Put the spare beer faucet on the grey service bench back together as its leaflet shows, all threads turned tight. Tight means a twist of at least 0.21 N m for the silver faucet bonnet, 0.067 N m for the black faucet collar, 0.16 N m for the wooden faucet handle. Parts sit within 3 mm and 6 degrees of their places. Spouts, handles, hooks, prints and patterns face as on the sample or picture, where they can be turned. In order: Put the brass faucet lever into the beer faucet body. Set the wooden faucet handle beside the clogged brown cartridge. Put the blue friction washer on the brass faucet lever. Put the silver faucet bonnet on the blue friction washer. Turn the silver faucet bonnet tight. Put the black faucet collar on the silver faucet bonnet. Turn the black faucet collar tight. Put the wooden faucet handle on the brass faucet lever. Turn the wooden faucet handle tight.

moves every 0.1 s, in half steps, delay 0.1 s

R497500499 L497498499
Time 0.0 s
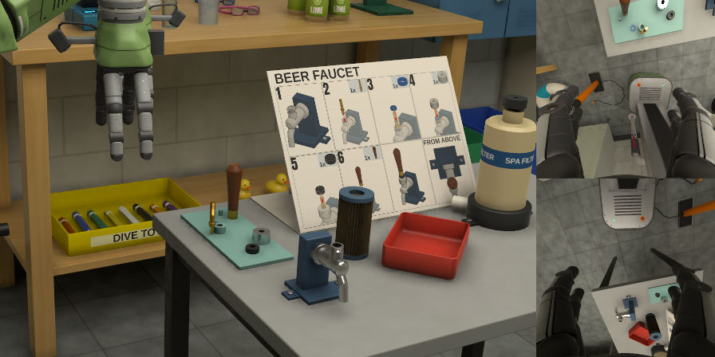C521 R458593530500600500472500596126t518426647i518574647m482574647r482426647e413549471 L451600605500600500528500404126t518574647i518426647m482426647r482574647e387559568

hold
hold
L500500500
hold
R500498500
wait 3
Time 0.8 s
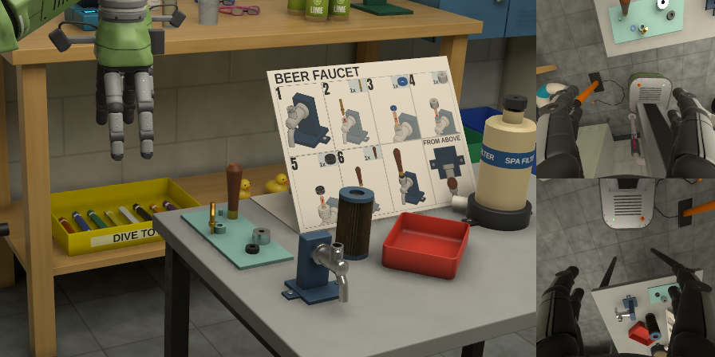C521 R458593531500600500472500596126t518426647i518574647m482574647r482426647e413549471 L451600605500600500528500404126t518574647i518426647m482426647r482574647e387559568

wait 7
B501500502
B506501512
B513503527
B521506543
B527508556
R506502506 B532509566
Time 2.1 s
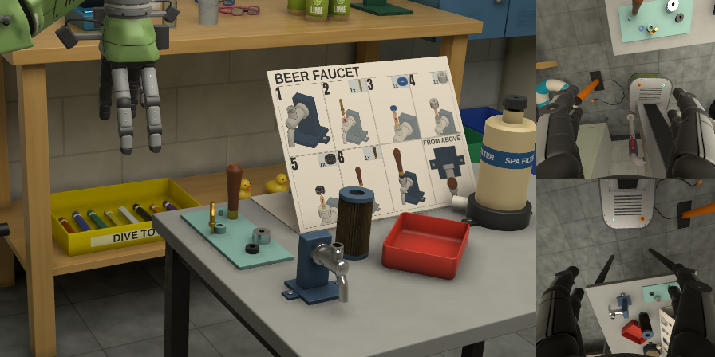C521 R460593537500600500465500594126t518426647i518574647m482574647r482426647e420549476 L448600611500600500535500406126t518574647i518426647m482426647r482574647e387559570

B535509572
B536510573
B534510570
B530509563
B525507553
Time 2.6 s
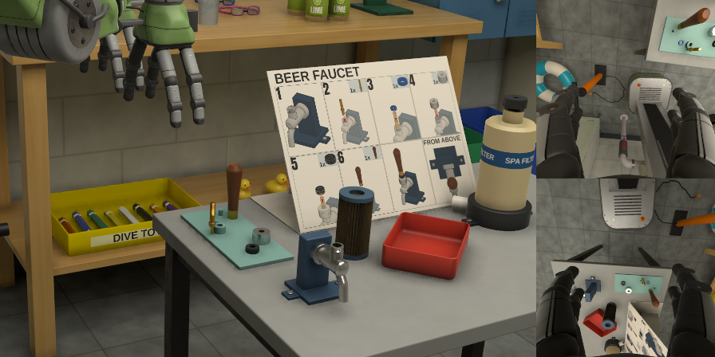C521 R468593569499600500443500582126t518426647i518574647m482574647r482426647e444549498 L437600637500600500557500418126t518574647i518426647m482426647r482574647e388559581

B519505540
Le501518504 B512503525
hold
hold
hold
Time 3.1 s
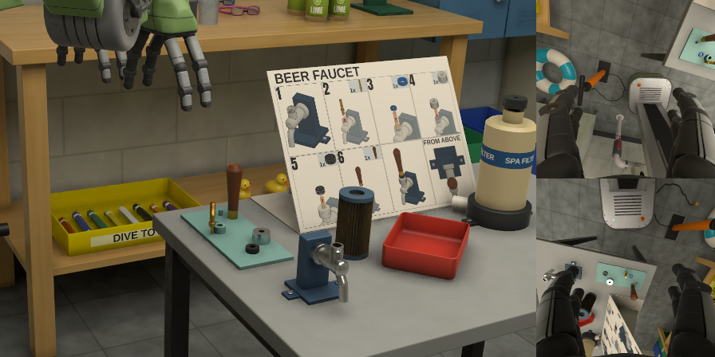C521 R467593585500600499433500574126t518426647i518574647m482574647r482426647e453549511 L428601648500600499567499426126t518574647i518426647m482426647r482574647e387560586

hold
hold
hold
L501500502
hold
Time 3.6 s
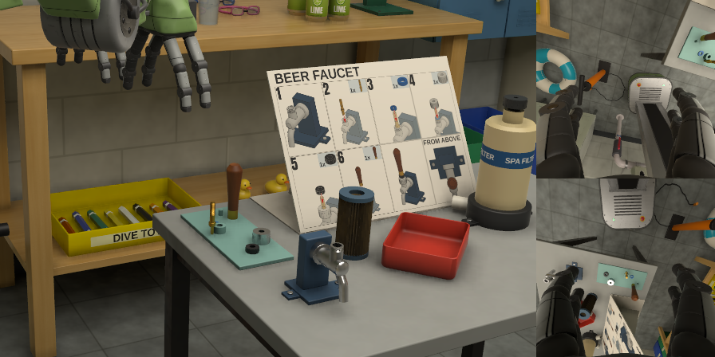C521 R467593584500600500433500574126t518426647i518574647m482574647r482426647e452549511 L428600647500600500567500426126t518574647i518426647m482426647r482574647e387560586

hold
hold
R503508501500498500500t500504500i500496500m500496500r500504500
R509520508500494500500t500509500i500491500m500491500r500509500
R516538518500490500500t500512500i500488500m500488500r500512500
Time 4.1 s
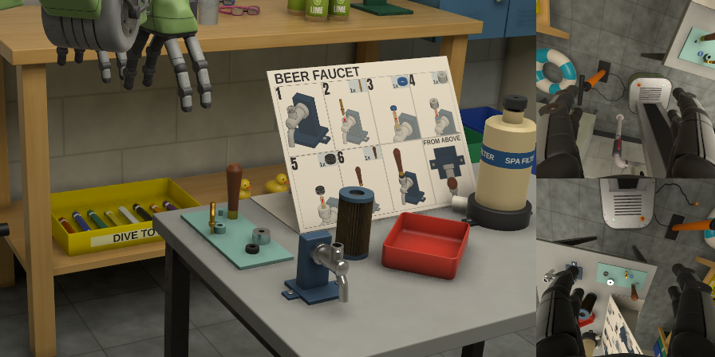C521 R468594584500600499433500574126t518427647i518573647m482573647r482427647e453550511 L428600647500600500567500426126t518574647i518426647m482426647r482574647e387560587

R525554525500488500500t500510500i500489500m500489500r500511500
R531568532502484499500t500507500i500489500m500489500r500511500
R535578535502480499500t500505500i500489500m500489500r500511500
R535584537502480499500t500505500i500489500m500489500r500511500
R538584538502480499500t500506500i500489500m500489500r500511500
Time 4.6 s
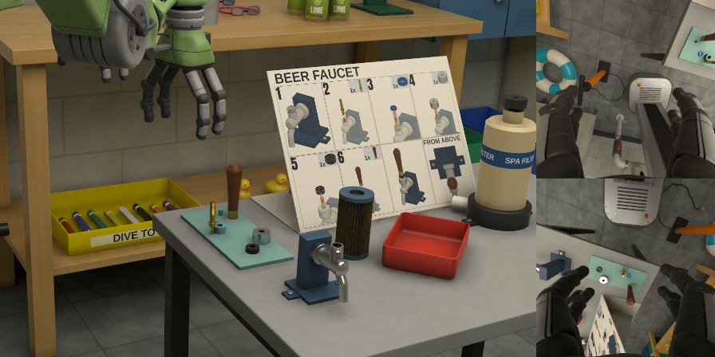C521 R474609591499600499424500565097t518442647i518555647m482555647r482445647e454556518 L428600648500600500567500426126t518574647i518426647m482426647r482574647e387560586

R538582538502478499500t500507500i500489496m500489496r500511496
R537582536504478499500t500508499i500489491m500489491r500511491
R535580535503480497500t500509500i500488486m500488486r500512486
R531576530501484497500t500509496i500489487m500489487r500511487
R522562522502488499500t500509493i500489492m500489492r500511492
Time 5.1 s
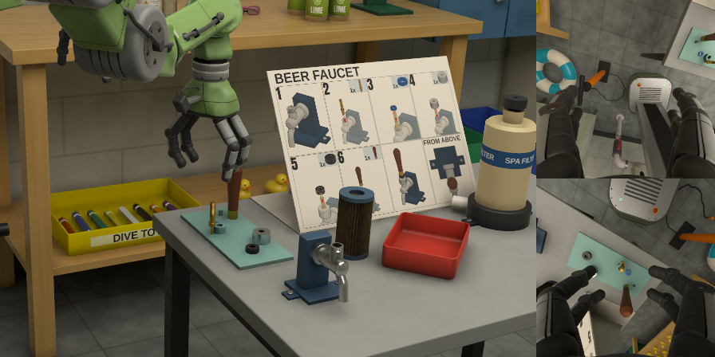C521 R484631601500600499413500549068t518453646i518537639m482537639r482463639e459563529 L429600648500600500567500426126t518574647i518426647m482426647r482574647e387560586

R515550514504490499500t500509489i500490496m500490496r500510496
R509534508t500512487i500490499m500490499r500506499
R503518501502498499500t500511491i500495500m500495500r500505500
R499506498t500508495i500495500m500495500r500505500
Rt500506499i500497500m500497500r500505500
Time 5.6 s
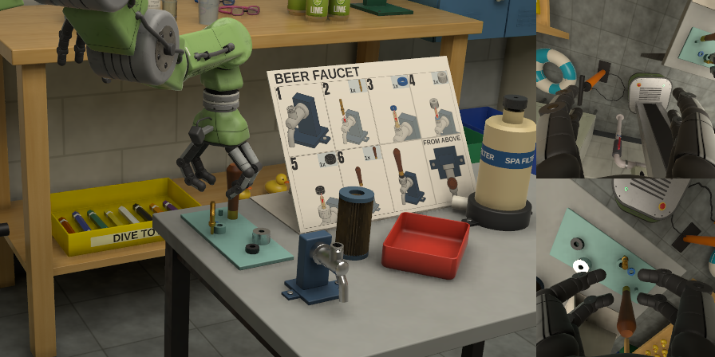C521 R488643606500600500410500543036t518470632i518522631m482522631r482476631e461565535 L428600648500600500567500426126t518574647i518426647m482426647r482574647e387560586

Rt500505500
Rt500507500
Rt500504499i500497499m500497499r500503499
Rt500508496i500488494m500488494r500512494
Rt500500499i500499500m500499500r500501500
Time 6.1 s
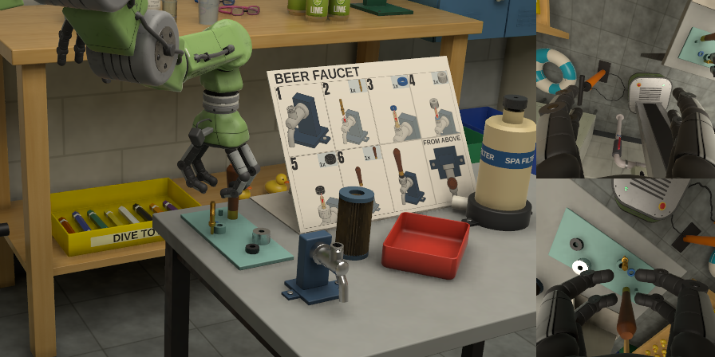C521 R488643605500600500410500543024t518479631i518519630m482519630r482481630e461565535 L428600648500600500567500426126t518574647i518426647m482426647r482574647e387560586

Rt500501501i500503501m500503501r500497501
hold
Rt500500501
hold
hold
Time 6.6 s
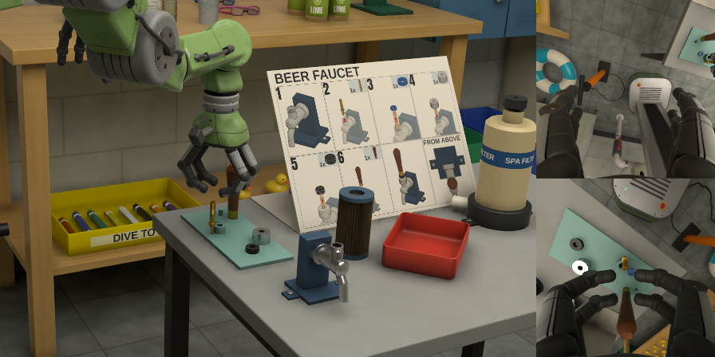C521 R488643605500600500410500543022t518481630i518519630m482519630r482481630e461565535 L428600648500600500567500426126t518574647i518426647m482426647r482574647e387560586

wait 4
R499498496
hold
hold
hold
R499506498
R499514498
R499526498
R499534498
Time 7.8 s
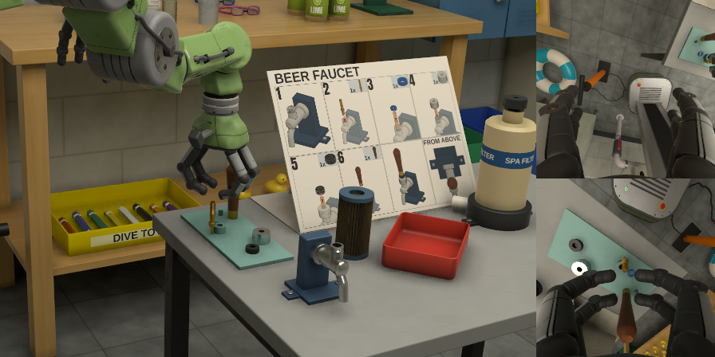C521 R488644605500600500410500543022t518481630i518519630m482519630r482481630e461565535 L428600648500600500567500426126t518574647i518426647m482426647r482574647e387560586

R499530496
R499518498t500504500i500498500m500498500r500502500
R499508498t500506500i500496500m500496500r500504500
R499502496500502500500
Rt500504500i500496500m500496500r500504500
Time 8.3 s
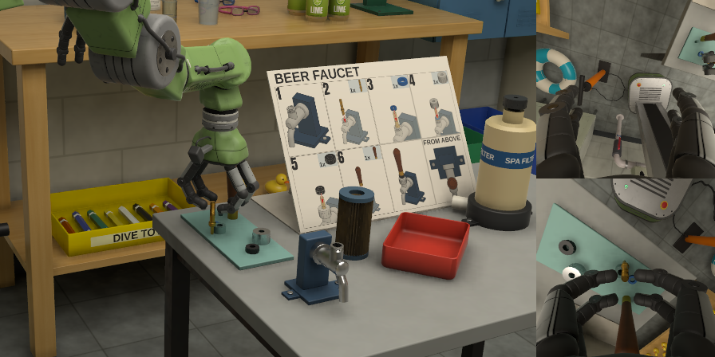C521 R488651605500600500410500543017t518484631i518518630m482518630r482482630e462566536 L428600648500600500567500426126t518574647i518426647m482426647r482574647e387560586

Ri500496500m500496500r500504500
Rt500502500i500496500m500496500r500504500
Rt500503500i500496500m500496500r500504500
Rt500503500i500496500m500496500r500504500
Rt500499500i500498500m500496500r500504500
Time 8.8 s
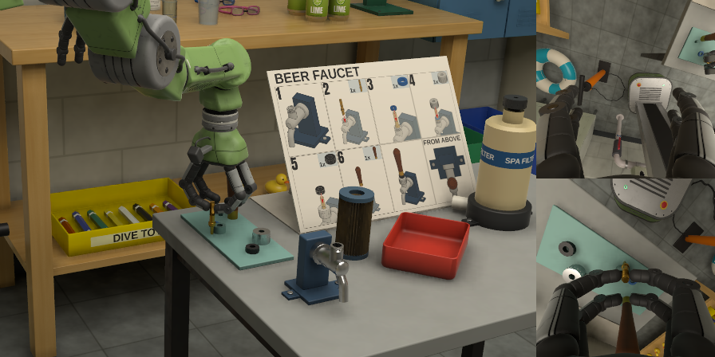C521 R488651605500600500410500544007t518489631i518512630m482512630r482488630e462566536 L428600648500600500567500426126t518574647i518426647m482426647r482574647e387560586

Ri500501500m500496500r500504500
R499500498m500496501r500504501
Rm500496501r500504501
Rt500503499i500496499m500498499r500502499
Rt500505498i500492497m500495496r500505496
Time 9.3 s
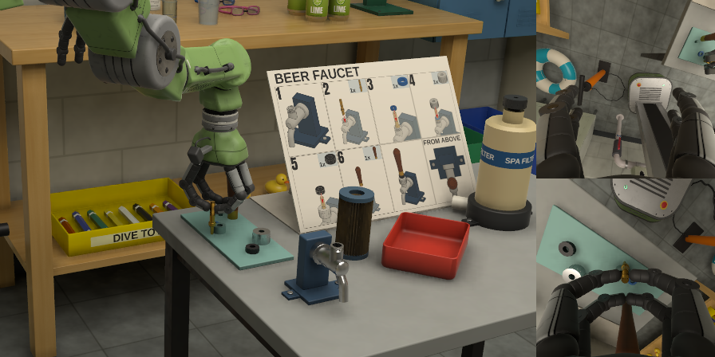C521 R488651605500600500410500544008t518488631i518512631m482507632r482493632e462566536 L428600648500600500567500426126t518574647i518426647m482426647r482574647e387560586

Rt500502500i500498500m500497499r500503499
Rt500501499i500499499m500497499r500503499
R499494498t500503498i500496497m500494497r500506497
R499490498t500504498i500494497m500493496r500507496
R499478498t500504498m500492496r500508496
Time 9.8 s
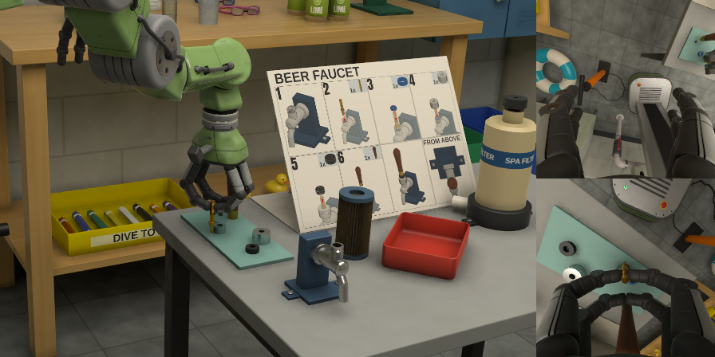C521 R488650605500600500410500544005t518489630i518510630m482506631r482494631e462566536 L428600648500600500567500426126t518574647i518426647m482426647r482574647e387560586

R499466498
R500452500t500504498e498484494
R499444498e498482494
R499442498e498482494
R499442498
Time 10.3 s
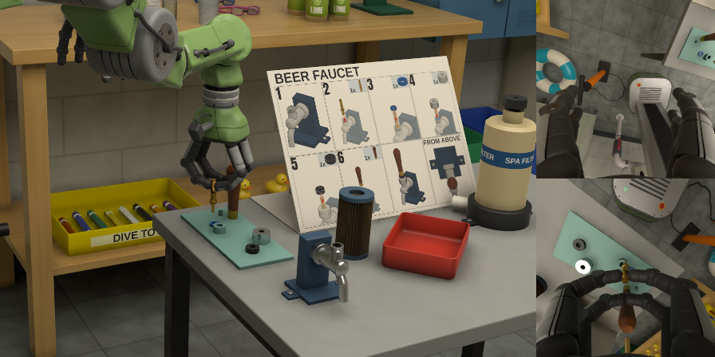C521 R488639605500600500410500544004t518490630i518510630m482506631r482494631e461564534 L428600648500600500567500426126t518574647i518426647m482426647r482574647e387559586

R499442498
R499444498
R499454498
R499466498
R499482498
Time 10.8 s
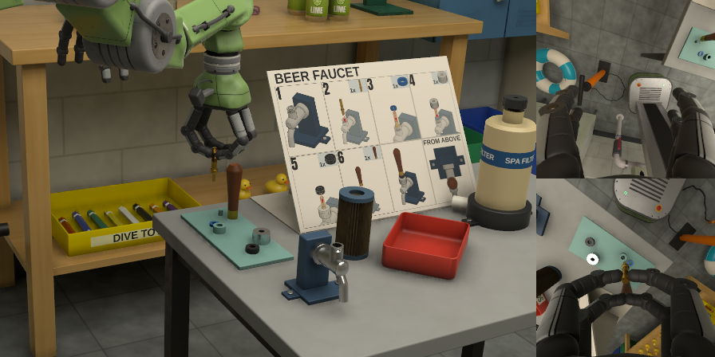C521 R488626605500600500410500544004t518490630i518510630m482506631r482494631e461560533 L428600648500600500567500426126t518574647i518426647m482426647r482574647e387559586

hold
hold
hold
R507498489
R516498478500498500500
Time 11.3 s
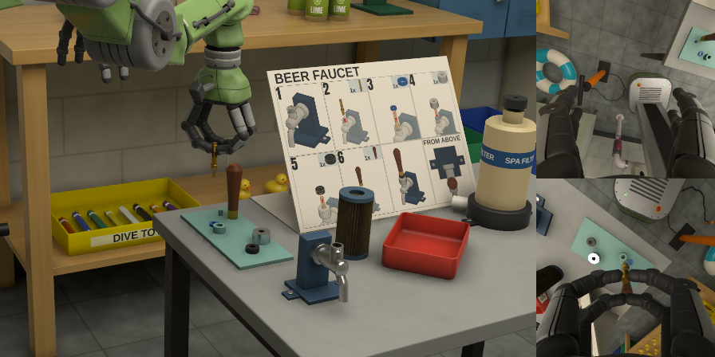C521 R488624605500600500410500543004t518490630i518510630m482506631r482494631e461560533 L428600648500600500567500426126t518574647i518426647m482426647r482574647e387559586

R531496458500494500500
R546496441500490500500
R558496426500488500500
R566496418499488498500
R569496414499488498500
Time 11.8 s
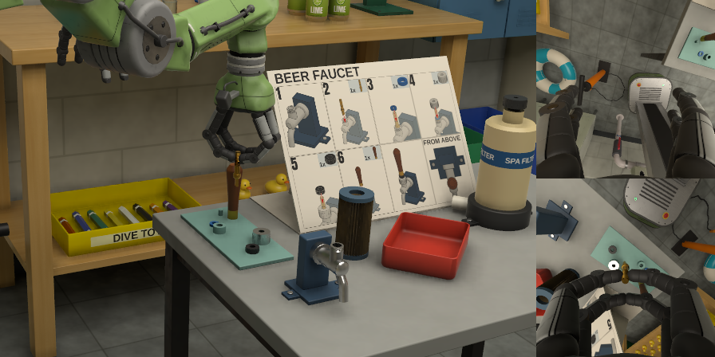C521 R499624591499600500407499537004t518490630i518510630m482506631r482494631e460560526 L428600648500600500567500426126t518574647i518426647m482426647r482574647e387559586

R570496412499488498500
R570494412497486499500
R570494412497486499500e501486485
R569494414497488499500
R569496414499488498500
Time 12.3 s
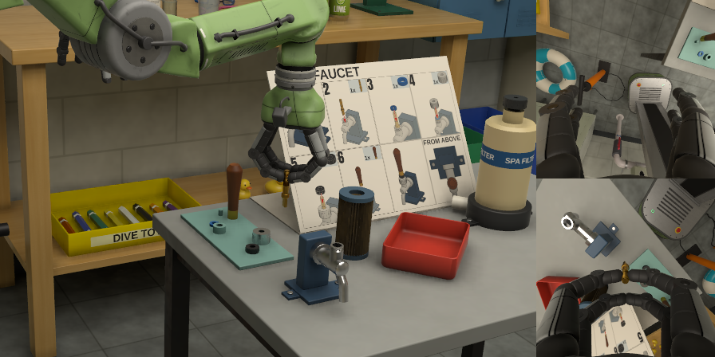C521 R518622569500600501403499526004t518490630i518510630m482506631r482494631e459558518 L429600648500600500567500426126t518574647i518426647m482426647r482574647e387559586

R568498417499488498500
R561502421497488499500
R547506438497490499500
R533510458
R518512477499496498500
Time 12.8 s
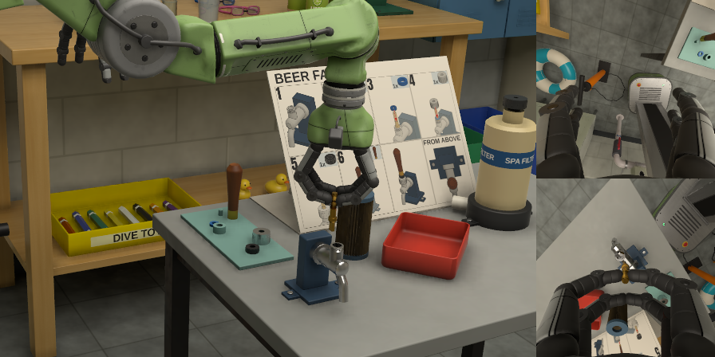C521 R533623550500600501401500516004t518490630i518510630m482506631r482494631e463557517 L429600647500600500567500426126t518574647i518426647m482426647r482574647e387559586

R505510490
R499506498
hold
hold
R499498498
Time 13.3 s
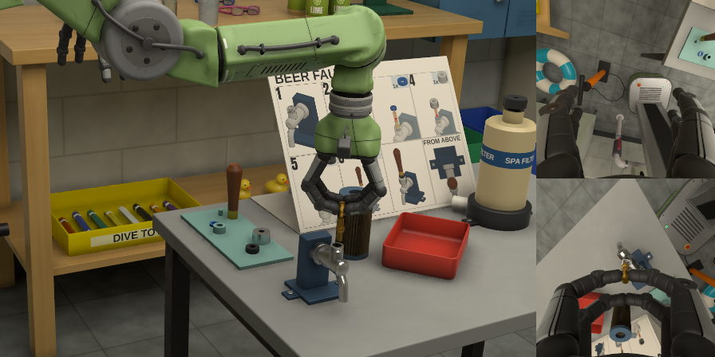C521 R535625548500600500401500515004t518490630i518510630m482506631r482494631e464558517 L428600647500600500567500426126t518574647i518426647m482426647r482574647e387559586

hold
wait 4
R496502499500498500500
R494506502500496500500
R494510502500496500500
R496512501500496500500
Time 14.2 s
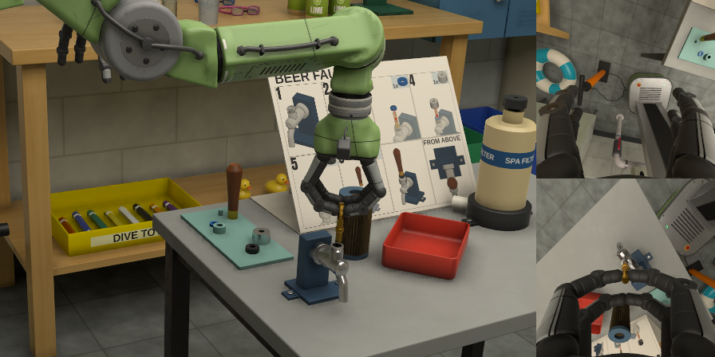C521 R534626548500600500401500513004t518490630i518510630m482506631r482494631e464558517 L429600647500600500567500426126t518574647i518426647m482426647r482574647e387559586

R496518501
R497522499
R497522499
R499516498
hold
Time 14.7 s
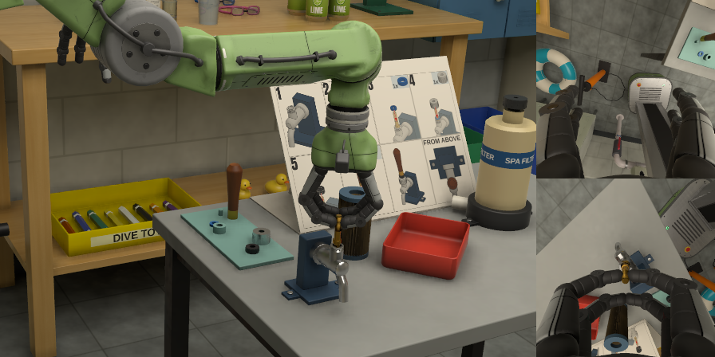C521 R534631548500600500401500512004t518490630i518510630m482506631r482494631e464559517 L429600648500600500567500426126t518574647i518426647m482426647r482574647e387559586

hold
hold
R497500499500502500500t500503499i500495498m500494497r500506497
Rt500501499i500498499m500498499r500502499
Rt500499500i500501500m500501500r500499500
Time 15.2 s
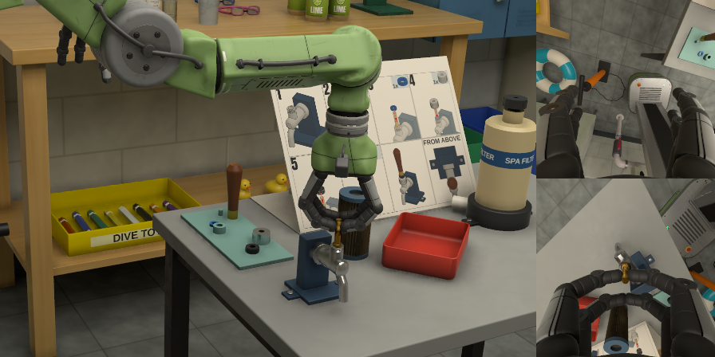C521 R534632548500600500401500512004t518490630i518510630m482506631r482494631e464560517 L429600647500600500567500426126t518574647i518426647m482426647r482574647e387559586

Rt500499500m500501500r500499500
Rt500498500i500502500m500502500r500498500
Rt500497500i500503500m500502500r500498500
R500498500t500494500i500506500m500507499r500493499
Rt500493500i500508500m500511499r500489499
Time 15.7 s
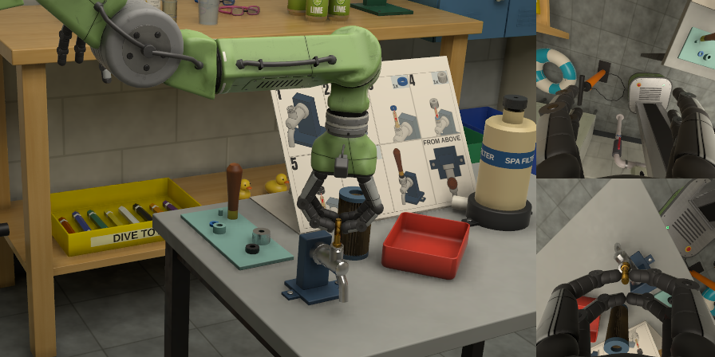C521 R534632548500600500401500512009t518487630i518512630m482508631r482492631e464560517 L429600648500600500567500426126t518574647i518426647m482426647r482574647e387559586

Rt500495500i500505500
hold
hold
hold
hold
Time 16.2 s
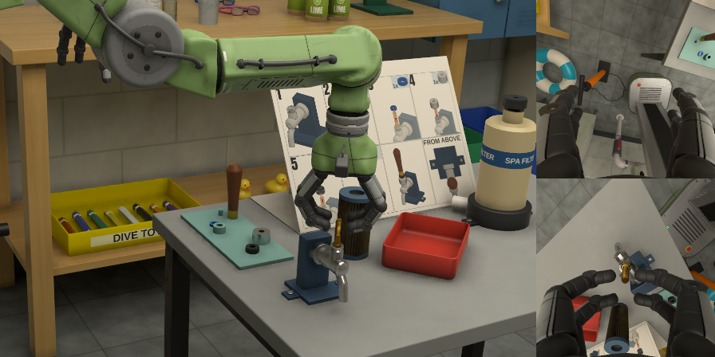C521 R534632549500600500401500512022t518481630i518519630m482519630r482481630e464560517 L429600647500600500567500426126t518574647i518426647m482426647r482574647e387559586

R492498509500494500500
R484498522500486500500
R470496543500476500500
R460496564500464500500
R448494580500454500500
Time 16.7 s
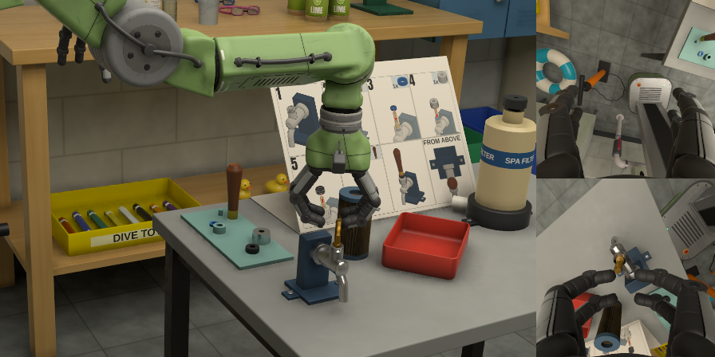C521 R531632553500600500400500503022t518481630i518519630m482519630r482481630e463560518 L429600647500600500567500426126t518574647i518426647m482426647r482574647e387559586

R443494590502448499500t500498500i500503500m500503500r500498500
R440494593503446501500t500492500i500508500m500508500r500492500e501490521
R438494594501444502500t500492501i500508500m500508500r500492500
R440492593501444502500t500494500
R439492591503444501500i500503500m500503500r500497500
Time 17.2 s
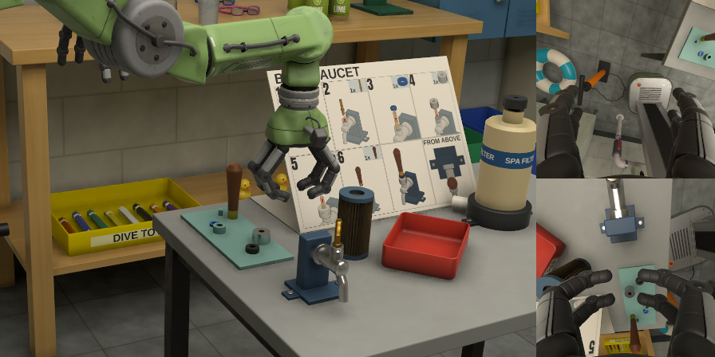C521 R517631577500600499409500458034t518475631i518525631m482525631r482476631e463558523 L429600648500600500567500426126t518574647i518426647m482426647r482574647e387559586

R441494591503444501500
R441494591502444499500
R443492590502446499500
R444494588501446502500
R448496584501448502500
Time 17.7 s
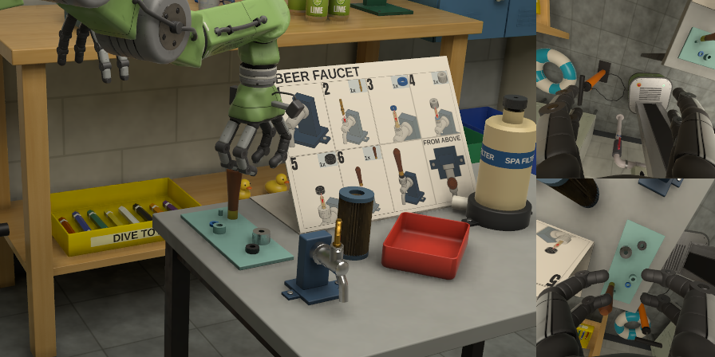C521 R502629601501600499441500419039t518472630i518527631m482527631r482473631e465556534 L429600648500600500567500426126t518574647i518426647m482426647r482574647e387559586

R453500576503452501500
R464504558503462501500
R475510540503474501500
R485512520502486499500
R494510506502494499500
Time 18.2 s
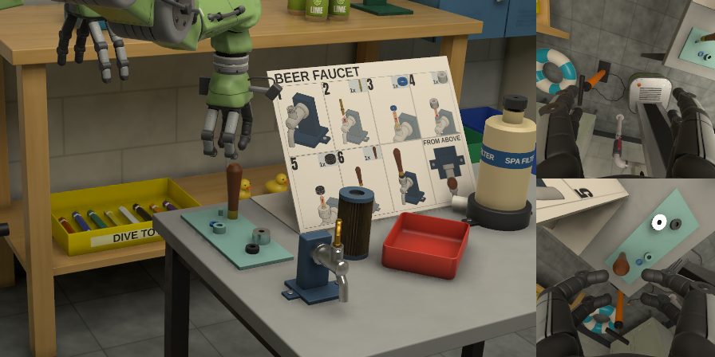C521 R491630619500600499476499403039t518472630i518527631m482527631r482473631e465554548 L428600648500600500567500426126t518574647i518426647m482426647r482574647e387559586

R497504499
hold
hold
hold
hold
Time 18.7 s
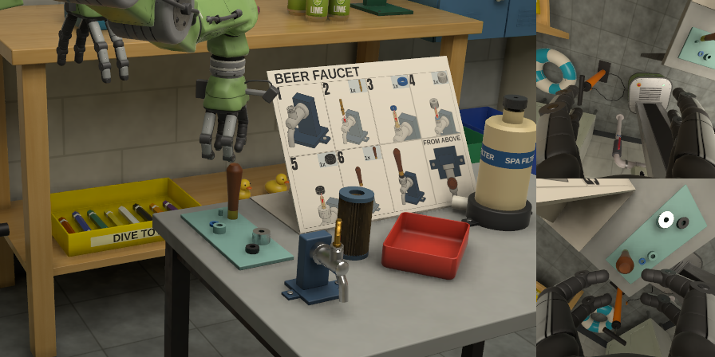C521 R490632620500600500479500402039t518472630i518527631m482527631r482473631e465554549 L428600648500600500567500426126t518574647i518426647m482426647r482574647e387559586

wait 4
R499504498
R501512497
R501524497
R499534498
R499542498
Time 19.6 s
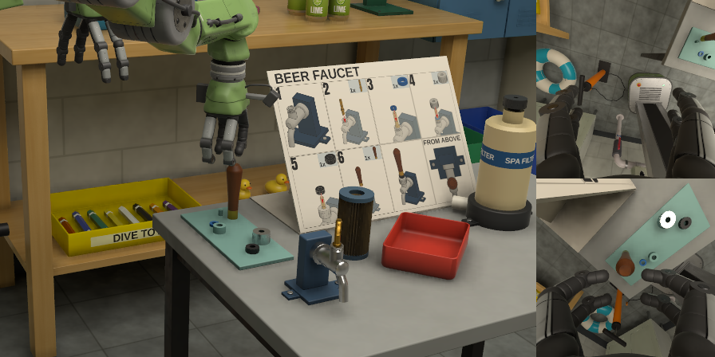C521 R490635620500600500479500402039t518472630i518527631m482527631r482473631e466555549 L428600648500600500567500426126t518574647i518426647m482426647r482574647e387559586

R499540498
R499530498
R499518498t500505500i500497500m500497500r500503500
Rt500507500i500495500m500495500r500505500
R499500498500502500500m500495500
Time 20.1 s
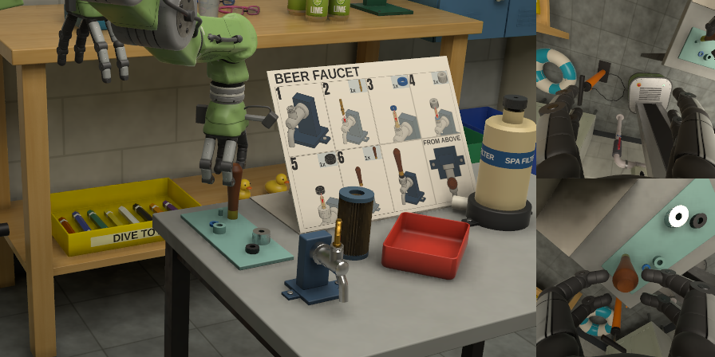C521 R490644620500600500479500402038t518473630i518527631m482527631r482473631e466557551 L428600648500600500567500426126t518574647i518426647m482426647r482574647e387559586

Ri500495500m500495500r500505500
Ri500495500m500495500r500505500
Rt500501500i500495500m500495500r500505500
Rt500502500i500495500m500495500r500505500
Rt500498500i500501500m500495500r500505500
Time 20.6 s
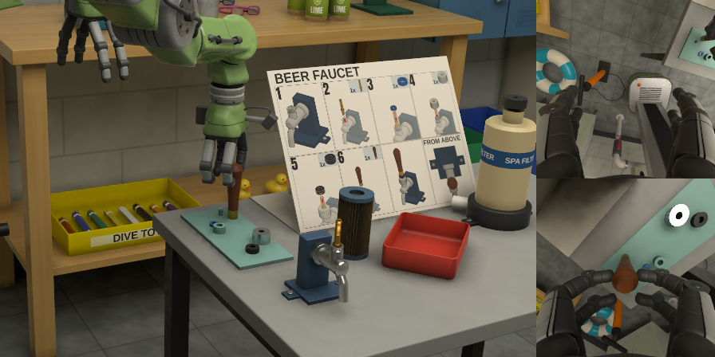C521 R490644620500600500478500403025t518479631i518520631m482520631r482481631e466557551 L428600648500600500567500426126t518574647i518426647m482426647r482574647e387559586

Rm500495500r500505500
Rm500495500r500505500
Rt500499500m500495500r500505500
Rm500495500r500505500
Rm500495500r500505500
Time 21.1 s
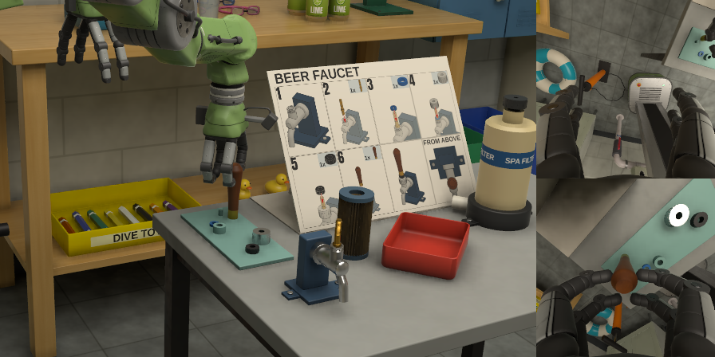C521 R490644620500600500478500403028t518477631i518521631m482513631r482488631e466557551 L428600648500600500567500426126t518574647i518426647m482426647r482574647e387559586

Rm500495500r500505500
Rm500495500r500505500
Rt500505499i500497499m500498499r500502499
Rt500509498i500492497m500494496r500506496
Rt500508500i500495500m500497500r500503500
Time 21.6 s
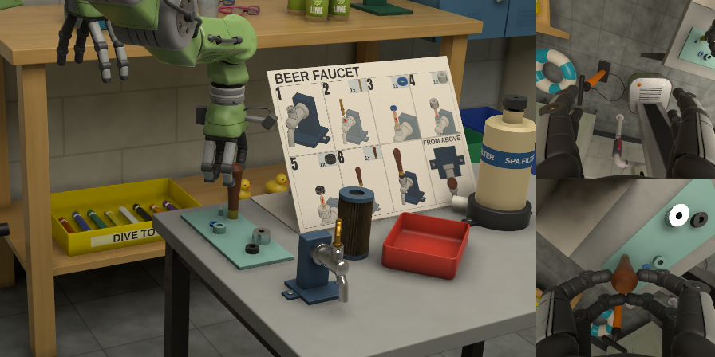C521 R490644620500600500478500403027t518478631i518521631m482507631r482493631e466557551 L428600648500600500567500426126t518574647i518426647m482426647r482574647e387559586

Rt500503500i500497499m500497499r500503499
Rt500505497i500492496m500493496r500507496
R499496498t500508495i500486493m500488492r500512492
R501488497t500509495i500486493m500488492r500512492
R504474494t500510495i500485493m500487492r500513492
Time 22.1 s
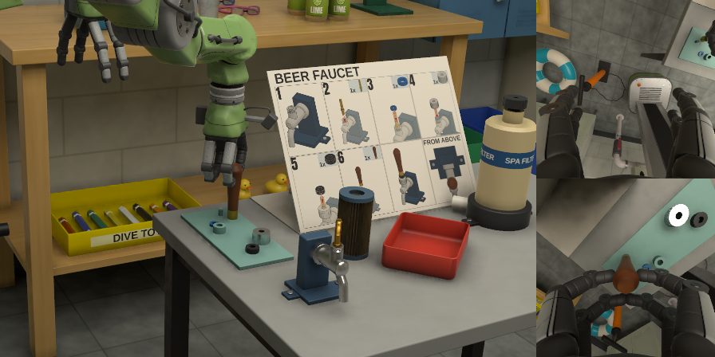C521 R490644620500600500478500403022t518482630i518520630m482506630r482494630e466557551 L428600648500600500567500426126t518574647i518426647m482426647r482574647e387559586

R506464492
R509454489t500509496
R512448486i500486494
R514446485e502480487
R514446485
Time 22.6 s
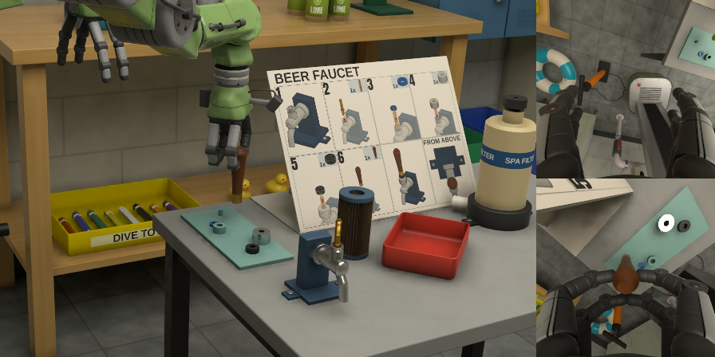C521 R492634618500600500478500403021t518482631i518519630m482506630r482494630e466555547 L428600648500600500567500426126t518574647i518426647m482426647r482574647e387559586

R512446486
R512446486
R514446485
R515446487
R512446486
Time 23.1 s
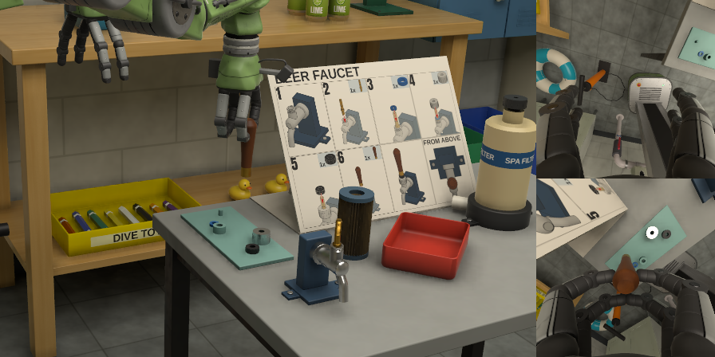C521 R496620615500600500478500403021t518482631i518519630m482506630r482494630e466551544 L428600648500600500567500426126t518574647i518426647m482426647r482574647e387559586

R512448486
R514450485
R514456485
R517482482
R520508479
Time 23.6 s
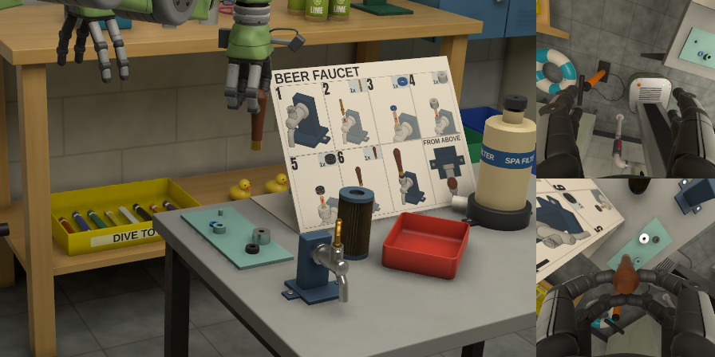C521 R500607612500600500478500403021t518482631i518519630m482506630r482494630e467546542 L428600648500600500567500426126t518574647i518426647m482426647r482574647e387559586

R524530475
R525540475
R525542473
R523542474
R524542475
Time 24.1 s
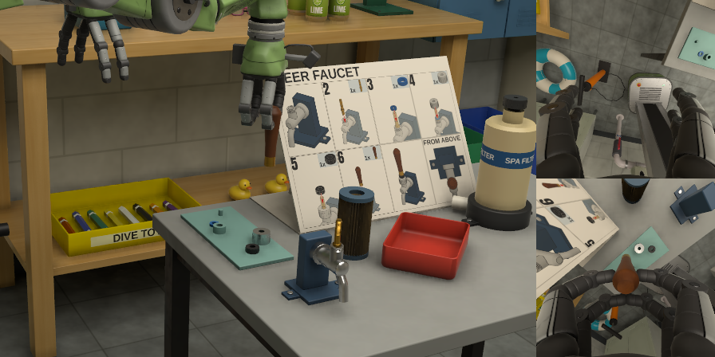C521 R506614606499600500478500402021t518482631i518519630m482506630r482494630e468549539 L428600648500600500567500426126t518574647i518426647m482426647r482574647e387559586

R525544475
R525542475
R523542474
R523542474
R523544474
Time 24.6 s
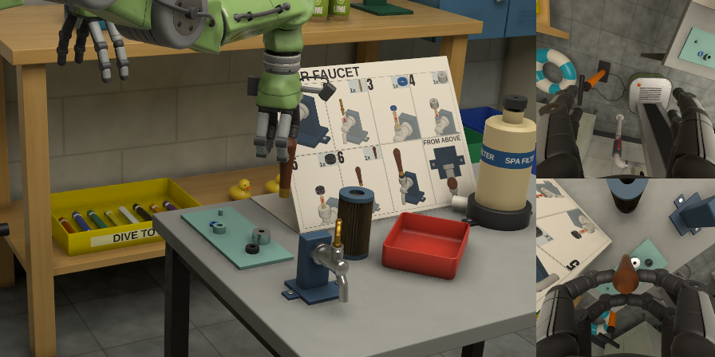C521 R512625600499600500478500402021t518482631i518519630m482506630r482494630e469553537 L428600648500600500567500426126t518574647i518426647m482426647r482574647e387559586

R524542475
R524542477
R519542481
R512542486
R506534492
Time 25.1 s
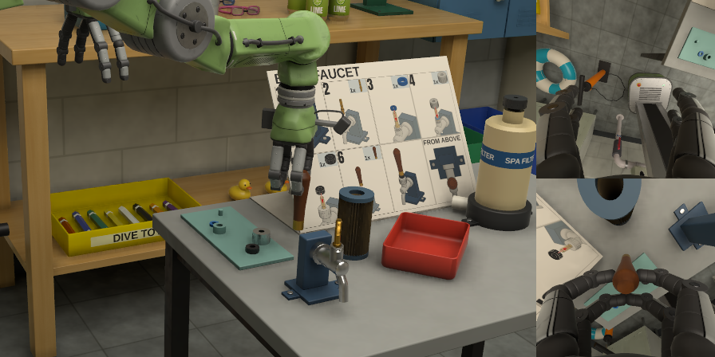C521 R518637594499600500478500403021t518482631i518519630m482506630r482494630e472557536 L428600648500600500567500426126t518574647i518426647m482426647r482574647e387559586

R501526496
R499518498
R497514499
R498510501
R500508500
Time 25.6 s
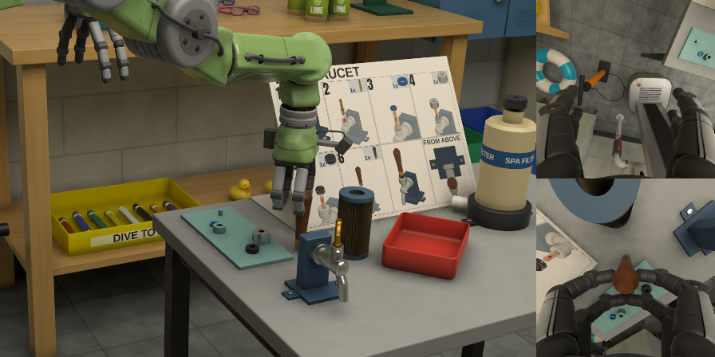C521 R519644593500600500478500403021t518482631i518519630m482506630r482494630e473559536 L428600648500600500567500426126t518574647i518426647m482426647r482574647e387559586

R499504498
Rt500507496i500489496m500490494r500510494
R499498498500502500500t500503499i500496499m500496498r500504498
Rt500499500i500501500m500501500r500499500
hold
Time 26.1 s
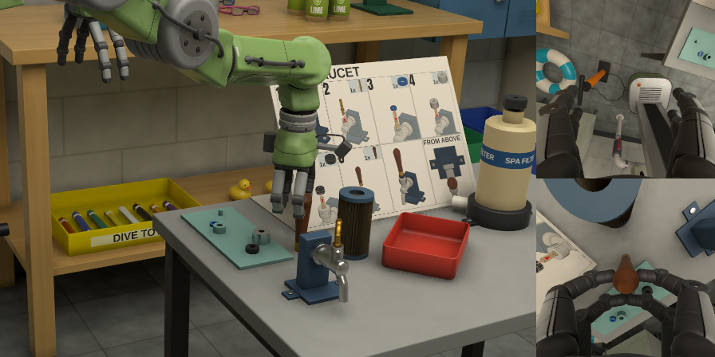C521 R519646593500600500477500403022t518482631i518520631m482506630r482494630e473559537 L428600648500600500567500426126t518574647i518426647m482426647r482574647e387559586

Rt500498500i500501500m500502500r500498500
Rt500498500i500502500m500502500r500498500
Rt500494500i500505500m500507500r500493500
Rt500490500i500511500m500518500r500482500
Rt500491501i500510501m500518500r500482500
Rt500497501i500506500r500486500
Rt500501500i500500499
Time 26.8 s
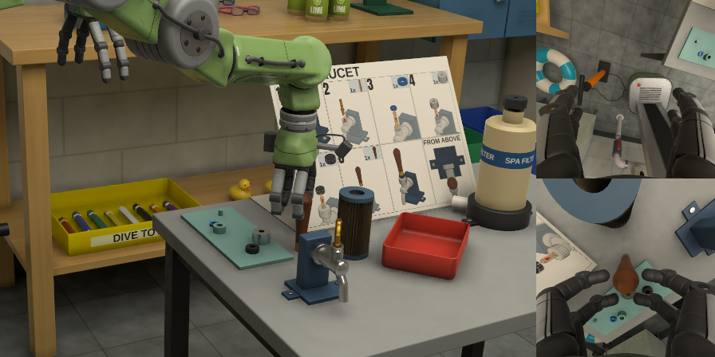C521 R519646593500600500477500403042t518471631i518530631m482521631r482479631e473559537 L428600648500600500567500426126t518574647i518426647m482426647r482574647e387559586

R497490499t500502499i500497499
R497480499i500496500
R497462499i500497500e496484495
R496452499500502500500
R485452505500504500500
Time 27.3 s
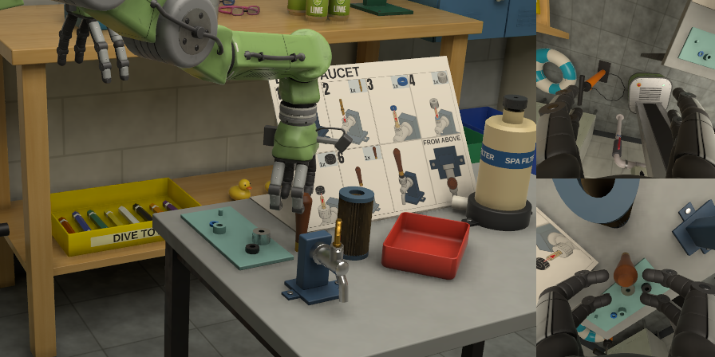C521 R519642593500600500477500403040t518472631i518528631m482527631r482472631e472558536 L429600648500600500567500426126t518574647i518426647m482426647r482574647e387559586

R473466513500508500500t500503500i500497500m500497500r500503500
R455490523500512500500t500505500i500495500m500495500r500505500
R442514529500516500500i500495500m500495500r500505500
R429532534500518500500t500503500i500496500m500496500r500504500
R424540537500520500500t500502500
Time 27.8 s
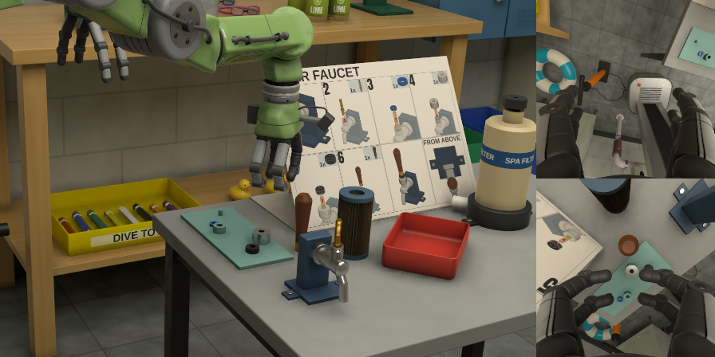C521 R511636598500600500468500405031t518476631i518524631m482523631r482476631e468557535 L428600647500600500567500426126t518574647i518426647m482426647r482574647e387559586

R422544538501522502500t500500499i500496498m500496498r500504498
R423544540503522501500t500506496i500487494m500487494r500513494
R428544536503520501500t500500499i500498500m500499500r500502500
R435544532503518501500t500500501i500503502m500503502r500497502
R451540524503514501500m500507503
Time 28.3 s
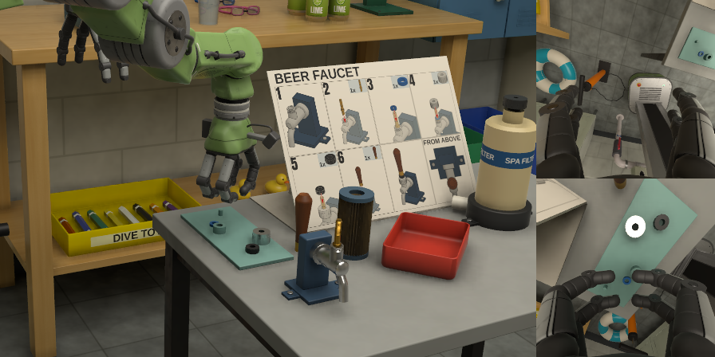C521 R491648608500600500451500413018t518481628i518515627m482514627r482486627e464561540 L428600648500600500567500426126t518574647i518426647m482426647r482574647e387559586

R467532515502508499500
R481522506500504500500
R492514501
R499506498
hold
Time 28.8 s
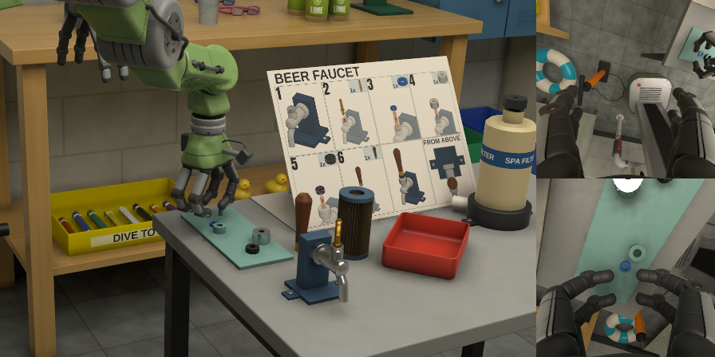C521 R483655612500600500445500417026t518479630i518521631m482521630r482479631e463562545 L428600648500600500567500426126t518574647i518426647m482426647r482574647e387559586

hold
hold
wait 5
R499504498
R500510500
R500518500
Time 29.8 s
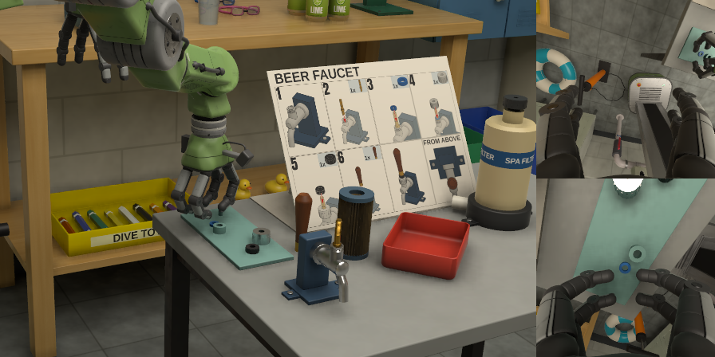C521 R483656612500600500445500416026t518479630i518521631m482521630r482479631e463562545 L428600648500600500567500426126t518574647i518426647m482426647r482574647e387559586

R500522500
R499520498
R499512498t500505500i500497500m500497500r500503500
R499506498502502499500t500507500i500495500m500495500r500505500
hold
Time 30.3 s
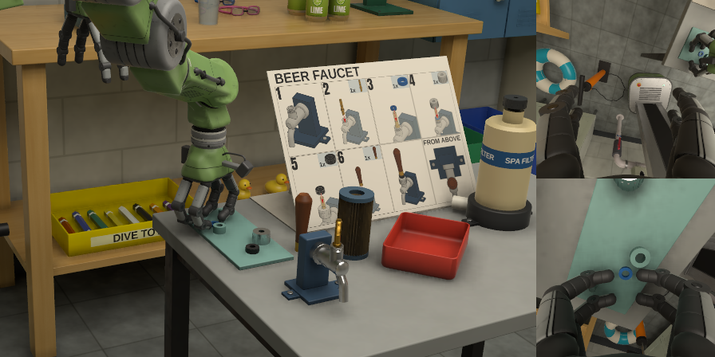C521 R483661612500600500445500416025t518479631i518521631m482521630r482479631e463563547 L428600648500600500567500426126t518574647i518426647m482426647r482574647e387559586

R499500496500502500500i500495500m500495500r500505500
R499500498t500502500i500495500m500495500r500505500
Ri500495500m500495500r500505500
Rt500502500i500495500m500495500r500505500
Rt500503500i500495500m500495500r500505500
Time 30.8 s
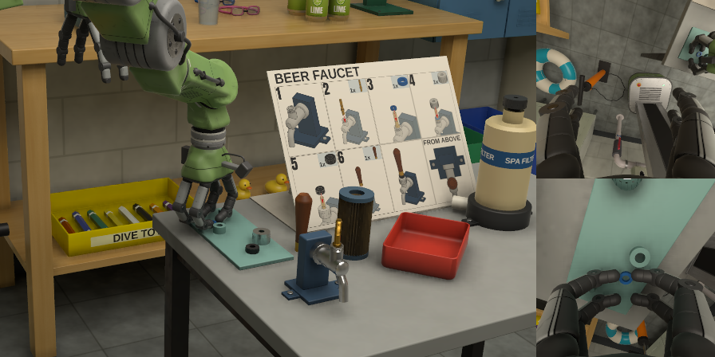C521 R483661613500600500444500417012t518486630i518514630m482513630r482486631e463563547 L428600648500600500567500426126t518574647i518426647m482426647r482574647e387559586

Rt500503500i500495500m500495500r500505500
Rt500504500i500495500m500495500r500505500
Rt500504500i500495500m500495500r500505500
Rt500504500i500495500r500504500
Rt500504500
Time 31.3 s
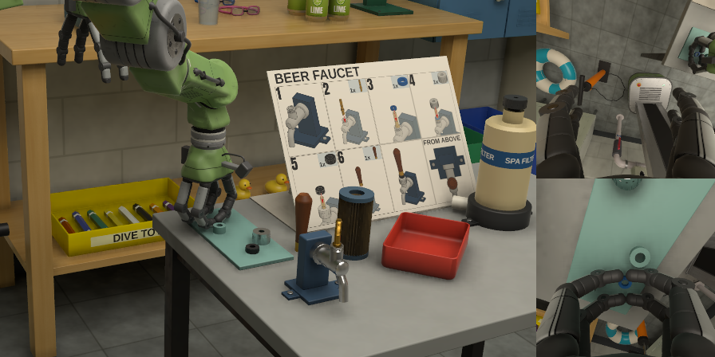C521 R483661613500600500444500417001t518491631i518508631m482507631r482493631e463563547 L428600648500600500567500426126t518574647i518426647m482426647r482574647e387559586

Rt500500499i500499499m500499499r500501499
Rt500502498i500496497m500495497r500505497
Rt500503497i500494496m500493496r500507496
Rt500504498i500494497
Rm500494497r500506497
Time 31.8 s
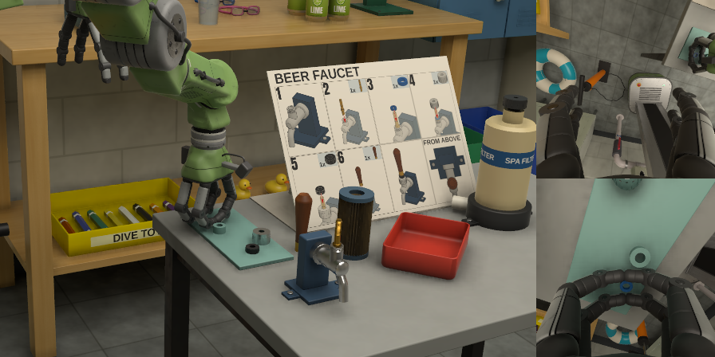C521 R483661613500600500444500417000t518493630i518505630m482506630r482494630e463563547 L428600648500600500567500426126t518574647i518426647m482426647r482574647e387559586

R499498498t500499500i500500499m500499499r500501499
R499496498t500491500i500510500m500509500r500492500
R499494498t500486502i500516500m500515500r500486500
R499494498t500488501i500515501m500514501r500486501
hold
Rm500504500r500496500
hold
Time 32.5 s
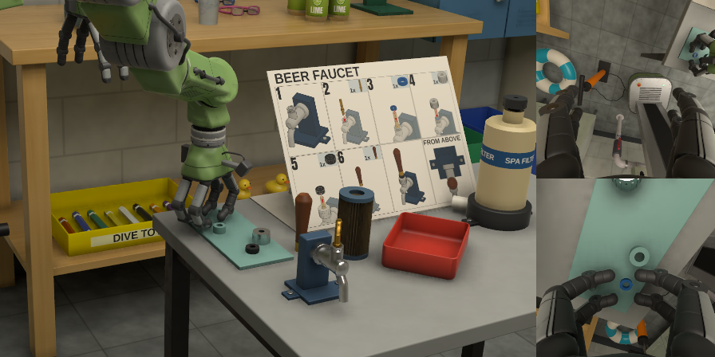C521 R483660613500600500444500417024t518479631i518520630m482520631r482480631e463563546 L428600648500600500567500426126t518574647i518426647m482426647r482574647e387559586

hold
R496498501
R492498502
R487498506
R484500507
R484498507
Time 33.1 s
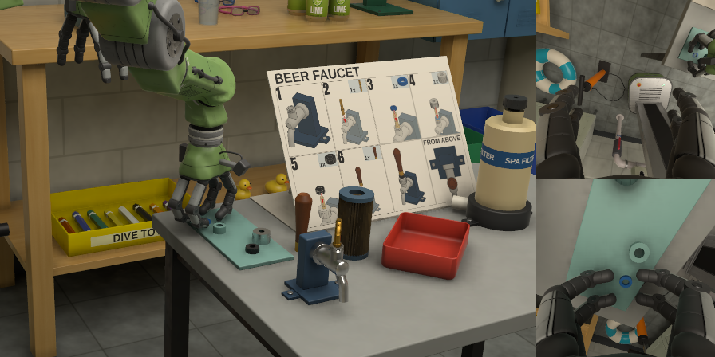C521 R482660613500600500444500417027t518478631i518521631m482521630r482479630e463563547 L428600648500600500567500426126t518574647i518426647m482426647r482574647e387559586

R487498504
R492502502
hold
hold
Rt500499500
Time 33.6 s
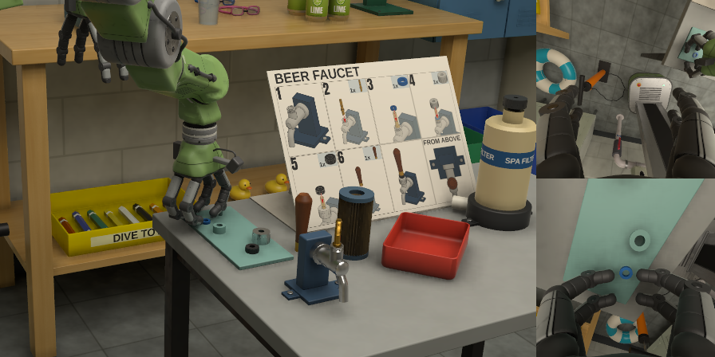C521 R479660615500600500444501417026t518479630i518521631m482521630r482479630e462563548 L428600648500600500567500426126t518574647i518426647m482426647r482574647e387559586

R499502496
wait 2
R497500497499496503500
R496496495499488503500
R495496491500468500500t500499501
R496496489500450500500
R496498489500442500500
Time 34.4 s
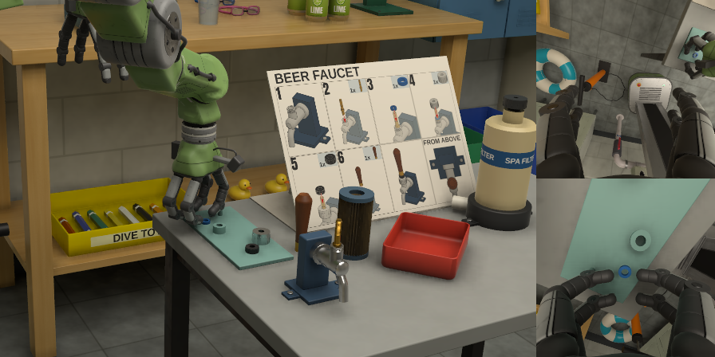C521 R479660614500600500453500412027t519478630i518521631m482521630r482479630e462563547 L428600648500600500567500426126t518574647i518426647m482426647r482574647e387559586

R496502489500444500500
R498506492500462500500t500501500
R499510496500484500500
R501508497500496500500
R499506498t500503500i500497500m500497500r500503500
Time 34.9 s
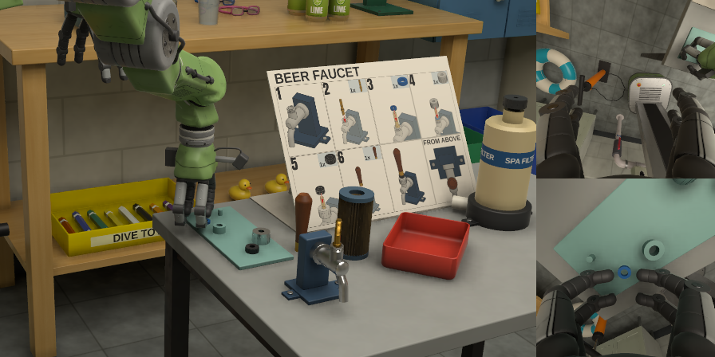C521 R478661613500600500489500401026t519479631i518521631m482521630r482479630e461563546 L428600648500600500567500426126t518574647i518426647m482426647r482574647e387559586

R499504498t500505500i500495500m500495500r500505500
R499504498500502500500
Ri500495500m500495500r500505500
Rt500503500i500495500m500495500r500505500
Ri500495500m500495500r500505500
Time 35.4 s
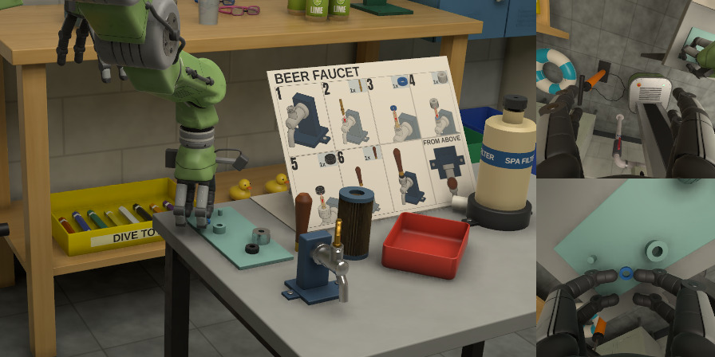C521 R478661613500600500489500401018t519483630i518517630m482516630r482483630e461563547 L428600648500600500567500426126t518574647i518426647m482426647r482574647e387559586

Rt500503500i500495500m500495500r500505500
Rt500503500i500495500m500495500r500505500
Rt500499500i500501500m500495500r500505500
Ri500501500m500495500r500505500
Rm500495500r500505500
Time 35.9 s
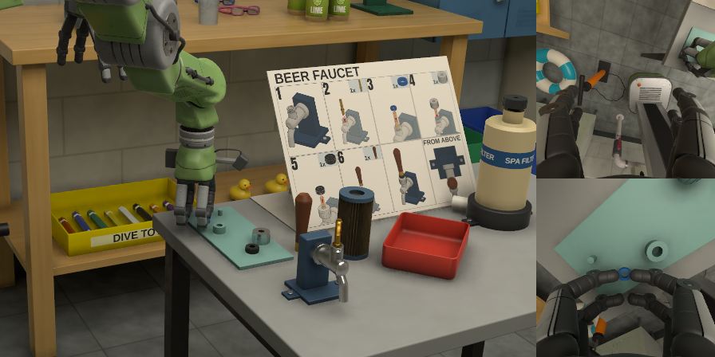C521 R478661613500600500489500401012t519485631i518513631m482509631r482490630e461563547 L428600648500600500567500426126t518574647i518426647m482426647r482574647e387559586

Rt500501500m500499500r500502500
Rt500503499i500497499m500498498r500502499
Ri500495498m500497497r500503498
Rt500504499m500496497r500504498
hold
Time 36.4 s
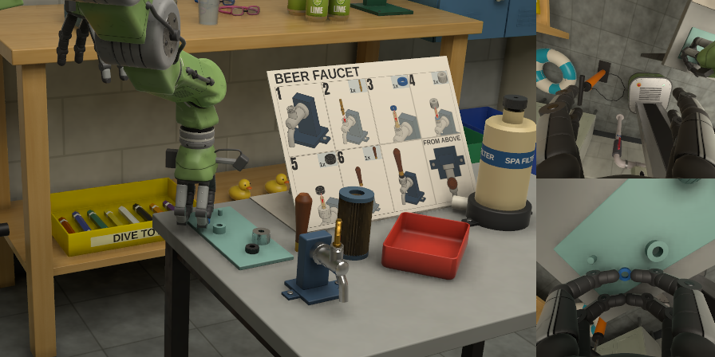C521 R478661613500600500489500401012t518485630i518514630m482506630r482493630e461563547 L428600648500600500567500426126t518574647i518426647m482426647r482574647e387559586

hold
hold
hold
R498498494
R498492494
R499478496
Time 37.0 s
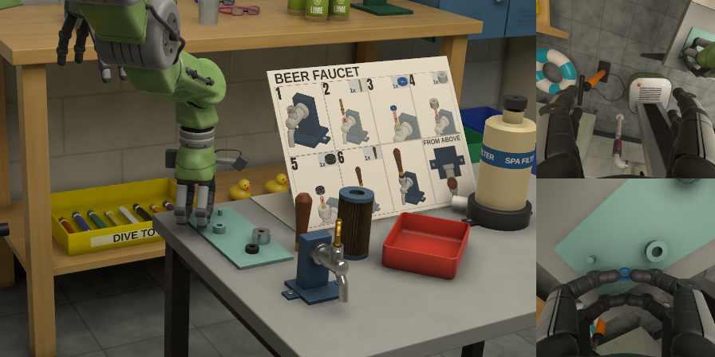C521 R478661613500600500489500401011t518486630i518513630m482506630r482493630e461563546 L428600648500600500567500426126t518574647i518426647m482426647r482574647e387559586

R499464498
R501462497e499486490
R499468498
R499480498
hold
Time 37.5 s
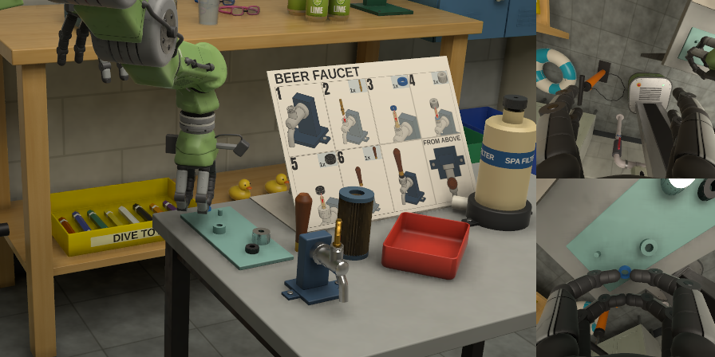C521 R478654613500600500489500401010t519486630i518513630m482506630r482493630e461561544 L428600648500600500567500426126t518574647i518426647m482426647r482574647e387559586

hold
hold
hold
Re498520492 Le500498500
hold
hold
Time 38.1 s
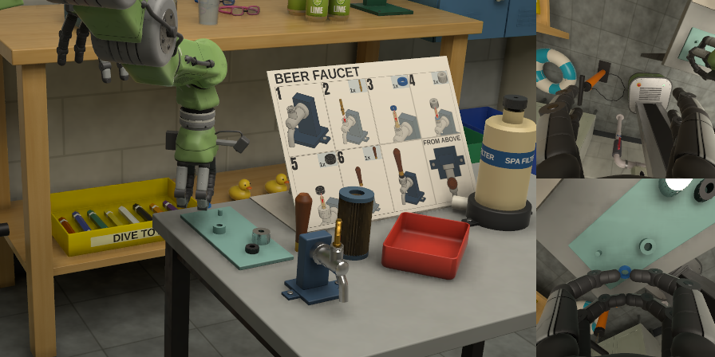C521 R478653613500600500489500401010t519486630i518513630m482506630r482493630e461562543 L428600648500600500567500426126t518574647i518426647m482426647r482574647e387559586

hold
hold
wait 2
R505496490
R514490479
R527482462
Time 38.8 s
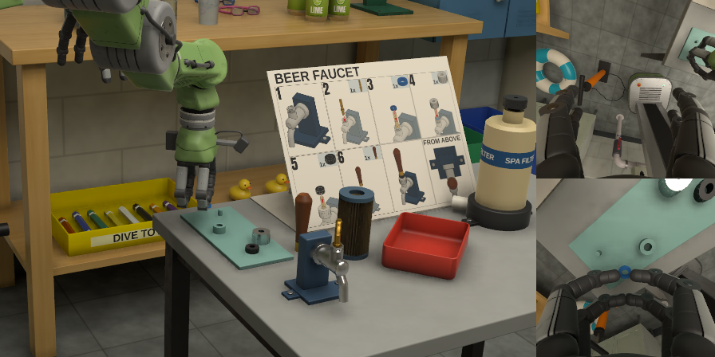C521 R479653612500600500489500401010t519486630i518513630m482506630r482493630e460563542 L428600648500600500567500426126t518574647i518426647m482426647r482574647e387559586

R539476445
R547470432
R553466424
R558464420
R560464419
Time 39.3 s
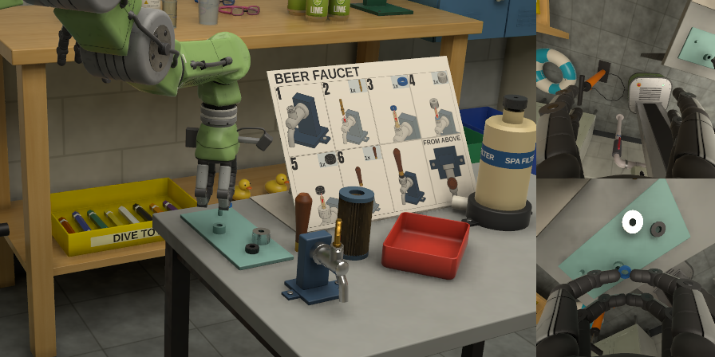C521 R489646598500600500489500401010t519486630i518513630m482506630r482493630e460564529 L428600648500600500567500426126t518574647i518426647m482426647r482574647e387559586

R558462420
R558464420
R558464420
R558464420
R558462420
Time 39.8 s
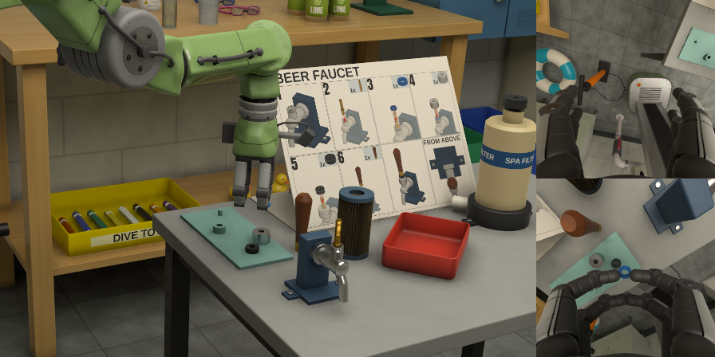C521 R504636577499600501489501401010t519486630i518513630m482506630r482493630e457561518 L428600648500600500567500426126t518574647i518426647m482426647r482574647e387559586

R558462420
R558464420
R558466420
R555470423
R549476431
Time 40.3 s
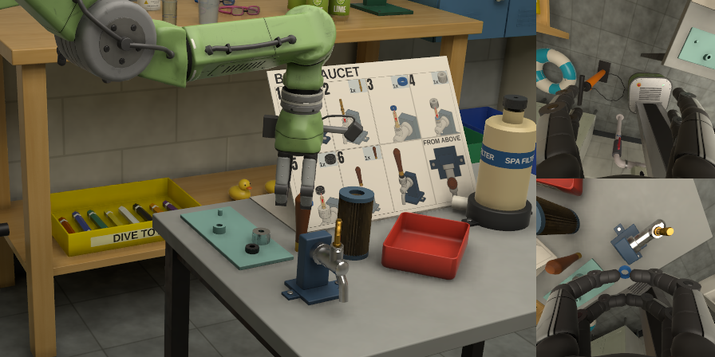C521 R520627557500600501489501401010t519486630i518513630m482506630r482493630e456557514 L428600648500600500567500426126t518574647i518426647m482426647r482574647e387559586

R540486447
R526496464
R515504480
R503508491
hold
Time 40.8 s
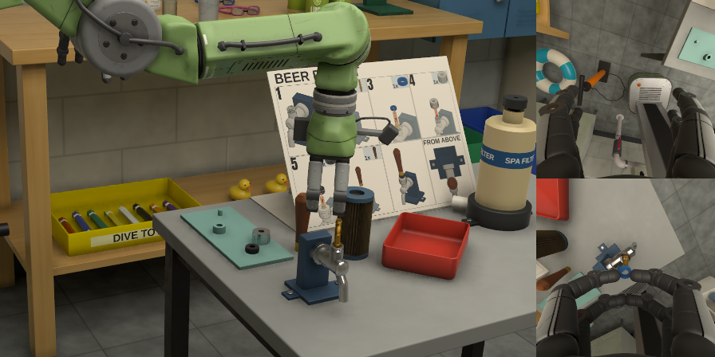C521 R529624545499600501489500401010t519486630i518513630m482506630r482493630e458556514 L429600647500600500567500426126t518574647i518426647m482426647r482574647e387559586

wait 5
Re503558501
Re503558501
Re503558501
Re503558501
Re503558501
Re503558501
Re503558501
Re503558501
Re503558501
hold
hold
R500502500
R501506502
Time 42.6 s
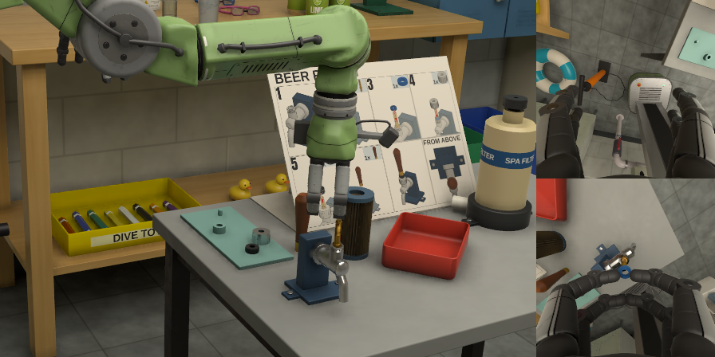C521 R529625544500600500489500401010t519486630i518513630m482506630r482493630e458556514 L429600648500600500567500426126t518574647i518426647m482426647r482574647e387559586

R500510500
R498512501
R497514499
R497518499
R497522499t500503498i500496500
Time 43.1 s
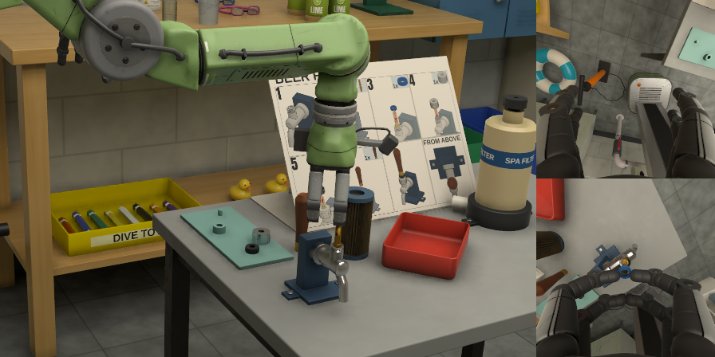C521 R529628545500600500489500401010t519486630i518513630m482506630r482493630e458557515 L429600648500600500567500426126t518574647i518426647m482426647r482574647e387559586

R500524500
R499526498
R499524498t500503499i500495498m500496499r500504499
R497520499
R500514500
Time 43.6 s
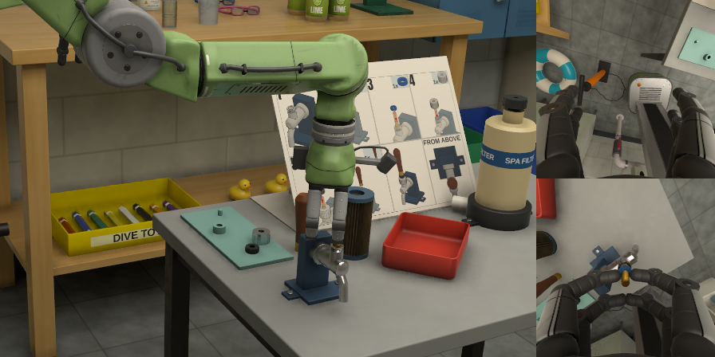C521 R529635545500600500489500401010t518487630i518513632m482506630r482494630e459559515 L429600648500600500567500426126t518574647i518426647m482426647r482574647e387559586

R497508499
hold
hold
hold
hold
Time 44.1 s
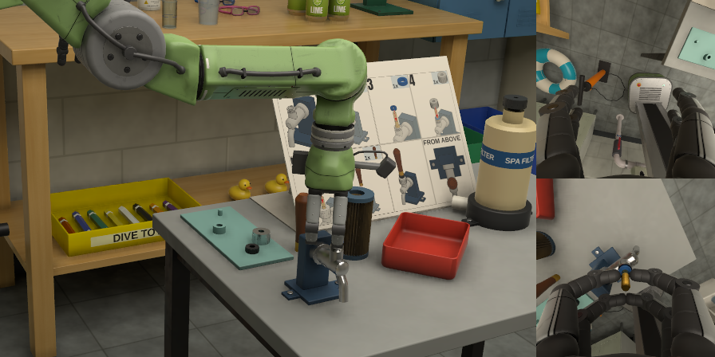C521 R529636545500600500489500401010t519487631i518513631m482506631r482494630e459560515 L428600647500600500567500426126t518574647i518426647m482426647r482574647e387559586

R497500499500502500500t500502499i500497499m500498499r500502499
Rt500501500i500499500m500499500r500501500
R499500498500502500500t500499500i500501500m500501500r500499500
Rt500498500i500502500m500502500r500498500
Rt500497500i500503500m500503500r500497500
Rt500496500i500504500m500503500r500497500
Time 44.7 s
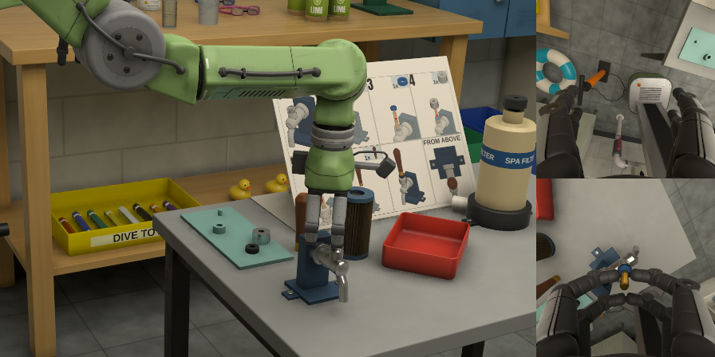C521 R529636545500600500488500401011t519486631i518514631m482507631r482492631e459560515 L428600648500600500567500426126t518574647i518426647m482426647r482574647e387559586

Rt500492500i500508500m500512500r500488500
Rt500494500m500512500r500488500
Rt500497500i500504500
hold
R497500499i500500499
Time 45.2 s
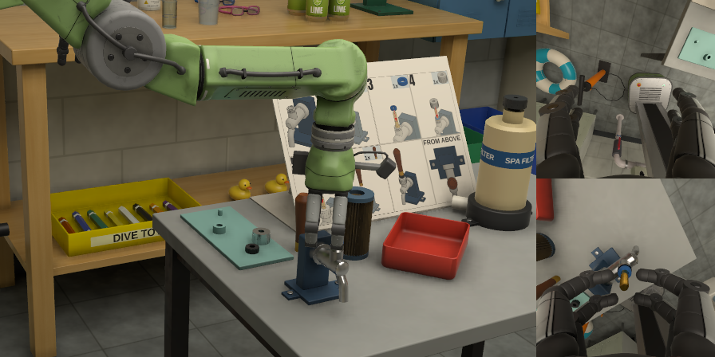C521 R529636545500600500488500401027t518478631i518521631m482519631r482481631e459560515 L429600648500600500567500426126t518574647i518426647m482426647r482574647e387559586

R497498499
R497490499
R498478501
R498462501
R496448506500502500500
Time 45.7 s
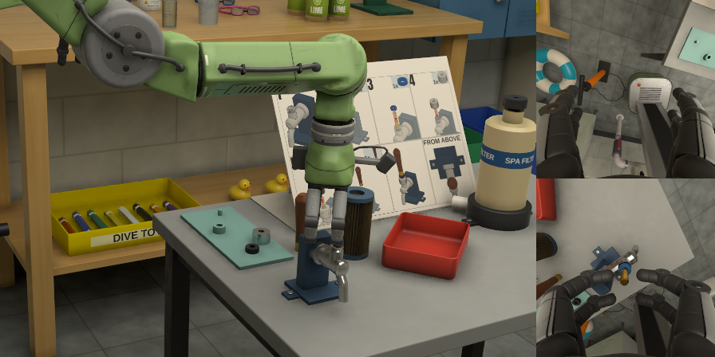C521 R529634545500600500488500401027t519478631i518521631m482521631r482479631e459560515 L429600648500600500567500426126t518574647i518426647m482426647r482574647e387559586

R488448521500510500500
R481458538501518502500t500498500i500502500m500503500r500498500
R471478560501528502500t500494500i500506500m500506500r500494500
R463498579500536500500
R456512590500542500500
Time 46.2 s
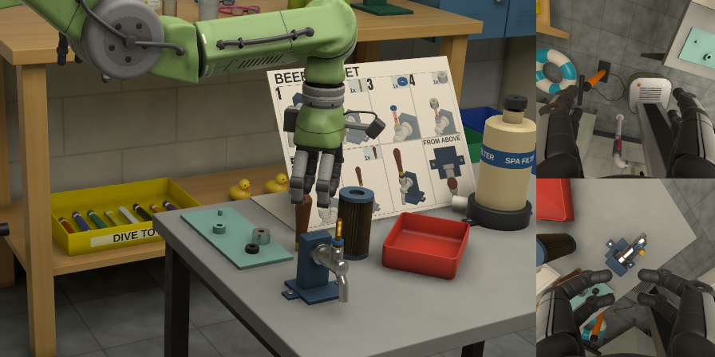C521 R524624555500600500472500404033t519475631i518524631m482524631r482476631e458557515 L428600647500600500567500426126t518574647i518426647m482426647r482574647e387559586

R455518595501546502500
R456520596503546501500
R456520598502546499500
R456520596502546499500
R455520595503544501500
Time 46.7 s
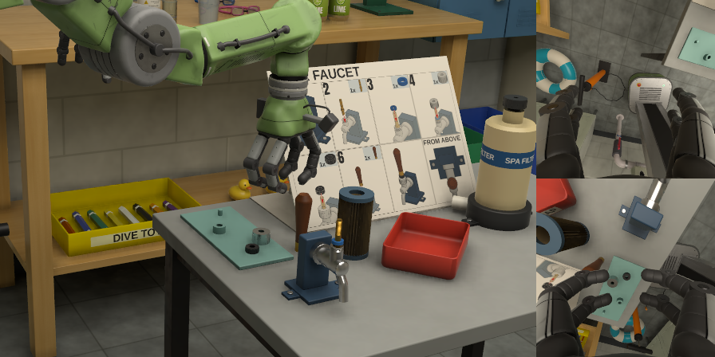C521 R513629580500600499436499423039t519472631i518527631m482527631r482473631e462561522 L429600648500600500567500426126t518574647i518426647m482426647r482574647e387559586

R462528582503538501500
R469540567502532499500
R479556545502522499500
R487566525503514501500
R495570510
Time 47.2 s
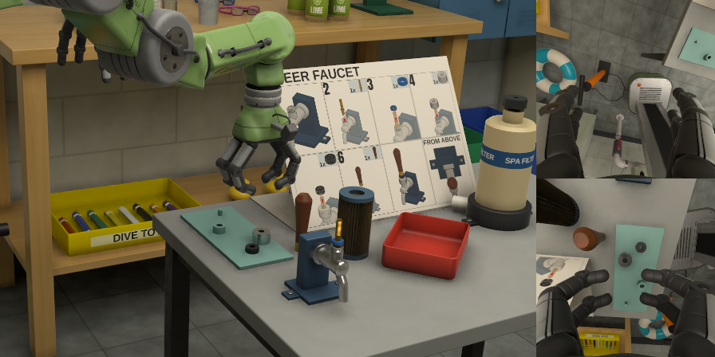C521 R505640598500600499417499444039t519472631i518527631m482527631r482473631e465564533 L428600648500600500567500426126t518574647i518426647m482426647r482574647e387559586

R500564500
R501548497
R501530497
R499514498
hold
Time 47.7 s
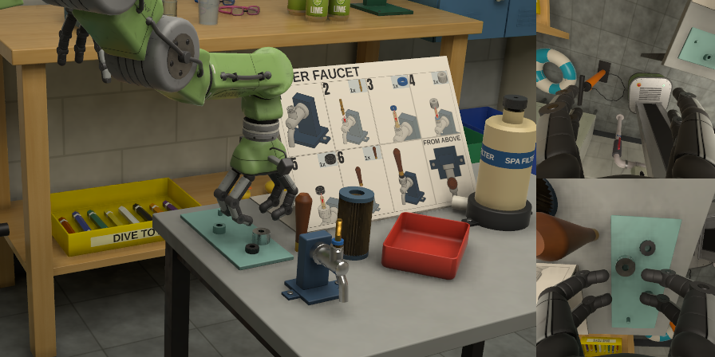C521 R505653599499600499416499446039t519472631i518527631m482527631r482473631e467567536 L428600648500600500567500426126t518574647i518426647m482426647r482574647e387559586

R499498498
hold
hold
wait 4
R499504498
R499512498
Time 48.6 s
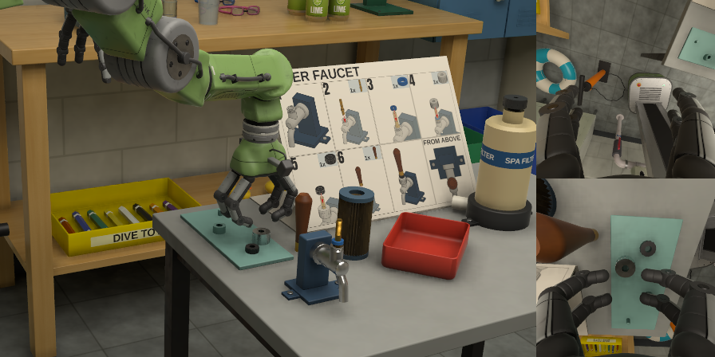C521 R505653599499600500416499446039t519472631i518527631m482527631r482473631e467567536 L428600648500600500567500426126t518574647i518426647m482426647r482574647e387559586

R499522498
R499530498
R499526498
R499516498t500504500i500497500m500497500r500503500
R499506498502502499500t500507500i500495500m500494500r500505500
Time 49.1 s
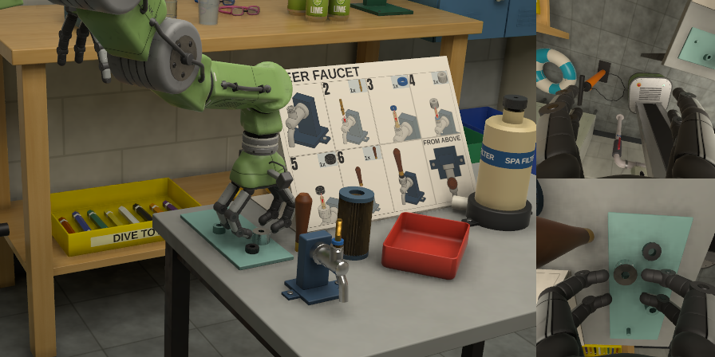C521 R505658599499600500416499446039t519472631i518527631m482527631r482473631e468568537 L428600648500600500567500426126t518574647i518426647m482426647r482574647e387559586

R499502498t500506500i500495500r500505500
Ri500495500m500494500r500505500
Ri500495500m500494499r500505500
Rt500501500i500498500m500494500r500505500
Rt500497500i500501500m500494500r500505500
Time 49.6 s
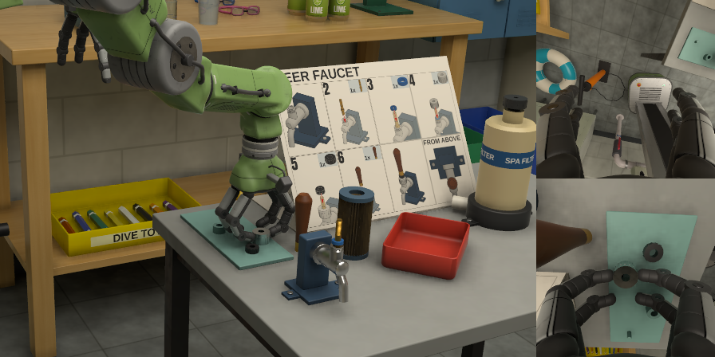C521 R505660599499600500416500446027t519479631i518522631m482519631r482479631e468568537 L428600648500600500567500426126t518574647i518426647m482426647r482574647e387559586

Rm500495500r500505500
Rm500494500r500505500
Rm500494500r500505500
Rm500495500r500505500
Rm500494500r500505500
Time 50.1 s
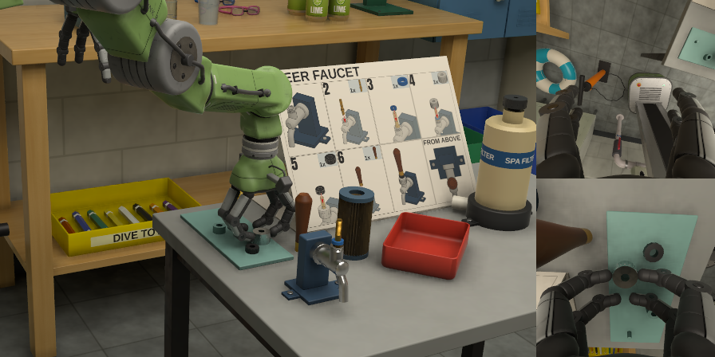C521 R505660599499600500416500446030t519476631i518523631m482511631r482486631e468568537 L428600648500600500567500426126t518574647i518426647m482426647r482574647e387559586

Rm500495500r500505500
Rr500505500
Rt500502499i500499499m500499499r500503499
Rt500507498i500494498m500495497r500504497
Rt500506500i500498500m500498499r500503499
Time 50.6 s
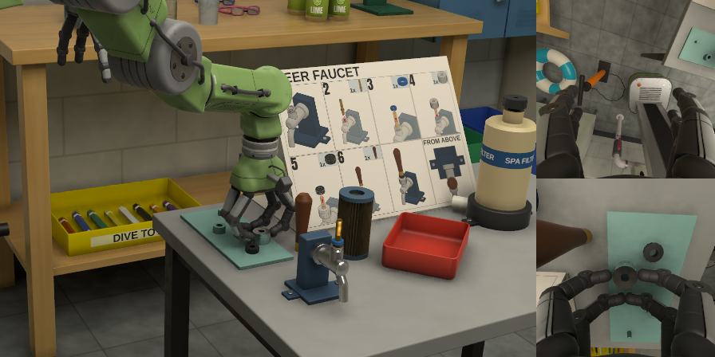C521 R505660599499600500416500446030t518476631i518522631m482506631r482492631e468568537 L428600648500600500567500426126t518574647i518426647m482426647r482574647e387559586

Rt500503500i500500501m500499499r500501499
Rt500504499i500496498m500496497r500505498
R499498498t500507497i500491496m500492495r500509495
R499494498t500508496i500488494m500489493r500511493
R499488498
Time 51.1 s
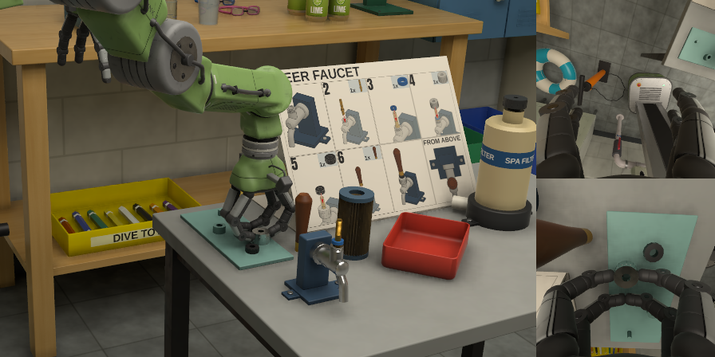C521 R505659599499600500416500446025t518481630i518522630m482505630r482493630e468568537 L428600648500600500567500426126t518574647i518426647m482426647r482574647e387559586

R499476498t500508497i500487495m500488494r500511494
R499464498
R497462499i500488495
R497468499
R499482498
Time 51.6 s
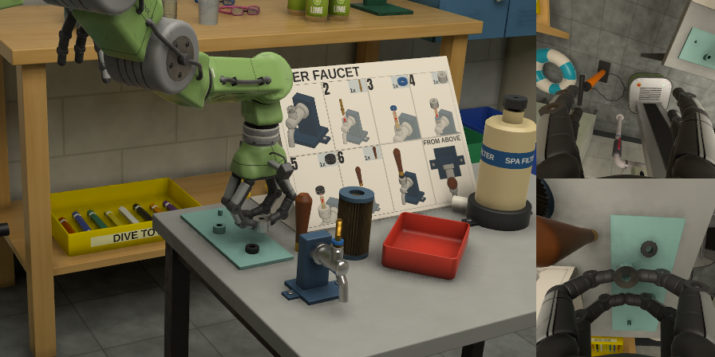C521 R505653599500600501416500446023t519481631i518521630m482505631r482493631e467567535 L428600648500600500567500426126t518574647i518426647m482426647r482574647e387559586

R500492500
hold
hold
hold
hold
Re499512498 Le500498500
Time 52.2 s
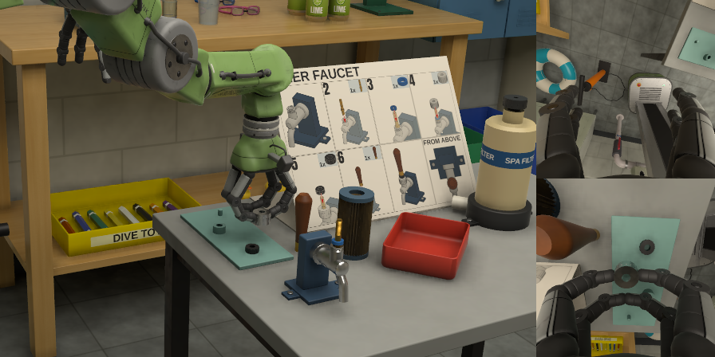C521 R505651599499600500416500446023t519482631i518521630m482504631r482493631e467567535 L429600648500600500567500426126t518574647i518426647m482426647r482574647e387559586

Re500500500
hold
hold
hold
hold
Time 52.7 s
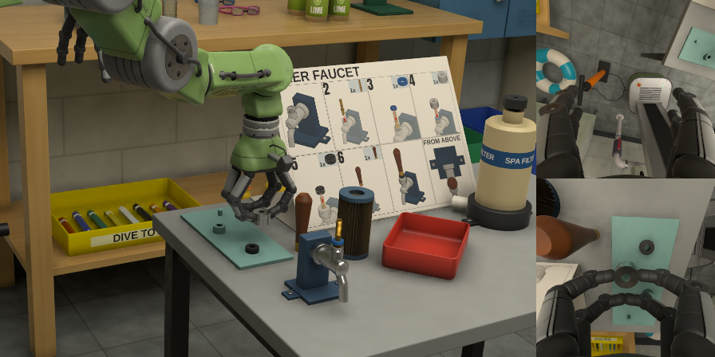C521 R505651599499600500416500446023t519482631i518521630m482504631r482493631e467567535 L428600648500600500567500426126t518574647i518426647m482426647r482574647e387558586

R499496498
R499488498 L501498502
R499478498 L502498506
R499462498 L504498513
R499446498 L505498522
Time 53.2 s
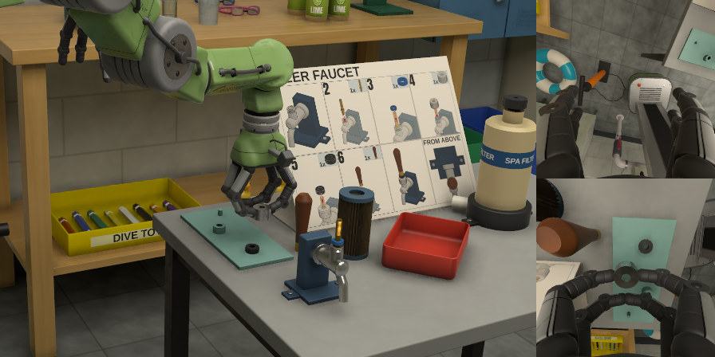C521 R505648599499600500416500446023t519482631i518521630m482504631r482493631e466567535 L429600649500600500567500426126t518574647i518426647m482426647r482574647e387558587

R500432494500496500500e499496496 L507498527e514488523
R504430486500488500500e498502494 L510500530e514484525
R510440467500472500500e498504494 L512500530e514484525
R517452450500458500500 L510498530
R526466431500442500500 L509496529
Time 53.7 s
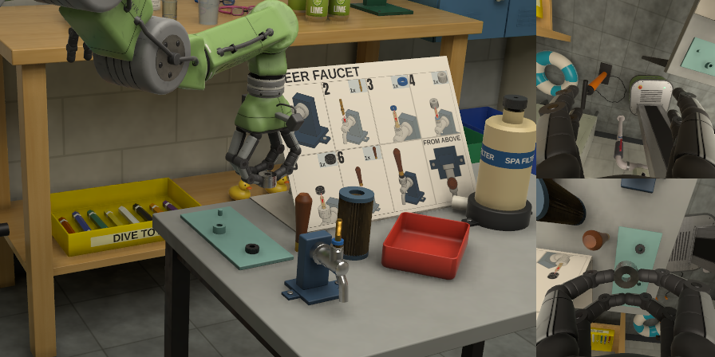C521 R506632595499600501424500435023t519482631i518521630m482504631r482493631e465566531 L432600657500600499567499426126t518574647i518426647m482426647r482574647e391556593

R530476417498430501500 L507498523
R533482409498426501500 L505498515
R537484406497424499500 L503498510
R539484407497422499500
R539484407497422499500
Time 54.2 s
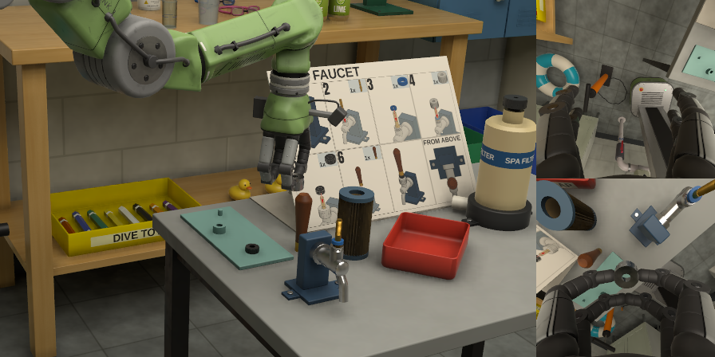C521 R515626573499600501477500403023t519482631i518521630m482504631r482493631e460564520 L433600662500600500567500426126t518574647i518426647m482426647r482574647e394555598

R541484407498422501500
R541484407498424501500
R541486413499428498500
R538492422499434498500
R531500439497448499500
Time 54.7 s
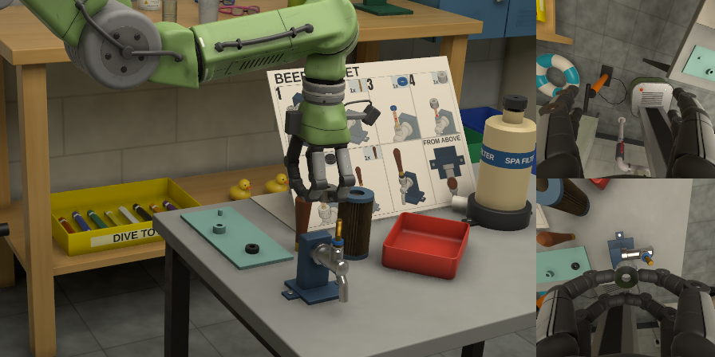C521 R526622549499600501543501410023t519482631i518521630m482504631r482493631e457560515 L433600662500600500567500426126t518574647i518426647m482426647r482574647e394555598

R520506458497464499500
R512510477497480499500
R503510491
R499506498
hold
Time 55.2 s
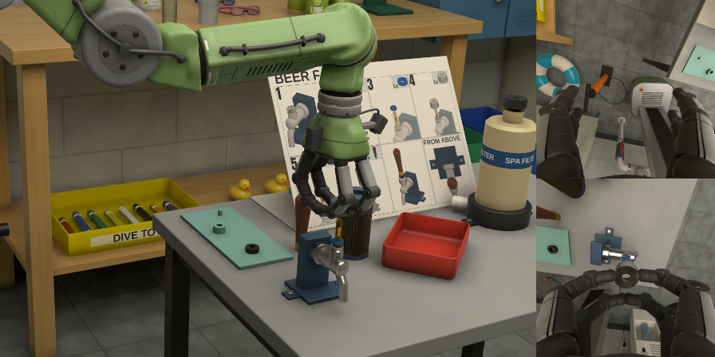C521 R530624542499600499563500422023t519482631i518521630m482504631r482493631e458559514 L433600662500600500567500426126t518574647i518426647m482426647r482574647e394555598

hold
Rt500508496i500489496m500489493
hold
hold
hold
hold
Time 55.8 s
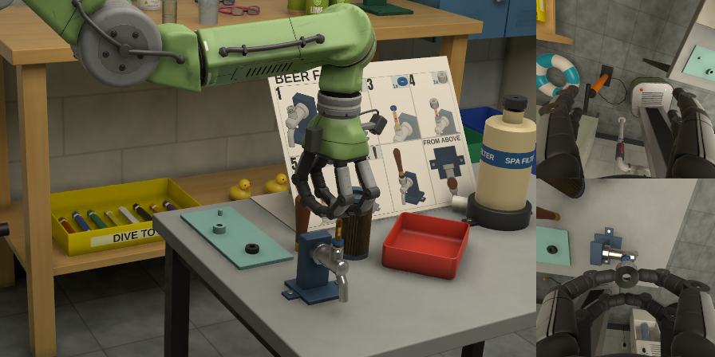C521 R530624542500600499562499422023t519482631i518521631m482504631r482493631e458559514 L433600662500600500567500426126t518574647i518426647m482426647r482574647e394555598

hold
hold
hold
L497498497
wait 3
R499502498500498500500
R499506498500496500500
R499510498502488499500
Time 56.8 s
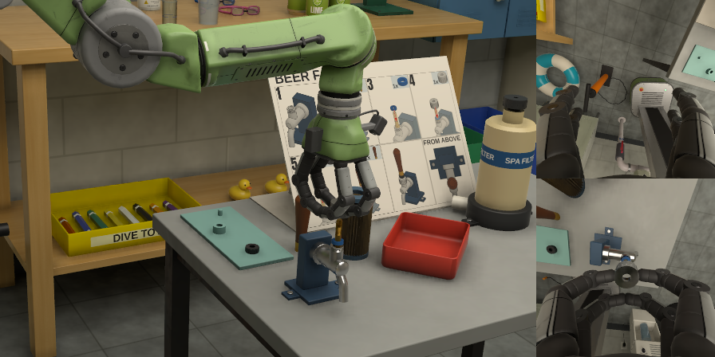C521 R530624542500600499563499422023t519482631i518521631m482504631r482493631e458559514 L433600662500600500567500426126t518574647i518426647m482426647r482574647e394555598

R501514497502480499500
R501518496500476500500
R501522496500474500500
R501528496500474500500
R503530495500474500500
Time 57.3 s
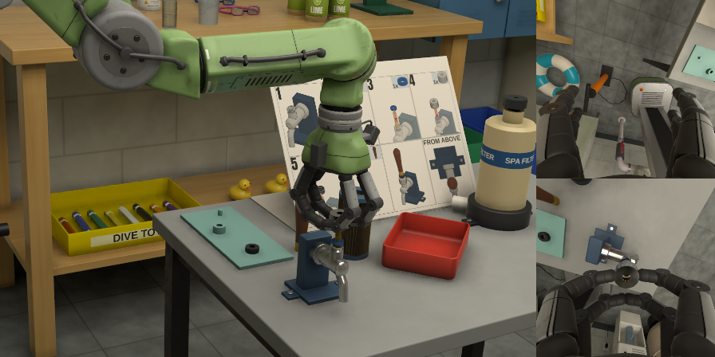C521 R530629541500600499577500436023t519482631i518521631m482504631r482493631e459560514 L433600662500600500567500426126t518574647i518426647m482426647r482574647e394555598

R503530495500474500500
R501528497500474500500
R501522497500478500500
R501516497501484497500
hold
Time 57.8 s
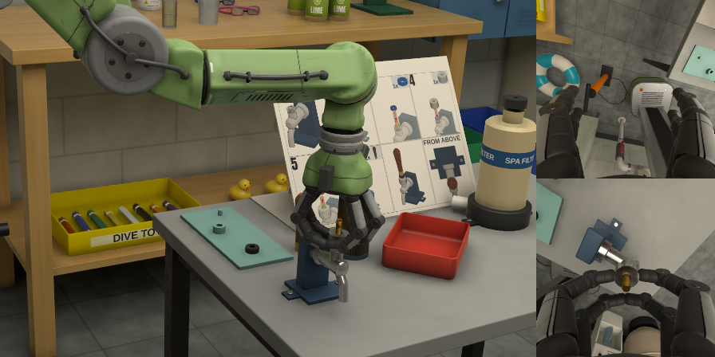C521 R531637541499600499589500454023t519482630i518522631m482504631r482493631e460562515 L433600662500600500567500426126t518574647i518426647m482426647r482574647e394555598

R497504497500498500500
R497504497
hold
R496504499500508500500
R490504503500548500500
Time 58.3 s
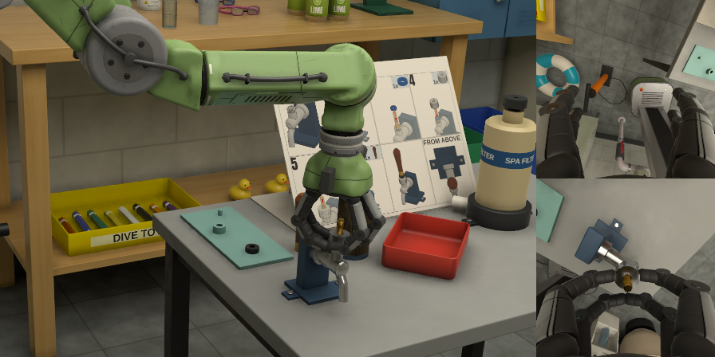C521 R532637541500600500590500456023t519482630i518522631m482504631r482493631e460562515 L433600662500600500567500426126t518574647i518426647m482426647r482574647e394555598

R485504507501592502500
R485504511501616502500
R490502516500620500500
R495498516500620500500
R499498517500620500500 L497498499
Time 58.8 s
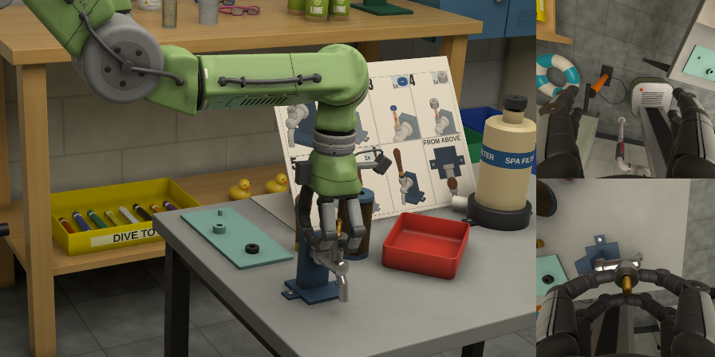C521 R529638544500600500525500403023t519482631i518521631m482504631r482493631e459564515 L433600662500600500567500426126t518574647i518426647m482426647r482574647e394555598

R504498518500618500500
R507498516500618500500
R511498513502620499500
R514498510502620499500
R517498507502620499500
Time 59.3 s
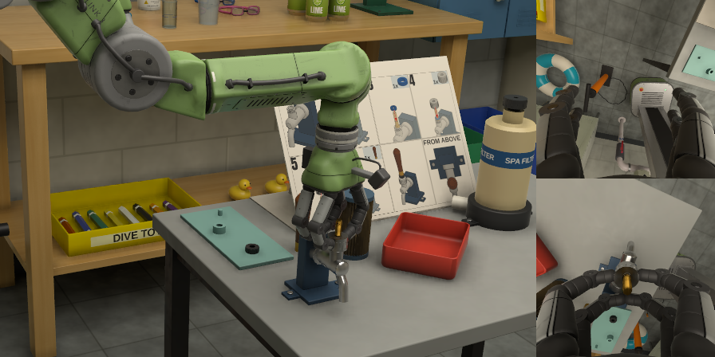C521 R531638548500600500426500432023t519482631i518521631m482504631r482493631e461567516 L433600662500600500567500426126t518574647i518426647m482426647r482574647e394555598

R518498505500618500500
R519496500500618500500
R518496496500618500500
R516498493502618499500
R515498489499618498500
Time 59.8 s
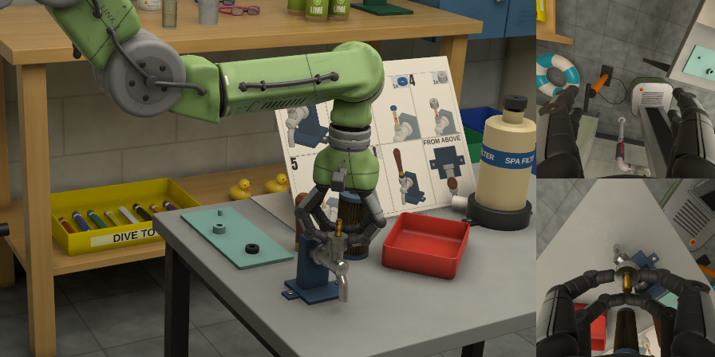C521 R535638549500600501405499533023t519482631i518522631m482504631r482493631e465569517 L433600662500600500567500426126t518574647i518426647m482426647r482574647e394555598

R512496486500620500500
R509496482500618500500
R505498482500618500500
R502498480500618500500
R498496480500618500500i500487494
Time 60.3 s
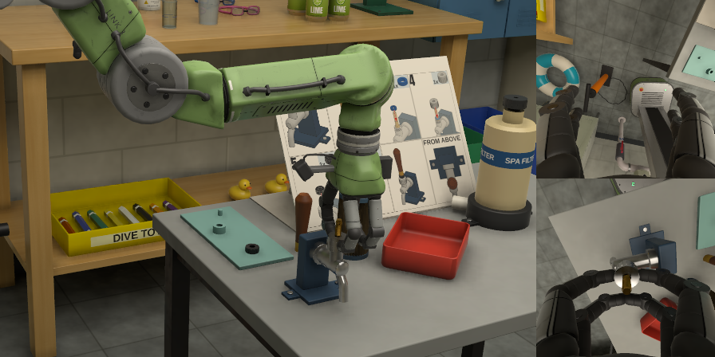C521 R538638545500600500484500599023t519482631i518522631m482504631r482493631e466571517 L433600662500600500567500426126t518574647i518426647m482426647r482574647e394555598

R494496481500618500500
R491496484500618500500
R487496485500618500500
R486496488500620500500
R482496491500620500500
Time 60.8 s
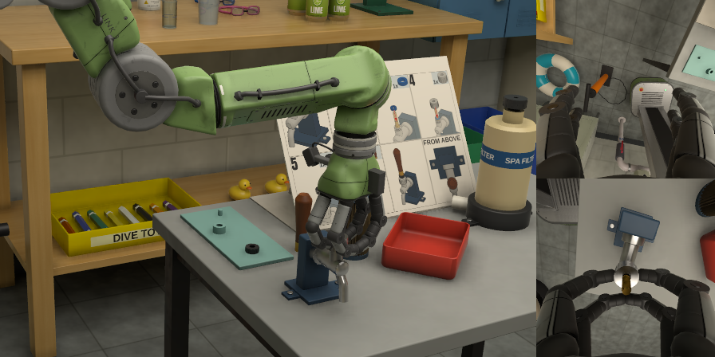C521 R536638540501600499579500561023t519482631i518521631m482504631r482493631e463573516 L433600662500600500567500426126t518574647i518426647m482426647r482574647e394555598

R482496495502618499500
R483496499502610499500t500506497i500491496m500491495r500509495
R489496499500570500500t500502499i500497499m500497499r500503499
R496496499t500499500i500501500m500501500r500499500
hold
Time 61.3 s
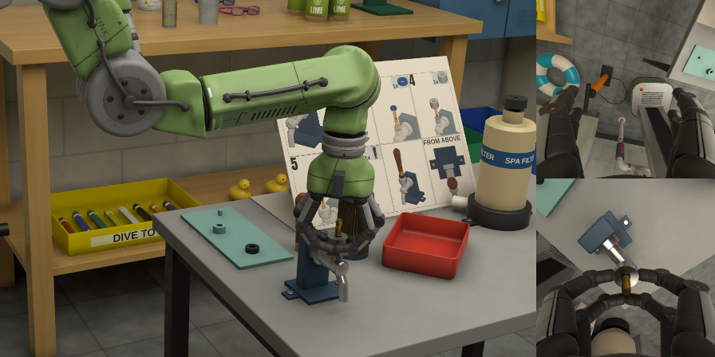C521 R532637540500600499598500482025t519481632i518521632m482505631r482493631e460575515 L433600662500600500567500426126t518574647i518426647m482426647r482574647e394555598

Rt500499499i500502499m500502499r500498499
Rt500498499i500502499m500502499r500498499
Rt500495500i500506500m500507500r500493500
Rt500490500i500510501m500517500r500483500
Rt500493500i500508500m500518500
R497500499t500499499i500503499
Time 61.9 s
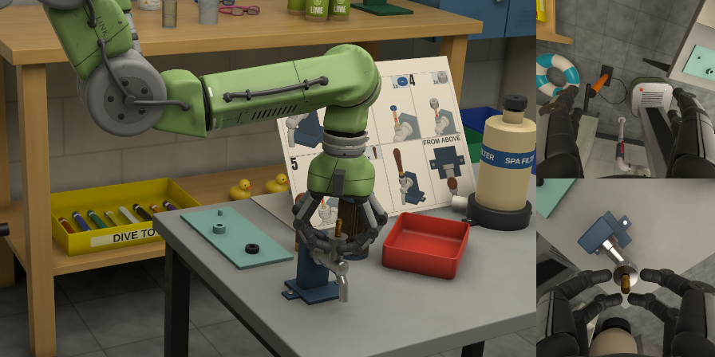C521 R533637540500600499598500482037t519474632i518527631m482512631r482485631e460574515 L433600662500600500567500426126t518574647i518426647m482426647r482574647e394555598

Rt500503499i500498499
R496500499i500496500
Rt500502500i500495500
hold
hold
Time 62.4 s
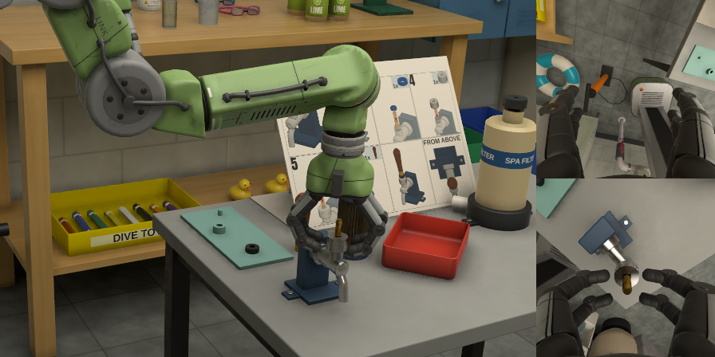C521 R532637540500600499598500482038t519474631i518528631m482526631r482474631e460574515 L433600662500600500567500426126t518574647i518426647m482426647r482574647e394555598

R506500500500454500500
R513500502500408500500
R516498503500388500500e516486505
R515498506500386500500
R511498509500384500500
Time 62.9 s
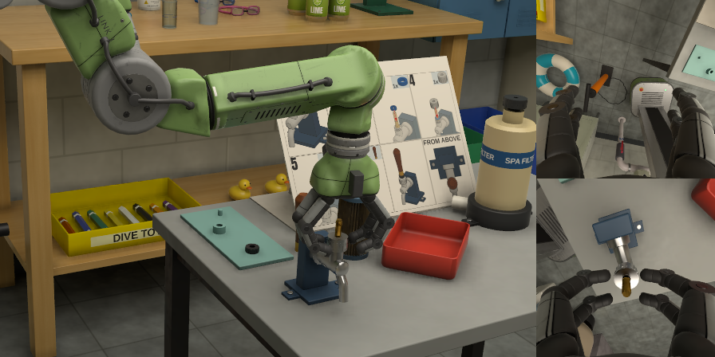C521 R534637541500600499594500533035t519474631i518526631m482526631r482474631e462573515 L433600662500600500567500426126t518574647i518426647m482426647r482574647e394555598

R508500510500384500500
R504498511500386500500
R502498512500386500500
R498500513500386500500
R495498512500386500500
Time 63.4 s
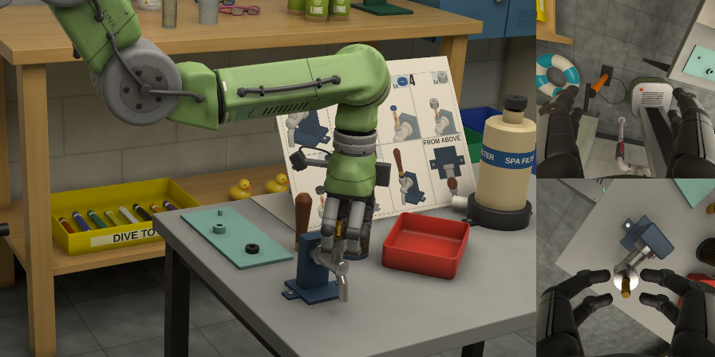C521 R537637543501600500519500598035t519474631i518526631m482526631r482474631e464571516 L433600662500600500567500426126t518574647i518426647m482426647r482574647e394554598

R492498509500386500500
R492498507500384500500
R489500506500384500500
R491498505500386500500
R490500501500386500500
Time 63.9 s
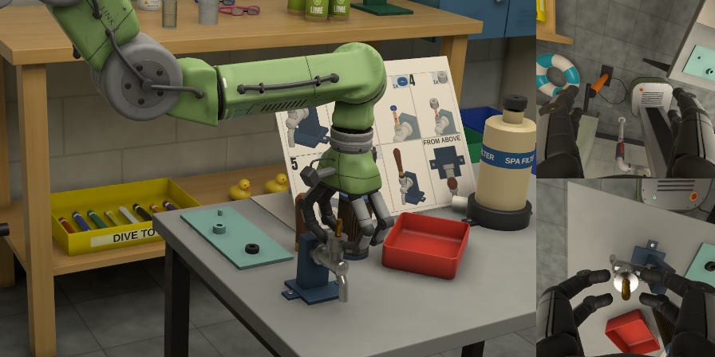C521 R535637546500600501424500565035t519474631i518526631m482526631r482474631e464570517 L433600662500600500567500426126t518574647i518426647m482426647r482574647e394554597

R489500499500386500500
R491498497499386498500
R490498495500386500500
R492498494500384500500
R494500494500384500500e497484499
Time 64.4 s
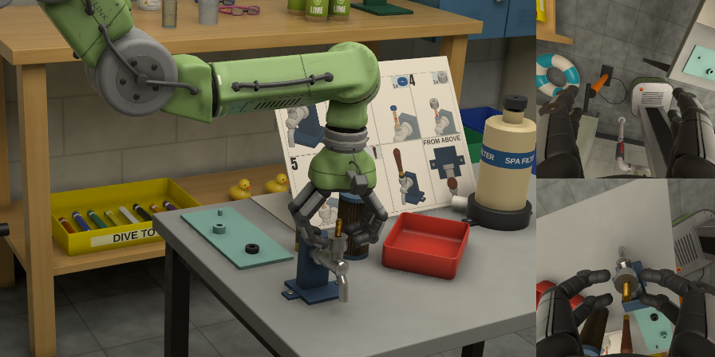C521 R533637546500600501405500468035t519474631i518526631m482526631r482474631e462568516 L433600662500600500567500426126t518574647i518426647m482426647r482574647e394554598

R498500492500386500500
R498500492500386500500
R500498494500386500500
R501498496500384500500t500502500i500497500m500497500r500503500
R503498495500386500500t500504500i500495500m500495500r500505500
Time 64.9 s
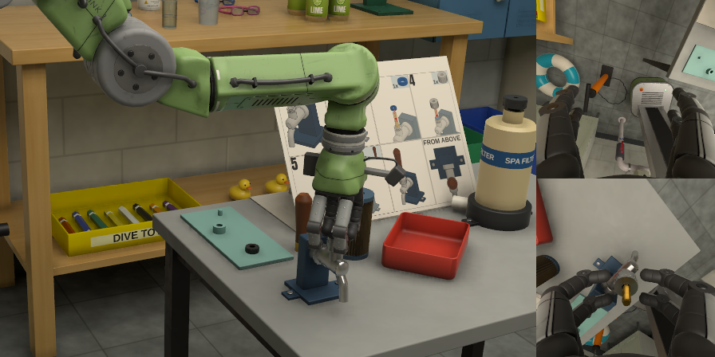C521 R532637545499600500480500402035t519474631i518526631m482526631r482474631e462565516 L433600662500600500567500426126t518574647i518426647m482426647r482574647e394555598

R503498497500386500500i500495500m500495500r500505500
R501500497500386500500t500503500i500495500m500495500r500505500
R502500499500388500500t500503500i500496500m500496500r500504500
R500500500500404500500
R500498500500426500500t500503500i500496500m500496500r500504500
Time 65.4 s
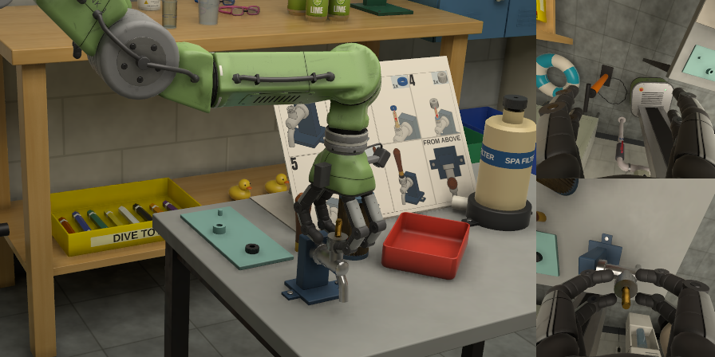C521 R533638544499600499574500432025t519479631i518520631m482520631r482480631e463563516 L433600662500600500567500426126t518574647i518426647m482426647r482574647e394554598

R500498500500458500500t500503500i500495500m500495500r500505500
R500498500502484499500t500504500i500495500m500495500r500505500
R497498499502496499500t500504500i500495500m500495500r500505500
Rt500504500i500495500m500495500r500505500
Rt500504500i500495500m500495500r500505500
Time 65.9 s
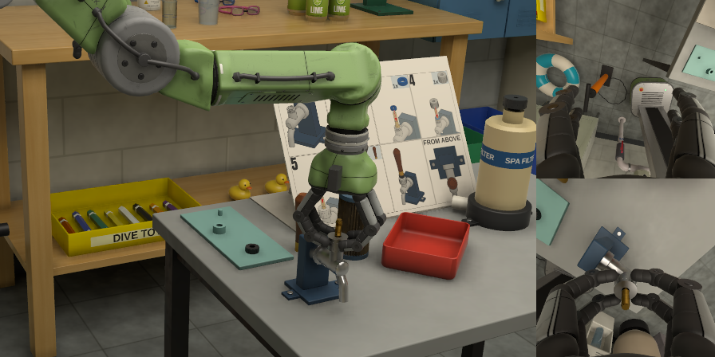C521 R534637544500600500593500463013t519484631i518514631m482514631r482486631e463562516 L433600662500600500567500426126t518574647i518426647m482426647r482574647e394554598

Rt500504500i500495500m500495500r500501500
Rt500504500i500494500m500500499
Rt500505499i500494499m500501499r500499499
R498500501500508500500t500500499i500498498m500497498r500503498
R497500499500548500500t500501498i500496496m500493497r500507497
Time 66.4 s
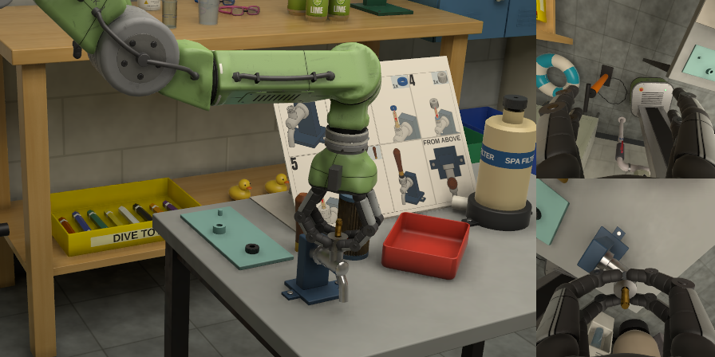C521 R534637544500600500593500463003t519489631i518509632m482511631r482488631e463562516 L433600662500600500567500426126t518574647i518426647m482426647r482574647e394554598

R497500499500592500500
R497498499500616500500i500495497m500492497
R498498501500622500500t500502499
R498498501500620500500i500494496r500507496
R498498501499620498500
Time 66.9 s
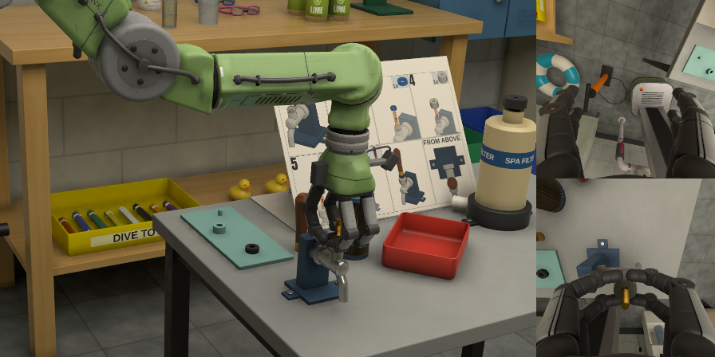C521 R534637544499600500540500409003t519490630i518509631m482511631r482489631e463564516 L433600662500600500567500426126t518574647i518426647m482426647r482574647e394554598

R498500501499620498500m500492496
R498500501502620499500
R500498500502620499500
R500498500500622500500
R500498500499622498500
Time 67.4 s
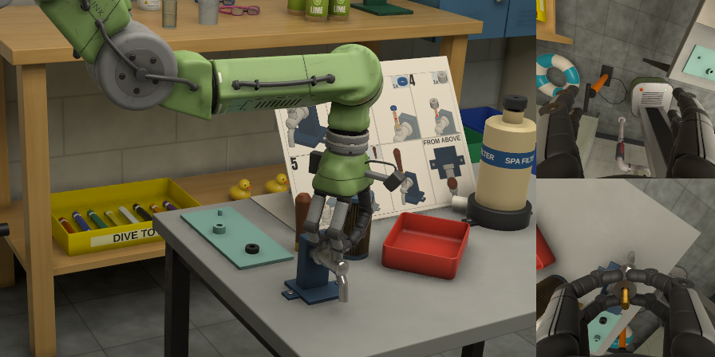C521 R533638544499600501438500422002t519490630i518508631m482510631r482489631e463567516 L433600662500600500567500426126t518574647i518426647m482426647r482574647e394554598

R500498500499620498500
R500498500500620500500
R500498500500620500500
R500498500500620500500
R500498500500620500500
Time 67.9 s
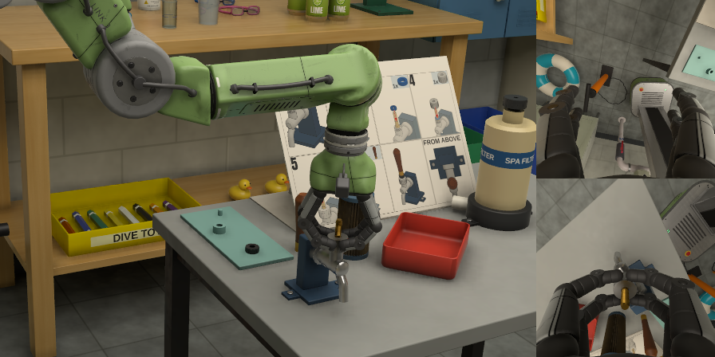C521 R533638544500600501402499519002t519490630i518508631m482510631r482489631e462569516 L433600662500600500567500426126t518574647i518426647m482426647r482574647e394554598

R500498500500622500500
R500498500500622500500
R499498498500620500500
R499498498500620500500
R499498498500620500500
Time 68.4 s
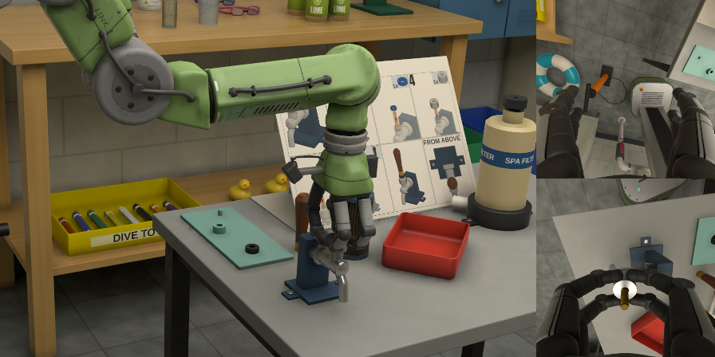C521 R533638545500600501472500596002t519490630i518508631m482510631r482489631e462571516 L433600662500600500567500426126t518574647i518426647m482426647r482574647e394554598

R499498498500622500500
R499498498500620500500
R499498498500620500500
R499498498500620500500
R497498499502616499500
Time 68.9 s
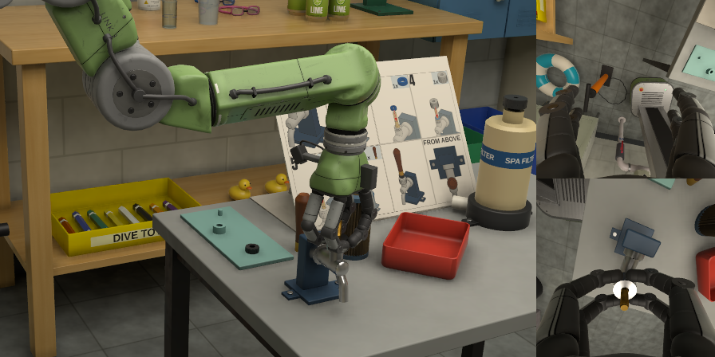C521 R534638545501600499572500569002t519490630i518508631m482510631r482489631e462573516 L433600662500600500567500426126t518574647i518426647m482426647r482574647e394554597

R497498499502586499500
R497498499500552500500
R497498499500536500500
R497498499500532500500
R497498499500532500500
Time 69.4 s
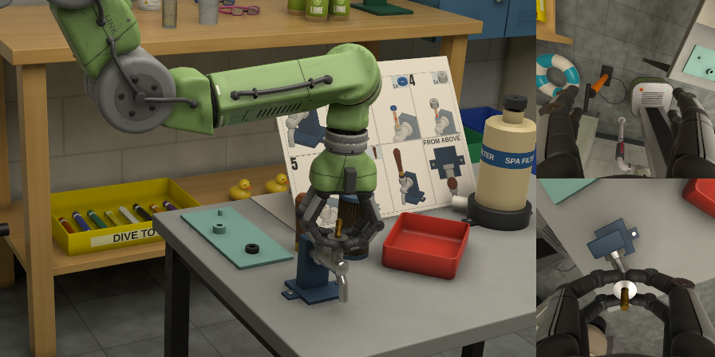C521 R534638544500600499600500507002t519490630i518508631m482510631r482489631e462574516 L433600662500600500567500426126t518574647i518426647m482426647r482574647e394554597

R497498499500532500500
R497500499502532499500i500494496e500508500
R497498499502522499500t500501500i500497498m500496498r500503498
Rt500499500i500501500m500500501r500500501
Ri500501500m500501500r500499500
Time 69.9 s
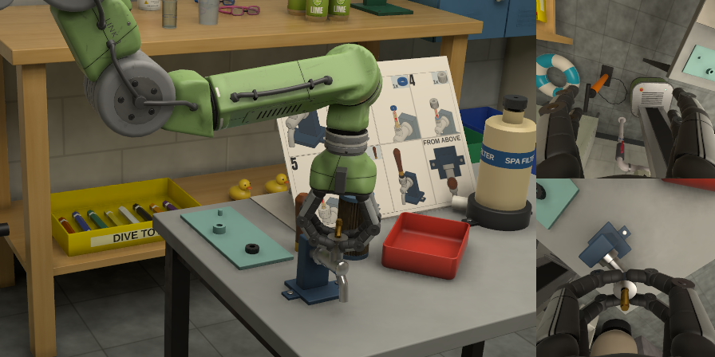C521 R534638544500600499598500480002t519490630i518508631m482510631r482489631e462575516 L433600662500600500567500426126t518574647i518426647m482426647r482574647e394555598

Rt500498500i500502500m500502500r500498500
Rt500497500i500503500m500503500r500497500
Rt500496500i500504500m500504500r500496500
Rt500494500i500510500m500508500r500492500
Ri500510499m500506499r500494499
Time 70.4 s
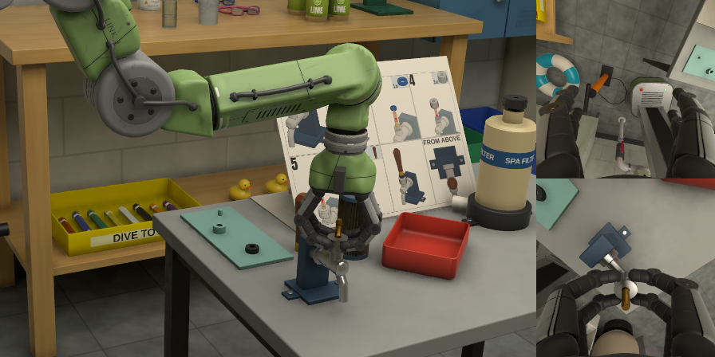C521 R534638544500600499598500480011t519486630i518512631m482514631r482485631e462575516 L433600662500600500567500426126t518574647i518426647m482426647r482574647e394555598

Ri500506499m500504499r500497499
Ri500501500m500501500
R497500499500470500500r500501500
R497500499500426500500
R499500498500396500500i500499500
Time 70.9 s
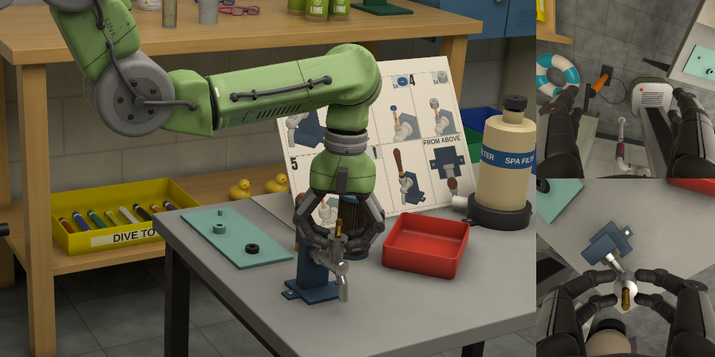C521 R533638544500600499600500495021t519482630i518519631m482519631r482481630e462575516 L433600662500600500567500426126t518574647i518426647m482426647r482574647e394555598

R500498500500386500500
R500498500500384500500
R497500499500384500500
R497500499500386500500
R499498498500386500500
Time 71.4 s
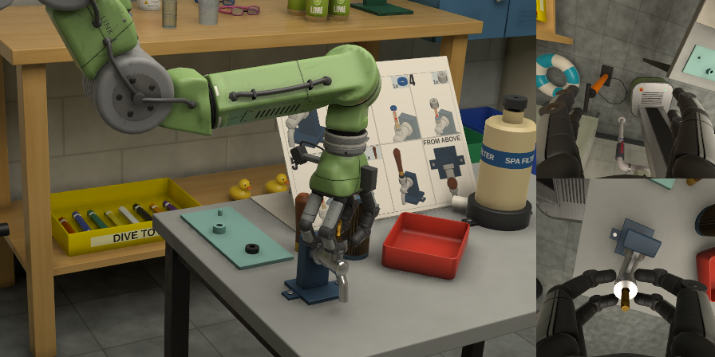C521 R533638544500600500556500583021t519482630i518518631m482519631r482482630e462574516 L433600662500600500567500426126t518574647i518426647m482426647r482574647e394555598

R499498498500386500500
R497500499500384500500
R497500499499384498500
R499500498499384498500
R499498498500384500500
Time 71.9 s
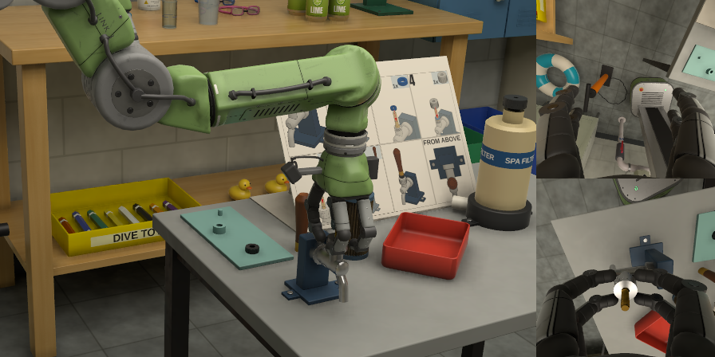C521 R533638544501600501457500590021t519482630i518518631m482519631r482482630e461573516 L433600662500600500567500426126t518574647i518426647m482426647r482574647e394555598

R499498498498386501500
R498500501500386500500
R498500501500386500500
R499498498500384500500
R499498498500384500500
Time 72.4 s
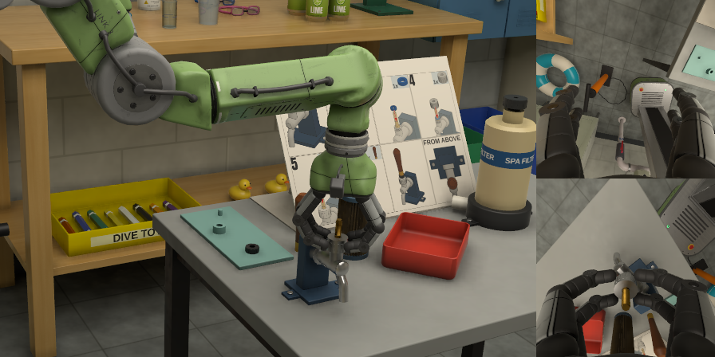C521 R534638544500600501400499508021t519482630i518518631m482519631r482482630e462571516 L433600662500600500567500426126t518574647i518426647m482426647r482574647e394555598

R497500499500386500500
R497500499499386498500
R499498498499384498500
R500498500500384500500
R497500499500386500500
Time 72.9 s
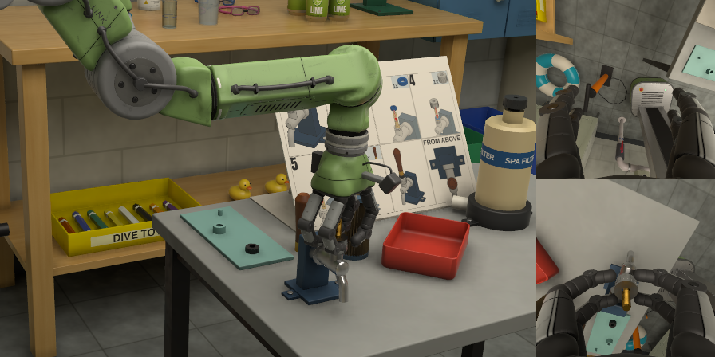C521 R534638544500600500443500418021t519482630i518518631m482519631r482482630e462569516 L433600662500600500567500426126t518574647i518426647m482426647r482574647e394555598

R499500498500384500500
R497500499500384500500
R500498500500386500500
R497500499500386500500
R497498499500386500500
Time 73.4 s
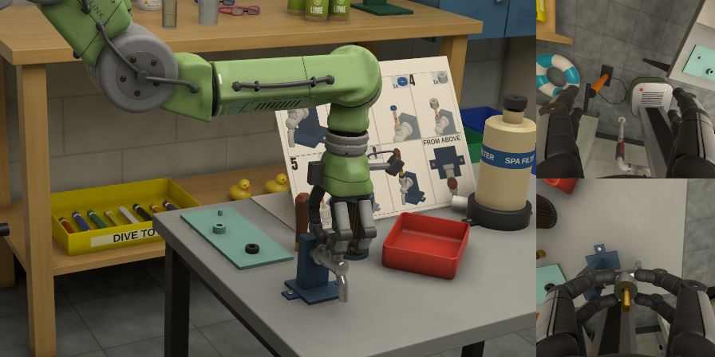C521 R534638544500600499542500409021t519482630i518518631m482519631r482482630e463567516 L433600662500600500567500426126t518574647i518426647m482426647r482574647e394555598

R497498499500396500500
R500498500500414500500i500499500m500499500
R500500500500444500500t500505501i500495500m500495500r500505501
R499500498500474500500
Rt500504500i500495500m500495500r500505500
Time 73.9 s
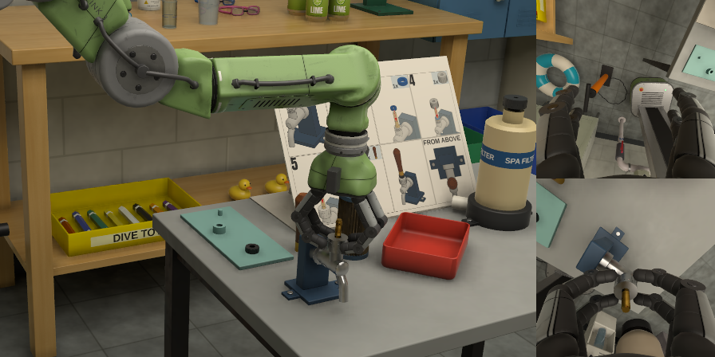C521 R534638544500600499592500462016t519484631i518516631m482516631r482484631e463566516 L433600662500600500567500426126t518574647i518426647m482426647r482574647e394555598

Rt500503500i500495500m500495500r500506500
Rt500503500i500495500m500495500r500506500
Rt500503500i500495500m500495500
Rt500501499i500500499m500499499r500500499
Rt500501498i500497497m500497497r500504497
R498498501500510500500i500495497m500496497r500506496
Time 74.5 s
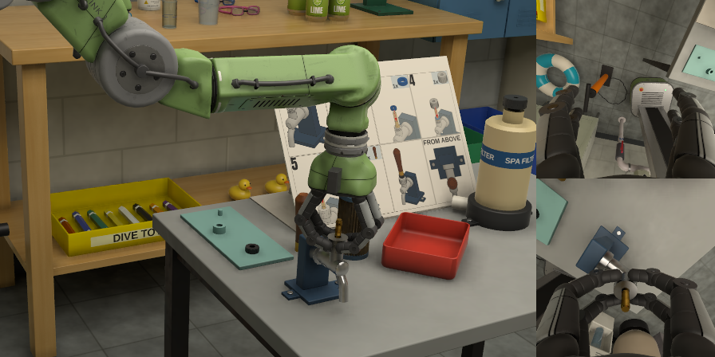C521 R534638544500600499593500462006t519488631i518511631m482511632r482489632e463566516 L433600662500600500567500426126t518574647i518426647m482426647r482574647e394555598

R498498501500552500500
R500498500500594500500t500501499r500505498
R500498500502616499500t500501499m500496498 L497500499
R498498501500620500500t500502499i500495497r500505497
R498498501500620500500m500495498r500506497
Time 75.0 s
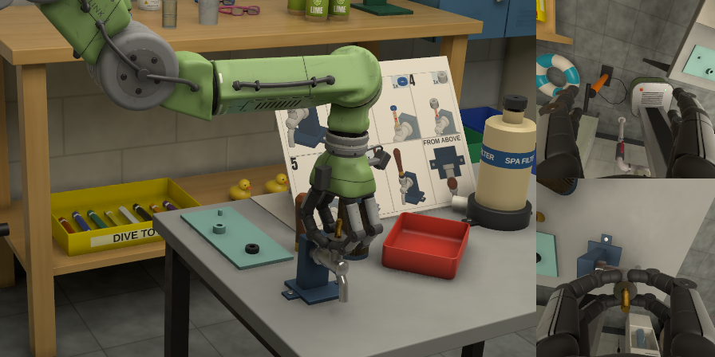C521 R534638544499600500558500419005t519489629i518510630m482510630r482490631e463567516 L433600661500600500567500426126t518574647i518426647m482426647r482574647e394555598

R500498500500620500500m500495497
R500498500500620500500
R500498500499620498500
R500498500499620498500
R500498500500620500500
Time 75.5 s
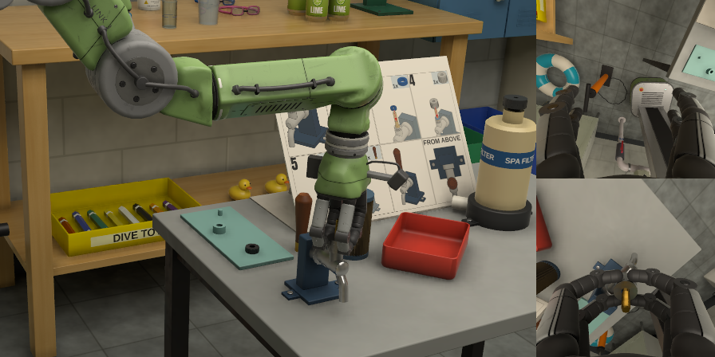C521 R533638544499600500455500411004t519490629i518510630m482509630r482490631e463569516 L433600662500600500567500426126t518574647i518426647m482426647r482574647e394555598

R500498500500620500500
R500498500500620500500
R500498500500620500500
R500498500502620499500
R499498498500620500500
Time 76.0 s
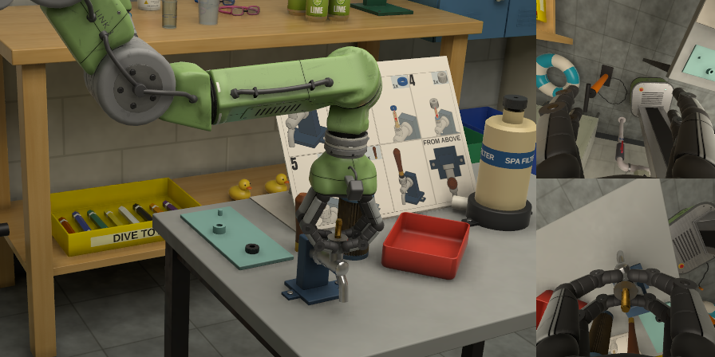C521 R533639544499600500400500498004t519490629i518510630m482509630r482490631e462571516 L433600662500600500567500426126t518574647i518426647m482426647r482574647e394555598

R499498498500620500500
R500498500500620500500i500494497
R500498500500618500500
R499498498500618500500
R499498498500620500500
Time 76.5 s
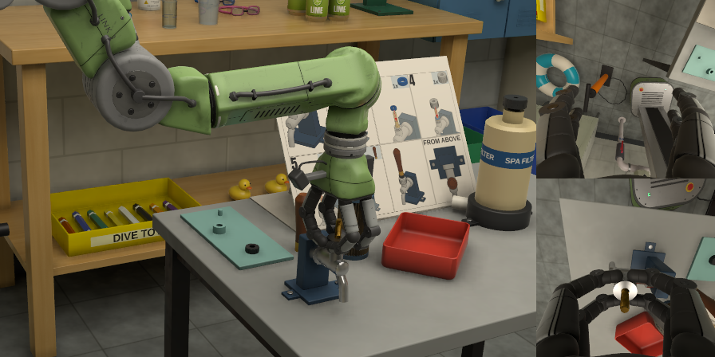C521 R533639544500600500451500587004t519490629i518510630m482509630r482490631e462573516 L433600662500600500567500426126t518574647i518426647m482426647r482574647e394555598

R499498498500620500500
R499498498499620498500
R499498498501620497500
R497498499502618499500r500506496
R497498499502620499500
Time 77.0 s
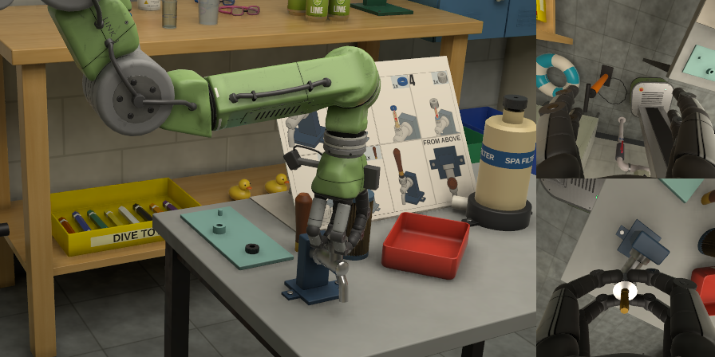C521 R534639544501600499554500584004t519490629i518510630m482509630r482490631e462575516 L433600662500600500567500426126t518574647i518426647m482426647r482574647e394555598

R497498499500620500500
R497498499500620500500
R497498499500608500500i500496498m500497499r500504498
R497498499500566500500t500501500i500499500m500499500r500501500
Rt500499500i500501500m500501500r500499500
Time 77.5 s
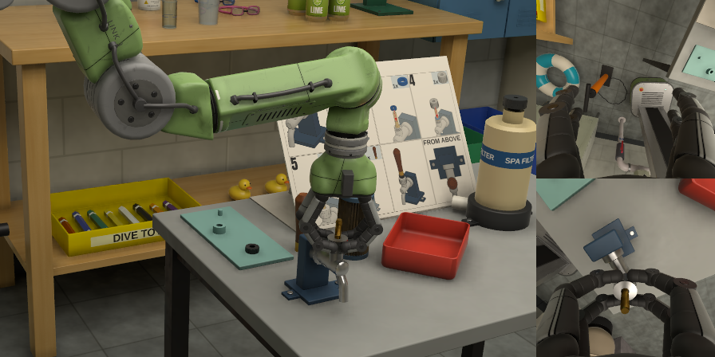C521 R534639544500600499600500494004t519490629i518510630m482509630r482490631e462576516 L433600662500600500567500426126t518574647i518426647m482426647r482574647e394555598

Rt500498500i500502500m500502500r500498500
Rt500497500i500503500m500502500r500498500
Rt500497500i500503500m500503500r500497500
Rt500493501i500507500m500507500r500493500
Rm500508500
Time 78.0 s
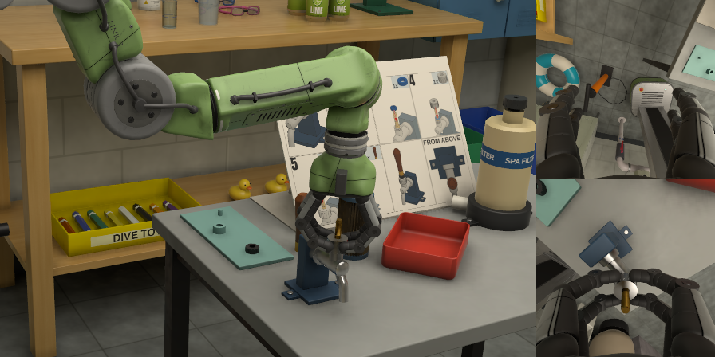C521 R533639544500600499599500484009t519487630i518513631m482511630r482488631e462576516 L433600662500600500567500426126t518574647i518426647m482426647r482574647e394555598

Rt500496501
Rm500503501
R500498500500490500500
R499498498500450500500
R497498499500410500500m500499500
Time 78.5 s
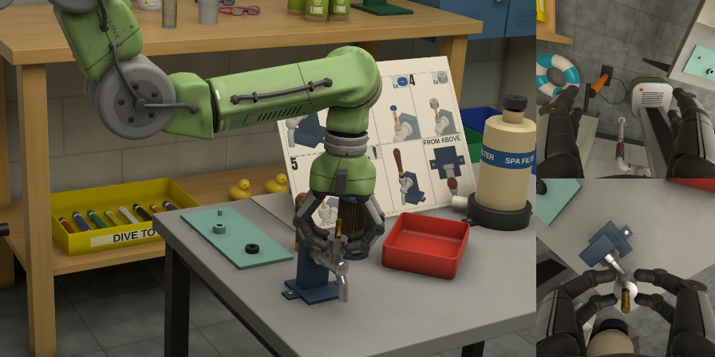C521 R534639544500600499599500487021t519481631i518518631m482519631r482481631e462576516 L433600662500600500567500426126t518574647i518426647m482426647r482574647e394555598

R497500499500390500500
R500498500500386500500
R499498498500386500500
R497498499500386500500
R497500499500388500500
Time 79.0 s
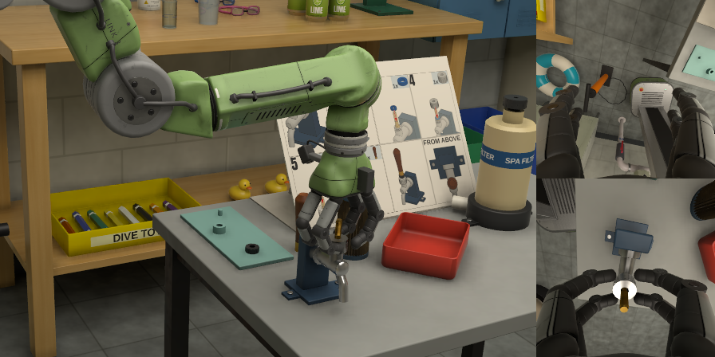C521 R534638544501600500570500572021t519481631i518518631m482518631r482481631e462575516 L433600662500600500567500426126t518574647i518426647m482426647r482574647e394555598

R500498500500388500500
R499498498500386500500
R499498498500386500500
R497500499500386500500
R499498498500388500500
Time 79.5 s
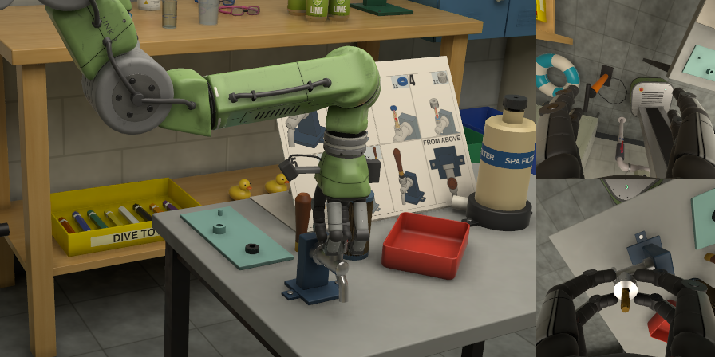C521 R534638544500600500475500597021t519481631i518518631m482518631r482481631e462574516 L433600662500600500567500426126t518574647i518426647m482426647r482574647e394555598

R497498499500388500500
R499498498500386500500
R497500499499386498500
R500500500499388498500
R500498500500388500500
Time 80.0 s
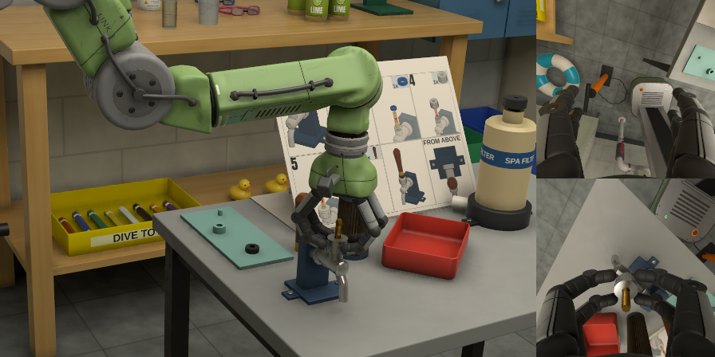C521 R533638544500600501404500528021t519481631i518518631m482518631r482481631e462573516 L433600662500600500567500426126t518574647i518426647m482426647r482574647e394555598

R497498499500386500500e504486501
R497498499500386500500
R497500499500386500500
R499500498500386500500
R499498498499392498500
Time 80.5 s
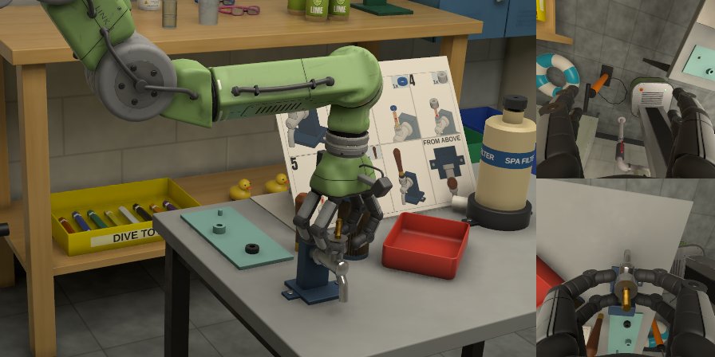C521 R533638544499600500426500433021t519481631i518518631m482518631r482481631e463570516 L433600662500600500567500426126t518574647i518426647m482426647r482574647e394555597

R497498499500410500500
R500498500500432500500t500503500i500496500m500496500r500504500
R499498498500460500500t500505500i500495500m500495500r500506500
Ri500495500m500495500
Rt500504500i500495500m500495500r500506500
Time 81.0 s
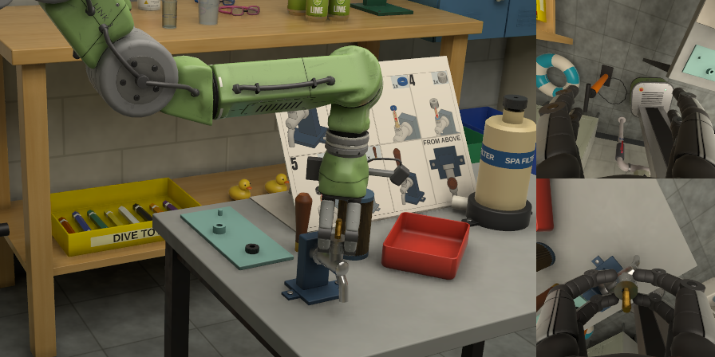C521 R534638544499600500489500401016t519484631i518516631m482516631r482484631e463569516 L433600662500600500567500426126t518574647i518426647m482426647r482574647e394555597

R498500501500500500500t500503500i500495500m500495500r500506500
Rt500503500i500495500m500494500r500506500
R499498498t500503500i500499500m500500499r500500499
Rt500501500
R500498500500510500500t500501499i500496498m500496498r500505497
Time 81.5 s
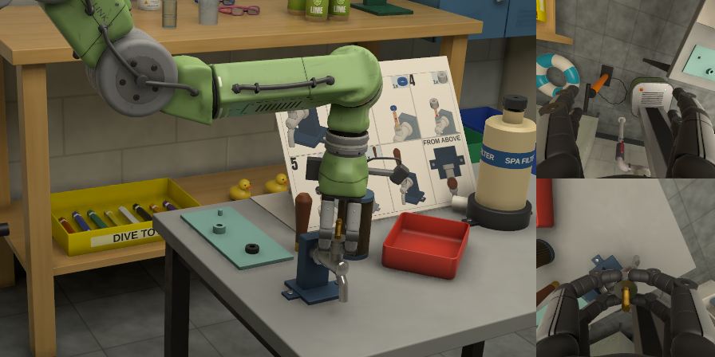C521 R533638544499600500490500400006t519489631i518511631m482511631r482489632e463569516 L433600662500600500567500426126t518574647i518426647m482426647r482574647e394555597

R500500500500550500500t500502497i500493496m500493496r500508496
R499498498502592499500m500492497
R499498498502612499500r500507497
R499498498500614500500i500494496
R500498500498612501500r500508496
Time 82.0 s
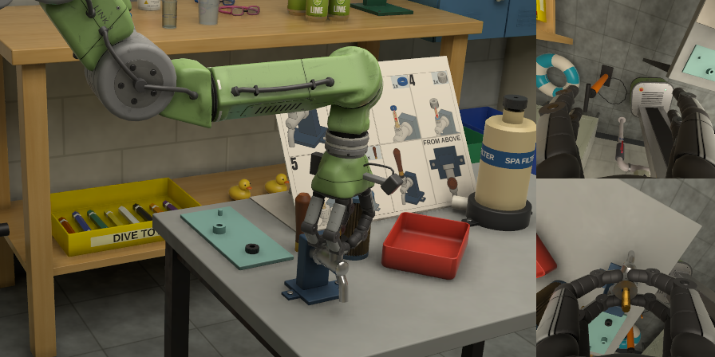C521 R533638544499600501432500427004t519490629i518510631m482510631r482490631e462570516 L433600662500600500567500426126t518574647i518426647m482426647r482574647e394555597

R500498500500604500500m500493496
R499498498499586498500
R499498498500570500500
R500498500500562500500
R500498500500554500500
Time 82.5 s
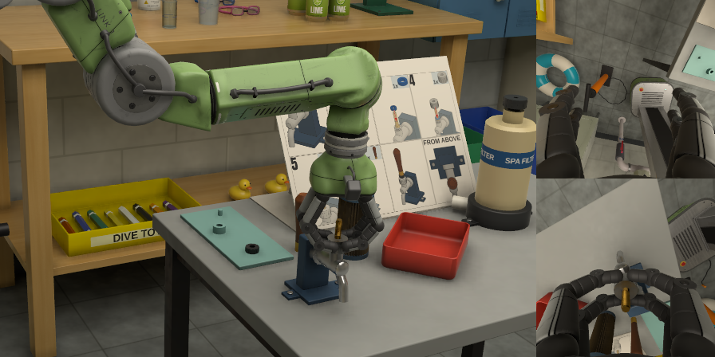C521 R534638544500600501400500496004t519490629i518510631m482510631r482491630e462571516 L433600662500600500567500426126t518574647i518426647m482426647r482574647e394555597

R500498500500534500500
Rt500501500
R500498500500506500500
hold
hold
R499498498500524500500
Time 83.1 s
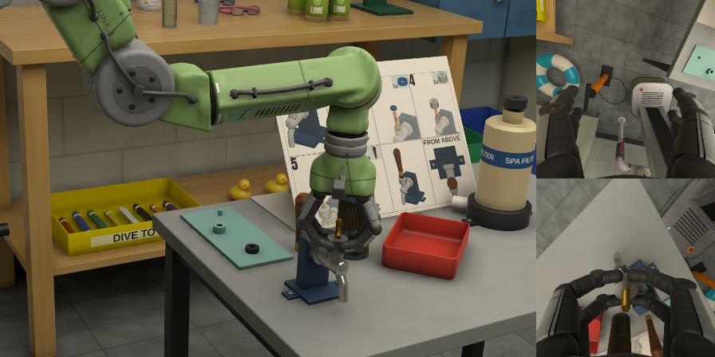C521 R534638544500600501401500515004t519490629i518510631m482510631r482491630e462572516 L433600662500600500567500426126t518574647i518426647m482426647r482574647e394555598

R499498498500544500500
R499498498500554500500
R500498500500552500500
R500498500500536500500
hold
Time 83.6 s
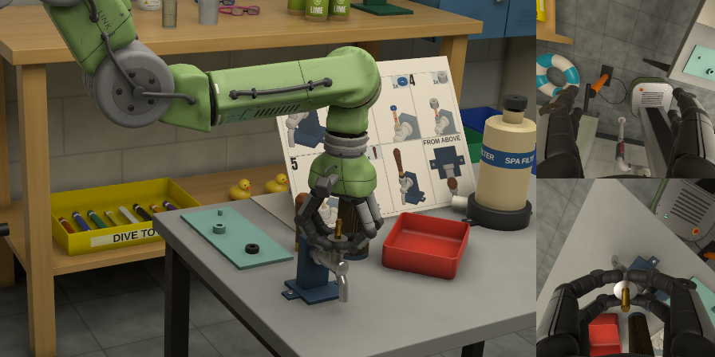C521 R533638544500600500410500544004t519490629i518510631m482510631r482491630e462572516 L433600662500600500567500426126t518574647i518426647m482426647r482574647e394555598

hold
R500498500500510500500i500496498m500494497r500506498
Ri500499499m500498499r500502499
Rt500499500i500501500m500501500r500499500
Rt500498500i500502500r500498500
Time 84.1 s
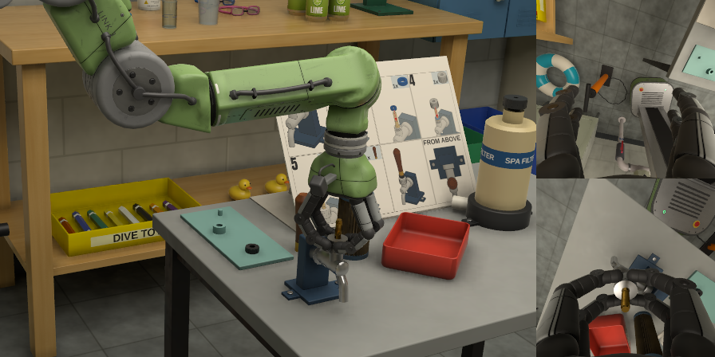C521 R534638544500600500412500548004t519489629i518510631m482511631r482491630e462572516 L433600662500600500567500426126t518574647i518426647m482426647r482574647e394555598

Rt500497500i500503500m500502500r500497500
Rt500497500i500504500m500503500r500496500
Rt500494500i500509500m500507500r500491501
Rt500493501i500513501m500511500r500486501
Ri500515501m500508500r500484502
Ri500517502m500504500r500482502
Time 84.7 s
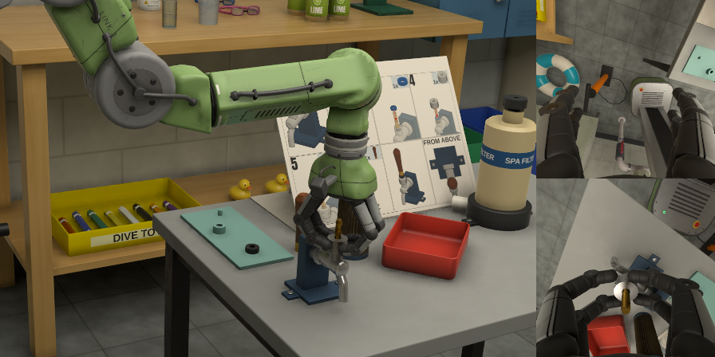C521 R534639544500600500412500548012t519482630i518510628m482519631r482491628e462572516 L433600662500600500567500426126t518574647i518426647m482426647r482574647e394555598

Ri500519503r500480504
Ri500510502m500499500r500489502
R495496497i500498500r500501500
R497486497i500494500r500506500
R499470498
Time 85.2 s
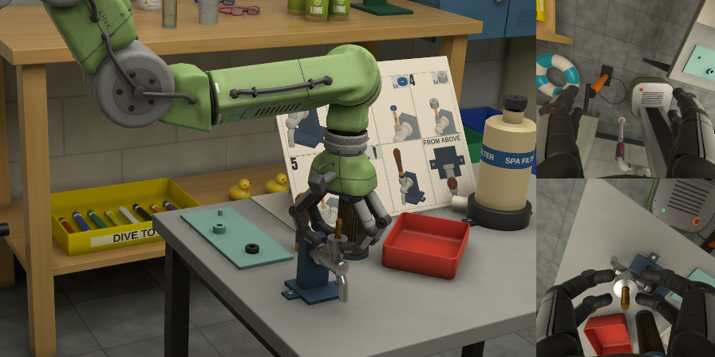C521 R534637545500600500414500551028t519480630i518525631m482520631r482475631e462572516 L433600662500600500567500426126t518574647i518426647m482426647r482574647e394555597

R497452499
R494440502500498500500r500502500
R490436509500490500500
R482448523500478500500t500497500i500502500m500503500r500498500
R469472540501462502500
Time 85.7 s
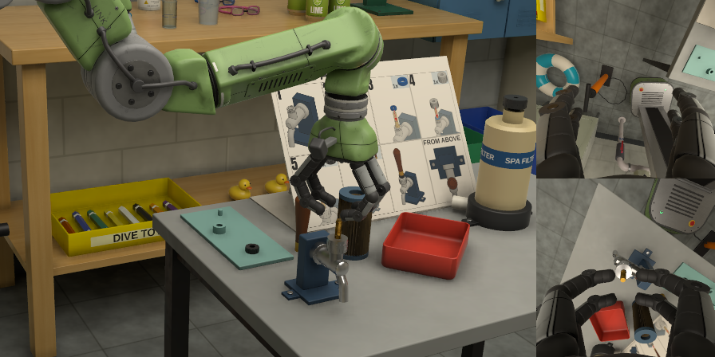C521 R533624546501600501412501547024t519480630i518521631m482520631r482480631e461570516 L433600662500600500567500426126t518574647i518426647m482426647r482574647e394555597

R457498556501444502500
R447518570500430500500
R439532577500422500500
R434538576500420500500
R436538576501420502500
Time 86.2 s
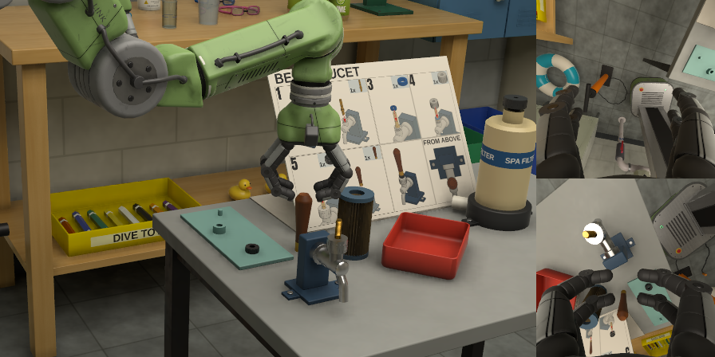C521 R520627563500600500400500491029t519477630i518523631m482523631r482477631e459569516 L433600662500600500567500426126t518574647i518426647m482426647r482574647e394555598

R438538573503420501500
R439538572503420501500
R442540567502422499500
R450546559502432499500
R459556543503448501500
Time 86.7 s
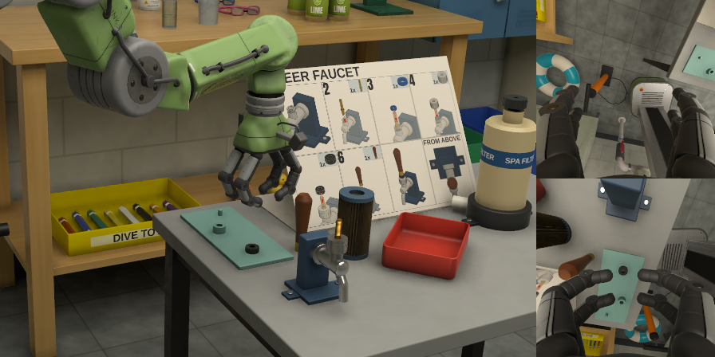C521 R504637582500600499430500428029t519477630i518523631m482523631r482477631e459571520 L433600662500600500567500426126t518574647i518426647m482426647r482574647e394555597

R474562530503464501500
R488564514503482501500
R497556503502494499500
R499540498
R499522498502500499500
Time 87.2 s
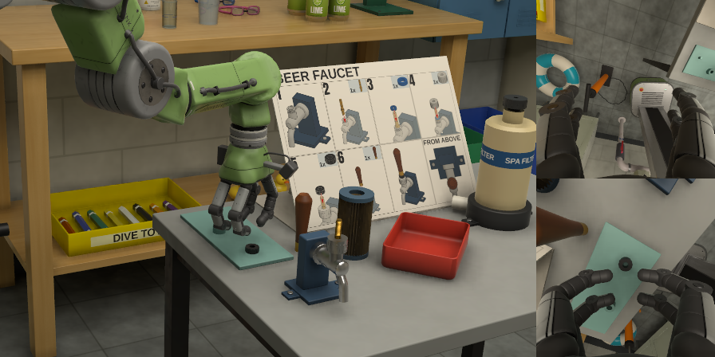C521 R500653587499600499449499414029t519477630i518523631m482523631r482477631e460572524 L433600662500600500567500426126t518574647i518426647m482426647r482574647e394555597

R499508498
hold
hold
hold
hold
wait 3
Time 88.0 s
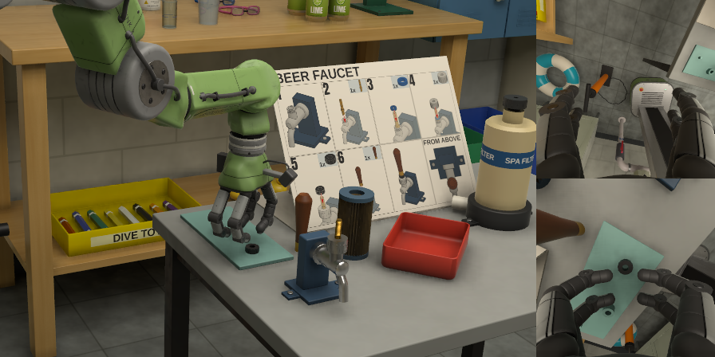C521 R500654587499600500448500414029t519477630i518523631m482523631r482477631e460573524 L433600662500600500567500426126t518574647i518426647m482426647r482574647e394555597

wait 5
R501504497
R501510497
R499520498
R499528498
R499526498
R500516500t500504500i500497500m500497500r500503500
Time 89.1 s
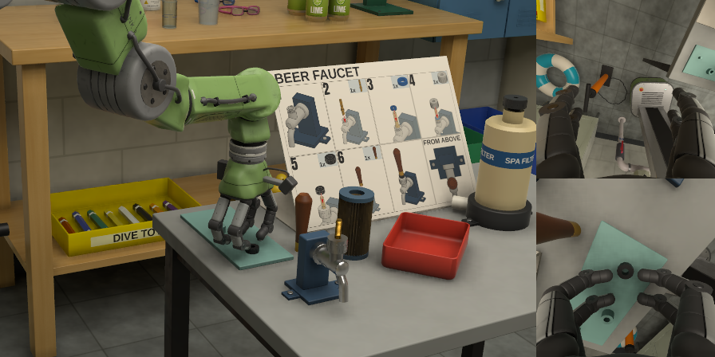C521 R500659587499600500448500414029t519477630i518523631m482523631r482477631e461573525 L433600662500600500567500426126t518574647i518426647m482426647r482574647e394555597

R499508498t500506500i500495500m500495500r500505500
R499502498500502500500i500495500m500495500r500505500
Ri500495500m500495500r500505500
Rt500502500i500495500m500495500r500505500
Rt500497500i500500499m500495500r500505500
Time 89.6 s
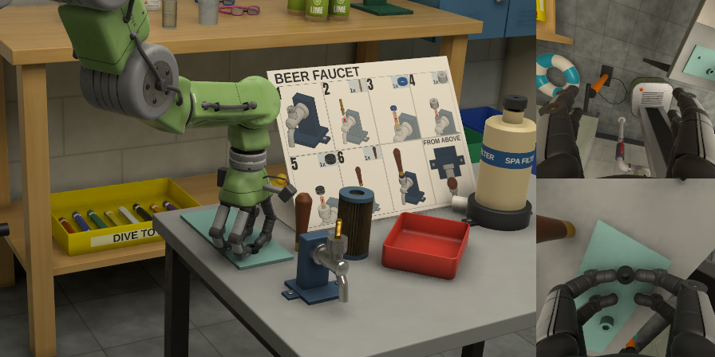C521 R500661587499600500448500415020t519482631i518518631m482518631r482482631e461573526 L433600662500600500567500426126t518574647i518426647m482426647r482574647e394555597

Ri500501500m500495500r500505500
Rm500495500r500505500
Rm500495500r500505500
Rm500495500r500505500
Rm500495500r500505500
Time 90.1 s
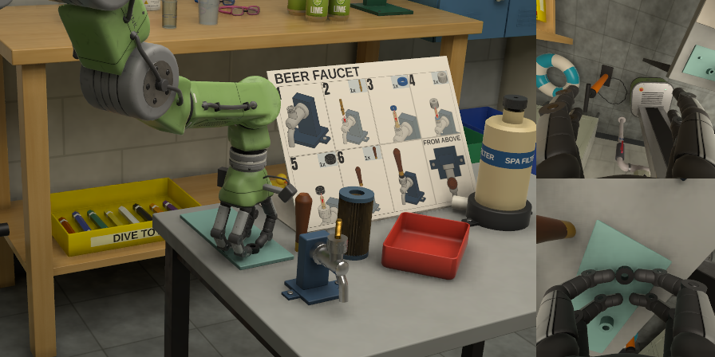C521 R500661587499600500448500415022t519480631i518518631m482511631r482489631e461573526 L433600662500600500567500426126t518574647i518426647m482426647r482574647e394555597

Rm500495500r500505500
Rt500504499i500497498m500498498r500502498
Rt500507498i500492497m500494496r500506496
Rt500510497i500488495m500491494r500509494
hold
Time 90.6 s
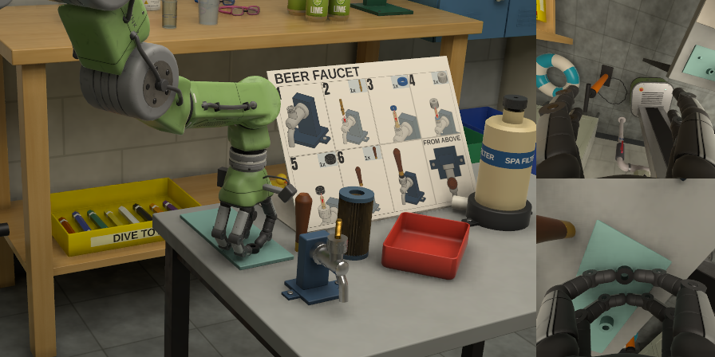C521 R500661587499600500448500415018t519482630i518517630m482507630r482494630e461573526 L433600662500600500567500426126t518574647i518426647m482426647r482574647e394555597

Rt500508497i500489496m500491495r500509495
Ri500489495
R497494499
R497488499
R499476498
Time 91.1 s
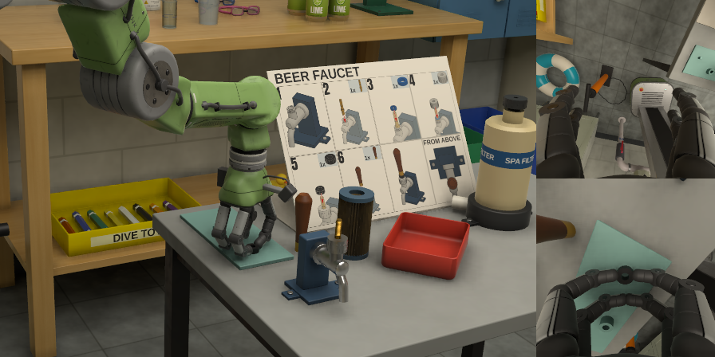C521 R500661587499600500448500415015t519484631i518516630m482506630r482494630e461573525 L433600662500600500567500426126t518574647i518426647m482426647r482574647e394555597

R499466498
R499462498
R499468498
R499482498
hold
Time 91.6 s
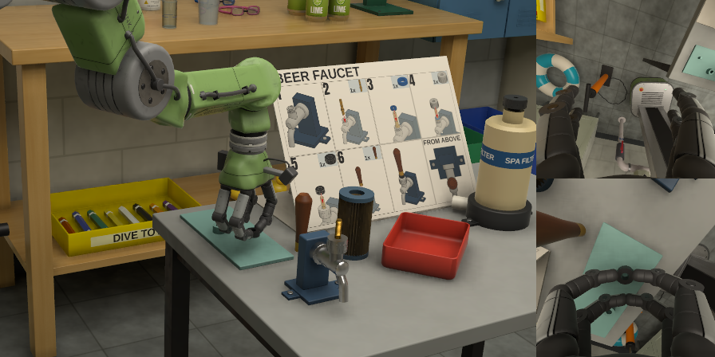C521 R500653587500600500448500415015t519484631i518516630m482506630r482494630e460573524 L433600662500600500567500426126t518574647i518426647m482426647r482574647e394555597

hold
R504492492500496500500
R508482485500490500500
R513466475500482500500
R520454464500472500500
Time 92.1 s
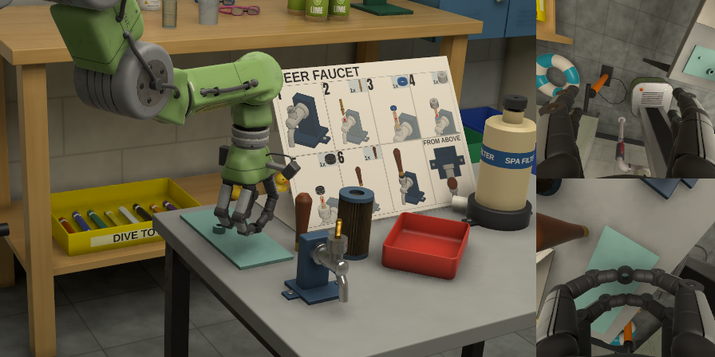C521 R501651586499600500451500413015t519484631i518516630m482506630r482494630e460572523 L433600662500600500567500426126t518574647i518426647m482426647r482574647e394555597

R527442453500464500500
R531436446500460500500
R536434438498454501500
R543438431498448501500
R549446423498440501500e494474487
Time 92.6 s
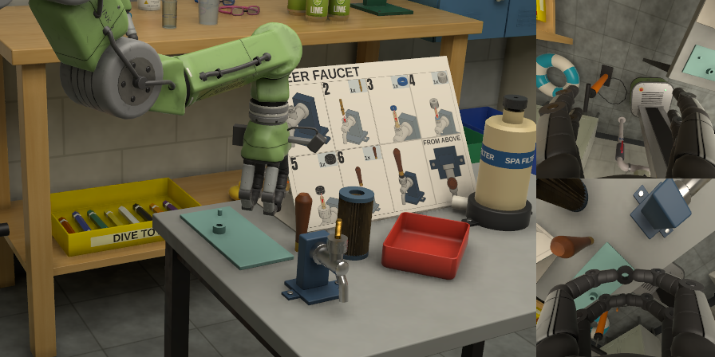C521 R508636574499600501481500402015t519484631i518516630m482506630r482494630e457570516 L433600662500600500567500426126t518574647i518426647m482426647r482574647e394555597

R555452417497434499500
R559456411497430499500
R561458409497430499500
R555472417498436501500
R547486432498448501500
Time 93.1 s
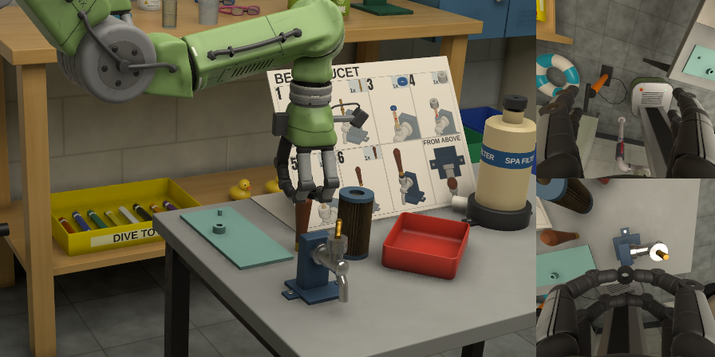C521 R522623552499600500539500408015t519484631i518516630m482506630r482494630e456564514 L433600662500600500567500426126t518574647i518426647m482426647r482574647e394555598

R533504453498464501500
R520516472497478499500
R508520487499488498500
R501516496
R497508499
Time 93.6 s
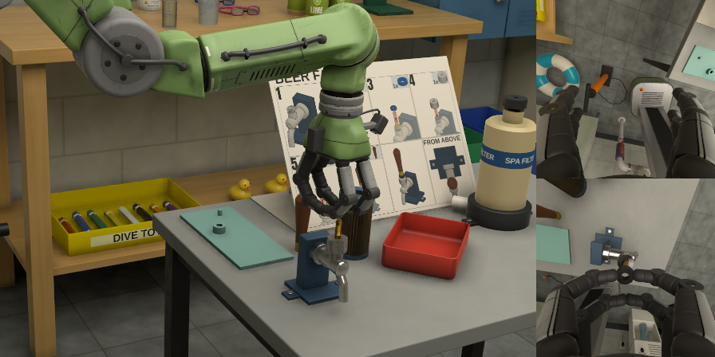C521 R530624542499600500564500424015t519484631i518516630m482506630r482494630e459562514 L433600662500600500567500426126t518574647i518426647m482426647r482574647e394555598

hold
hold
hold
R499500498
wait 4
R497502499
R499506498500496500500
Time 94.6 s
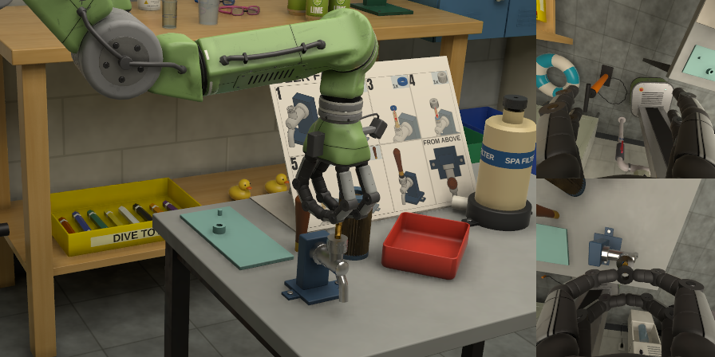C521 R530626541500600500565500424015t519484631i518516630m482506630r482494630e458563514 L433600662500600500567500426126t518574647i518426647m482426647r482574647e394555598

R501512497500488500500
R501516497500478500500
R503520495500468500500
R503524495500460500500
R503522495500462500500
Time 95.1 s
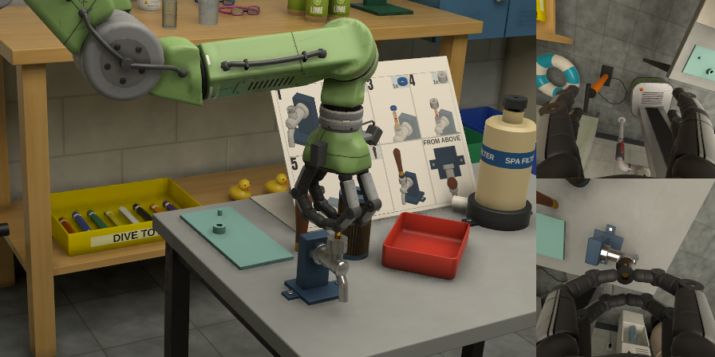C521 R531629541499600499575500434015t519484631i518516630m482506630r482494630e459563514 L433600662500600500567500426126t518574647i518426647m482426647r482574647e394555598

R503516495499470498500
R501508497499482498500
hold
hold
hold
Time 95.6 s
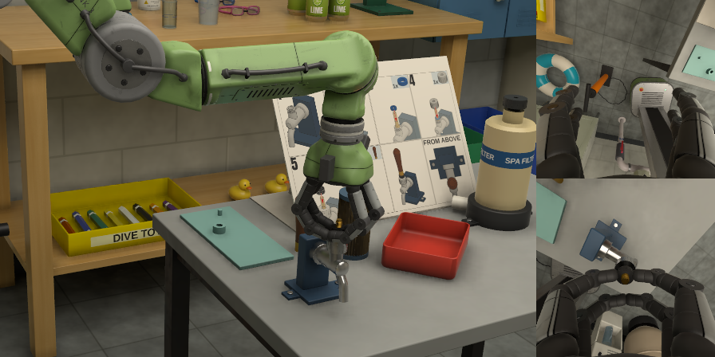C521 R531633540500600499588499453015t519484630i518516630m482506630r482494630e459564515 L433600662500600500567500426126t518574647i518426647m482426647r482574647e394555597

R493500504500548500500
R488500508502596499500
R487502513502618499500
R490500516500620500500
R495500516501620502500
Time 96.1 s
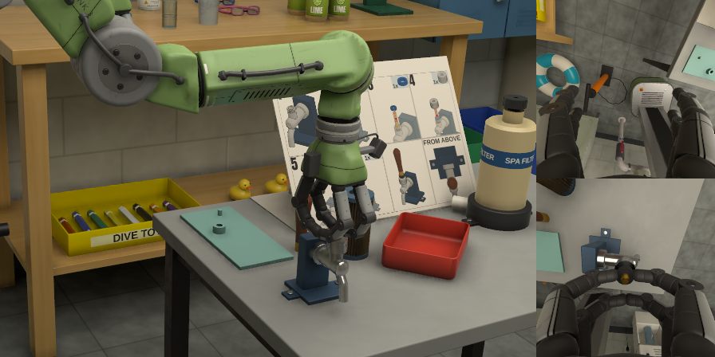C521 R530633542500600500551500414015t519484630i518516630m482506630r482494630e458565514 L433600662500600500567500426126t518574647i518426647m482426647r482574647e394555598

R497500518500620500500
R501500516500620500500
R505500515502618499500
R509500514502618499500
R512500511500618500500
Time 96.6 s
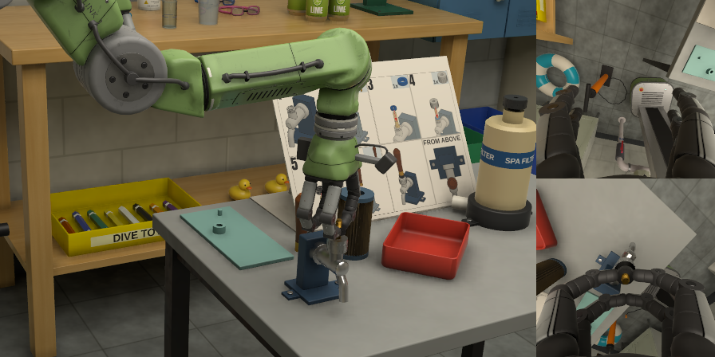C521 R530633547500600500448500415015t519484630i518516630m482506630r482494630e460568515 L433600662500600500567500426126t518574647i518426647m482426647r482574647e394555598

R515500508500618500500
R516500505502620499500
R517500501502620499500
R516502497500618500500
R515502493500618500500
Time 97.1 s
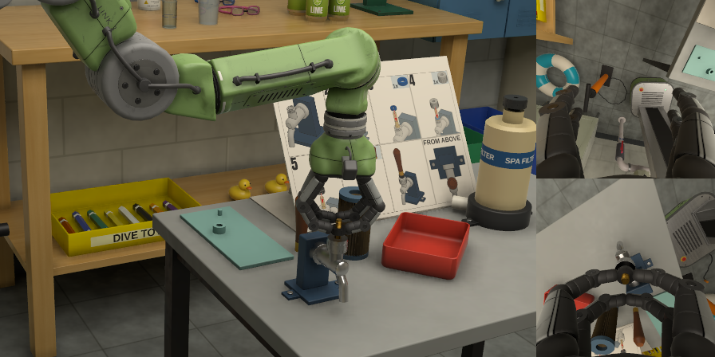C521 R534633549500600501400500506015t519484630i518516630m482506630r482494630e463570517 L433600662500600500567500426126t518574647i518426647m482426647r482574647e394555598

R514500491500620500500
R513500487502620499500
R510500484502618499500
R505500484500618500500
R503502482500618500500
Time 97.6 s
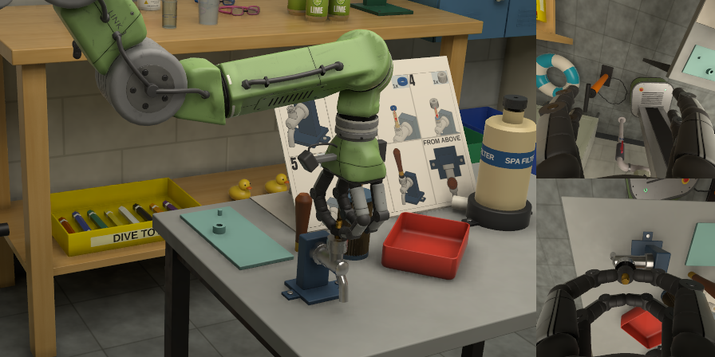C521 R537633546500600501458500591015t519484630i518516630m482506630r482494630e466572517 L433600662500600500567500426126t518574647i518426647m482426647r482574647e394555598

R498502482500620500500
R494500483500620500500
R491500484500618500500
R487500485500618500500
R486500488499620498500
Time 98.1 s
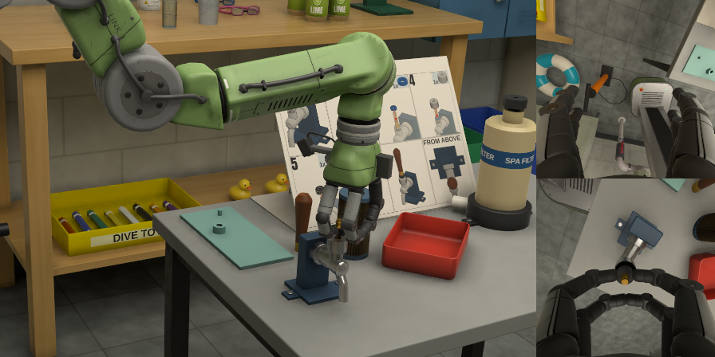C521 R537633542500600500559500580015t519484630i518516630m482506630r482494630e464573516 L433600662500600500567500426126t518574647i518426647m482426647r482574647e394555598

R482500491499620498500
R482500495500618500500
R482502497500610500500t500505497i501492496m500493496r500507496
R489502499500570500500t500502499i500497499m500497499r500503499
R496500499500526500500t500499500i500501500m500501500r500499500
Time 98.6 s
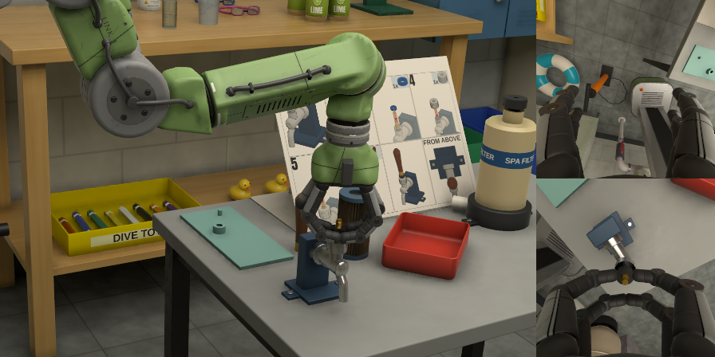C521 R533633540500600499599500488015t519484630i518516630m482506630r482494630e460575515 L433600662500600500567500426126t518574647i518426647m482426647r482574647e394555598

Rt500499500
Rt500498500i500502500m500502500r500498500
Rt500498500i500502500m500502500r500498500
Rt500494500i500506500m500507500r500493500
Rt500493500i500508500m500514500r500486500
Rt500496500i500505500
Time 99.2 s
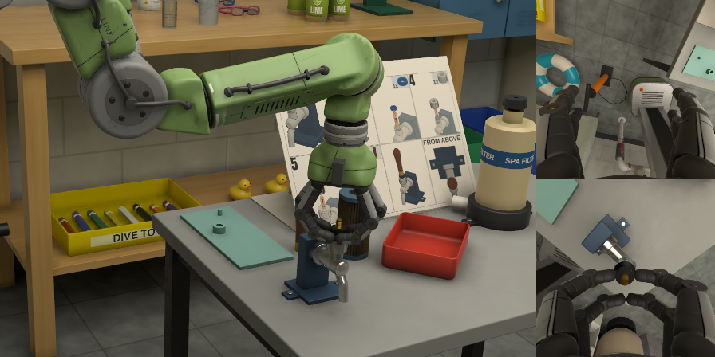C521 R533633540500600499597500476023t519480630i518519630m482509630r482491630e460575515 L433600662500600500567500426126t518574647i518426647m482426647r482574647e394555598

Rt499500500i500501500
R497500499500498500500i500498500
R504500499500466500500
R510500499500422500500t500501500
R515498501500394500500
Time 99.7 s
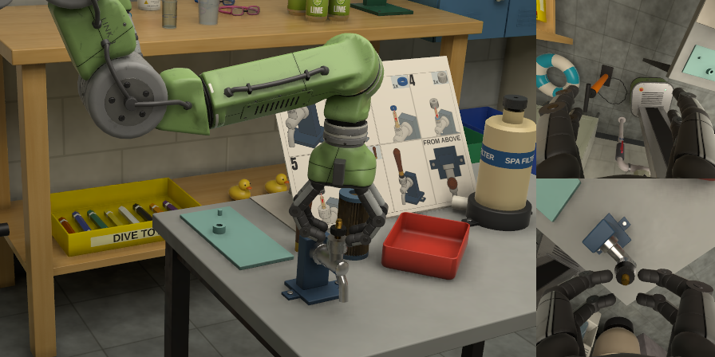C521 R533633540500600499599500485029t518477630i518523630m482522630r482478630e460575515 L433600662500600500567500426126t518574647i518426647m482426647r482574647e394555597

R516498503500388500500
R515498506500386500500
R512498511500384500500
R509498514500384500500
R507498515500386500500
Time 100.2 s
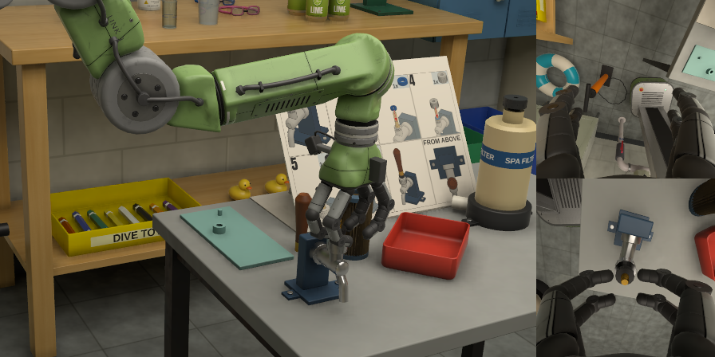C521 R537633541500600499566500575028t518478630i518522630m482522630r482478630e464574516 L433600662500600500567500426126t518574647i518426647m482426647r482574647e394555597

R502500514500386500500
R499498515500386500500
R495498516500386500500
R492498515500384500500
R487500513500384500500
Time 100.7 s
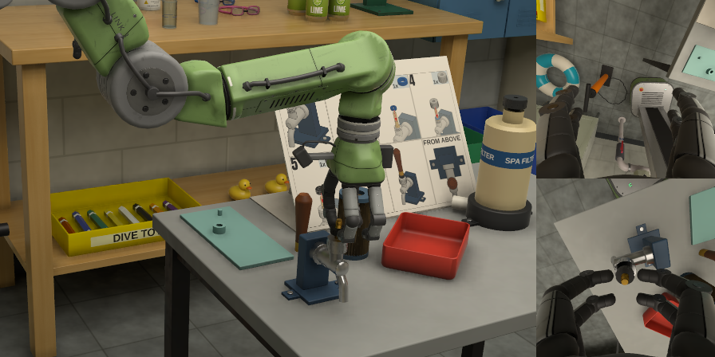C521 R538633546500600500469500595028t518478630i518522630m482522630r482478630e466572517 L433600662500600500567500426126t518574647i518426647m482426647r482574647e394555597

R487500511500386500500
R484500509500386500500
R483498506500386500500
R482498502500386500500
R480498498500384500500
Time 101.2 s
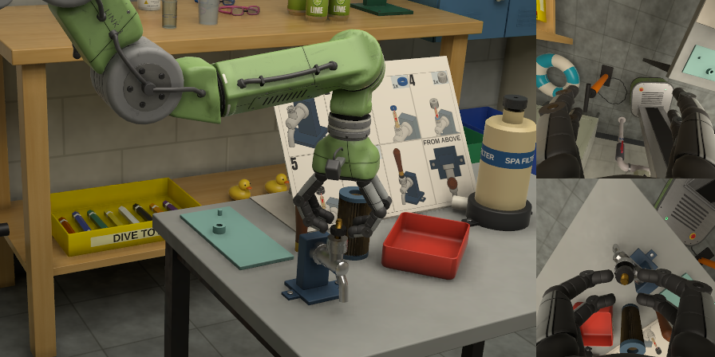C521 R534633549500600500402500521028t518478630i518522630m482522630r482478630e464571517 L433600662500600500567500426126t518574647i518426647m482426647r482574647e394555597

R481500494500384500500e487486494
R484500490500386500500
R486498488500386500500
R489498485500386500500
R490500482500386500500
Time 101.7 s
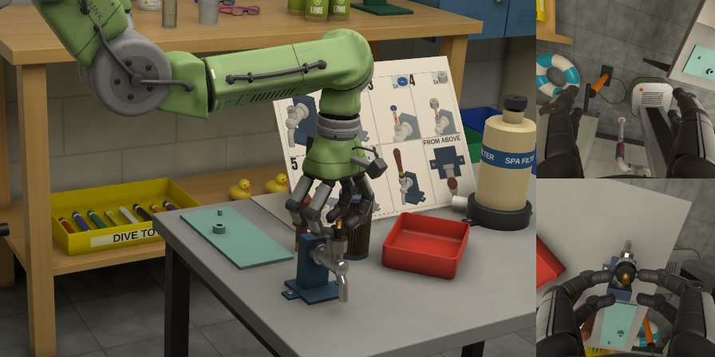C521 R530633547500600500433500426028t518478630i518522630m482522630r482478630e460568516 L433600662500600500567500426126t518574647i518426647m482426647r482574647e394555597

R494500481500386500500
R498500482500384500500
R500498481500384500500
R505498484500386500500
R508500485500386500500
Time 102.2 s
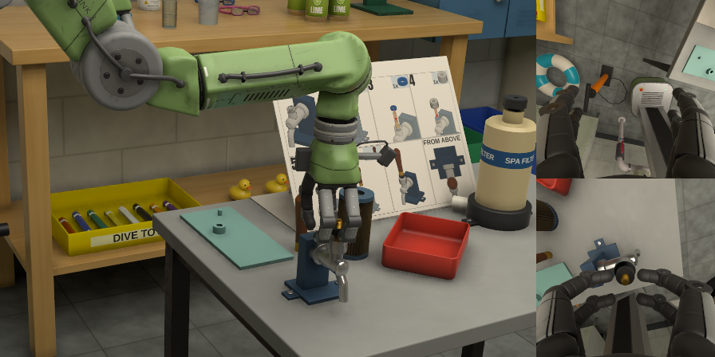C521 R529633543499600500530500405028t518478630i518522630m482522630r482478630e458566514 L433600662500600500567500426126t518574647i518426647m482426647r482574647e394555598

R508500487500400500500
R508498491499418498500t500501500i500499500m500499500r500501500
R504498494499448498500t500505500i500495500m500496500r500504500
R501498496500476500500
R499500498t500504500i500495500m500496500r500504500
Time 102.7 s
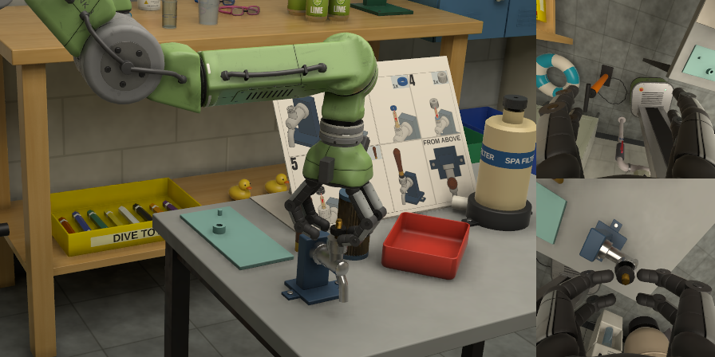C521 R531633540500600500589500455026t518479630i518521630m482521630r482479630e459564514 L433600662500600500567500426126t518574647i518426647m482426647r482574647e394555598

Rt500503500i500495500m500496500r500504500
Ri500500501m500496500r500504500
Rt500497500i500501500m500496500r500504500
Rm500496501r500504501
Rm500496501r500504501
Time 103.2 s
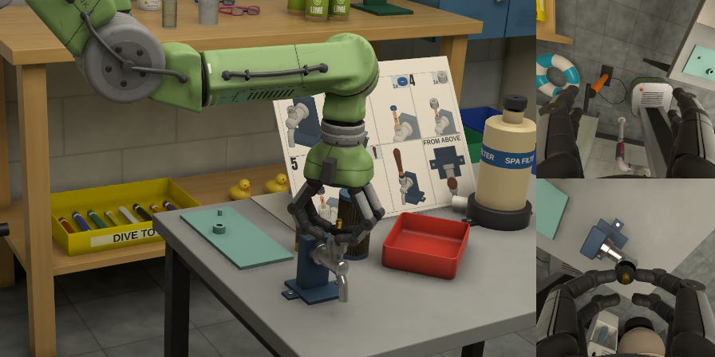C521 R531633540500600500591500458019t518483631i518518631m482515630r482485630e459564515 L433600662500600500567500426126t518574647i518426647m482426647r482574647e394555598

Rt500499500m500495500r500505500
Rm500495500r500505500
Rm500495500r500505500
Rm500495500r500505500
Rt500504499i500497499m500498498r500502498
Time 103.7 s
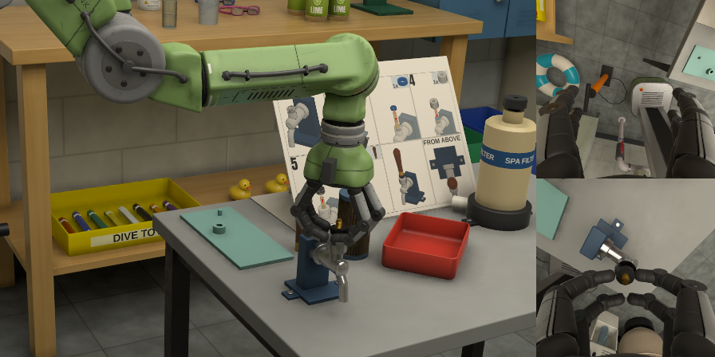C521 R532633540500600500591500458022t518480631i518518631m482509631r482491631e459564515 L433600662500600500567500426126t518574647i518426647m482426647r482574647e394555598

Rt500509497i500489495m500491494r500509494
Rt500506500i500496500m500497500r500503500
Rt500502500i500498499m500499500r500501500
Rt500506498i500492496m500492496r500508496
Rt500511494i500484491m500485489r500515489
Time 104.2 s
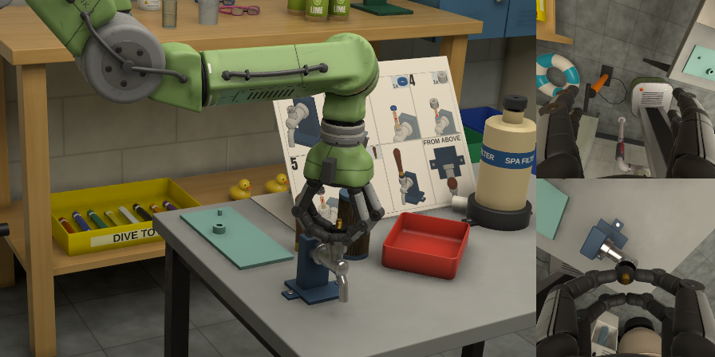C521 R531633540500600500591500458017t518484631i518517631m482507631r482494631e459564515 L433600662500600500567500426126t518574647i518426647m482426647r482574647e394555598

R494500502500534500500t500512493i500481489m500483488r500517488
R489498506500582500500
R487498511500612500500t500513493i500481490m500482488r500518488
R488498514500618500500
R492498515500620500500
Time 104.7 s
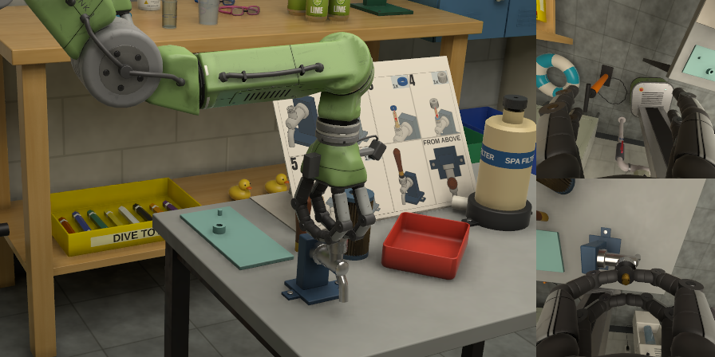C521 R530633542499600499551500414014t518485630i518516630m482506630r482494630e458565514 L433600662500600500567500426126t518574647i518426647m482426647r482574647e394555598

R497500516500620500500
R499500517500622500500
R503500516502622499500
R507500515502620499500
R510498511500620500500
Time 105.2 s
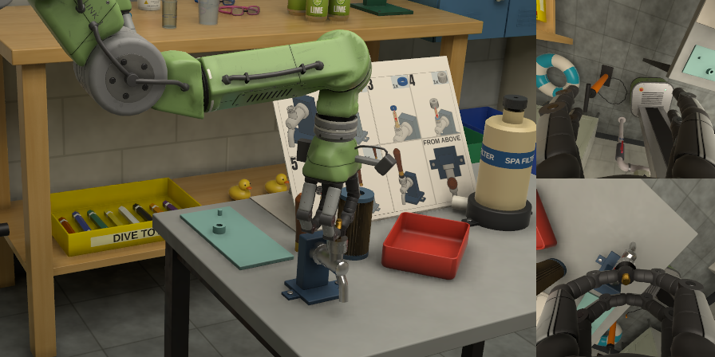C521 R530633547499600500447500415014t518485630i518516630m482506630r482494630e459568515 L433600662500600500567500426126t518574647i518426647m482426647r482574647e394555597

R513498508500620500500
R515500508500622500500
R516500503500622500500
R516498499500620500500
R515500495502620499500
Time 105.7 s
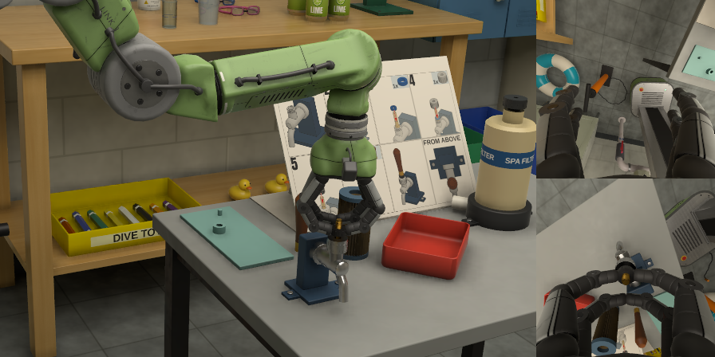C521 R534633549500600500400499508014t518485630i518516630m482506630r482494630e463570517 L433600662500600500567500426126t518574647i518426647m482426647r482574647e394555597

R514500491501620497500
R513498487500622500500
R510498486500620500500
R507500483500620500500
R503500482500620500500
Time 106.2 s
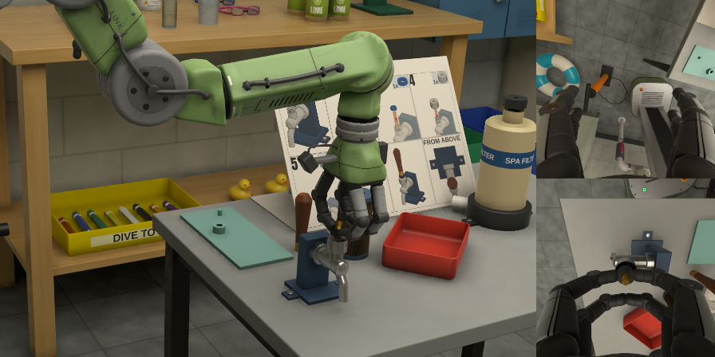C521 R538634546500600500460500592014t518485630i518516630m482506630r482494630e466572517 L433600662500600500567500426126t518574647i518426647m482426647r482574647e394555597

R500498481500622500500
R496500480500622500500
R493500484499620498500
R489498485499620498500
R486500488500620500500
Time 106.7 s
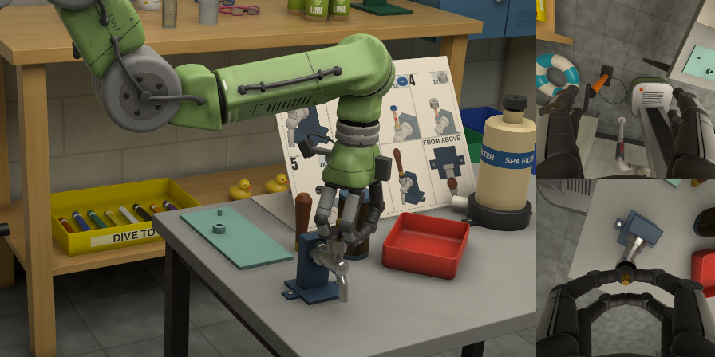C521 R537634541501600500563500577014t518485630i518516630m482506630r482494630e464573516 L433600662500600500567500426126t518574647i518426647m482426647r482574647e394555597

R484500490500622500500
R481500494500620500500
R482500497500618500500t500512493i500483491m500483489r500516489
R487500500500586500500t500505497i500492496m500492495r500508495
Rt500499500i500499500m500499500r500501500
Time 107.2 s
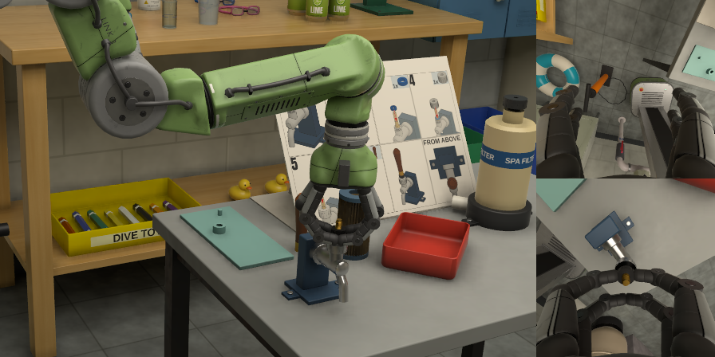C521 R533634540500600499598500482014t518485630i518516631m482506630r482494630e460575515 L433600662500600500567500426126t518574647i518426647m482426647r482574647e394555598

Rt500499500i500501500m500501500r500499500
R499500498t500499500i500501500m500502500r500498500
Rt500499500i500502500m500502500r500498500
Rt500497500i500504500m500504500r500496500
Rt500491500i500510500m500514500r500486500
Rt500491500i500507500
Rt500496500i500503500
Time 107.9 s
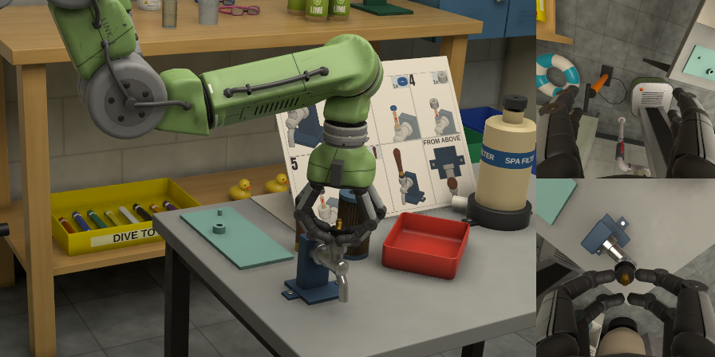C521 R532634540500600499597500475025t518479631i518521631m482512631r482489631e460575515 L433600662500600500567500426126t518574647i518426647m482426647r482574647e394555598

Rt500502500i500498500r500495500
R499498498500486500500
R508498498500446500500
R515500499500406500500
R518498503500388500500
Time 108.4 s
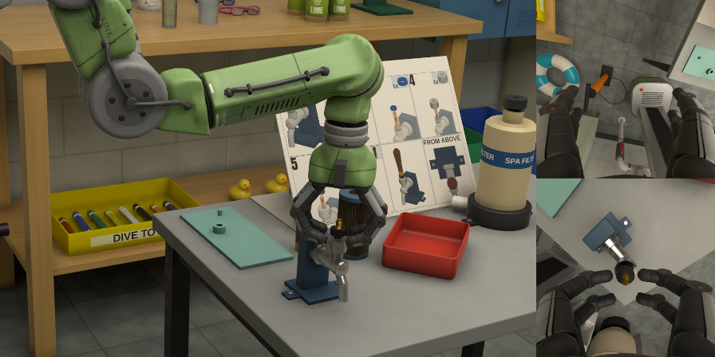C521 R533634540500600499600500491029t518477631i518523631m482522631r482478631e461575515 L433600662500600500567500426126t518574647i518426647m482426647r482574647e394555597

R515498506500386500500
R513498508500384500500
R512498511500384500500
R509498514500386500500
R505498515500386500500
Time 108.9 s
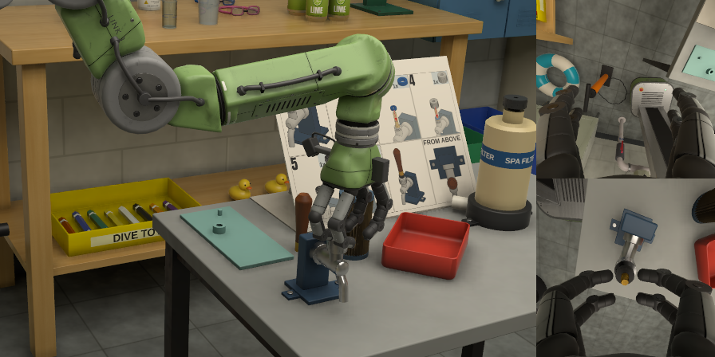C521 R537634542500600499559500581029t518477631i518523631m482522631r482478631e464574516 L433600662500600500567500426126t518574647i518426647m482426647r482574647e394555597

R501500516500384500500
R497500518500384500500
R493498517500384500500
R490498514500386500500
R487500511500386500500
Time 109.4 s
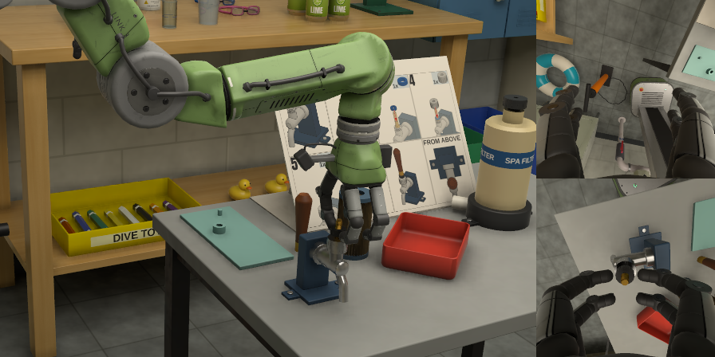C521 R538634546501600500460500592029t518477631i518523631m482522631r482478631e466572517 L433600662500600500567500426126t518574647i518426647m482426647r482574647e394555597

R484500509500384500500
R484498507500384500500
R482498504500386500500
R481498500500386500500
R480500496500384500500e485486494
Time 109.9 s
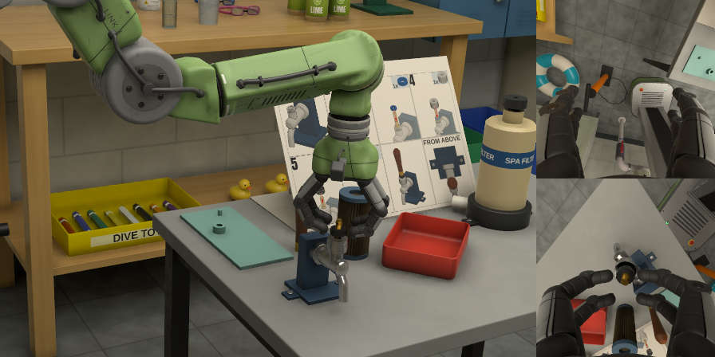C521 R534634549500600501401500511029t518477631i518523631m482522631r482478631e464571517 L433600662500600500567500426126t518574647i518426647m482426647r482574647e394555597

R483498493500384500500
R484500489500386500500
R487500485500386500500
R489500485500384500500
R493498484500384500500
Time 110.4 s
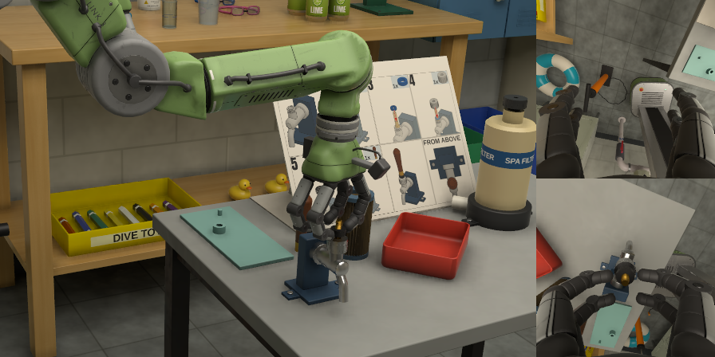C521 R530634547499600500440500420029t518477631i518523631m482522631r482478631e460568515 L433600662500600500567500426126t518574647i518426647m482426647r482574647e394555597

R496498480500386500500
R500498481500386500500
R502500480500384500500
R507498483500384500500
R508500485500390500500
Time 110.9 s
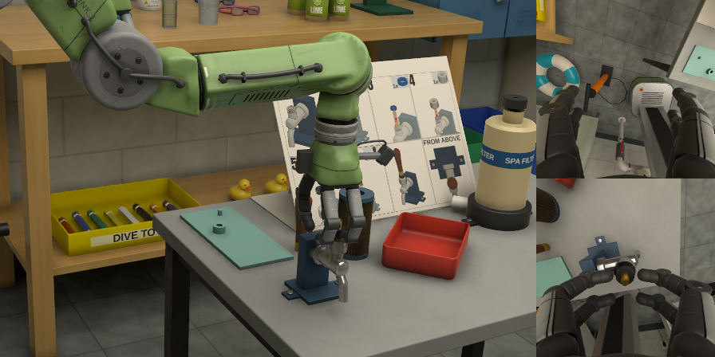C521 R529634542499600500540500408029t518477631i518523631m482522631r482478631e458566514 L433600662500600500567500426126t518574647i518426647m482426647r482574647e394555598

R509500489499408498500
R506500494499432498500t500505500i500496500m500496500r500504500
R503498497500462500500t500506500i500495500m500495500r500506500
Ri500495500m500495500
Rt500503500i500494500m500494500r500506500
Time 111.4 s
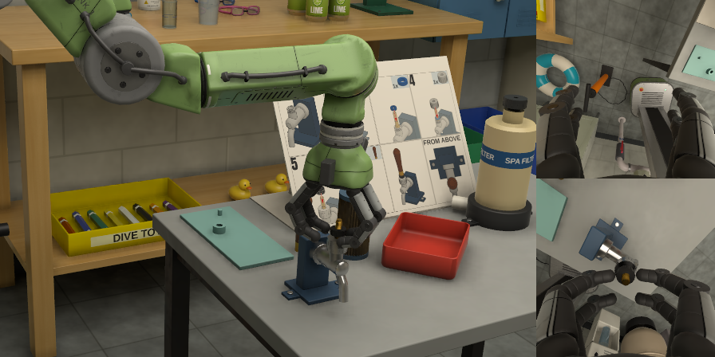C521 R531634540500600500590500457023t518481631i518520631m482519631r482481631e459564514 L433600662500600500567500426126t518574647i518426647m482426647r482574647e394555598

Rt500498500i500497500m500494500r500506500
Ri500500499
Rm500494499r500506499
Rm500494499r500506499
Rm500495500r500505500
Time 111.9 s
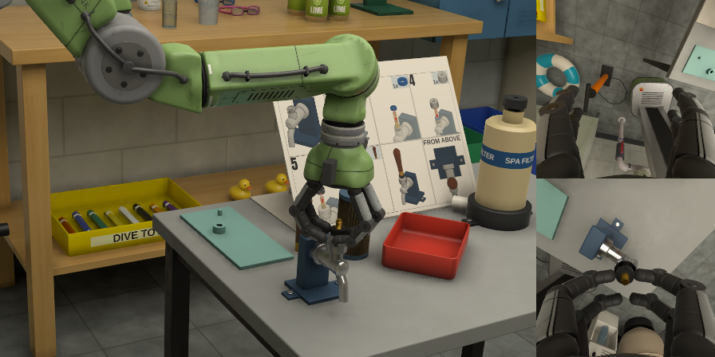C521 R532634540500600500591500458021t518481631i518518631m482512631r482488631e459564515 L433600662500600500567500426126t518574647i518426647m482426647r482574647e394555598

Rm500495500r500505500
Rt500503499i500498499m500499499r500501499
Rt500508497i500491496m500493495r500507495
Rt500512494i500484492m500487490r500513490
R497498499500514500500i500484492m500487491r500513491
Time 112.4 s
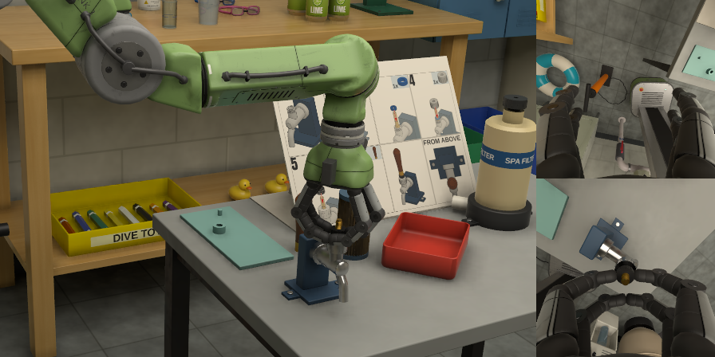C521 R531634540500600500591500458017t518484630i518517630m482506629r482494629e459564515 L433600662500600500567500426126t518574647i518426647m482426647r482574647e394555597

R493498504500558500500t500511494i500483491m500485491r500515491
R488498508500598500500t500511494
R487498513499616498500t500512494i500483491m500484490r500516490
R490498516499620498500t501513493i500482490r500517489
R493498517502622499500m500483489
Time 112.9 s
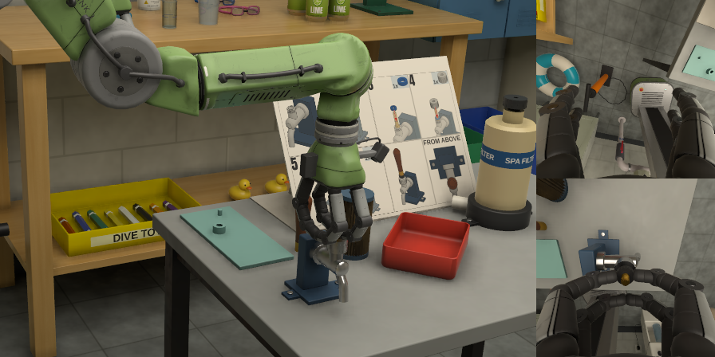C521 R529634542500600499542499409015t518485630i518516630m482506630r482494630e458566514 L433600662500600500567500426126t518574647i518426647m482426647r482574647e394555597

R497498518502622499500
R503498516500620500500
R507498515500620500500
R511498513502620499500
R512498511502620499500
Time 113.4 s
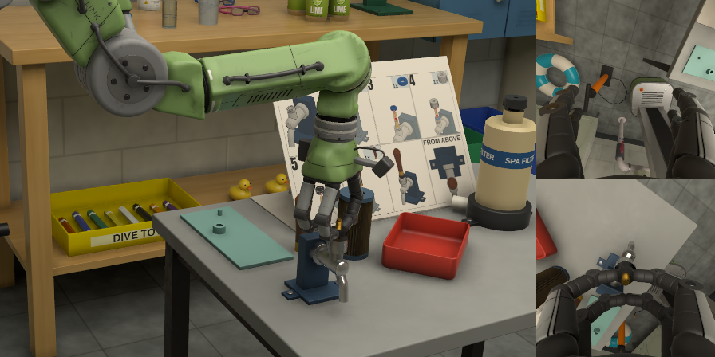C521 R530634547499600500439500421015t519485630i518516630m482506630r482494630e460568515 L433600662500600500567500426126t518574647i518426647m482426647r482574647e394555598

R515498508500620500500
R516500503500620500500
R516498499500622500500
R517498494500622500500
R516498491500620500500
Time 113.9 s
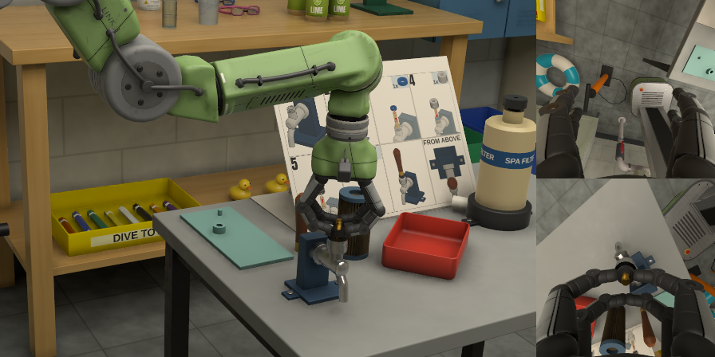C521 R534634549500600500402500518015t519485630i518516630m482506630r482494630e464570517 L433600662500600500567500426126t518574647i518426647m482426647r482574647e394555597

R513498487500620500500
R510498486500620500500
R507498483499620498500
R505498482499622498500
R500498481502620499500
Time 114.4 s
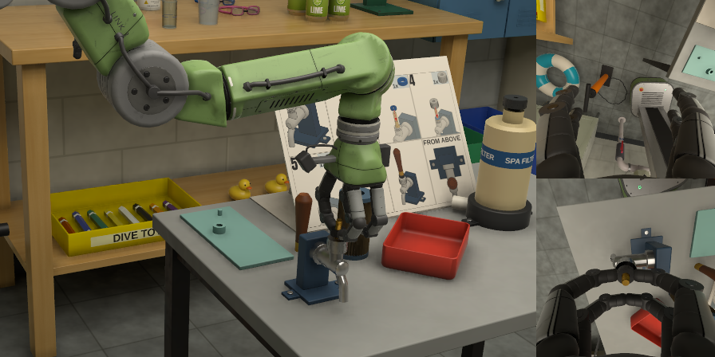C521 R538634545501600500471500596015t519485630i518516630m482506630r482494630e466572517 L433600662500600500567500426126t518574647i518426647m482426647r482574647e394555597

R496498480502620499500
R492498482500620500500
R488500483500620500500
R487498485500620500500
R484498489500622500500t499512493i501481489
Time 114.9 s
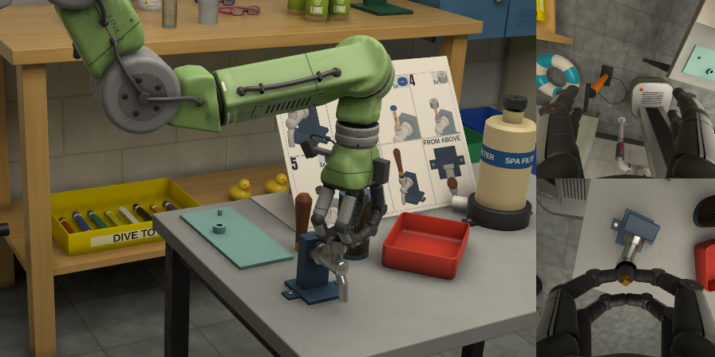C521 R537634541501600500571500570015t519485630i518516630m482506630r482494630e464574516 L433600662500600500567500426126t518574647i518426647m482426647r482574647e394555597

R483500493500614500500i501481489
R486498496500592500500i501481489
R489498497500570500500i502481489
R489500499500562500500i502481489
R490500503502554499500i502482489
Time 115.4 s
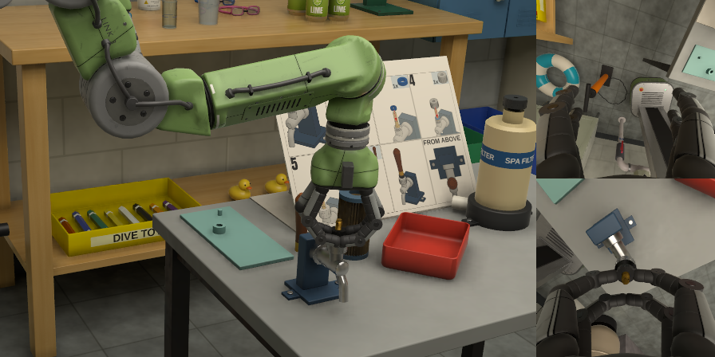C521 R533634539500600499600500493015t518485630i518516630m482506630r482494630e461575515 L433600661500600500567500426126t518574647i518426647m482426647r482574647e394555598

R495498504500532500500i502482490
Ri502482490
Ri502482490
Ri502482490
Rt500508496i501488494m500489493r500511493
R500498500499498498500t500502499i500497499m500497499r500503499
Rt500499500i500501500m500501500r500499500
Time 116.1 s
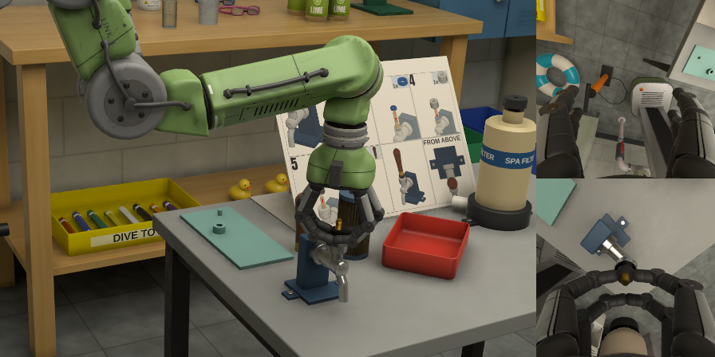C521 R532634540499600499596500473014t518485631i518515630m482506630r482494630e460575515 L433600662500600500567500426126t518574647i518426647m482426647r482574647e394555597

R499500498500498500500t500499500i500501500
R502500499500486500500t500498500i500501500m500502500r500498500
R508500498500446500500t500498499i500502499m500502499r500498499
R512500498500408500500t500494500i500507500m500509500r500491500
R515500501500390500500t500491499i500510500m500514500r500486500
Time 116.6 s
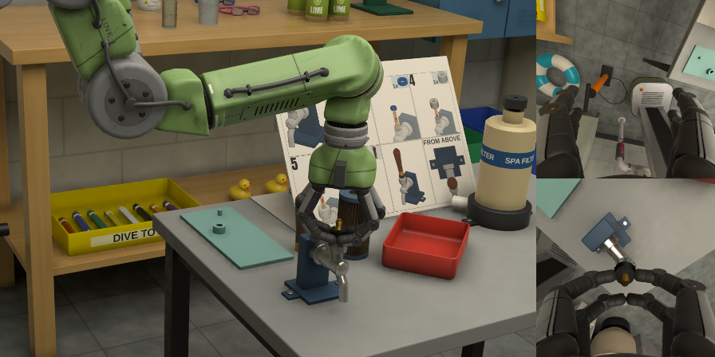C521 R533634540500600499600500490020t518482631i518518630m482508630r482492630e460575515 L433600662500600500567500426126t518574647i518426647m482426647r482574647e394555598

R515498506500388500500t500495500i500507501
R513498508500388500500t501500500i500502500
R512498511500388500500t500503500i500498500
R509498514500388500500i500496500
R506498513500394500500i500497500
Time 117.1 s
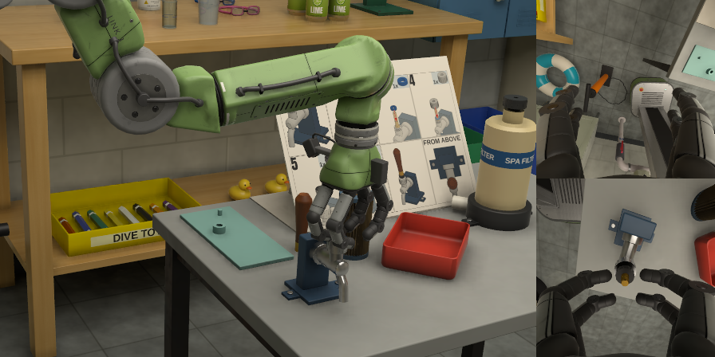C521 R537634542501600500561500579032t519476631i518525631m482521630r482478631e464574516 L433600662500600500567500426126t518574647i518426647m482426647r482574647e394555597

R502498512500410500500
R499498509500434500500t500504500i500497500m500496500r500504500
R499500504500464500500t500505500i500495500m500495500r500505500
R498500501500486500500i500495500r500505500
Rt500503500i500495500m500495500r500505500
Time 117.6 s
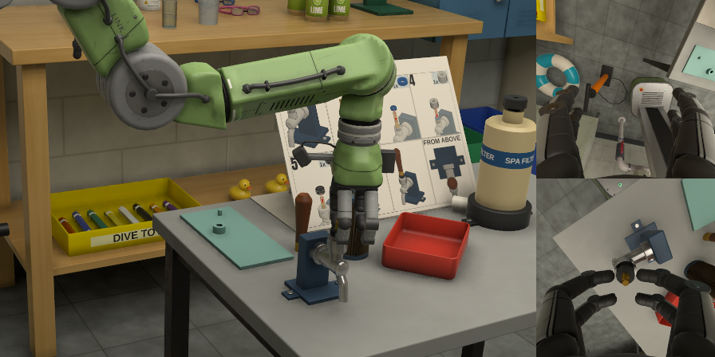C521 R538634544500600500496500600024t518480630i518520631m482519631r482481631e466573517 L433600662500600500567500426126t518574647i518426647m482426647r482574647e394555597

R497498499t500502500i500498500m500495500r500505500
Rt500498500i500500499m500495500r500505500
Rm500495500r500505500
Rm500495500r500505500
Rm500495500r500505500
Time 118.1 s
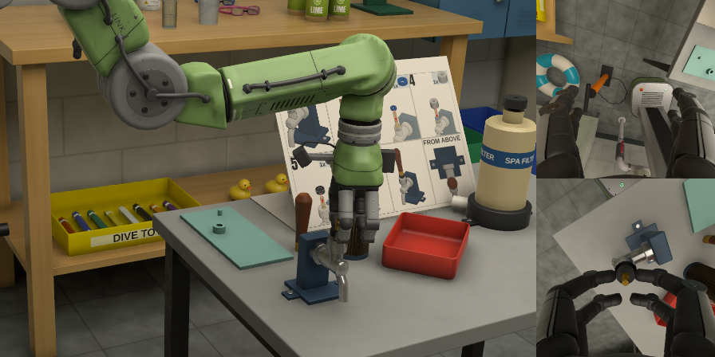C521 R538634544500600500495500600021t518481631i518519631m482512631r482488631e466573517 L433600662500600500567500426126t518574647i518426647m482426647r482574647e394555597

Rm500495500r500505500
Rm500495500r500505500
Rt500505499i500496499m500497498r500504498
Rt500510496i500489495m500491493r500509493
Rt500513493i500483490m500485488r500515488
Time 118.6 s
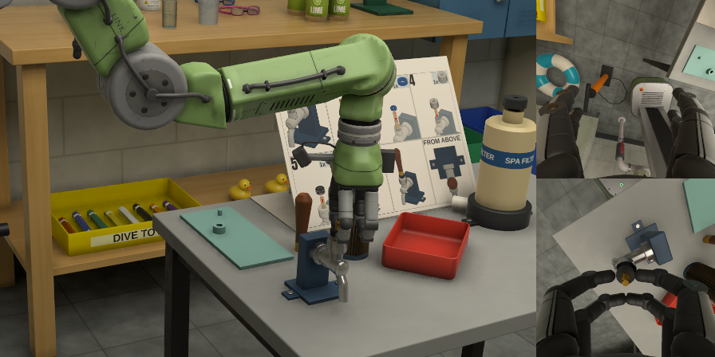C521 R538634544500600500495500600021t518481630i518519630m482507631r482493631e466573517 L433600662500600500567500426126t518574647i518426647m482426647r482574647e394555597

R499498498500506500500t500511494i500483490m500485489r500515489
R499498496500524500500t500512494i500481490m500483489r500516489
R498498492500540500500
R498496492500544500500i500482491
R498498492500544500500r500517489
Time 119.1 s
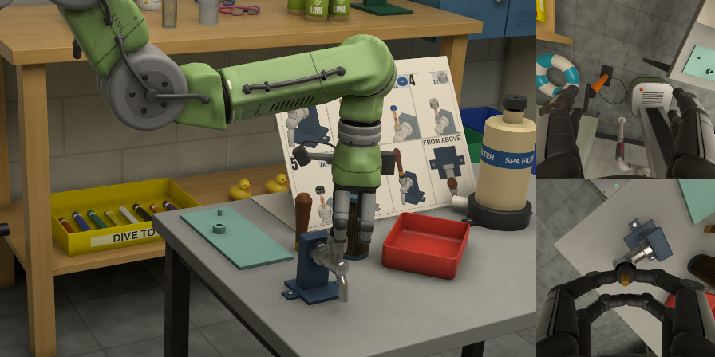C521 R538634544500600500511500599015t518485630i518516629m482506629r482494629e465573517 L433600662500600500567500426126t518574647i518426647m482426647r482574647e394555597

R498498492500542500500
R498498492500538500500
R498498494500522500500
hold
hold
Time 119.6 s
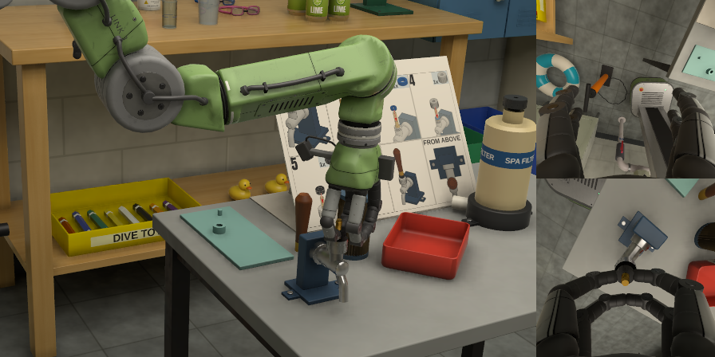C521 R538634542500600500542500591015t518485630i518516630m482506630r482494630e465573517 L433600662500600500567500426126t518574647i518426647m482426647r482574647e394555597

R497498497500516500500
R496498495500532500500
R496498493502540499500
R496498493501538497500
R495500497500524500500
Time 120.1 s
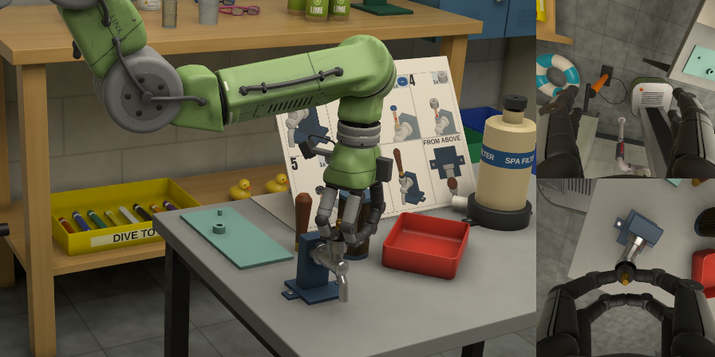C521 R538634541500600500558500582015t518485630i518516630m482506630r482494630e464574516 L433600662500600500567500426126t518574647i518426647m482426647r482574647e394555597

hold
hold
R492498502t501509495i500487493m500487492r500513492
R492498502500502500500t500503499i500495498m500495498r500505498
Rt500499500i500499500m500501500r500499500
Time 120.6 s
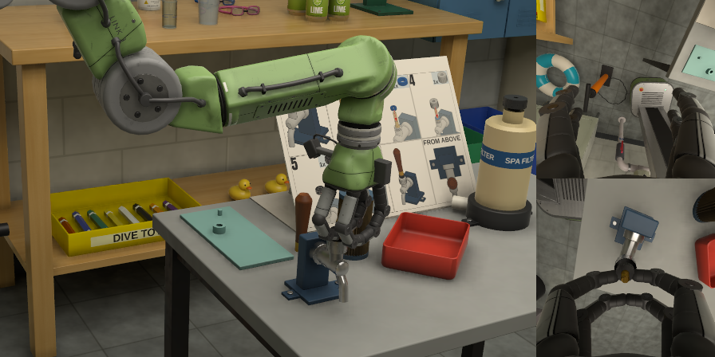C521 R538634541501600499566500575014t518485630i518515630m482506630r482494630e464574516 L433600661500600500567500426126t518574647i518426647m482426647r482574647e394555597

Rt500499500i500501500
Rt500498500i500501500m500502500r500498500
Rt500498499i500502499m500502499r500498499
Rt500495499i500505499m500507500r500493500
Rt500491499i500510499m500515500r500485500
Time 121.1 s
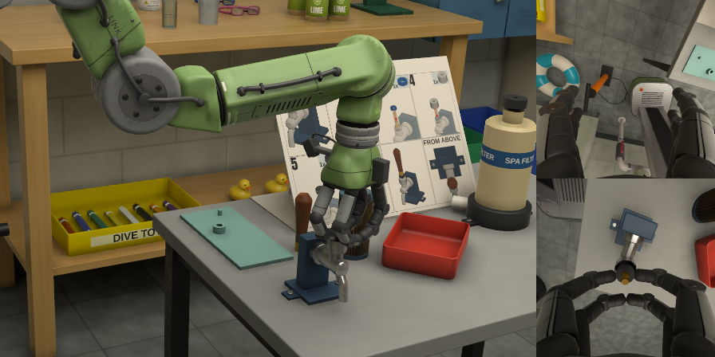C521 R537634541500600499567500574021t518481631i518518631m482508630r482492630e464574516 L433600662500600500567500426126t518574647i518426647m482426647r482574647e394555597

Rt500493501m500514501r500486501
Rt501498500i500504500
Rt501502500i500499500
Ri500497501
hold
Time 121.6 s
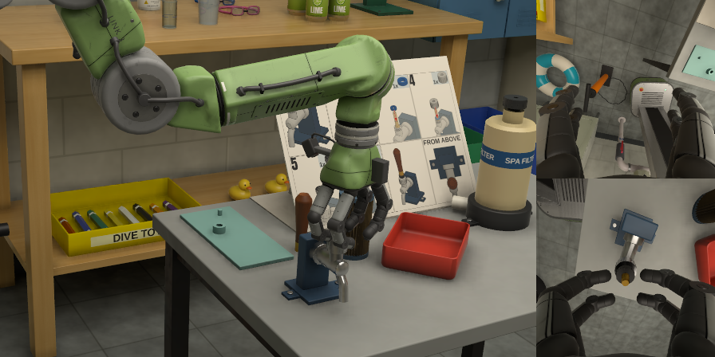C521 R537634541500600499567500574033t519476630i518525630m482523631r482477631e464574516 L433600662500600500567500426126t518574647i518426647m482426647r482574647e394555598

R499494498
R499484498i500499500
R498468501
R499452503500496500500
R499446509500486500500
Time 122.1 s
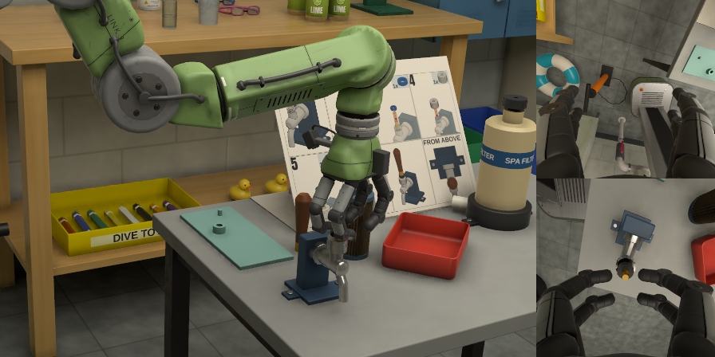C521 R537629541501600499567500575031t519476630i518523631m482523631r482477631e464574516 L433600662500600500567500426126t518574647i518426647m482426647r482574647e394555597

R499448517500472500500
R497464530500456500500t500496500i500504500m500505500r500495500
R497484543500438500500
R493500551500424500500m500504500r500496500
R493506555500418500500
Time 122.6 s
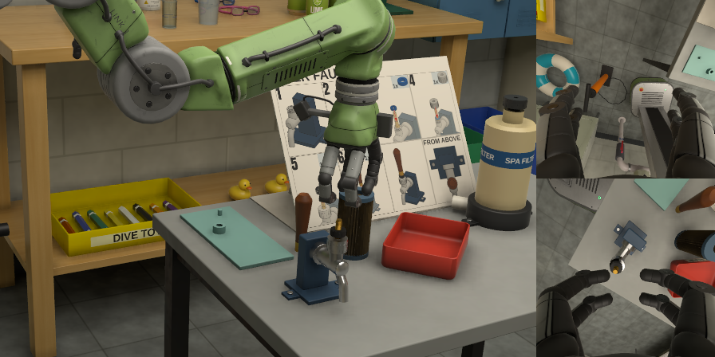C521 R537621549501600500533500594037t519473630i518526631m482527631r482473631e466571518 L433600662500600500567500426126t518574647i518426647m482426647r482574647e394555597

R490508558500416500500
R490510558500416500500
R487510557500416500500
R485510557501416502500e510486518
R483510556501416502500
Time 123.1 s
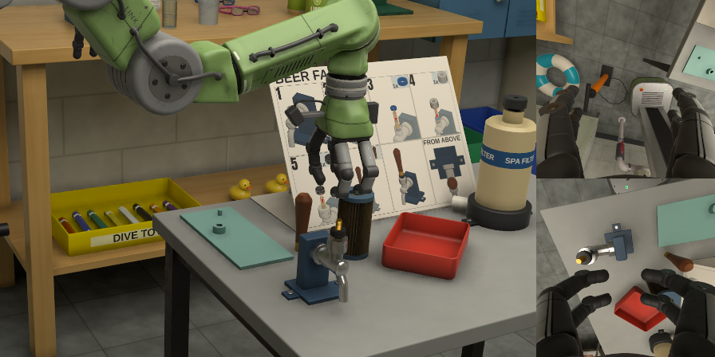C521 R534623564501600500458501591039t519472630i518527631m482528631r482472631e469570522 L433600662500600500567500426126t518574647i518426647m482426647r482574647e394555597

R480508555502416499500
R479508553502418499500
R477510552502418499500
R476510550500416500500
R475510546500416500500
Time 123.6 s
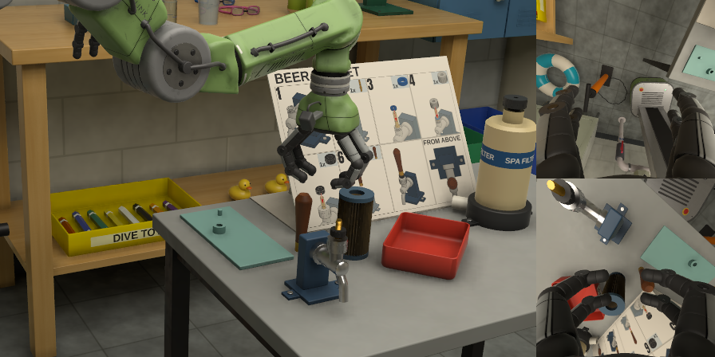C521 R529626579500600500407500537039t519472630i518527631m482528631r482472631e471567528 L433600662500600500567500426126t518574647i518426647m482426647r482574647e394555597

R477508545502416499500
R476508543503416501500
R478510541500418500500
R480512536500422500500
R482516529502434499500
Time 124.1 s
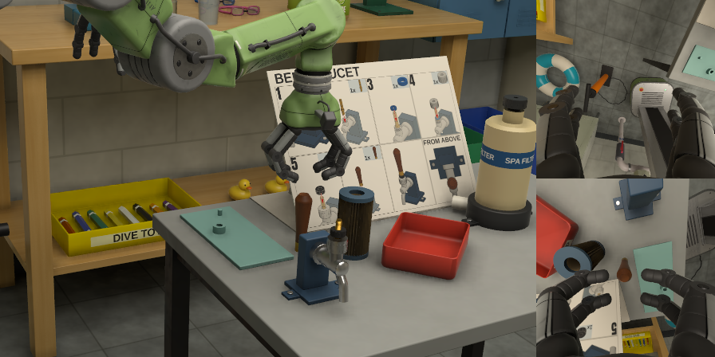C521 R523629591500600500407500462039t519472630i518527631m482528631r482472631e472566533 L433600662500600500567500426126t518574647i518426647m482426647r482574647e394555597

R486518521502452499500
R491518511500470500500
R497514503500486500500
R498508501
R499502498502500499500
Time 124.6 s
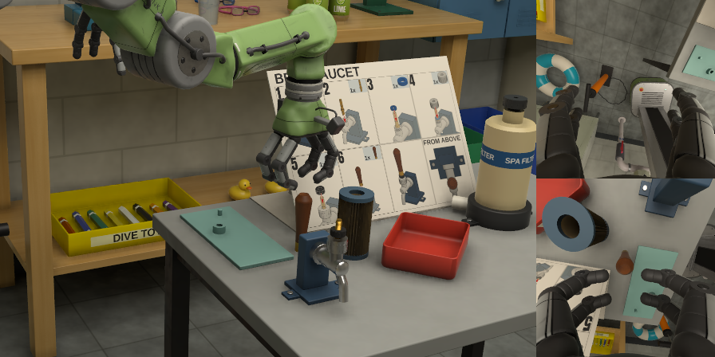C521 R521634595499600500424499435039t519472630i518527631m482528631r482472631e472565536 L433600662500600500567500426126t518574647i518426647m482426647r482574647e394555597

hold
hold
R499498498500500500500
hold
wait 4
R498504501
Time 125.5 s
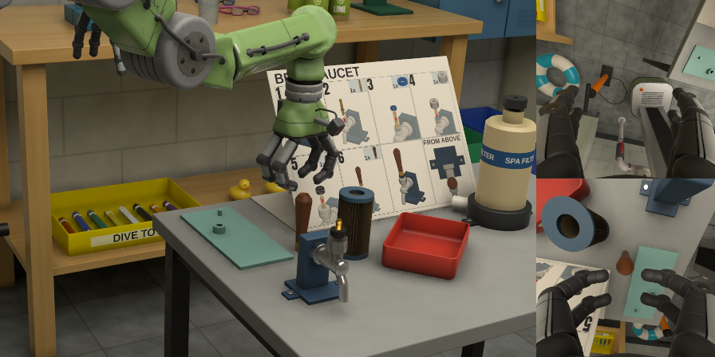C521 R521634595500600500424500435039t519472630i518527631m482528631r482472631e472565536 L433600662500600500567500426126t518574647i518426647m482426647r482574647e394555597

R498514501
R498528501
R499540498
R499552498
R499554498t500504500i500497500m500497500r500503500
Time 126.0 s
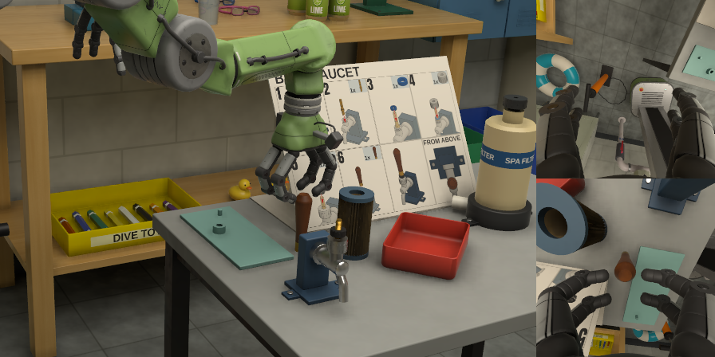C521 R521641595499600500424499435039t519472630i518527631m482528631r482472631e473566536 L433600662500600500567500426126t518574647i518426647m482426647r482574647e394555597

R497552499t500503500i500497499m500497499r500503499
R497546499t500505499i500493498m500493498r500507498
R499532498t500499500i500499500m500499500r500501500
R499520496t500502499i500496499m500496499r500504499
Rt500499501i500499501m500499501r500501501
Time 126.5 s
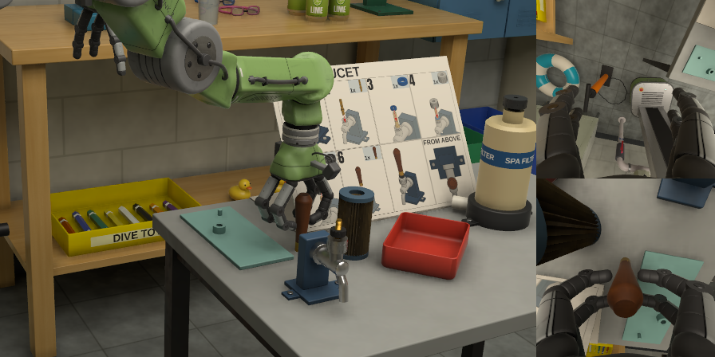C521 R521653596499600500424500435031t519476630i518523630m482523630r482477630e474567538 L433600662500600500567500426126t518574647i518426647m482426647r482574647e394555597

R499502498500502500500t500504501i500496501m500496501r500504501
Rt500504501i500496501m500496501r500504501
Rt500505500i500495500m500495500r500505500
Rt500504500i500495500m500495500r500505500
Rt500503500i500495500m500495500r500505500
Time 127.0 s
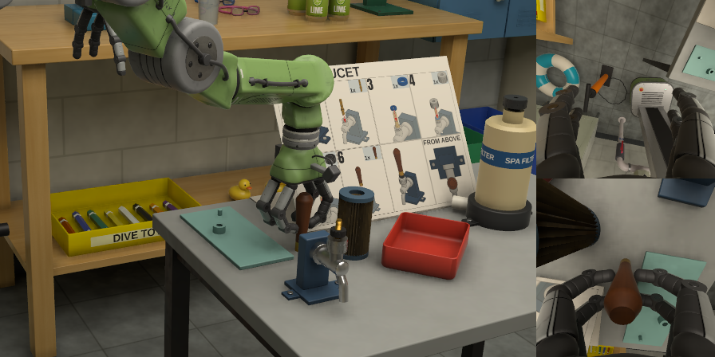C521 R521654595499600500424499436021t519481631i518518631m482518630r482482631e475567539 L433600662500600500567500426126t518574647i518426647m482426647r482574647e394555597

Rt500498500i500500499m500495500r500505500
Ri500500499m500495500r500505500
Rm500495500r500505500
Rm500495500r500505500
Rm500495500r500505500
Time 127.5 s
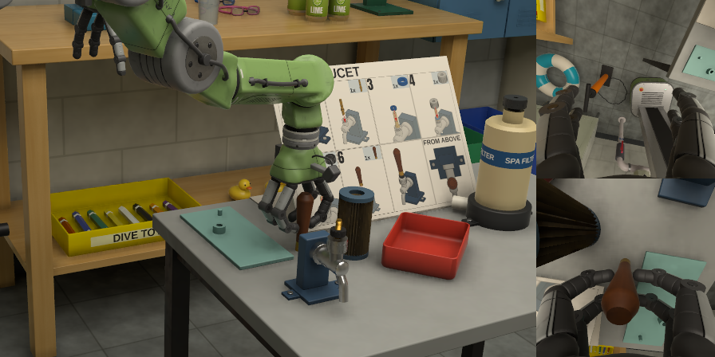C521 R521653595499600500424500436022t519479631i518517630m482511631r482489631e475567539 L433600662500600500567500426126t518574647i518426647m482426647r482574647e394555597

Rm500495500r500505500
Rt500503500m500497500r500503500
Rt500507498i500494498m500496497r500504497
Rt500505500i500498501m500497500r500503500
Rt500504499i500497499m500497498r500503498
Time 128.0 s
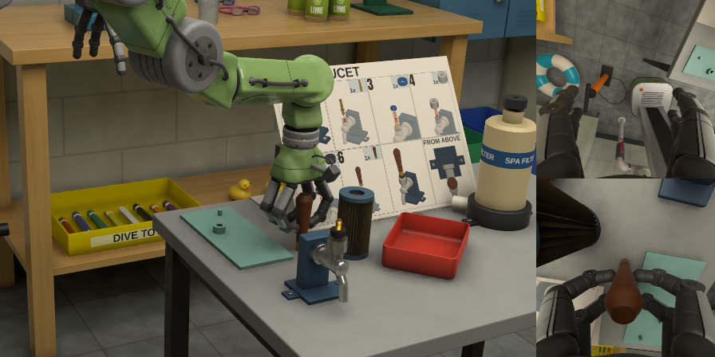C521 R521653595499600500424500436019t519482631i518517630m482506630r482494630e475567539 L433600662500600500567500426126t518574647i518426647m482426647r482574647e394555597

Rt500506497i500492496m500493496r500508496
R497494499t500509495i500487492m500488492r500512492
R497488499m500488492r500512492
R499476498t500509495i500486493m500487492r500513492
R499466498
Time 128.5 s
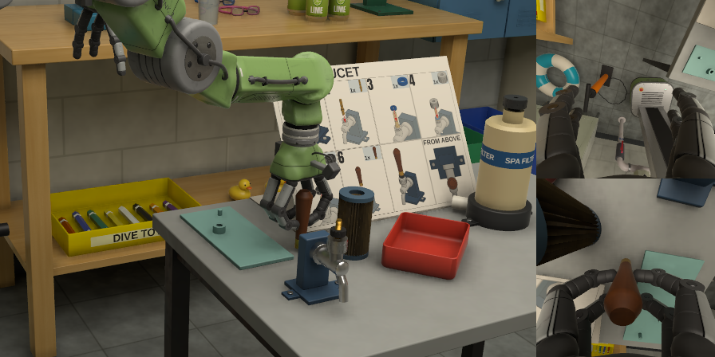C521 R521652596499600500424500436017t519483630i518516630m482506630r482494630e474567538 L433600662500600500567500426126t518574647i518426647m482426647r482574647e394555597

R499460498
R499466498t499509496i500487494
R499480498
hold
hold
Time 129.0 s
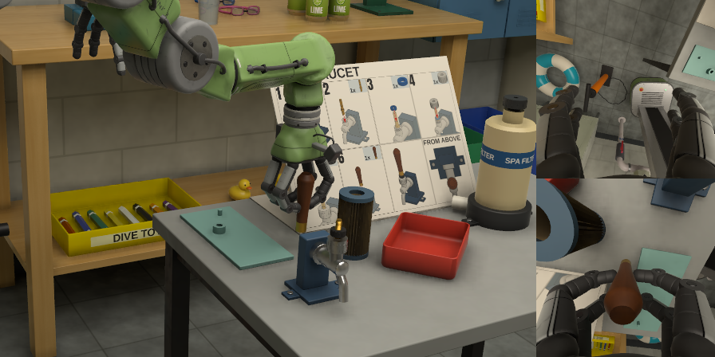C521 R521645595500600500424500436016t518483631i518516630m482506630r482495630e473567537 L433600662500600500567500426126t518574647i518426647m482426647r482574647e394555597

hold
R499492492500494500500
R499484479500484500500
R502470460500468500500
R506460441500454500500
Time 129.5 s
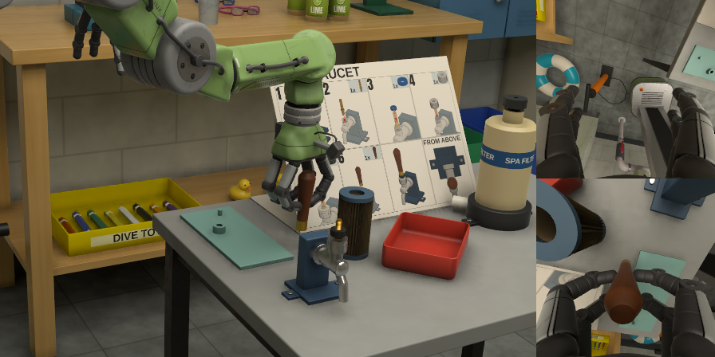C521 R521643593499600500429500430016t518483631i518516630m482506630r482495630e472567535 L433600662500600500567500426126t518574647i518426647m482426647r482574647e394555597

R508450422500438500500
R510446408500428500500
R512444401498422501500
R513442399498420501500
R517442398498418501500e474472464
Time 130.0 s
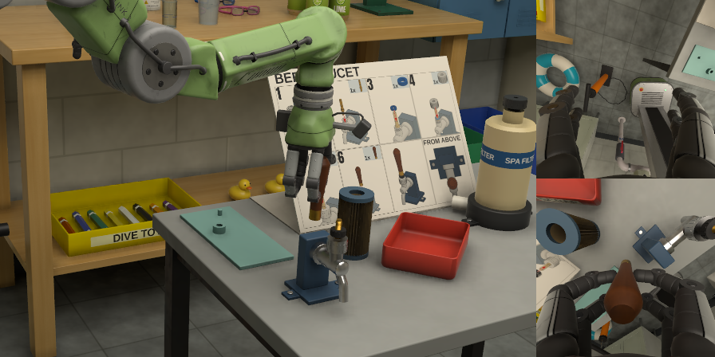C521 R524629571500600501482500402016t518483631i518516630m482506630r482495630e465566523 L433600662500600500567500426126t518574647i518426647m482426647r482574647e394555597

R519444397498420501500e477466470
R519450403498424501500
R518458412497430499500
R513472431497444499500
R511486450496460501500
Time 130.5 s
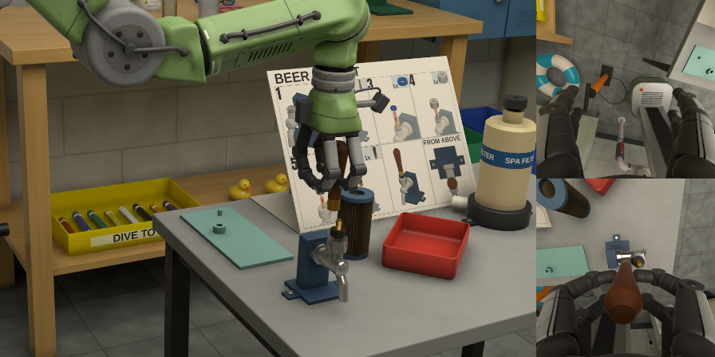C521 R528616547500600501547501412016t518483631i518516630m482506630r482495630e459559515 L433600662500600500567500426126t518574647i518426647m482426647r482574647e394555598

R506500473496478501500
R503506489
R499506496
hold
hold
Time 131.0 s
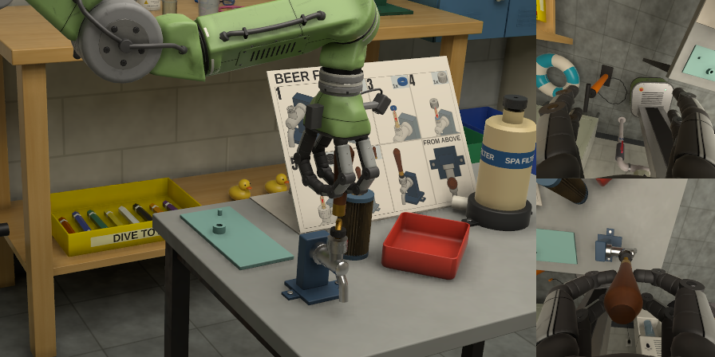C521 R530616542499600499559500419016t518483631i518516630m482506630r482495630e458558514 L433600662500600500567500426126t518574647i518426647m482426647r482574647e394555598

hold
Ri499487494
Ri499487494
R500500500i499487494
Ri499487494
Ri498486494
Ri498486494
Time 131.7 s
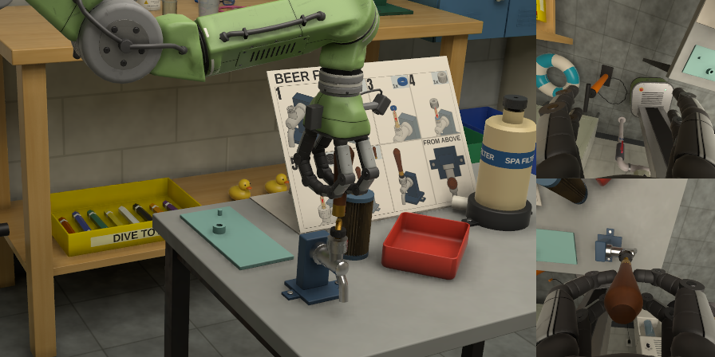C521 R530616542499600499559500419017t518484631i518516630m482506630r482495630e458558514 L433600662500600500567500426126t518574647i518426647m482426647r482574647e394555598

Ri498486493
Rt501509495i498487493
Ri498487493
R499502498502498499500i498487493
R499504498502496499500i498487494
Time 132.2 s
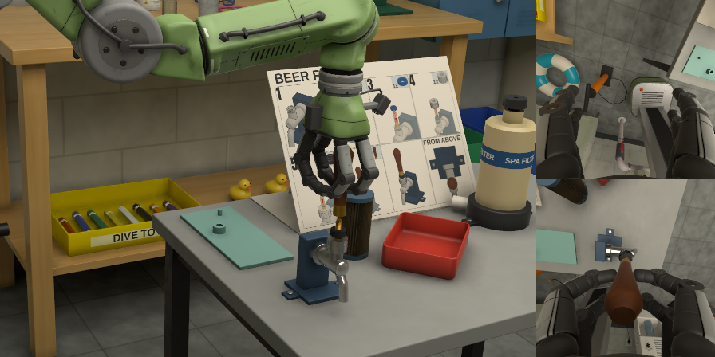C521 R530616542499600499559500419016t519483631i518516630m482506630r482495630e458558514 L433600662500600500567500426126t518574647i518426647m482426647r482574647e394555598

R501508497500490500500i498487494
R503512497500482500500i498487494
R503514495500468500500i498487493
R503514495500456500500i498487493
R502516493500456500500i498487494
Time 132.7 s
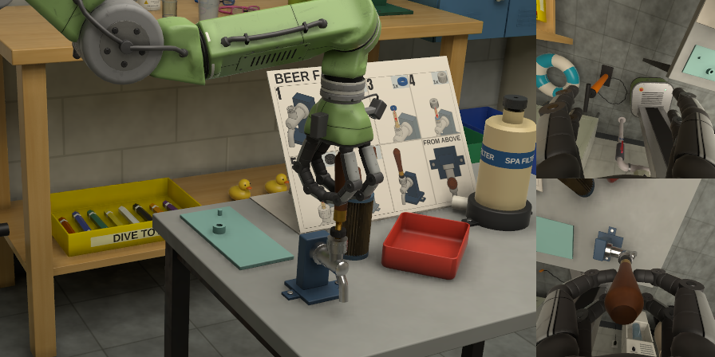C521 R530619541499600499573500431016t519484630i518516630m482506630r482495630e459558514 L433600662500600500567500426126t518574647i518426647m482426647r482574647e394555598

R505510496500462500500i498487494
R501504497500478500500i498487494
Ri498487494
Ri498487494
Ri498487494
R496500501500508500500i498487494
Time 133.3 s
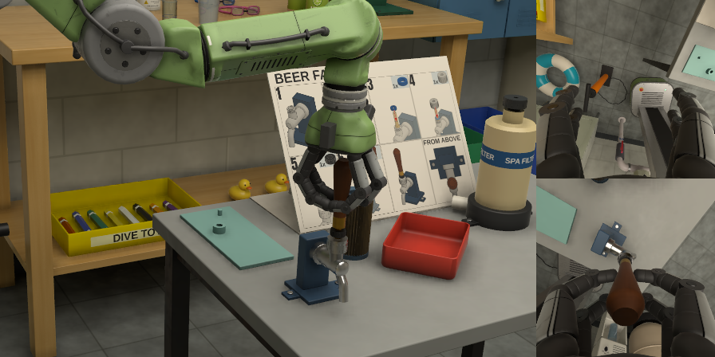C521 R531621540500600499586500449016t519484630i518516630m482506630r482495630e459558514 L433600661500600500567500426126t518574647i518426647m482426647r482574647e394555598

R494500506500548500500i498487494
R489500512500592500500i498487494
R489500516500614500500i498487494
R493500517500620500500i499487494
R497500518500622500500i499486493
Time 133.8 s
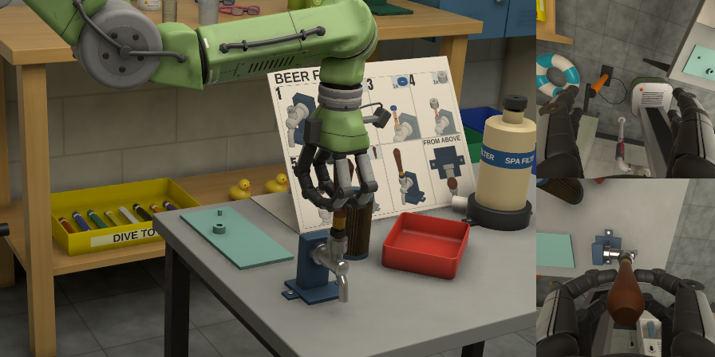C521 R529621542499600500548500412016t519484630i518517630m482506630r482495630e458560514 L433600661500600500567500426126t518574647i518426647m482426647r482574647e394555598

R502500518500622500500i499487493
R506500517500620500500i499487493
R509500514500620500500t499508496i499486493
R513500513500622500500i499486494
R514500510500622500500i499486494
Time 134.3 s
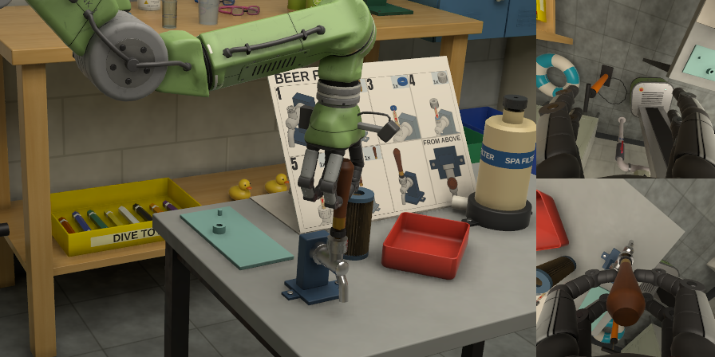C521 R530621547499600500445500416016t519484630i518517630m482506630r482495630e460564515 L433600662500600500567500426126t518574647i518426647m482426647r482574647e394555598

R516500505502620499500i499486494
R517500501502620499500i499486493
R516500497500620500500i499486493
R515500495500620500500i498486493
R514500491500620500500i498486494
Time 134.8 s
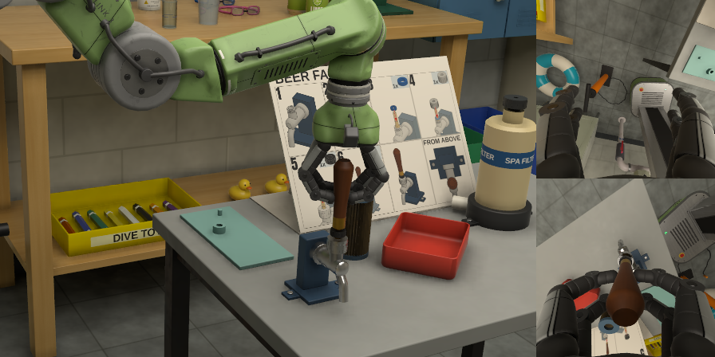C521 R534621549500600501400500510016t518484630i518517630m482506630r482495630e464567517 L433600662500600500567500426126t518574647i518426647m482426647r482574647e394555598

R512500486502620499500i498486494
R510500484502620499500i498486494
R506500481500620500500i498486493
R502500480500620500500i498486493
R498502480500618500500i498486493
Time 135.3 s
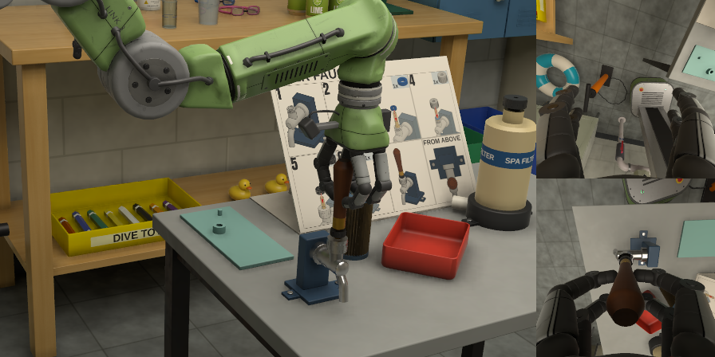C521 R538621546501600500463500593016t518484630i518517630m482506630r482495630e466570517 L433600662500600500567500426126t518574647i518426647m482426647r482574647e394555597

R494502481502618499500i498486493
R490500482500618500500i498486493
R486500483500620500500i498486493
R485500486500620500500i498486493
R482500489500620500500i498486493
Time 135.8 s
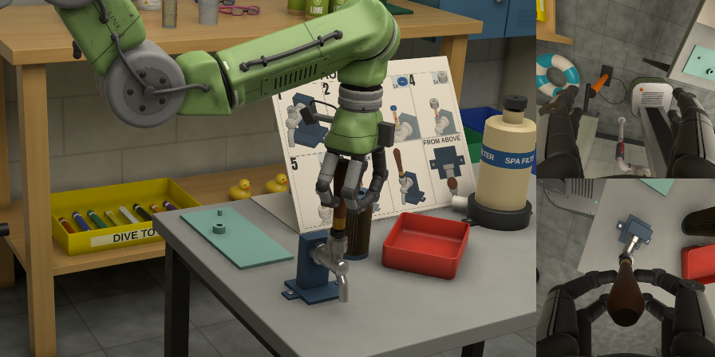C521 R537621541500600500564500577016t518484630i518517630m482506630r482495630e465572516 L433600662500600500567500426126t518574647i518426647m482426647r482574647e394555597

R479500494500618500500i498486493
R480500498500618500500i498486493
R482502502500610500500t500506497i498489495m500490494r500510494
R486500502499570498500t500502499i499496499m500496498r500504498
Rt500499500i500500501m500501500r500499500
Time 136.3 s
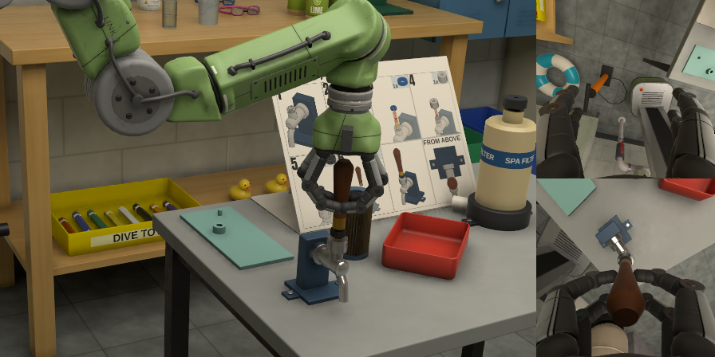C521 R533622540500600499598500481016t518484630i518517630m482506630r482495630e462575515 L433600661500600500567500426126t518574647i518426647m482426647r482574647e394555597

Rt500499500i500501500
Rt500498500i500501500m500502500r500498500
Rt500497500i500502499m500502500r500498500
Rt500495500i500505499m500507500r500493500
Rt500494500i500509499m500514500r500485500
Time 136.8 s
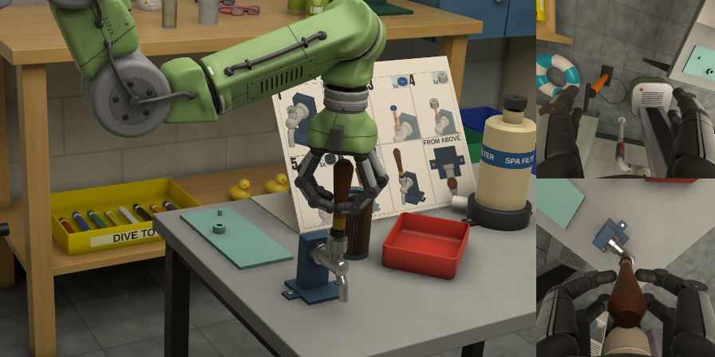C521 R532622540500600499595500470022t518482630i518520631m482508630r482492631e461575515 L433600662500600500567500426126t518574647i518426647m482426647r482574647e394555597

Rt500497500i500507500
R499500498i500503500
R499500498500496500500i500498501
R506498498500462500500i500496500r500499500
R511498496500420500500i500496500
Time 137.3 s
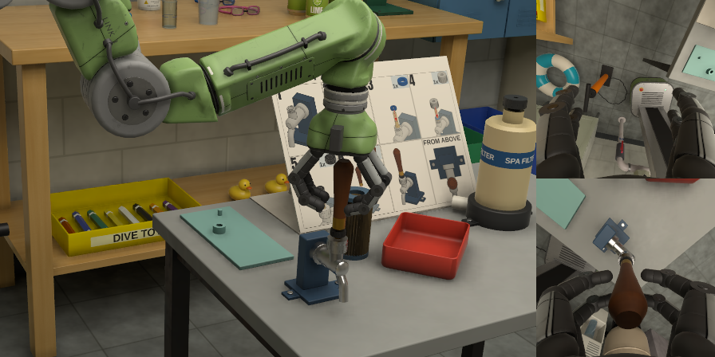C521 R532622540500600499596500471033t518477630i518526630m482522631r482478631e461575515 L433600662500600500567500426126t518574647i518426647m482426647r482574647e394555597

R514498498500394500500
R515498501500386500500
R515498506500384500500
R513500508500384500500
R510500511500386500500
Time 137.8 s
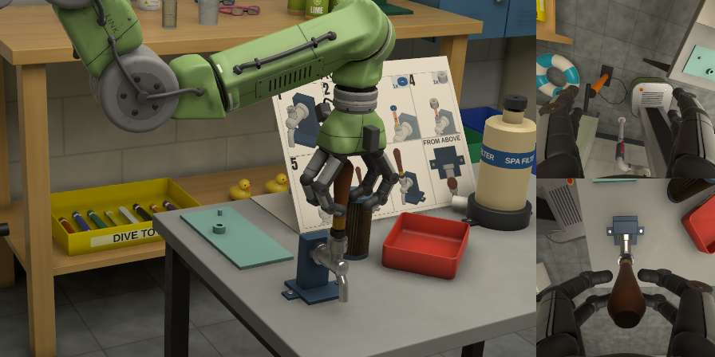C521 R536622541501600499582500557029t518477630i518523630m482522631r482478631e464573516 L433600662500600500567500426126t518574647i518426647m482426647r482574647e394555597

R506498513500386500500
R504498513500384500500
R501498515500384500500
R497498516500386500500
R494498515500386500500
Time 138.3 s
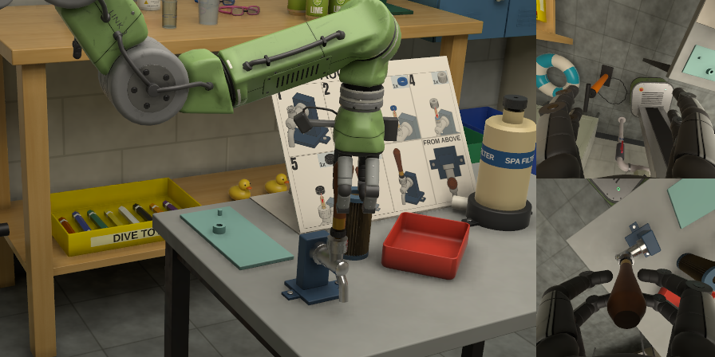C521 R538622544500600500492500600029t518477630i518523630m482522631r482478631e466571517 L433600662500600500567500426126t518574647i518426647m482426647r482574647e394555597

R490498514500386500500e496484501
R487498513500386500500
R484498509500386500500
R483498506500386500500
R482500504500384500500
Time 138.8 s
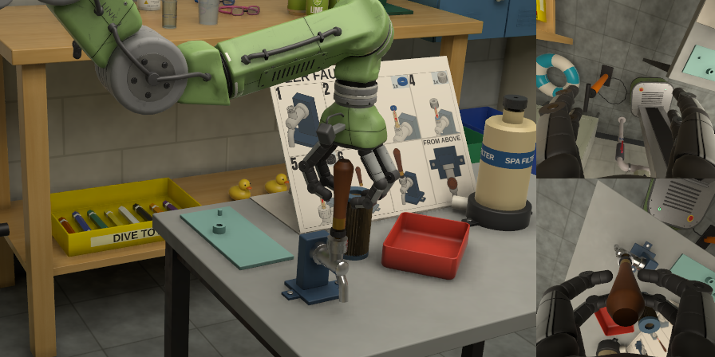C521 R535621548500600500410500544029t518477630i518523630m482522631r482478631e465568518 L433600662500600500567500426126t518574647i518426647m482426647r482574647e394555597

R481500500500386500500
R482498495500386500500
R483498493500386500500
R486498488500386500500
R487500485500384500500
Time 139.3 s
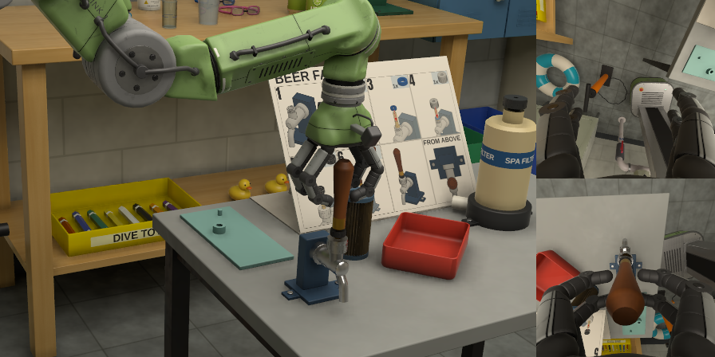C521 R531621548499600500417500445029t518477630i518523630m482522631r482478631e461566516 L433600662500600500567500426126t518574647i518426647m482426647r482574647e394555597

R491500484500384500500
R493498484500386500500
R496498480500386500500
R499498479500386500500
R505500482500386500500
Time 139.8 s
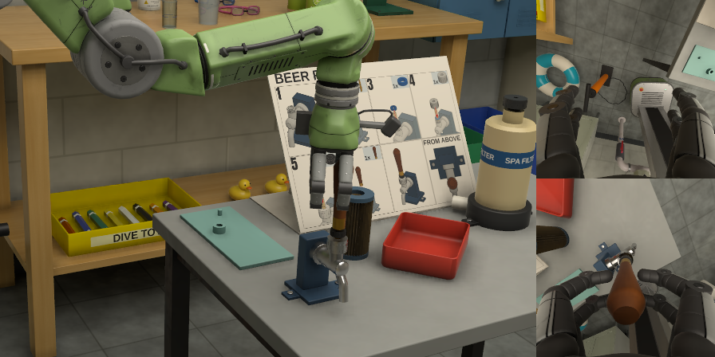C521 R529621544500600500506500400029t518477630i518523630m482522631r482478631e458562514 L433600662500600500567500426126t518574647i518426647m482426647r482574647e394555598

R508500485500386500500
R508500487500400500500
R507498489500420500500t501501500i500499500m500498500r500502500e504482501
R504498494500452500500t501505500i500495500m500495500r500505500
R501498497500480500500r500505500
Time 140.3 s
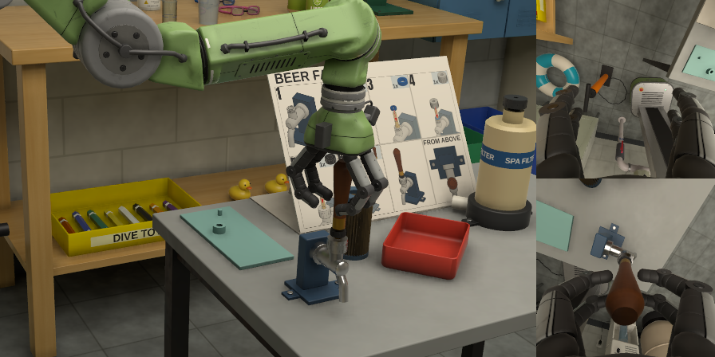C521 R531621540500600500583500444029t518477630i518523630m482522631r482478631e459559514 L433600662500600500567500426126t518574647i518426647m482426647r482574647e394555598

R499498498t500504500i500495500m500495500r500505500
Rt500503500i500495500m500495500r500505500
Ri500501500m500495500r500505500
Rt500498500i500501500m500495500r500505500
Rm500495500r500505500
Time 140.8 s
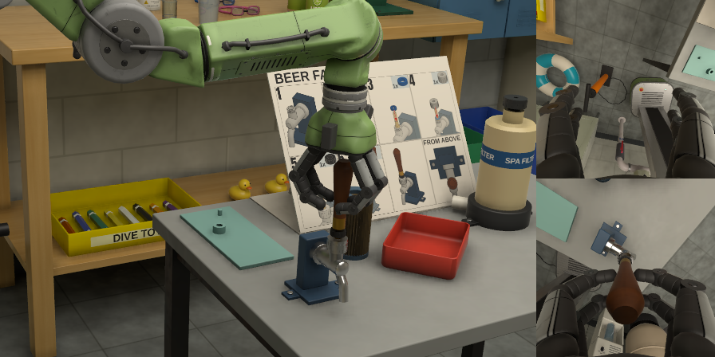C521 R531621540500600500588500452019t519482631i518518631m482515631r482485631e459558514 L433600662500600500567500426126t518574647i518426647m482426647r482574647e394555598

Rm500495500r500505500
Rm500495500r500505500
Rm500495500r500505500
Rt500502500i500499500m500497500r500503500
Rt500509497i500490496m500492495r500508495
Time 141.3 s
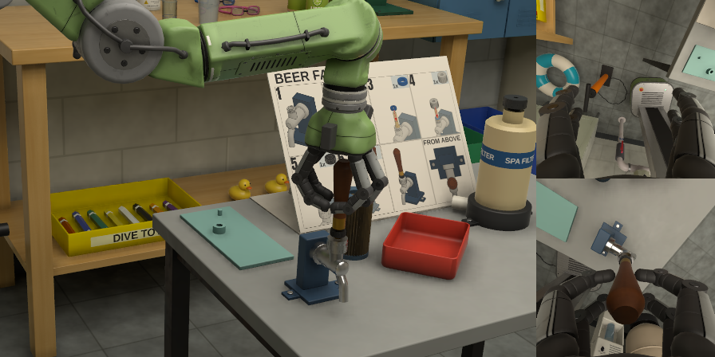C521 R531621540500600500588500452023t519480631i518519631m482508631r482492631e459558514 L433600662500600500567500426126t518574647i518426647m482426647r482574647e394555598

Rt500516492i500479488m500482486r500518486
R497498499500502500500t500520487i500471480m500475478r500526478
R495498504500536500500t500519488m500476480r500525479
R490498508500580500500m500476481
R489496512499608498500t499519489
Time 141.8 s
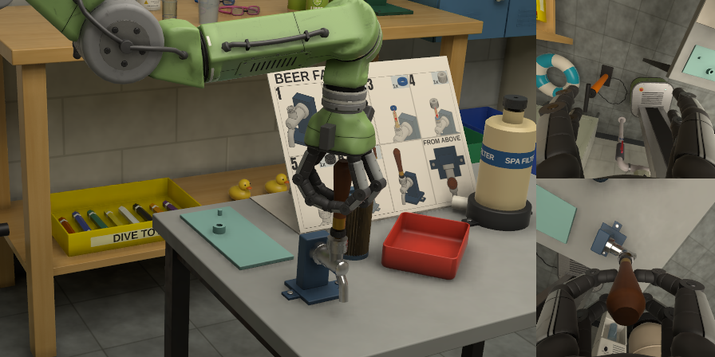C521 R531622540499600499583500444016t520485630i518517630m482505629r482495629e459558514 L433600662500600500567500426126t518574647i518426647m482426647r482574647e394555598

R490498516499614498500
R495498516502614499500
R497498516502614499500
R501498515500614500500
R505498515500614500500
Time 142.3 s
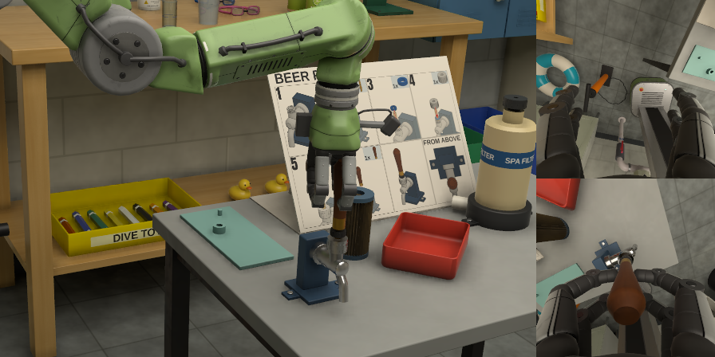C521 R529622545499600500497500400015t519485630i518517630m482505629r482495629e458562515 L433600662500600500567500426126t518574647i518426647m482426647r482574647e394555598

R508498512502616499500
R510498511502616499500
R513498508500614500500
R515498506500614500500
R515498501500614500500
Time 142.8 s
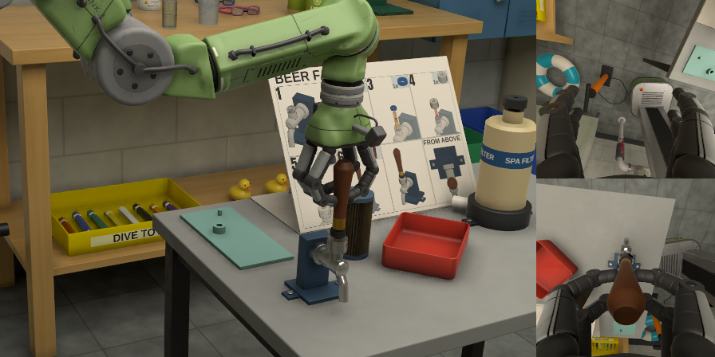C521 R531622548499600501412500452015t519485630i518517630m482505629r482495629e462565516 L433600662500600500567500426126t518574647i518426647m482426647r482574647e394555597

R514498498500614500500
R515498493500614500500
R514498491500616500500
R511498488499616498500
R508498487499614498500
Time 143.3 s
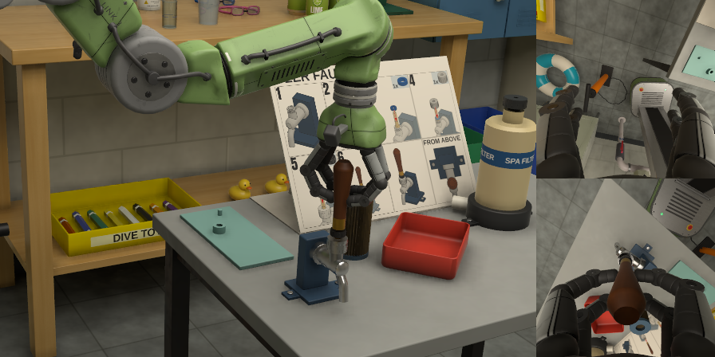C521 R536622548500600501414499551015t519485630i518517630m482505629r482495629e466568518 L433600662500600500567500426126t518574647i518426647m482426647r482574647e394555597

R505498484500614500500
R503498482500614500500
R498498482500614500500
R496498482500614500500
R492498482500616500500
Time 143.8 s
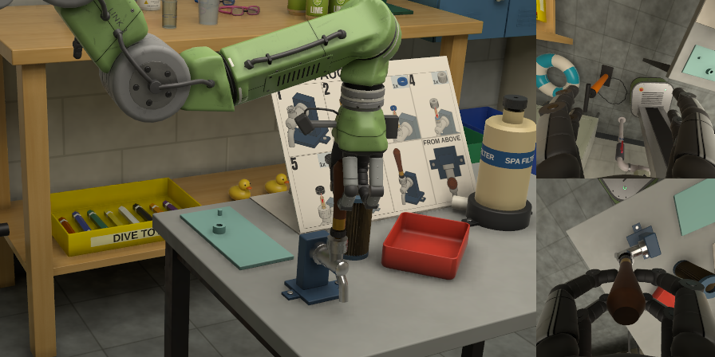C521 R538622544501600500500500600015t519485630i518517630m482505629r482495629e466571517 L433600662500600500567500426126t518574647i518426647m482426647r482574647e394555597

R489498485500614500500
R487498487500614500500
R484498489500614500500
R482498491499614498500
R482498495500614500500
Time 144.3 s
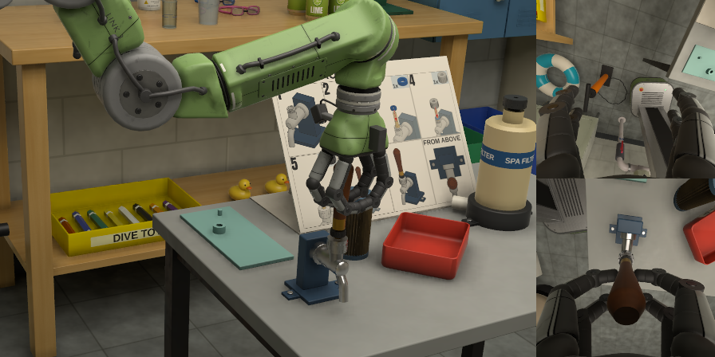C521 R536622540500600499586500551015t519485630i518517630m482505629r482495629e464573516 L433600661500600500567500426126t518574647i518426647m482426647r482574647e394555597

R481498500500614500500
R482498502500612500500t499516489i501475484m500479484r500522484
R488498502502576499500t500507496i500488494m500490494r500510494
Rt501500500i500499500m500499500r500501500
R499498498500506500500t501499500i500501500m500501500r500499500
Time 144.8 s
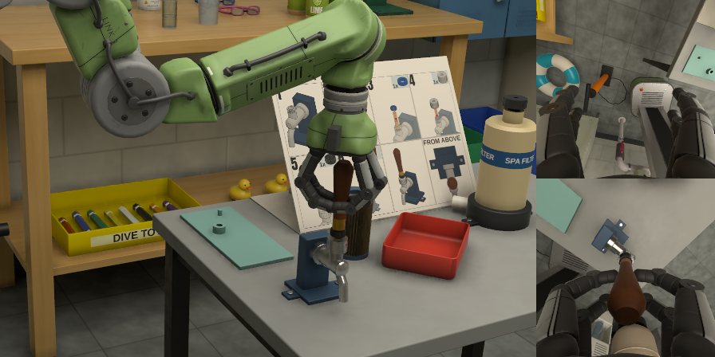C521 R531622540500600499592500461016t518485630i518517630m482505629r482495629e461575515 L433600662500600500567500426126t518574647i518426647m482426647r482574647e394555598

Rt500499500i500502500m500502500r500499500
Rt500498499m500502499r500498499
Rt500496499i500504499m500504499r500496499
Rt500491499i500508499m500514500r500486500
R497500499t499493500i500506500m500513501r500486501
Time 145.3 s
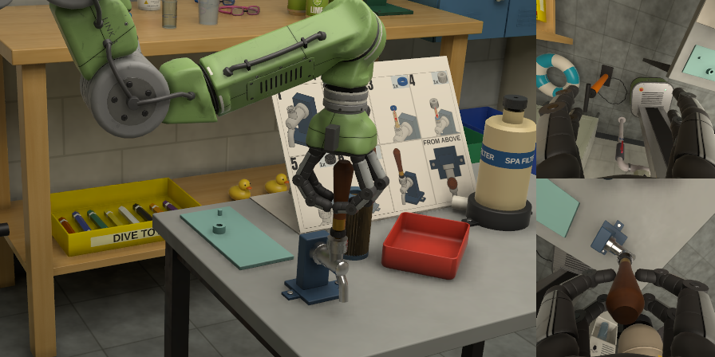C521 R532622540500600499591500458024t519480630i518521630m482509629r482491629e461575515 L433600662500600500567500426126t518574647i518426647m482426647r482574647e394555598

Rt499498500i500503500m500511501
Rt499502500i500498500m500505501
R501498497500482500500t500495503i500495498m500500499r500500499
R508496498500438500500t500499500i500500501m500504500r500496500
R514494498500402500500i500502501m500504501
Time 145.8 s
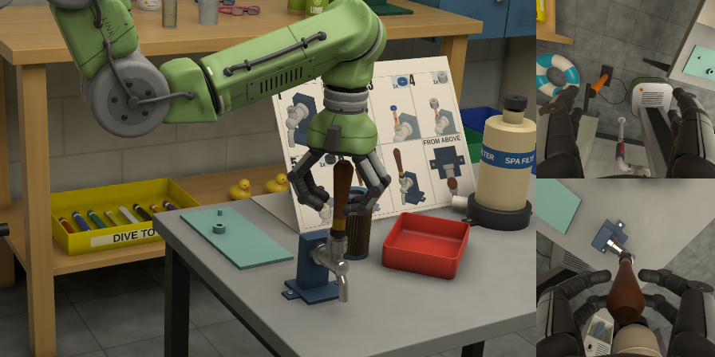C521 R532622540500600499595500468033t518473632i518522630m482521630r482479630e461575515 L433600662500600500567500426126t518574647i518426647m482426647r482574647e394555597

R516494499500386500500i500503501
R515494501500384500500t500501500
R515494506500384500500
R514494510500384500500
R511492513500384500500
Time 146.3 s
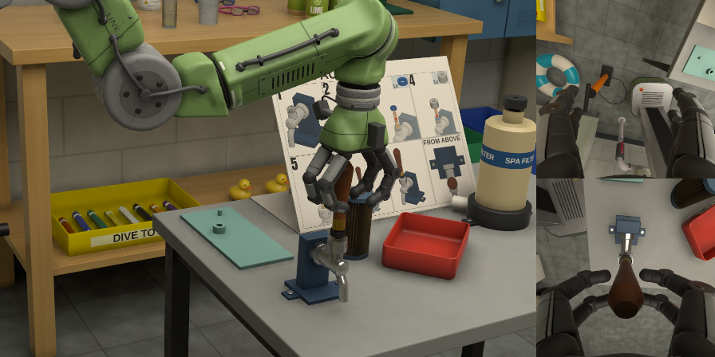C521 R536620541500600500577500564034t518475631i518525631m482525631r482475630e464573516 L433600662500600500567500426126t518574647i518426647m482426647r482574647e394555597

R507492515500384500500
R503494516500384500500
R501494516500384500500
R497494516500384500500
R492494515500384500500e496482501
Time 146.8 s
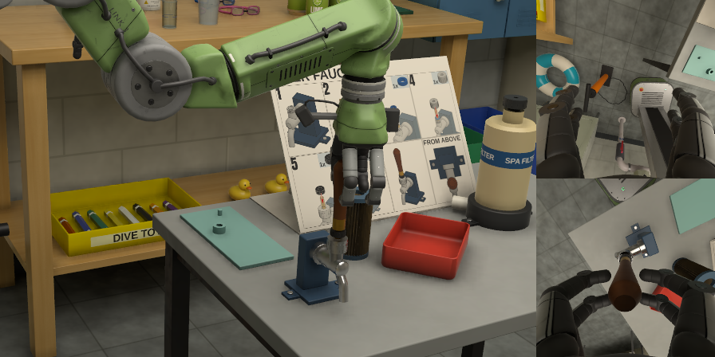C521 R538619545500600500482500598034t518475631i518525631m482525631r482475630e467570518 L433600662500600500567500426126t518574647i518426647m482426647r482574647e394555597

R488494514500384500500
R485492511500384500500
R484492507500384500500
R483494506500384500500
R482494502500384500500
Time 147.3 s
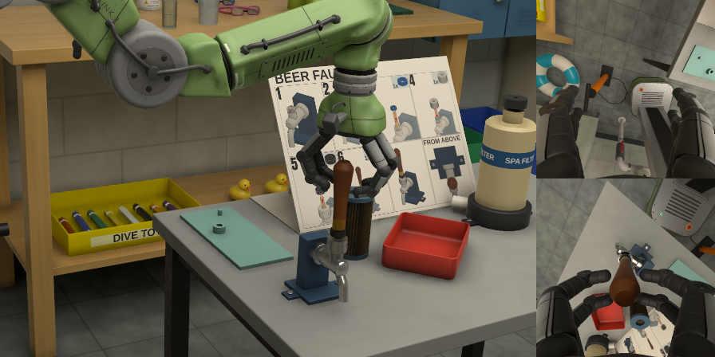C521 R535617548500600500406500533034t518475631i518525631m482525631r482475630e465566518 L433600662500600500567500426126t518574647i518426647m482426647r482574647e394555597

R480494498500384500500
R482494495500384500500
R482494491500384500500
R484494489500384500500
R487494485500384500500
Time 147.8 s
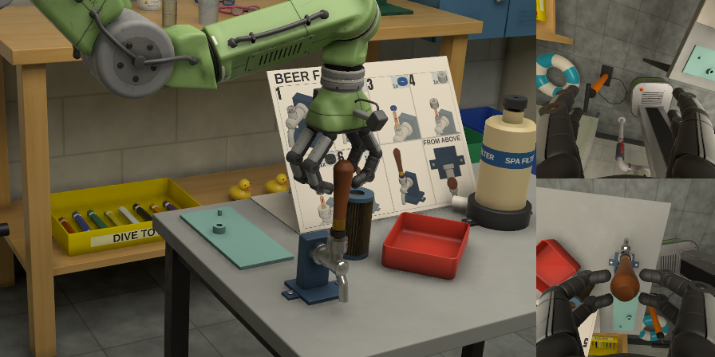C521 R530616548500600500425500434034t518475631i518525631m482525631r482475630e461563516 L433600662500600500567500426126t518574647i518426647m482426647r482574647e394555597

R490494482500384500500
R494494481500384500500
R498494482500384500500
R502494480498384501500e497474499
R505494482498384501500
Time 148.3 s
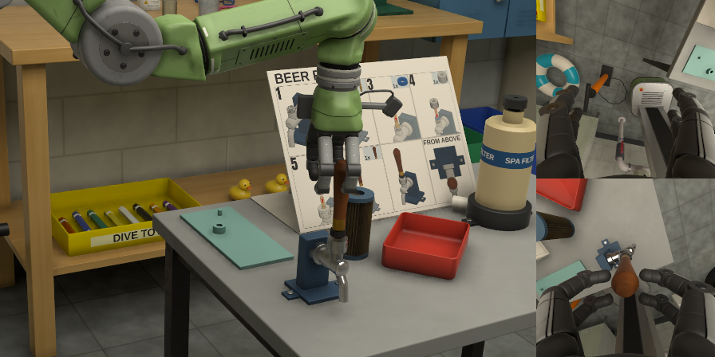C521 R529615543500600500520500402034t518475631i518525631m482525631r482475630e458559514 L433600662500600500567500426126t518574647i518426647m482426647r482574647e394555598

R508494485500392500500
R508494487500410500500
R506496492500434500500t500505500i500495500m500495500r500504501
R501498496500464500500t500506500
Ri500495500m500495500r500505500
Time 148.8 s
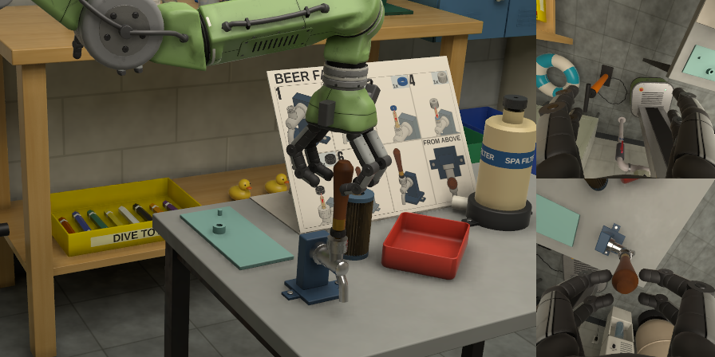C521 R531614540500600499584500446030t518477631i518523631m482523631r482476631e459554514 L433600662500600500567500426126t518574647i518426647m482426647r482574647e394555598

R499498498t500503500i500495500m500495500r500505500
Rt500497500i500500499m500495500r500505500
Rm500495500r500505500
Ri500501500m500495500r500505500
Rm500495500r500505500
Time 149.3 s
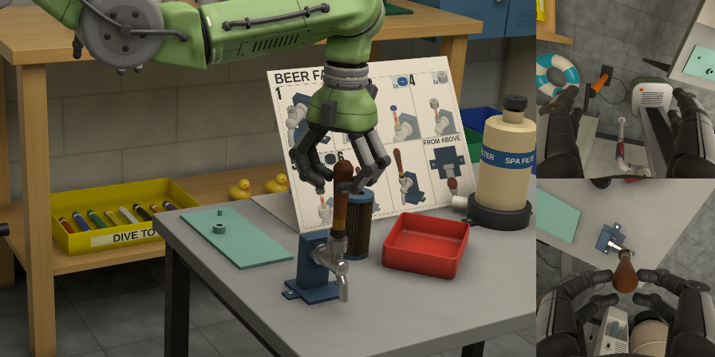C521 R531614540500600499585500447027t518477631i518521630m482516631r482483631e459554514 L433600662500600500567500426126t518574647i518426647m482426647r482574647e394555598

Rm500495500r500505500
Rm500495500r500505500
Rm500495500r500505500
Rm500495500r500505500
Rm500495500r500505500
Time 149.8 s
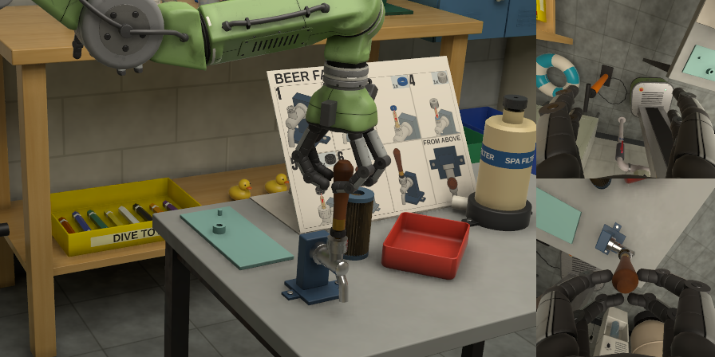C521 R531614540500600499585500447028t518477631i518522631m482509631r482490631e459554514 L433600662500600500567500426126t518574647i518426647m482426647r482574647e394555598

Rt500505499i500497498m500497498r500503498
Rt500513495i500484493m500487491r500513491
Rt500507500i500495500m500497500r500503500
R496500501500518500500t500506498i500494498m500494497r500506497
R492500507500562500500t500512494i500484491m500484490r500516490
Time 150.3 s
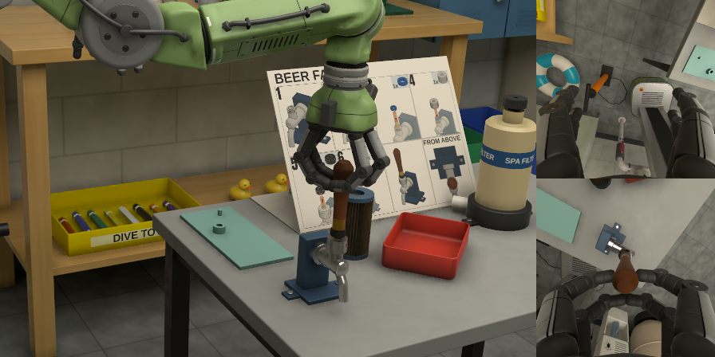C521 R531614540500600499584500446022t518481631i518520631m482506631r482494631e459554514 L433600662500600500567500426126t518574647i518426647m482426647r482574647e394555598

R489500510500602500500t500519488i500474482m500475479r500525479
R490500514500620500500t500519488i500473481m500475478r500526478
R495498516500622500500t500520488i500471482m500473478r500527478
R497498516500622500500
R501498516501622497500
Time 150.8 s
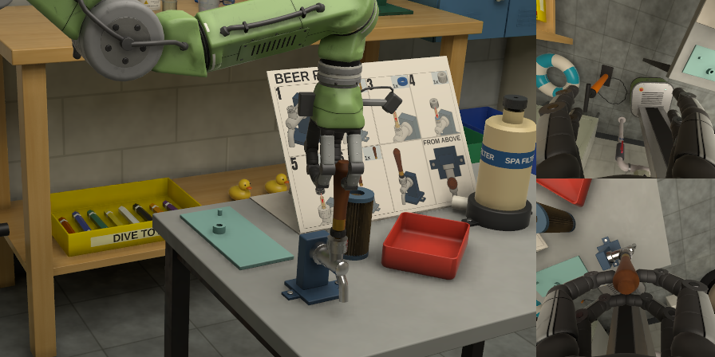C521 R529614544499600500506500400020t518483630i518519630m482504630r482495630e459557515 L433600662500600500567500426126t518574647i518426647m482426647r482574647e394555598

R505498515501622497500
R509498514500622500500
R512500511501620502500
R513500508502622499500
R514498504502622499500
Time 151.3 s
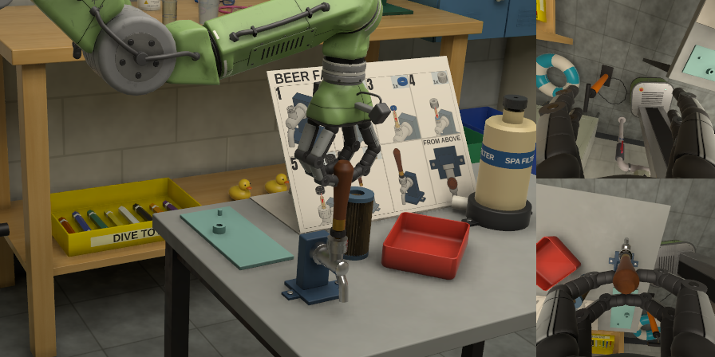C521 R531614548499600500414499449020t517483630i518519630m482504630r482495630e462562516 L433600662500600500567500426126t518574647i518426647m482426647r482574647e394555597

R517500501500622500500
R516500497500622500500
R515498493500622500500
R513500489502622499500
R510500486502622499500
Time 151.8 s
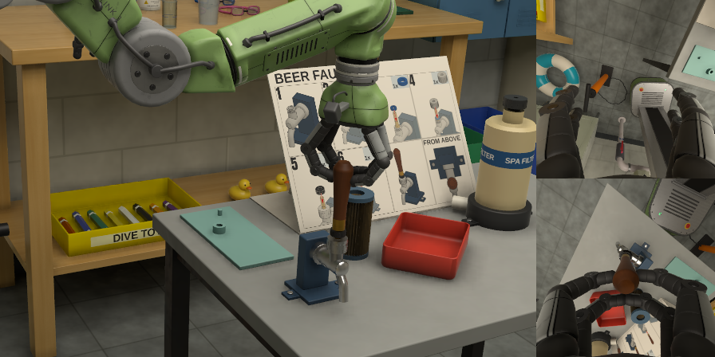C521 R536614548500600500416500554020t517483630i518519630m482504630r482495630e466566518 L433600662500600500567500426126t518574647i518426647m482426647r482574647e394555597

R507500483500622500500
R505500482500620500500
R500500481500622500500
R496500480500622500500
R492500482500622500500
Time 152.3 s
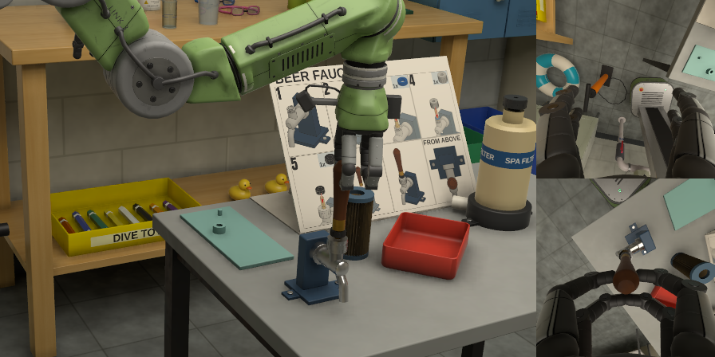C521 R538614544500600501510499599020t517483630i518519630m482504630r482495630e468569518 L433600662500600500567500426126t518574647i518426647m482426647r482574647e394555597

R488500483500622500500
R487500485500622500500
R484500489498622501500
R480498492498620501500
R482500495500612500500t501520487i499471481
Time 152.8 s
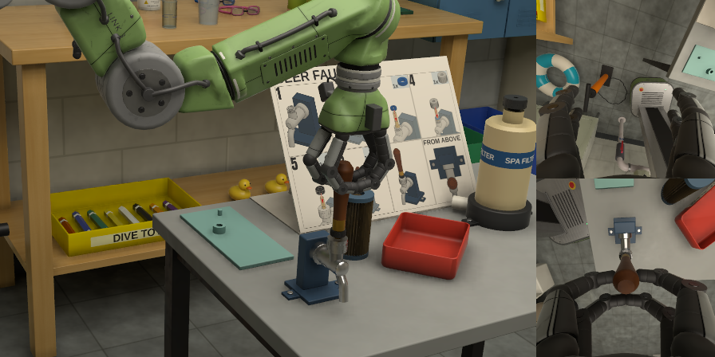C521 R535614540500600500593500536020t517483630i518519630m482504630r482495630e465572516 L433600662500600500567500426126t518574647i518426647m482426647r482574647e394555597

R485500499500590500500
R487498500500572500500i499471481
R490498503500564500500i499471481
R493498504500554500500i499471481
R497498505500530500500i499471481
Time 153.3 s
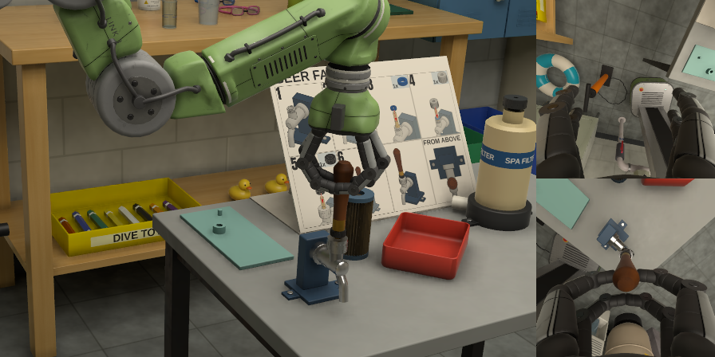C521 R531614539500600500593500464019t518483631i518519630m482504630r482495630e463575516 L433600661500600500567500426126t518574647i518426647m482426647r482574647e394555598

Ri499472481
Ri499472480
Ri499472480
Rt501512493i499481490m500483488r500518488
R502498506500504500500t500502499i500496499m500496499r500504499
Rt500499500i500501500m500500501r500499500
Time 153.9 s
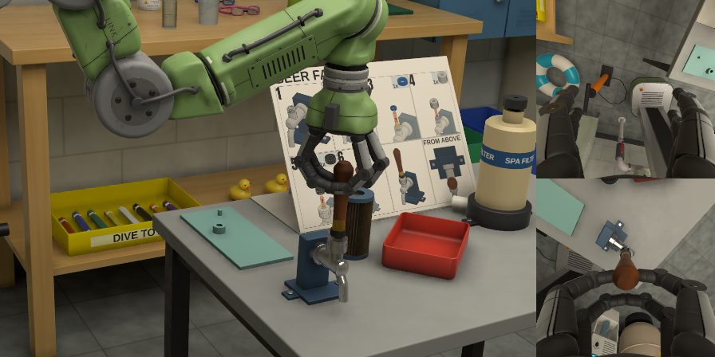C521 R531614539500600500590500457019t518483631i518519631m482504630r482495630e462575515 L433600661500600500567500426126t518574647i518426647m482426647r482574647e394555598

Rt500499500m500501500
Rt500499499i500501500m500501499r500499499
Rt500498499i500502500m500502499r500499499
Rt500494500i500507499m500510499r500491499
Rt500488499i500513500m500519500r500482500
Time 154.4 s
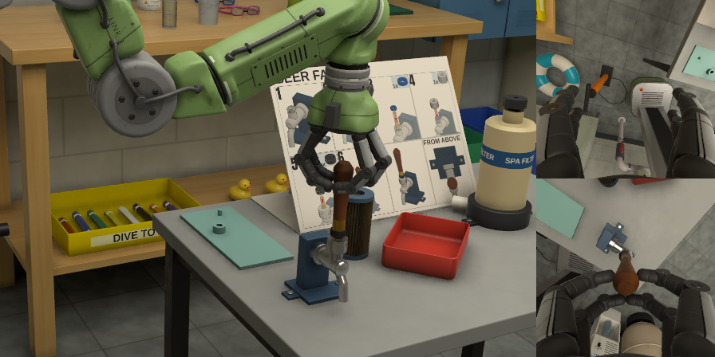C521 R531614541499600500590500456026t518480631i518522631m482507631r482492631e463575516 L433600662500600500567500426126t518574647i518426647m482426647r482574647e394555598

Rt500490500i500511501m500519500r500482500
Rt500496500i500505499
Rt500502500i500499499
R499496498i500496499
R499488498i500496500
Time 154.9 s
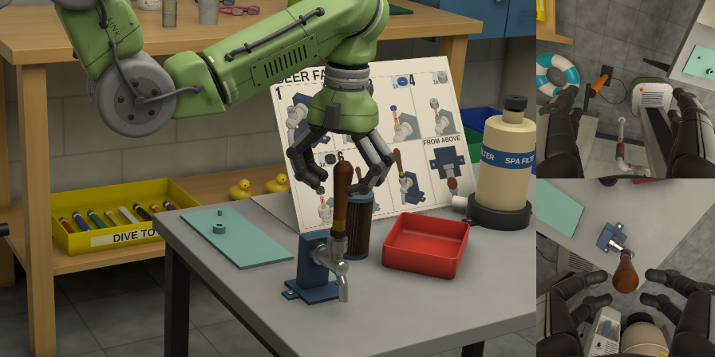C521 R531614540499600500590500456044t518471631i518532630m482527630r482473630e463575516 L433600662500600500567500426126t518574647i518426647m482426647r482574647e394555598

R497474499
R497458499
R496446501i500499500
R490440508
R478444516
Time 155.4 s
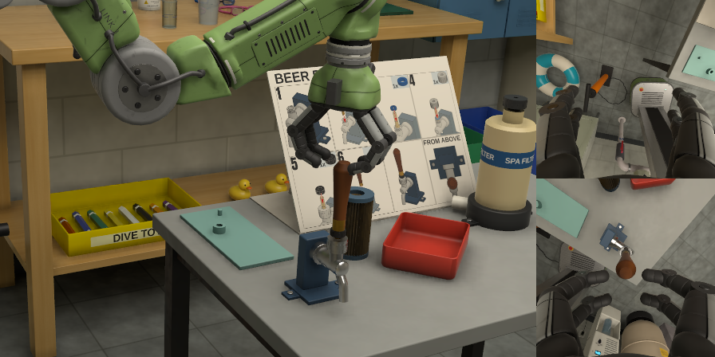C521 R531605540500600500590500456039t518472631i518528630m482527630r482473630e464571516 L433600662500600500567500426126t518574647i518426647m482426647r482574647e394555597

R465458528
R457472535
R454484538
R459492535500500500500
R468498525
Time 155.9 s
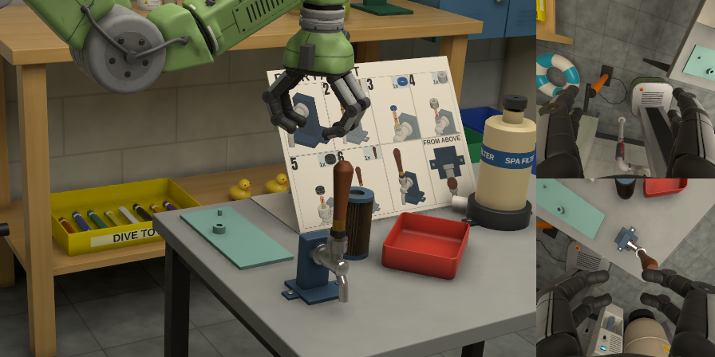C521 R521596549500600499590500456039t518472631i518528630m482527630r482473630e459562515 L433600662500600500567500426126t518574647i518426647m482426647r482574647e394555598

R481498513
hold
hold
R497500499
hold
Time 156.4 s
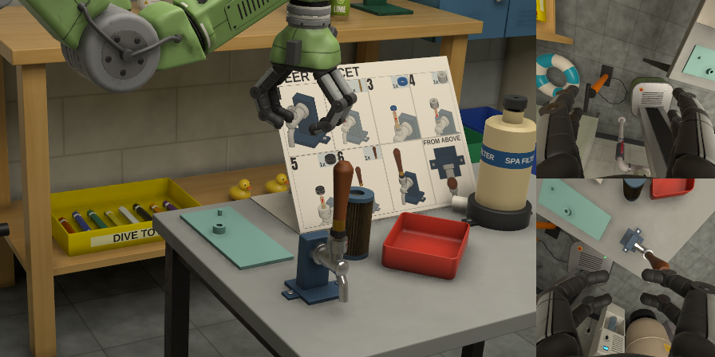C521 R518596551500600499590500456039t518472631i518528630m482527630r482473630e457561515 L433600662500600500567500426126t518574647i518426647m482426647r482574647e394555598

hold
hold
hold
hold
hold
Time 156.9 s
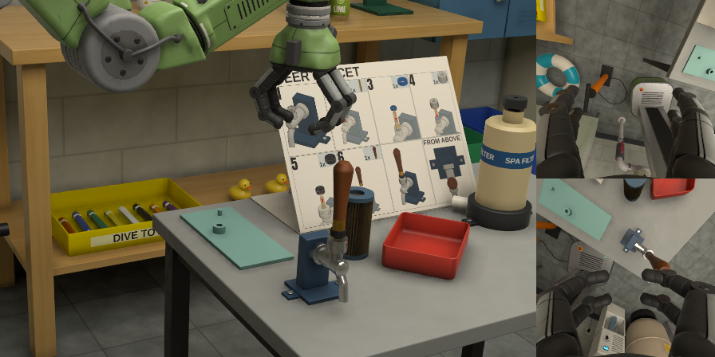C521 R518596551500600499590500456039t518472631i518528630m482527630r482473630e457561515 L433600662500600500567500426126t518574647i518426647m482426647r482574647e394555598

hold
hold
hold
hold
hold
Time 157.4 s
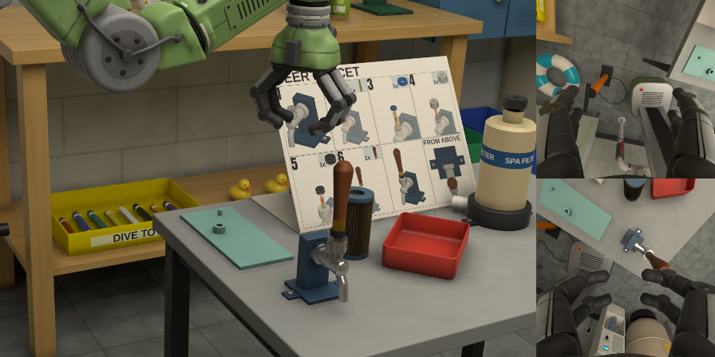C521 R518596551500600499590500456039t518472631i518528630m482527630r482473630e457561515 L433600662500600500567500426126t518574647i518426647m482426647r482574647e394555598

done
